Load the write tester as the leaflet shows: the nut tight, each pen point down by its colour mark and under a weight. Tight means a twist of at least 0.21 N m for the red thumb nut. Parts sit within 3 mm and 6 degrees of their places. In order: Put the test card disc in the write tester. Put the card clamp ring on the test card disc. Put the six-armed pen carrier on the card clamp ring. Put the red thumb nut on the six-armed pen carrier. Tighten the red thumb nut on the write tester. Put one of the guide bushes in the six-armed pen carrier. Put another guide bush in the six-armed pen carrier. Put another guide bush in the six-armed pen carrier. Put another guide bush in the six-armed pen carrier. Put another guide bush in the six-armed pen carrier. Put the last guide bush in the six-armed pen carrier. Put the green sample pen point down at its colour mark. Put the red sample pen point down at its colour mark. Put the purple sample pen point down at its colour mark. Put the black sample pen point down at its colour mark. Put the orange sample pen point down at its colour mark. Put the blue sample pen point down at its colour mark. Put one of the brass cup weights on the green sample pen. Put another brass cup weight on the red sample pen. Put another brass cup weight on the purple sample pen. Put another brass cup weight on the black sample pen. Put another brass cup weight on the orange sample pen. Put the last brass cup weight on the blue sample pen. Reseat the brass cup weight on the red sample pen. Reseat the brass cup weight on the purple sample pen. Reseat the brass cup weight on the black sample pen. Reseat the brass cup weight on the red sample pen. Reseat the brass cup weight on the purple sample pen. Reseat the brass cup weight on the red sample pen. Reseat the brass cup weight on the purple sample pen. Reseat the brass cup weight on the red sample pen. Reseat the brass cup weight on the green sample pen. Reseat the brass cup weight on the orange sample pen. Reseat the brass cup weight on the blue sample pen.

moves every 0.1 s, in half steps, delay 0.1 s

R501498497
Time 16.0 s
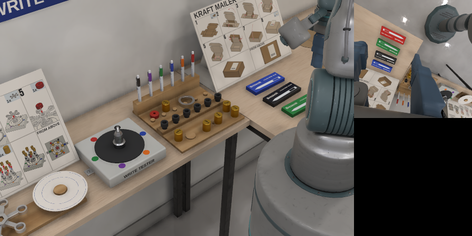C538 R599693553500600500437500422090e588555493

B496501500
B487505500
B480507500
R502494490 B483506500
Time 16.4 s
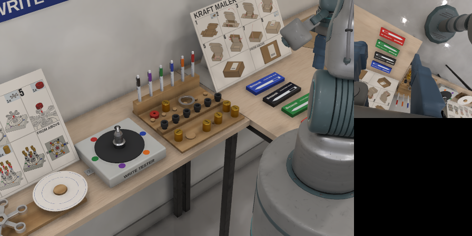C538 R601694551500600499437500422090e590555491

hold
hold
hold
hold
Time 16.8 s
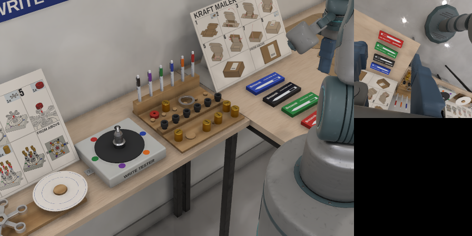C538 R603694547500600500437500422090e592555487

hold
hold
hold
hold
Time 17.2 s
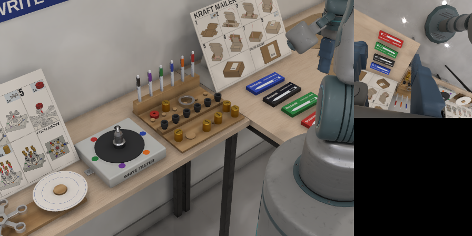C538 R603693547500600500437500422090e592555487

R462500522507494501460
R427504547516486501460
R406506554519484502460
R404506551520484504460
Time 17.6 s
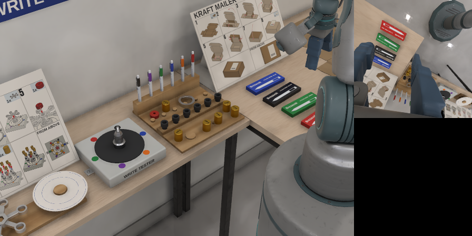C538 R593694554500600507442505419069e588555489

R404504546520484504479
R404504540518484505500
R399504535519484507500
R398504531519484507500
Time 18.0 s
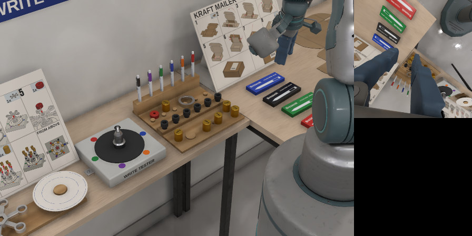C538 R572696564495598519452514414035e580557492

R396504528518486505500
R394504522518486505500
R393504516518484505500
R393504512516484506500
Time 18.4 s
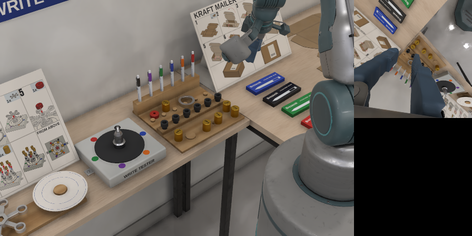C538 R552698569491595529459523412035e570559493

R393504507516486506500
R391504502516486506500
R389504494516486506500
R389506489516486506500
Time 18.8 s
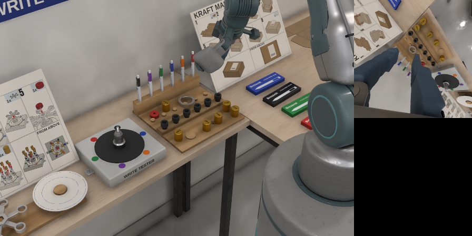C538 R526700571483590539469533411035e560562494

R390506485516486506500
R390506480515488504500
R391506473515488504500
R395508467515486504500
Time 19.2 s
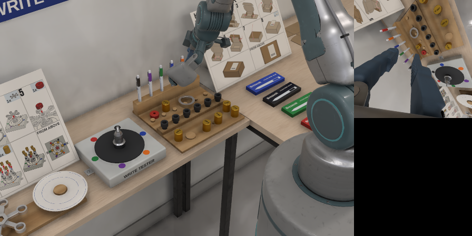C538 R504702568477585547476542412035e548566493

R397510463515486504500
R401510457513486505500
R405514451512488503500
R410514447514488502500
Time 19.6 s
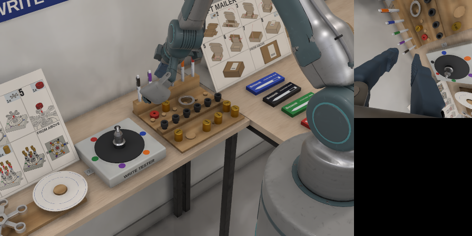C538 R482705560470579553484551415035e535570490

R412518442514486502500
R416518437514486502500
R422520435514488502500
R426520430513488500500
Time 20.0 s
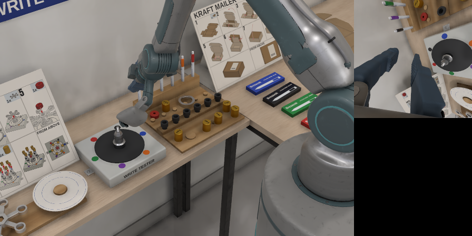C538 R463710547464573558491559420035e522576484

R430522424513488500500
R435524422513488500500
R442526417515486500500
R447526414515486500500
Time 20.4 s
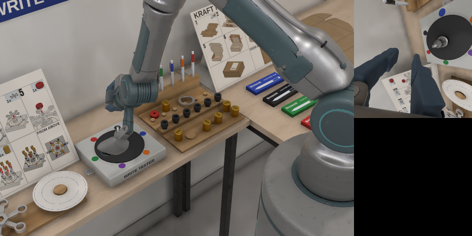C538 R448715531459567562497568426035e509583474

R453526412515488500500
R459528411517488499500
R466530408516486497500
R472530405516486497500
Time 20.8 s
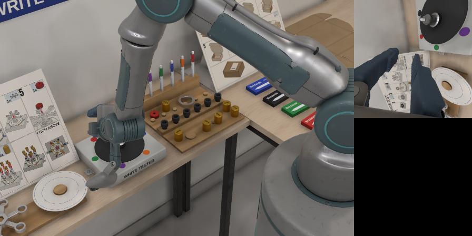C538 R438722511454559566505576436035e498591462

R480528404519488498500
R488530402519488498500
R494530401520486495500
R501530403520486495500
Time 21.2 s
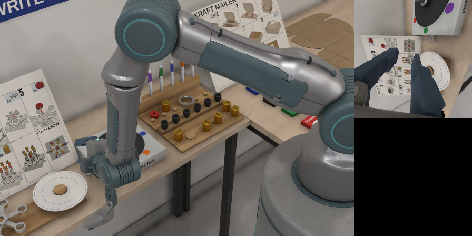C538 R434729490449551569512584448035e489601445

R508530402521486497500
R515530403523484498500
R522530404525484497500
R525526411522486496500
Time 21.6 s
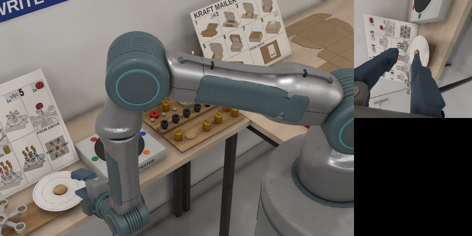C538 R436736469442540571519591465035e484613426

R519514445514492498500
R510502482
hold
hold
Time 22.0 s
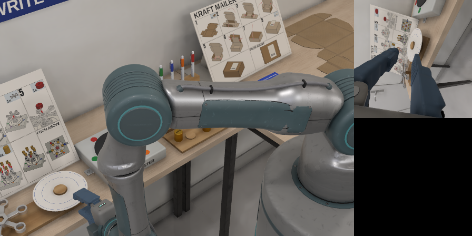C538 R439738459439534572522594474035e484621414

hold
hold
hold
R504494500
hold
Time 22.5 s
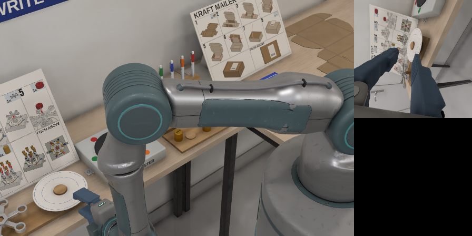C538 R439738459439534571522594474035e484621414

hold
hold
R498508505506498504500
R492522512514498511500
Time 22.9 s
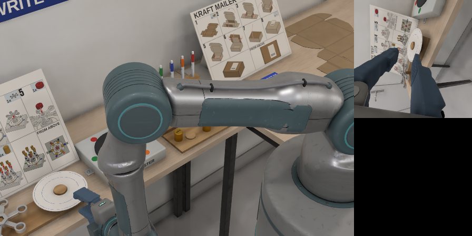C538 R439738459439534572522594474035e484620414

R485534520519500518500
R482540524523500520500
R482538524524498520500
R486532522522498519500
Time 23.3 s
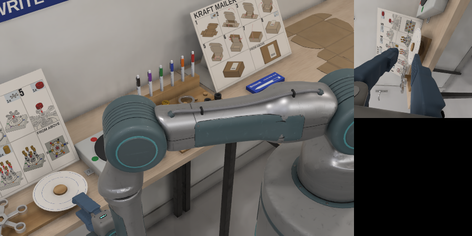C538 R435746463436515575510599489035e482638415

R489520518516498515500
R490512516511498510500
R484508523
R476506533
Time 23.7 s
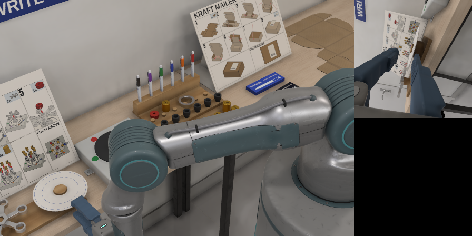C538 R432751467434500575500600500035e482655419

R471502538
R473496532
R481488522
R492484512
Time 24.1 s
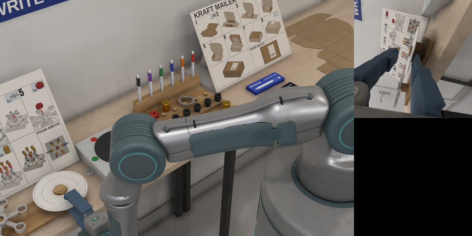C538 R425752475434500575500600500035e481657426

R498488505
hold
hold
hold
R504496500500500500465
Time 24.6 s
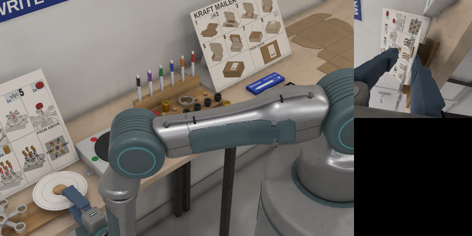C538 R424750476434500575500600500035e481655428

hold
hold
hold
hold
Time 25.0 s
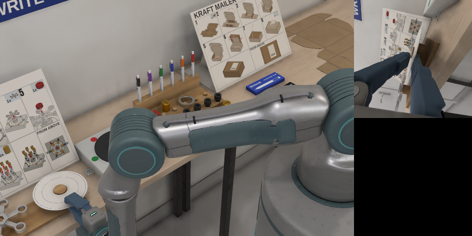C538 R425750476434501575501600500000e481655428

hold
hold
hold
R502484499
R502468499
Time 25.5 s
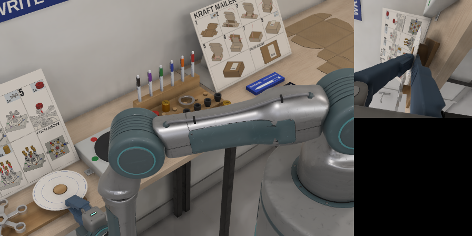C538 R425750476434501575501600500000e481655428

R503444501
R506426504
R514418516
R525424530500502500500
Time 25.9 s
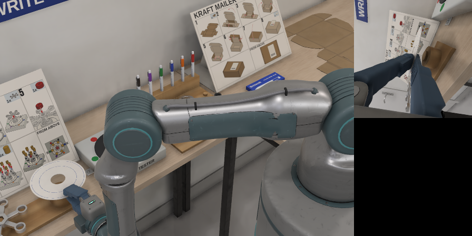C538 R425738476434501575501600499000e480644428

R539444552497502499500
R552466571494500496500
R561482580493500494500
R564488583495500494500
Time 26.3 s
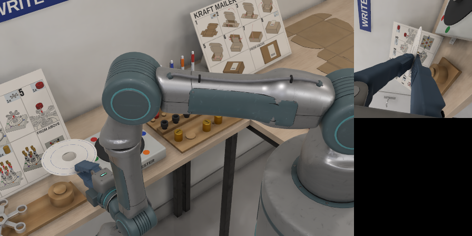C538 R434728488434506575504600496000e481630438

R564492583495502494500
R564496583494502496500
R564494583
R564494583500500500500
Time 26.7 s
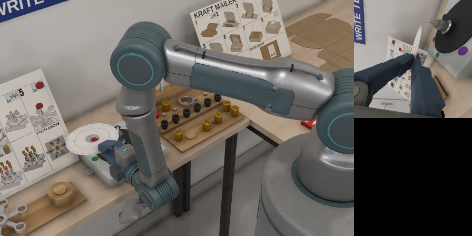C538 R447727506435512575508599491000e484624456

R558496574
R549498563
R536498545
R524496529
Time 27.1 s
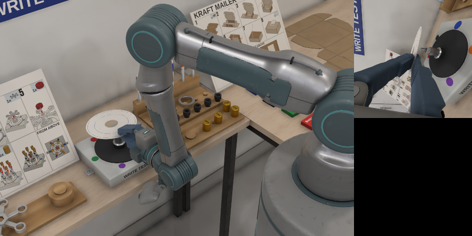C538 R458727521435512575508599491000e491624476

R512496512
hold
R502498499
hold
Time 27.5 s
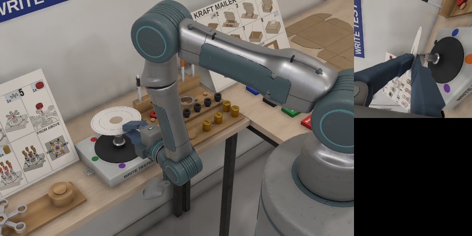C538 R460726524435511575508599491000e493624481

hold
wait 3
R505520497
R506544495
R505562496
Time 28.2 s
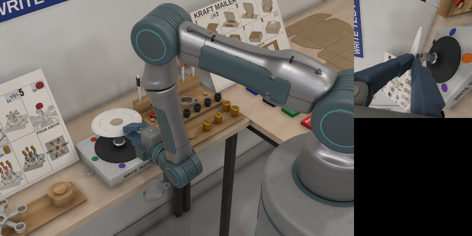C538 R460730524435512575508599491000e493626481

R503564497499500498500
R504554498
R502540499
R502528499
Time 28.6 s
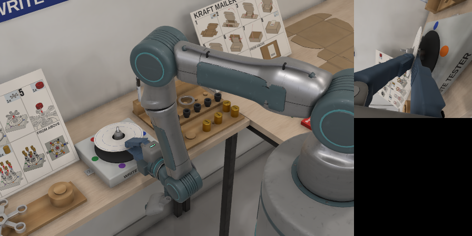C538 R461742523435512575508599491000e491639481

R502520499
R502508499
hold
hold
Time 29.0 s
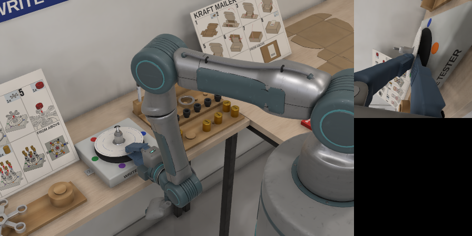C538 R461746523435512575508599491000e491644481

hold
R502498499501500502510
R502498499501500502509
hold
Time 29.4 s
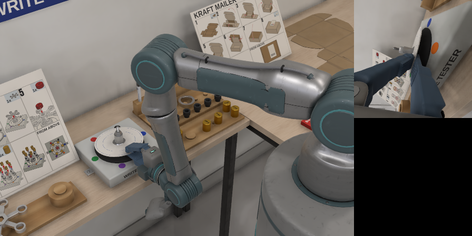C538 R461747523435512575508599491007e491644481

hold
hold
hold
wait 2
R512498488
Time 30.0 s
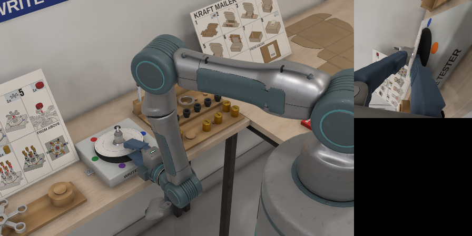C538 R461747523435512575508599491015e491645481

R522496477
R532496465
R536494459500500500500
R534494464
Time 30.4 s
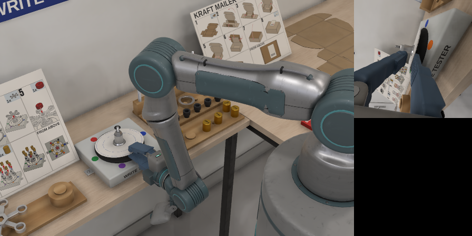C538 R465746518435512575508599491015e490645478

R525496473
R516498486
hold
hold
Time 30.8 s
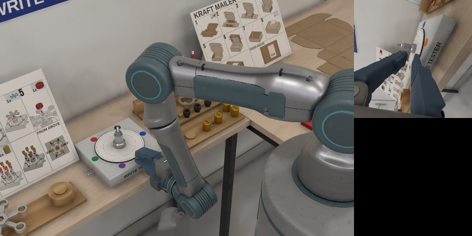C538 R470746513435512575508599491015e489646475

hold
R497492532486506498540
R493486562473512495540
R496482577467516495540
R502482572467516495540
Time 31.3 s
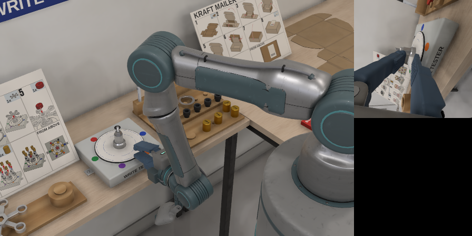C538 R468745519438520576509598481027e491639479

R507478567467516495500
R511478563466516494500
R517474561466514494500
R522472558467514495500
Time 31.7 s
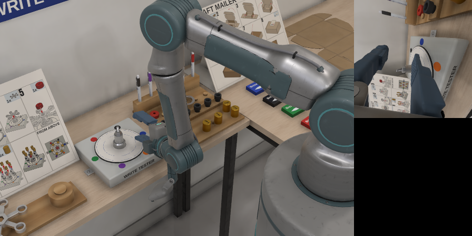C538 R469742533447539576509591460056e499619488

R527468554467514495500
R531464549466514494500
R537460547466514494500
R545456545467514495500
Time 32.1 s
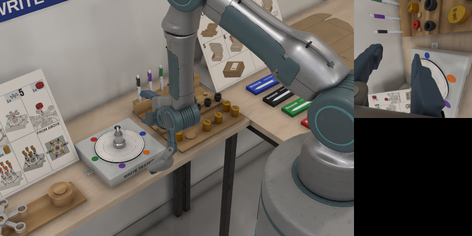C538 R474735546458561567507576435067e511600495

R552452542467514495500
R559448537466514494500
R564442534467512491500
R566440529470512492500
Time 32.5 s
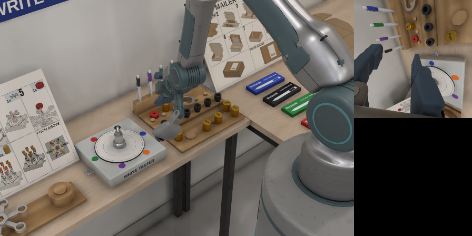C538 R483727555466576555503560420067e527584498

R550454519478510495500
R532472507487506495500
R521482503492504497500
R524482504492504497500
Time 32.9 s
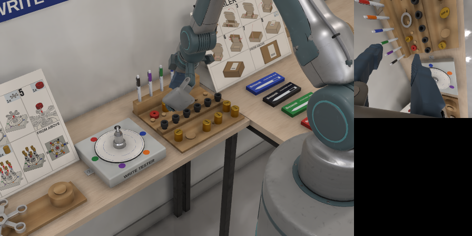C538 R495716561474588541499542409067e538574497

R526480504492504497500
R521480503493504499500
R526480504492504497500
R545466508489506494500
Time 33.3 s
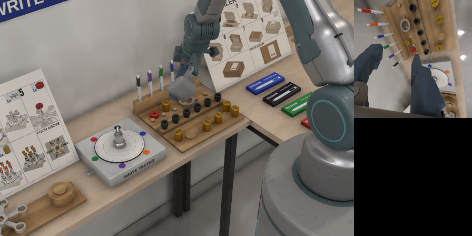C538 R500712563477590536497537407067e542572497

R569446512481510491500
R582432511478514490500
R583430508478514490500
R581432505478512490500
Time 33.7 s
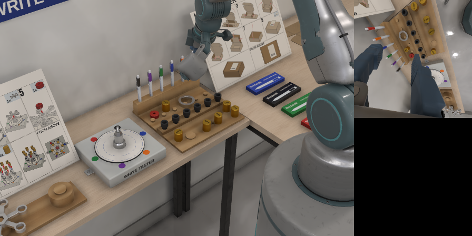C538 R512702565484595526492525403067e551565495

R580432501478512490500
R581430498480514489500
R582428496481514487500
R581428494481514487500
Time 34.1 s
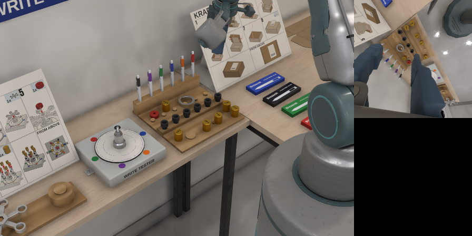C538 R530687567492599512484510402067e561560491

R577430491483512488500
R553452491490508492500
R522478494
hold
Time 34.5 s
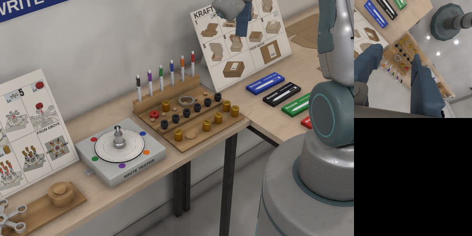C538 R544675566499600501476501403067e567556488

hold
hold
hold
R500498496
R499498494
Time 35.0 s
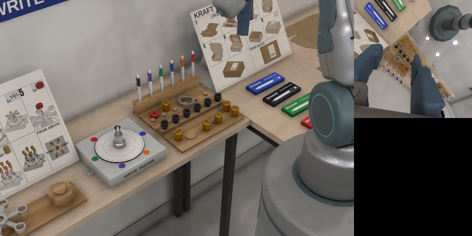C538 R545674566500600500476500403067e567556488

hold
hold
hold
B502501500
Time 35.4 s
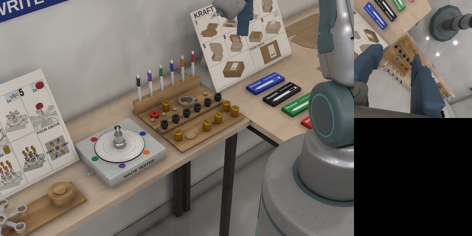C538 R545674565501600500476500403067e567556488

B511503500
B525506500
B538509500
B548512500
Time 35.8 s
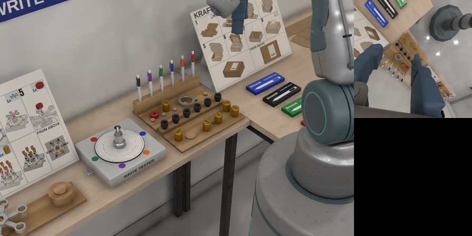C538 R539674568500600500476500403067e562556490

B554514500
B556514500
B552513500
B545511500
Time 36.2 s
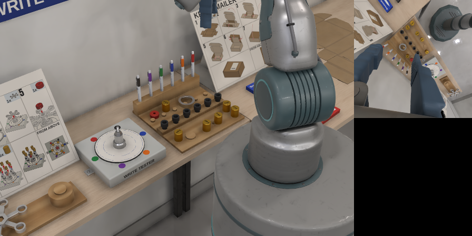C538 R517674579501600500476500403067e541556500

B534508500
B520505500
hold
hold
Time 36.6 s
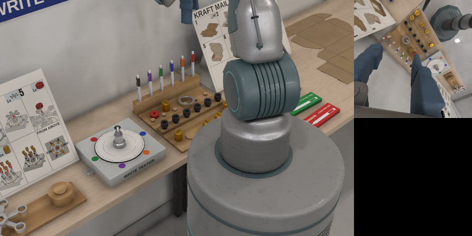C538 R505674584501600500476500403067e528556506

hold
hold
hold
hold
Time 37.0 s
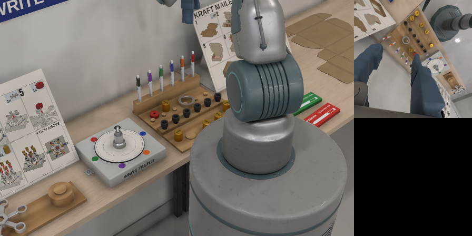C538 R506674584500600500476500403067e528556507

hold
hold
R501502497
R499512498e498518505
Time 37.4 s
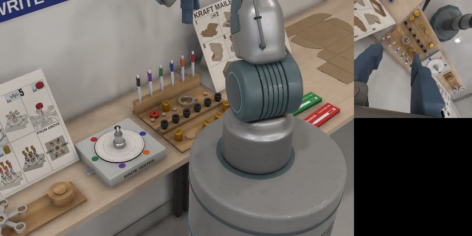C538 R506674584500600500476500403067e528556507

R498526496e499532503
R500536496e499542503
R500544496e498546505
R501548497e497548508
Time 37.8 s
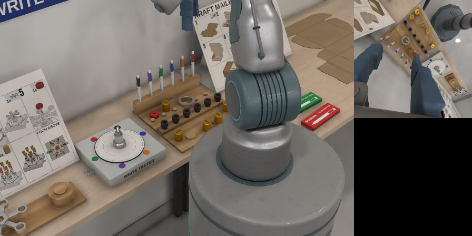C538 R506680584501600500476500403067e527562507

R501546497e497546508
R501536497e499542503
R500536496e498542501
R500538496e499544503
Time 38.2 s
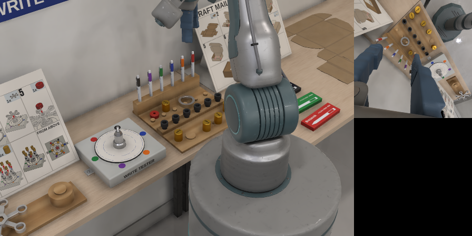C538 R506691584501600500476500403067e527571508

R501540497e497544503
R501536497e499542503
R501534497e499542503
R499534498e499542503
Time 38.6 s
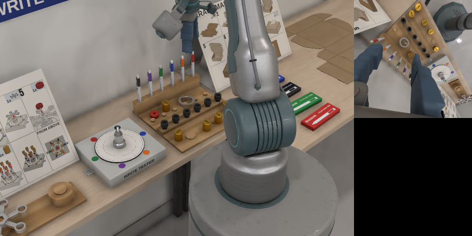C538 R506700584501600500476500403067e527580508

R499538498e497544503
R500540496e497544503
R500538496e499544503
R501538497e499544503
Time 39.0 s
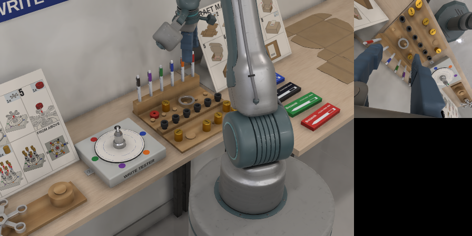C538 R506709584501600500476500403067e527589508

R501534497e498542501
R501524497e501538497
R501510497e499524498
hold
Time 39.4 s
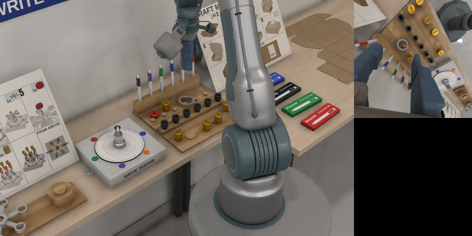C538 R506716584501600500476500403067e527597507

hold
hold
hold
R498502496
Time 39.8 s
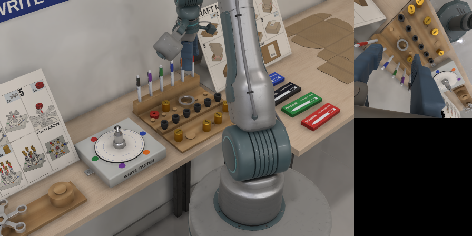C538 R506716584501600500476500403067e528598507

R498524501498500501500
R498552505
R499580512495500503500
R499594512493500503500
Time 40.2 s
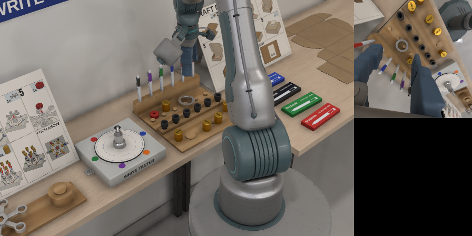C538 R505724585500600499476499403067e527601510

R499594512495502503500
R498584510496502502500
R498560505498500501500
R500536504498500501500
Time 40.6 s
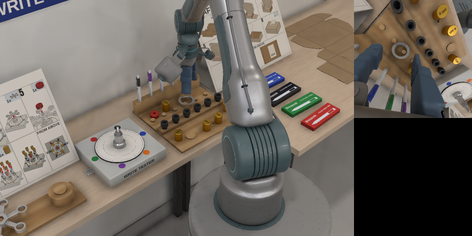C538 R505744588499600493475493403067e524612523

R500514500
hold
R499496498
hold
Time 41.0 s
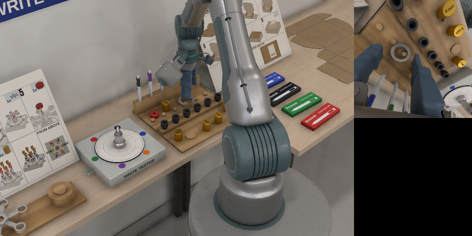C538 R505747588498600493475493403067e524615526

hold
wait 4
R503502497502494499500
R505510496502490499500
R503520497500492500500
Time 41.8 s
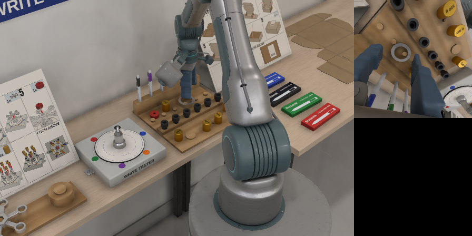C538 R505747589499600493477493403067e524615526

R501526497
R502534499
R502540499
R502534499
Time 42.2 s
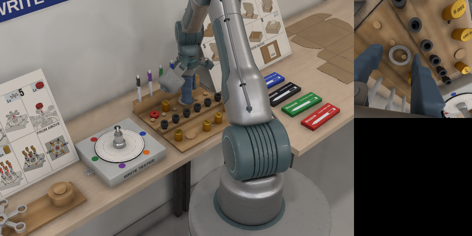C538 R506753589499600493480493402067e523619529

R500524500
R500510500
hold
hold
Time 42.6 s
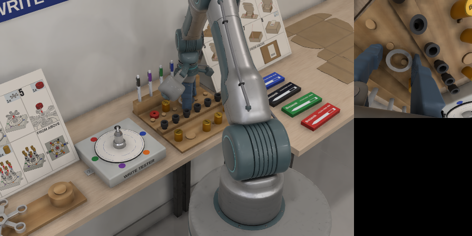C538 R506760589499600493480493402067e523623532

hold
hold
R501496497500498500472
hold
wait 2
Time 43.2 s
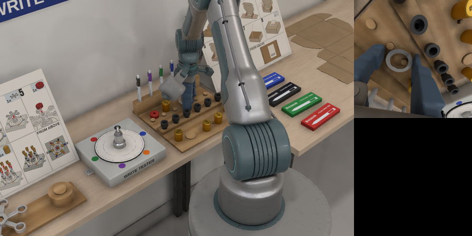C538 R506759589499600493481493402059e523622532

R500500496500502500500
hold
hold
hold
R500480496
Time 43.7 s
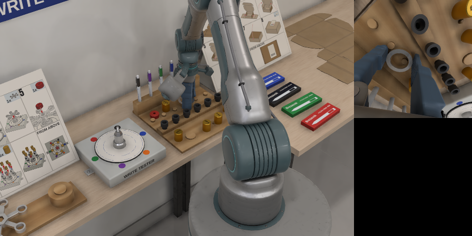C538 R506759589499600494481494402057e522622532

R498460492
R488446479501498502500
R474442463501492502500
R459446444500486500500
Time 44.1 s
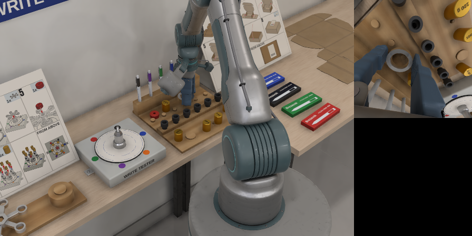C538 R505753587498600493481493402057e523618528

R449450431499482498500
R443456425500482500500
R443460423500480500500
R443466423500480500500
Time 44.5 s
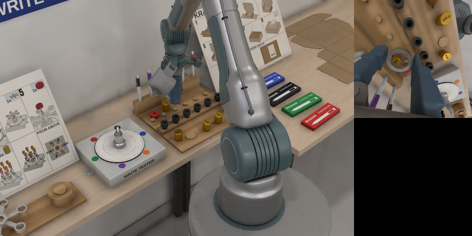C538 R494743574500600494493494400057e518608517

R440468422498480501500
R440470422498480501500
R442472421498480501500
R441474419500482500500
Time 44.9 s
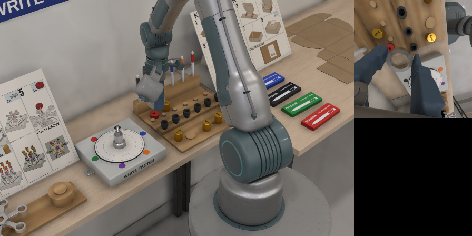C538 R482736558501600494509494401057e513601505

R438476418500482500500
R438478418499480503500
R439482420499480503500
R446486430498484501500
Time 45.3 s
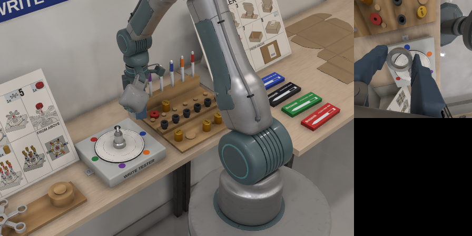C538 R469731540502600494523494403057e509596494

R455492439498488501500
R467500458
R481506473
R492504488
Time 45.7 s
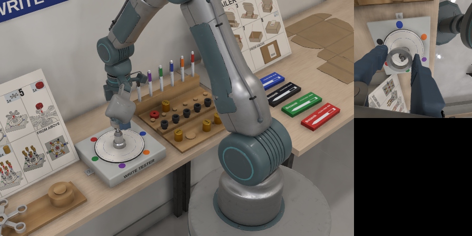C538 R459730527503600494532493405057e505595488

R500498496500498500500
R502496499
hold
hold
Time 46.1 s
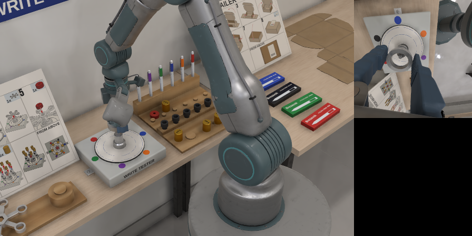C538 R458731526503600494532493406057e504595487

hold
hold
R501498502
hold
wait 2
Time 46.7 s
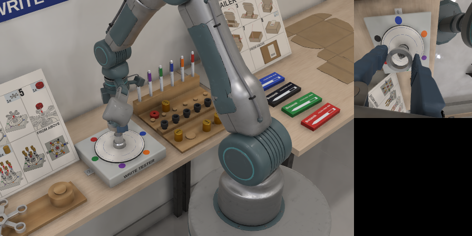C538 R457731526503600494532493406057e504596488

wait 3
R501520497
R501544497
R501558497
R501558497501502502500
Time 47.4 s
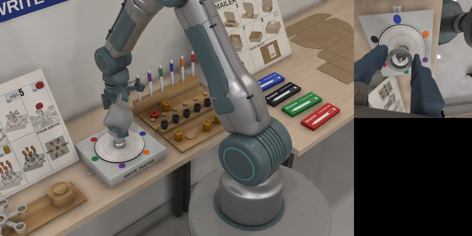C538 R457738526503600494532493406057e501598490

R501548497
R502534499
R502524499
R502518499
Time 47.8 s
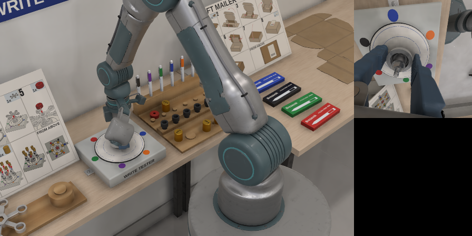C538 R457747526502600494532493405057e496603495

R502510499
hold
hold
R502498499500500500510
R502498499500500500509
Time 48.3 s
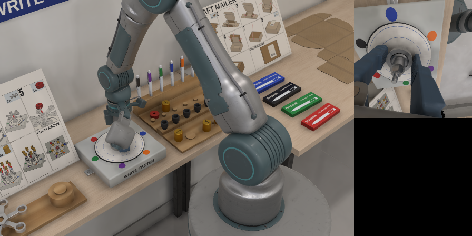C538 R457750526502600494532493405057e494605496

hold
hold
hold
hold
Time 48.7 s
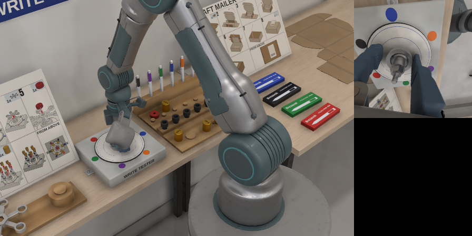C538 R458750526502600494532493405066e494605496

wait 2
R502482495
R501468493
R495458489
R484456483
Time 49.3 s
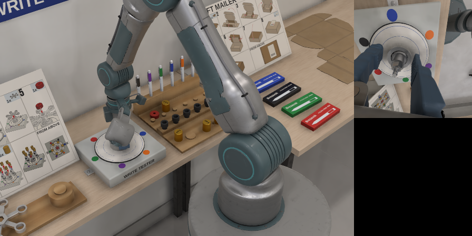C538 R458746525502600494532493405066e496603495

R459462468500506500500
R436472452500514500470
R425484442502518499500
R420490440503522501500
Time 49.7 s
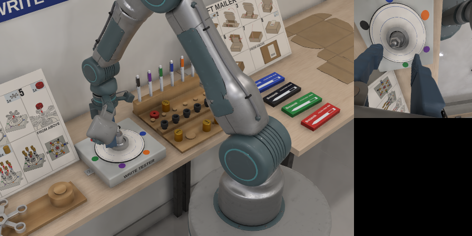C538 R447739518502600494525494403060e496600488

R418494436501522502500
R416496437501522502500
R417500439501522502500
R419502438501522502500
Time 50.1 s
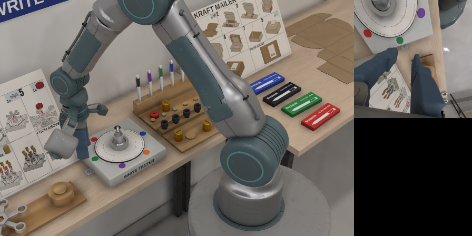C538 R429739504501600496509496400036e487602480

R420500440501522502500
R420502440501522502500
R420502440501522502500
R417504439501522502500
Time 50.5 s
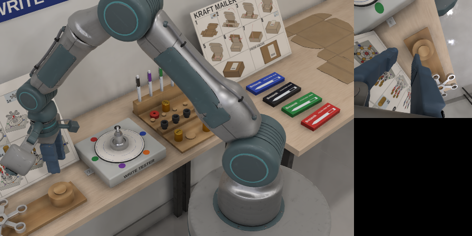C538 R411740491501600497492497400036e478607474

R420504440501522502500
R420506440501522502500
R420504440501522502500
R420504440501522502500
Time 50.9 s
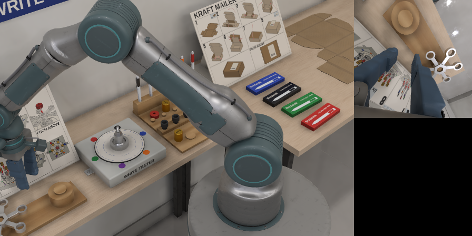C538 R393741478501600499475499403036e468615467

R420506440501522502500
R422506441501522502500
R429506447501518502500
R440504455501512502500
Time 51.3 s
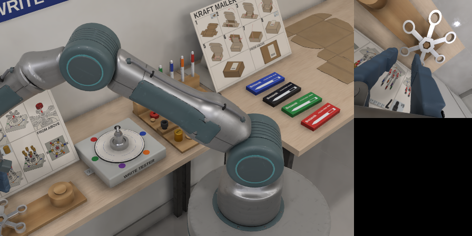C538 R375743465501600500459500409036e458626460

R457502469501506502500
R476500480
R490498492
R498498496
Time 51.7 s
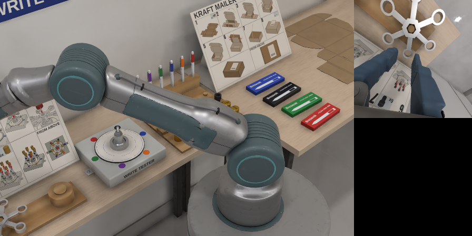C538 R367744458501600501455501411036e453635456

hold
hold
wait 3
R503496503
hold
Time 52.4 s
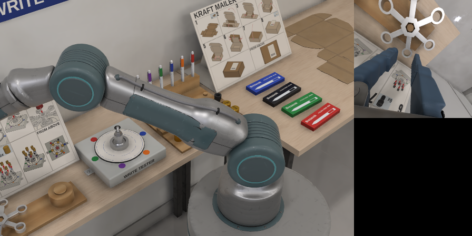C538 R367744458500600500455500411036e452636456

R504496500
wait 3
R503496501
hold
hold
R501520502
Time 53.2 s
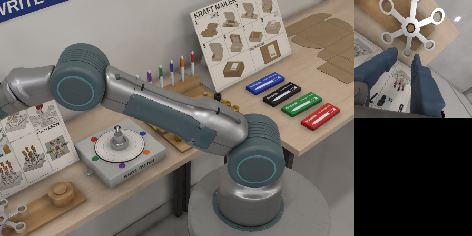C538 R367744458500600500455500411036e452635456

R499540503500502500500
R501544506
R503528507
R504512505
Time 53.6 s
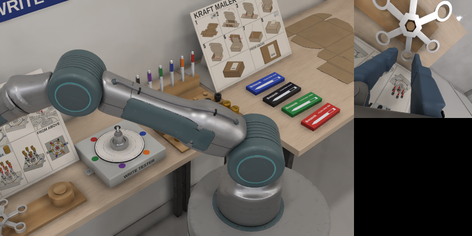C538 R366751459501600500454501411036e450640456

hold
hold
R504496500500500500464
hold
hold
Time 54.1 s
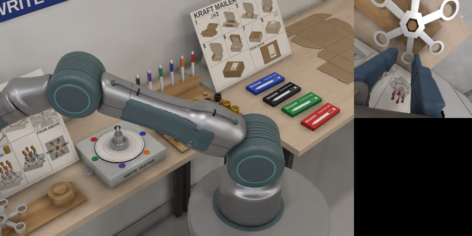C538 R367753460500600500455501411036e450641456

hold
hold
hold
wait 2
R503486501
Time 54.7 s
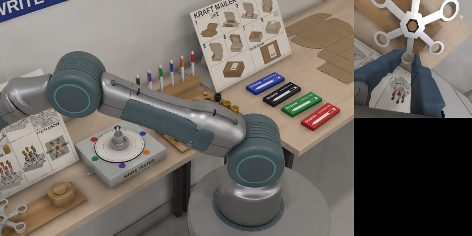C538 R367753460500600500455501411025e450641456

R503474501
R504460500
R509452505
R524450524
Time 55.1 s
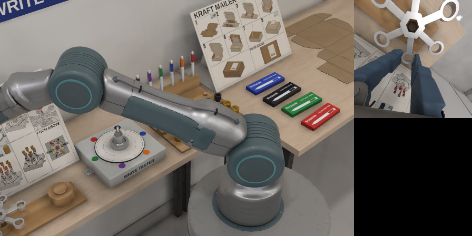C538 R367749460500600500455500411025e451638456

R542452544
R561458562
R572464570
R575472578
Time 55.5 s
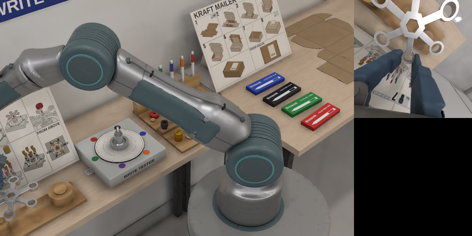C538 R376739470499600500455500411025e458627461

R576476580499498498500
R576480580
R576480580
R576482580
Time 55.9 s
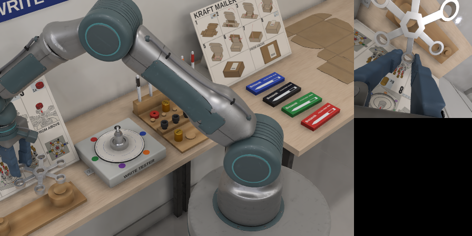C538 R390735485499600499456499410025e468615469

R578484579
R578488579502500499500
R576488580
R576490580
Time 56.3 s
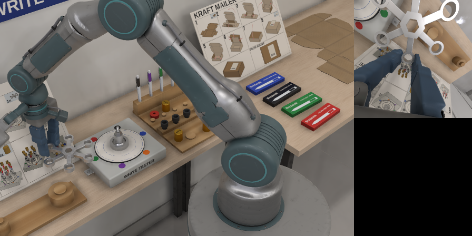C538 R408732505499600500456499410025e478608477

R576492580
R578494579501498497500
R576496580
R568500572
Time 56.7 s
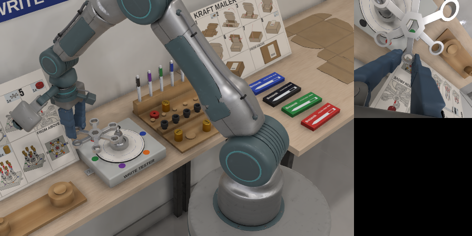C538 R424731522499600500457499410025e487604484

R561504562
R544506544
R528508527
hold
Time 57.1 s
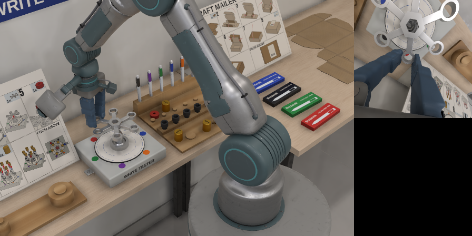C538 R435732534500600500457500410025e492603491

R503500501
hold
hold
R502496499
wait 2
R501498497
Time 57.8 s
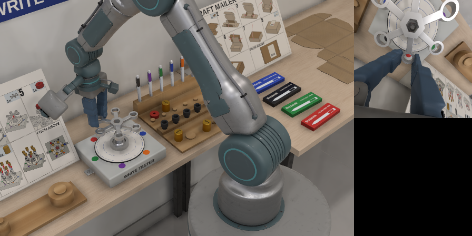C538 R436733535500600500457500410025e492603492

hold
hold
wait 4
R502514499
R503530501
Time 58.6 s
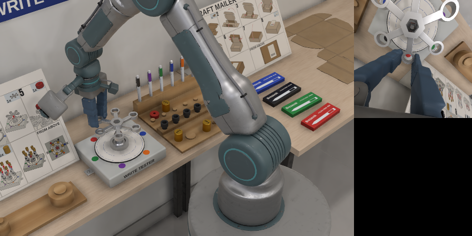C538 R436734535500600500457500410025e492604492

R503530501
R502520499
R503514497500498500500
R501512497
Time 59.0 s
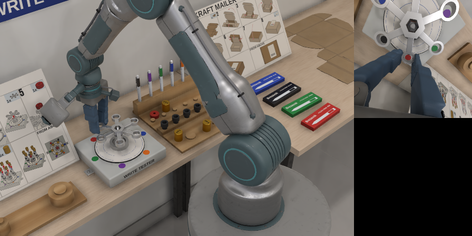C538 R436740535500600500457500410025e490606494

R501506497500498500500
hold
hold
hold
R502498499500500500510
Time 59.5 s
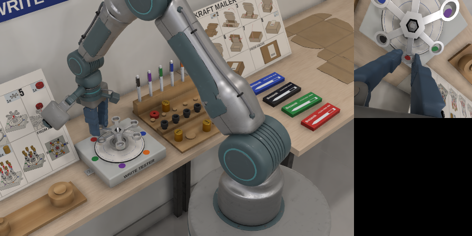C538 R436742535500600500458500409025e489607494

hold
hold
hold
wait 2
R501482497
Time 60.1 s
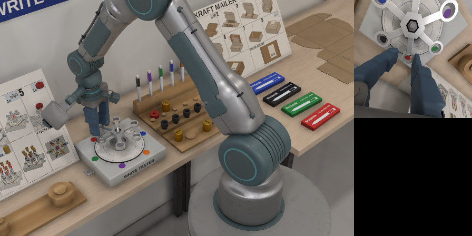C538 R436742535500600500458500409035e489607495

R500466496
R500458496
R502460499500504500505
R506466504499522498500
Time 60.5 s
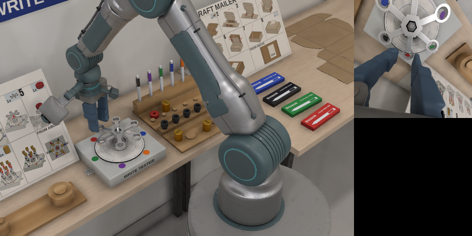C538 R436736534500600500458500409035e491605492

R511474510499540498500
R519484518498552496500
R524488524497562497500
R529494531497566497500
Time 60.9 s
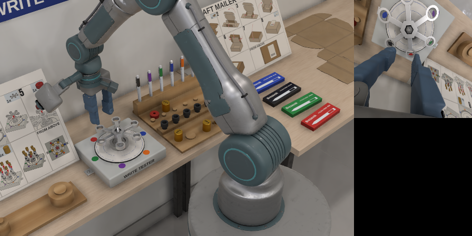C538 R438731537501600499436500423040e494603492

R530498532497568497500
R529502531497568497500
R529506529495566498500
R529506529496566500500
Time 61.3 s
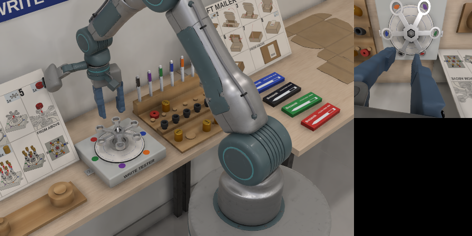C538 R444731544502600495406500465040e496604497

R529506531496568500500
R527506530496568500500
R527508530498566501500
R528510531498566501500
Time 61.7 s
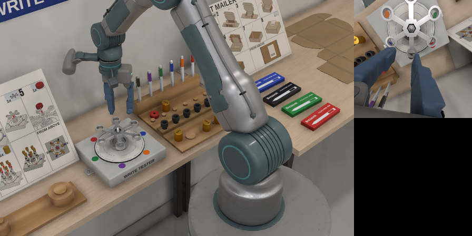C538 R450733550498600490401500515040e499605502

R527510530496568502500
R525510530496566502500
R524508529497564503500
R522508525499556503500
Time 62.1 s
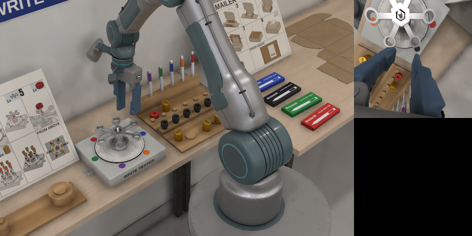C538 R455735557492599490421500561040e503606507

R521508521498544501500
R519508522498528501500
R522508525501516502500
R539516542
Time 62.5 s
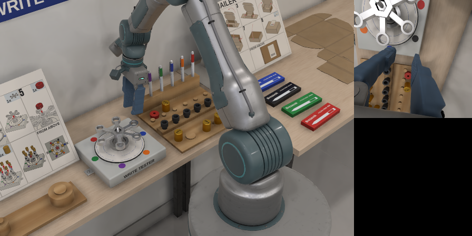C538 R459737562488599491445500583040e506607510

R553526557500502500500
R557530566
R552528560
R539518542502500499500
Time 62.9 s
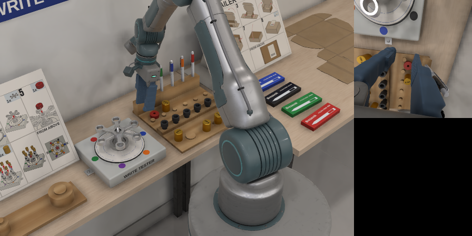C538 R469743575487599492449500586040e510612518

R524510524
R511504510
hold
hold
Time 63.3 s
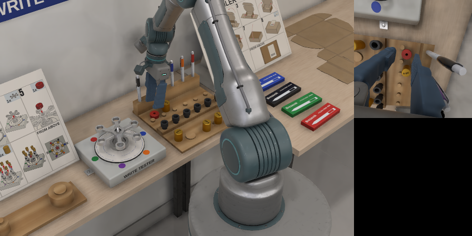C538 R475747582487599492449500586040e512616523

hold
hold
hold
R498496496
hold
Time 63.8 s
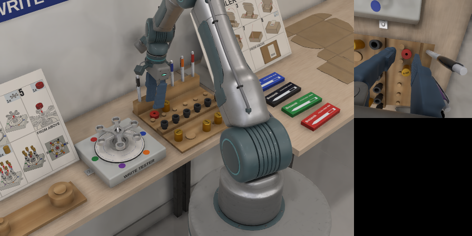C538 R475747582487599492449500586040e512616523

hold
hold
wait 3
R501518497
R502538499
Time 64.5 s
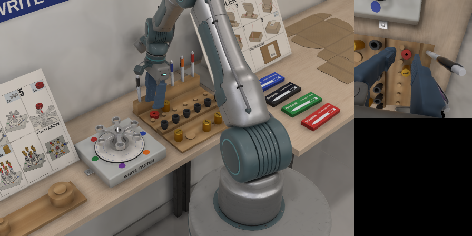C538 R475747582487599492449500586040e512616523

R502546499
R503540497
R504532494
R502522495
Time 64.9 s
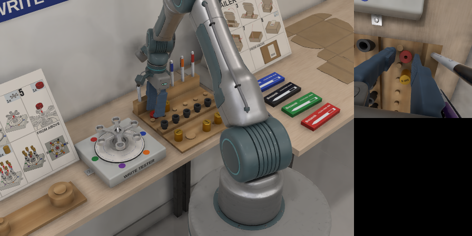C538 R476757582487599492449500586040e510621527

R500510496
hold
R501496497
hold
hold
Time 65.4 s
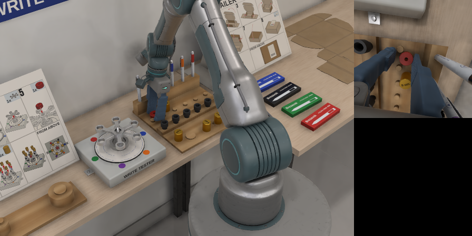C538 R476759581487599492449500586040e510623528

hold
R501498497500500500472
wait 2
R499496498
hold
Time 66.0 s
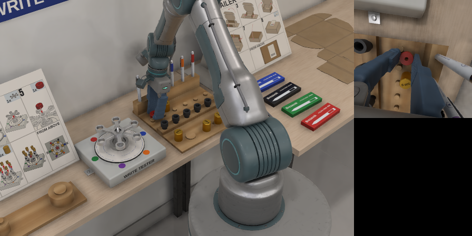C538 R476759581487599492449500586030e510623528

hold
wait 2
R500478496
R499456494502498499500
R497432488502492499500
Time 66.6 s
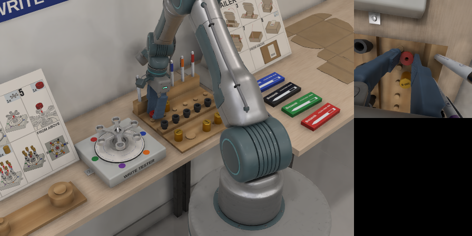C538 R476758581487599492449500586030e510622527

R490420478500484500500
R479418459500476500500
R468426440500470500500
R460440426498468501500
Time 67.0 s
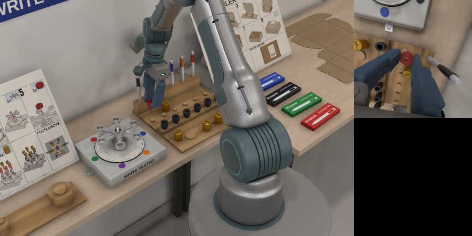C538 R473742577488599492440499580030e511612519

R455454417497468499500
R453468412497470499500
R452478410500468500500
R451486408498468501500
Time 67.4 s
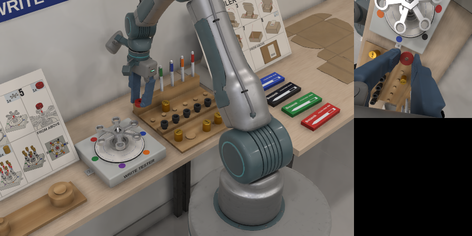C538 R465733562491599489424500566030e508604507

R449490409498470501500
R455496417498474501500
R463500429498478501500
R473500451498486501500
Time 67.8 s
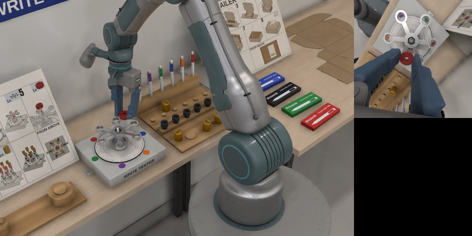C538 R454730541494599487410500544030e504600497

R483500468
R492500484
hold
hold
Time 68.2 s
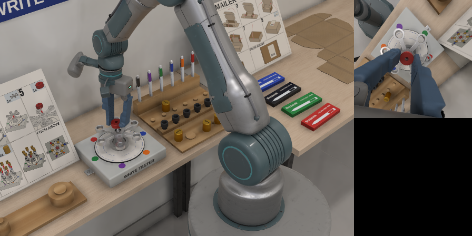C538 R449731533495599486408500539030e501599494

hold
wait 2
R503498501
hold
hold
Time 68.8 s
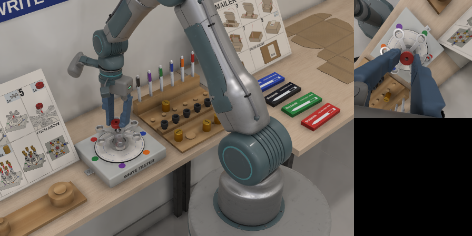C538 R449731534494599486408500539030e501600494

hold
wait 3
R504508498
R504518500
R504520500
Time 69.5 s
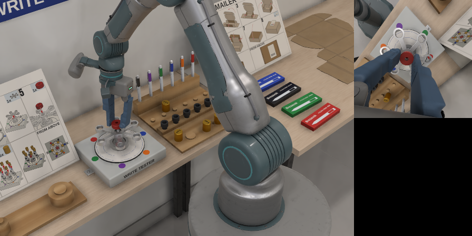C538 R450732534494599486408500539030e501600495

R502514499
hold
R502502499
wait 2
R501502497500500500515
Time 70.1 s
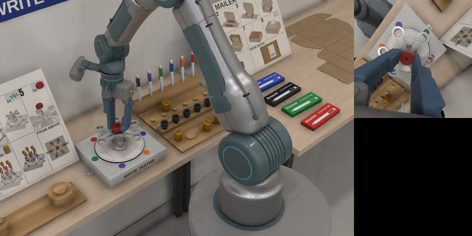C538 R450735534494599486408500539030e500601496

hold
hold
hold
hold
hold
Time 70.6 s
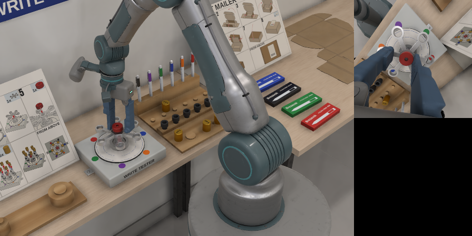C538 R450735534494599486408500539045e500601496

R498498496506484504500
R493498494516454506500
R492498488521424508500
R495498485519404509500
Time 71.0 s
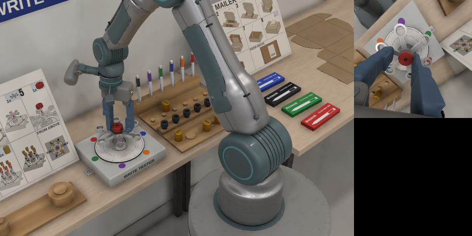C538 R449735533494599492401495516045e500601494

R502498481513394505500
R508498483508392503500
R512498483503392503500
R515498484501392502500
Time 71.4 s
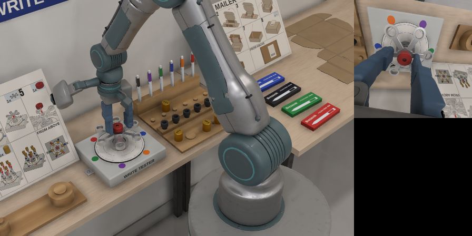C538 R449736530494600496419493441045e500599491

R517498488500392500500
R518498492499390498500
R522498494499390498500
R522498499500392500500
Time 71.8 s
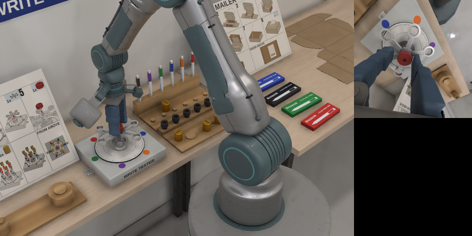C538 R452735528499600493488493401045e500598490

R521498502500392500500
R520498506502392499500
R518498510502392499500
R515498513501392497500
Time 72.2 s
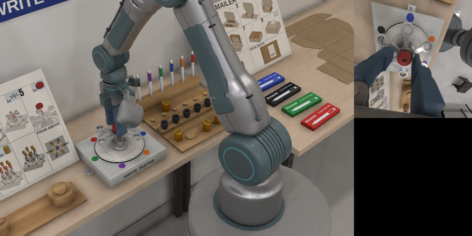C538 R457735529504600495564494424045e501598490

R512498517501390497500
R508498518500390500500
R502498514500402500500
R494498511502422499500
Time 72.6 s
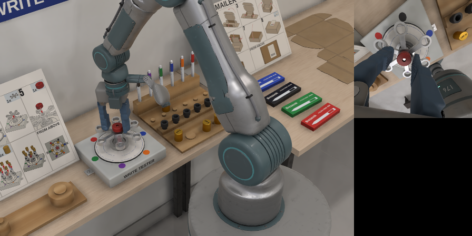C538 R458736532506600499600494495045e501598491

R492498506502450499460
R496498502502478499460
R500496500500496500460
hold
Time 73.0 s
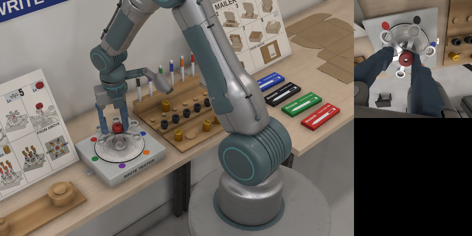C538 R457736534507600502596493526039e500599491

R502498499500502500469
hold
R503496497501518502500
R503496492501548502500
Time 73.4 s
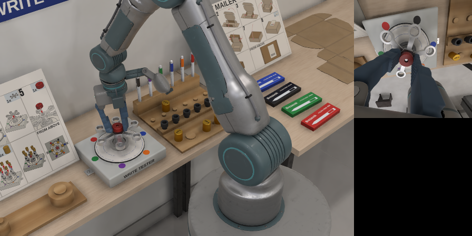C538 R457736534507600502597493525030e500599491

R501496488500576500500
R500496485500594500500
R498496486498604501500
R493496485498608501500
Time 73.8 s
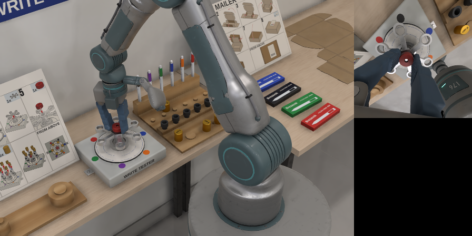C538 R457736531507600498593493465030e500599491

R492496488498608501500
R489496490498608501500
R488496492500608500500
R485496496501608502500
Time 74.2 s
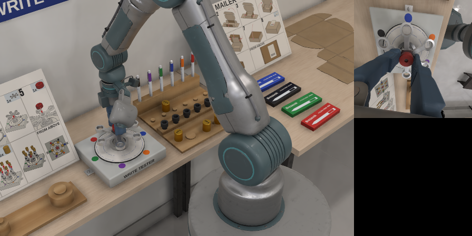C538 R455736529504600494548493412030e500599491

R487496500499608503500
R486496502499608503500
R487496506501608502500
R488496508501608502500
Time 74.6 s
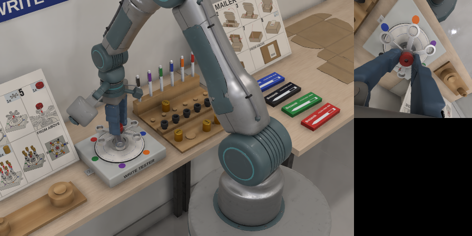C538 R452736529498600494459493409030e500599491

R490496511501608502500
R492496512501608502500
R496496515501608502500
R499496516500608500500
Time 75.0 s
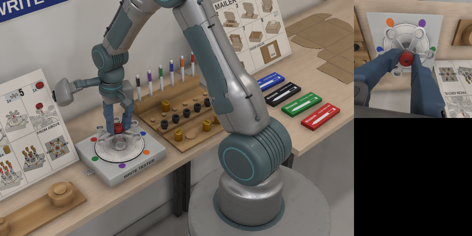C538 R450736531494600497410493458030e500599491

R503496516500606500500
R505496515501606502500
R508496514503608501500
R510496513502608499500
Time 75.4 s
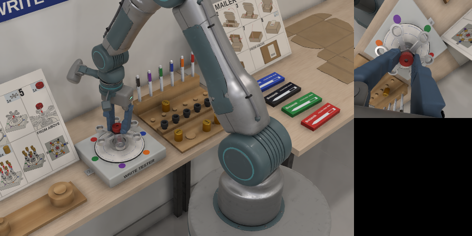C538 R449736534494600502407493536030e500599491

R514496511502608499500
R515496509502608499500
R518496505500608500500
R519496502500608500500
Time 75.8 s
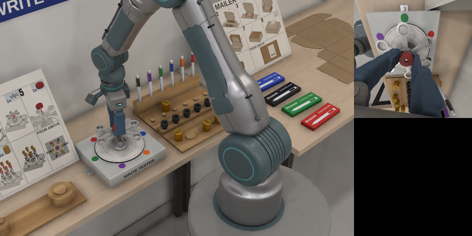C538 R452736536498600507472493596030e500598491

R517496499501598497500
R514496498501578497500
R510496498500550500500
R506496499500522500500
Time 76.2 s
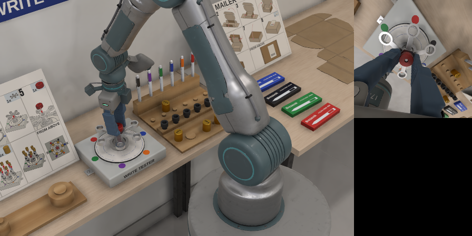C538 R454736536502600507537493593030e500598491

hold
hold
R504496498500498500515
hold
hold
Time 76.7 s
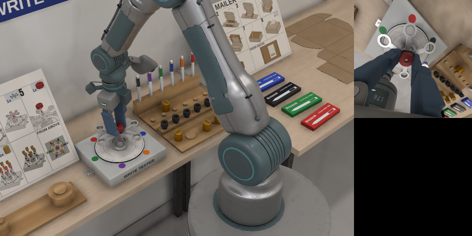C538 R455736536502600507542493591030e500598491

R502498499
R500500500500494500500
R498500505500468500500
R493498510500438500500
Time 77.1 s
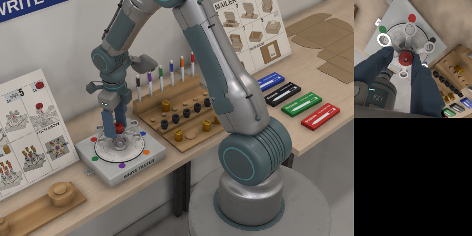C538 R455736536502600506540493591045e500598491

R487496506502414499500
R484496499502400499500
R483498492500392500500
R483498492501392502500
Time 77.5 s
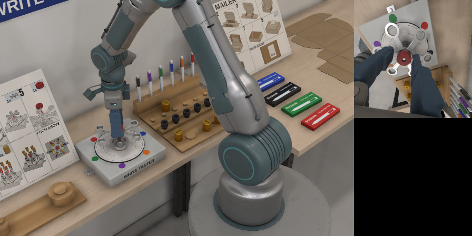C538 R452736538499600507482493598045e500599491

R486498489501392502500
R488496483500392500500
R492496482498392501500
R493498481498392501500
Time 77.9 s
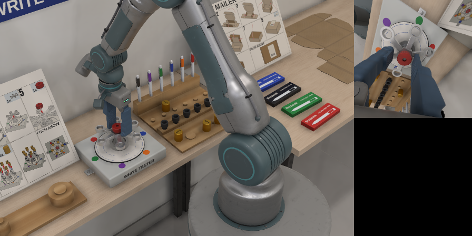C538 R449736535495600504416493554045e500599491

R500498480499392503500
R503498479501390502500
R506498480500390500500
R509498481500392500500
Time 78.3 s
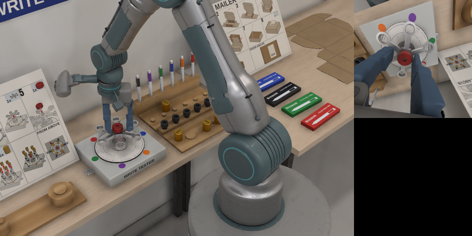C538 R448736532493600499403493476045e500599491

R512498483498392501500
R517496485500392500500
R520498491499392498500
R519498493499392498500
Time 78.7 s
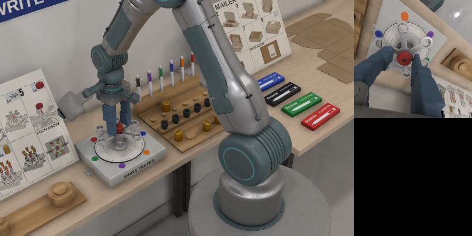C538 R451736528496600495451493413045e500598490

R521500497499392498500
R521498502500392500500
R520498506500392500500
R519498509500392500500
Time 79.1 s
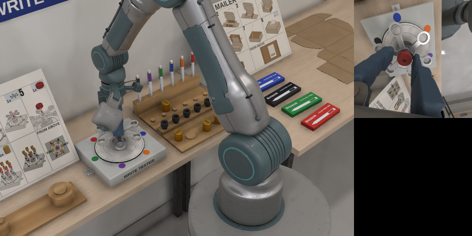C538 R455736528502600494530494405045e500598490

R516498510502392499500
R513498514502394499500
R509498516501394497500
R506498517501396497500
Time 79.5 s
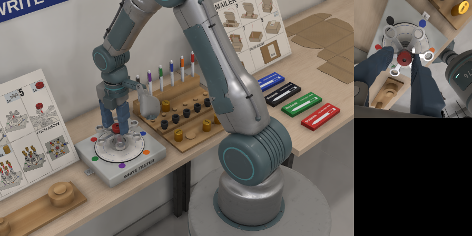C538 R458736530505600497590494456045e501598491

R498496514502412499500
R493496508500434500460
R495498503500464500460
R498498501502488499460
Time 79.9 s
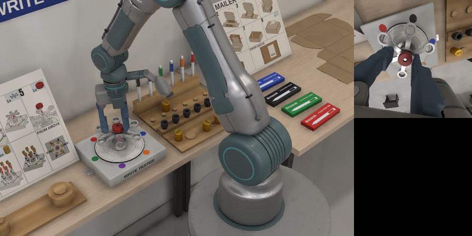C538 R457736533507600501598493520045e500599491

R500498500503500501500
R501498497501502502468
hold
R501498497500506500500
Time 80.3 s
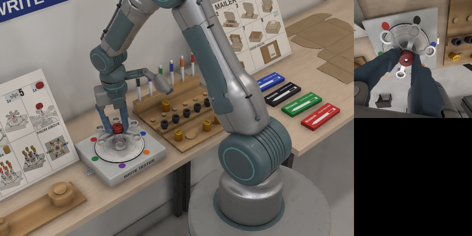C538 R457736534507600502597493525031e500599491

R502498495500532500500
R502498490498562501500
R500498487498586501500
R498498486500600500500
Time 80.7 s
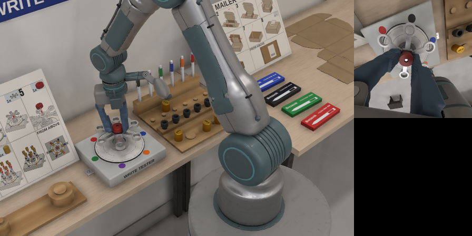C538 R457736533507600500600493501031e500599491

R495498485500608500500
R492498486501608502500
R489498490499608503500
R488498492499608503500
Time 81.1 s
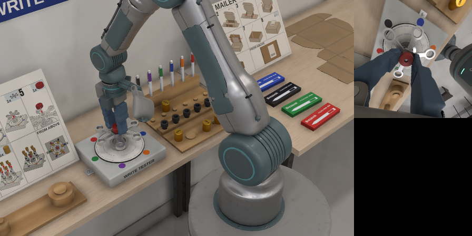C538 R456736530506600496572493431031e500599491

R487498495501608502500
R486498498501608502500
R486498502501608502500
R486498504501608502500
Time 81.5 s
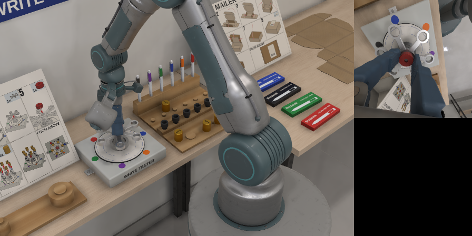C538 R453736528501600493498493400031e500599491

R488498508501608502500
R489498509501606502500
R492498512501608502500
R493498514501608502500
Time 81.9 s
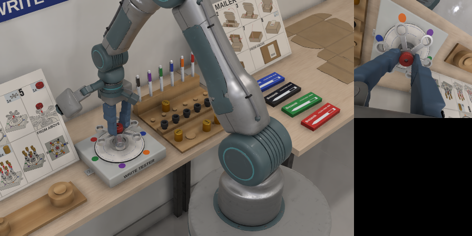C538 R450736530495600495427493432031e500599491

R499498516502608499500
R500498515502608499500
R505498515503608501500
R507498515502608499500
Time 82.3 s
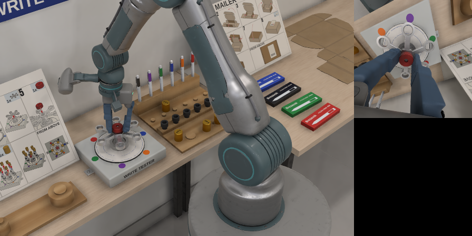C538 R449736533493600500400493507031e500599491

R510498513500606500500
R514498511500606500500
R515498509502608499500
R517498508502608499500
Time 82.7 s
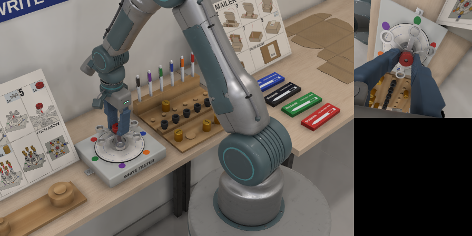C538 R450736536495600505436493577031e500599491

R519498502499608498500
R518498501499606498500
R514498498499588498500
R512498497499566498500
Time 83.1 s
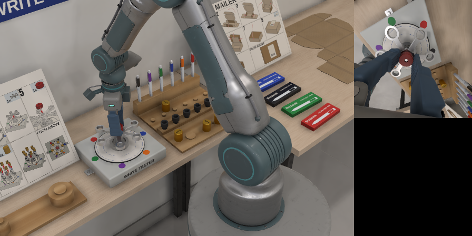C538 R453736537500600507512493599031e500599491

R507498497500536500500
R504498498500512500500
hold
hold
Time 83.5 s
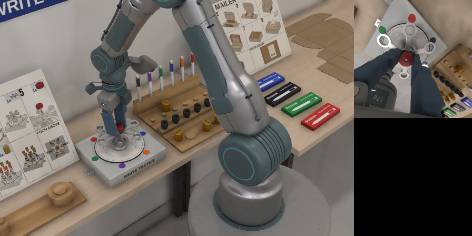C538 R455736536503600507542493591031e500599491

R502498499500500500514
hold
hold
hold
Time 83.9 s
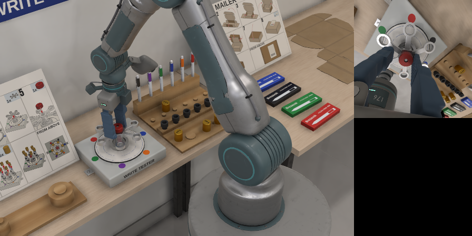C538 R455736536503600507542493591045e500599491

R501496502500482500500
R497496508500452500500
R491498509500424500500
R486498502500404500500
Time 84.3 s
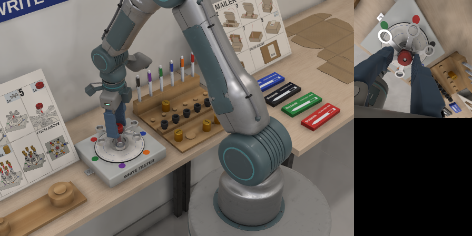C538 R454736538501600507519493598045e500599491

R483498497500394500500
R483496492501392502500
R484498490501392502500
R487498486501392502500
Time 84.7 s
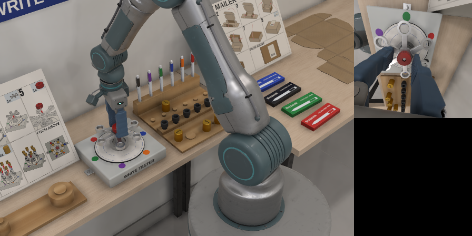C538 R450736537496600506444493583045e500599491

R488498483500392500500
R493496481500392500500
R497498479498392501500
R502498479498392501500
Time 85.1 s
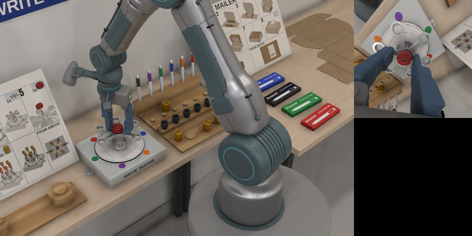C538 R448736534494600503404493526045e499599491

R504498480498392501500
R508498479498392501500
R511498482501392502500
R515496484500390500500
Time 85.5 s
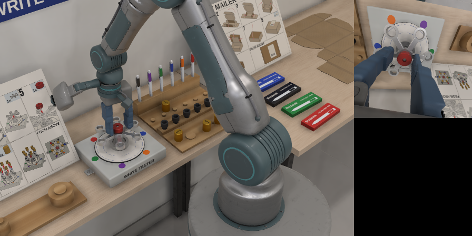C538 R449736529495600496420493440045e500599491

R517496488500390500500
R519498493500392500500
R522500496499392498500
R522498499499392498500
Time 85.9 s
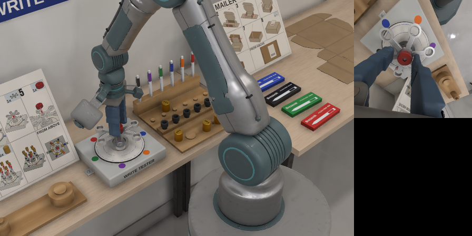C538 R453736528499600494490494401045e500598490

R519498502499392498500
R519498507500392500500
R518498510500394500500
R515498513502394499500
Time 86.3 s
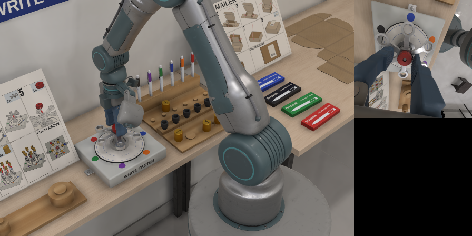C538 R456736529504600495565493424045e500598491

R511498515502392499500
R508498516502392499500
R503498516502404499500
R496498511502422499500
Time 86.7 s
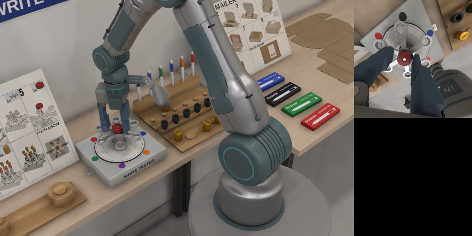C538 R458736532506600500600494494045e500598491

R494498505502450499460
R496496502500478500460
R498496501500496500460
R500498500500500500461
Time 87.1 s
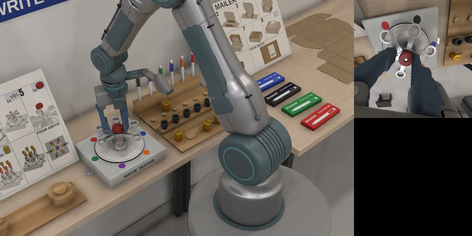C538 R457736534507600501596493525031e500599491

hold
hold
R501498497501518502500
R501498493501548502500
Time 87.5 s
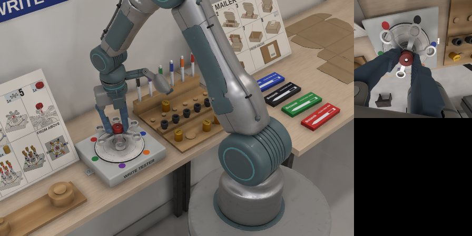C538 R457736533507600502597493524030e500599491

R501498488500578500500
R500498487500596500500
R496498486500606500500
R494498487500608500500
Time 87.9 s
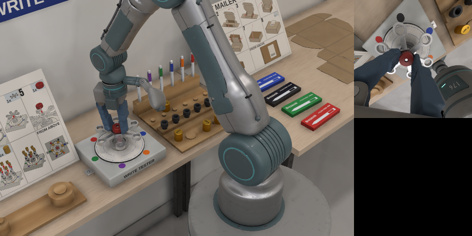C538 R457736531507600498593493465030e500599491

R491498489499608503500
R490498492499610503500
R489498494501610502500
R488498497500608500500
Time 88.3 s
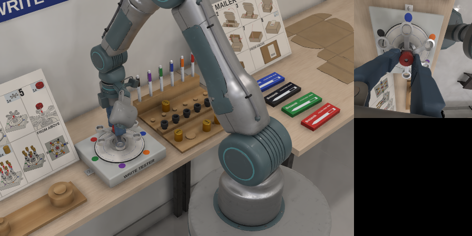C538 R455736529503600494539493408030e500599491

R487498500499608503500
R486498502501610502500
R487498506501610502500
R488498508501608502500
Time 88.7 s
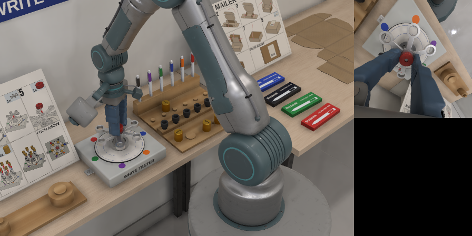C538 R451736529498600494459493409030e500599491

R492496510501608502500
R494496511501608502500
R498496514501608502500
R500496515501608502500
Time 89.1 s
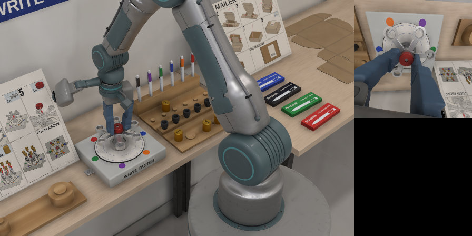C538 R449736531494600498406493467030e500599491

R502496514500608500500
R507496515500608500500
R508496514502608499500
R512496512502608499500
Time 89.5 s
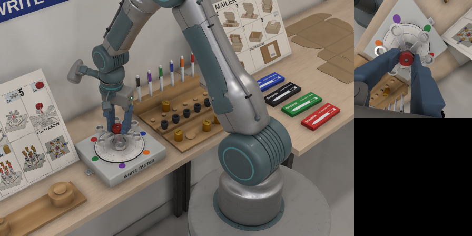C538 R450736534494600503411493546030e500599491

R513496509502608499500
R514496507502608499500
R517496503500608500500
R516496501500608500500
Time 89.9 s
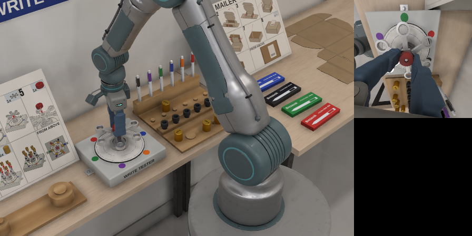C538 R452736536497600506463493593030e500599491

R515496500499596498500
R512496497499578498500
R510496498499552498500
hold
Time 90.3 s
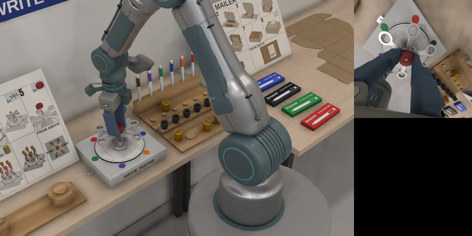C538 R455736536502600507536493593030e500599491

R502496499500504500500
hold
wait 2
R502496499500500500514
hold
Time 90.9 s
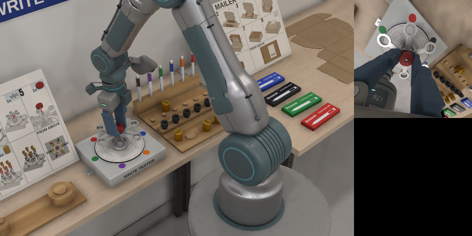C538 R455736536503600506541493591030e500599491

hold
hold
R500498500500494500500
R498498505500468500500
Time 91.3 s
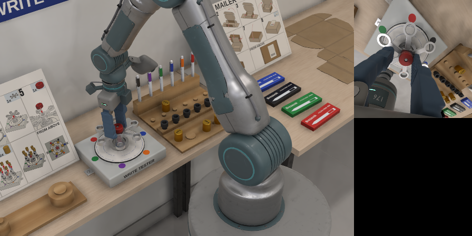C538 R455736536503600506541493591044e500599491

R495498509500438500500
R489498505500414500500
R483498501501400502500
R482498495501392502500
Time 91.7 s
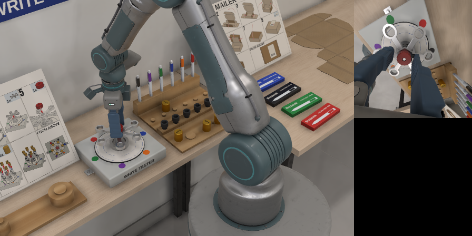C538 R453736538500600507501493600044e500599491

R484496490501390502500
R485496487501392502500
R489498485501392502500
R492498482500392500500
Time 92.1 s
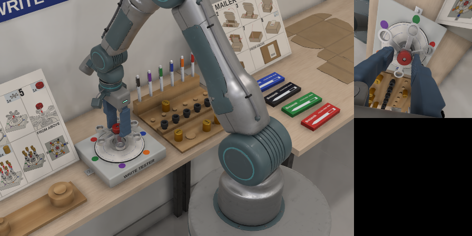C538 R449736536495600505422493562044e500599491

R495498480500392500500
R497498479500392500500
R502498479498392501500
R506496480498392501500
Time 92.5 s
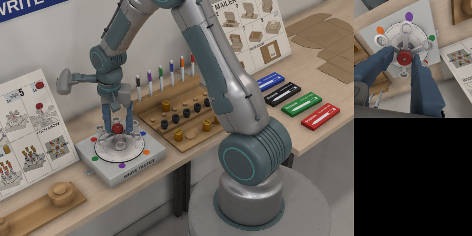C538 R448736532494600500401494486044e499599491

R511496482498392501500
R515498484500392500500
R516498486500392500500
R517498490500392500500
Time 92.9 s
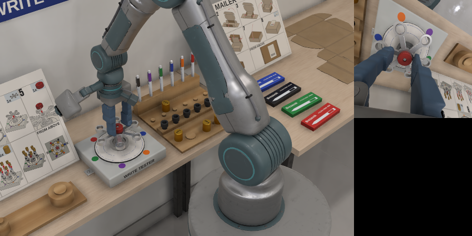C538 R450736528496600495442494419044e500599491

R521498493500392500500
R522498496499392498500
R521498502499392498500
R519498507500392500500
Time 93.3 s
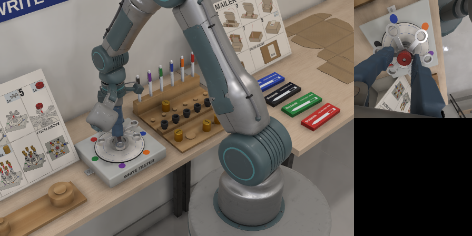C538 R454736528501600494520494402044e500598490

R519498507500392500500
R516498510499392498500
R513498514501392497500
R510498517502392499500
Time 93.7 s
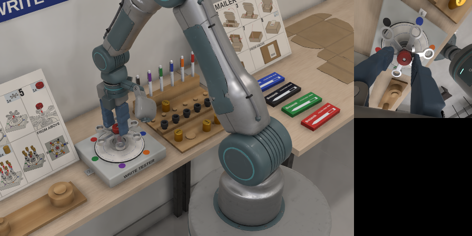C538 R457736530506600496585493447044e500598491

R506498517502396499500
R498498514502412499500
R493498508500434500460
R495496503500464500460
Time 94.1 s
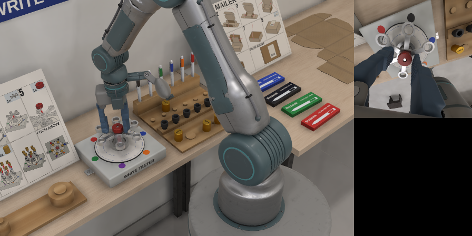C538 R458736533507600501599493516044e500599491

R498496501502490499460
R500498500503500501460
R502498499501502502490
R502498499500502500490
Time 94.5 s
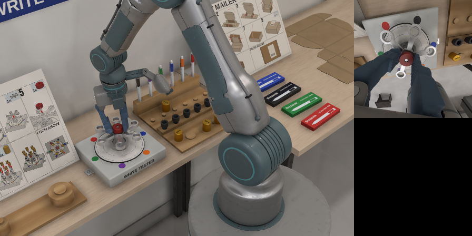C538 R457736534507600502596493526030e500599491

R504498498500506500490
R502498495500532500500
R502498490500562500500
R500498487500588500500
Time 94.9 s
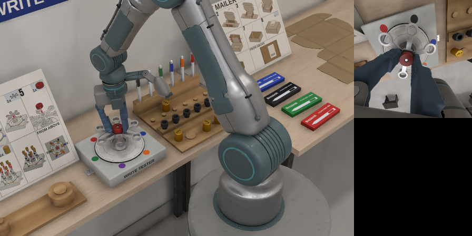C538 R457736533507600501599493509030e500599491

R500498485498602501500
R496498486498606501500
R494498487498608501500
R491498489500608500500
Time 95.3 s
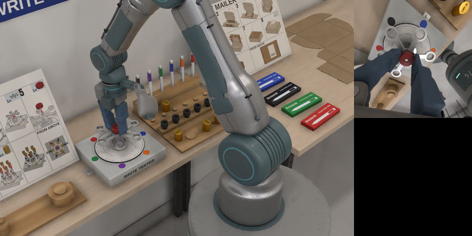C538 R456736530506600496579493438030e500599491

R490498492500608500500
R487498495499608503500
R486496498499608503500
R487496500499608503500
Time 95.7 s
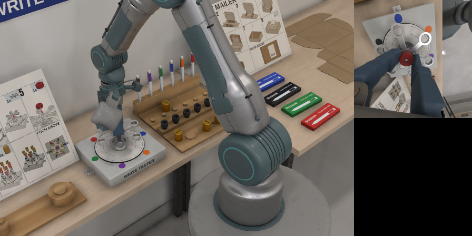C538 R454736529502600494519493402030e500599491

R486496504501608502500
R487496506501608502500
R489496509501608502500
R492496510501608502500
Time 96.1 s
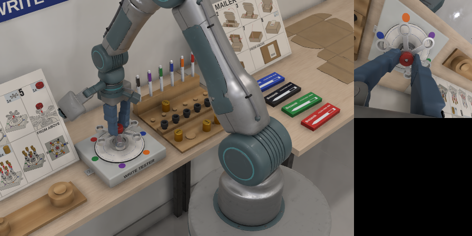C538 R451736529496600495434494425030e500599491

R495496513501608502500
R498496514501608502500
R500496515501608502500
R505496515501608502500
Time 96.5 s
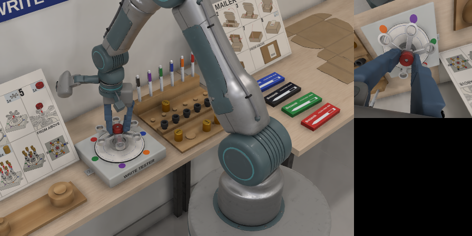C538 R449736532493600500400493497030e500599491

R507496515500608500500
R510496513500608500500
R512496512502608499500
R515496509502608499500
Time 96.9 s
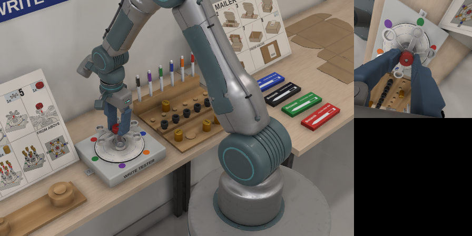C538 R450736535495600504429493570030e500599491

R516496506502608499500
R517496503502606499500
R518496501500604500500
R514496498500588500500
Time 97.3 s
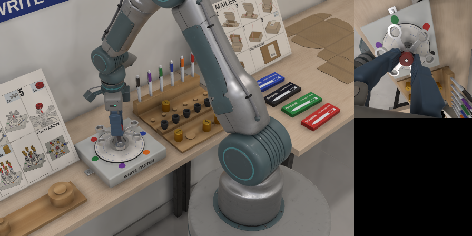C538 R453736536500600507502493600030e500599491

R512496497500566500500
R508496498499536498500
hold
hold
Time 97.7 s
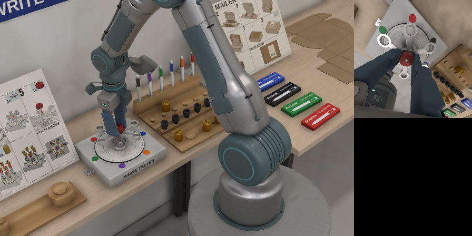C538 R455736536502600506541493591030e500599491

R502496499500500500515
hold
hold
hold
hold
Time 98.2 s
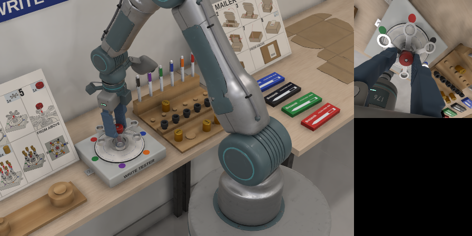C538 R455736536503600506542493591045e500599491

R502498499
R502498499500494500500
R498498505500464500500
R493498510502432499500
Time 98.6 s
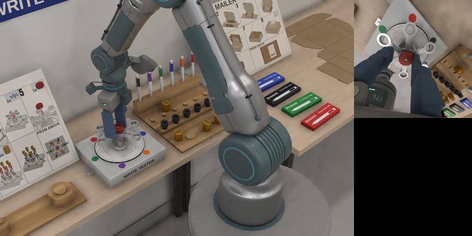C538 R455736536503600506537493593045e500599491

R487498506502406499500
R482496499501390502500
R481496493499384503500
R483498488500384500500
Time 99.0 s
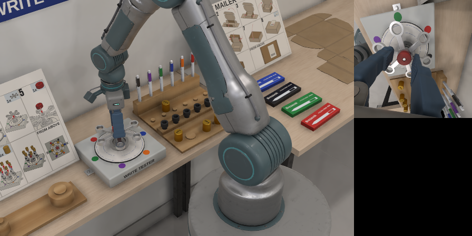C538 R451736537498600507466493594045e500599491

R484498485501382502500
R487498482501382502500
R493496481500384500500
R496498478500384500500
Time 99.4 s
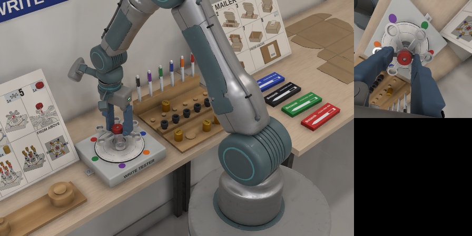C538 R448736534494600503406493533045e500599491

R501498478498382501500
R507498477498382501500
R511496482498384501500
R514498483498384501500
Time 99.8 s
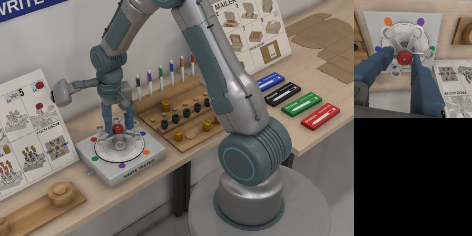C538 R449736530494600497414494449045e500599491

R517498485500382500500
R519498489500382500500
R522498494500382500500
R523498498499384498500
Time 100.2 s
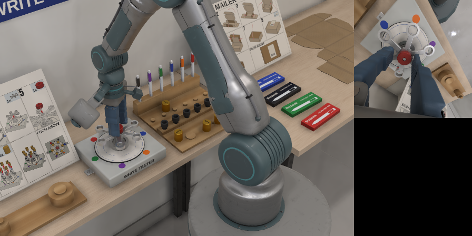C538 R452736527498600494485494401045e500598490

R523498503499384498500
R521498508500384500500
R518498511500384500500
R516498515502382499500
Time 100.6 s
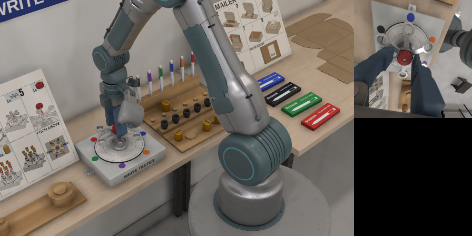C538 R457736529504600495566494425045e500598491

R510498517502382499500
R506498517502388499500
R498498514502406499500
R493498510502430499460
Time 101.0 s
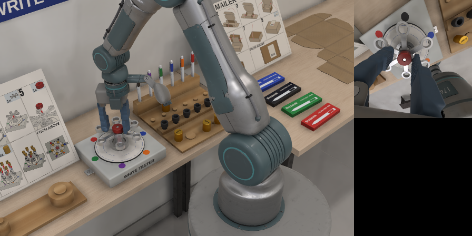C538 R458736533506600500600494501045e500599491

R495496504502462499460
R498496501502488499460
hold
R501498497500500500469
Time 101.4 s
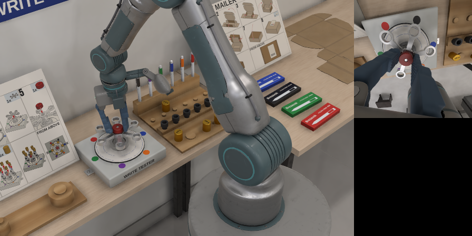C538 R457736534507600502597493525031e500599491

hold
R501498497500506500500
R502498495500532500500
R502498490499564503500
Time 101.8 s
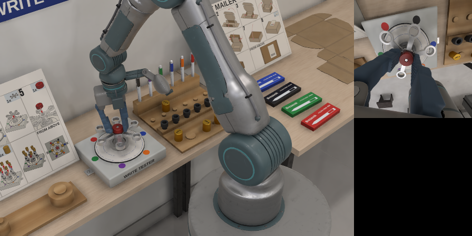C538 R457736533507600502598492521030e499599491

R500498487499590503500
R498498486500604500500
R495498485498610501500
R492498486499610503500
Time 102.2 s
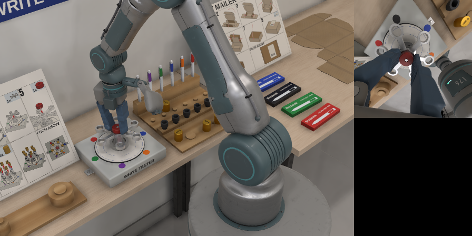C538 R457736531507600498593493463030e500599491

R489498490501612502500
R487498491501612502500
R487498495499610503500
R486498498499610503500
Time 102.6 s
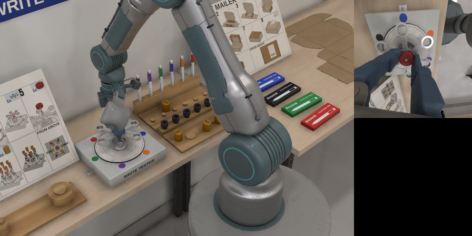C538 R454736529503600494524493403030e500599491

R486498502501612502500
R486498504501612502500
R488498508501610502500
R490496511501610502500
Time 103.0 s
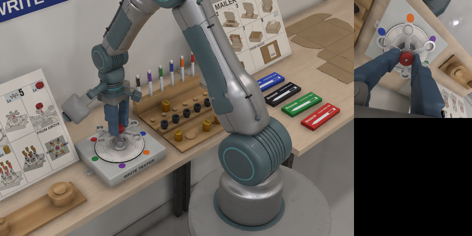C538 R451736529497600494444493417030e500599491

R493496514501612502500
R496496515500612500500
R499496516500610500500
R503496516503610501500
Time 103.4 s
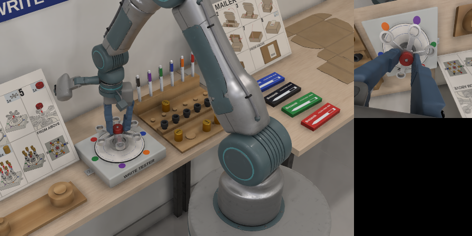C538 R449736532493600498401493486030e500599491

R505496515503610501500
R508496514500608500500
R509498509500594500500
R509498505502572499500
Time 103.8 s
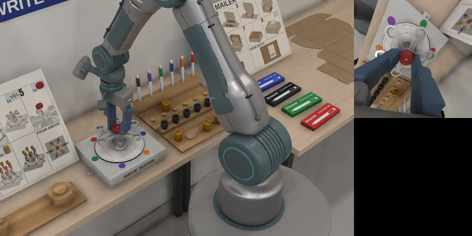C538 R450736535494600503415493553031e500599491

R505498502502540499500
R502498499500516500500
hold
hold
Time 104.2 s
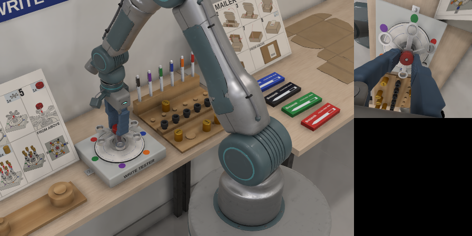C538 R451736536496600506438493578030e500599491

R504498498500522500500
R508498498500538500500
R507498497500530500500
hold
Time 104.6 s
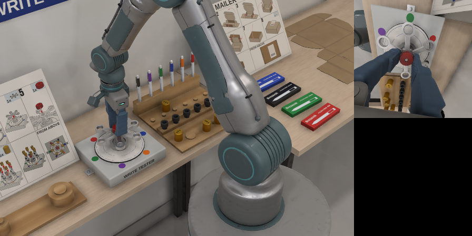C538 R451736536497600506450493586030e500599491

R505498496500508500500
hold
hold
R504498498
R502498499500502500512
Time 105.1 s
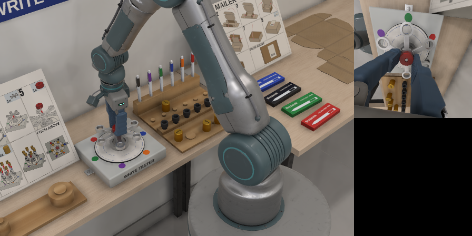C538 R451736536497600506452493588030e500598490

hold
hold
hold
hold
R504498498
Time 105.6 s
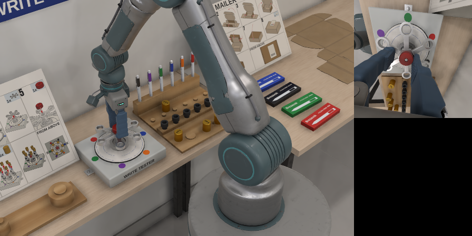C538 R451736536497600506453493588042e500599491

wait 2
R501486502
R500472504
R503458507
R513454509
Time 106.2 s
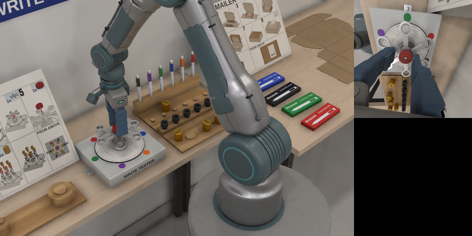C538 R451733537497600506453493588042e501598490

R525466515500494500500
R534482522500486500500
R540494526500474500500
R544498528500466500492
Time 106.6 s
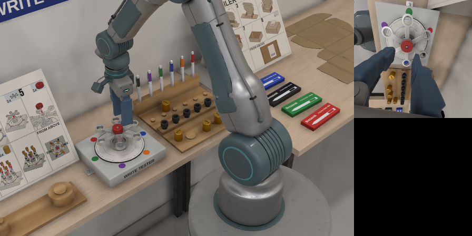C538 R456727540496600506449493586042e506595489

R549502530499462498500
R553504533499458498500
R559508537499452498500
R562510540499448498500
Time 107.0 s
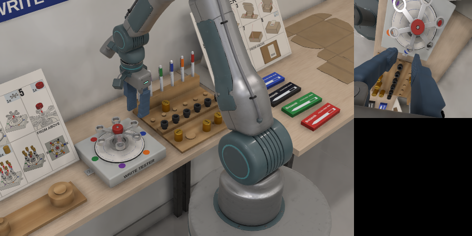C538 R466727547496600504427494568034e511595492

R568514543499444498500
R572516546501442497500
R575516549501438497500
R579518552501432497500
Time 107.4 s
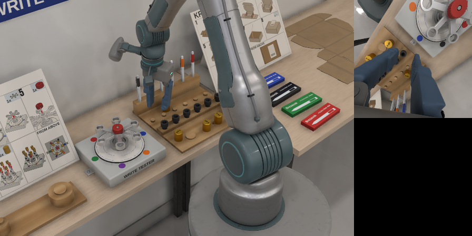C538 R480731557496600501406495533034e516596499

R581520553501432497500
R581522553501432497500
R578522550501434497500
R574522547501436497500
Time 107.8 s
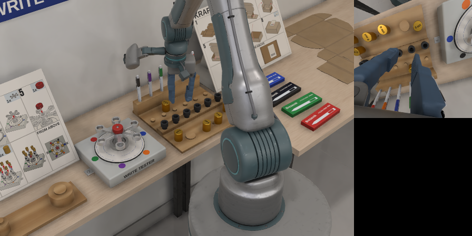C538 R497736569497600499402497483034e522600509

R568518543503442497500
R562516540503448497500
R558516535503452497500
R553516535502454499500
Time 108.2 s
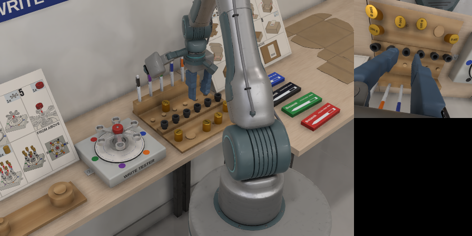C538 R512741579498600499418498442034e528605517

R550514532502458499500
R546512529502462499500
R544512528503466497500
R544512528503472497500
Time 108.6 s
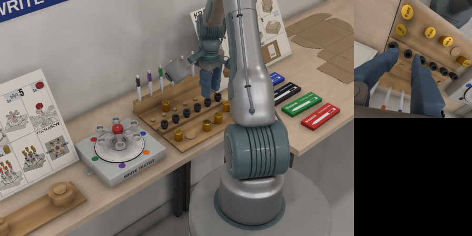C538 R522744586499600499438499421034e533609522

R537510523502482499500
R529508515
R515502509
hold
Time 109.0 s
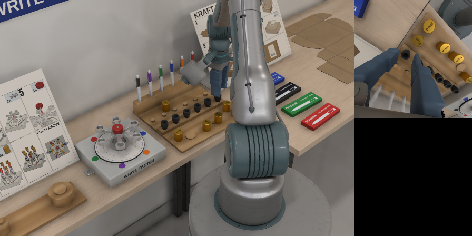C538 R531747592499600500453500412034e537613526

R501496497
hold
hold
hold
R498498496
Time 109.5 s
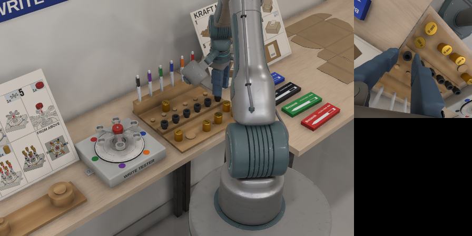C538 R532747593500600500453500412034e537613527

hold
hold
hold
R501496497
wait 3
R501514497
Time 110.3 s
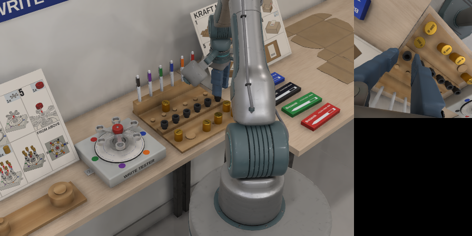C538 R532747593500600500453500412034e537613526

R502528499
R501530502
R501524502
hold
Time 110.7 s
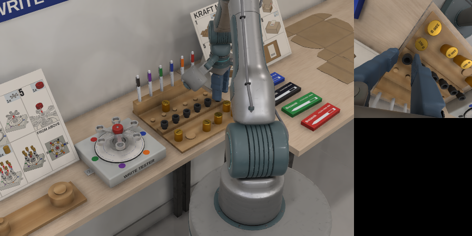C538 R532753593500600500453500412034e537616529

R501502497
hold
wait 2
R501496497500500500487
hold
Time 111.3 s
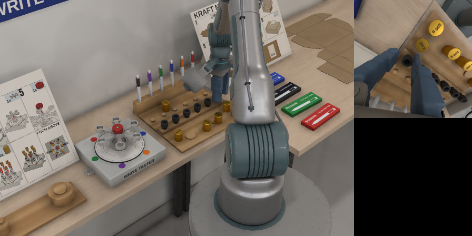C538 R532754593500600500453500412034e537617530

hold
hold
hold
hold
R499476498
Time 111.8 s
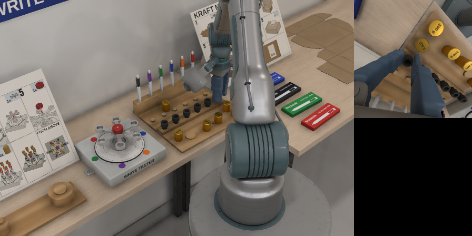C538 R532754593500600500453500412023e537617530

R496456495
R484444483
R469444470500496500500
R449448455500488500500
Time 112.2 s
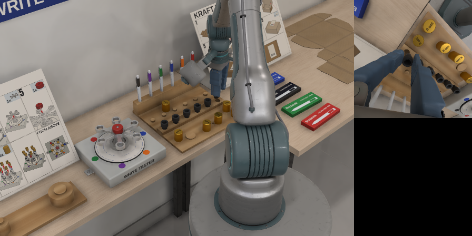C538 R530746591500600500453500412023e537613526

R434452442500480500500
R424458436500478500500
R423462432500476500500
R423466432498476501500
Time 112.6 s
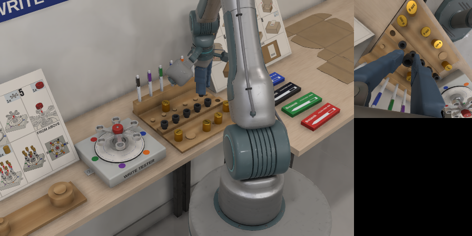C538 R515736579500600501466501406023e530603515

R421468433498476501500
R420470431498478501500
R420472431498478501500
R420476431498476501500
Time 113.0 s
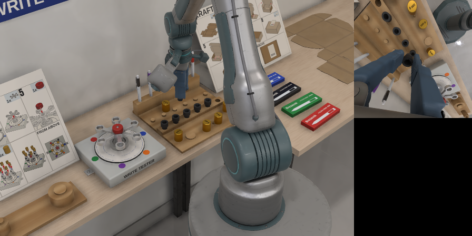C538 R498730565500600501483501401023e524597504

R420478431498476501500
R418478432499478503500
R419480429499478503500
R417482430500476500500
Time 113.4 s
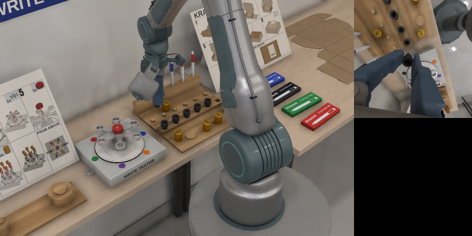C538 R483726552500600500498500400023e518593494

R417486430500476500500
R417490430498476501500
R420494431498476501500
R418500432499478503500
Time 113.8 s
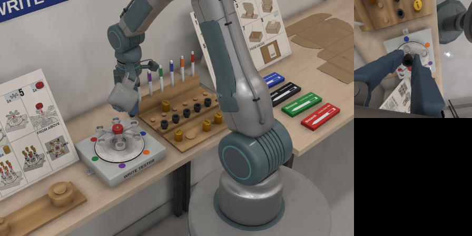C538 R465723537501600501516501401023e512592486

R420506436499478503500
R433516445498482501500
R447526456498488501500
R465528472499494503500
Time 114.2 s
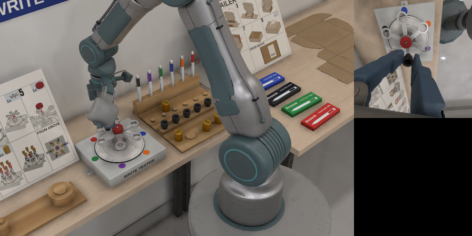C538 R448726523501600501532500405023e504593482

R483524486
R496512495
R501502497
R502498499
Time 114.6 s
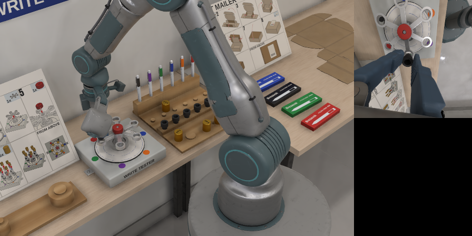C538 R444730520500600501534500406023e499596482

R502498499
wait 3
R503498501
hold
hold
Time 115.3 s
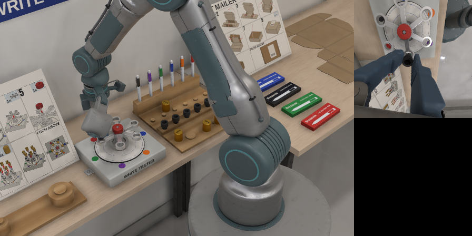C538 R444730520500600500534500406023e499596483

hold
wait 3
R502516499
R502534499
R502536499
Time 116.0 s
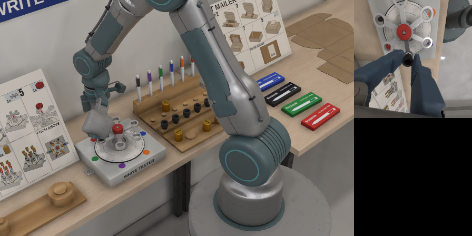C538 R444733520500600500534500406023e498597483

R502522499
R502510499
hold
hold
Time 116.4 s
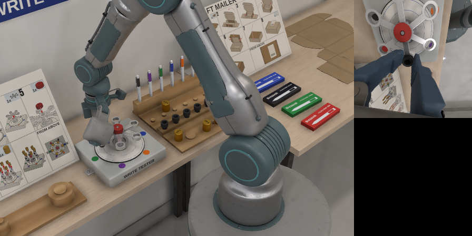C538 R444737520500600500534500406023e495599485

R502498499500500500507
hold
hold
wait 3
R503482497
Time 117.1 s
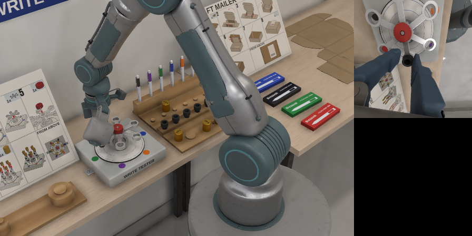C538 R444738520500600500534500406030e495599485

R505468496500500500504
R511458499
R520458511
R541468532500508500500
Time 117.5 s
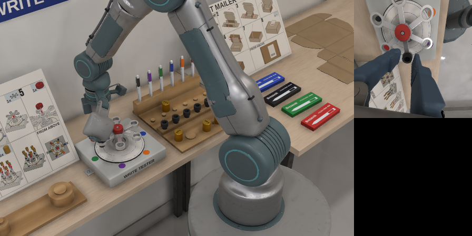C538 R444733520500600500534500406030e498596483

R563484550500516500500
R577500562500522500500
R580506564500526500500
R583512565500526500500
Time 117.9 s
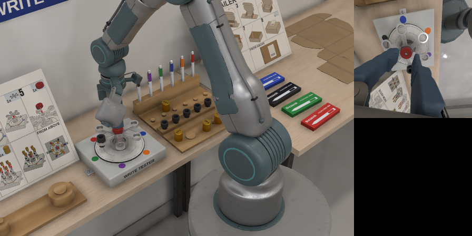C538 R454728528500600500527500404034e506594486

R583514565502526499500
R583516565502526499500
R582518564501528497500
R583520565501528497500
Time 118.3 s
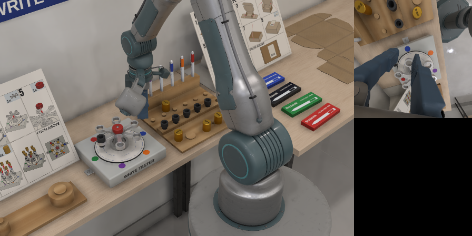C538 R474732544499600500505500400034e512595494

R581522566502526499500
R580522564502526499500
R582522564502526499500
R582522564502526499500
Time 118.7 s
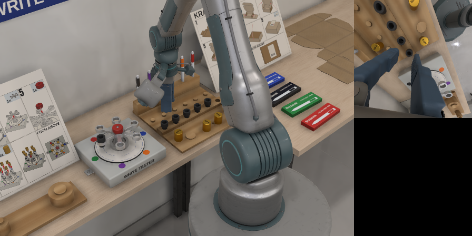C538 R489736557499600499487499401034e518598504

R580522564501528497500
R578524563501528497500
R577524562502526499500
R572522557502522499500
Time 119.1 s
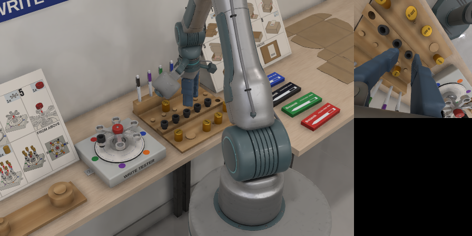C538 R509742573499600499465499406034e526604514

R564518548502516499500
R544514535504508498500
R527508521
R511502510501500497500
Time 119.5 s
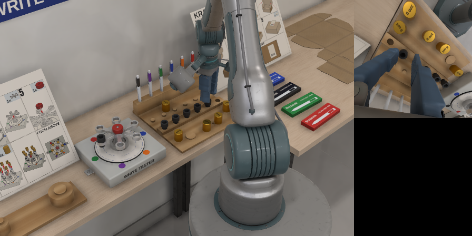C538 R522747583499600500454499411034e532609522

hold
R501498497
hold
hold
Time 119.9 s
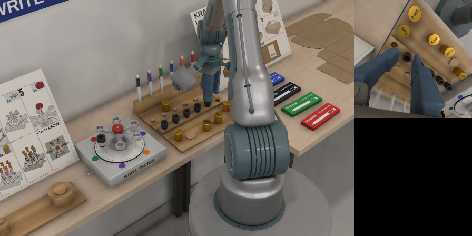C538 R523747585500600500454500411034e533610523

hold
R498496496
hold
hold
hold
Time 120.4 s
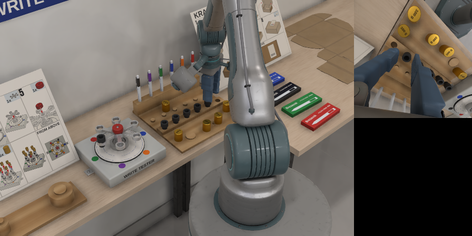C538 R523747585500600500454500411034e533610523

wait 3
R499514498
R500530500
R503532501
R503522501
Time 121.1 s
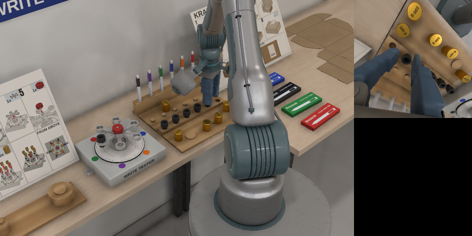C538 R523751585500600500454500411034e532612525

R502512499
hold
hold
hold
R501496497501500502487
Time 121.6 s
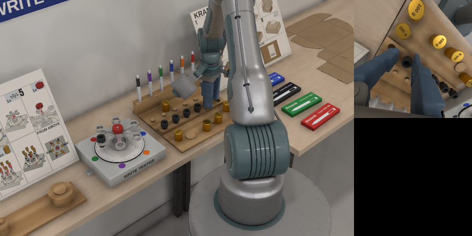C538 R524754585500600500454500411034e532614527

hold
hold
hold
hold
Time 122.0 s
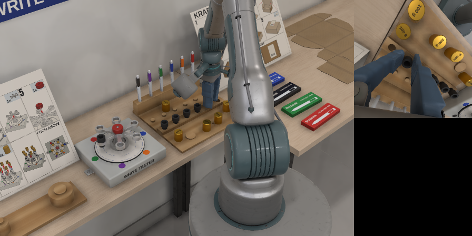C538 R524754585500600500454500411022e533614527

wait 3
R499476498
R496454495
R483436488
R467434476
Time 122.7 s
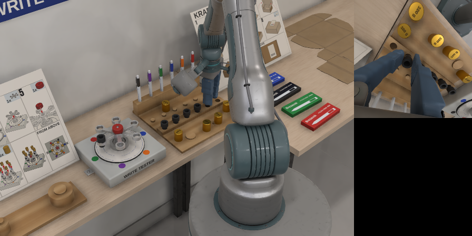C538 R523750585499600500454500411023e533611524

R443438462
R425448451
R413458445500498500500
R410466442
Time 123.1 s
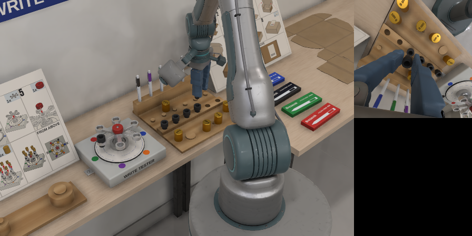C538 R512737578500600501454500411023e528603514

R409472441498498501500
R407476441498498501500
R407480441
R407482441
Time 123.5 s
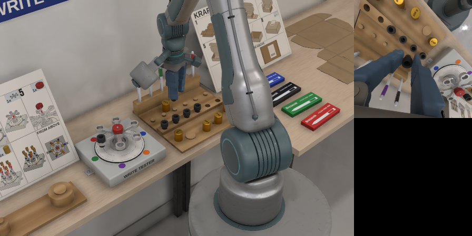C538 R495732568500600500455501411023e520598504

R406486440498498501500
R404488440
R404490440499498503500
R405492442
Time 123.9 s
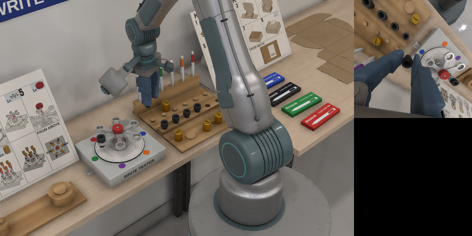C538 R472728554501600500456501410023e511597497

R405494442501498502500
R405498442
R413502445498498501500
R426506453
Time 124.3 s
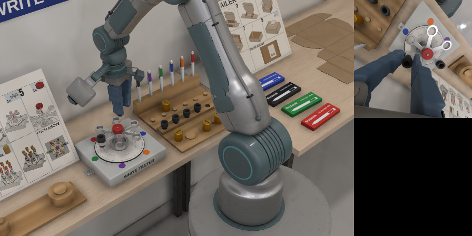C538 R452728541501600501457501410023e502598492

R447508467
R468510479
R487506491
hold
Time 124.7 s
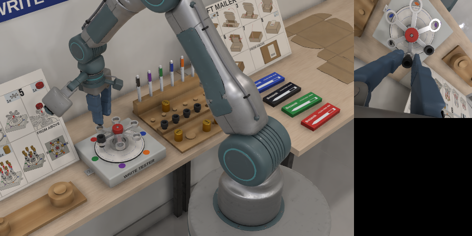C538 R440729534501600500457501410023e495601490

hold
hold
hold
hold
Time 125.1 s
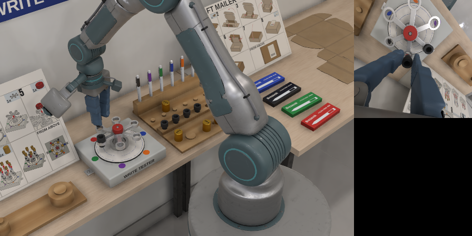C538 R439730533500600500457500410023e495601490

R503498501
hold
R503498501
hold
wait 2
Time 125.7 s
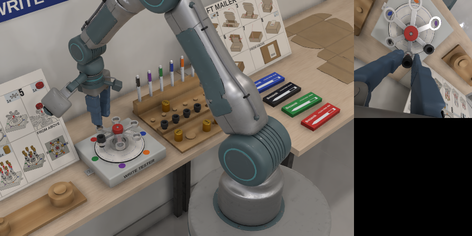C538 R439730534500600500457500410023e495601490

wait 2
R504516498
R505532497
R504534498
R502524499
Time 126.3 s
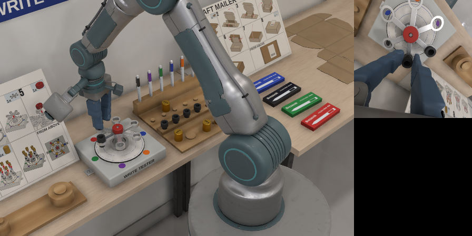C538 R439735533500600500457500410023e494602491

R504512498
hold
hold
hold
R502498499500500500507
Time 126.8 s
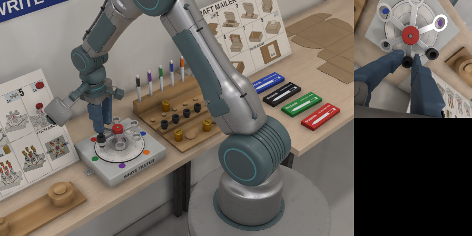C538 R440737534500600500457500410023e492604492

hold
hold
hold
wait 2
R500484496
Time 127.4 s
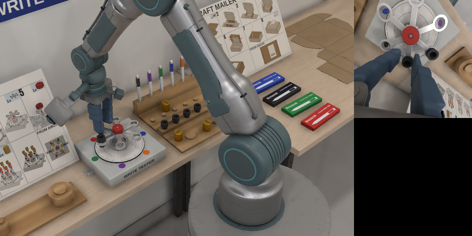C538 R440737534500600500457500410030e492604492

R500468496501500502504
R506456499
R516456506500500500500
R540470521
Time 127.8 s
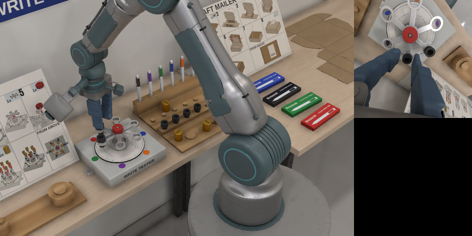C538 R440732533500600500457500410034e495601490

R565486536
R581500547500502500500
R587508550
R589514549
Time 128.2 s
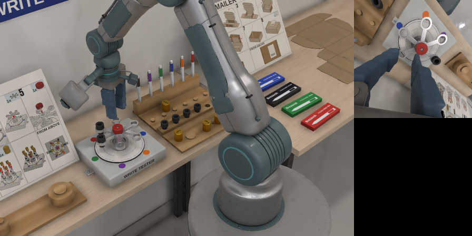C538 R452729540499600500457500410034e502598492

R589518549
R589520549502502499500
R589524549
R588524548501502497500
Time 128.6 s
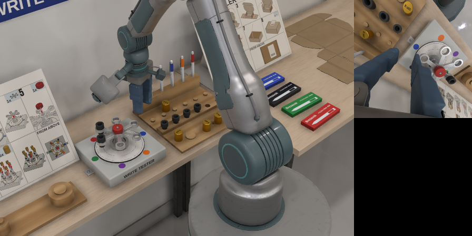C538 R471733552499600500456499410034e510598498

R586524549501502497500
R586524549
R586526549502502499500
R586528549
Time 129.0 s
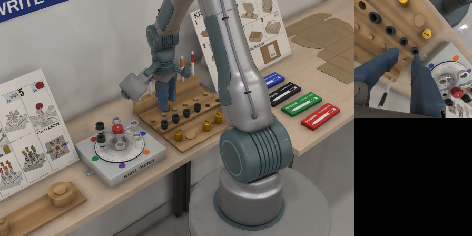C538 R489738563499600500455499411034e517601507

R583528548502502499500
R575524543501502497500
R564520534501502497500
R547514525
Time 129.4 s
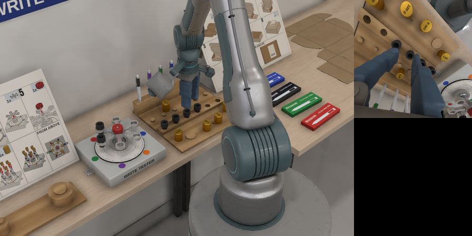C538 R507745573499600500454499411034e524605516

R531508514
R514502507
hold
hold
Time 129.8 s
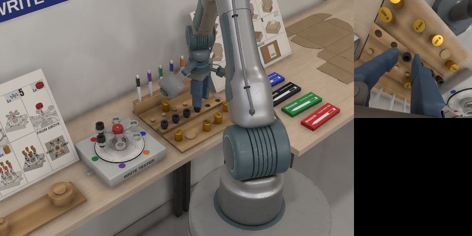C538 R514748578500600500454500411034e528607519

hold
hold
hold
R498496496
hold
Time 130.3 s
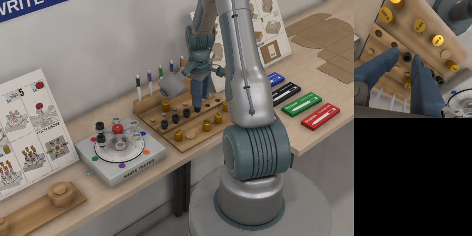C538 R514748578500600500454500411034e528607519

hold
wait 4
R501514497
R502528499
R503532501
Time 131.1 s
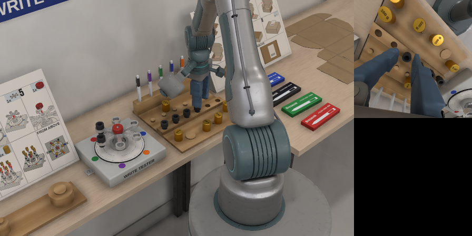C538 R514749577500600500454500411034e527608520

R501524502
R501512497
hold
hold
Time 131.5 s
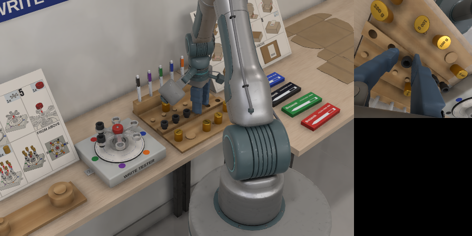C538 R514755578500600500454500411034e527611523

hold
R500498500
hold
R501498497500500500487
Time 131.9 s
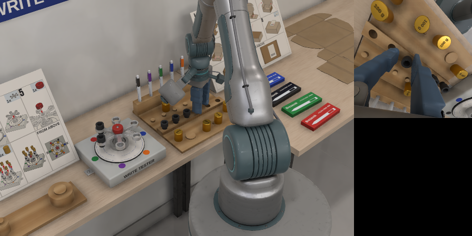C538 R514754578500600500454500411034e527611523

hold
hold
R499496498
hold
hold
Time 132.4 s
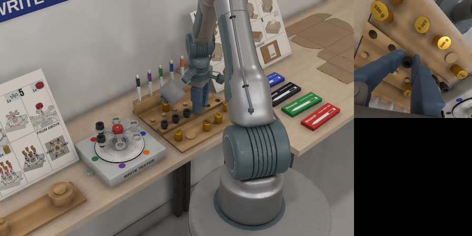C538 R514754578500600500454500411023e527612524

hold
R500476496
R497454495
R487444482
R472446467
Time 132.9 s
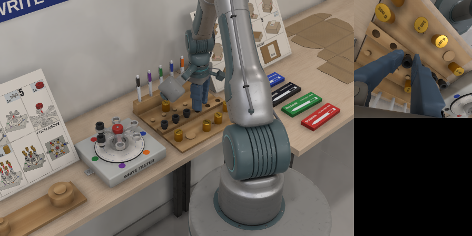C538 R514750578500600500454500411023e527609521

R453450447
R440454431500498500500
R432462423
R431468422
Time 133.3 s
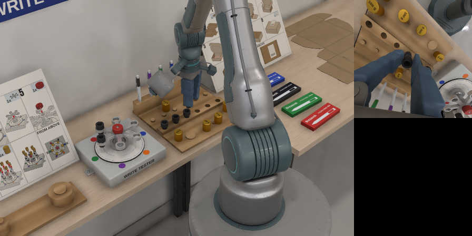C538 R505739568500600501454501411023e524600509

R430472420498498501500
R429474418
R428478419498498501500
R428480419
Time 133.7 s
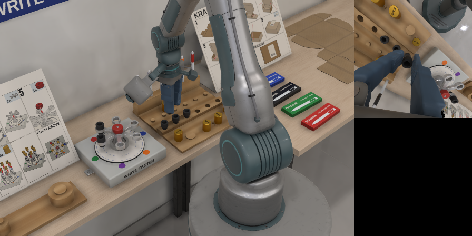C538 R490733551501600501455501411023e519594497

R428482419499498503500
R428484419
R426486420498498501500
R428490419498496501500
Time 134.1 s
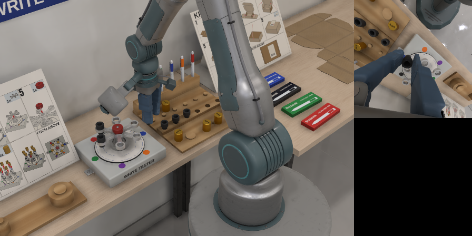C538 R474730534500600501456501410023e514591487

R433496425
R444500435
R459504455
R474508472
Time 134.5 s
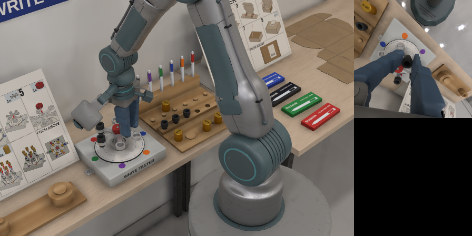C538 R461729519501600501457501410023e508591479

R490506487
hold
R502498499
hold
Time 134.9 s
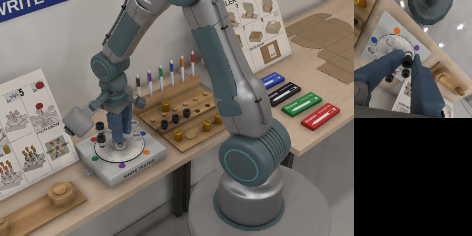C538 R457730514500600500457500410023e506591479

hold
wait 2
R503500501
hold
hold
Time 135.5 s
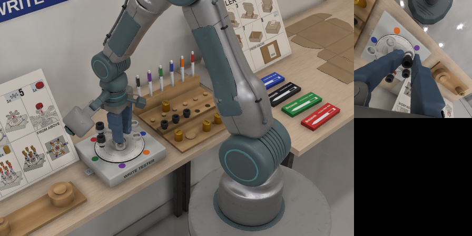C538 R457730514500600500457500410023e506592479

hold
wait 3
R504514498
R503532497
R501534497
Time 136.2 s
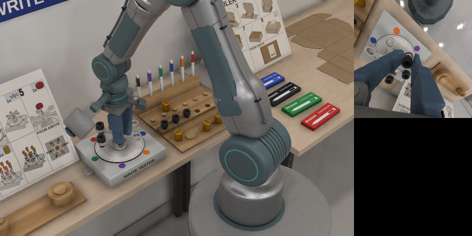C538 R457733514500600500457500410023e505592480

R502522499
R504510498
hold
hold
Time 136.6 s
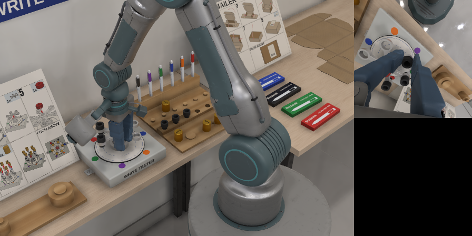C538 R457737514500600500457500410023e502594482

R500498500500500500507
hold
R502498499
hold
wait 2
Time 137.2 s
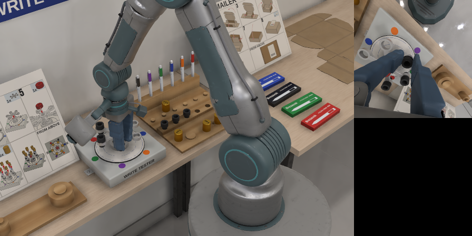C538 R457737514500600500457500410023e502594482

hold
hold
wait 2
R500482496
R500468496500500500504
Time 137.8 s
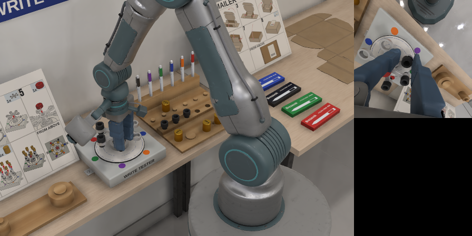C538 R457737514500600500457500410030e502594482

R505456502
R512458512500502500500
R525470530500510500500
R538486549500518500500
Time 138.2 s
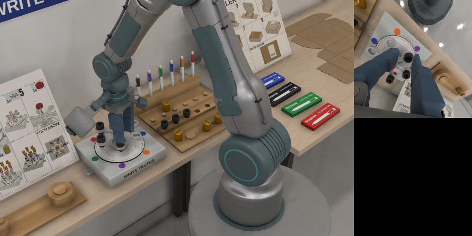C538 R457731515500600500457500410034e507591479

R551502567500526500500
R558512579500532500500
R561520584500534500500
R563524584502534499500
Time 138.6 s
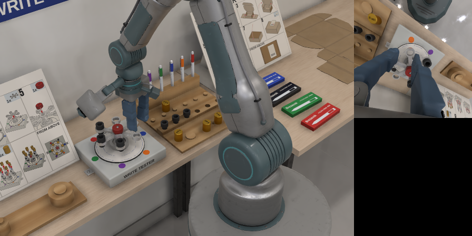C538 R467730529499600500441499419034e511592485

R564526581502536499500
R562528582502536499500
R560530583502536499500
R560530583504536498500
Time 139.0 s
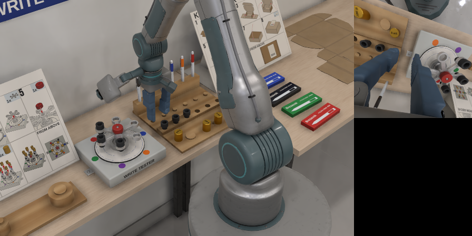C538 R480736547499600499422499437034e514596497

R561532580504534498500
R557532577502534499500
R552530571502530499500
R545524559502524499500
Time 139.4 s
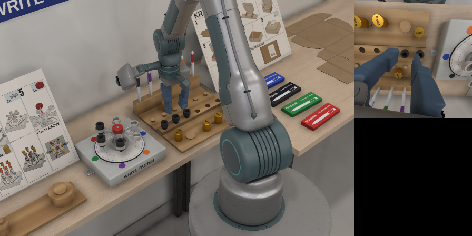C538 R493743565499600499409499460034e518603510

R533518542502514499500
R521510526
R509504511
R503500501
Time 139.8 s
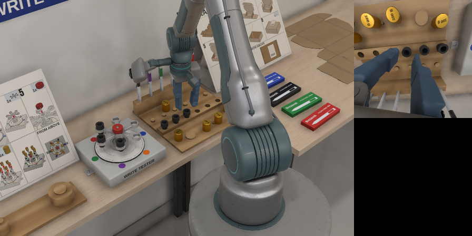C538 R500747574499600499404499471034e521608518

hold
hold
hold
hold
R498496496
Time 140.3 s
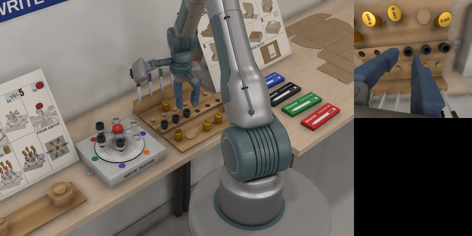C538 R501748575500600500404500470034e521608518

hold
hold
hold
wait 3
R504512498
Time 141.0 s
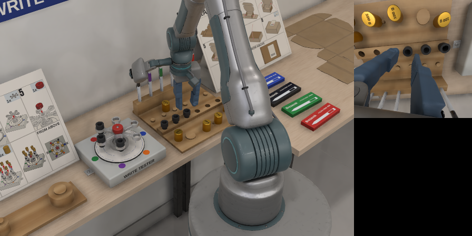C538 R500748575500600500405500470034e520608518

R505528497
R506532499
R504524498
hold
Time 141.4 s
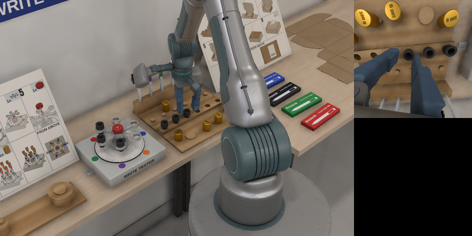C538 R501753575500600500404500470034e520611521

R501500497
hold
hold
R501498497500500500487
hold
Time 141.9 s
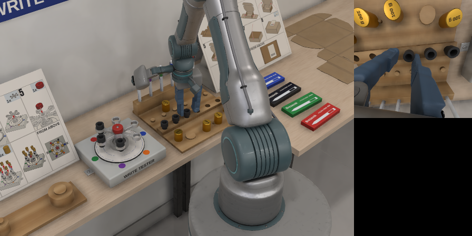C538 R502754575500600500404500470034e520612522

hold
hold
hold
hold
R499476498
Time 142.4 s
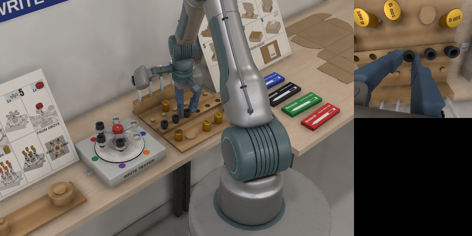C538 R502754575500600500404500470023e520612522

R498456496
R491448491502498499500
R483452488500494500500
R474460486500488500500
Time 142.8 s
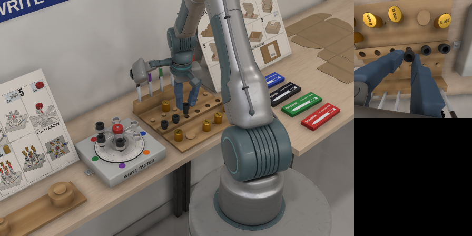C538 R500746574500600501405500469023e521608518

R467466482500484500500
R459470473499480498500
R449468471500476500500
R441470468500472500500
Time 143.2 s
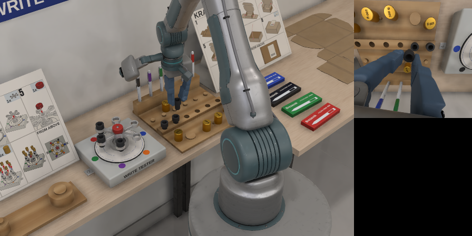C538 R492739570500600500410501457023e518604512

R437470463500470500500
R429472460498468501500
R425474455498466501500
R421476457501466502500
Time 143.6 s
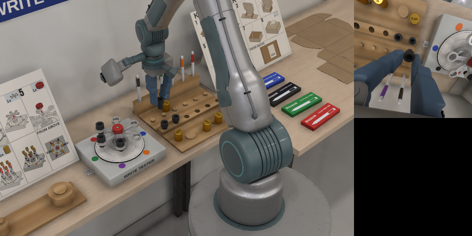C538 R480734564501600500420501440023e513601505

R423478456501466502500
R431482459498468501500
R437486463498470501500
R440488466498474501500
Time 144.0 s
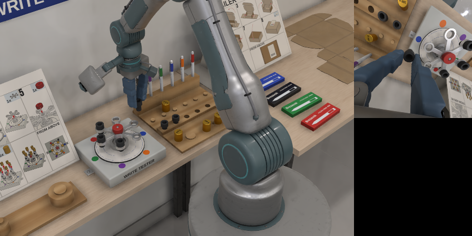C538 R462730554500600500440501420023e507600499

R444492469500476500500
R450496472500478500500
R458498475499482503500
R468504479
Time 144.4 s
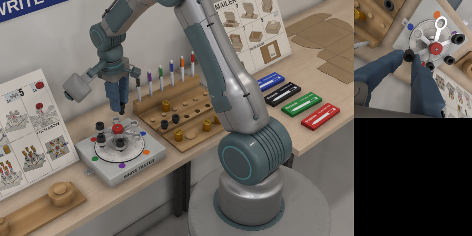C538 R450729548501600500455501410023e501601496

R478508486
R490504492500500500500
R498500496
R502498499
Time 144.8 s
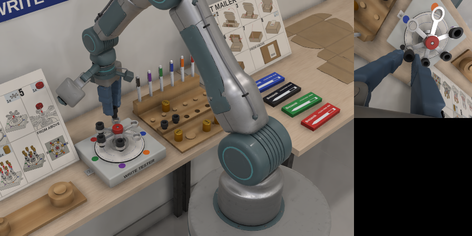C538 R446730545500600500458500409023e498602495

hold
hold
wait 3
R503496501
hold
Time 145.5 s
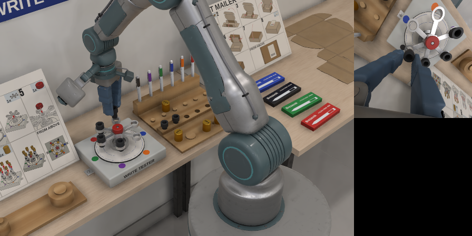C538 R446730545500600500458500409023e498602495

R502498499
hold
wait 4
R504514498
R505532497
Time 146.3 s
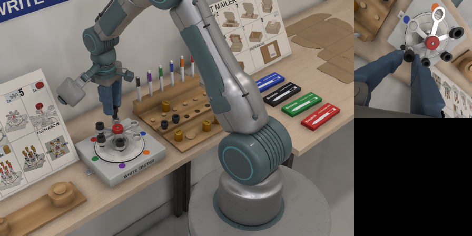C538 R446730546500600500457500409023e498602496

R505534497
R504524498
R501512497
R501502497
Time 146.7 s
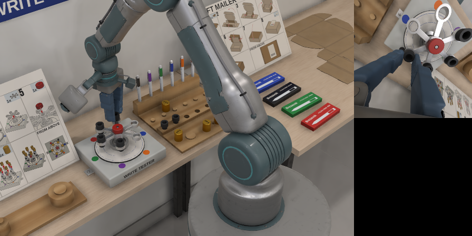C538 R447737545500600500458500409023e496605498

hold
hold
R502498499500500500507
hold
hold
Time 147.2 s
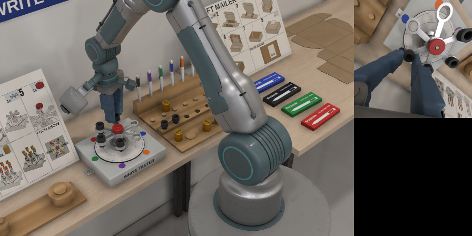C538 R447738545500600500458500409023e496605498

hold
hold
hold
R500482496
R499468494500500500504
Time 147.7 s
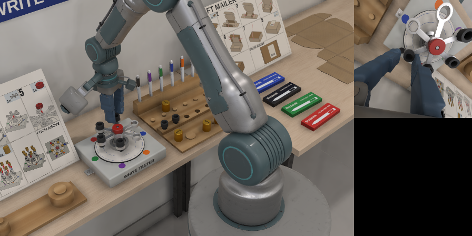C538 R447737545500600500458500409030e496605498

R505456496
R512456503500502500500
R519468509500508500500
R527486512500514500500
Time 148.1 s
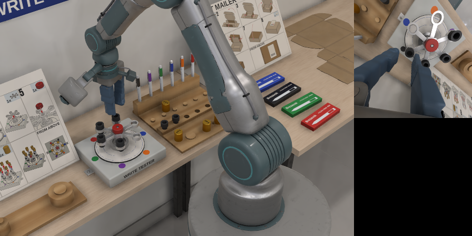C538 R448729546500600500456500410034e499601495

R538498516500518500500
R547504520500524500500
R554512526500528500500
R559520528500532500500
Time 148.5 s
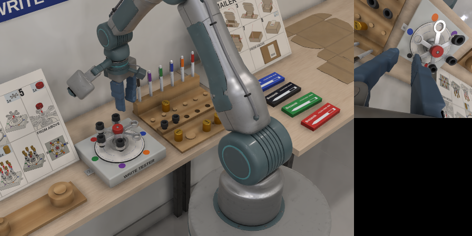C538 R455729549500600500445500416034e503600496

R562524529502534499500
R563526531502536499500
R563528528500536500500
R562528529500534500500
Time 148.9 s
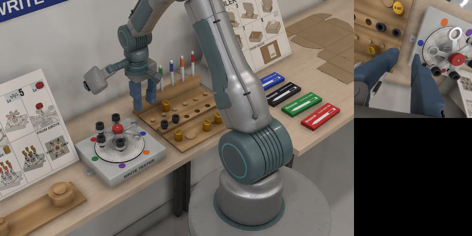C538 R470735557500600500424500436034e508601501

R561528527502534499500
R556530527502532499500
R550526523502528499500
R542522520502524499500
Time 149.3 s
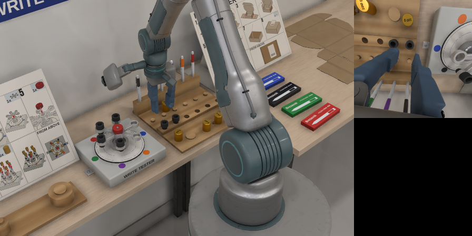C538 R482742563499600500410499457034e512603508

R535518515501520497500
R530516513500516500500
R525512511500510500500
R520510506
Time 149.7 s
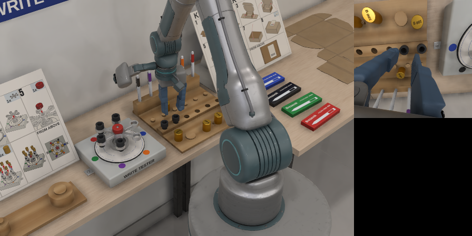C538 R490746567499600500405499470034e515606513

R512504503
R504498500502500499500
hold
hold
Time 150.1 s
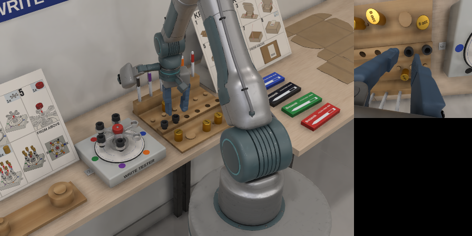C538 R492747568500600500404500470034e516607514

hold
hold
hold
R498498496
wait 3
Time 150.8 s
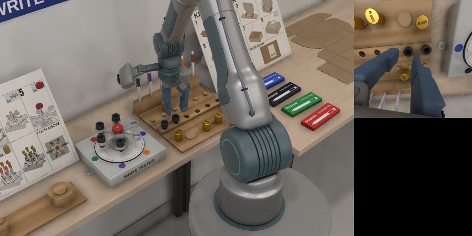C538 R492748568500600500404500470034e515607514

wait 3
R503512497
R504528498
R504530500
R504524498
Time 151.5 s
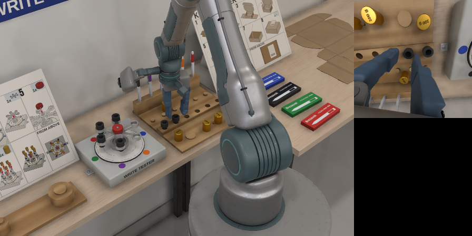C538 R492752568500600500404500470034e515608516

R503512497
hold
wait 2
R499496498500500500487
hold
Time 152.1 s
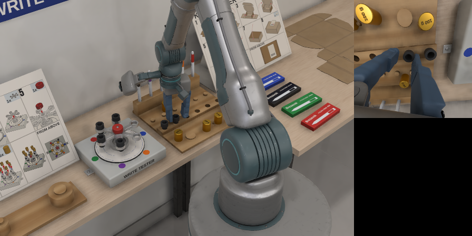C538 R493754568500600500404500470034e514610518

hold
R501498497
hold
hold
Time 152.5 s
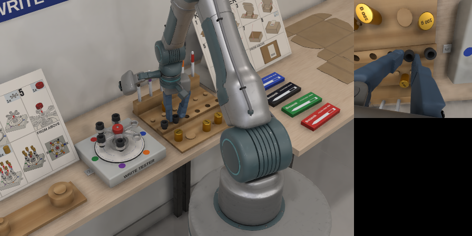C538 R492754568500600500404500470022e514610518

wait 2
R501476497
R500456496
R496448491500498500500
R492454486500494500500
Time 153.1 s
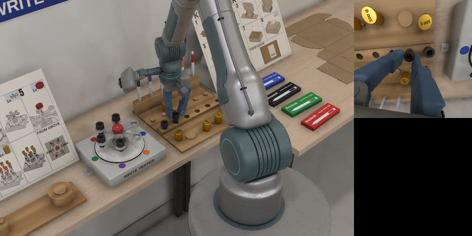C538 R493750568500600500404500470023e515608516

R486460480500486500500
R481464469500478500500
R473464455500472500500
R464462446500468500500
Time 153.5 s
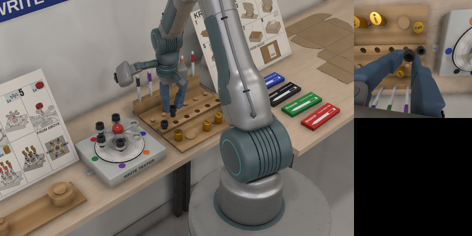C538 R490741564500600500408500461023e516602509

R459464440500464500500
R457466436500462500500
R457470434498462501500
R457474434498464501500
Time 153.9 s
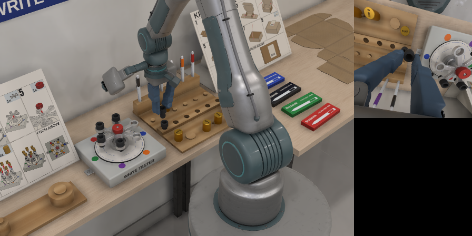C538 R482735553500600501419501441023e514596498

R457478436498464501500
R460482437500466500500
R463486444500470500500
R466490450498472501500
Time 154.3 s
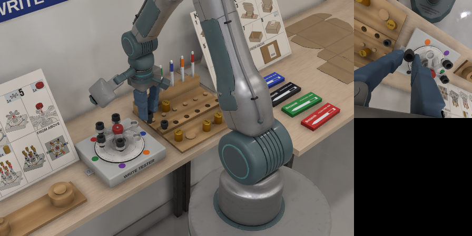C538 R472729538500600501441501419023e513593489

R472494458498476501500
R478500466498482501500
R484506474498490501500
R488508479
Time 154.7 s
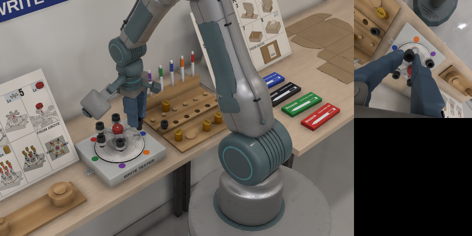C538 R466729529500600501456501410023e510592484

R494504487
R500500496
hold
hold
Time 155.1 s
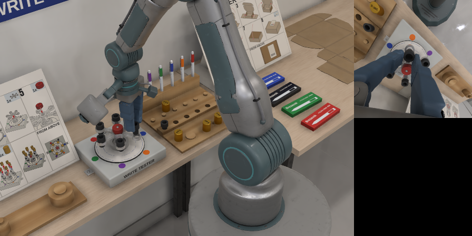C538 R464730526500600500458500409023e509592484

hold
R501498497
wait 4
R502516499
R504532498
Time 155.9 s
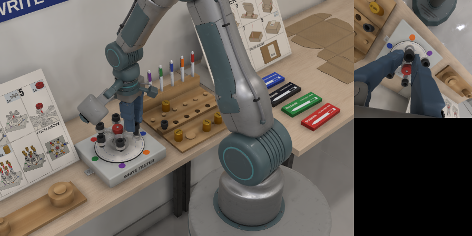C538 R464730526500600500458500409023e509592484

R502534499
R502524499
R502512499
hold
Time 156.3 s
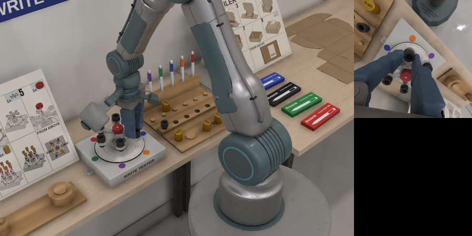C538 R464737526500600500458500409023e506595488

hold
R501496497500500500507
hold
hold
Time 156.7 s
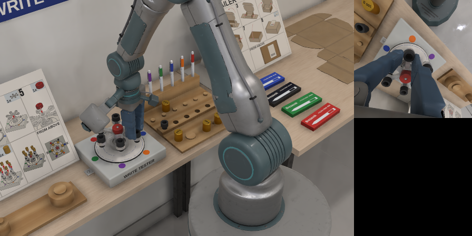C538 R464737526500600500458500409029e505595488

hold
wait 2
R499482498
R500466496500500500504
R503458497
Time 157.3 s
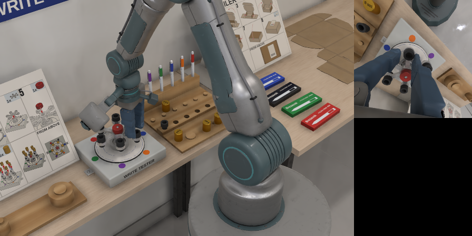C538 R464735526500600500458500409030e506594487

R505460502500502500500
R508472514500508500500
R514484522500516500500
R521500532500524500500
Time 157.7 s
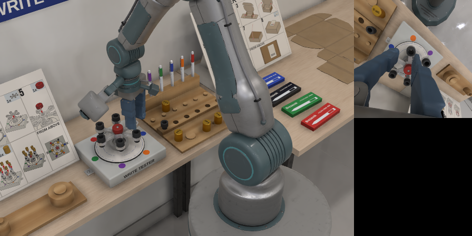C538 R465728528500600500454500411034e510591484

R526510538500530500500
R529518544502532499500
R528522547502534499500
R530528546500536500500
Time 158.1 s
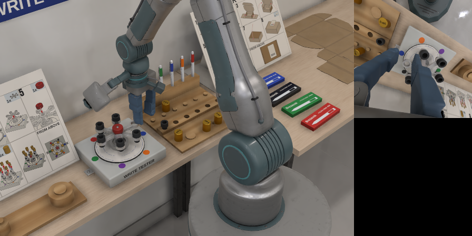C538 R470731537500600500435500424034e511593489

R530530546500538500500
R530530546502538499500
R529532544502538499500
R526532543503536501500
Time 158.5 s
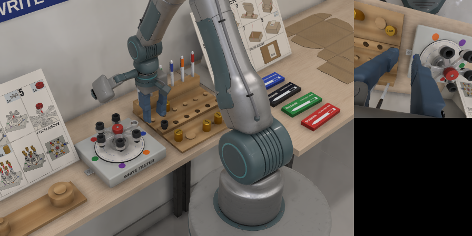C538 R477738547500600499416500445034e511597498

R525532539502534499500
R522526534502530499500
R517520527502522499500
R515514517502512499500
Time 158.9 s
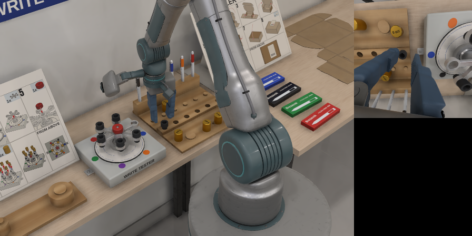C538 R481745556500600500406500467034e511603506

R509510511
R505506506
R501500502501500502500
hold
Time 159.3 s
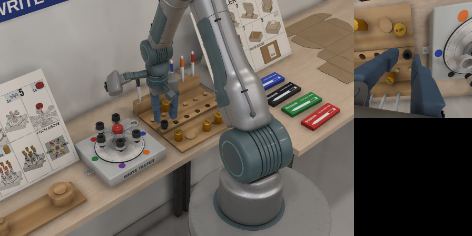C538 R483748558500600500405500470034e511605510

R501496497
hold
hold
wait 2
R501514497
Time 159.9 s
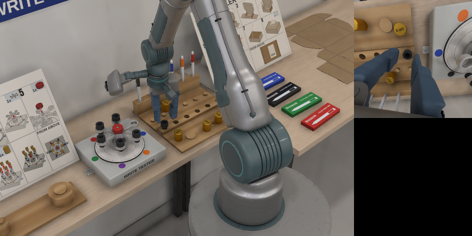C538 R483747558500600500405500470034e511605510

R502528499
R503532501
R504524500
R503512497
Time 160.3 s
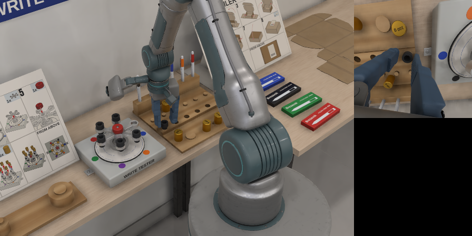C538 R483753559500600500405500470034e510608513

hold
hold
hold
hold
R502498499502500499487
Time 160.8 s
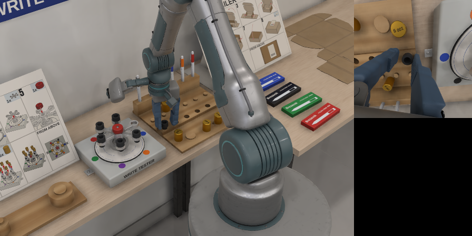C538 R484754558500600500405500470034e509609514

hold
hold
hold
hold
hold
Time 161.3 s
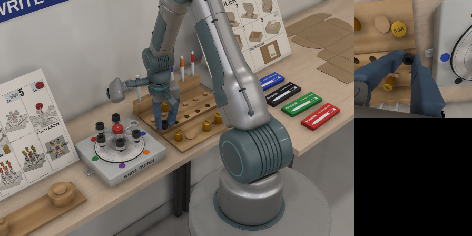C538 R484754559500600501405500470023e509609514

R498478496
R498458496
R493440490
R484432483
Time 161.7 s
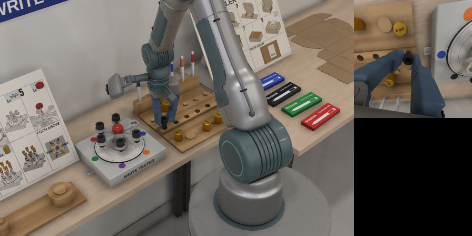C538 R484749558500600501405500470023e510606511

R465428472498498501500
R449432460497496499500
R436442452499496498500
R432452448500496500500
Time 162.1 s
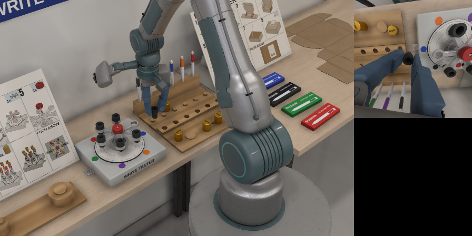C538 R475734552500600500405500469023e511599501

R438468451500496500500
R449482460498496501500
R466498474
R482508484
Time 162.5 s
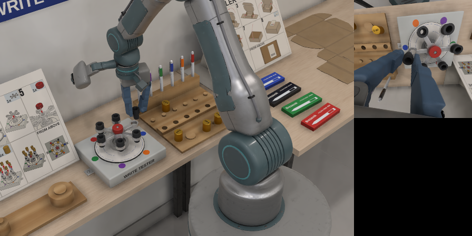C538 R462729543501600500406501466023e508596493

hold
hold
hold
hold
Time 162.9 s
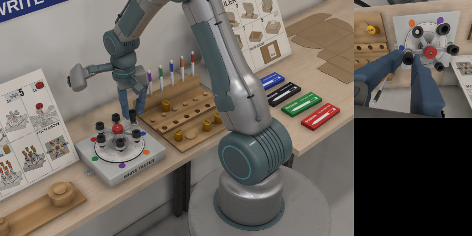C538 R461730542500600500406500466023e506597492

hold
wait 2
R502516499
R504534498
R504536498
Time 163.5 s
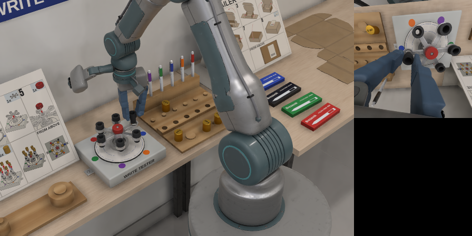C538 R461731542500600500406500466023e506597493

R502524499
R502510499
hold
hold
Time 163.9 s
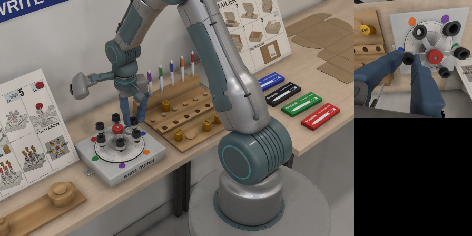C538 R461738542500600500406500466023e503600496

R501498497502500499507
hold
hold
hold
hold
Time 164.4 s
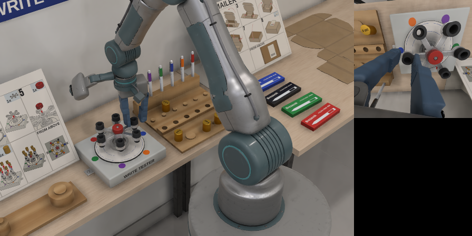C538 R461738542501600500406501466030e503600496

hold
R499482498
R497466499
R501450506
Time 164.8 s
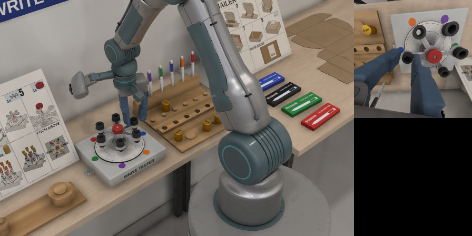C538 R461735542501600500406501466030e503599495

R509444520498498501500
R521448550498492501500
R530460579500488500488
R535472596500486500500
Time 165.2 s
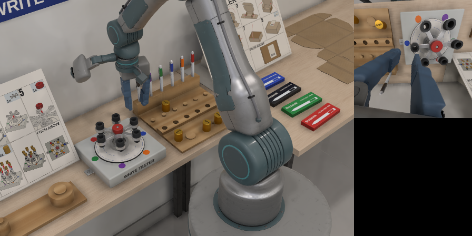C538 R464725549500600500407500462030e508596493

R537480600500486500500
R540484601502486499500
R539488599502484499500
R537492600502484499500
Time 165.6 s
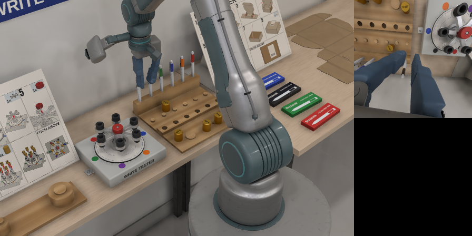C538 R471721572500600500412500452018e512600503

R536494598502486499500
R533496591502488499500
R530496579503490501500
R521498556503494501500
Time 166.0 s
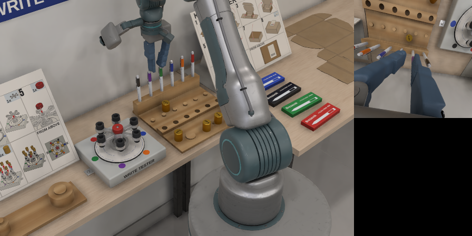C538 R479721593500600499417500444018e514608515

R514498535
R505496515502498499500
hold
hold
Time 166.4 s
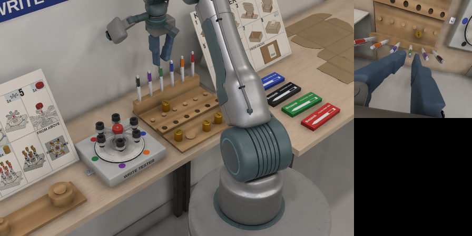C538 R481721600500600500419500441018e515612521

R500498496
hold
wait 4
R501514497
R504530498
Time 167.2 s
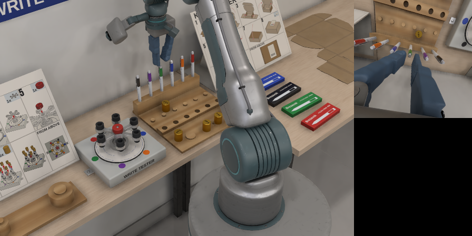C538 R481721600500600500419500442018e515612520

R504538498
R502534499
R502530499
R502524499
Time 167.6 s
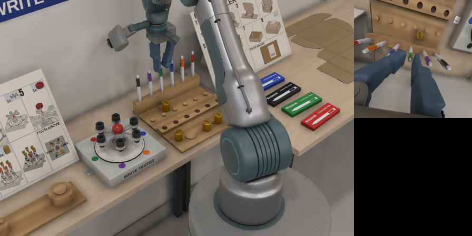C538 R482728600500600500419500442018e514615523

R501512497
hold
hold
R501496497500500500492
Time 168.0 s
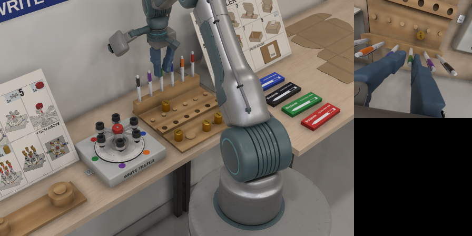C538 R482732600500600500419500442018e513617524

hold
hold
R501498497500500500497
hold
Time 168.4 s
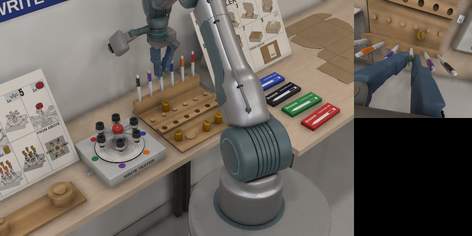C538 R482732600500600500419500442011e513617524

hold
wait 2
R500478496
R500458496
R498440496
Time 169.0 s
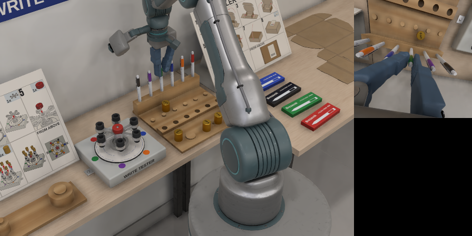C538 R482731600500600500419500442010e514616524

R500434496
R505440487
R508448474
R504454446
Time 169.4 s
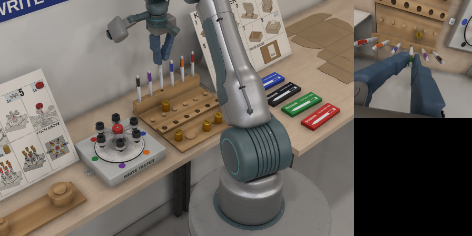C538 R482718599500600500419500442010e515611519

R494456419
R479462406
R467468403500500500500
R459474406
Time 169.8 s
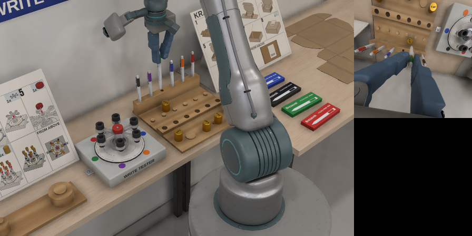C538 R481709584500600501419500442010e517600507

R455476406
R450478406
R447480408501500502500
R444484411
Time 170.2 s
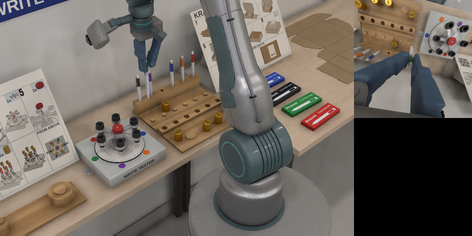C538 R471705565500600501419501442010e517593493

R444486411
R442488412
R440490413
R438492414
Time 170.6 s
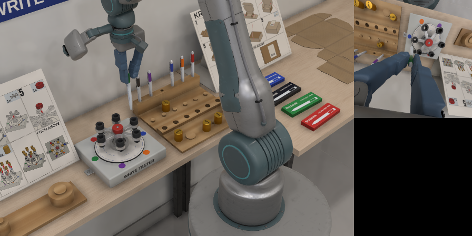C538 R459702546500600502419501442010e515590483

R441496415
R444500422
R453502436
R467508456
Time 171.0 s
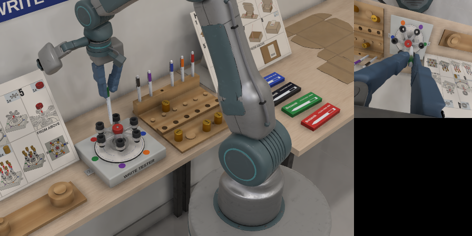C538 R446701528500600502419501442010e512589476

R481510473
R492506488
hold
R502498499
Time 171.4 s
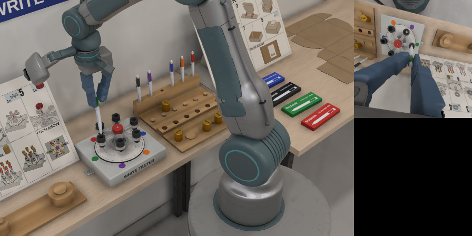C538 R441703521499600502419501442010e510589474

hold
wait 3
R504498500
hold
hold
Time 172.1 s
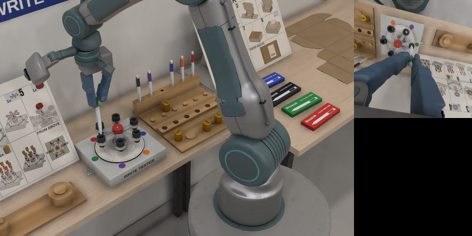C538 R441703521499600501419500442010e510589475

hold
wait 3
R496502506497500499500
R492510512495500498500
R494526511
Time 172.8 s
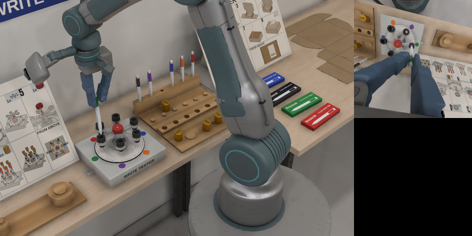C538 R440704522500600500419500442010e509589475

R501542502
R503556497
R503562497
R502550499
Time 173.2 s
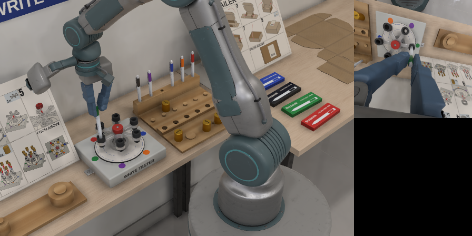C538 R440715523500600499419500442010e504592479

R502534499
R504514498
hold
R502498499
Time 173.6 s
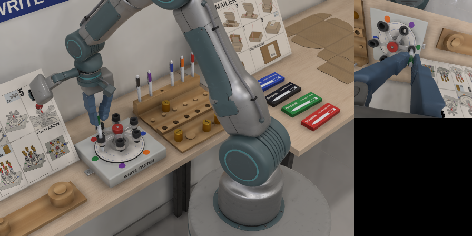C538 R440721523500600499419500442010e501595482

hold
hold
hold
R502500499
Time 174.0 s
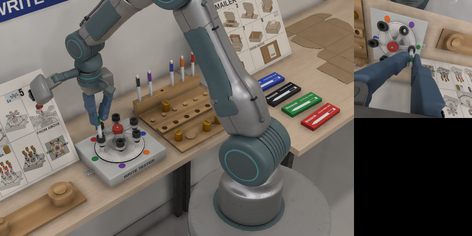C538 R440721523500600499419499442010e501595482

R504504498
R504506498
R502504499
R502502499
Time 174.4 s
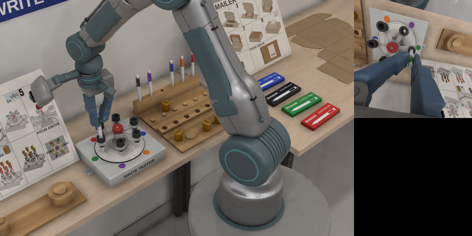C538 R440723523500600499419500442010e500595482

hold
hold
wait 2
R500498500502500499500
hold
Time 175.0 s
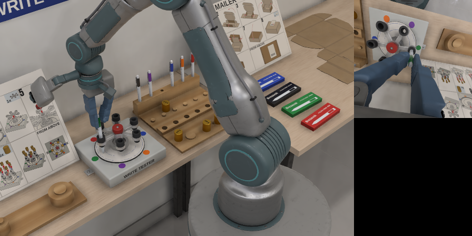C538 R440723523500600499419499442010e500595482

R501498497500500500508
hold
hold
hold
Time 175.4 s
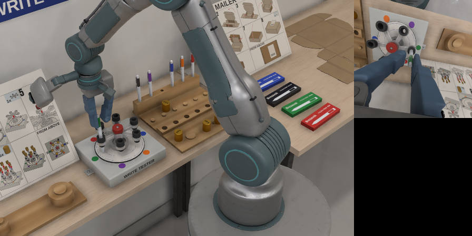C538 R440723523500600499419500442018e500595482

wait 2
R499480498
R499462498
R501444497
R505438502
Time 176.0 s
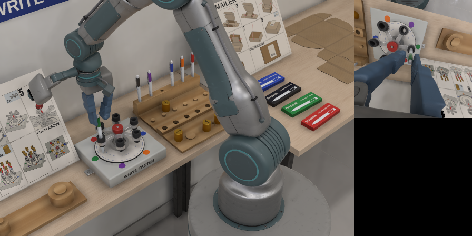C538 R440719522500600500419500442018e501594481

R515446519
R531464539499502498500
R546480562499504498500
R556490578500506500500
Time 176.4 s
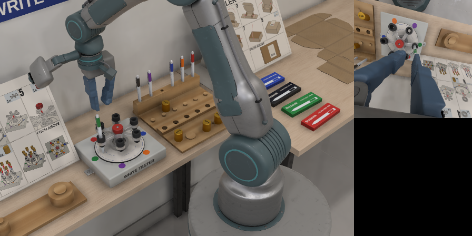C538 R443709527501600499418500442018e507591479

R563498585500508500500
R563502585502508499500
R563504585502506499500
R563506585502506499500
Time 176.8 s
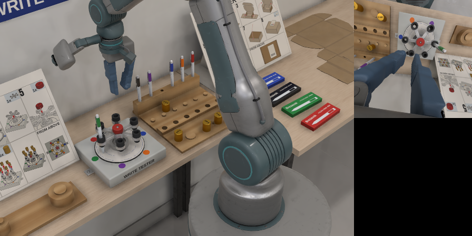C538 R455708545500600499416500446018e511592486

R562508586503508501500
R561510584502508499500
R561510584502506499500
R563512584502506499500
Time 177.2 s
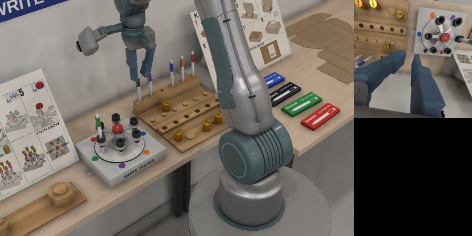C538 R467710561500600499413499450018e514595496

R562512582502508499500
R562510582502508499500
R560512583504508498500
R560512583504506498500
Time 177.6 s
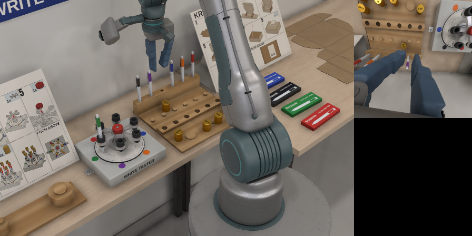C538 R482713582500600499410499456018e517601507

R560512583502506499500
R560514583502508499500
R560514583502508499500
R559514581503506501500
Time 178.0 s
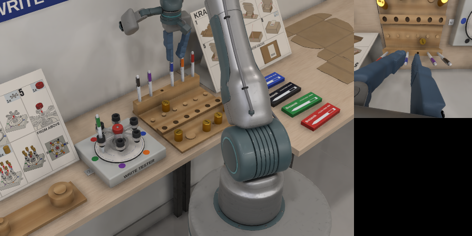C538 R493716599500600499408500460018e521609519

R554512574503506501500
R547510564502504499500
R533506544
R521504526
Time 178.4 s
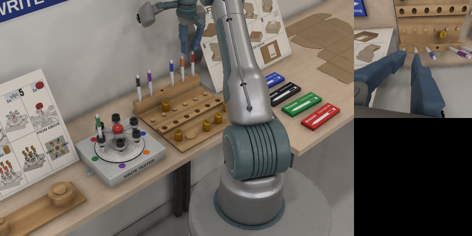C538 R506720618500600499407499465018e526620531

R509498511
hold
hold
hold
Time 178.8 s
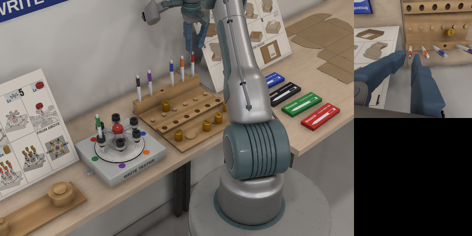C538 R509721622500600500407500464018e527623533

hold
hold
R497496495
hold
hold
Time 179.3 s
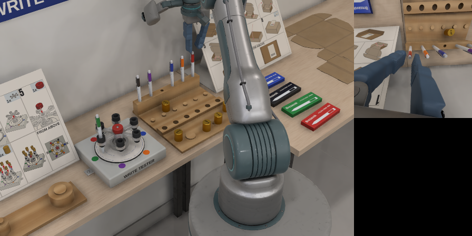C538 R509721622500600500407500464018e527623533

hold
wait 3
R503514497
R505530497
R506538499
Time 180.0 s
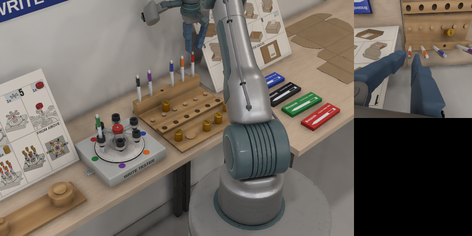C538 R509722621500600500407500464018e527623533

R504534498
R503530497
R501524497
R501512497
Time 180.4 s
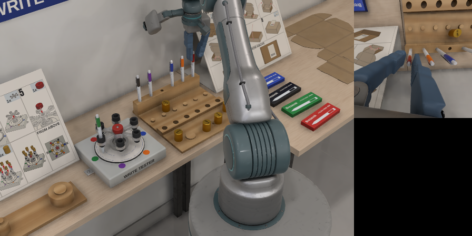C538 R510730621500600500407500464018e527626535

hold
hold
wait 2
R501496497500500500491
hold
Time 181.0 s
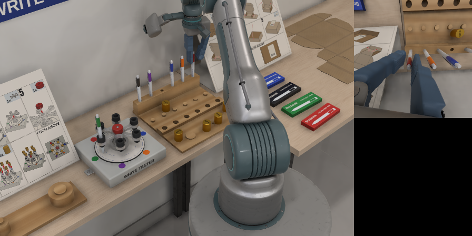C538 R510732622500600500407500464018e527627536

hold
hold
hold
hold
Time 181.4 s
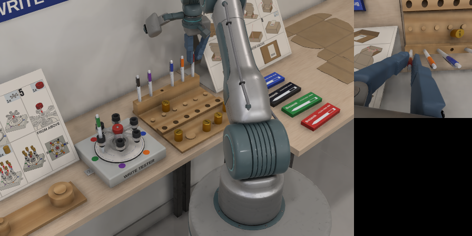C538 R510732622500600500407500464011e527627536

hold
hold
R499478498
R499456498
R500440496
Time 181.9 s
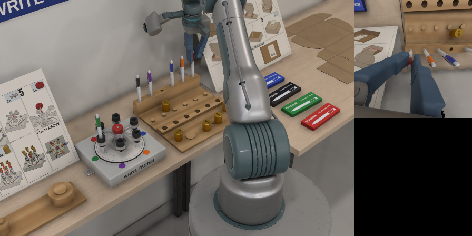C538 R510730622500600500407500464011e527626536

R501436493
R504440485
R503448472
R493458446
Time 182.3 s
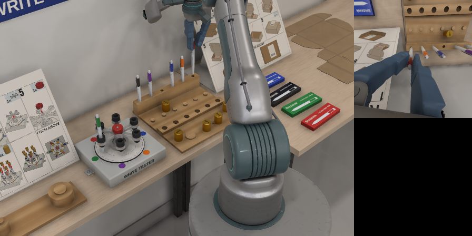C538 R510717620500600500407500464011e528621532

R478464422
R461468410
R450474411500500500500
R440480413
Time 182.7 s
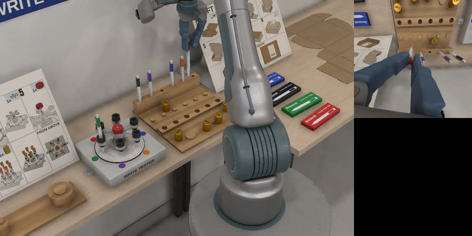C538 R504710604500600501407500464011e527608520

R435484415
R434486418
R432486419501500502500
R430488420
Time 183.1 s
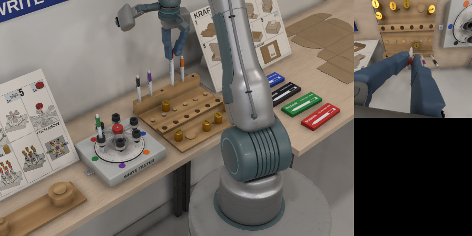C538 R490707586500600501406501465011e522600508

R428488421
R427490423
R426492424
R426492424
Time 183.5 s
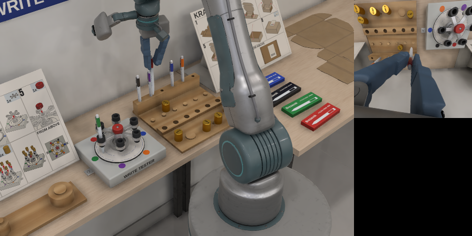C538 R475705570500600502406501465011e518595497

R426492424
R426492424
R425494427499500503500
R425494427
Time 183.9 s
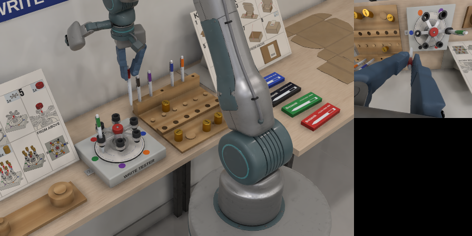C538 R458704554500600502406501465011e513593489

R425494429
R432494434
R441496443
R457496460
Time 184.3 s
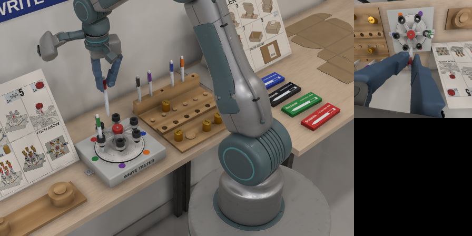C538 R444704541499600502406500465011e508592484

R473498475
R491498489
R498498496
hold
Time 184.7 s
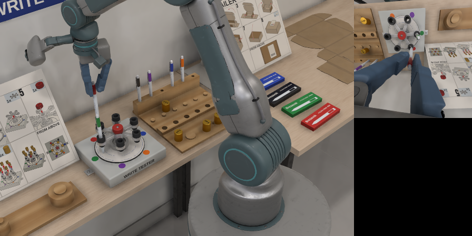C538 R438704535499600502406500465011e505593482

hold
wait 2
R504498500
hold
hold
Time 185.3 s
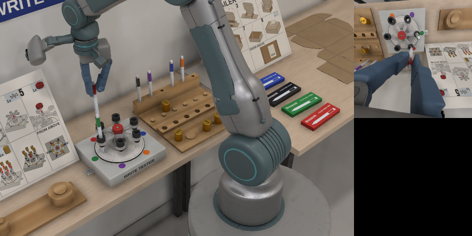C538 R438704535499600501406499465011e505593482

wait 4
R502504508
R502512514497500499500
R502528510
R501542502
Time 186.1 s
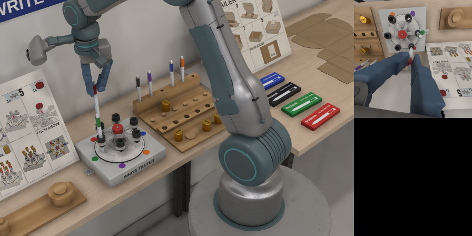C538 R438705536499600501407499465011e504594484

R501556497
R501560497
R504550498
R504532498
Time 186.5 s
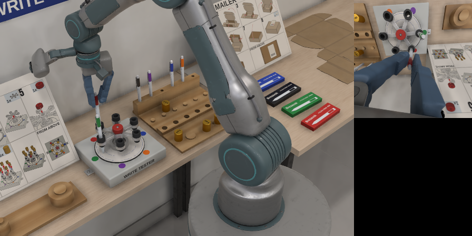C538 R438717537499600500407499465011e500597487

R503514497
hold
R502498499
hold
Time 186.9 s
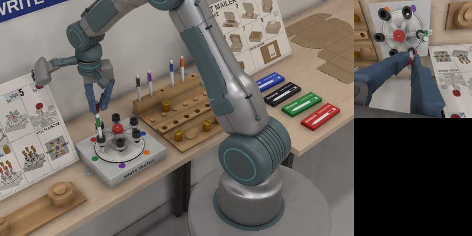C538 R438722536499600500407499465011e498599489

hold
R501500497
R501504497
R501506497
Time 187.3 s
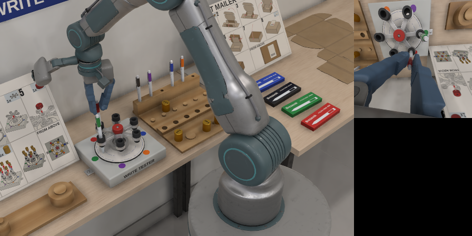C538 R438722537499600500407499465011e498599489

R501504497
R501502497
hold
R502498499
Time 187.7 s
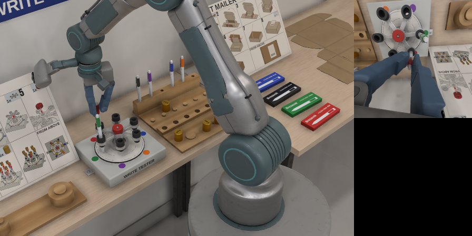C538 R438723536499600500407499465011e497599489

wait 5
R502498499500500500507
hold
hold
hold
hold
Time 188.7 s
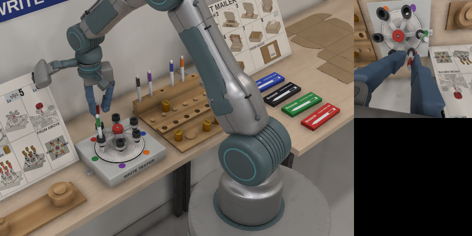C538 R438723536499600500407499465018e497599489

hold
R499480498
R497460499
R499442498
R503434503
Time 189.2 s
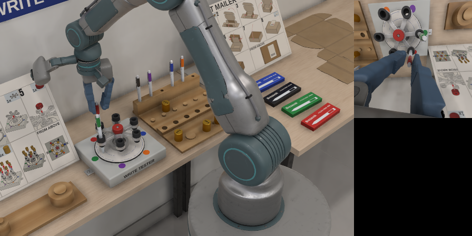C538 R437720536499600500406499465018e499598488

R516444521
R531464543
R544486568
R556500584
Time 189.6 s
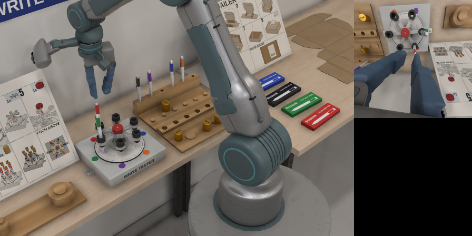C538 R440709541499600500407499464018e503595487

R560512591
R561518591
R559520590
R559524590
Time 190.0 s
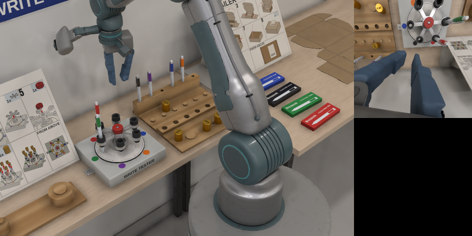C538 R452711560499600499407499465018e506599497

R558526588
R557526586
R552524580
R545522570
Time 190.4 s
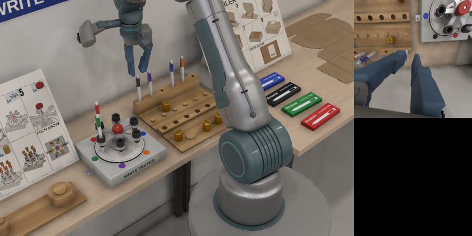C538 R465717580499600499407499464018e509605509

R533516549504500498500
R521510528
R509502511
hold
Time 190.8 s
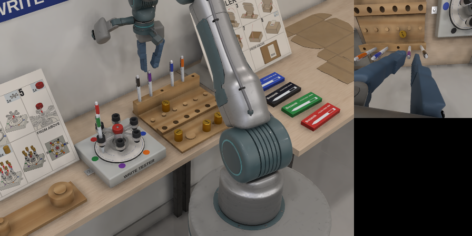C538 R472721592500600500407500464018e511610516

hold
hold
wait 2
R498496496
hold
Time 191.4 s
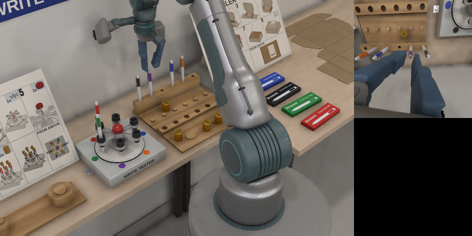C538 R473721592500600501407500464018e511610517

hold
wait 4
R499512498
R500528500
R500536500
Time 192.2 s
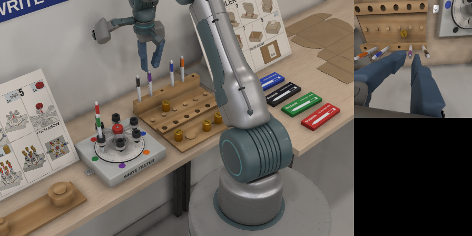C538 R472722592500600501407500464018e510611517

R502534499
R503530497
R504524498
R502512499
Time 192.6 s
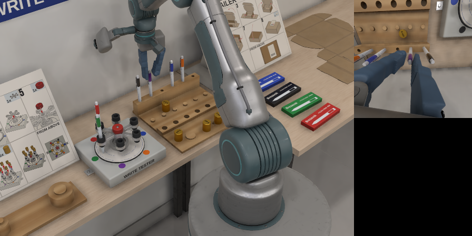C538 R472730593500600500407500464018e509614520

hold
hold
hold
R500498496500502500492
hold
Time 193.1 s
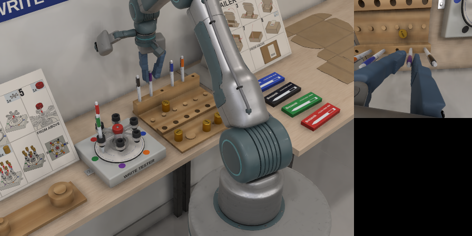C538 R473732593500600500407500464018e509615520

R501496497500500500500
hold
hold
hold
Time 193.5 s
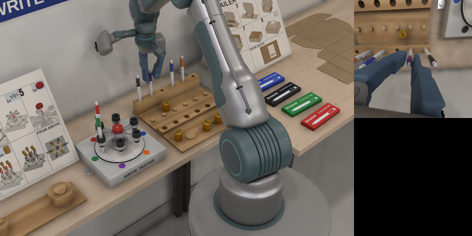C538 R473732593500600500406500465017e509615521

R499498498500500500497
hold
hold
R498478496
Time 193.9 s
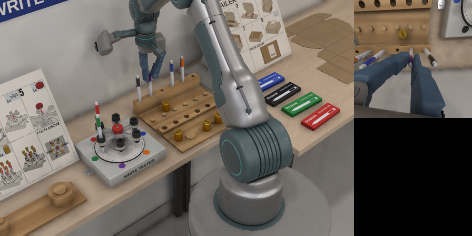C538 R473732593500600500406500465010e509615521

R498458496
R500440496
R500434496
R499432487
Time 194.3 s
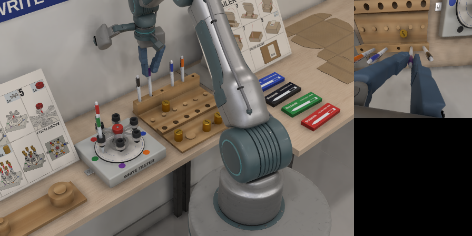C538 R472725593500600500406500465010e510612518

R495438474
R489446448
R484454422
R479462406
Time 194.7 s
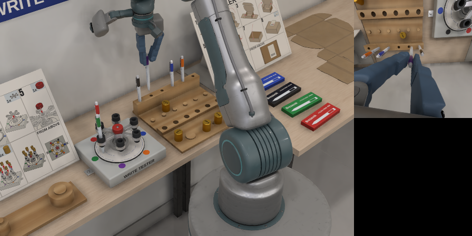C538 R471712587500600500406500465010e512605511

R476470401500500500500
R476476401
R478478400
R477482398
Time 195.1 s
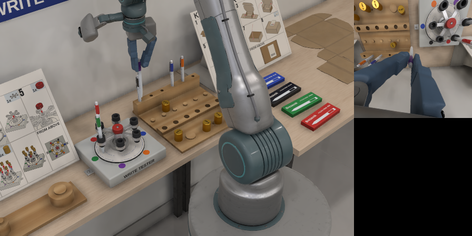C538 R466706567500600501406500465010e514595496

R477484398501500502500
R477486398
R477488398
R476492399
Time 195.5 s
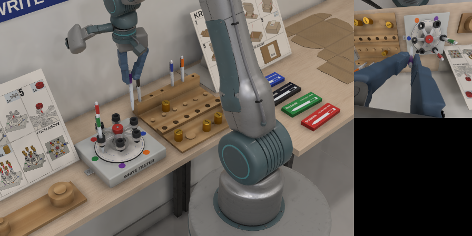C538 R462702545499600502406500465010e517589482

R476496401
R481500410
R483502424
R489506448
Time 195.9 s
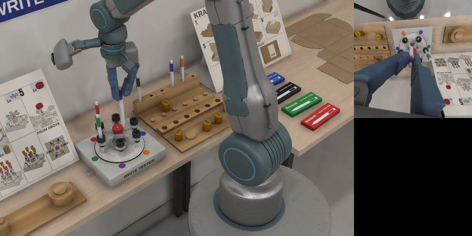C538 R457702527499600502406500465010e520586472

R494510468
R498506486
hold
hold
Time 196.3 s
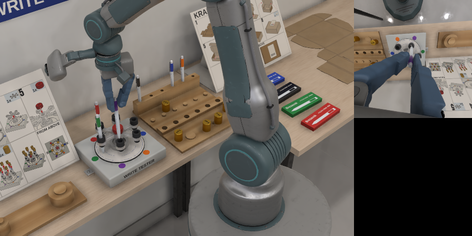C538 R455704517499600502406500465010e520585469

hold
R502498499
hold
R503500501
hold
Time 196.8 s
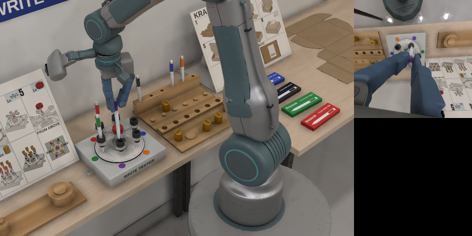C538 R455704517499600502406500465010e520585469

hold
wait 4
R499504503499500498500
R496512506500500496500
R495528504500500496500
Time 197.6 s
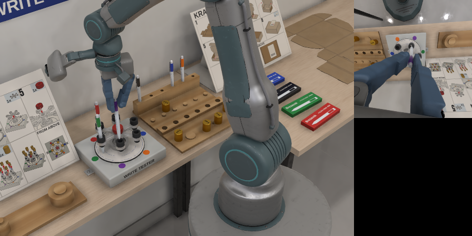C538 R454705517500600501406501465010e519585470

R500544500
R504556498
R504560500
R503548501
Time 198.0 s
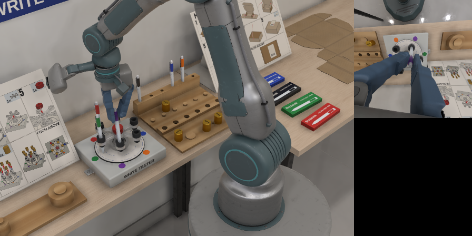C538 R454715518502600501406502465010e513588474

R502532499
R504514498
hold
hold
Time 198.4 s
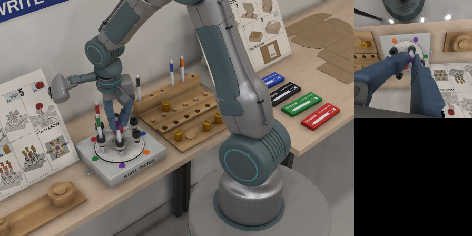C538 R454722518502600501406502465010e509590477

hold
R499502498
R498504496
R501506497
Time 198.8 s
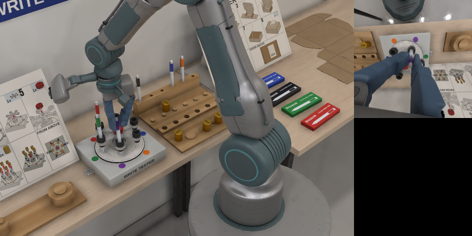C538 R454722518502600501406502465010e509590477

R502506499
hold
hold
R503498497
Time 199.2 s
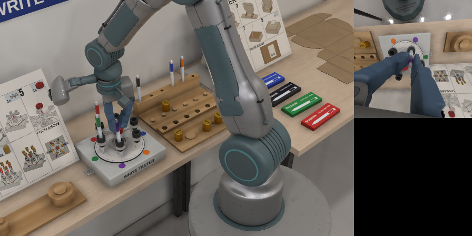C538 R454723518502600501406502465010e508590478

hold
R501498497503500501500
R501498497502500499508
R502498499500500500500
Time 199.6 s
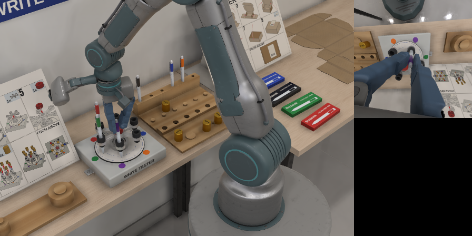C538 R454723518501600502406502465010e508590477

hold
hold
hold
hold
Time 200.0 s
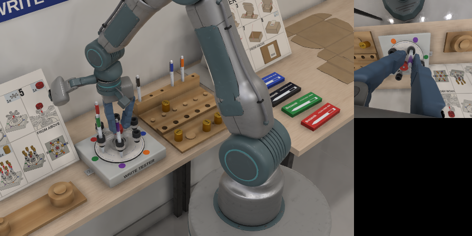C538 R454723518502600502406502465018e508590477

R499484498
R498466496
R501446497
R501436502
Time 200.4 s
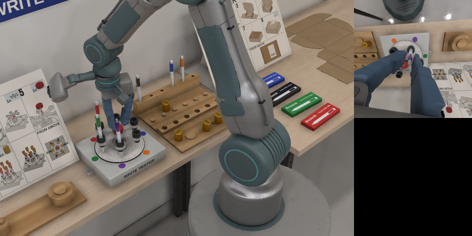C538 R454719517501600502406502465018e510589476

R505444515
R507462534
R509480562
R512494585
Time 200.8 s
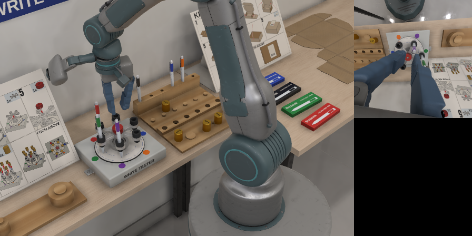C538 R454709523501600502406502465018e515587474

R516504596
R517510600500500500500
R516516598501500502500
R516518596501500502500
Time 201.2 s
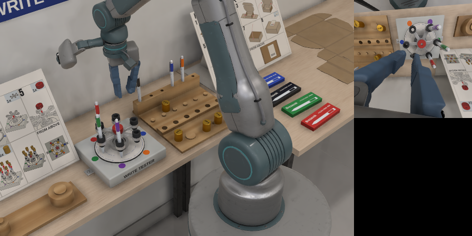C538 R457710544501600501406501465018e512591484

R516520596
R516522596
R516524596501500502500
R514524593
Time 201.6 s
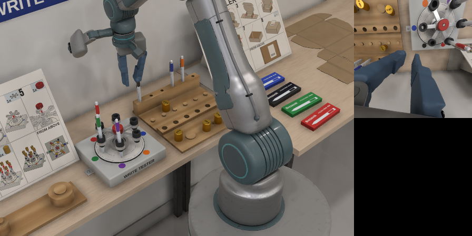C538 R460715565501600500406501465018e509598498

R514522584
R510518570
R507512549
R504508529
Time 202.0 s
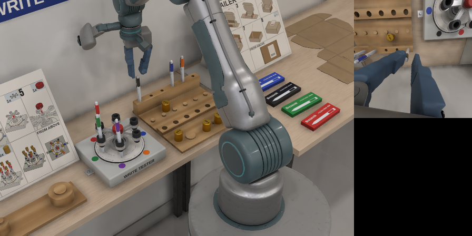C538 R463720582500600500406500465018e507607510

R503502512
hold
hold
R500498496500500500500
hold
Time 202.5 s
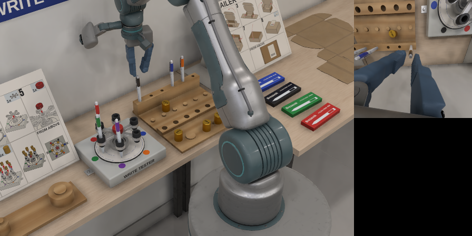C538 R463721585500600500406500465018e507609513

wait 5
R498496496
hold
R498496496
hold
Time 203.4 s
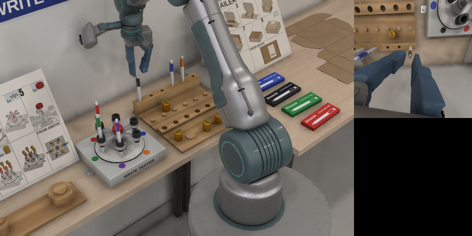C538 R463721585500600500406500465018e507609513

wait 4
R501512497
R502528499
R504536498
R504534498
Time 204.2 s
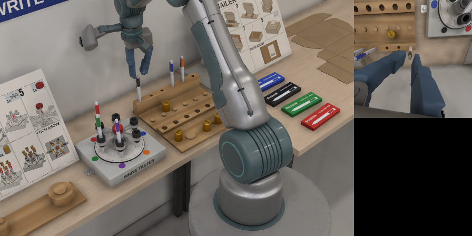C538 R463724585500600500406500465018e506611514

R504528498
R502522499
R501512497
hold
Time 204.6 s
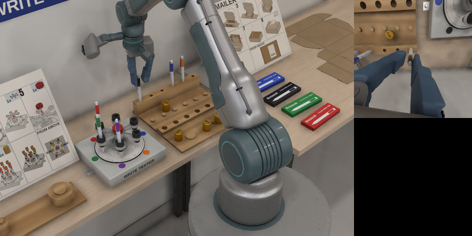C538 R464731585500600500406500465018e505613517

hold
hold
hold
R499496498500500500491
hold
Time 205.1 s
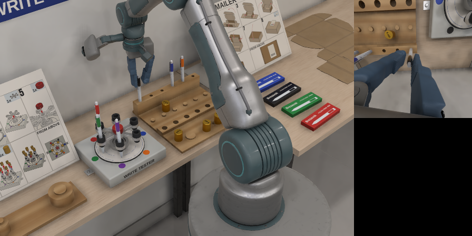C538 R464732585500600500406500465018e505613517

R501498497
hold
hold
hold
R501480497
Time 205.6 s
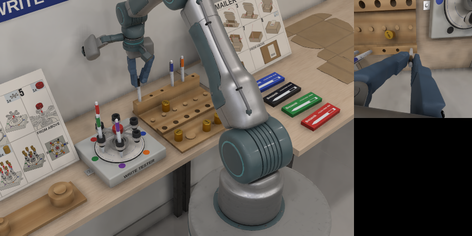C538 R464732585500600500406500465011e505613517

R500460496
R498442496
R500434496
R498432492
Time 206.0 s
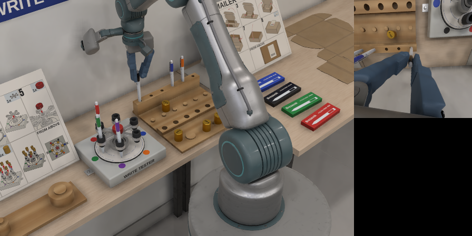C538 R464725585500600500406500465011e506611514

R496434482
R484442457
R474450433
R469462418
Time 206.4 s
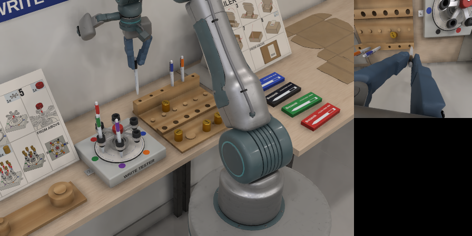C538 R462711581500600500406500465010e508604508

R465470410503500501500
R466480406
R466484408
R469488418
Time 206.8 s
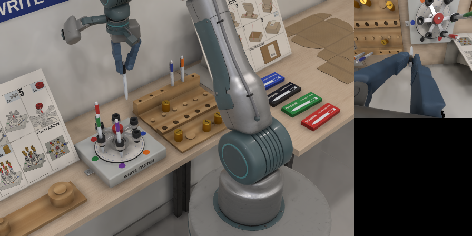C538 R455705563499600502406500465010e509597495

R475492430
R481496449
R488496468
R497498484
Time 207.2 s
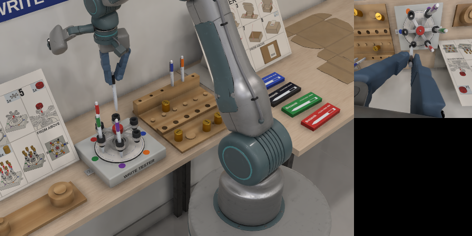C538 R449704548500600502406500465010e509593487

hold
hold
hold
hold
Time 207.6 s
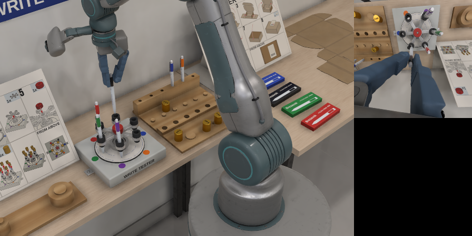C538 R448704546499600502406500465010e509593486

R499496498501500502500
hold
R502498499
hold
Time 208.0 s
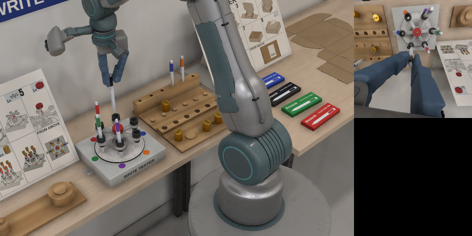C538 R448703546499600502406499465010e509593486

hold
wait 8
R508506503499500503500
R511516506497500503500
R509530505
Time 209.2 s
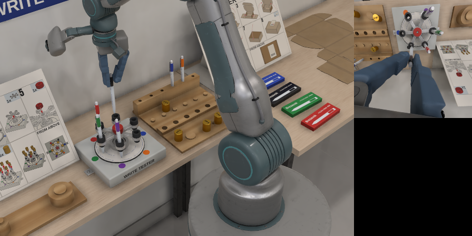C538 R449704547498600502406499465010e509593486

R503544501
R499556498
R497558499
R499548498
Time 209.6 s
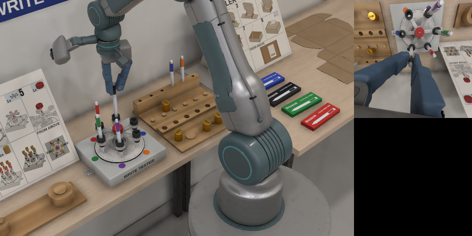C538 R450712547497600500406498465010e507595490

R501532497
hold
R502502499
R502498499
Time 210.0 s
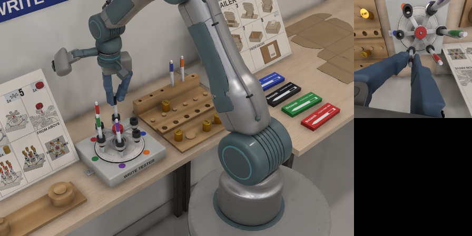C538 R449722547497600500406498465010e504598493

hold
hold
R501500497
R501504497
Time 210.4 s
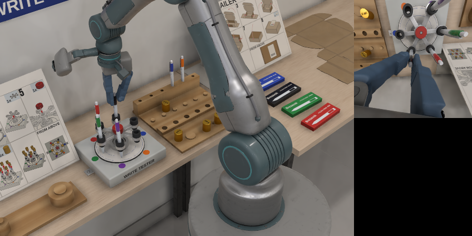C538 R449722547497600500406498465010e504598493

R501506497
R501506497
hold
hold
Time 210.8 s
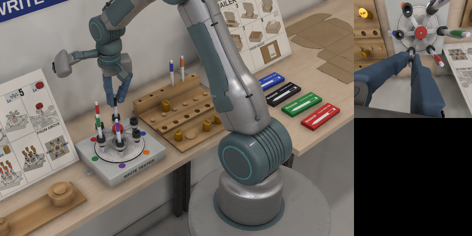C538 R449723547497600501406498465010e503598493

hold
R501500497503500501500
hold
R501500497502500499507
R501500497
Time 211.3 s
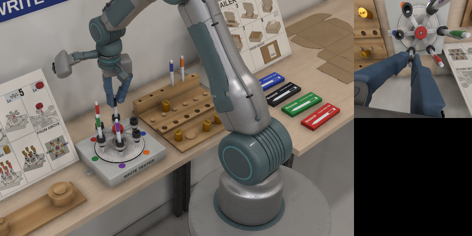C538 R449723547497600502406498465010e504598493

hold
hold
hold
hold
R499482498
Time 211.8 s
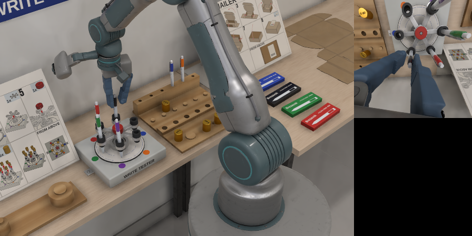C538 R449723547497600502406498465017e503598493

R498464496
R499444498
R503436501
R514444516
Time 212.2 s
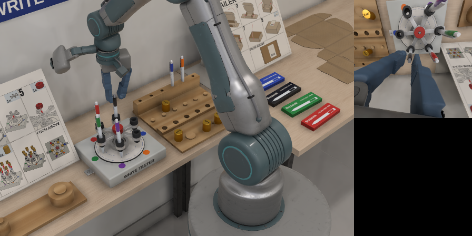C538 R449717547497600502406498465017e506596490

R528462533
R546480558
R557492575
R564502583499500498500
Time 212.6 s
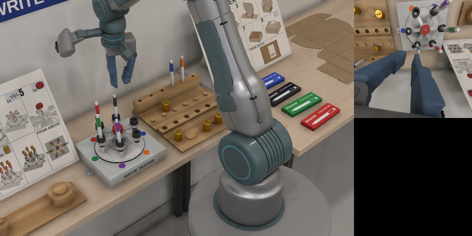C538 R454708554497600502406498465017e510594491

R564508583
R564510583
R564512581
R564514581499500498500
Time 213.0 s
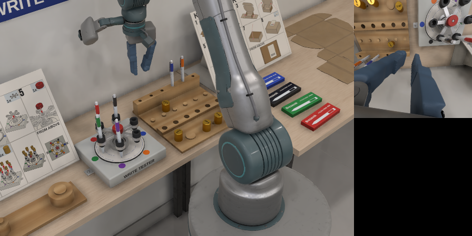C538 R468710573498600501406498465017e513598501

R563516579
R563518579501500497500
R563518579
R561518580
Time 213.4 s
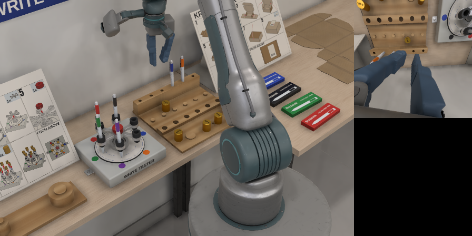C538 R481714591499600500406499465017e517605513

R560520578501500497500
R555518572
R548516562
R535510543
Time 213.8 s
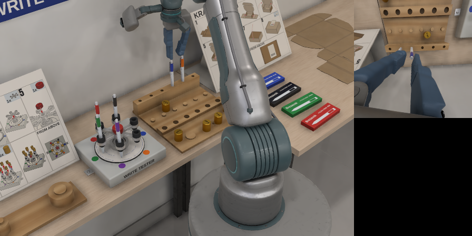C538 R494719608500600499406499465017e520614525

R522506525
R509500509
R503496501
hold
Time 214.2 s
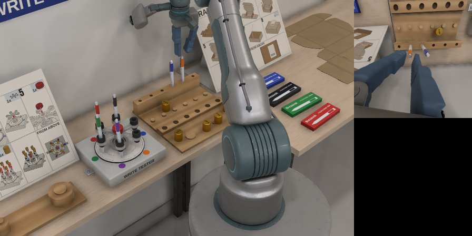C538 R499721615500600500406500465017e523619529

hold
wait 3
R498498496
hold
hold
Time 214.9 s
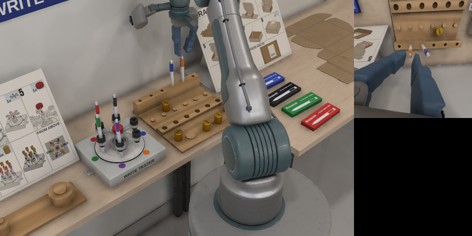C538 R499721615500600500406500465017e522619529

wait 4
R503512497
R505528496
R505536497
R504534498
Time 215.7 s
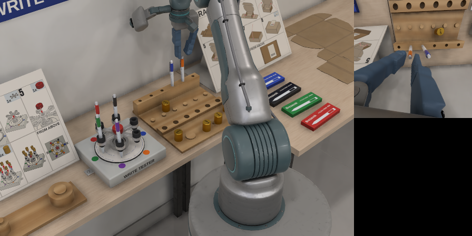C538 R499723615500600500406500465017e522620530

R501530497
R501524497
R501512497
hold
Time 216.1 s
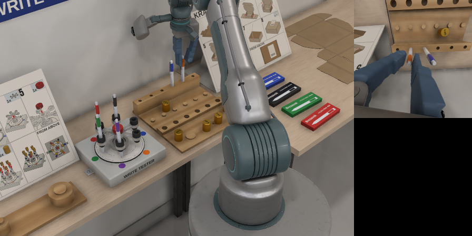C538 R500731615500600500406500465017e522623532

hold
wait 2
R501498497500500500492
hold
hold
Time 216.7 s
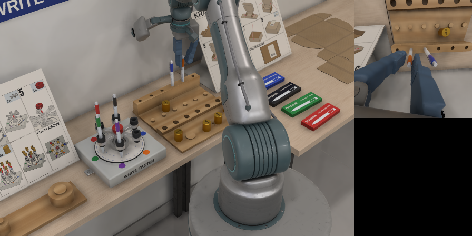C538 R500732615500600500406500465017e522623532

hold
hold
hold
R498476496
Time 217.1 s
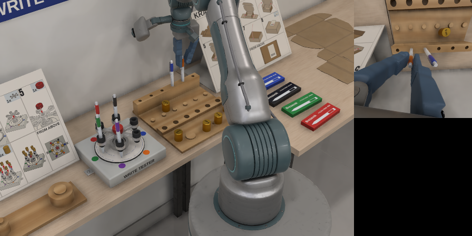C538 R500732615500600500406500465011e522623533

R498454496
R500436496
R499432494
R496434486
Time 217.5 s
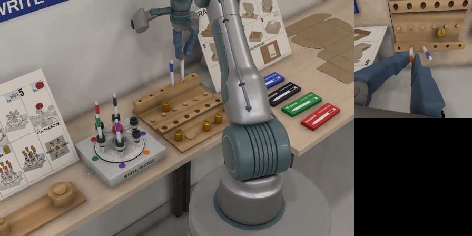C538 R500723615500600500406500465011e523620530

R489442472
R479452446
R470462419
R465472404
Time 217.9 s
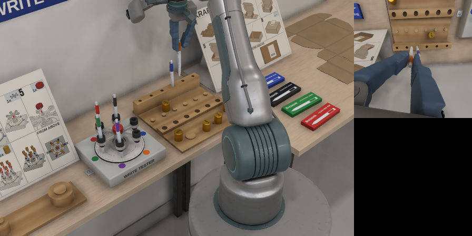C538 R497711607500600500406500465011e523612523

R463478400
R462482399500500500500
R462484399
R462486399
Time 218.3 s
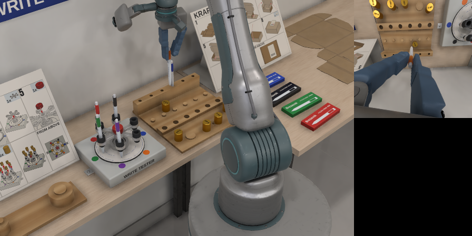C538 R489707586500600501406501465011e521600508

R462488399499500503500
R462490399
R462490399
R460492399500500500500
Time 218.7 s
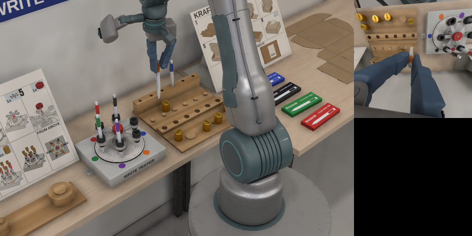C538 R481705564499600502406500465011e521592493

R460492399
R462492399
R463494400
R467496409
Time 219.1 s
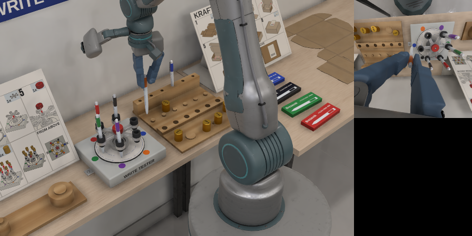C538 R473704546500600502406500465011e522587480

R471496423
R479496444
R485498463
R494498483
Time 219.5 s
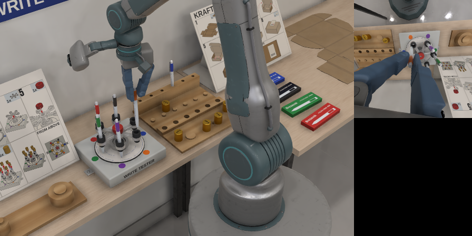C538 R466704528500600502406500465011e523585472

hold
R502498499
hold
hold
hold
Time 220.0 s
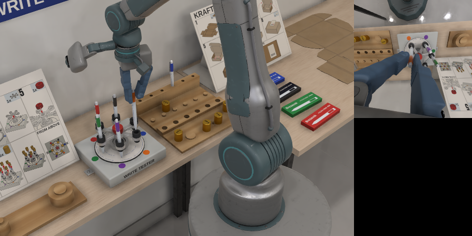C538 R466704527499600502406500465011e523585471

hold
R503498501501500502500
hold
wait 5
R501506497502500499500
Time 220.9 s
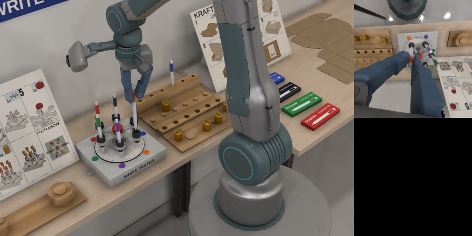C538 R466704527499600502406499465011e524585471

R500516496504500498500
R500532496504500498500
R502546499
R503556501
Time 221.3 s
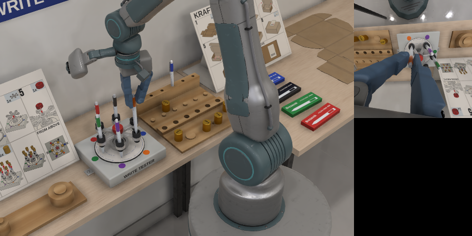C538 R466709527500600504406501465011e522585472

R503556501
R500544500
R502530499
R502514499
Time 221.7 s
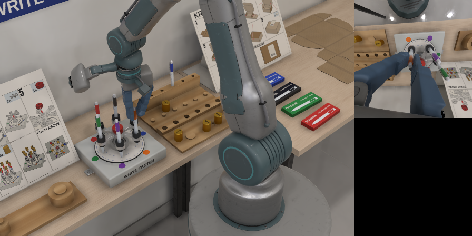C538 R466720527500600504406501465011e516588478

hold
hold
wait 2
R501502497
R498504496
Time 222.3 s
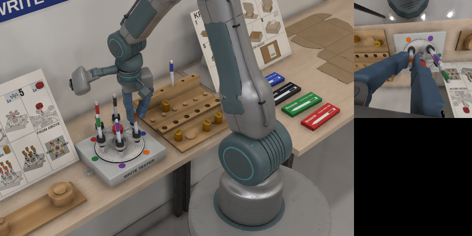C538 R466722527499600504406501465011e515588479

R498506496
R501506497
hold
hold
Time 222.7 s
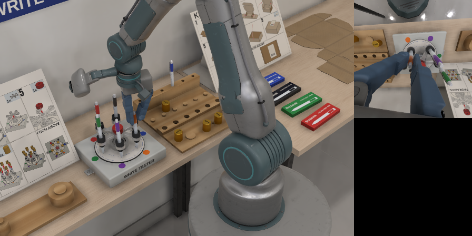C538 R466723527499600504406501465011e514589479

hold
hold
R503500497502500499500
R503500497502500499507
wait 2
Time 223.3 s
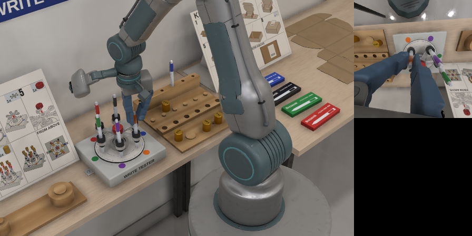C538 R466723527500600505406501465011e514589479

hold
hold
hold
R499482498
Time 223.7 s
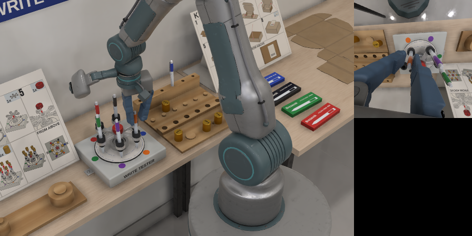C538 R466723527500600505406501465018e514589479

R497464497
R499444498
R503436503
R509446520
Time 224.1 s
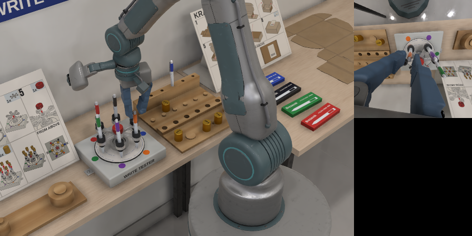C538 R465715527500600505406501465018e517587476

R514462540498500501500
R522480567
R530494590
R532502600
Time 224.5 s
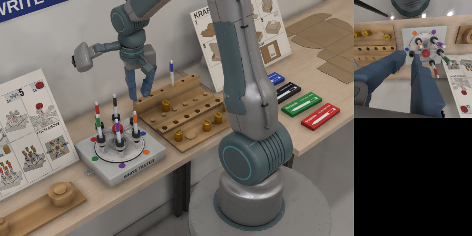C538 R469708538499600504406501465018e521586476

R532508600499500498500
R533512597499500498500
R533514597
R533514597500500500500
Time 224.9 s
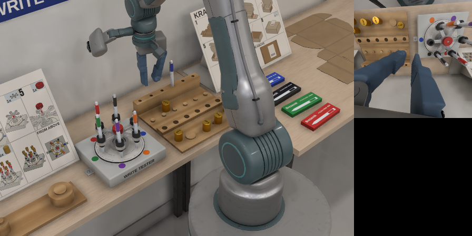C538 R476711560500600502406500465018e518591490

R532516598
R532518598
R531518596500500500500
R530520594
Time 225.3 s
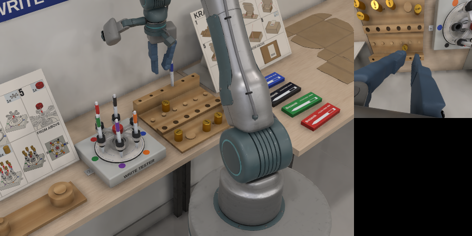C538 R482714579500600501406500465018e518599504

R530520594
R528518584502500499500
R524516572
R517510552502500499500
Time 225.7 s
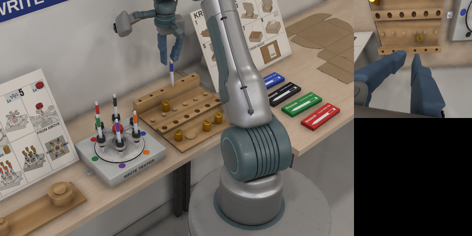C538 R488719599500600500406499465018e518610519

R510506531
R506500513
hold
hold
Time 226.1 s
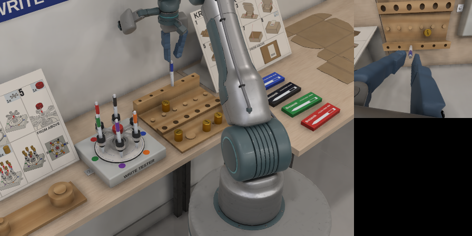C538 R491721607500600500407500465018e519615525

hold
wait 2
R498496496
hold
R498496496
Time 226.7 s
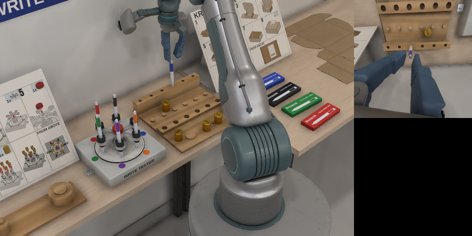C538 R490721607500600500406500465018e519615525

hold
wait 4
R501512497
R502528499
R502536499
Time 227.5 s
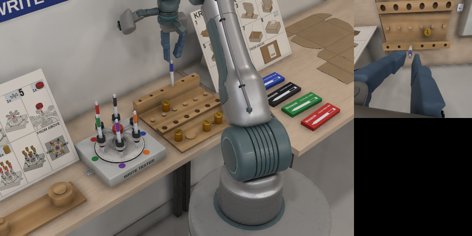C538 R490722607500600500406500465018e518616525

R502534499
R504530498
R502524499
R501512497
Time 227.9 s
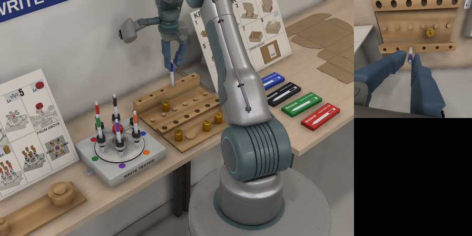C538 R491730608500600500406500465018e518619528

hold
hold
R501496497500500500492
hold
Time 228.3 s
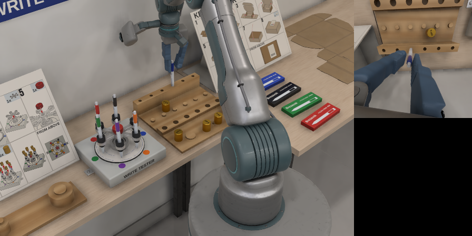C538 R491732608500600500406500465018e518619528

hold
hold
R498496496500500500497
hold
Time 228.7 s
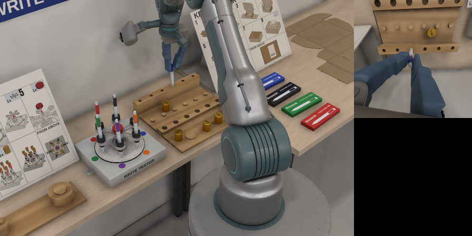C538 R491732608500600500406500465011e518620528

hold
R501498497
hold
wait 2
R498478496
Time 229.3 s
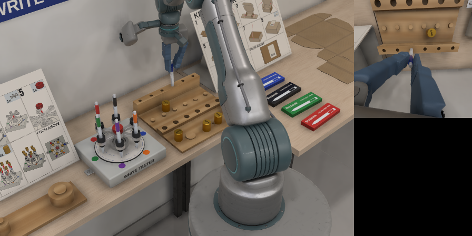C538 R491732608500600500406500465010e518620528

R498456496
R500436496
R500428496
R496430486
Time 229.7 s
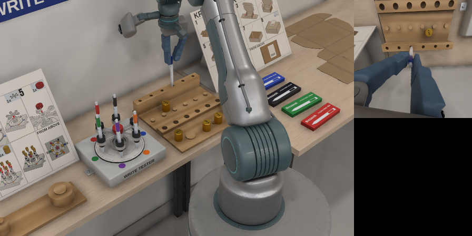C538 R491725608500600500406500465010e518617526

R489438472
R479450444
R467460418
R460468404
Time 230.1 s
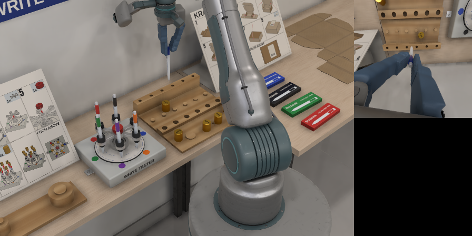C538 R487711600500600500406500465010e519609518

R459474400500500500500
R459480400
R459484400501500502500
R459488400
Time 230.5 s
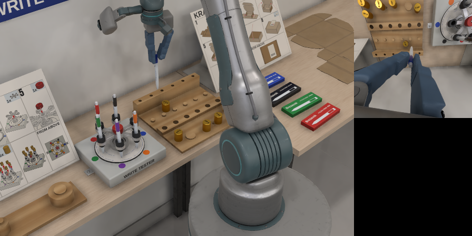C538 R480706581500600501406500465010e518598504

R459488400
R459490400
R459490402
R463492409
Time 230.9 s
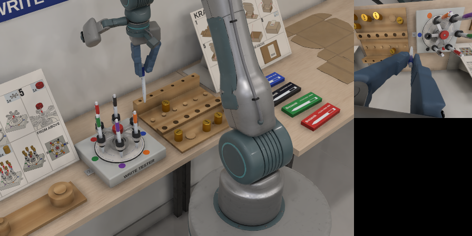C538 R469704557500600502406500465010e518592490

R468494420
R476496443
R486498465
R494498483
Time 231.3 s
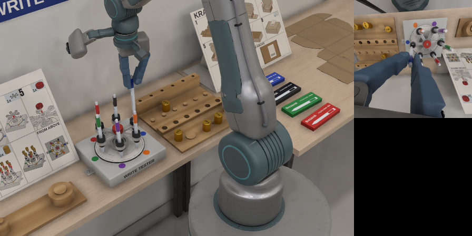C538 R463703543500600502406500465010e518588481

hold
hold
hold
hold
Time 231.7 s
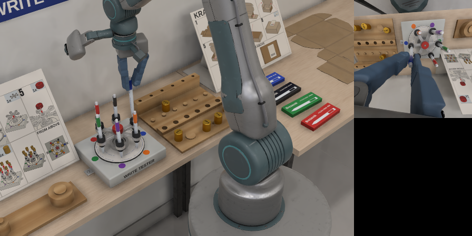C538 R463703541499600501406500465010e518588480

hold
R502498499
hold
R502498499
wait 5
R505504497503500503500
R508514498504500505500
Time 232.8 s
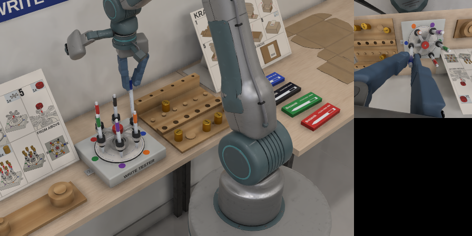C538 R463703542499600501406500465010e518588480

R506530499
R502546499
R498556501
R500558500
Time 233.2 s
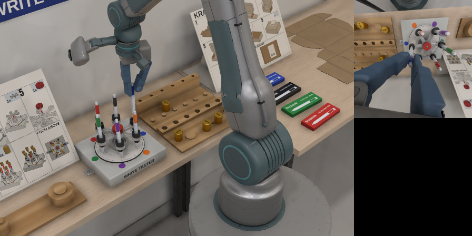C538 R464710542497600503406498465010e517589482

R502546499
R502530499
R501514497
hold
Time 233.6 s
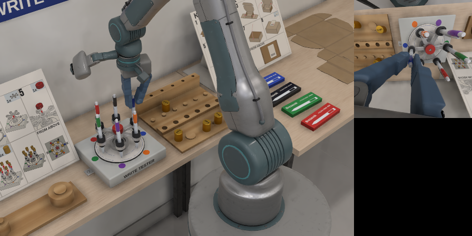C538 R464721542497600503407499465010e513592487

hold
hold
R501500497
R500504496
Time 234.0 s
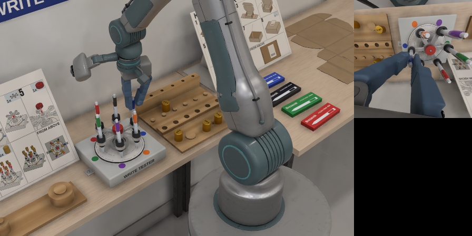C538 R464721542497600503407498465010e512592487

R500506496
R501506497
hold
hold
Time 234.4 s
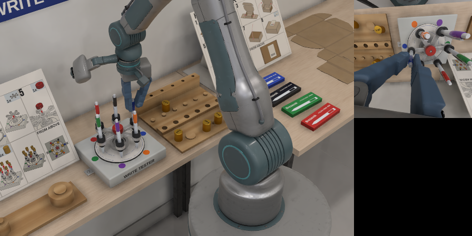C538 R463723542497600503407499464010e512592488

hold
hold
R501498497503500501500
hold
R501498497500500500508
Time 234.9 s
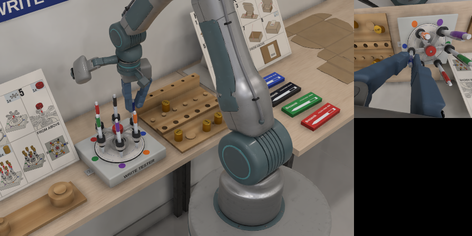C538 R463723542497600504407499464010e512592487

hold
hold
hold
hold
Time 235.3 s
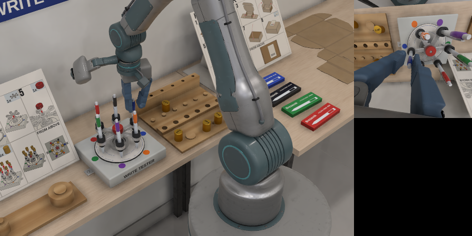C538 R463723541497600504407499464018e512592487

hold
R499482498
R498464496
R498446496
R504440498500500500517
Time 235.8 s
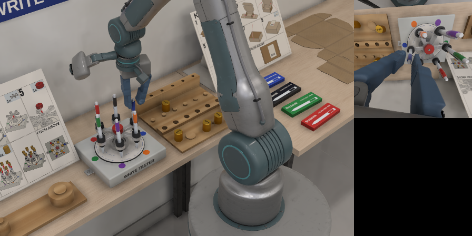C538 R463718541497600504407499465018e513591486

R514452502500502500500
R528474507500504500500
R550502517499508498500
R571526525497514499500
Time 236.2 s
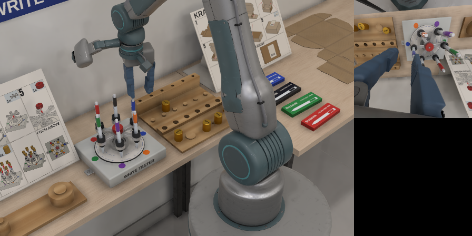C538 R467710543497600504406498466035e518588481

R581544529497518499500
R583552528499520498500
R583556528499522498500
R581556527499522498500
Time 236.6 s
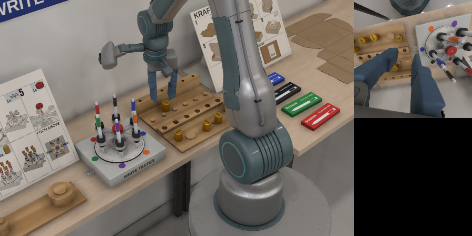C538 R484720549498600502402498480035e521589487

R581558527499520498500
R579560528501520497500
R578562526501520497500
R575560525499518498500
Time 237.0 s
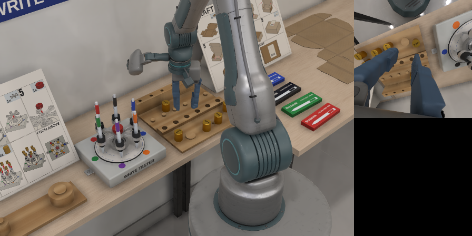C538 R501734556499600501400499495035e524593498

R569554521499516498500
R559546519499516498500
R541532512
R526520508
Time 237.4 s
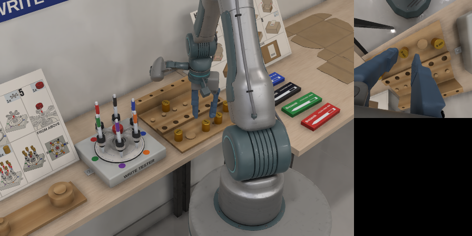C538 R515745561499600500400499508035e528600509

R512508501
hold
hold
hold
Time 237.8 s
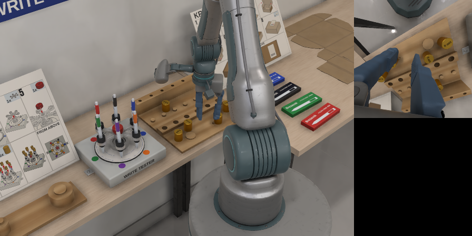C538 R517747561499600500400499508035e529601512

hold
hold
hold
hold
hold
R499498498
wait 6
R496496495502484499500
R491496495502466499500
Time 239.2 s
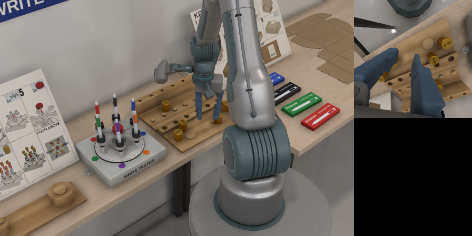C538 R517747561500600500400500507035e529601512

R486496493500450500500
R484498494500440500500
R482498495500434500500
R481496493500432500500
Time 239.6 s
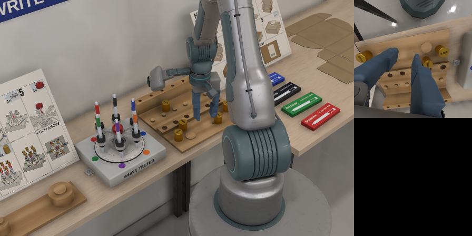C538 R515747561500600501404500473035e528601511

R481496493500434500500
R481496493500434500500
R481498493500434500500
R484498494500438500500
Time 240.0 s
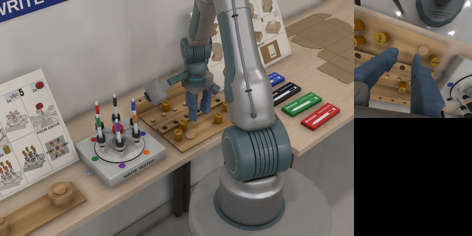C538 R510747560500600500429500430035e525601511

R487498495500450500500
R486496493500462500500
R479496492500476500500
R472496491500488500500
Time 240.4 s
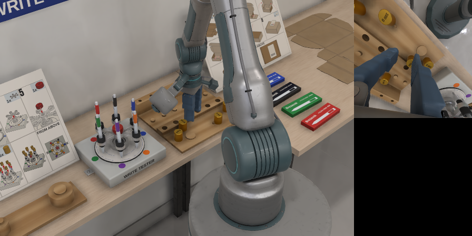C538 R507747559500600500461500408035e524601510

R469496490
R472496491500498500500
R484498494
R494498496
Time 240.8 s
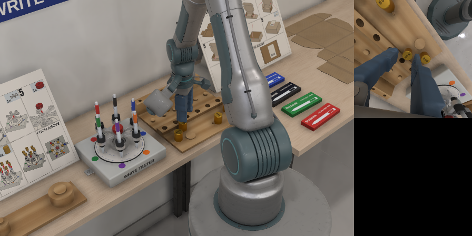C538 R501747558500600500467500406035e520601509

hold
hold
hold
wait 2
R502512499
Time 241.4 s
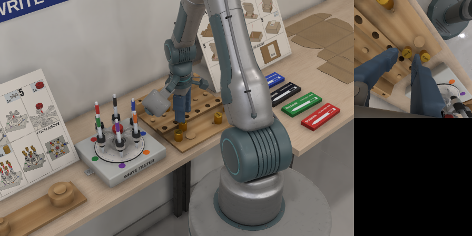C538 R500747557500600500467500406035e520601509

R502528499
R503534501
R501528502
R501522502
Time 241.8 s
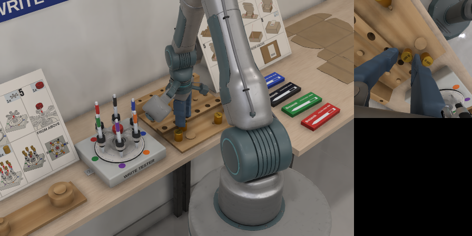C538 R500753558500600500467500406035e519604513

R502518499
hold
R501500497
hold
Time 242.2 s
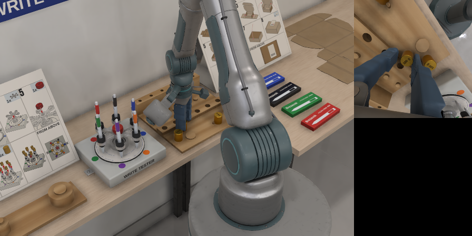C538 R501756558500600500467500406035e518607516

R499498498
hold
hold
R501498497500500500489
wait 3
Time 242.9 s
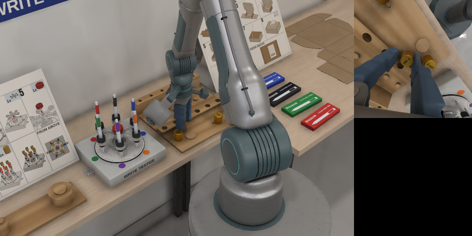C538 R501756558500600500467500406031e518607516

hold
hold
R499476498
R498454496
R497430495500502500500
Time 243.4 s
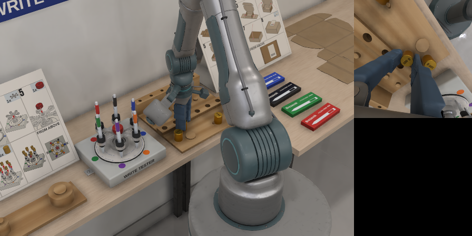C538 R501755558500600500467500406027e518606515

R494416492
R484404490500504500500
R475402483500506500500
R463406477500506500500
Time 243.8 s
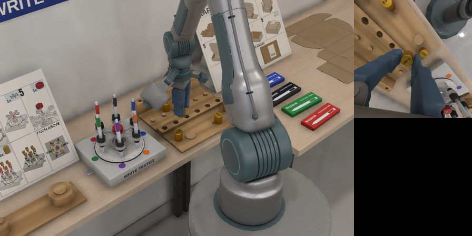C538 R499738557500600500465500406027e522597503

R452412472500506500500
R442422465500506500500
R433432460500504500500
R425444457498504501500
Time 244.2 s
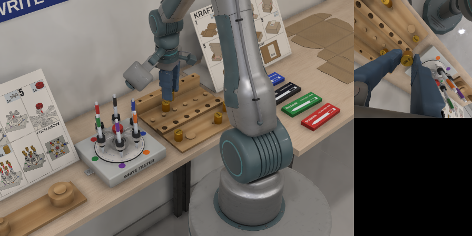C538 R489719552500600501461501408027e523590489

R419456453498506501500
R416466451500506500500
R413474450500506500500
R410482449499506503500
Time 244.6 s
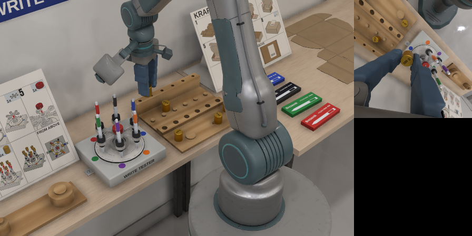C538 R472710542501600501457501410027e520588482

R410490449499506503500
R411494451
R413500450498504501500
R420504455498504501500
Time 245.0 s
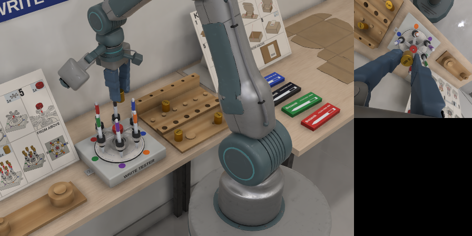C538 R455707533501600501453501411027e512589479

R432506463499504503500
R453506473
R472504482
R487500491
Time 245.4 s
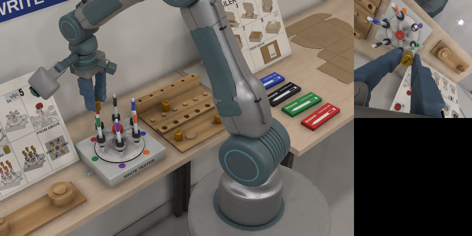C538 R438709523501600500451501413027e505592478

R497498497
hold
hold
hold
hold
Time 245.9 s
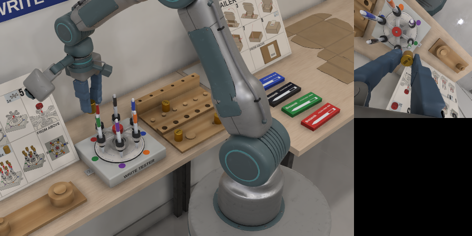C538 R435709522500600500451500413027e503592478

R504498500
R505498502
hold
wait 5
R514500492
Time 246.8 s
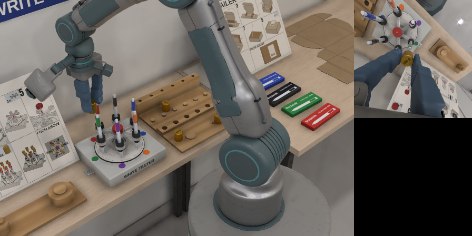C538 R436709522500600500451500413027e504592478

R525504487
R522514490
R511526495
R504530498
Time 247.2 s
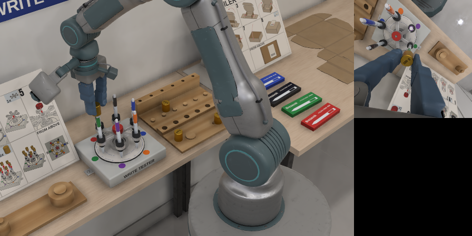C538 R439711521500600500451500413027e505591477

R503524497
R503516497
R505512496
R504508498
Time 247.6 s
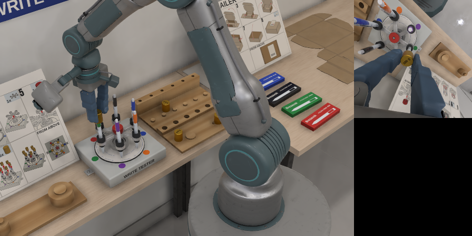C538 R439717520500600500451500413027e503593479

hold
hold
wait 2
R502500499500500500508
hold
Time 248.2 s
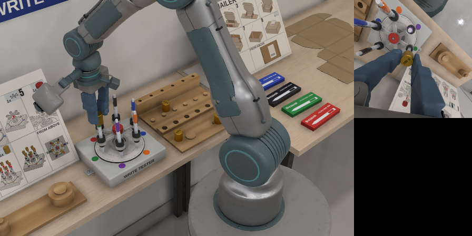C538 R440718520500600500451500413027e502593479

hold
hold
hold
hold
R500484496
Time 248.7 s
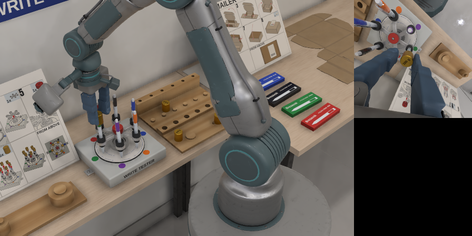C538 R440718520500600500451500413035e502593479

R499470494
R501456497
R507448506
R520456528500506500500
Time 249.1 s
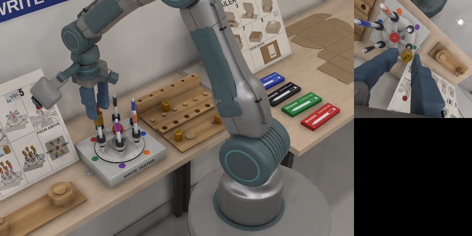C538 R439712520500600500451500413035e505592477

R534472550500512500500
R547490569500518500500
R555502581500524500500
R558512583502526499500
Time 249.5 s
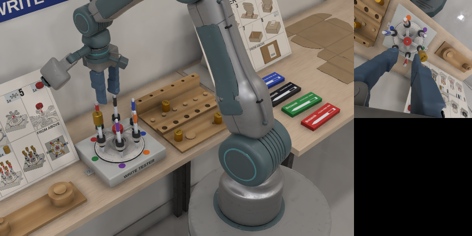C538 R447707532500600500442500418035e509590479

R558518583502526499500
R557524582502526499500
R555528581502526499500
R554532579502526499500
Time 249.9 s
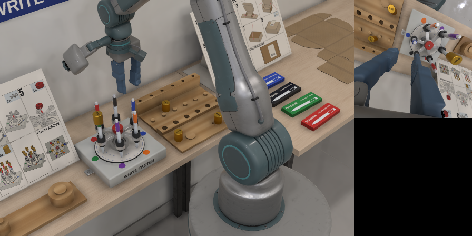C538 R459712550500600500427500431035e511593488

R553536577502526499500
R553540577502526499500
R552544575502526499500
R548550571502526499500
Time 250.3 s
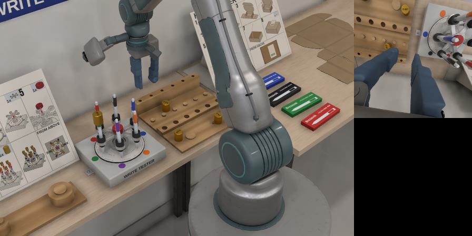C538 R470720567500600499415500447035e512598500

R544558568502526499500
R540564559502526499500
R534568550502524499500
R525564535502520499500
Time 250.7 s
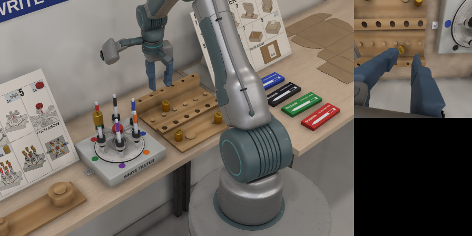C538 R480734581500600499406500465035e513607514

R516558521502514499500
R507544510
R503530503503502501500
R502514499
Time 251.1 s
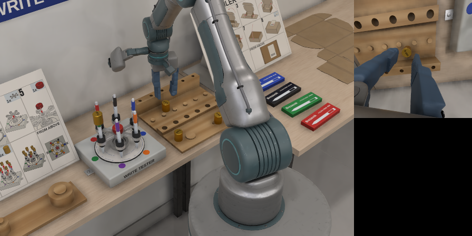C538 R483745586500600499404500473035e512615522

hold
hold
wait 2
R498496496
hold
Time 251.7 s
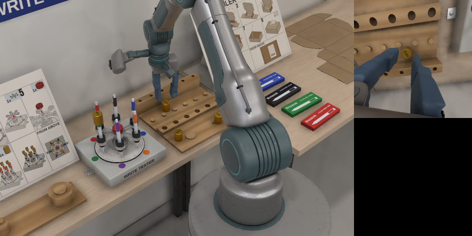C538 R483747586500600500404500473035e512616523

R498496496
hold
hold
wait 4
R504512498
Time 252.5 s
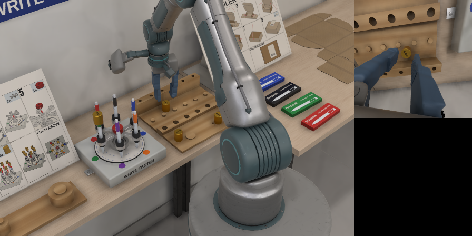C538 R483747586500600500404500473035e511616523

R506526499
R506534499
R504530498
R503524497
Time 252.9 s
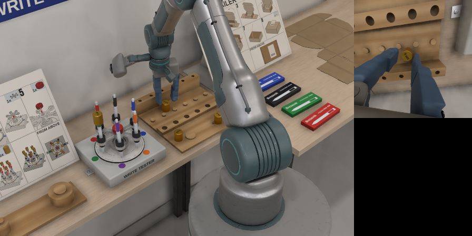C538 R483752587500600500404500473035e511619525

R503518497
R501510497
hold
hold
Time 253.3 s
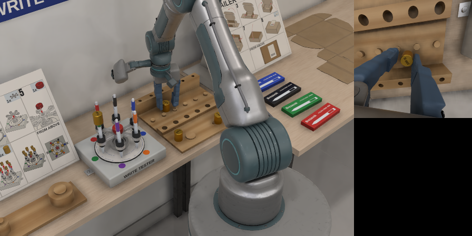C538 R484756586500600500404500473035e510621527

hold
R501496497502500499490
hold
hold
hold
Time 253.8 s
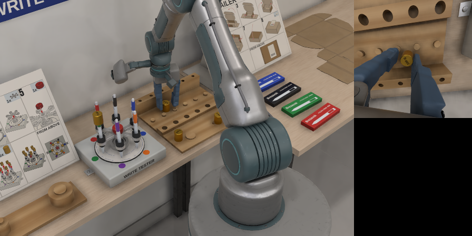C538 R484756586500600501404500473034e510621527

hold
hold
R501498497500500500496
hold
hold
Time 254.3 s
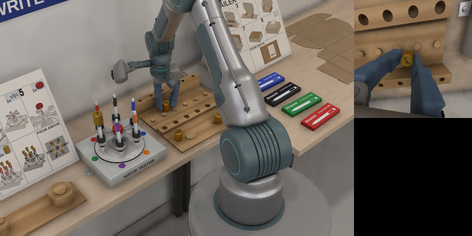C538 R484756586500600500404500473027e510621527

R499476498
R498454496
R497438493500496500500
R492434486500490500500
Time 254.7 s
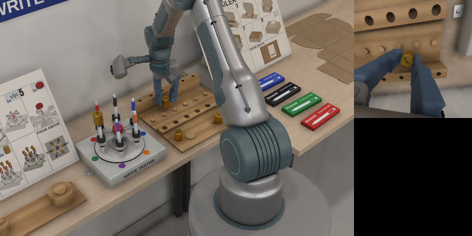C538 R484751586500600500404500473027e511618525

R481428478500482500500
R473426470499474498500
R465428461499470498500
R458432456498468501500
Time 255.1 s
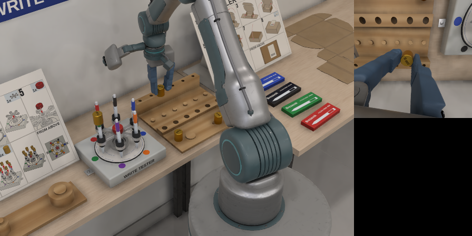C538 R479736582500600501409501458027e512610517

R452434449498466501500
R448436445500464500500
R441440439500464500500
R437444434498464501500
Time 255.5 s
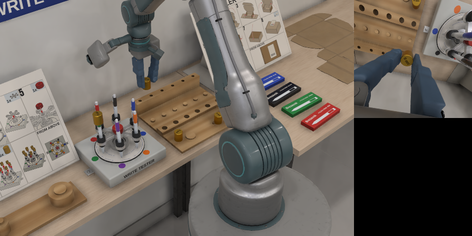C538 R468722571500600501423501436027e510602506

R436448433498464501500
R434454433498464501500
R437460434500466500500
R440466437500468500500
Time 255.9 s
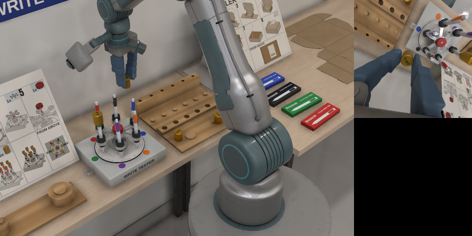C538 R454712557500600501443501418027e508597495

R446470444498470501500
R451478450498474501500
R455484455498476501500
R460488457500478500500
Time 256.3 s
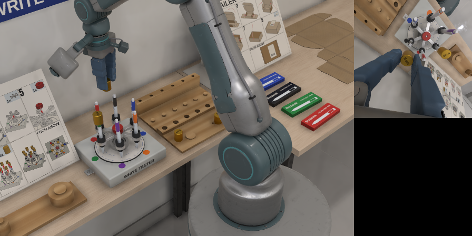C538 R444707546500600501460501408027e505595489

R463494458500482500500
R465502461500486500500
R474512472498492501500
R484516485
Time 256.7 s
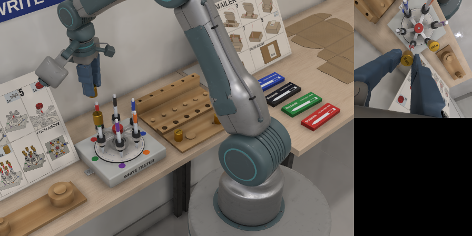C538 R435707537501600501474501404027e501596485

R495510494
hold
hold
hold
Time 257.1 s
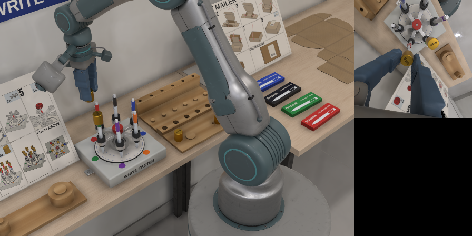C538 R433709535500600500475500403027e499597485

hold
hold
R504498498
R504498500
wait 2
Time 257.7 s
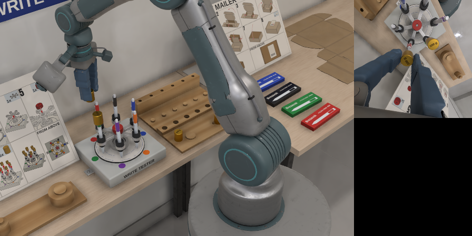C538 R433709536500600500475500403027e500597485

hold
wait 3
R516500497
R529504496
R524514495
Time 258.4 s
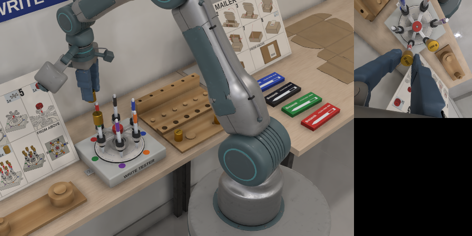C538 R434710536500600500475500403027e500596485

R512526497
R503528497
R503524497
R505518496
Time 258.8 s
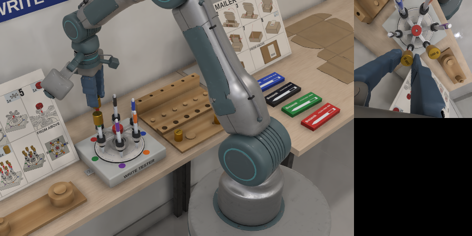C538 R437715535500600500475500403027e500597486

R505514496
R501506497
hold
hold
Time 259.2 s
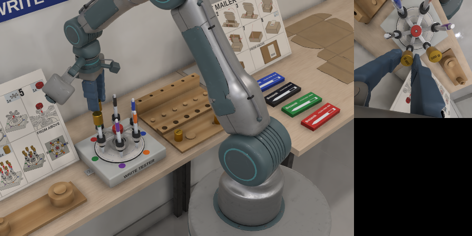C538 R438718535500600500475500403027e499597487

hold
R502500499500500500510
hold
R502500499500500500508
hold
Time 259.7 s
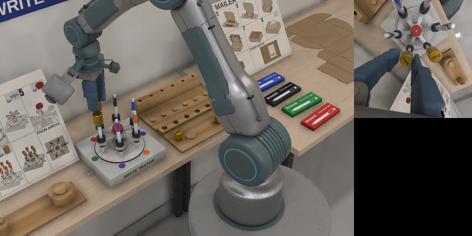C538 R437718535500600500475500403031e499597487

hold
hold
hold
hold
R502484495
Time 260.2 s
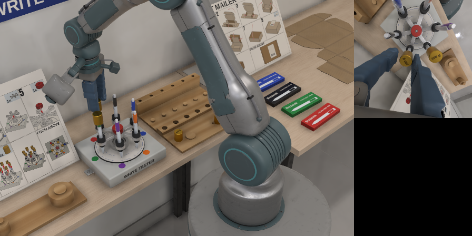C538 R438718535500600500475500403035e499597487

R501468493
R505450496
R517442503
R541454518500504500500
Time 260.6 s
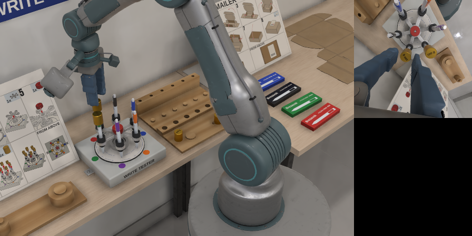C538 R438711534500600500475500403035e502595485

R568476533500512500500
R586498544500518500500
R595512549500520500500
R597522548500522500500
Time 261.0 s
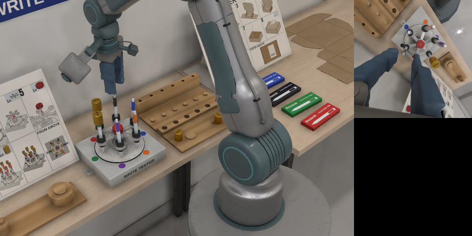C538 R453707542500600500465500406035e510592484

R597528548501524497500
R596530546501524497500
R596534546502522499500
R594536547502522499500
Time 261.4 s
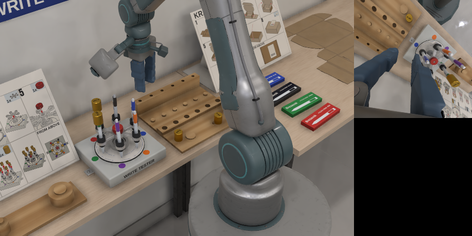C538 R473713553500600500450499414035e517591489

R593536545502522499500
R592538546501522497500
R593540545501522497500
R592542546502524499500
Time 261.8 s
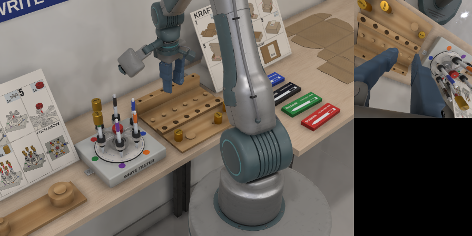C538 R493722563500600500436499423035e522593496

R591542544502524499500
R591544544501522497500
R589544545501522497500
R588546543502522499500
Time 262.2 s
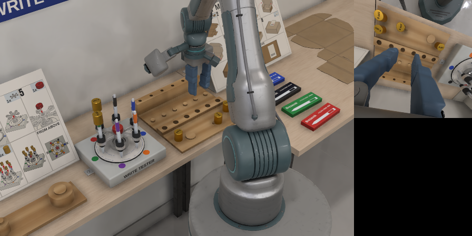C538 R513732573500600499424499435035e528598507

R585548542502522499500
R577548539502518499500
R567544535504514498500
R548534524503508497500
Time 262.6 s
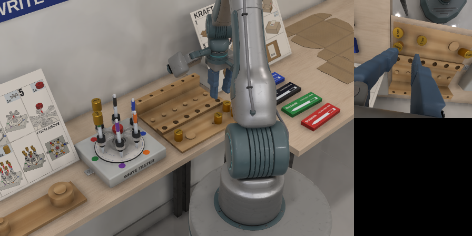C538 R531743582499600499415499447035e536605518

R527522512
R511510504
hold
hold
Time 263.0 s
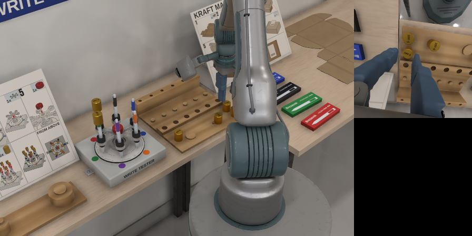C538 R536747585500600500414500449035e539609523

hold
hold
hold
R498496496
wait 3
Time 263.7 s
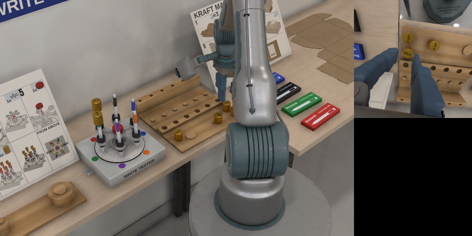C538 R536747585501600500414501449035e539609523

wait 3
R500512496
R500528496
R503532497
R504528498
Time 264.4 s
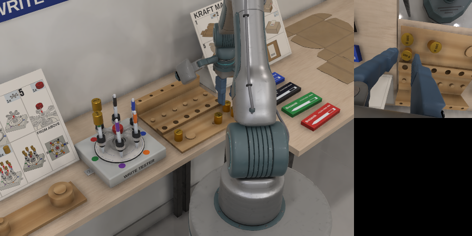C538 R536751585501600500414501449035e539611524

R504522498
R502518499
R502508499
hold
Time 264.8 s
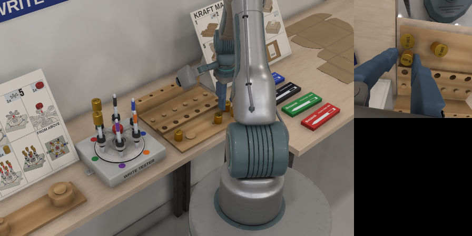C538 R536756585501600500414501449035e539614528

hold
hold
R499498498500500500489
hold
hold
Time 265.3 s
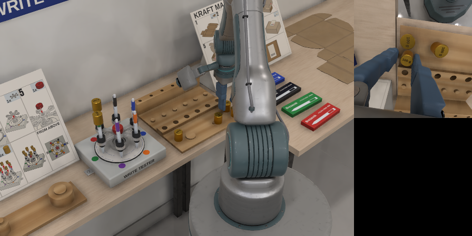C538 R536756585501600500414501449035e539614528

R501496497
hold
hold
R500476496
R497454495
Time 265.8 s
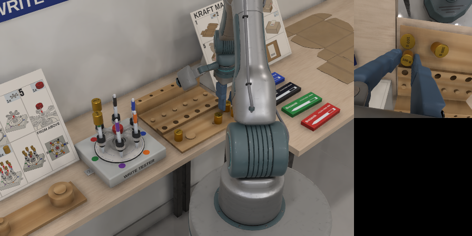C538 R536756585501600500414501449027e539614528

R484434485501498502500
R467428471500494500500
R450428457500486500500
R437434450498482501500
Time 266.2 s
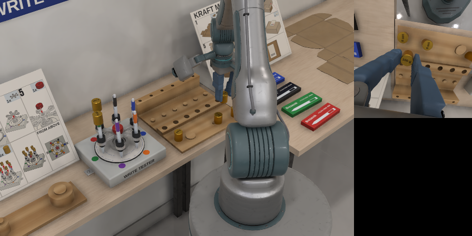C538 R532743581500600501416501446027e538606520

R432440443498480501500
R429446440498478501500
R428450439500478500500
R426454439498478501500
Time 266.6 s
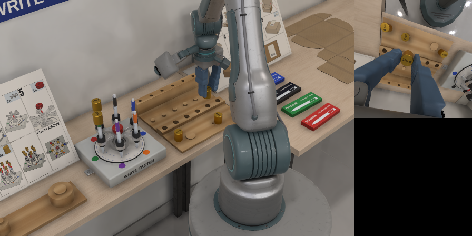C538 R517730569500600501425501434027e532597506

R425456438498478501500
R425458438498480501500
R422460437498480501500
R422460437499478503500
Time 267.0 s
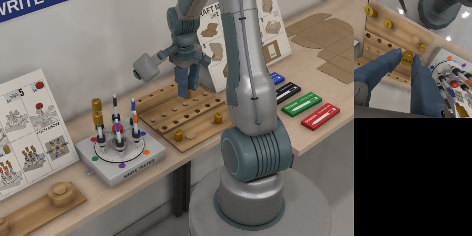C538 R501721556501600500436501423027e527591493

R422462435499478503500
R422464435498478501500
R420468436500478500500
R420470436498480501500
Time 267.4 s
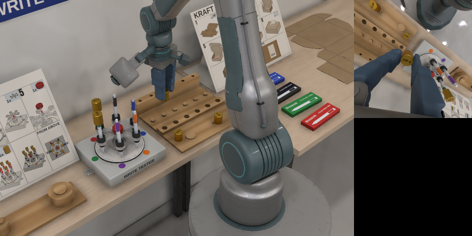C538 R484714543501600501450501413027e524587483

R420470436499480503500
R420472436499478503500
R419476434498478501500
R420482436498480501500
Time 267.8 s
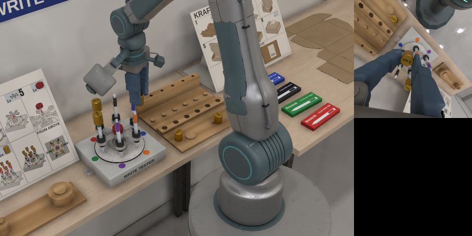C538 R467708529500600501464501407027e521586475

R428490443498484501500
R438498451499488503500
R457508465499492503500
R476512480
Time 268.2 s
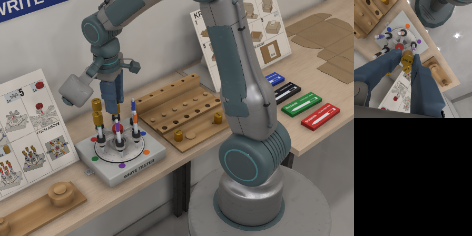C538 R452707517500600501475501403027e516586472

R490508492
hold
R502498499
hold
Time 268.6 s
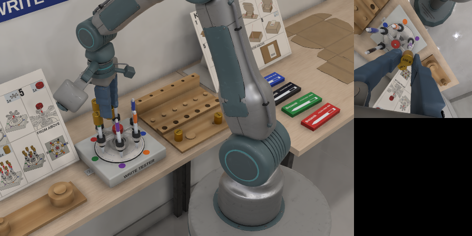C538 R450709516500600500475500403027e514587472

hold
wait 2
R503498501
hold
hold
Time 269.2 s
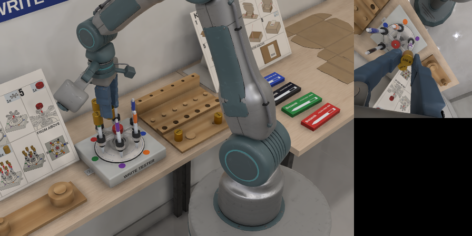C538 R450709516500600500475500403027e514587472

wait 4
R517498494
R529502491
R525514493
R512526497
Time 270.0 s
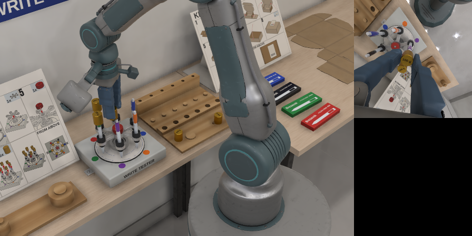C538 R453710515500600500475500403027e516587471

R504530500
R504524498
R504518498
R504514498
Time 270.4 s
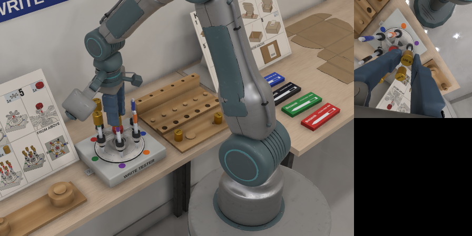C538 R454716515500600500475500403027e513588473

hold
R502500499
hold
hold
R503500497500500500510
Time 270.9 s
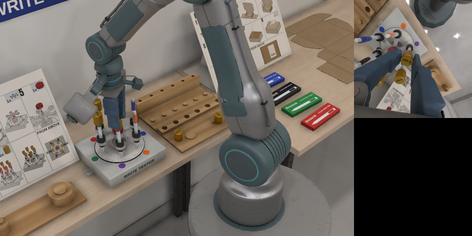C538 R454718515500600500475500403027e512588474

hold
R502500499500500500508
hold
R502498499
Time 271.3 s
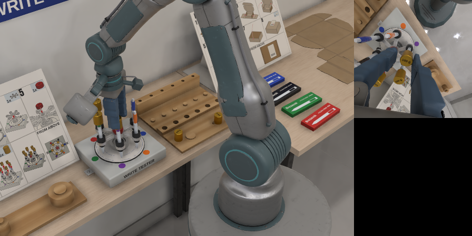C538 R454718515500600500475500403037e512588474

hold
hold
hold
R500484496
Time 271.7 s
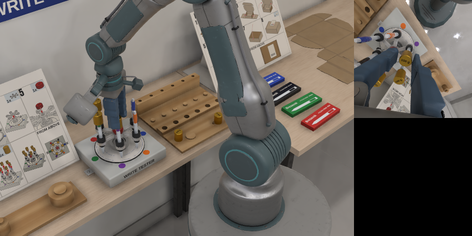C538 R455718515500600500475500403035e512588474

R501470493
R505456497
R513452505500502500500
R533466524500508500500
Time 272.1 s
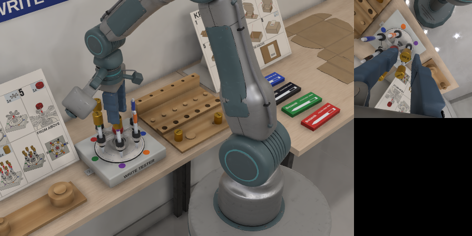C538 R455711514500600501475501403035e515587472

R557488542500516500500
R575506554500528500500
R583516561500536500500
R586524562500540500500
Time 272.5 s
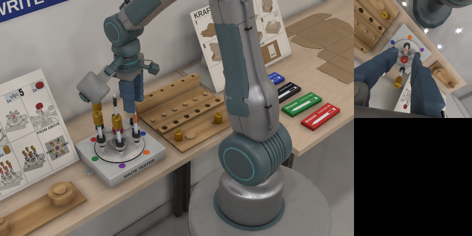C538 R467710524499600500460500408035e521585472

R587528561501542497500
R586530562501542497500
R586532562502542499500
R586534562502542499500
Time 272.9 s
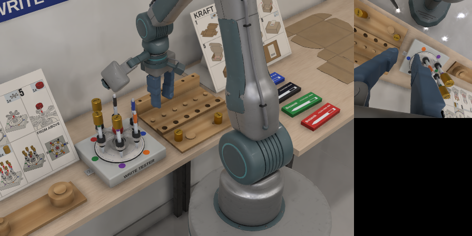C538 R486716538499600499434499425035e525586478

R585534560501540497500
R583536561503540497500
R583536561504542498500
R583536561502542499500
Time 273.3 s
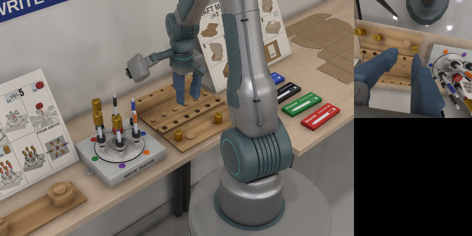C538 R503724551500600499414499448035e527589489

R582538559502542499500
R580540560501540497500
R582542559501540497500
R582542559504542498500
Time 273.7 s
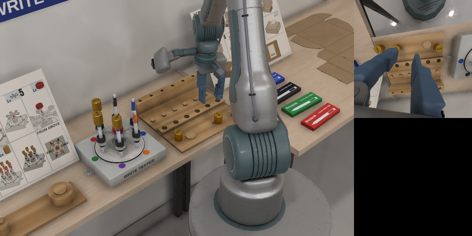C538 R521733564499600499403499477035e532594502

R579542556504540498500
R570542552502534499500
R560540545501526497500
R543532531501514497500
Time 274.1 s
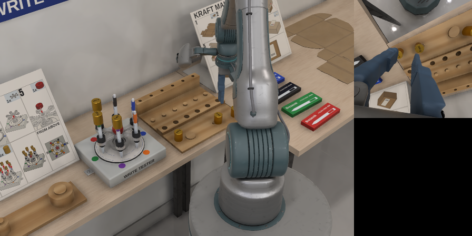C538 R537742576499600499400499504035e539602515

R525522517
R511512506
hold
hold
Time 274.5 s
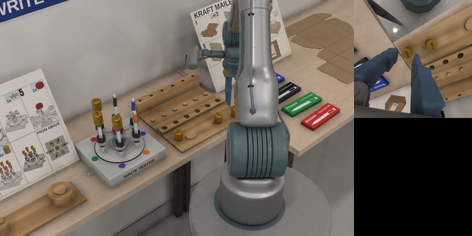C538 R542747580500600499400500508035e543607520

hold
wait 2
R498496496
hold
hold
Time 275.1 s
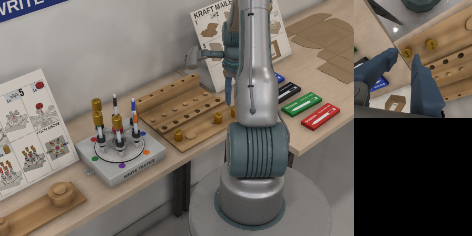C538 R542747580500600500400500508035e542607520

hold
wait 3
R500512496
R502528495
R503534497
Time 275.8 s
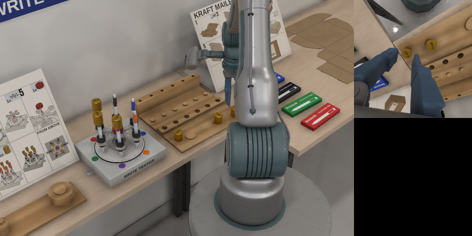C538 R542748580500600500400500508035e542607521

R504530498
R503522497
R503516497
R503508497
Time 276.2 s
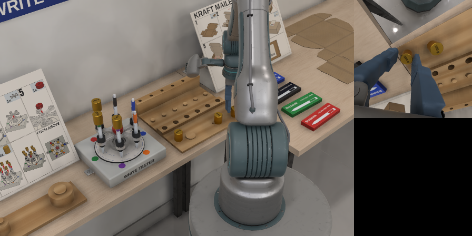C538 R542755580500600500400500508035e543611525

hold
hold
hold
R499496498502500499489
hold
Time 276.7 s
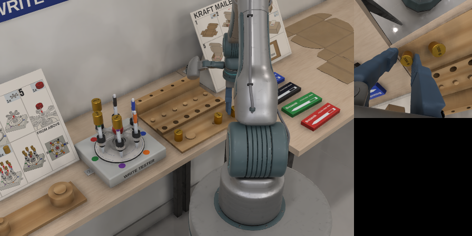C538 R543756580500600500400500508035e543612526

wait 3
R501498497500500500497
hold
hold
R499478498
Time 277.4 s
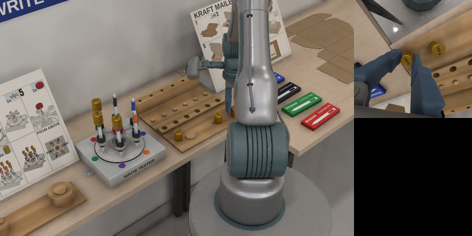C538 R542756580500600500400500508027e543612526

R496456495
R477440488500498500500
R455438483500494500500
R433438478500486500500
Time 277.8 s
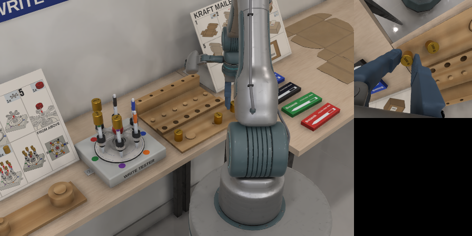C538 R541749579500600500400500507027e542607521

R419442473500482500500
R412446470498480501500
R410450471499478503500
R410454471499478503500
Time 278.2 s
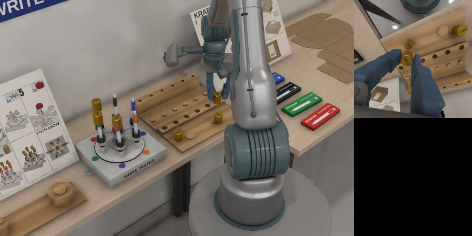C538 R524737574501600501400501495027e534600511

R408454467498480501500
R406456468498480501500
R405458471501480502500
R407460470501478502500
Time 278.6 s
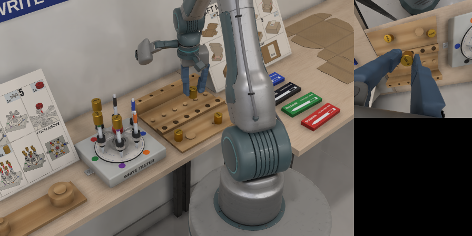C538 R507728568501600500402501482027e526596502

R406458468499478503500
R404460469498480501500
R404462469498480501500
R404464469499480503500
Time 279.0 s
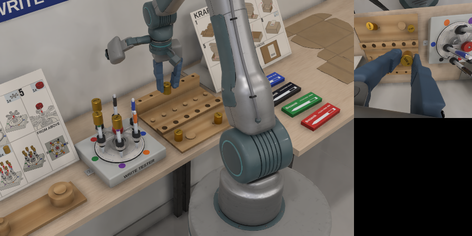C538 R484719561501600500407501464027e519594496

R404464469501478502500
R404466469501478502500
R404468469498480501500
R412474472498484501500
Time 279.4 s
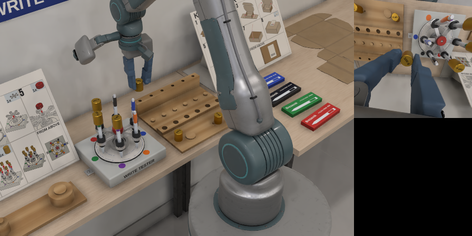C538 R463712555501600501413501450027e512594492

R425482475501488502500
R447492480
R467498486499498503500
R484500494
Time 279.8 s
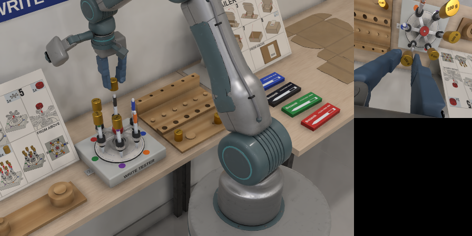C538 R446708550501600501418501442027e505596490

hold
hold
hold
hold
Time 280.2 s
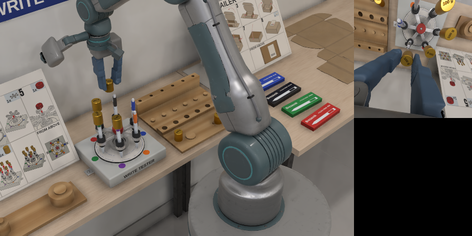C538 R444709549500600500418500442027e504597491

hold
R504498500
hold
hold
hold
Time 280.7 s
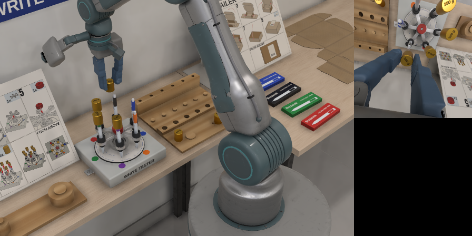C538 R445709549500600500418500442027e504597491

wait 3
R513498485
R523502474
R520514477
R508526490
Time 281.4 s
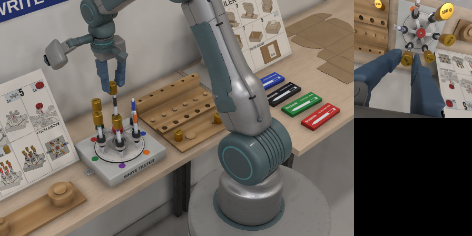C538 R447710546499600500418500442027e506595489

R503530497499500498500
R501524497
R500518496
R501514497
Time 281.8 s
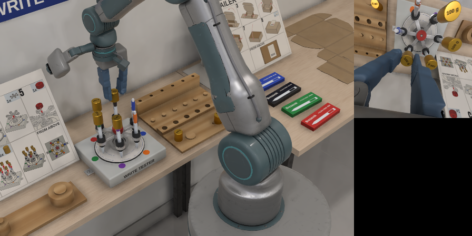C538 R448716545500600500418500442027e504596490

R501508497
hold
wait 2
R502502499500500500510
hold
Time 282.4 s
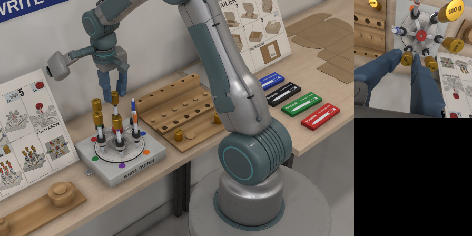C538 R448717545500600500418500442027e504597491

R503502497500500500508
hold
hold
R502496499
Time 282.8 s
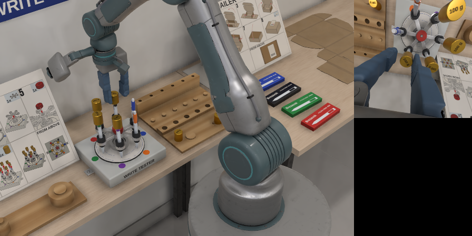C538 R448718545500600500418500442037e504597491

hold
hold
hold
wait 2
R498484496
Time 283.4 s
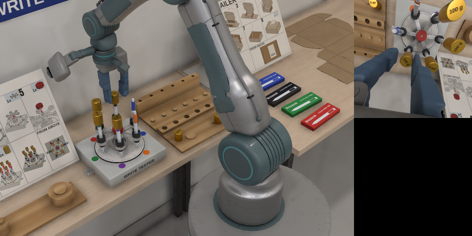C538 R448718545500600500418500442035e504597491

R497468495
R503454497
R512452501
R537468509500504500500
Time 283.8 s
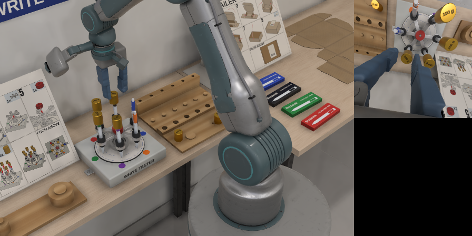C538 R448713545500600500418500442035e505595489

R566492518500510500500
R587512526500516500500
R597526528500520500500
R599534529500522500500
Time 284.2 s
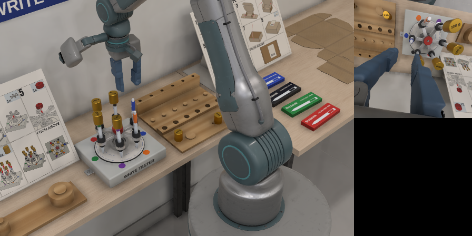C538 R460710549500600500415500448035e512592488

R597538530500524500500
R597540528501524497500
R597544528501522497500
R596544526502522499500
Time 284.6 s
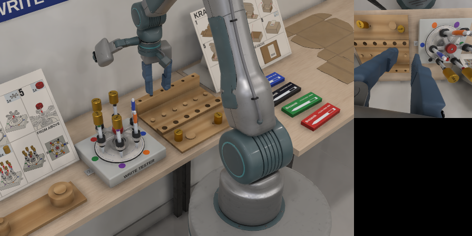C538 R481718556499600500407499463035e519592492

R596546526502522499500
R594546527501522497500
R592548528501522497500
R592550528501522497500
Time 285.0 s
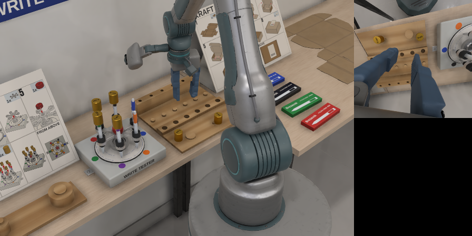C538 R501729562499600500402499479035e525595500

R589552527502522499500
R581550522502520499500
R568546519501516497500
R546536514501508497500
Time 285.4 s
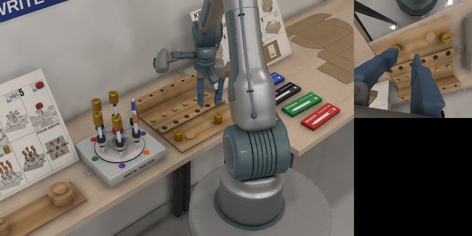C538 R518739568499600500400499494035e532600510

R528526507
R512512501502500499500
hold
hold
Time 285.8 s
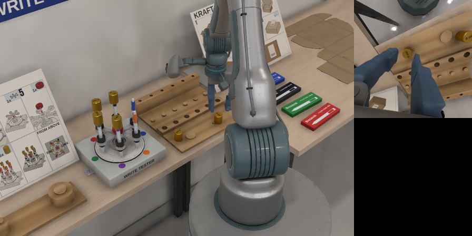C538 R527747571500600500400500499035e535603516

hold
hold
hold
R498498496
hold
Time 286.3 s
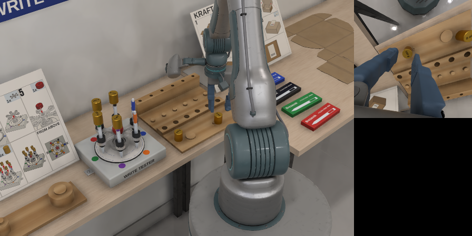C538 R527747571500600500400500499035e535603516

hold
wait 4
R501512497
R501526497
R503532497
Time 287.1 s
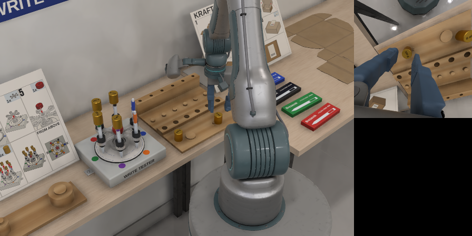C538 R527748570500600500400500499035e534604516

R504528498
R503524497
R502518499
hold
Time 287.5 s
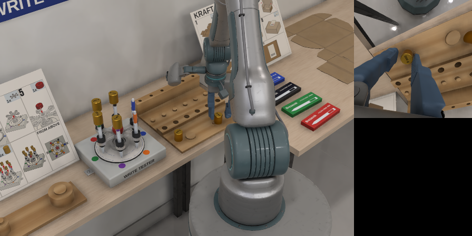C538 R528755570500600500400500499035e534608521

R501500497
hold
hold
hold
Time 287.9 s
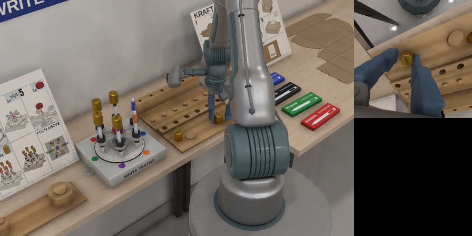C538 R528756570500600500400500499035e534609522

R501498497500500500489
hold
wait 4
R499496498500500500497
R499496498500500500497
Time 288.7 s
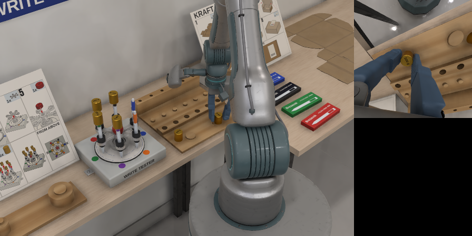C538 R528756570500600500400500499027e534609522

R501496497500500500497
R501496497500500500497
R501496497500500500497
R499486498502500499497
R498466496
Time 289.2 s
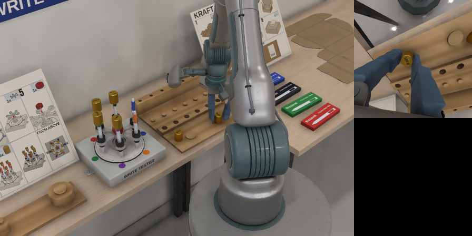C538 R528756570500600500400500499027e534609522

R491444491500498500497
R476426482500492500497
R459420473500486500497
R443422462500482500500
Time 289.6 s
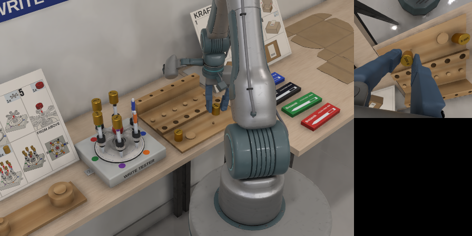C538 R524743568500600501400500495027e534602514

R431430455498478501500
R425436451498478501500
R424442449498478501500
R422446450498478501500
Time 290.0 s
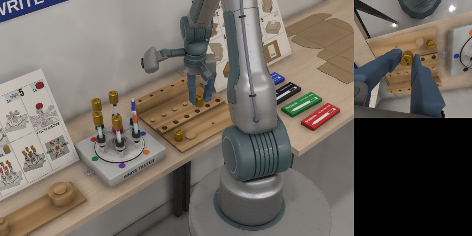C538 R509729559501600501402501480027e529593499

R419450449498478501500
R416454446498478501500
R415456444499476503500
R416456446499476503500
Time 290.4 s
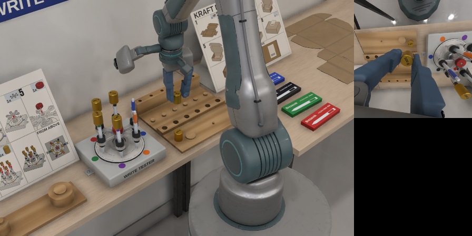C538 R492719548501600501407501464027e525589488

R416458446498478501500
R413464445498478501500
R417470448499478503500
R425476451499482503500
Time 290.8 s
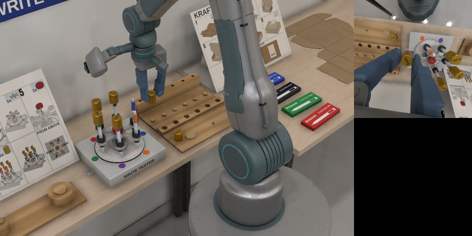C538 R474711537501600501414501448027e522587479

R439484462498488501500
R458496475
R478504486
R493502494
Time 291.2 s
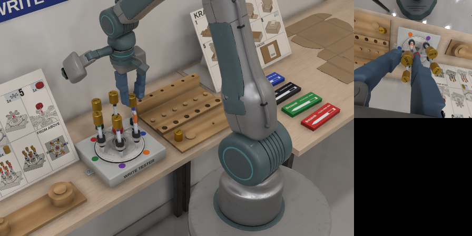C538 R462709530501600500418501442027e518587476

hold
hold
hold
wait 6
R513498485
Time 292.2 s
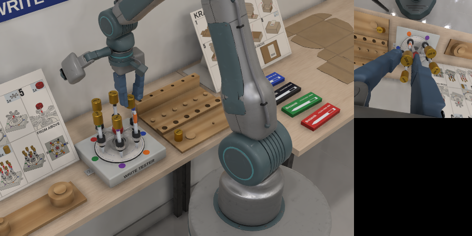C538 R461709529500600500418500442027e517587477

R522502472
R518514476
R508526490
R502530499
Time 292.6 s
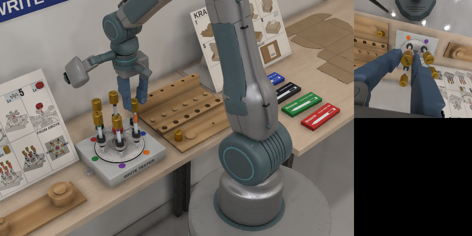C538 R464710526500600500418500442027e519586475

R502526499
R502520499
R503514497
R501508497
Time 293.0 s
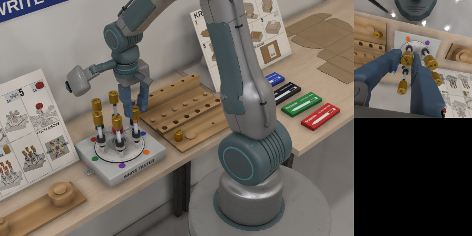C538 R465717526500600500418500442027e516588477

hold
R502502499
R502502499500500500497
R504502498500500500497
R503502497
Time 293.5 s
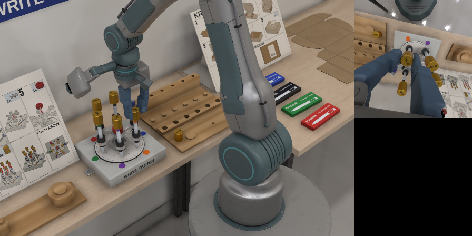C538 R464718526500600500418501442027e516588478

hold
R501502497500500500508
hold
hold
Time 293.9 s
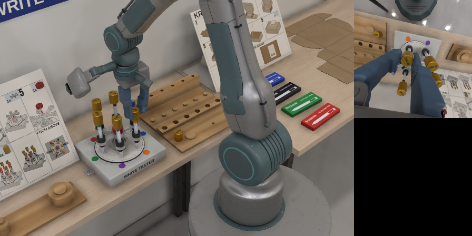C538 R464718526500600501418501442027e516588478

hold
hold
hold
hold
R499484498
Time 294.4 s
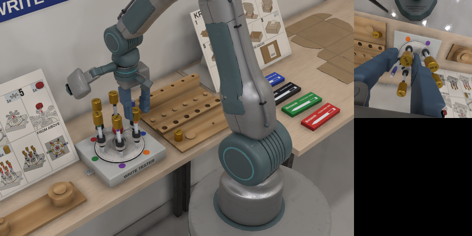C538 R465718526500600500418501442035e516588478

R496468495
R498450496
R504440500
R511444506500506500500
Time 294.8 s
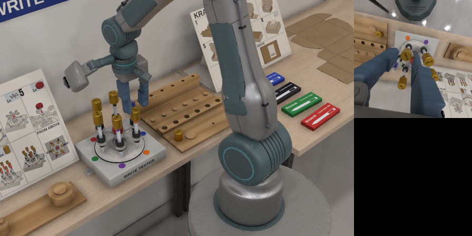C538 R464711525500600501418501442035e518587475

R518458511500514500500
R530470522498520501500
R541480532500524500500
R547494536500526500500
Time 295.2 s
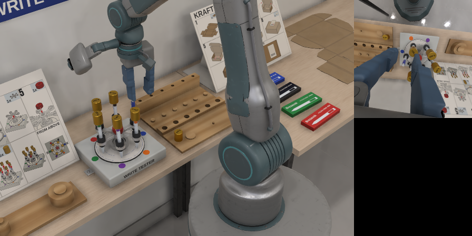C538 R469702529500600500412500452035e524585472

R548510537500526500500
R551524538500528500500
R551536540502532499500
R548544537502532499500
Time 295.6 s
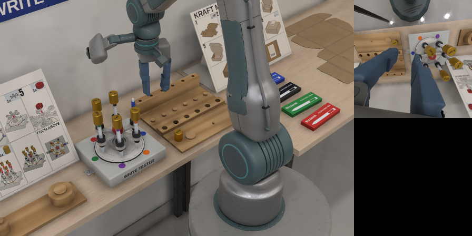C538 R479706538499600500404499471035e526585475

R543550531502530499500
R539558528502532499500
R536564525502534499500
R530570522501534497500
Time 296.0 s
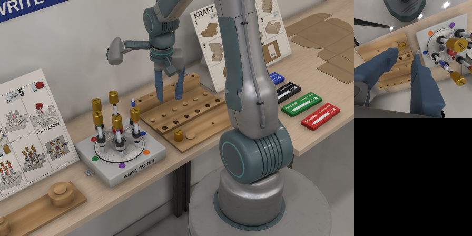C538 R488718545499600500400499496035e524588483

R526572519502532499500
R519564513502528499500
R512552508502524499500
R508538503502520499500
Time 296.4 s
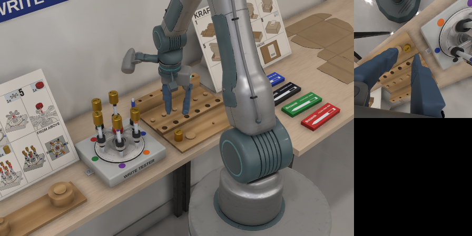C538 R493732549500600500401500516035e521593495

R504530500502516499500
R504532500500512500500
R503540501500510500500
R503538501503508501500
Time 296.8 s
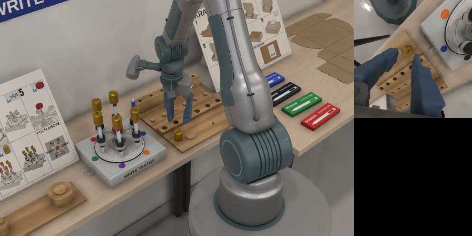C538 R494741550500600500405500530035e519597501

R502530499503506501500
R501514497
hold
R501498497500500500500
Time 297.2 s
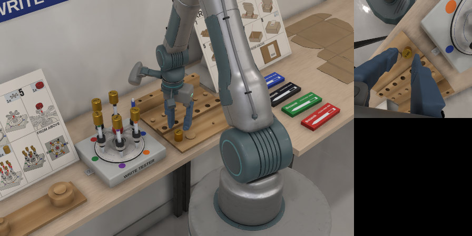C538 R494747550500600501406500533035e517600506

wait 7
R498496496
hold
hold
hold
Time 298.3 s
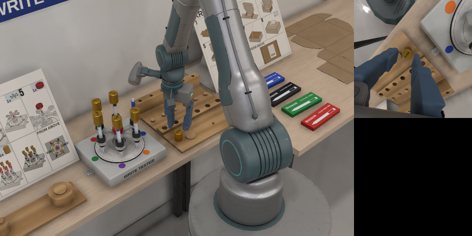C538 R494747550500600500406500533035e516600506

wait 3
R502512499
R502528499
R504534498
R503530497
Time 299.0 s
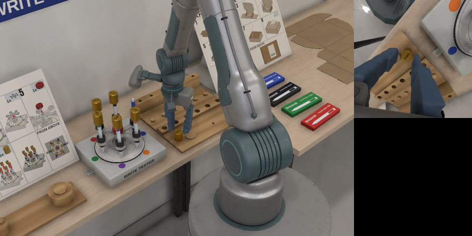C538 R494751550500600500406500533035e515602508

R503522497
R503518497
hold
hold
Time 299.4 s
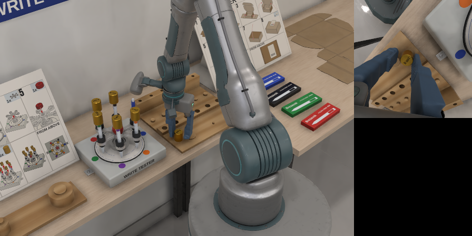C538 R495756550500600500406500533035e514605512

R501498497
R501498497
hold
hold
R501498497500500500489
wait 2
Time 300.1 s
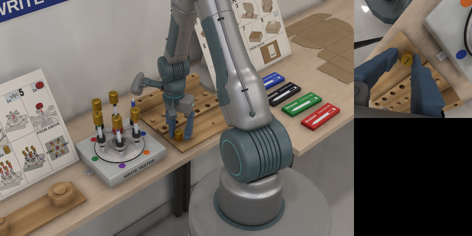C538 R495756550500600500406500533035e514605512

hold
hold
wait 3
R499476498
R499454498
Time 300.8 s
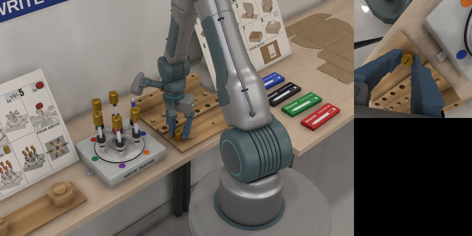C538 R495756550500600500406500533027e514606512

R498430496500496500500
R496414495500492500500
R491402495500488500500
R485398496500484500500
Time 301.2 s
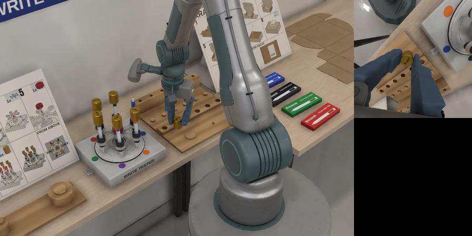C538 R495743550500600500405500531027e518598503

R476398496500482500500
R467402495500482500500
R454408495500482500500
R441418492500482500500
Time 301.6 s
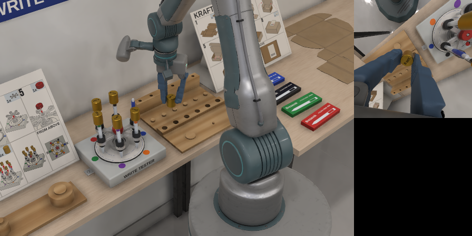C538 R490722550500600501402500518027e523590489

R423438491497482499500
R412458490498484501500
R413480492500486500500
R425496490500488500500
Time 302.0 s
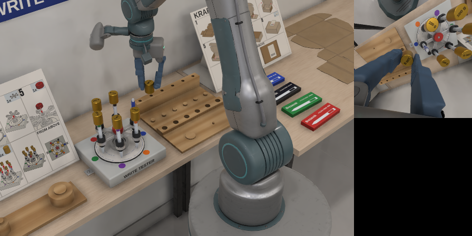C538 R471708548500600500400500504027e520589484

R446506492499492503500
R467506495
R486502498501500502500
hold
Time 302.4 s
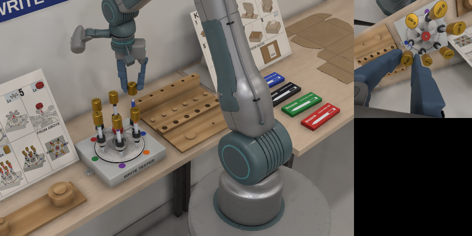C538 R461709547500600500400500499027e514591486

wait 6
R502496499
hold
hold
hold
R505500482
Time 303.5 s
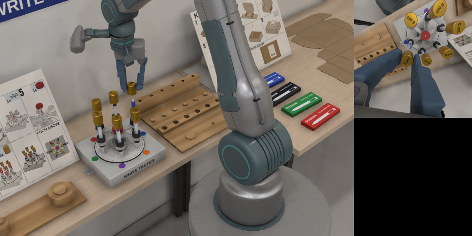C538 R461709547500600500400500499027e513591486

R508506470
R506516475
R502526490
R501530497
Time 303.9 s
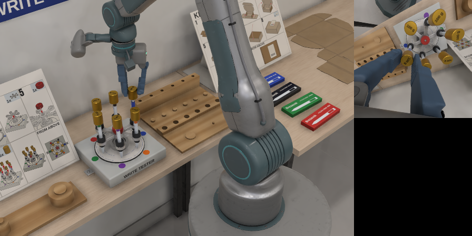C538 R462711543500600501400500499027e514591485

R499524498
R500518496
R500514496
R501506497
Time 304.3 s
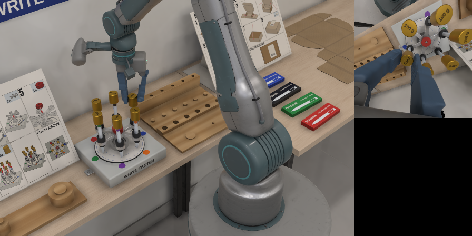C538 R461717543500600500400500499027e512592487

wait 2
R502500499
hold
R502500499500500500508
hold
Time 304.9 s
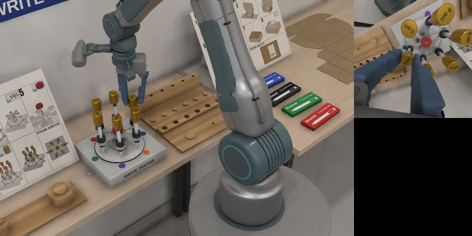C538 R461718543500600500400500499027e511592487

R501500497
hold
hold
hold
R497486499
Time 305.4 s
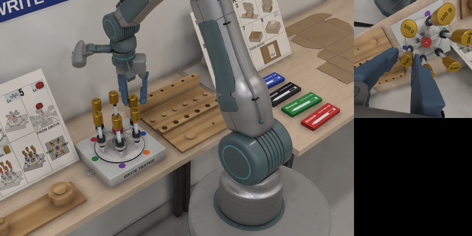C538 R461718543500600500400500499035e511593488

R495472498
R495452498
R492440497500502500500
R478446495500506500500
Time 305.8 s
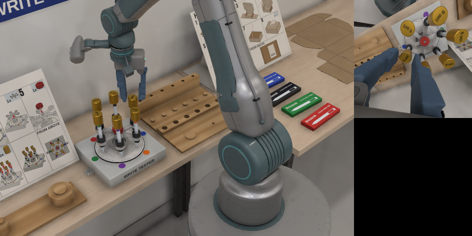C538 R461715543500600500400500499035e513591485

R457462493500510500500
R431484490500514500500
R415500488500516500500
R417512487500514500500
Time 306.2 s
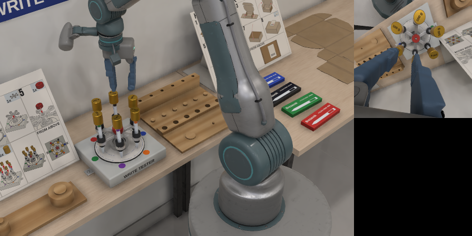C538 R451705542500600501400500506035e511591484

R430514490501512502500
R453512493499508503500
R472508495499504503500
R488504497
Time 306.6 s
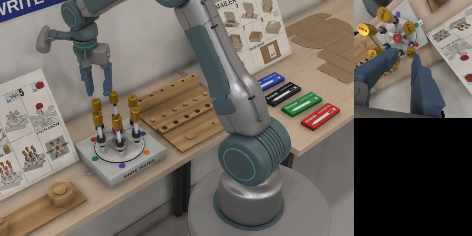C538 R436708540501600500401501515035e501596487

hold
hold
hold
hold
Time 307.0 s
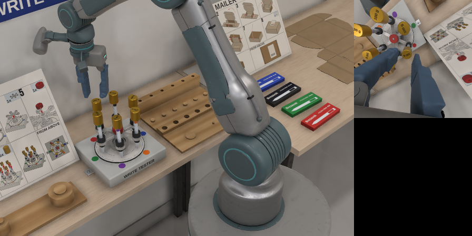C538 R434709539500600500401500516035e500597487

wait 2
R504512498
R504526498
R504532498
R504528498
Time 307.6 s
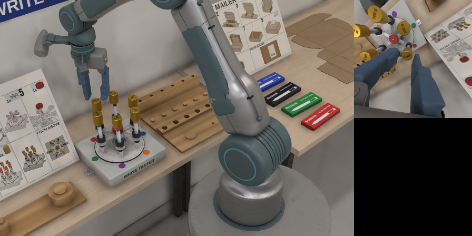C538 R434712539500600500401500516035e499598488

R505522497
R505516497
R504508498
hold
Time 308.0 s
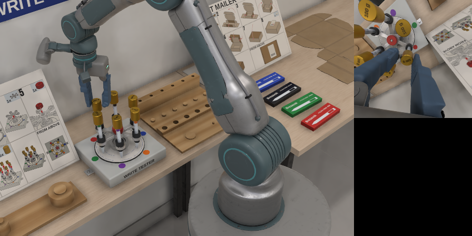C538 R435717539500600500401500516035e498599489

R502498499
hold
hold
R502498499500502500489
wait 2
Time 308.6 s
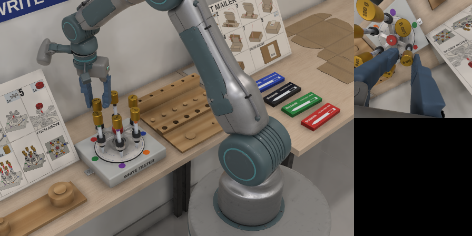C538 R435718539500600500401500516035e497599489

hold
hold
hold
R501496497500500500495
hold
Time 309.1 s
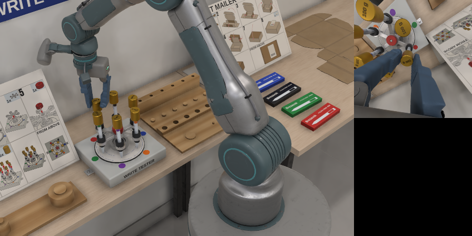C538 R435718539500600500401500517027e497599489

hold
hold
R502482499
R502466499
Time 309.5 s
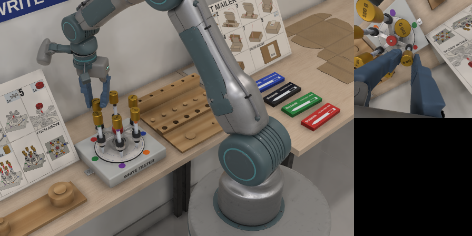C538 R435718539500600500401500517027e497599489

R504454498
R504454498500498500500
R503468501500494500500
R501484506500490500500
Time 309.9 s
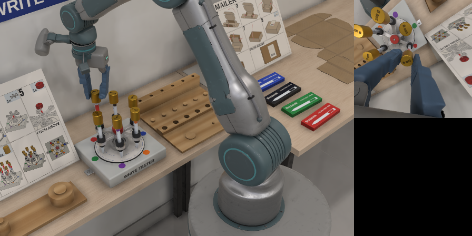C538 R435709539500600500401500516027e500597487

R501498511500484500500
R501502513500480500500
R502502510500482500500
R503500505500488500500
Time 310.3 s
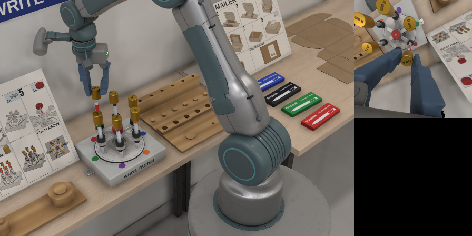C538 R435709541500600500400500505027e500597488

R503500501502494499500
R502498499
hold
hold
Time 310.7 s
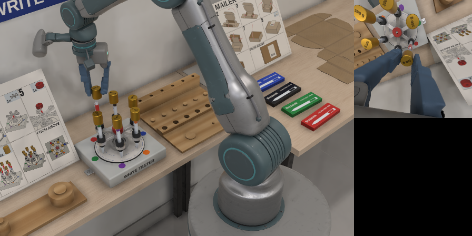C538 R435709542500600501400500499027e500598488

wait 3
R500500487
R500506476
R500518480
R500526491
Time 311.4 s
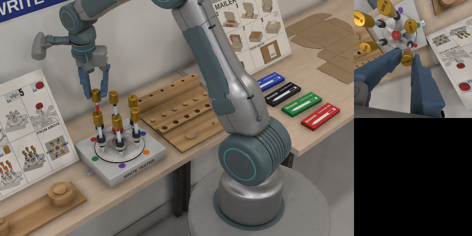C538 R435711539500600501400500499027e500597487

R503528497498500501500
R503522497
R505516496
R503512497
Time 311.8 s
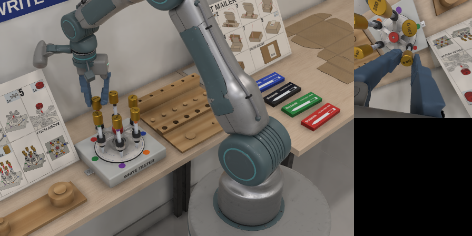C538 R435716539500600500400500499027e498599488

R501506497
hold
hold
hold
R502500499500500500510
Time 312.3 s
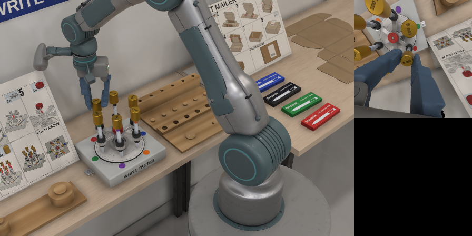C538 R435718538500600500400500499027e497599489

hold
R504500498500500500508
hold
hold
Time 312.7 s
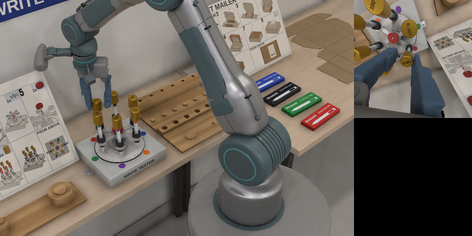C538 R435718538500600500400500499037e497599489

hold
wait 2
R497488499
R495474498
R498454496
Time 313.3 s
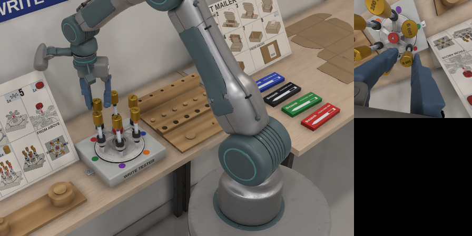C538 R435718538500600500400500499035e497599489

R504440494500502500500
R516444482500508500500
R528460470500516500500
R544482451500522500500
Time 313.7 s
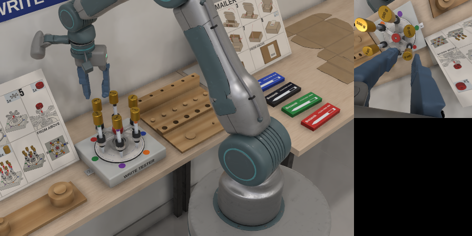C538 R436707537500600500400500502035e502595485

R556500439500524500500
R556510439500522500500
R547514450500520500500
R534514464499514498500
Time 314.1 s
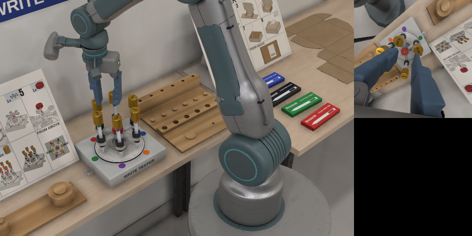C538 R446706525500600501402499518035e511589477

R522510477
R510504489
R505500496
hold
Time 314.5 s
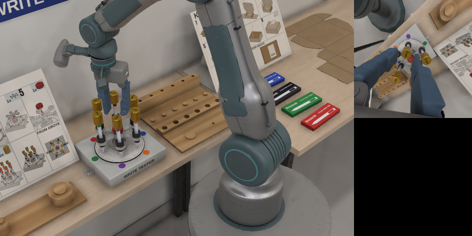C538 R451709520500600500403500525035e514588474

hold
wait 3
R504512498
R504526498
R504532498500502500500
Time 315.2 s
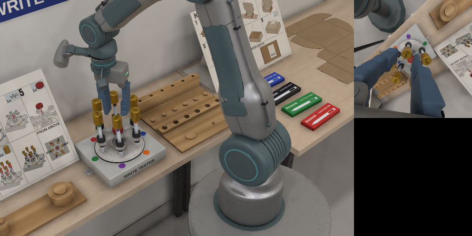C538 R451710520500600500403500524035e513588474

R505528497
R506524499
R506518499
R504508498
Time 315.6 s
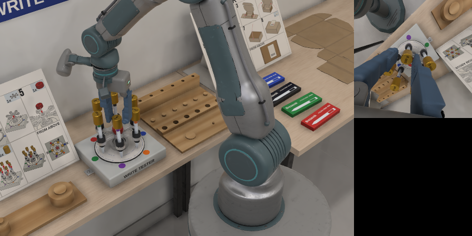C538 R452716520501600500403501525035e510589477

hold
hold
R502498499500500500488
hold
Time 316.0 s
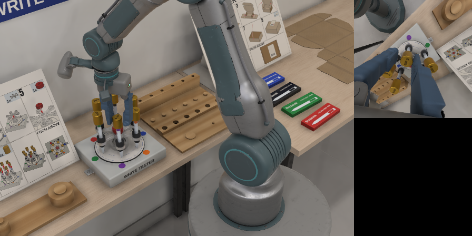C538 R452718520500600500403500525035e510590477

hold
hold
hold
R502498499501500502495
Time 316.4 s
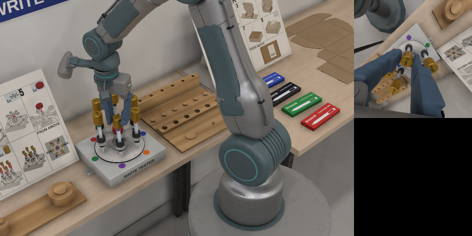C538 R452718520501600500403501525027e510590477

hold
hold
hold
R502482499
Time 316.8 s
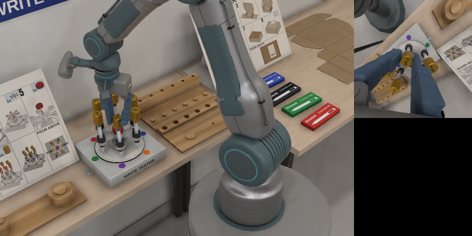C538 R452718520500600500403500525027e510589477

R502466499
R503454497
R504454498500498500500
R503468505500494500500
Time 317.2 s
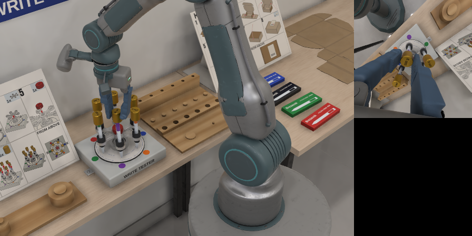C538 R452711520500600501403500525027e513588475

R503488512499490498500
R504500514499488498500
R504502514500490500500
R503500507
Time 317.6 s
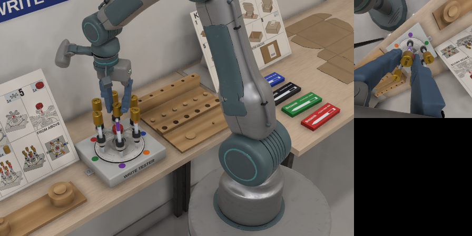C538 R453709522501600500402501518027e514588475

hold
hold
hold
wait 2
R498500486503500501500
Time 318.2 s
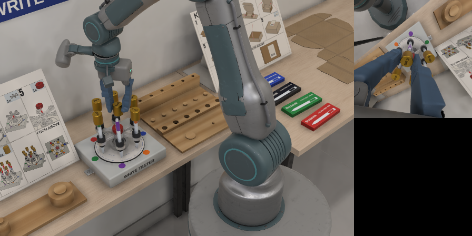C538 R453709523500600500401500517027e514588475

R495506474503500503500
R496516478
R500526491
R501528497
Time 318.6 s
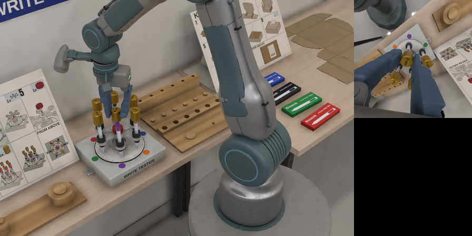C538 R452712519499600502401499517027e514587474

R503524497
R504516494
R503512497
R502508499
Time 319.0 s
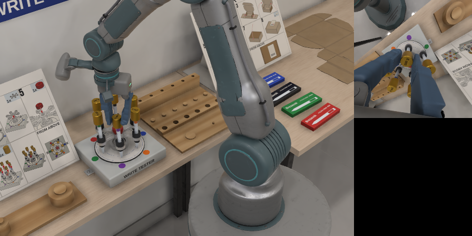C538 R452717519499600502401499517027e511589475

R502502499
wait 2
R502500499500500500510
hold
R502500499500500500508
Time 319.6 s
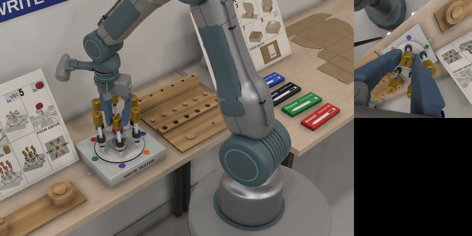C538 R452718519499600502401499517029e511589476

hold
hold
hold
hold
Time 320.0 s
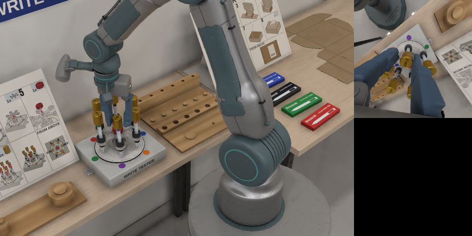C538 R452718519499600502401499517035e510589476

hold
R499486498
R497474499
R497458499500498500500
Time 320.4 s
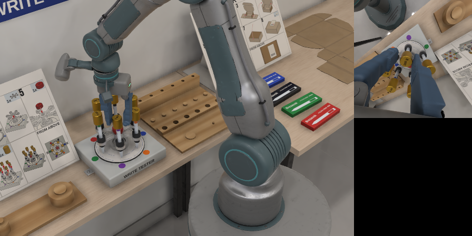C538 R452716519499600502401499517035e511589476

R498452501
R499458503500496500500
R502470508500490500500
R498476521500482500500
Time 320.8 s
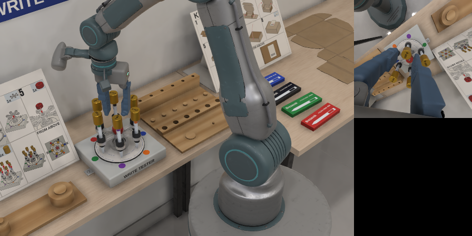C538 R451708519499600502401499514035e514587473

R494478534500474500500
R492484545500468500500
R491494553500466500500
R491502553499466498500
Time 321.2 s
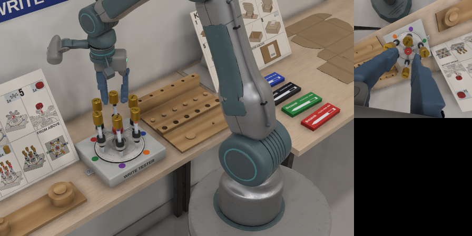C538 R449704527499600501400499493035e514588475

R491506553499466498500
R492508550500468500500
R493508547500470500500
R493508538500474500500
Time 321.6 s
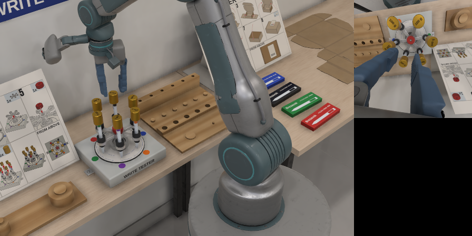C538 R447706539500600500405500469035e509592483

R494508531500482500500
R497506521500490500500
R499502516500494500500
R500500509
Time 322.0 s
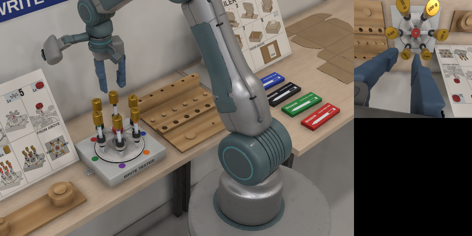C538 R446708545500600500410500457035e506595488

hold
hold
R501498497
hold
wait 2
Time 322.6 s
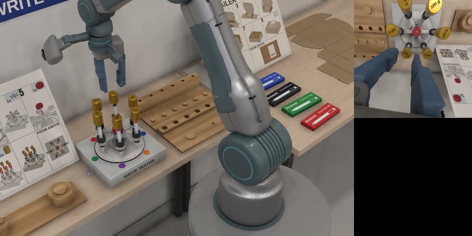C538 R446709546500600500410500457035e505595489

hold
R504512498
R504526498
R504532500
R504528500
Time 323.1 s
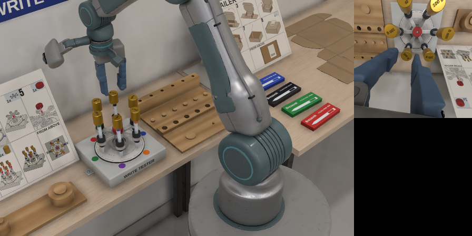C538 R446713546500600500410500457035e504596490

R504524500
R504516498
R504508498
hold
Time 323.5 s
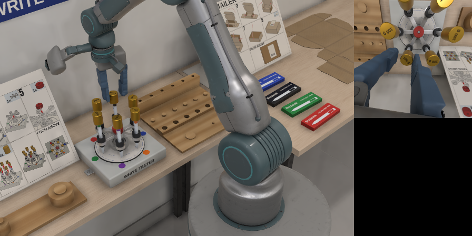C538 R447718547500600500410500457035e503598492

hold
hold
R501498497503500501489
hold
R501498497500500500500
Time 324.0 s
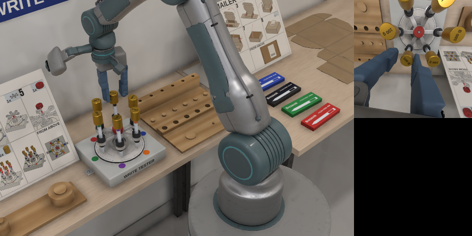C538 R447718546500600501410500457033e503598492

hold
hold
R502496499500500500496
hold
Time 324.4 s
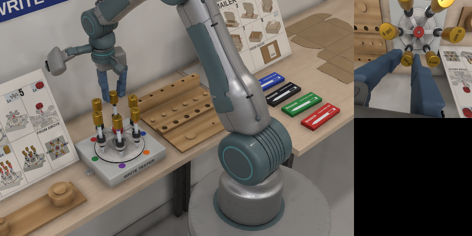C538 R447718546500600500410500457027e503598492

hold
hold
R501482497
R502466499
R502454499
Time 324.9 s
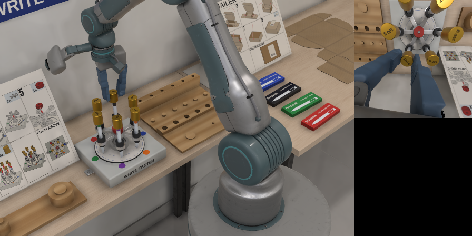C538 R446716547500600500410500457027e503597491

R502454499
R497468503500494500500
R494486511500490500500
R493500514500490500500
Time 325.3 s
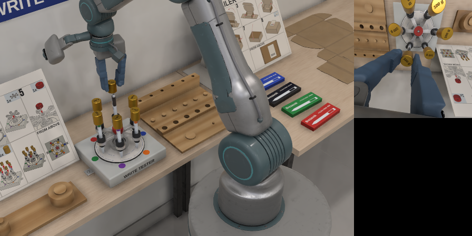C538 R446708547500600500411500454027e506595489

R494504511500490500500
R497502503
R500498500
hold
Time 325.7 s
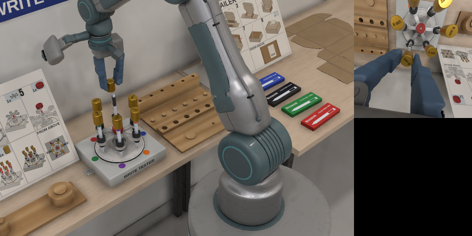C538 R445709550500600500414500449027e504597491

hold
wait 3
R509500485
R515506475
R513516481
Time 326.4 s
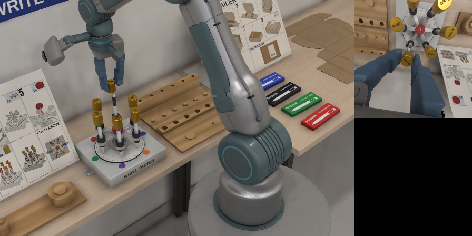C538 R446710548500600500414500449027e505596490

R506526493
R501528497
R503524497
R504518494
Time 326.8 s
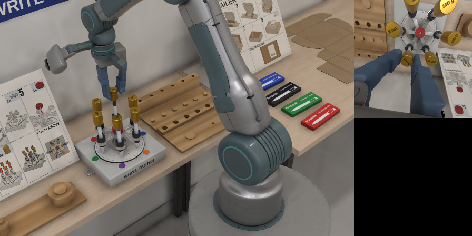C538 R447715547500600500414500449027e504597491

R505512496
R501506497
hold
hold
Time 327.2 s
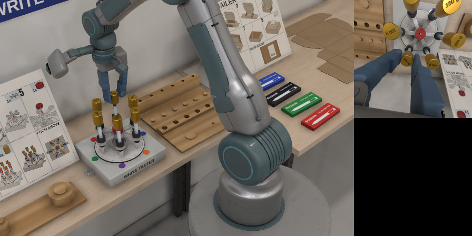C538 R447718546500600500414500449027e503597491

hold
R502502499500500500510
hold
R504500498500500500508
R501498497
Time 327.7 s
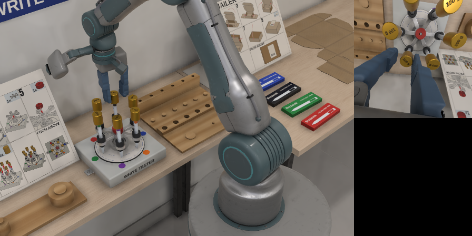C538 R447718546500600500414500449037e503598491

R501496497
hold
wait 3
R498484496
R496470495
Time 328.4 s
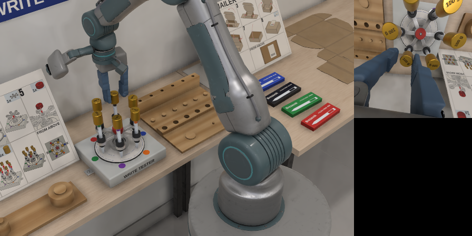C538 R447718546500600500414500449035e503597491

R498460496
R501460497
R501470497500504500500
R498480496500510500500
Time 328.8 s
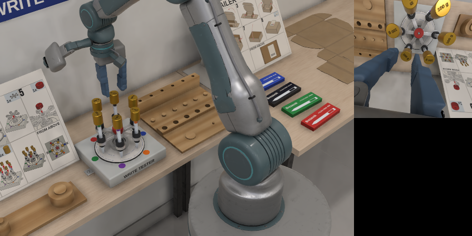C538 R447711546500600500414500449035e505595489

R491484495500518500500
R487486491500528500500
R483490488500534500500
R481494487500536500500
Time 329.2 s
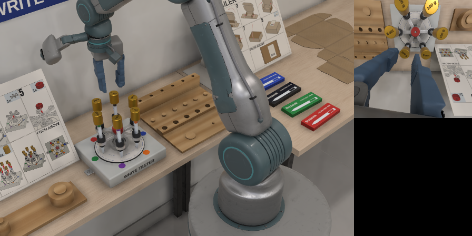C538 R445708545500600500408500462035e505595488

R479496488500536500500
R479498488500536500500
R478500486501536502500
R478502486501534502500
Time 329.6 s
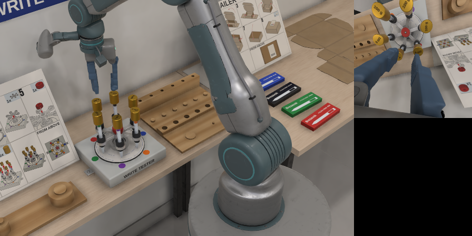C538 R440707542501600500401501488035e503596487

R482502489500530500500
R485502491500526500500
R488502492500518500500
R492500493500510500500
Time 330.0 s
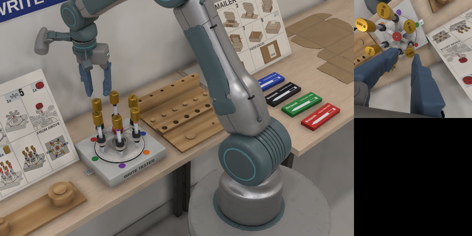C538 R436708540500600500401500512035e501597487

hold
hold
R502498499
hold
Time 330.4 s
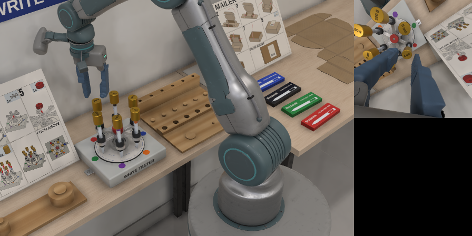C538 R434709539501600500401501516035e500597487

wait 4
R504518498
R505538497
R504542498
R504532498
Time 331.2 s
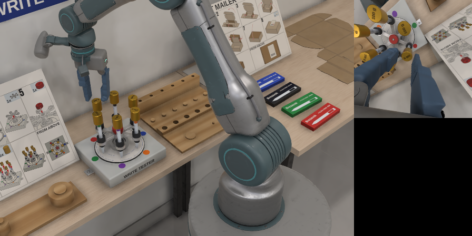C538 R435713539501600500401501516035e499598488

R505516497
R504504498
hold
hold
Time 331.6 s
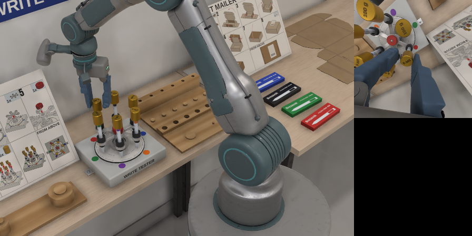C538 R435718539501600500401500516035e497599489

R502498499501500502489
hold
R502496499
hold
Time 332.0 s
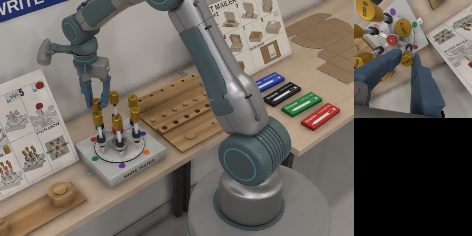C538 R435718539500600501401500516027e498599489

hold
R502496499500500500495
hold
hold
hold
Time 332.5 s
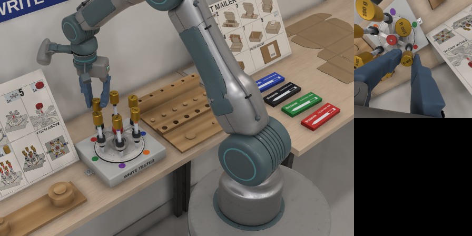C538 R435718539500600501401500516027e498599489

R503482497
R503466497
R504454498
R503454501
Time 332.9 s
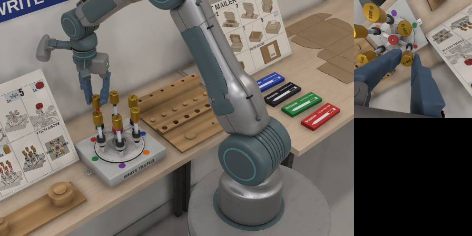C538 R435713539500600501401500516027e499598488

R503468505499496498500
R503488512499490498500
R502502514500488500500
R504504514500490500500
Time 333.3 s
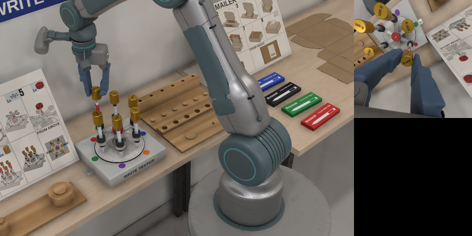C538 R436709541500600500401500511027e500597487

hold
hold
hold
hold
hold
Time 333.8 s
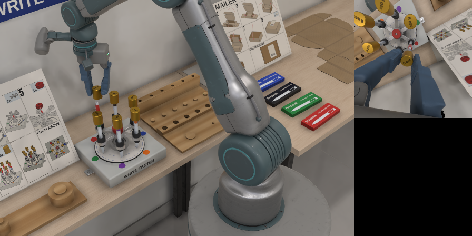C538 R436709542501600500400500508027e500598488

hold
R499498487503500503500
R496500478507500506500
R497508479
R499520489
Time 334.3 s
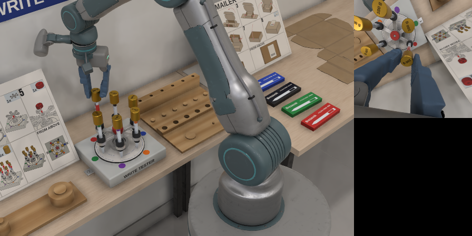C538 R435710539498600503400498508027e501596486

R501526497
R503522497
R504514494
R502510495
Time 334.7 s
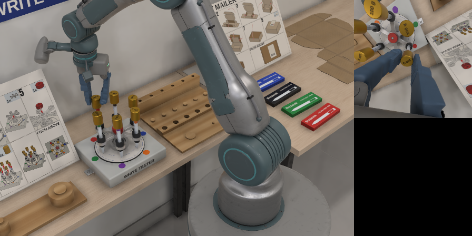C538 R435715539498600503400498508027e500597487

R501506497
hold
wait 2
R502500499
R502506499
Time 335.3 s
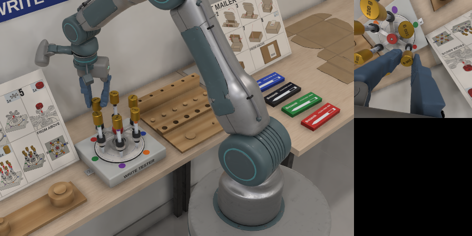C538 R435717538498600503400498508027e499598487

hold
hold
hold
R504498498
R502500499
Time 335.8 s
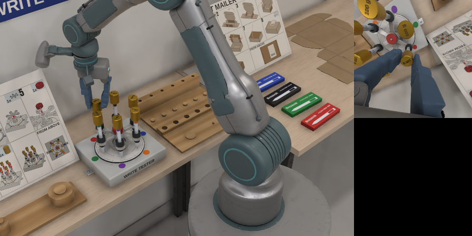C538 R435718538498600503400498508027e498598488

R502500499
hold
hold
R502500499501500502510
hold
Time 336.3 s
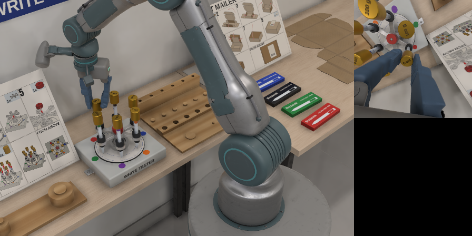C538 R435718538498600503400498508027e498598488

R504500498500500500508
hold
hold
hold
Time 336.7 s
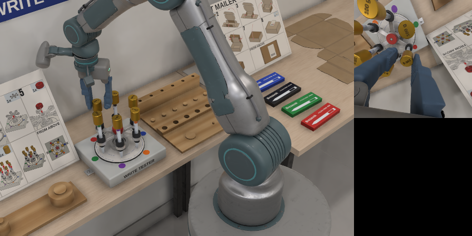C538 R435718538498600503400498508035e499598488

hold
hold
R497486499
R495472498
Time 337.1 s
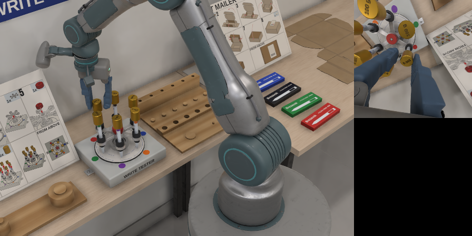C538 R435718538498600503400498508035e499598488

R498454496
R504442494
R516446482500502500500
R529462467497504499500
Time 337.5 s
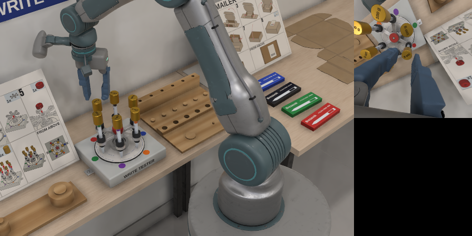C538 R435708538498600504400497508035e501596485

R546482451497506497500
R558498438497508497500
R557512437497508497500
R548516447497508499500
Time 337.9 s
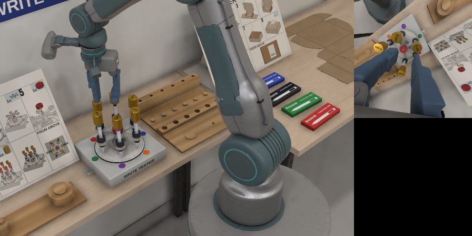C538 R445706526499600502401499513035e509590478

R532514463497504499500
R520508477497502499500
R512504488
R505500496
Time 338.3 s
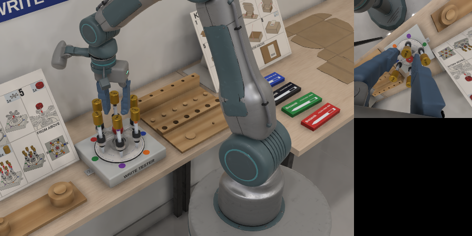C538 R451709520500600500401500516035e514588474

hold
hold
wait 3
R504512498
R504526498
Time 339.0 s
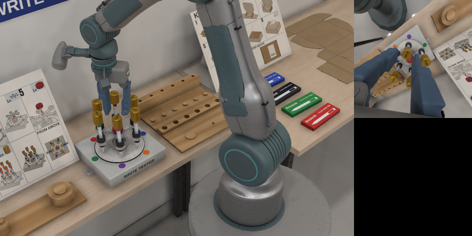C538 R451709519500600500401500516035e514587474

R504532500
R504530500
R504522498
R505516497
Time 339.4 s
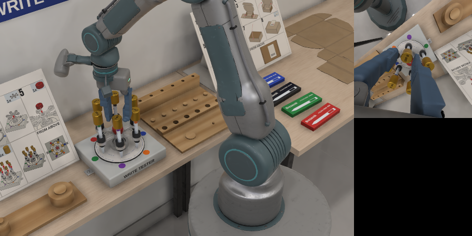C538 R452715520500600500401500516035e511589476

R504508498
hold
R502498499
hold
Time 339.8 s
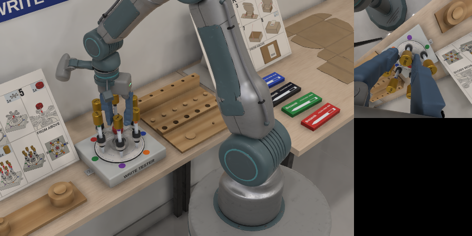C538 R452718519500600500401500516035e510589477

hold
hold
R502498499500500500488
hold
hold
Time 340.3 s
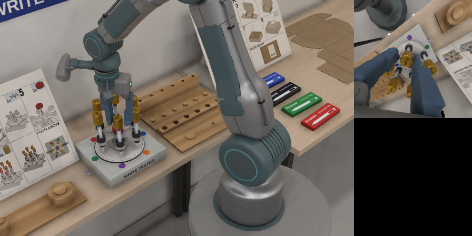C538 R452718519500600500401500516035e510589477

hold
hold
hold
R501498497500500500495
hold
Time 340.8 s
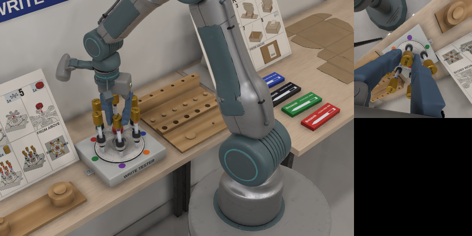C538 R452718519500600500401500516027e510589477

hold
R502482499
R502466499
R504454498
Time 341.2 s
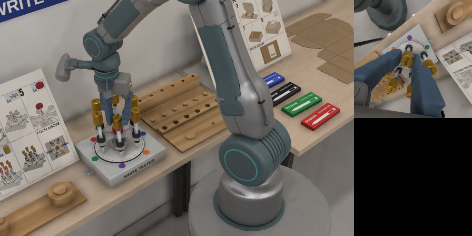C538 R452717519500600500401500516027e511589476

R504454500
R503468505500496500500
R501488513500490500500
R500500515500488500500
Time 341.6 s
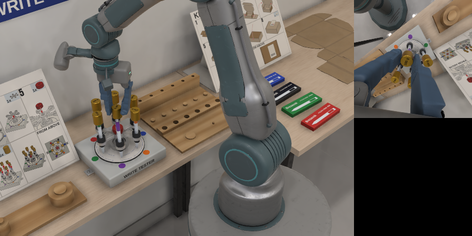C538 R453709520500600500401500515027e515587474

R501502513500490500500
R503500507
hold
R502498499
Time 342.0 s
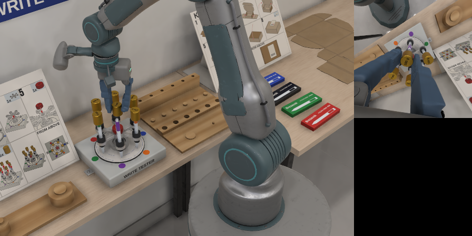C538 R453709523500600500400500508027e514588475

hold
hold
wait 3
R500498485503498503500
R497500475508498503500
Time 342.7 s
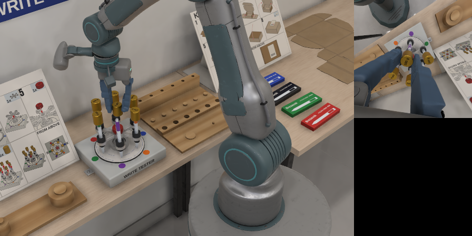C538 R453709523500600500400500508027e514588475

R499510478
R500520491
R501526497
R501522497
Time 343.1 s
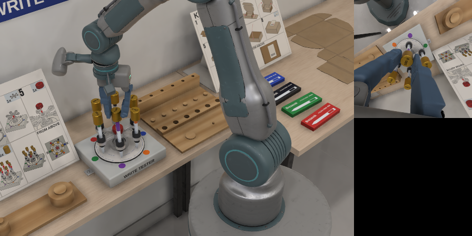C538 R452712519499600504400498507027e514587473

R502516495
R503510497
R504504498
R504500498
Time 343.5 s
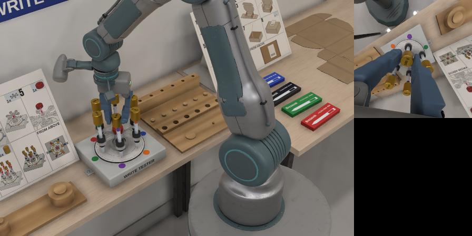C538 R452716519499600503400498507027e512588475

hold
hold
R502502499
R502506499
hold
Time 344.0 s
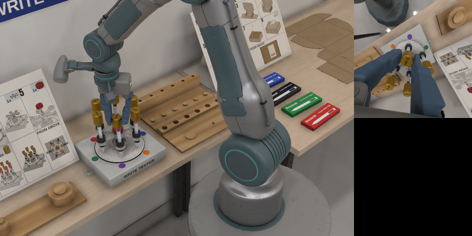C538 R452717518499600503400498507027e511589475

R502500499
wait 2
R502498499500500500510
hold
R502498499501500502508
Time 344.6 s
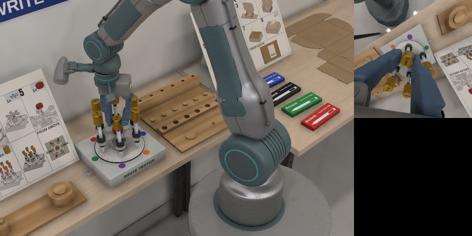C538 R452718519499600503400499507027e511589475

hold
hold
hold
hold
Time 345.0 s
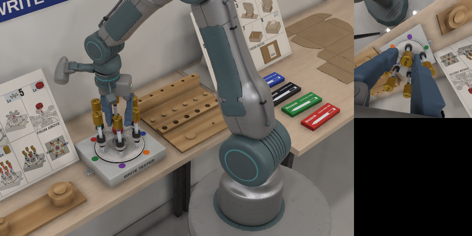C538 R452718519498600504400498507035e511589475

hold
R499486498
R496474500
R497460499
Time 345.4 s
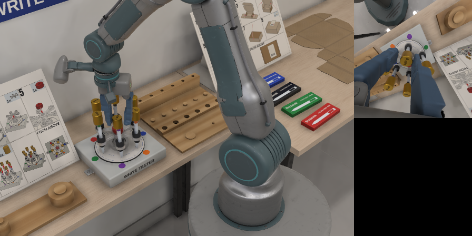C538 R452716519498600504400498507035e512588475

R501454497500500500540
R500460491500496500540
R498470486499488498540
R494474472497478499540
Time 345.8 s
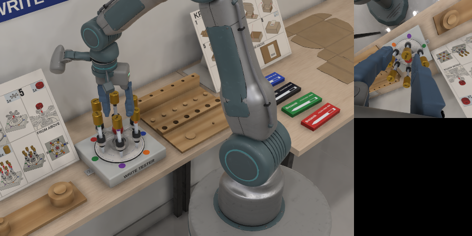C538 R451708517498600504400498505059e516587472

R491472460497472499517
R488474450497468499500
R488478450497468497500
R491484456497474497500
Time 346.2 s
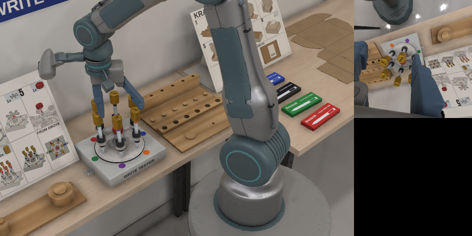C538 R449703509499600502401499484089e518585468

R492488464497480499500
R495492474498486501500
R497494479498492501500
hold
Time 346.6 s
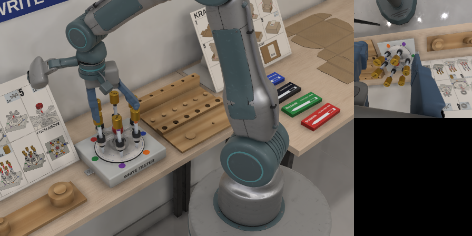C538 R447701502500600501404500471089e519585465

hold
R502498499
hold
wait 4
R504500509500504500460
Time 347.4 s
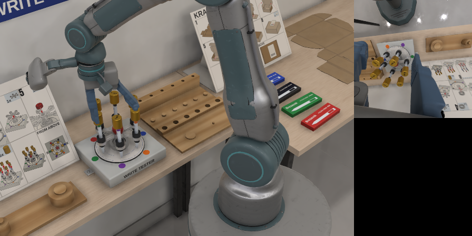C538 R447701501500600500405500470089e519585465

R506504517500510500460
R508510527500520500460
R511512533500530500460
R512512536500536500469
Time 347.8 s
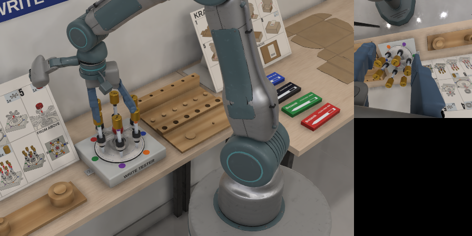C538 R447702504500600500403500475078e518585466

R510512537502536499500
R510514537502536499500
R510514537500536500500
R511512533500530500500
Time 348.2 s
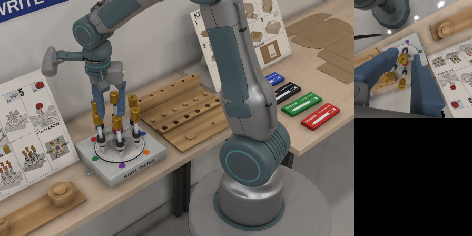C538 R449705512500600500400500501035e515586470

R510510526502524499500
R507506519503516501500
R506502513501510502500
R505500506500504500500
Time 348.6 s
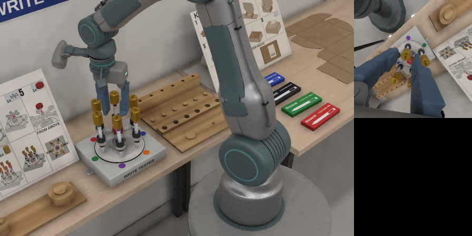C538 R451708519500600500403500523035e514587473

hold
hold
hold
hold
hold
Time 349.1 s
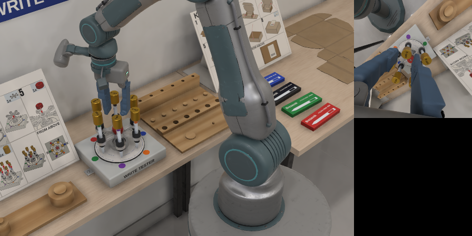C538 R451709520500600500403500525035e514588474

hold
R504512498
R504528498
R504532500
R506528499
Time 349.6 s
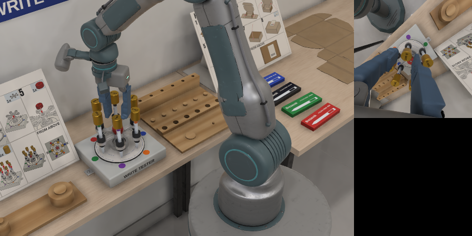C538 R451713520500600500403500525035e512588475

R505524497
R505518497
R504508498
hold
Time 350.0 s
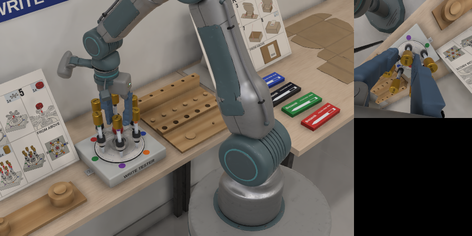C538 R452718520500600500403500525035e510590477

R502498499
hold
hold
hold
R502498499500500500489
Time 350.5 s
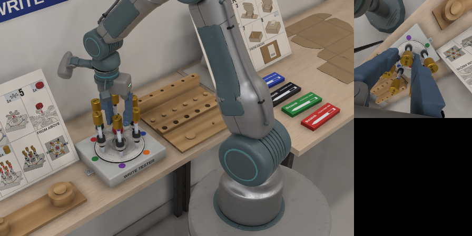C538 R452718520500600500403500525035e510590477

hold
hold
hold
hold
R501496497500500500495
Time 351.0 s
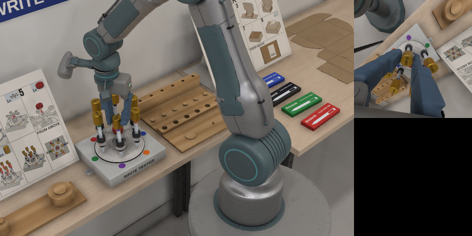C538 R452718520500600500403500525027e510590477

hold
hold
R502498499
R502498499503500501500
R502496499505500502500
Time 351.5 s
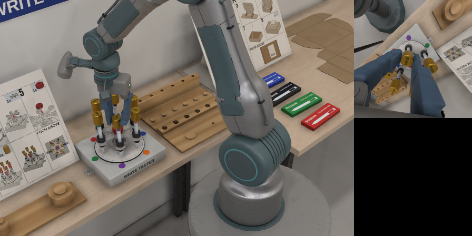C538 R452718520500600500403500525027e510590477

R503492497508500503500
R503492497
R504494494503500501500
R506498493503500501500
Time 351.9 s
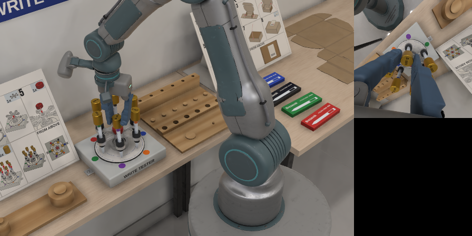C538 R452717519499600504403498524027e511589475

R506498493
R504496494
hold
hold
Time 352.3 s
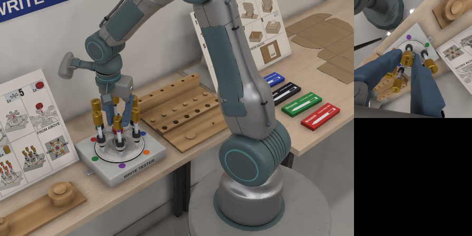C538 R453717518498600505403497524027e512588474

hold
R502482499
R503466501
R503458501
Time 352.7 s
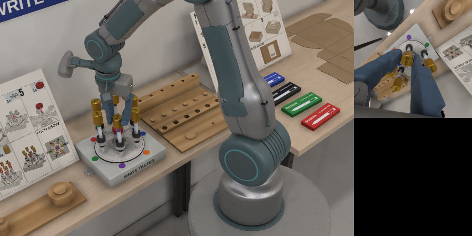C538 R453715518498600505403497524027e513588474

R503462505
R503474512
R508486516
R506494513
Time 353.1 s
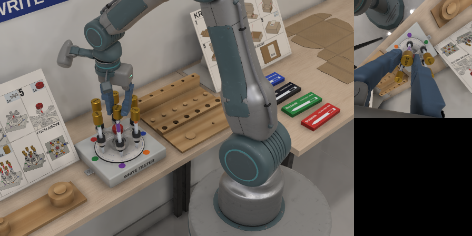C538 R453709520498600505403497524027e516586472

hold
hold
hold
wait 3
R499500487
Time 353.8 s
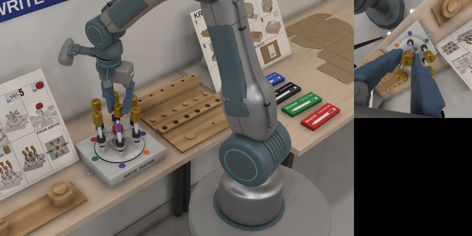C538 R454708521498600505403497524027e517586472

R494506478503500501500
R494516483
R498522492
R501524497
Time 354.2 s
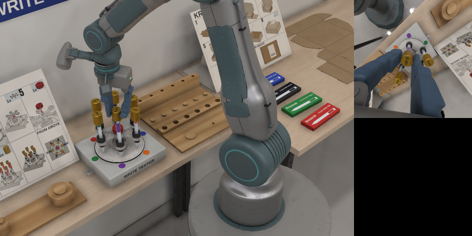C538 R453710519498600506403496524027e516586471

R502520499
R504516498
R504512498
hold
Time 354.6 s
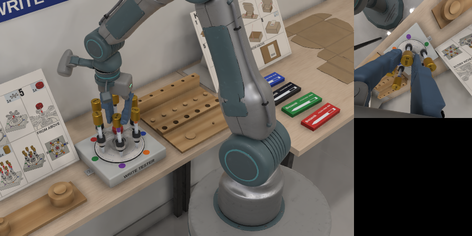C538 R453716518498600506403496524027e513588473

hold
hold
R501502497
R501508497
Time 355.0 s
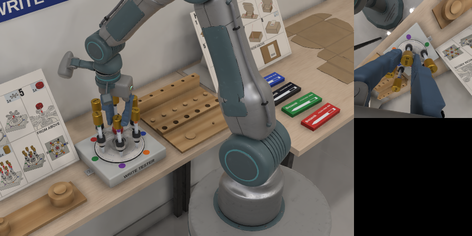C538 R453717518498600506403496524027e513588473

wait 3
R502498499
hold
R502500499
hold
hold
R500500500
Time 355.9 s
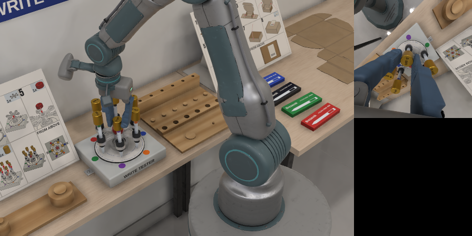C538 R453718518498600506403496524027e512588474

R499500503499500498500
R497500503497500497500
R497500503497500497500
hold
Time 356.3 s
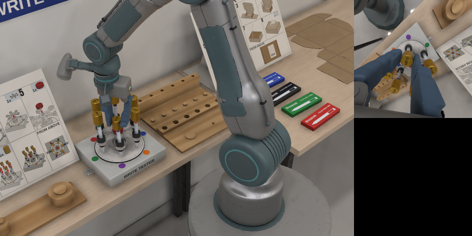C538 R452718519499600505403498524027e511589475

hold
hold
R502500499500500500510
hold
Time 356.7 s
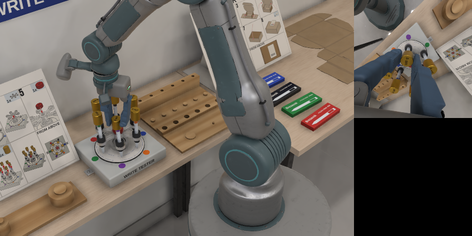C538 R452718519500600504403499524027e510589475

R502500499500500500508
hold
hold
hold
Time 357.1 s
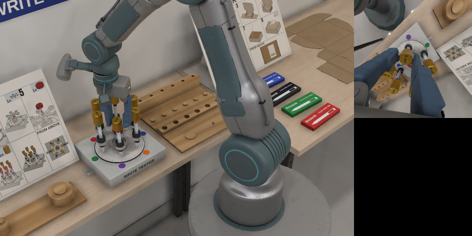C538 R452718519500600504403499524035e510589475

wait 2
R499486498
R496472500
R496452502
R495440504
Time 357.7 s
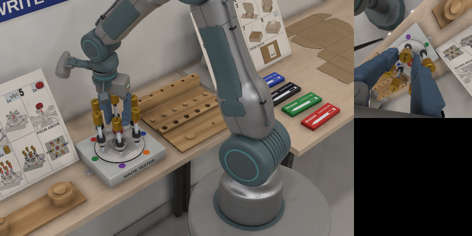C538 R451716519500600504403499524035e511589475

R486446517498504501500
R472462535498506501500
R455484556496508500500
R445500567496508500500
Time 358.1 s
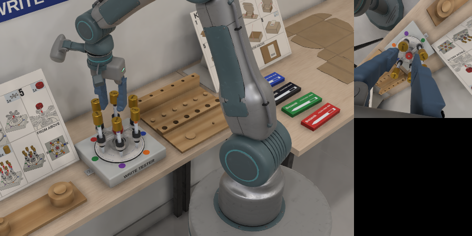C538 R448705523500600504404499527035e513588474

R448512564496508500500
R456514553498506501500
R470512536
R483508521501502502500
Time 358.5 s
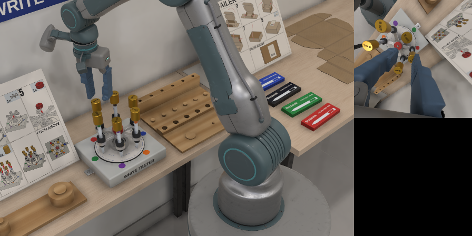C538 R436707536501600500405501532035e502595485

R493502510
hold
hold
hold
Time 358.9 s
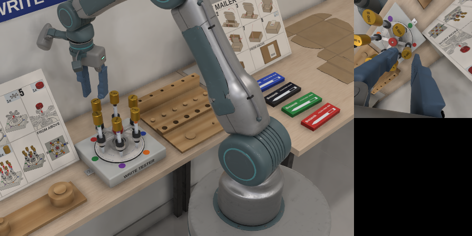C538 R434709540500600500406500533035e500597487

hold
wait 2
R502512499
R504526498
R504532498
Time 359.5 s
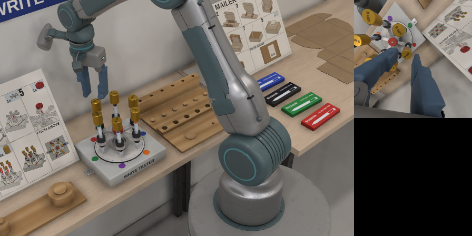C538 R434710539500600500406500533035e499597487

R505530497
R505524497
R505516497
R504508498
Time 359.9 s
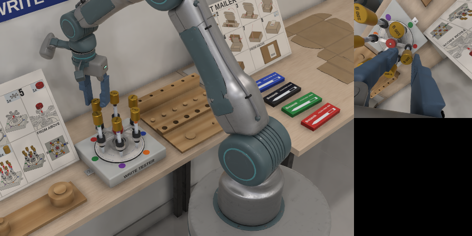C538 R435716539500600500406500533035e497599489

hold
hold
hold
R502496499500500500489
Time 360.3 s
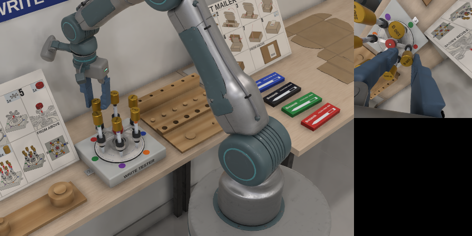C538 R435718539500600500406500533035e497599489

hold
hold
hold
hold
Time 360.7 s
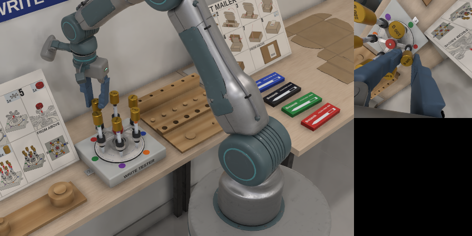C538 R435718539500600500406500533027e497599489

hold
R501498497500500500496
hold
hold
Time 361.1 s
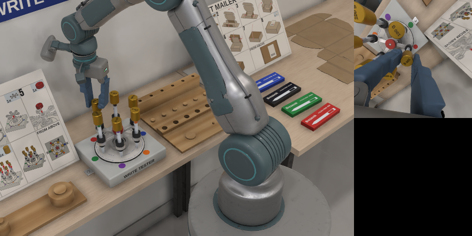C538 R435718539500600500406500533026e497599489

hold
R502498499501500502500
R504500498502500504500
R506500495503500505500
R506498495503500507500
R506500495503500505500
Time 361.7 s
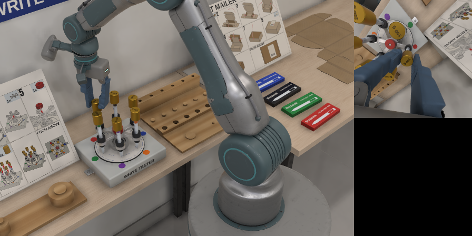C538 R435718539498600501406498533026e498599489

R506500495503500505500
hold
hold
hold
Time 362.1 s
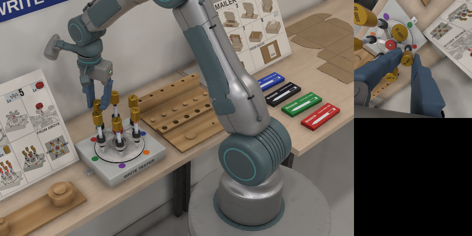C538 R436718538494600503406494533026e500597487

R499500498502500499500
R498500496504500498500
R499500494
R503500492
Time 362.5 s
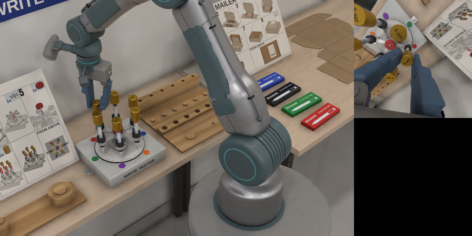C538 R436718538495600504406494533026e500597487

hold
hold
hold
R503500497501500497500
R505500496503500497500
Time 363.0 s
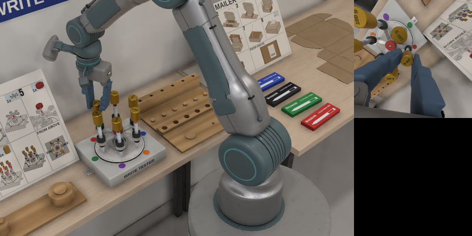C538 R436718537495600505406494533026e500597486

hold
hold
R503500497
hold
hold
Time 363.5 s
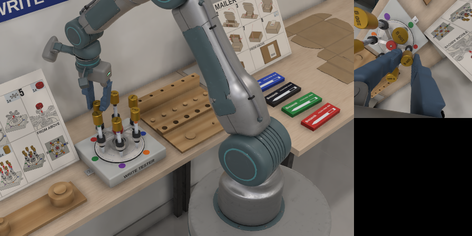C538 R436718537497600506406495533026e500597486

R501500502496500502500
R500500504495500503500
R501500506495500503500
R500500504495500503500
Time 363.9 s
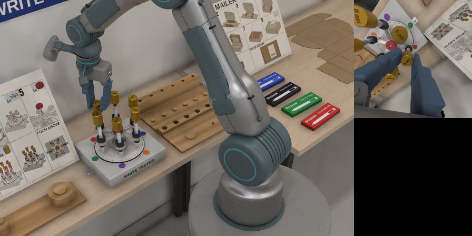C538 R436718538496600503406495533026e500597487

R502500504
hold
hold
R501500497
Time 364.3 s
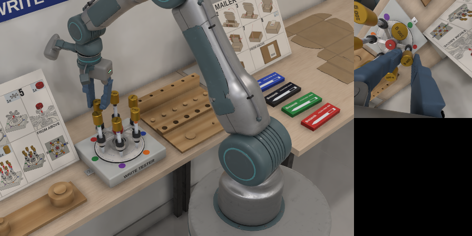C538 R436718539495600501406495533026e500598488

R499500498
R498500501499500498500
R496500502498500496500
R498500501498500496500
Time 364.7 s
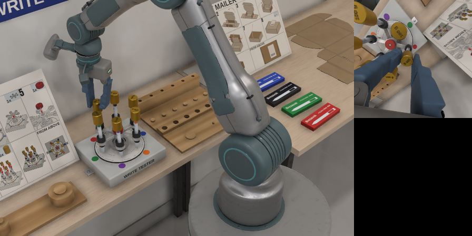C538 R436718539496600501406496533026e499598488

hold
hold
R502500499500500500510
hold
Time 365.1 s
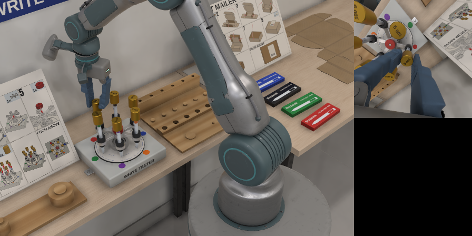C538 R435718539497600500406497533026e498599489

R501500497500500500508
hold
hold
hold
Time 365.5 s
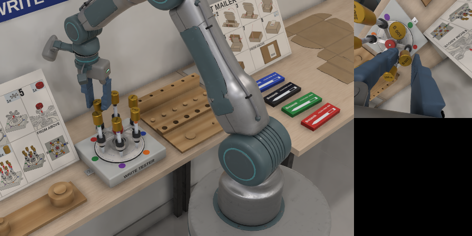C538 R435718539498600500406498533035e498599489

hold
hold
hold
hold
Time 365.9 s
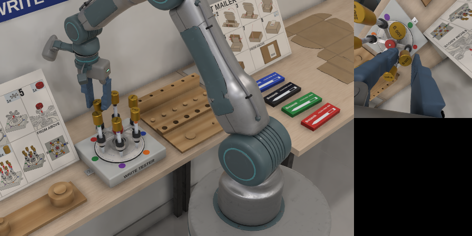C538 R435718539498600500406498533035e498599489

hold
hold
hold
R504498498498500492500
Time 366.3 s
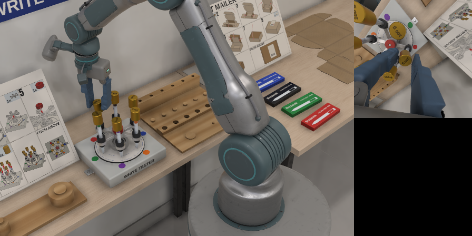C538 R435718539498600500406498533035e498599489

R507498497497500484500
R507500497497500484500
R507498497499500487500
R505496497499500494500
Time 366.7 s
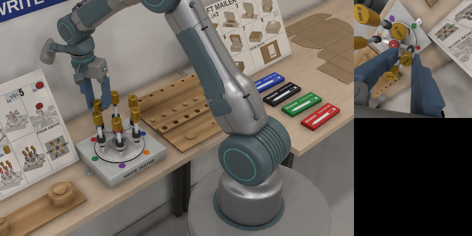C538 R436718539507600498406508533035e495601490

hold
hold
hold
R500498500500500500489
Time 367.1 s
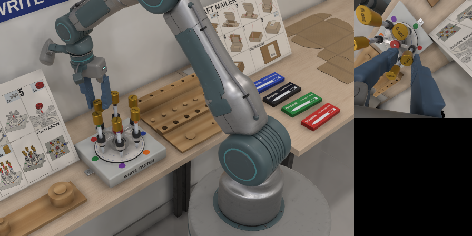C538 R437718539509600498406509533035e495601490

hold
R502498499
hold
hold
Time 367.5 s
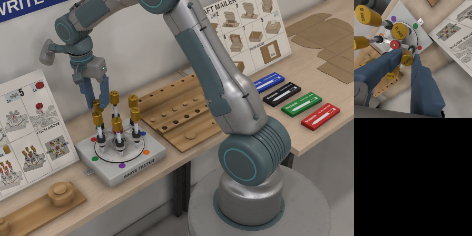C538 R436718539509600498406509533027e494602490

hold
R502498499500500500496
hold
hold
R502492499502500504500
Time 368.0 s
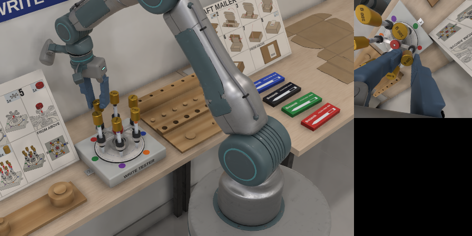C538 R437718539509600498406509533026e494602490

R502486499501500506500
R504482498502500510500
R504482498504500514500
R504478498502500510500
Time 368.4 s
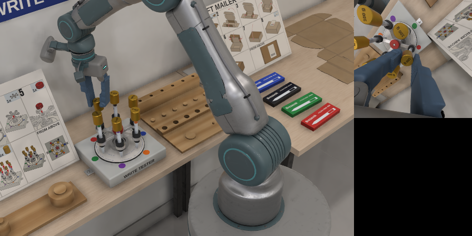C538 R437716539505600499406505533026e497600489

R504472498500500504500
R503472501
R503472505
R506478513
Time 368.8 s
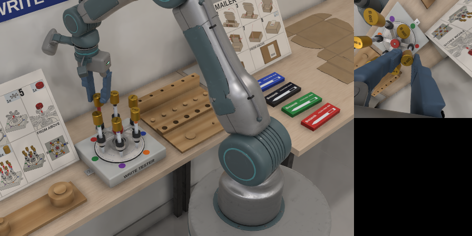C538 R437712539500600500406500533026e501597487

R509488516
R507494510
hold
hold
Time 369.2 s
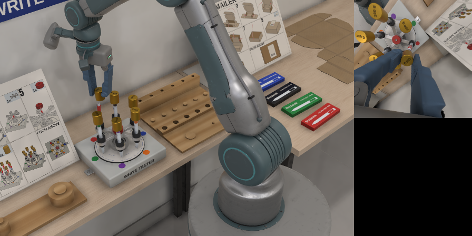C538 R438709542500600499406500533026e502597488

hold
R502498499
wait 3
R497502488503500501500
R493508479
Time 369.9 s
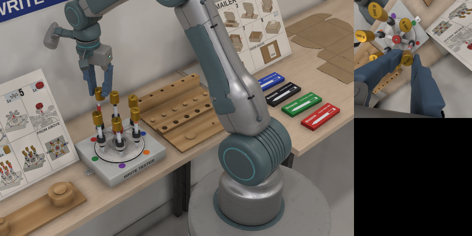C538 R438709542500600500406500533026e502597488

R495516480
R498522492
R497518499
R497510499
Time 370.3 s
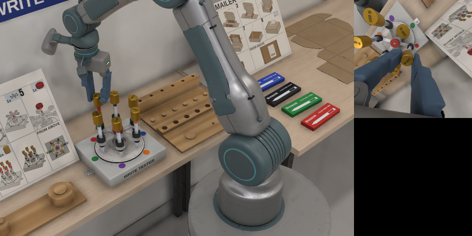C538 R437713539500600501406500533026e500597487

R497502497
R495498498
R497496497
hold
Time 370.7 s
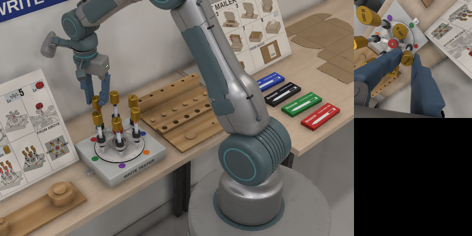C538 R435714539500600501406500533026e499598488

hold
hold
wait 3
R503486501
R505474502
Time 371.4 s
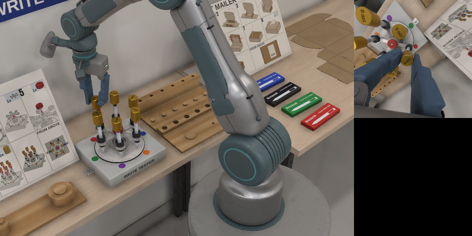C538 R435714539500600501406500533026e499598488

R507472506
R509476511
R510484517
R511490519
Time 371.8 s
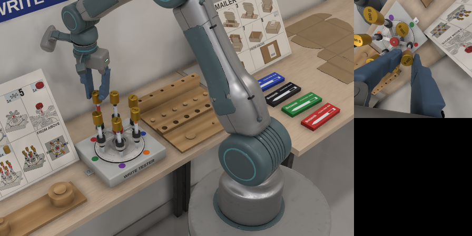C538 R436710540500600501406499533026e501597487

R508496512
hold
hold
hold
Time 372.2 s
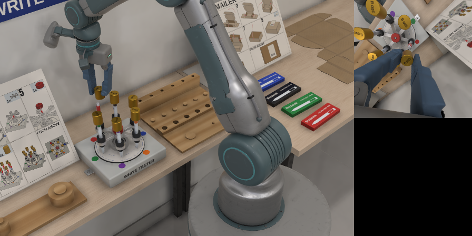C538 R438709543500600501406500533026e501597488

hold
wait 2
R497498484499500503500
R493502470498500505500
R495512474498500505500
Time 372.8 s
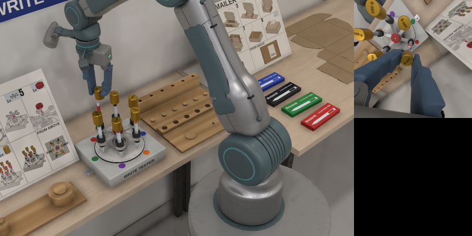C538 R437709542499600500406499533026e502597488

R497522488
R498524496
R501520497
R501516497
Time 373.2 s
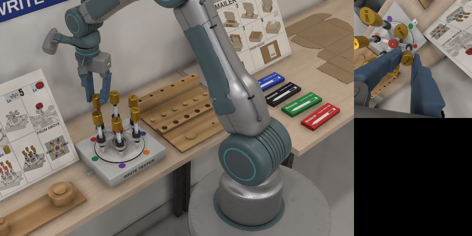C538 R436713539497600499406497533026e501597488

R501512497
R502506499
hold
hold
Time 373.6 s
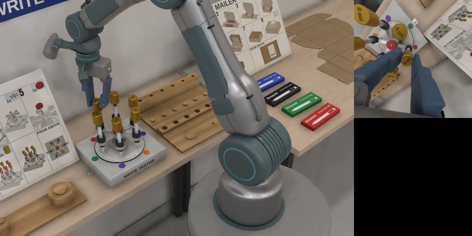C538 R436717539497600499406497533026e499598488

hold
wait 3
R501502497
R499506498
hold
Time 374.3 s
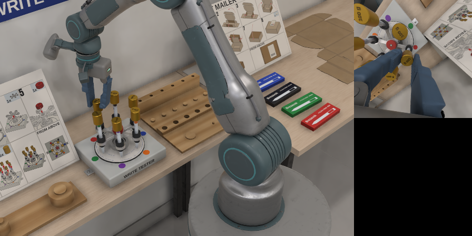C538 R436717538497600499406497533026e499598489

hold
hold
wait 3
R503498501498500501500
R503498503496500502500
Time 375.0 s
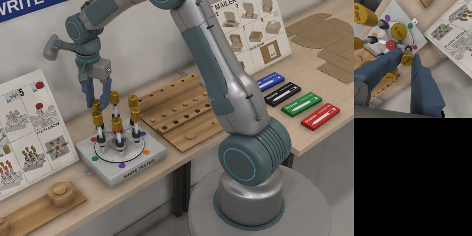C538 R436718539497600499406497533026e499598489

hold
hold
hold
hold
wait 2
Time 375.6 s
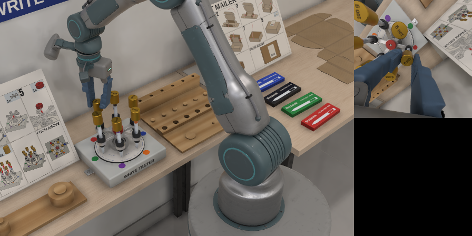C538 R436718539496600498406497533026e499599490

R502500499500500500510
hold
R502500499500500500508
hold
R501496497
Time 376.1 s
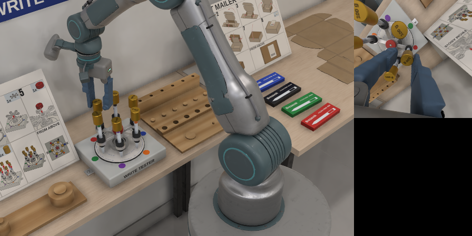C538 R436718539497600498406497533035e499599490

hold
hold
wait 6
R503484497500498500500
R505468496500494500500
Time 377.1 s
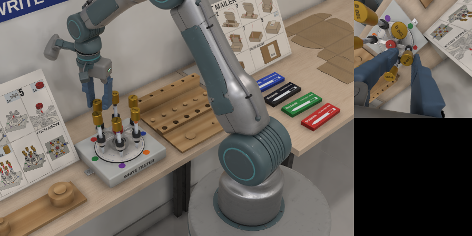C538 R436718539496600498406497533035e499599490

R507462492500492500500
R511464486502488499500
R520464471501482497500
R531464453501478497500
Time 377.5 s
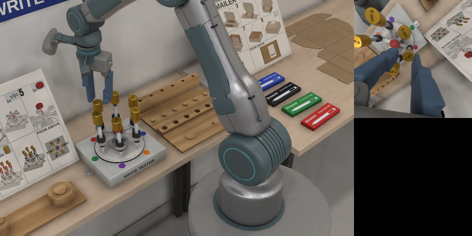C538 R437711538497600498404497527035e502596487

R541476437504476498500
R548490427504474498500
R546504433501474497500
R537510446501480497500
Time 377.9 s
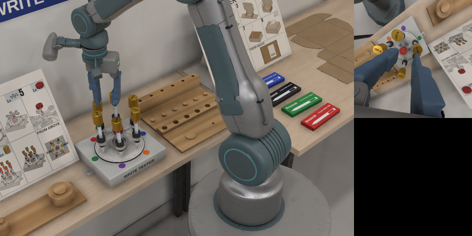C538 R445706525498600500400498510035e511589477

R527512463499488498500
R517508475499494498500
R509502487
hold
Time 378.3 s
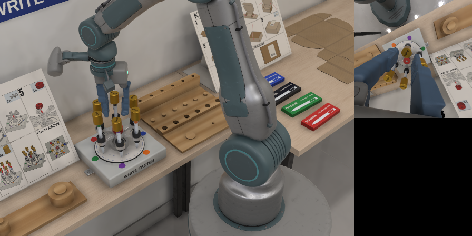C538 R451709517500600500400500499035e515587472

hold
hold
hold
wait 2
R503506505500506500500
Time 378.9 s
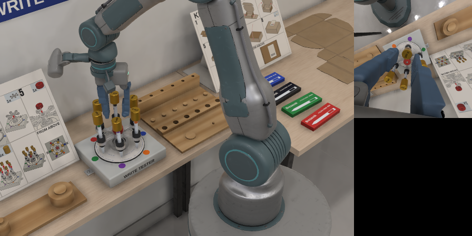C538 R451709516500600500400500499035e515587472

R504514509500510500500
R504524509500508500500
R506530504
R504532500
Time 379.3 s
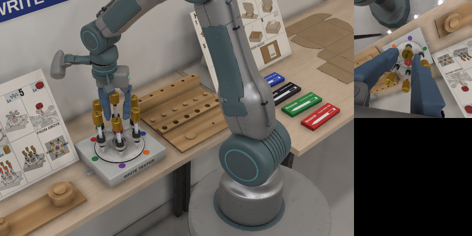C538 R452713518500600500400500504035e513588474

R505526497
R504514498
hold
R502498499
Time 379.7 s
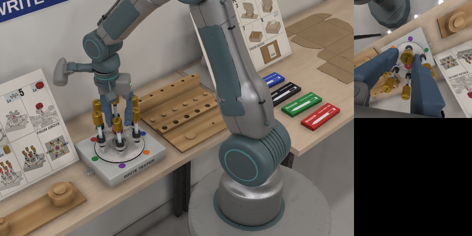C538 R452718518500600500400500504035e510589476

hold
hold
R502498499500500500489
hold
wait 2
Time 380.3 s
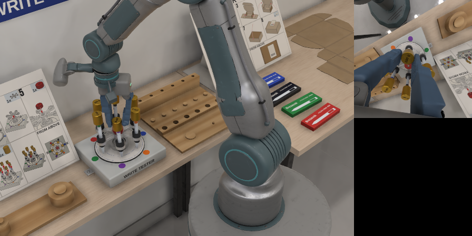C538 R452718518500600500400500504027e510589476

hold
R501498497500500500495
hold
hold
hold
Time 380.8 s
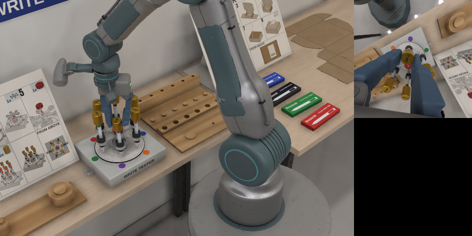C538 R452718518500600500400500504027e510589476

R502490499496500502500
R500480500492500502500
R501470502492500502500
R503468501
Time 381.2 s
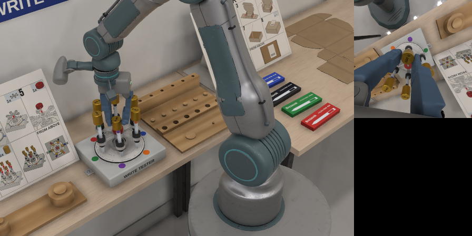C538 R452716518500600497400500504027e511589476

R503468505498500501500
R503470512
R503480521
R502490523
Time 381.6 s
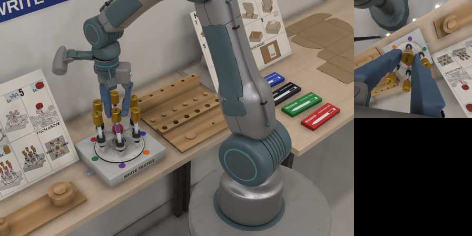C538 R452710519499600495400499504027e514588475

R501496517
hold
hold
hold
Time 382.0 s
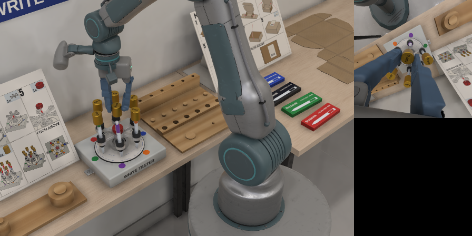C538 R452709523499600495400499504027e513588477

hold
hold
hold
R501498484
R501502469
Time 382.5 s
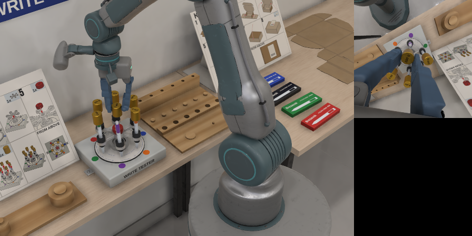C538 R452709523499600495400499504027e513588477

R500508471
R500514485497500499500
R502520495
R502520499
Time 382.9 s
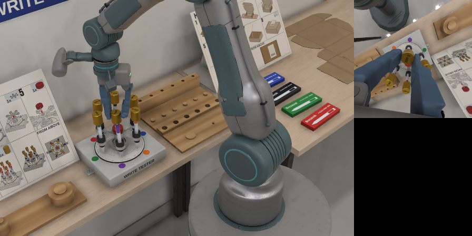C538 R452712518500600494400500504027e513588475

R503512503
R503502507
R502498510
R502496510
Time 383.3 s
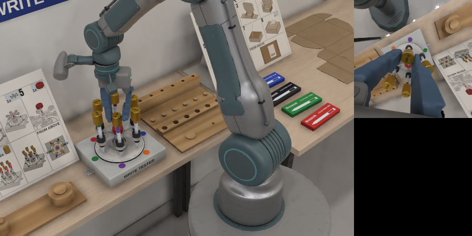C538 R452715519500600494400500504027e511589477

hold
hold
hold
R501484497
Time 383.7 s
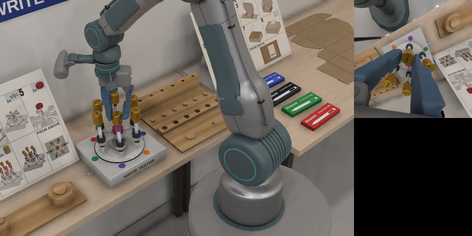C538 R453715520500600494400500504027e511589478

R501474497
R503472505
R502478514
R501486522
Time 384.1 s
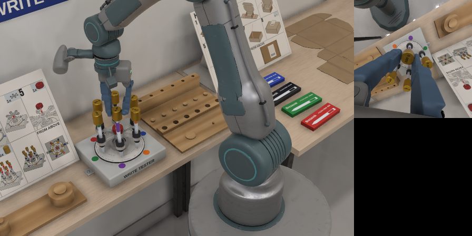C538 R453710521500600494400500504027e513589477

R503492521
R502496514
hold
hold
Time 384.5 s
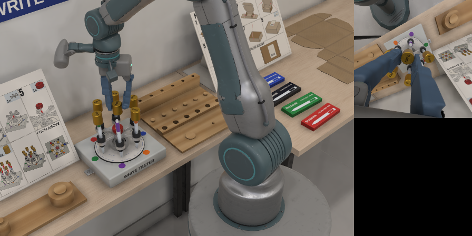C538 R453709525500600494400500504027e513589478

hold
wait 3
R501498482502500499500
R500502467504500498500
R501510469
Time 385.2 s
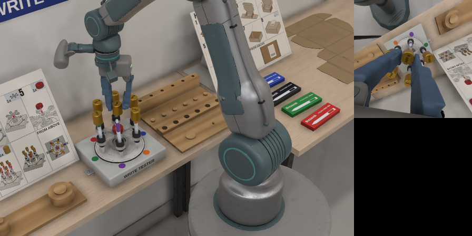C538 R453709524500600494400500504027e513589478

R502520481
R501524493
R501522497
R502518499
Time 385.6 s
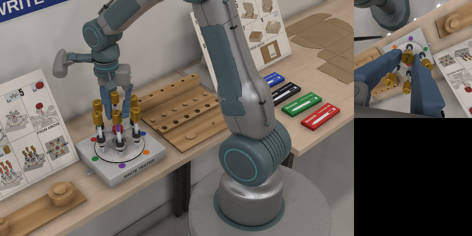C538 R452713519501600495400501504027e512589477

R504514498
R504506498
R502500499
hold
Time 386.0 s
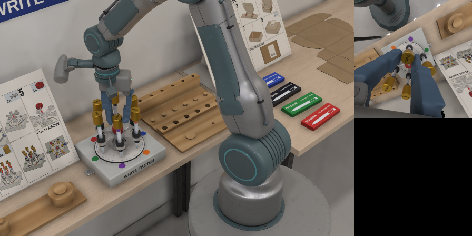C538 R453717519501600495400501504027e510590478

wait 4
R502502499
R502506499
hold
R501500497
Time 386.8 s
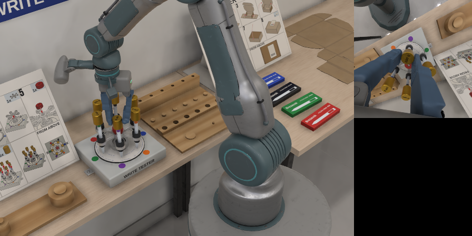C538 R453718519500600495400501504027e509590478

hold
hold
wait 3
R500500500499500498500
R499500503497500497500
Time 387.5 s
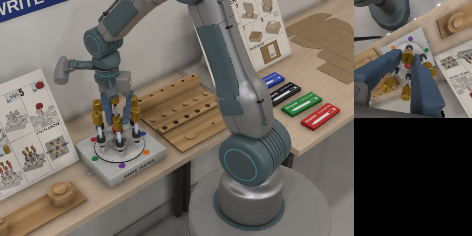C538 R452718519501600495400501504027e509590478

hold
hold
hold
hold
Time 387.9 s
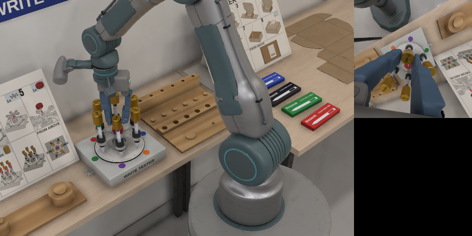C538 R452718520502600494400502504027e508591479

hold
hold
R501500497
R500500496
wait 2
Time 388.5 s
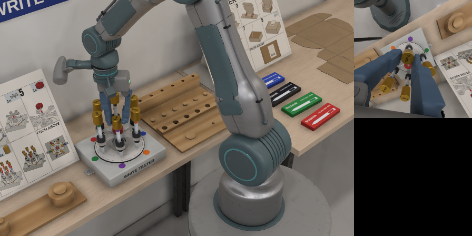C538 R452718519502600494400502504027e508591479

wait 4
R502500499500502500510
hold
R502500499500500500508
hold
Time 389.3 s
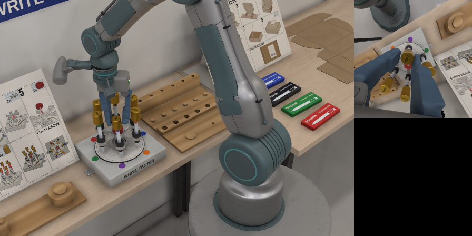C538 R452718519502600494400502504037e508591479

hold
hold
hold
hold
R499486498
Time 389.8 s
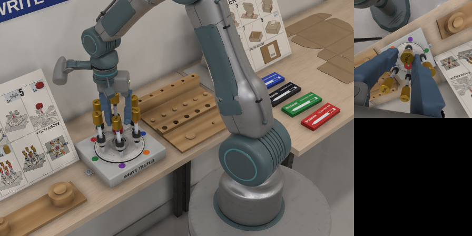C538 R452718519502600494400502504035e508591479

R497474497
R497462497
R499456498500500500540
R499460494500496500540
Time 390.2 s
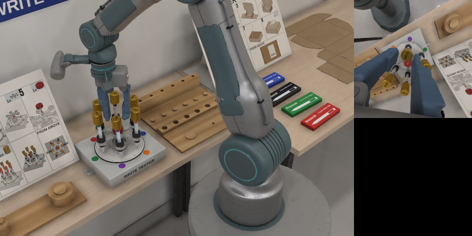C538 R451713519502600494400502504035e510590478

R500468485503490501540
R495470469504480500540
R491468456505472502516
R488472446503470503500
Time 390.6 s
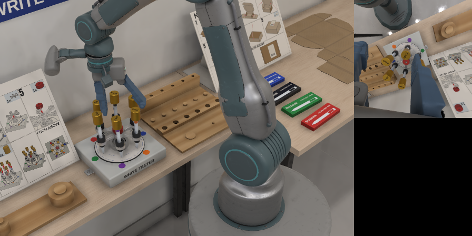C538 R450707516502600496400502496089e513588473

R490478445503472503500
R490484454503476503500
R492488464502482504500
R495492474501488502500
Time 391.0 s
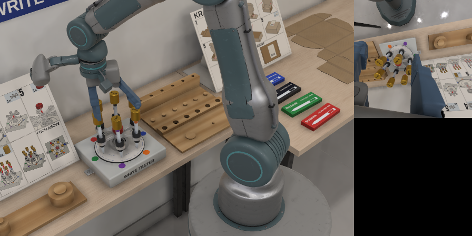C538 R447702504501600500403501474090e518585467

R498494481500494500500
R499496489
hold
hold
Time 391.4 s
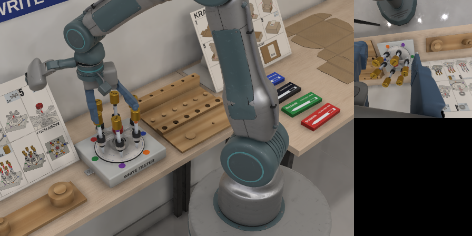C538 R446701501500600500405501470090e519585465

hold
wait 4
R492498521
R480500547
R468504570
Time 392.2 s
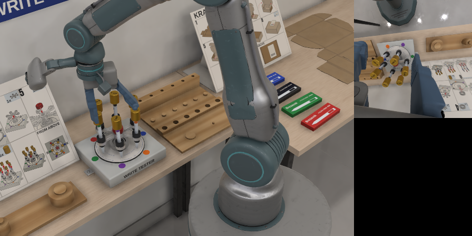C538 R446701502500600500405500470090e518585466

R460504585
R458502590
R458502590
R463502583
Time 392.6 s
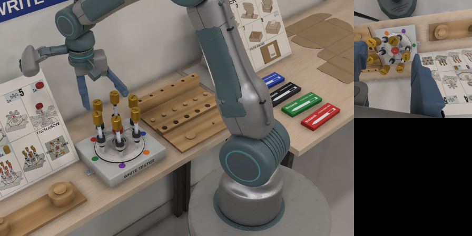C538 R437702520501600499405501470090e507590475

R469502571
R479500549
R486500531
R495498513
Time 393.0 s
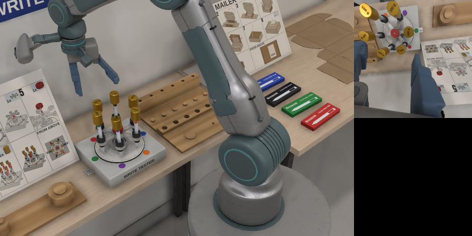C538 R430703535501600499405501470090e499596484

R499498503
hold
hold
hold
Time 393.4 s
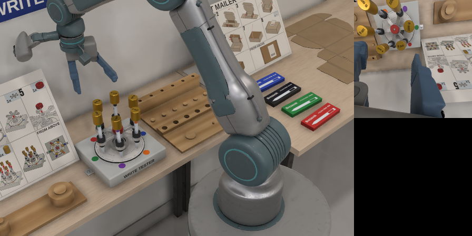C538 R429703537500600500405500470090e498597485

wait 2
R506500499500504500460
R509504500500510500460
R513508500501518502460
R515510500501526502460
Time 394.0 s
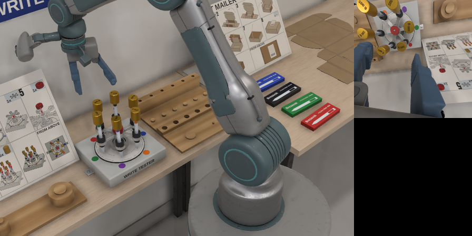C538 R430704537500600500403500475071e499597485

R517510499500532500477
R517512499500532500500
R513510500500528500500
R513508500500522500500
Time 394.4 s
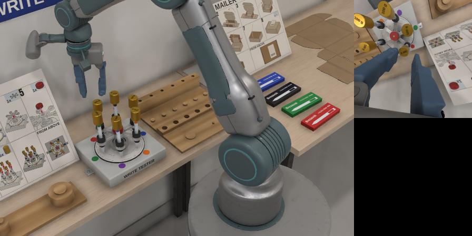C538 R433707537500600500400500497035e500596486

R511506499500516500500
R508502498500508500500
R504500500
hold
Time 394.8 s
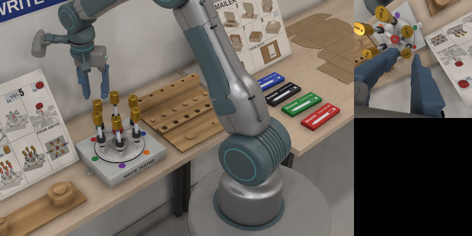C538 R435709537500600500400500507035e501596486

hold
hold
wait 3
R503512497500502500500
R505526496
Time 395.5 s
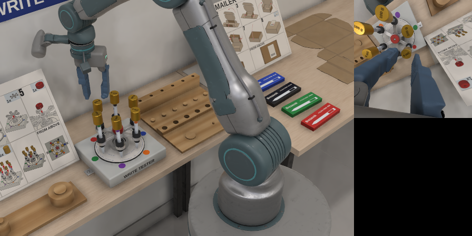C538 R435709538500600500400500507035e500596486

R505532497
R506528499
R506522499
R505518497
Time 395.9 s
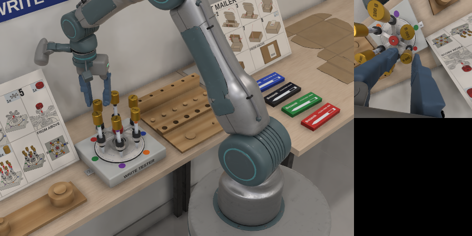C538 R436716537500600500400500508035e499598488

hold
hold
hold
hold
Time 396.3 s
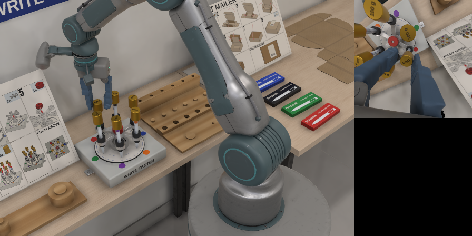C538 R436718537500600500400500508035e498598488

R502498499500500500488
hold
hold
hold
hold
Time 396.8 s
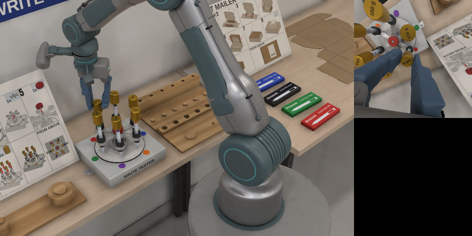C538 R436718537500600500400500508027e498599488

R502498499500500500496
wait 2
R502486499
R502476499
R502464499
R503460501
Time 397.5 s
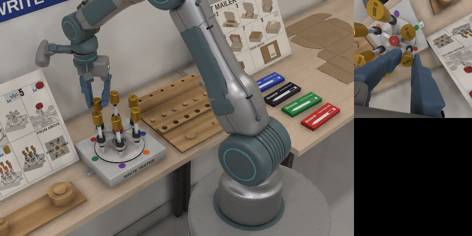C538 R436716537500600500400500508027e499598488

R505468506
R504480514
R504488518
R504492518
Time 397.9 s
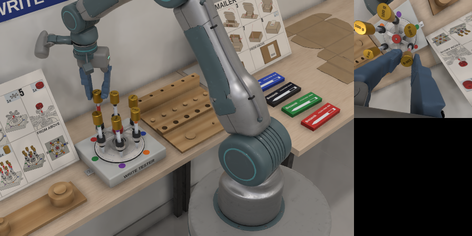C538 R436709539500600500400500508027e501597487

R505494511
hold
hold
R501498497
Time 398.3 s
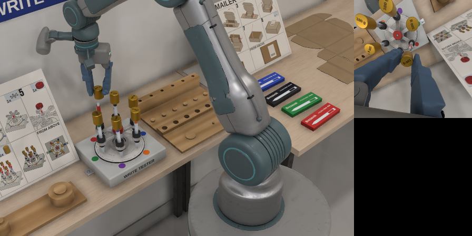C538 R437709542500600500400500508027e501597488

hold
hold
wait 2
R499498483498500505500
R496502471498500510500
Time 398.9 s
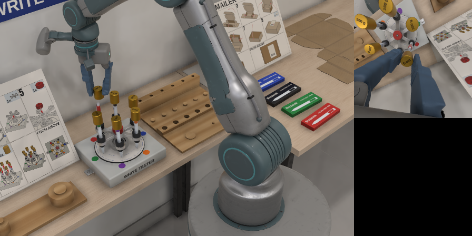C538 R437709541500600499400500508027e501597488

R497512475
R499522487499500503500
R498526496
R500522500
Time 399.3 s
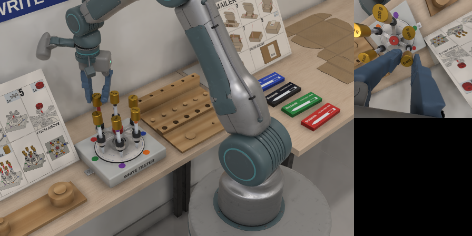C538 R436712537496600499400496508027e502596487

R502516499
R502510499
R501504497
hold
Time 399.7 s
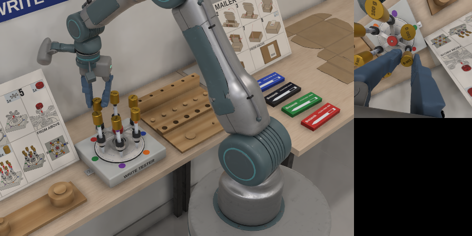C538 R436717537496600498400496508027e500597488

hold
hold
hold
R502498499
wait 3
R502498499
R504500498
R504500498
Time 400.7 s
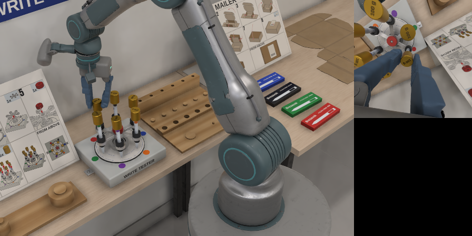C538 R436717537496600498400496508027e500598488

hold
R502498499
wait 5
R502500499
hold
R502500499
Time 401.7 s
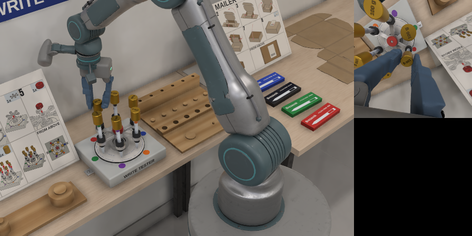C538 R436718537496600498400496508027e500598488

hold
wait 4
R501500497501500502510
hold
R502500499500500500507
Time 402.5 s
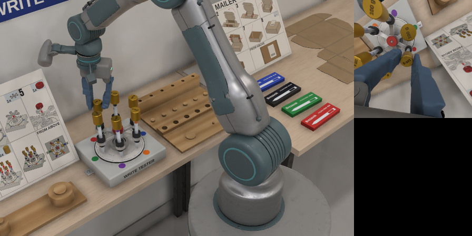C538 R436718537495600498400495508028e500598488

hold
hold
hold
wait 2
R497484499
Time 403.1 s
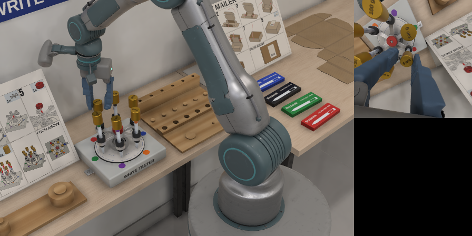C538 R436718537495600498400496508035e500598488

R495468498
R497456497
R501452497500498500540
R502458499500494500540
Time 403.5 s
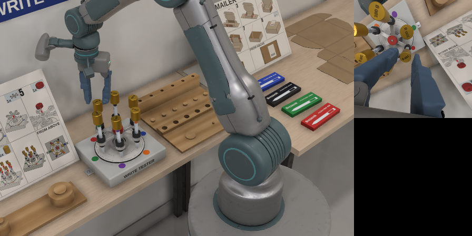C538 R435711537495600499400495508035e501597487

R499468498502490499540
R493466499503482497540
R486460498502474495529
R481460498502472495500
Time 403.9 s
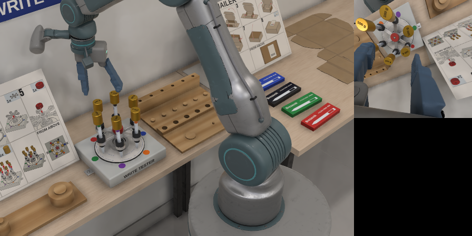C538 R434704537497600499400497497083e503595485

R481466498501474497500
R484474499501482497500
R488482499502490499500
R495490498500496500500
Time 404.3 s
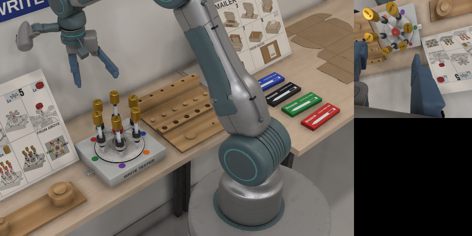C538 R430698537500600500402500481090e501595484

hold
hold
hold
hold
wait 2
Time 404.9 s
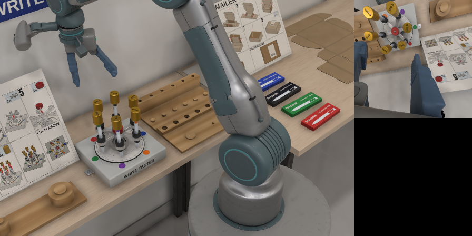C538 R429697537500600500402500480090e501596484

R506508499500504500460
R511518499500510500460
R516528501500520500460
R521534502500528500460
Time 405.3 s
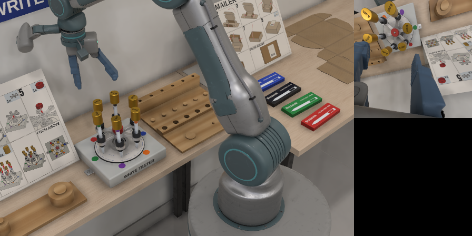C538 R430700537500600500401500485078e501596484

R521534502500528500469
R517528499500524500500
R514522498502518499500
R511514499502510499500
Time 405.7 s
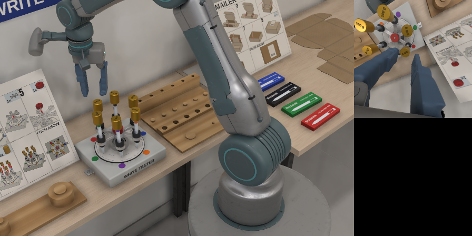C538 R434707537500600500400500505035e501596486

R506506499
hold
hold
hold
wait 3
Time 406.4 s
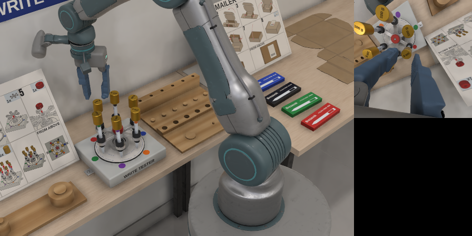C538 R435709538500600500400500507035e500596486

R504518498
R504538500
R506542499
R504532500501502502500
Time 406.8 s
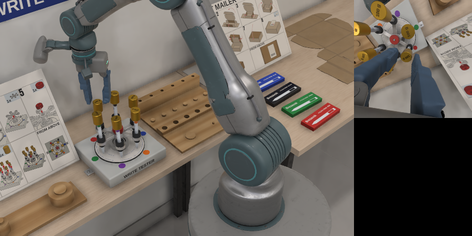C538 R435714538500600500400500507035e499597487

R505516497
R504504498500500500500
hold
hold
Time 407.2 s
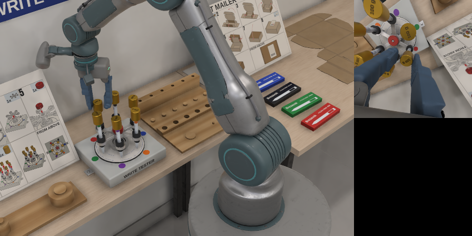C538 R436718538500600500400500508035e498599488

hold
R502496499500500500488
hold
hold
hold
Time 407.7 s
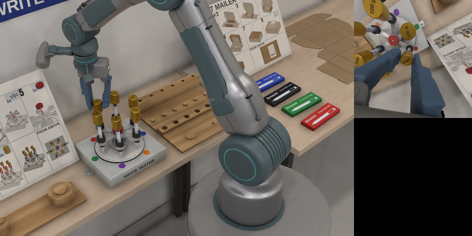C538 R436718538500600500400500508027e498599488

R503498497
R501498497500500500496
hold
R502498499
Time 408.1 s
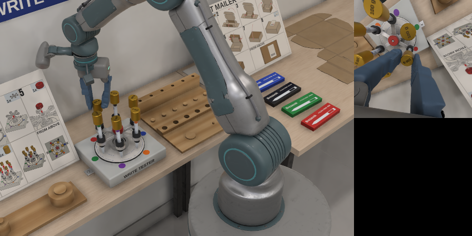C538 R436718538500600500400500508027e498599488

hold
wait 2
R502500499499500503500
R501500502
R502500504497500503500
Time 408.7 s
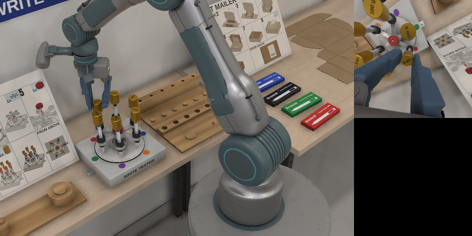C538 R436718538500600500400500508027e498599488

R502500504495500504500
R503500501497500503500
hold
R501500497
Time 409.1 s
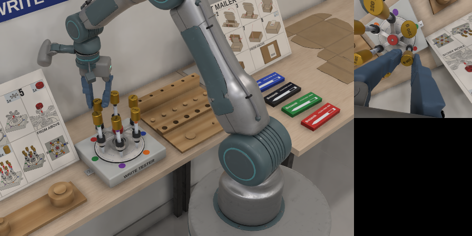C538 R436718538497600498400498508027e499599489

hold
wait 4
R501492497502500499500
R501484497505500496500
R503472497
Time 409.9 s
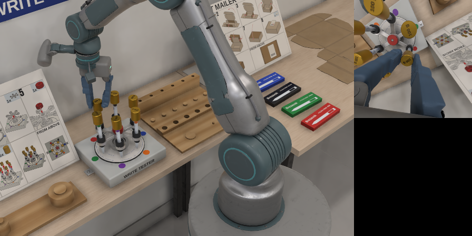C538 R436717538498600498400498508027e499599489

R503468497503500497500
R503466503
R503470507
R503478516
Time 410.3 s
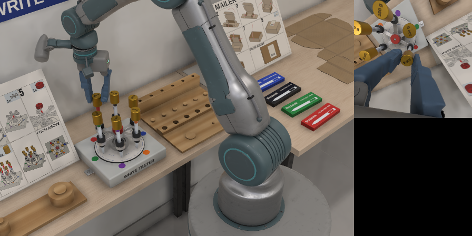C538 R436712538500600501400500508027e500597487

R505490520
R504496514
hold
hold
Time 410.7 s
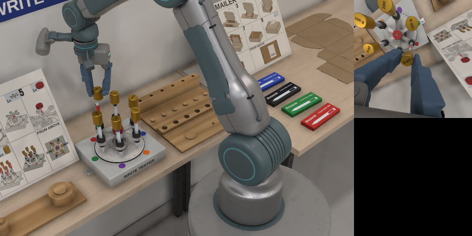C538 R436709542500600500400500508027e501597488

hold
hold
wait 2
R499500487497500503500
R495504476495500504500
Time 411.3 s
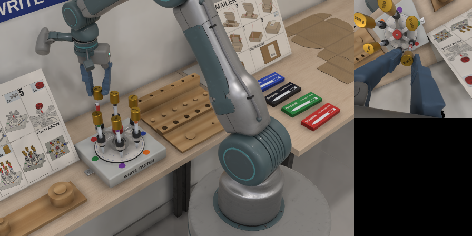C538 R436709542500600500400500508027e501597488

R495514480
R498524490498500501500
R501526497
R502518499
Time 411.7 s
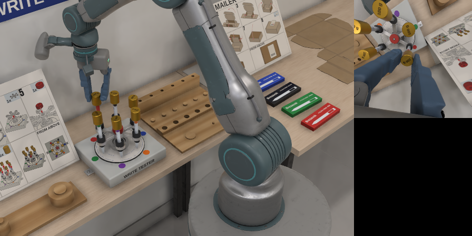C538 R435712539498600498400499508027e500597488

R502514499
R502512499
R502506499
hold
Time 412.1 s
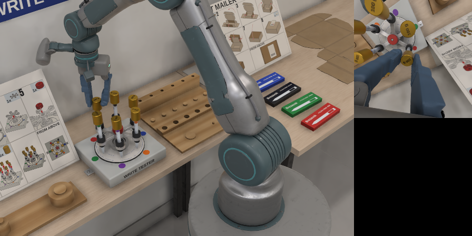C538 R435717539498600498400498508027e498599489

hold
hold
hold
hold
R501498497
hold
R501498497
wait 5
R502500499
R502502499
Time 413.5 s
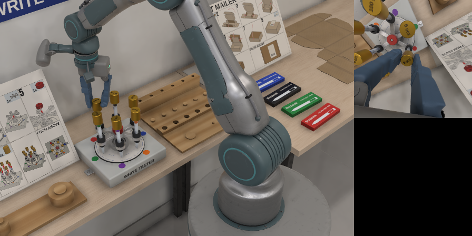C538 R435717538498600498400498508027e498599489

hold
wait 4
R503500497
R503500497499500503500
hold
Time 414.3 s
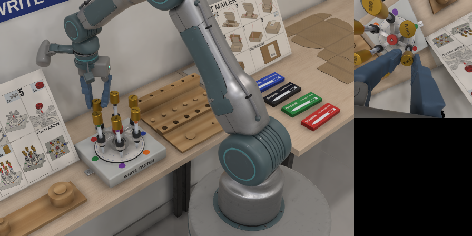C538 R435718538498600498400498508027e498599489

hold
R502500499
hold
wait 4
R501500497500500500510
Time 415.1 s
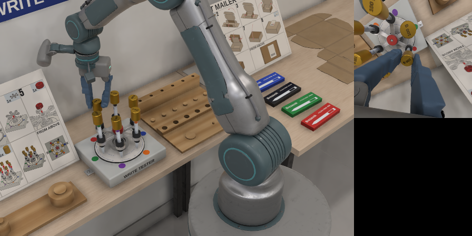C538 R436718538497600497400498508027e498599489

hold
R502500499501500502508
hold
hold
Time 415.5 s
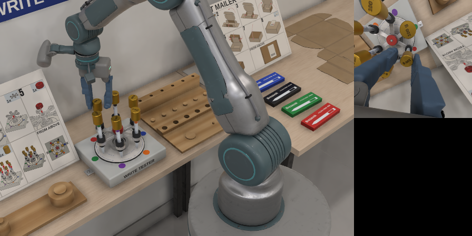C538 R436718538497600498400497508035e498599489

hold
hold
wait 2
R499484498
R497468497
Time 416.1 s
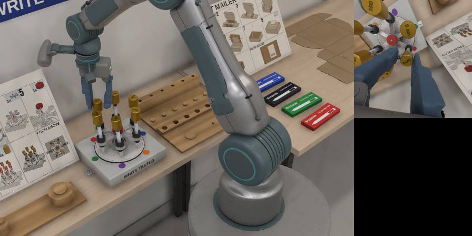C538 R436718538497600498400497508035e499599489

R497456497
R500452496500498500500
R504462494500492500500
R503476488499484498500
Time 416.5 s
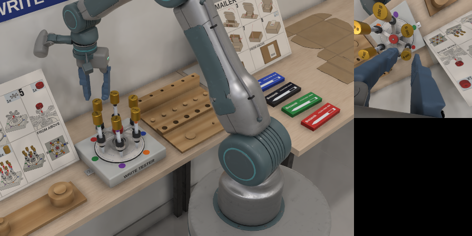C538 R435709538497600498400497507035e501596487

R505488478501476497500
R506490469502468499500
R507494464502464499500
R507500462502462499500
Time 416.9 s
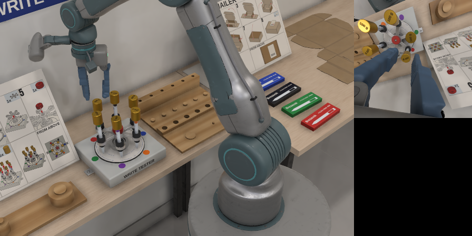C538 R435707534498600498401498490035e503594484

R505504463502464499500
R506504464502464499500
R506504469502468499500
R505504473502474499500
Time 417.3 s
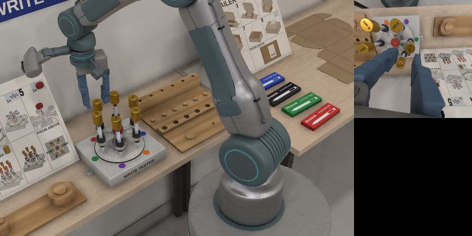C538 R436708525499600500408499460035e504593480

R505502478500482500500
R505502482500490500500
R503500492500496500500
hold
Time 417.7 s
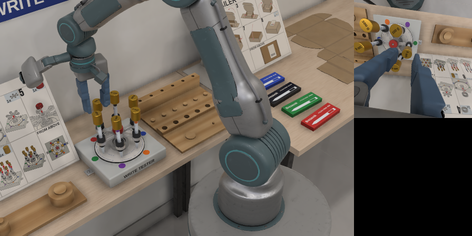C538 R437709521500600501414500449035e505592477

hold
hold
R504498498
hold
hold
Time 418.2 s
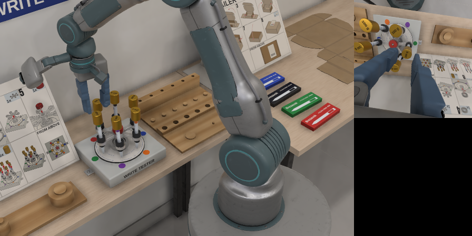C538 R437709521500600500414500449035e505592477

hold
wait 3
R502504499500506500500
R503512501500510500500
R503524501500508500500
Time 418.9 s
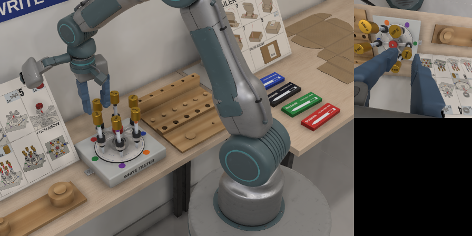C538 R437710521500600500412500452035e505592477

R503532501
R503532501
R504526500
R504514500
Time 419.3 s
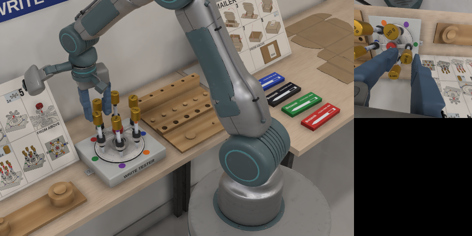C538 R437717521500600500411500454035e502593479

hold
hold
hold
R502498499500500500488
hold
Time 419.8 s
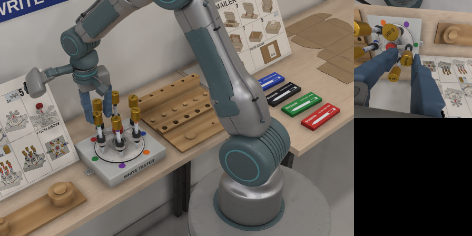C538 R438718522500600500411500454035e501594480

hold
hold
hold
R502498499500500500495
hold
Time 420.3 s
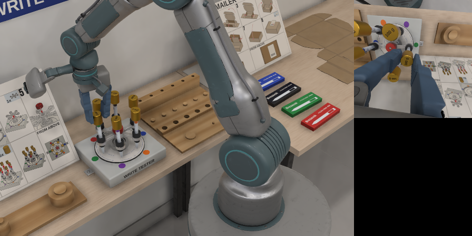C538 R438718522500600500411500454027e501594480

hold
R502490499503500501500
R502480499505500502500
R502472499506500504500
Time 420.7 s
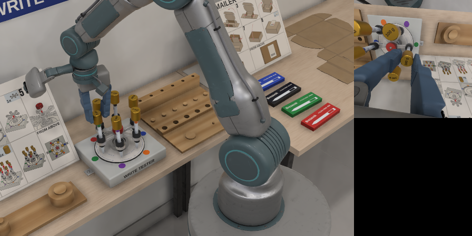C538 R438717522500600501411500454027e501594480

R503468501
R500466504503500501500
R496470511
R494480516
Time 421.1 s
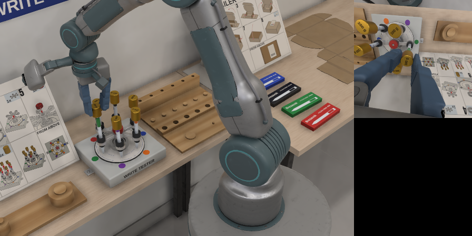C538 R437711522498600504411500454027e505592477

R492490521
R495494513
hold
hold
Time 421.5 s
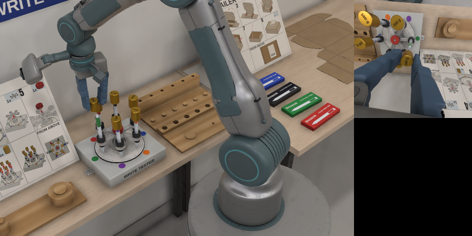C538 R436709526498600504411500454027e504592479

hold
hold
hold
hold
R509502487497500497500
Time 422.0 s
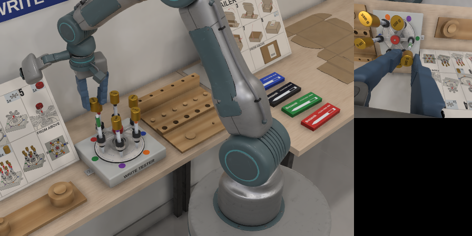C538 R436709526498600504411500454027e504592478

R515508475494500496500
R512518479
R507524490497500499500
R503526497
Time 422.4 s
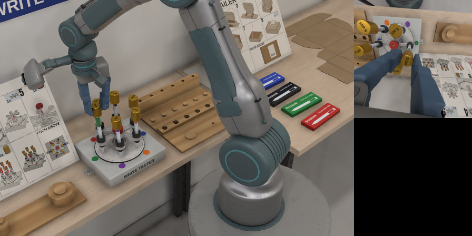C538 R438712522500600501411501454027e504592478

R504520498
R503514497
R503512497
hold
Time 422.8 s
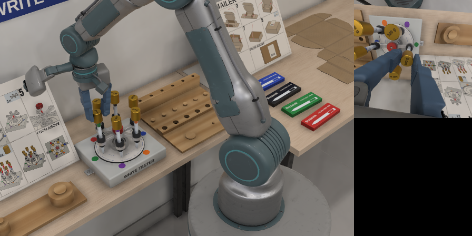C538 R438717522500600501411500454027e502594480

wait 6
R502498499
hold
hold
hold
R502500499
R502502499
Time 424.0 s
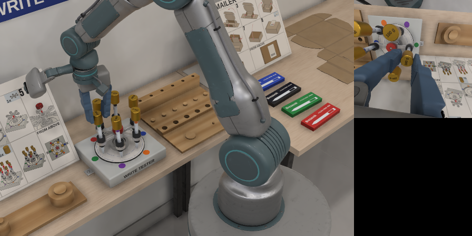C538 R438718522500600501411500454027e501594480

hold
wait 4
R504498498
R505494497
hold
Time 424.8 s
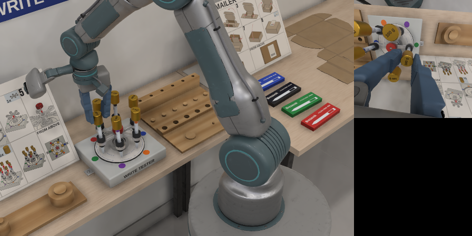C538 R438718522500600501411501454027e501594480

hold
hold
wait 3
R502500499
R502502499
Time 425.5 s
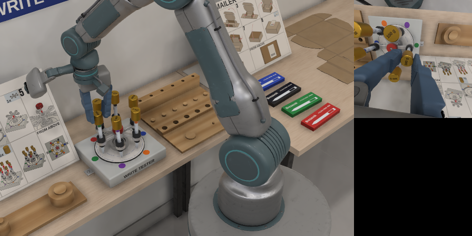C538 R438718521500600501411500454027e502594480

hold
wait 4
R502500499500500500510
hold
R502500499500500500505
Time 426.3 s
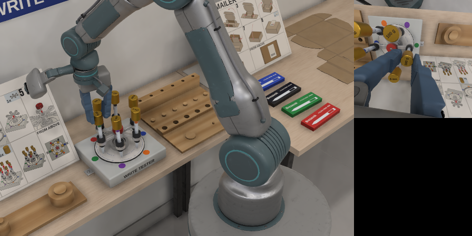C538 R438718521500600501411501454030e501594480

hold
hold
hold
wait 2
R499486498
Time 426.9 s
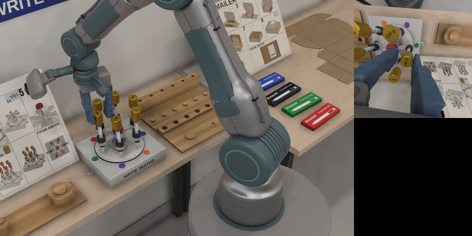C538 R438718521500600501411501454035e501594480

R497470497
R498450496
R505438497
R525444502500498500500
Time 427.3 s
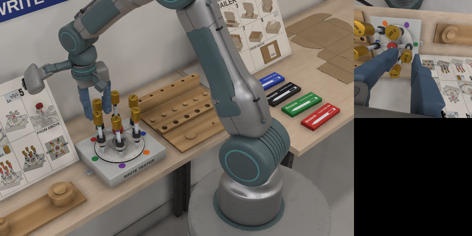C538 R438713521500600501411501454035e503592478

R545462506500496500500
R571484511500496500500
R587502513500494500500
R587512513
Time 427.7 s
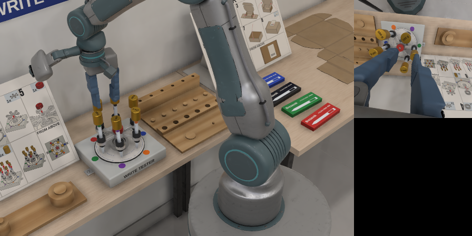C538 R446705523500600501412501452035e512588475

R573518510499496498500
R552516507
R533510505
R516502501500500500500
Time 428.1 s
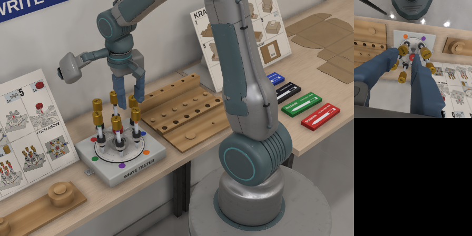C538 R462708525500600500414500449035e519586474

hold
hold
hold
hold
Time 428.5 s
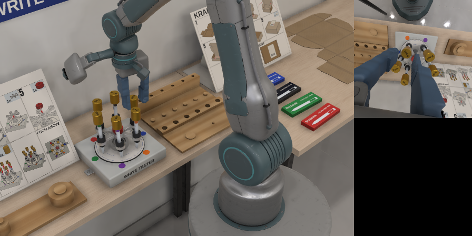C538 R464709526500600500414500449035e520586474

hold
hold
R504506498500506500500
R504514500500510500500
R504524500
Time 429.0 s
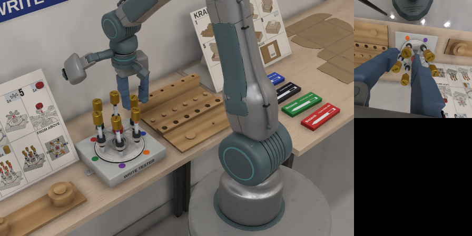C538 R464709526500600500413500451035e520586474

R504530500
R504532500
R504528500
R504516500
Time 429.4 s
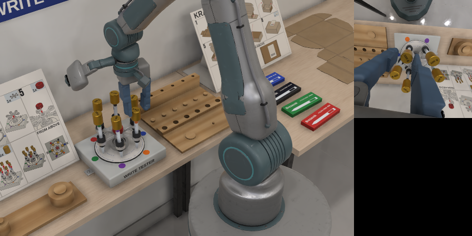C538 R465715526500600500412500453035e517587477

hold
hold
hold
R501498497500502500489
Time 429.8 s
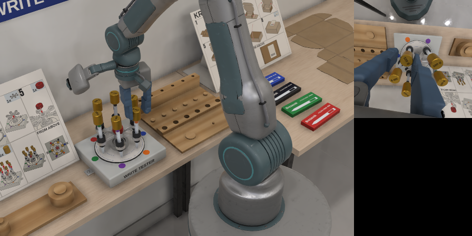C538 R465718526500600500412500453035e516588478

hold
hold
hold
hold
R502498499500500500495
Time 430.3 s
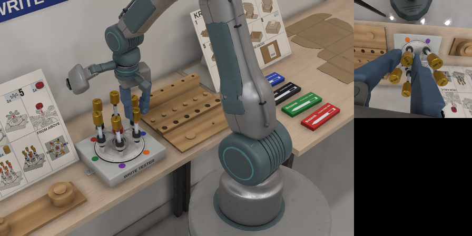C538 R465718526500600500411500454027e516588478

hold
hold
R501488497499500498500
R501480497497500497500
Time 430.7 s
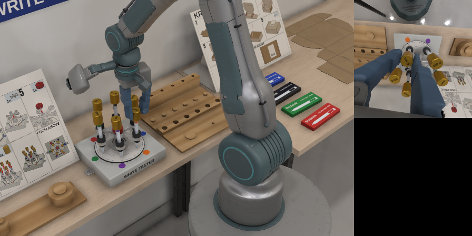C538 R465718526500600500411500454027e516588478

R499472498497500497500
R500470500
R499468503
R498470505
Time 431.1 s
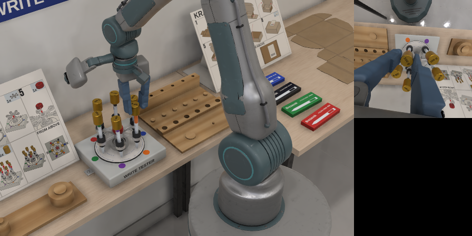C538 R465712526502600498411501454027e517587477

R492478512
R490488518
R494496511497500499500
hold
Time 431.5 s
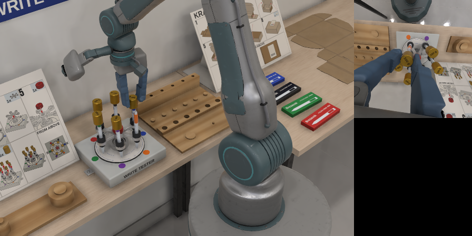C538 R463709529502600498411501454027e517587477

hold
hold
R502498499
hold
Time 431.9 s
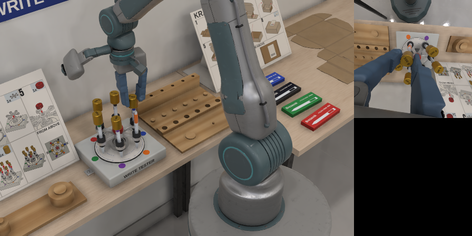C538 R463709529502600497411501454027e517588478

hold
hold
R509500485
R515504475
R512512479
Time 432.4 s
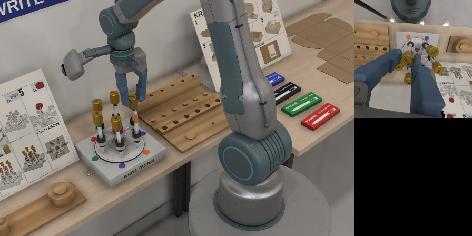C538 R463709529502600497411501454027e517587477

R507518490
R501520497
R498516501
R497508503
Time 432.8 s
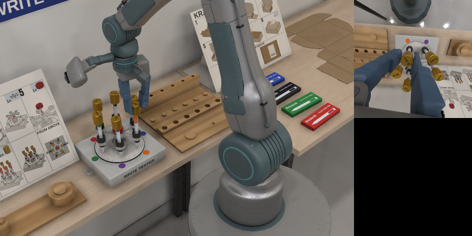C538 R465713526502600497411501454027e517587477

R495500504
R497496503
R500496500503500501500
hold
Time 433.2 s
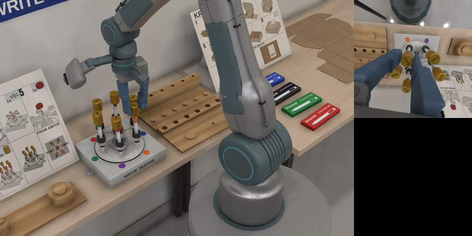C538 R464715527502600497411501454027e516588479

hold
R503488497
R505480496
R502474499
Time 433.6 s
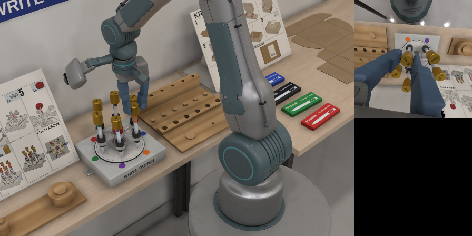C538 R464714527502600498411501454027e516588478

R498474505
R493480514
R494490516
R496496511
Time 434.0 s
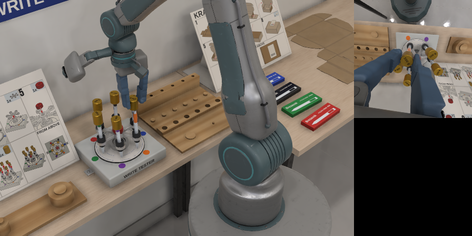C538 R463709528502600498411501454027e518587477

R499496503
hold
hold
hold
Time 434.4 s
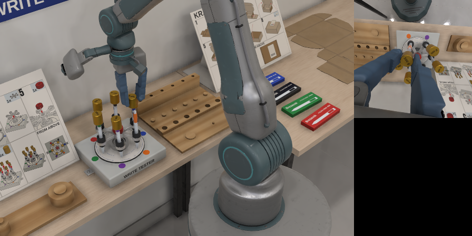C538 R463709530502600498411501454027e517588478

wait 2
R507502486497500499500
R513508476
R511518480
R505524491
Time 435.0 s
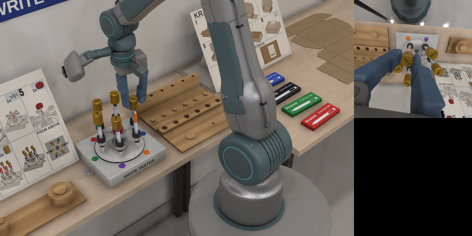C538 R464710527503600496411501454027e517587477

R501526497
R500520500
R501514497
R501510497
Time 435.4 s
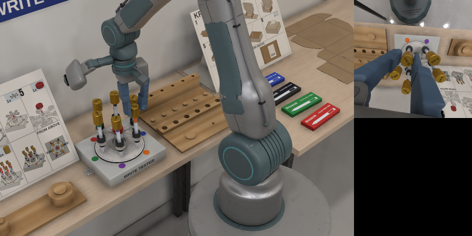C538 R464716526503600496411501454027e515588479

R502506499
hold
hold
hold
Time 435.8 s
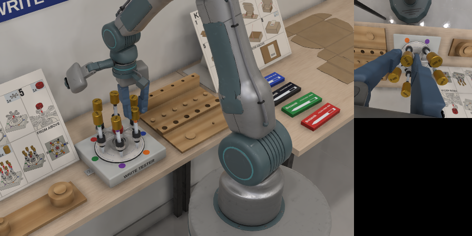C538 R464718526503600496411501454027e514589480

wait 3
R501496497
hold
hold
R501498497
R501500497
R502502499
R502502499
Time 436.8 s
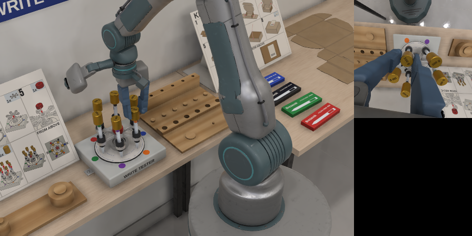C538 R464718526503600496411501454027e514589480

hold
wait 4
R502498495503500501500
R500500491504500500500
hold
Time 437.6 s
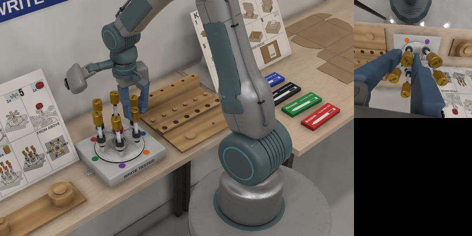C538 R464718526503600497411501454027e514589479

hold
hold
hold
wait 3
R502500499501500502510
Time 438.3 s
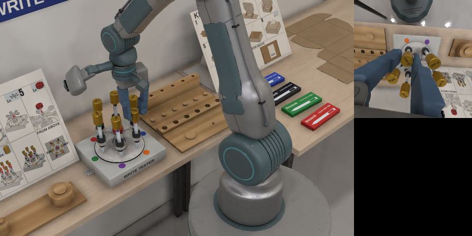C538 R464718525503600499411502454027e514589479

hold
R501500497500500500508
hold
R502496499
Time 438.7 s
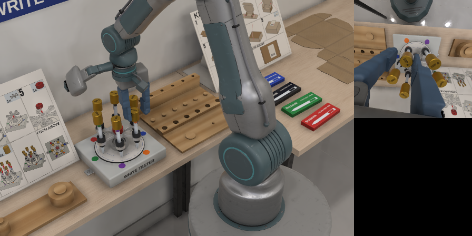C538 R464719525503600499411502454037e514589479

hold
hold
hold
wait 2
R498486496
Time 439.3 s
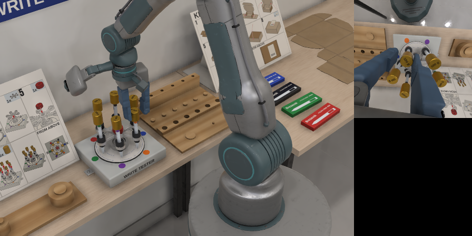C538 R464718525503600499411502454035e514589479

R496472495
R497456497
R499448503
R498456519501502502500
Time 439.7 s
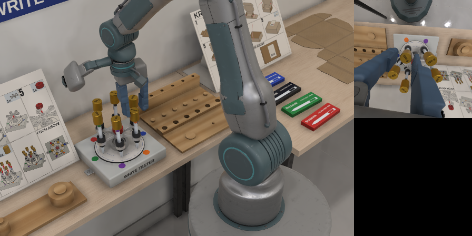C538 R463713525502600499411502454035e517587476

R496472539
R493492556501504502500
R492504563502504504500
R495506551
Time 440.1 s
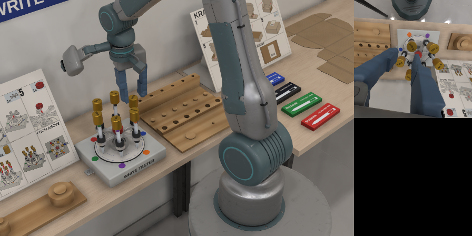C538 R462707531501600499411501455035e517588478

R497504532503502501500
R500502513
hold
hold
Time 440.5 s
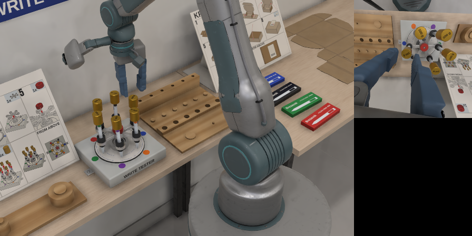C538 R461709541500600500410500457035e515590483

hold
hold
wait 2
R501518497
R504538498
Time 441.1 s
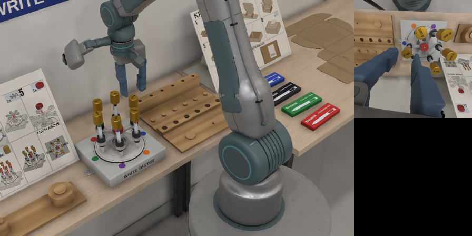C538 R461709541500600500410500457035e515590483

R504542500
R504532500
R504516498
R504504498
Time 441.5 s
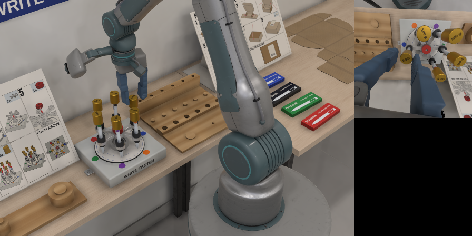C538 R461717541500600500410500457035e512592486

hold
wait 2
R499498498500500500489
hold
hold
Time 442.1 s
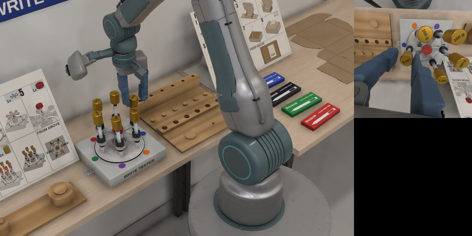C538 R462718541500600500410500457035e512592486

hold
hold
R502498499500500500495
hold
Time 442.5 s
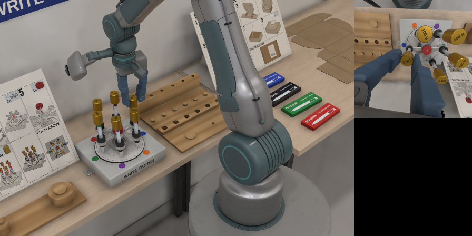C538 R462718541500600500410500457027e512592486

hold
hold
R503488497497500499500
R503478497
R504468498497500499500
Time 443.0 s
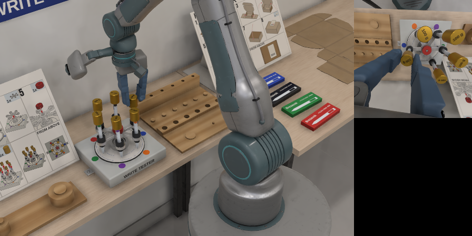C538 R462716541501600499410500457027e512592486

R502464499
R500468504
R497474508
R495484513
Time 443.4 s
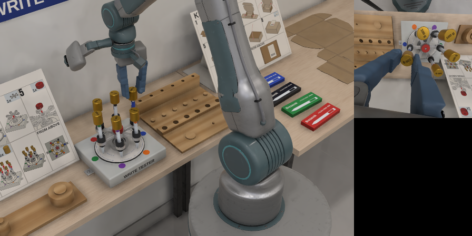C538 R462710542501600498410500457027e514591485

R492490517
R496496511
R499496503
hold
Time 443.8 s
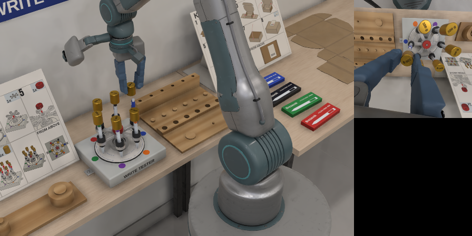C538 R460709545501600498410500457027e513591486

hold
hold
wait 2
R507502486499500498500
R511506475
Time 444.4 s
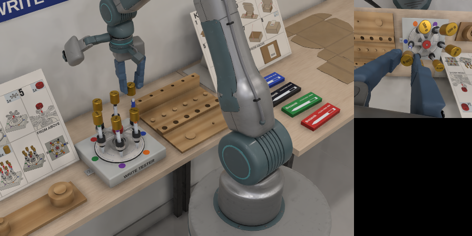C538 R461709544501600498410500457027e513591486

R508512479
R502518490
R499520498
R497516499
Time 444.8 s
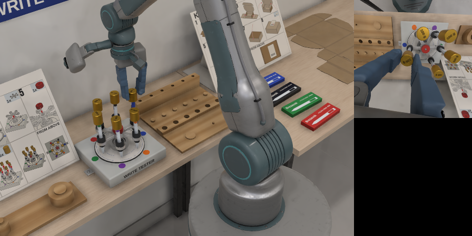C538 R462713541502600498410501457027e513591485

R495508498
R493500499
hold
hold
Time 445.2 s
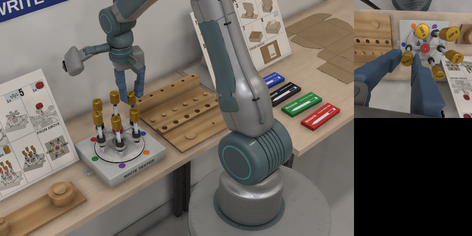C538 R460715541502600498410501457027e511592487

hold
R504488498
R506478499
R503472503
R499474507
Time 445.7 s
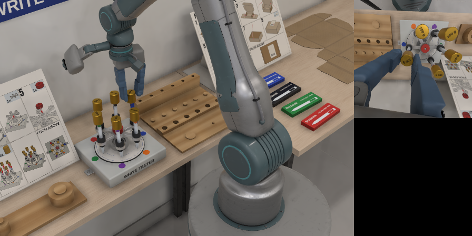C538 R461712541502600498410501457027e512591486

R493482514
R492490517
R494496511
hold
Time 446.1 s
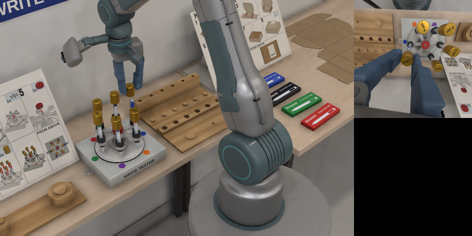C538 R459709544502600498410501457027e512592486

hold
hold
hold
hold
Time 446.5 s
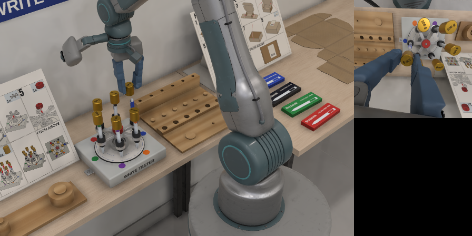C538 R459709545502600498410501457027e512592487

hold
R509498485
R514502474503500501500
R513514476
R506526489
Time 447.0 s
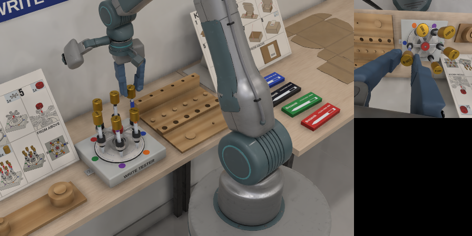C538 R461710542501600499410501457027e513591485

R501528497
R501520497
R503514497
R503512497
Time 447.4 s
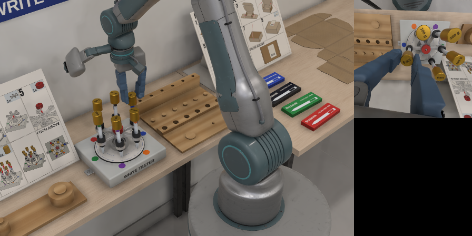C538 R461715541502600499410501457027e512592486

R502506499
R502500499
hold
hold
hold
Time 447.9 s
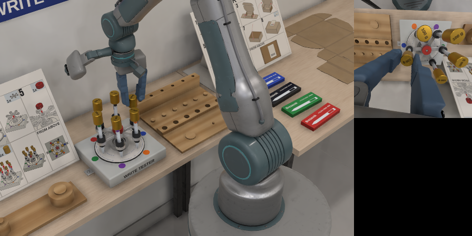C538 R461717541502600499410501457027e511592487

hold
hold
R501500497
R501502497
R501502497
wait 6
R503500497501500502500
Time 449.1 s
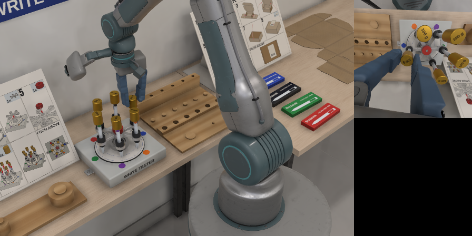C538 R461718541502600499410501457027e511592487

hold
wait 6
R501500497
hold
R501500497498500501510
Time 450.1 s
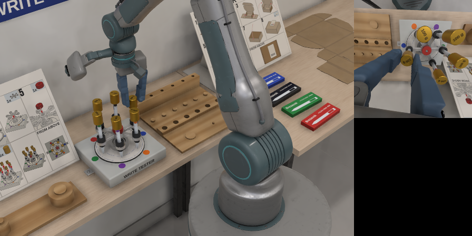C538 R462718541501600499410501457027e511592487

hold
R501500497501500502506
hold
R501496497500500500500
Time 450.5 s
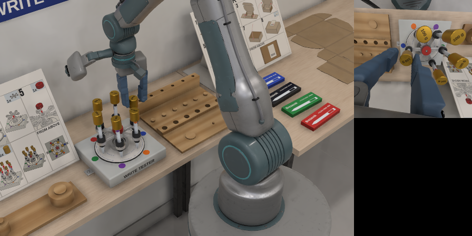C538 R461718541500600499410500457035e511592487

hold
hold
R502498499
hold
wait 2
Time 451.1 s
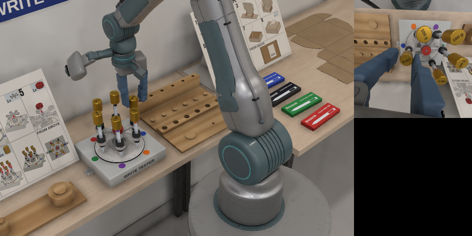C538 R461718541500600499410500457035e511592487

R498486496
R496472495
R497452495
R496438495500502500540
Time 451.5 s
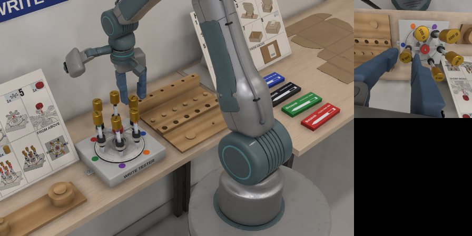C538 R461715540500600499410500457035e512592486

R481432493500508500540
R464440488500514500540
R440452484500520500540
R424464478500524500516
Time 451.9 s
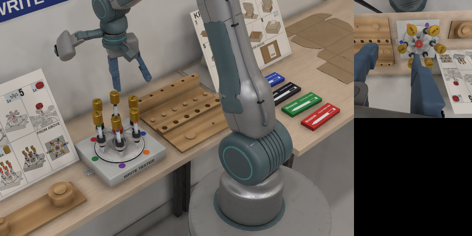C538 R455701539500600499407500464084e515589481

R424476478502522499500
R434486480501516502500
R454492486501510502500
R473496490501506502500
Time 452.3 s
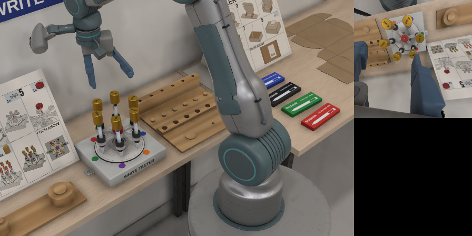C538 R439697534500600500402500478090e508591481

R489498494
R497498497
hold
hold
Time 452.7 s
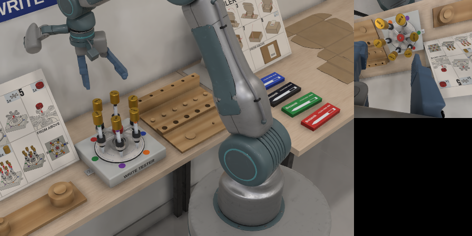C538 R437697534500600500402500480090e506592481

hold
hold
hold
hold
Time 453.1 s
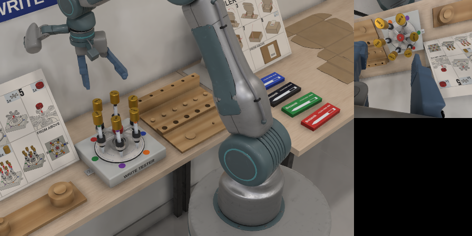C538 R437697534500600500402500480090e506592481

hold
hold
hold
hold
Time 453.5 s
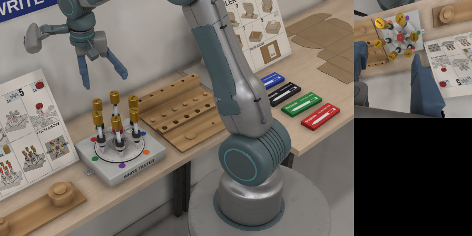C538 R437697534500600500402500480090e506592481

done
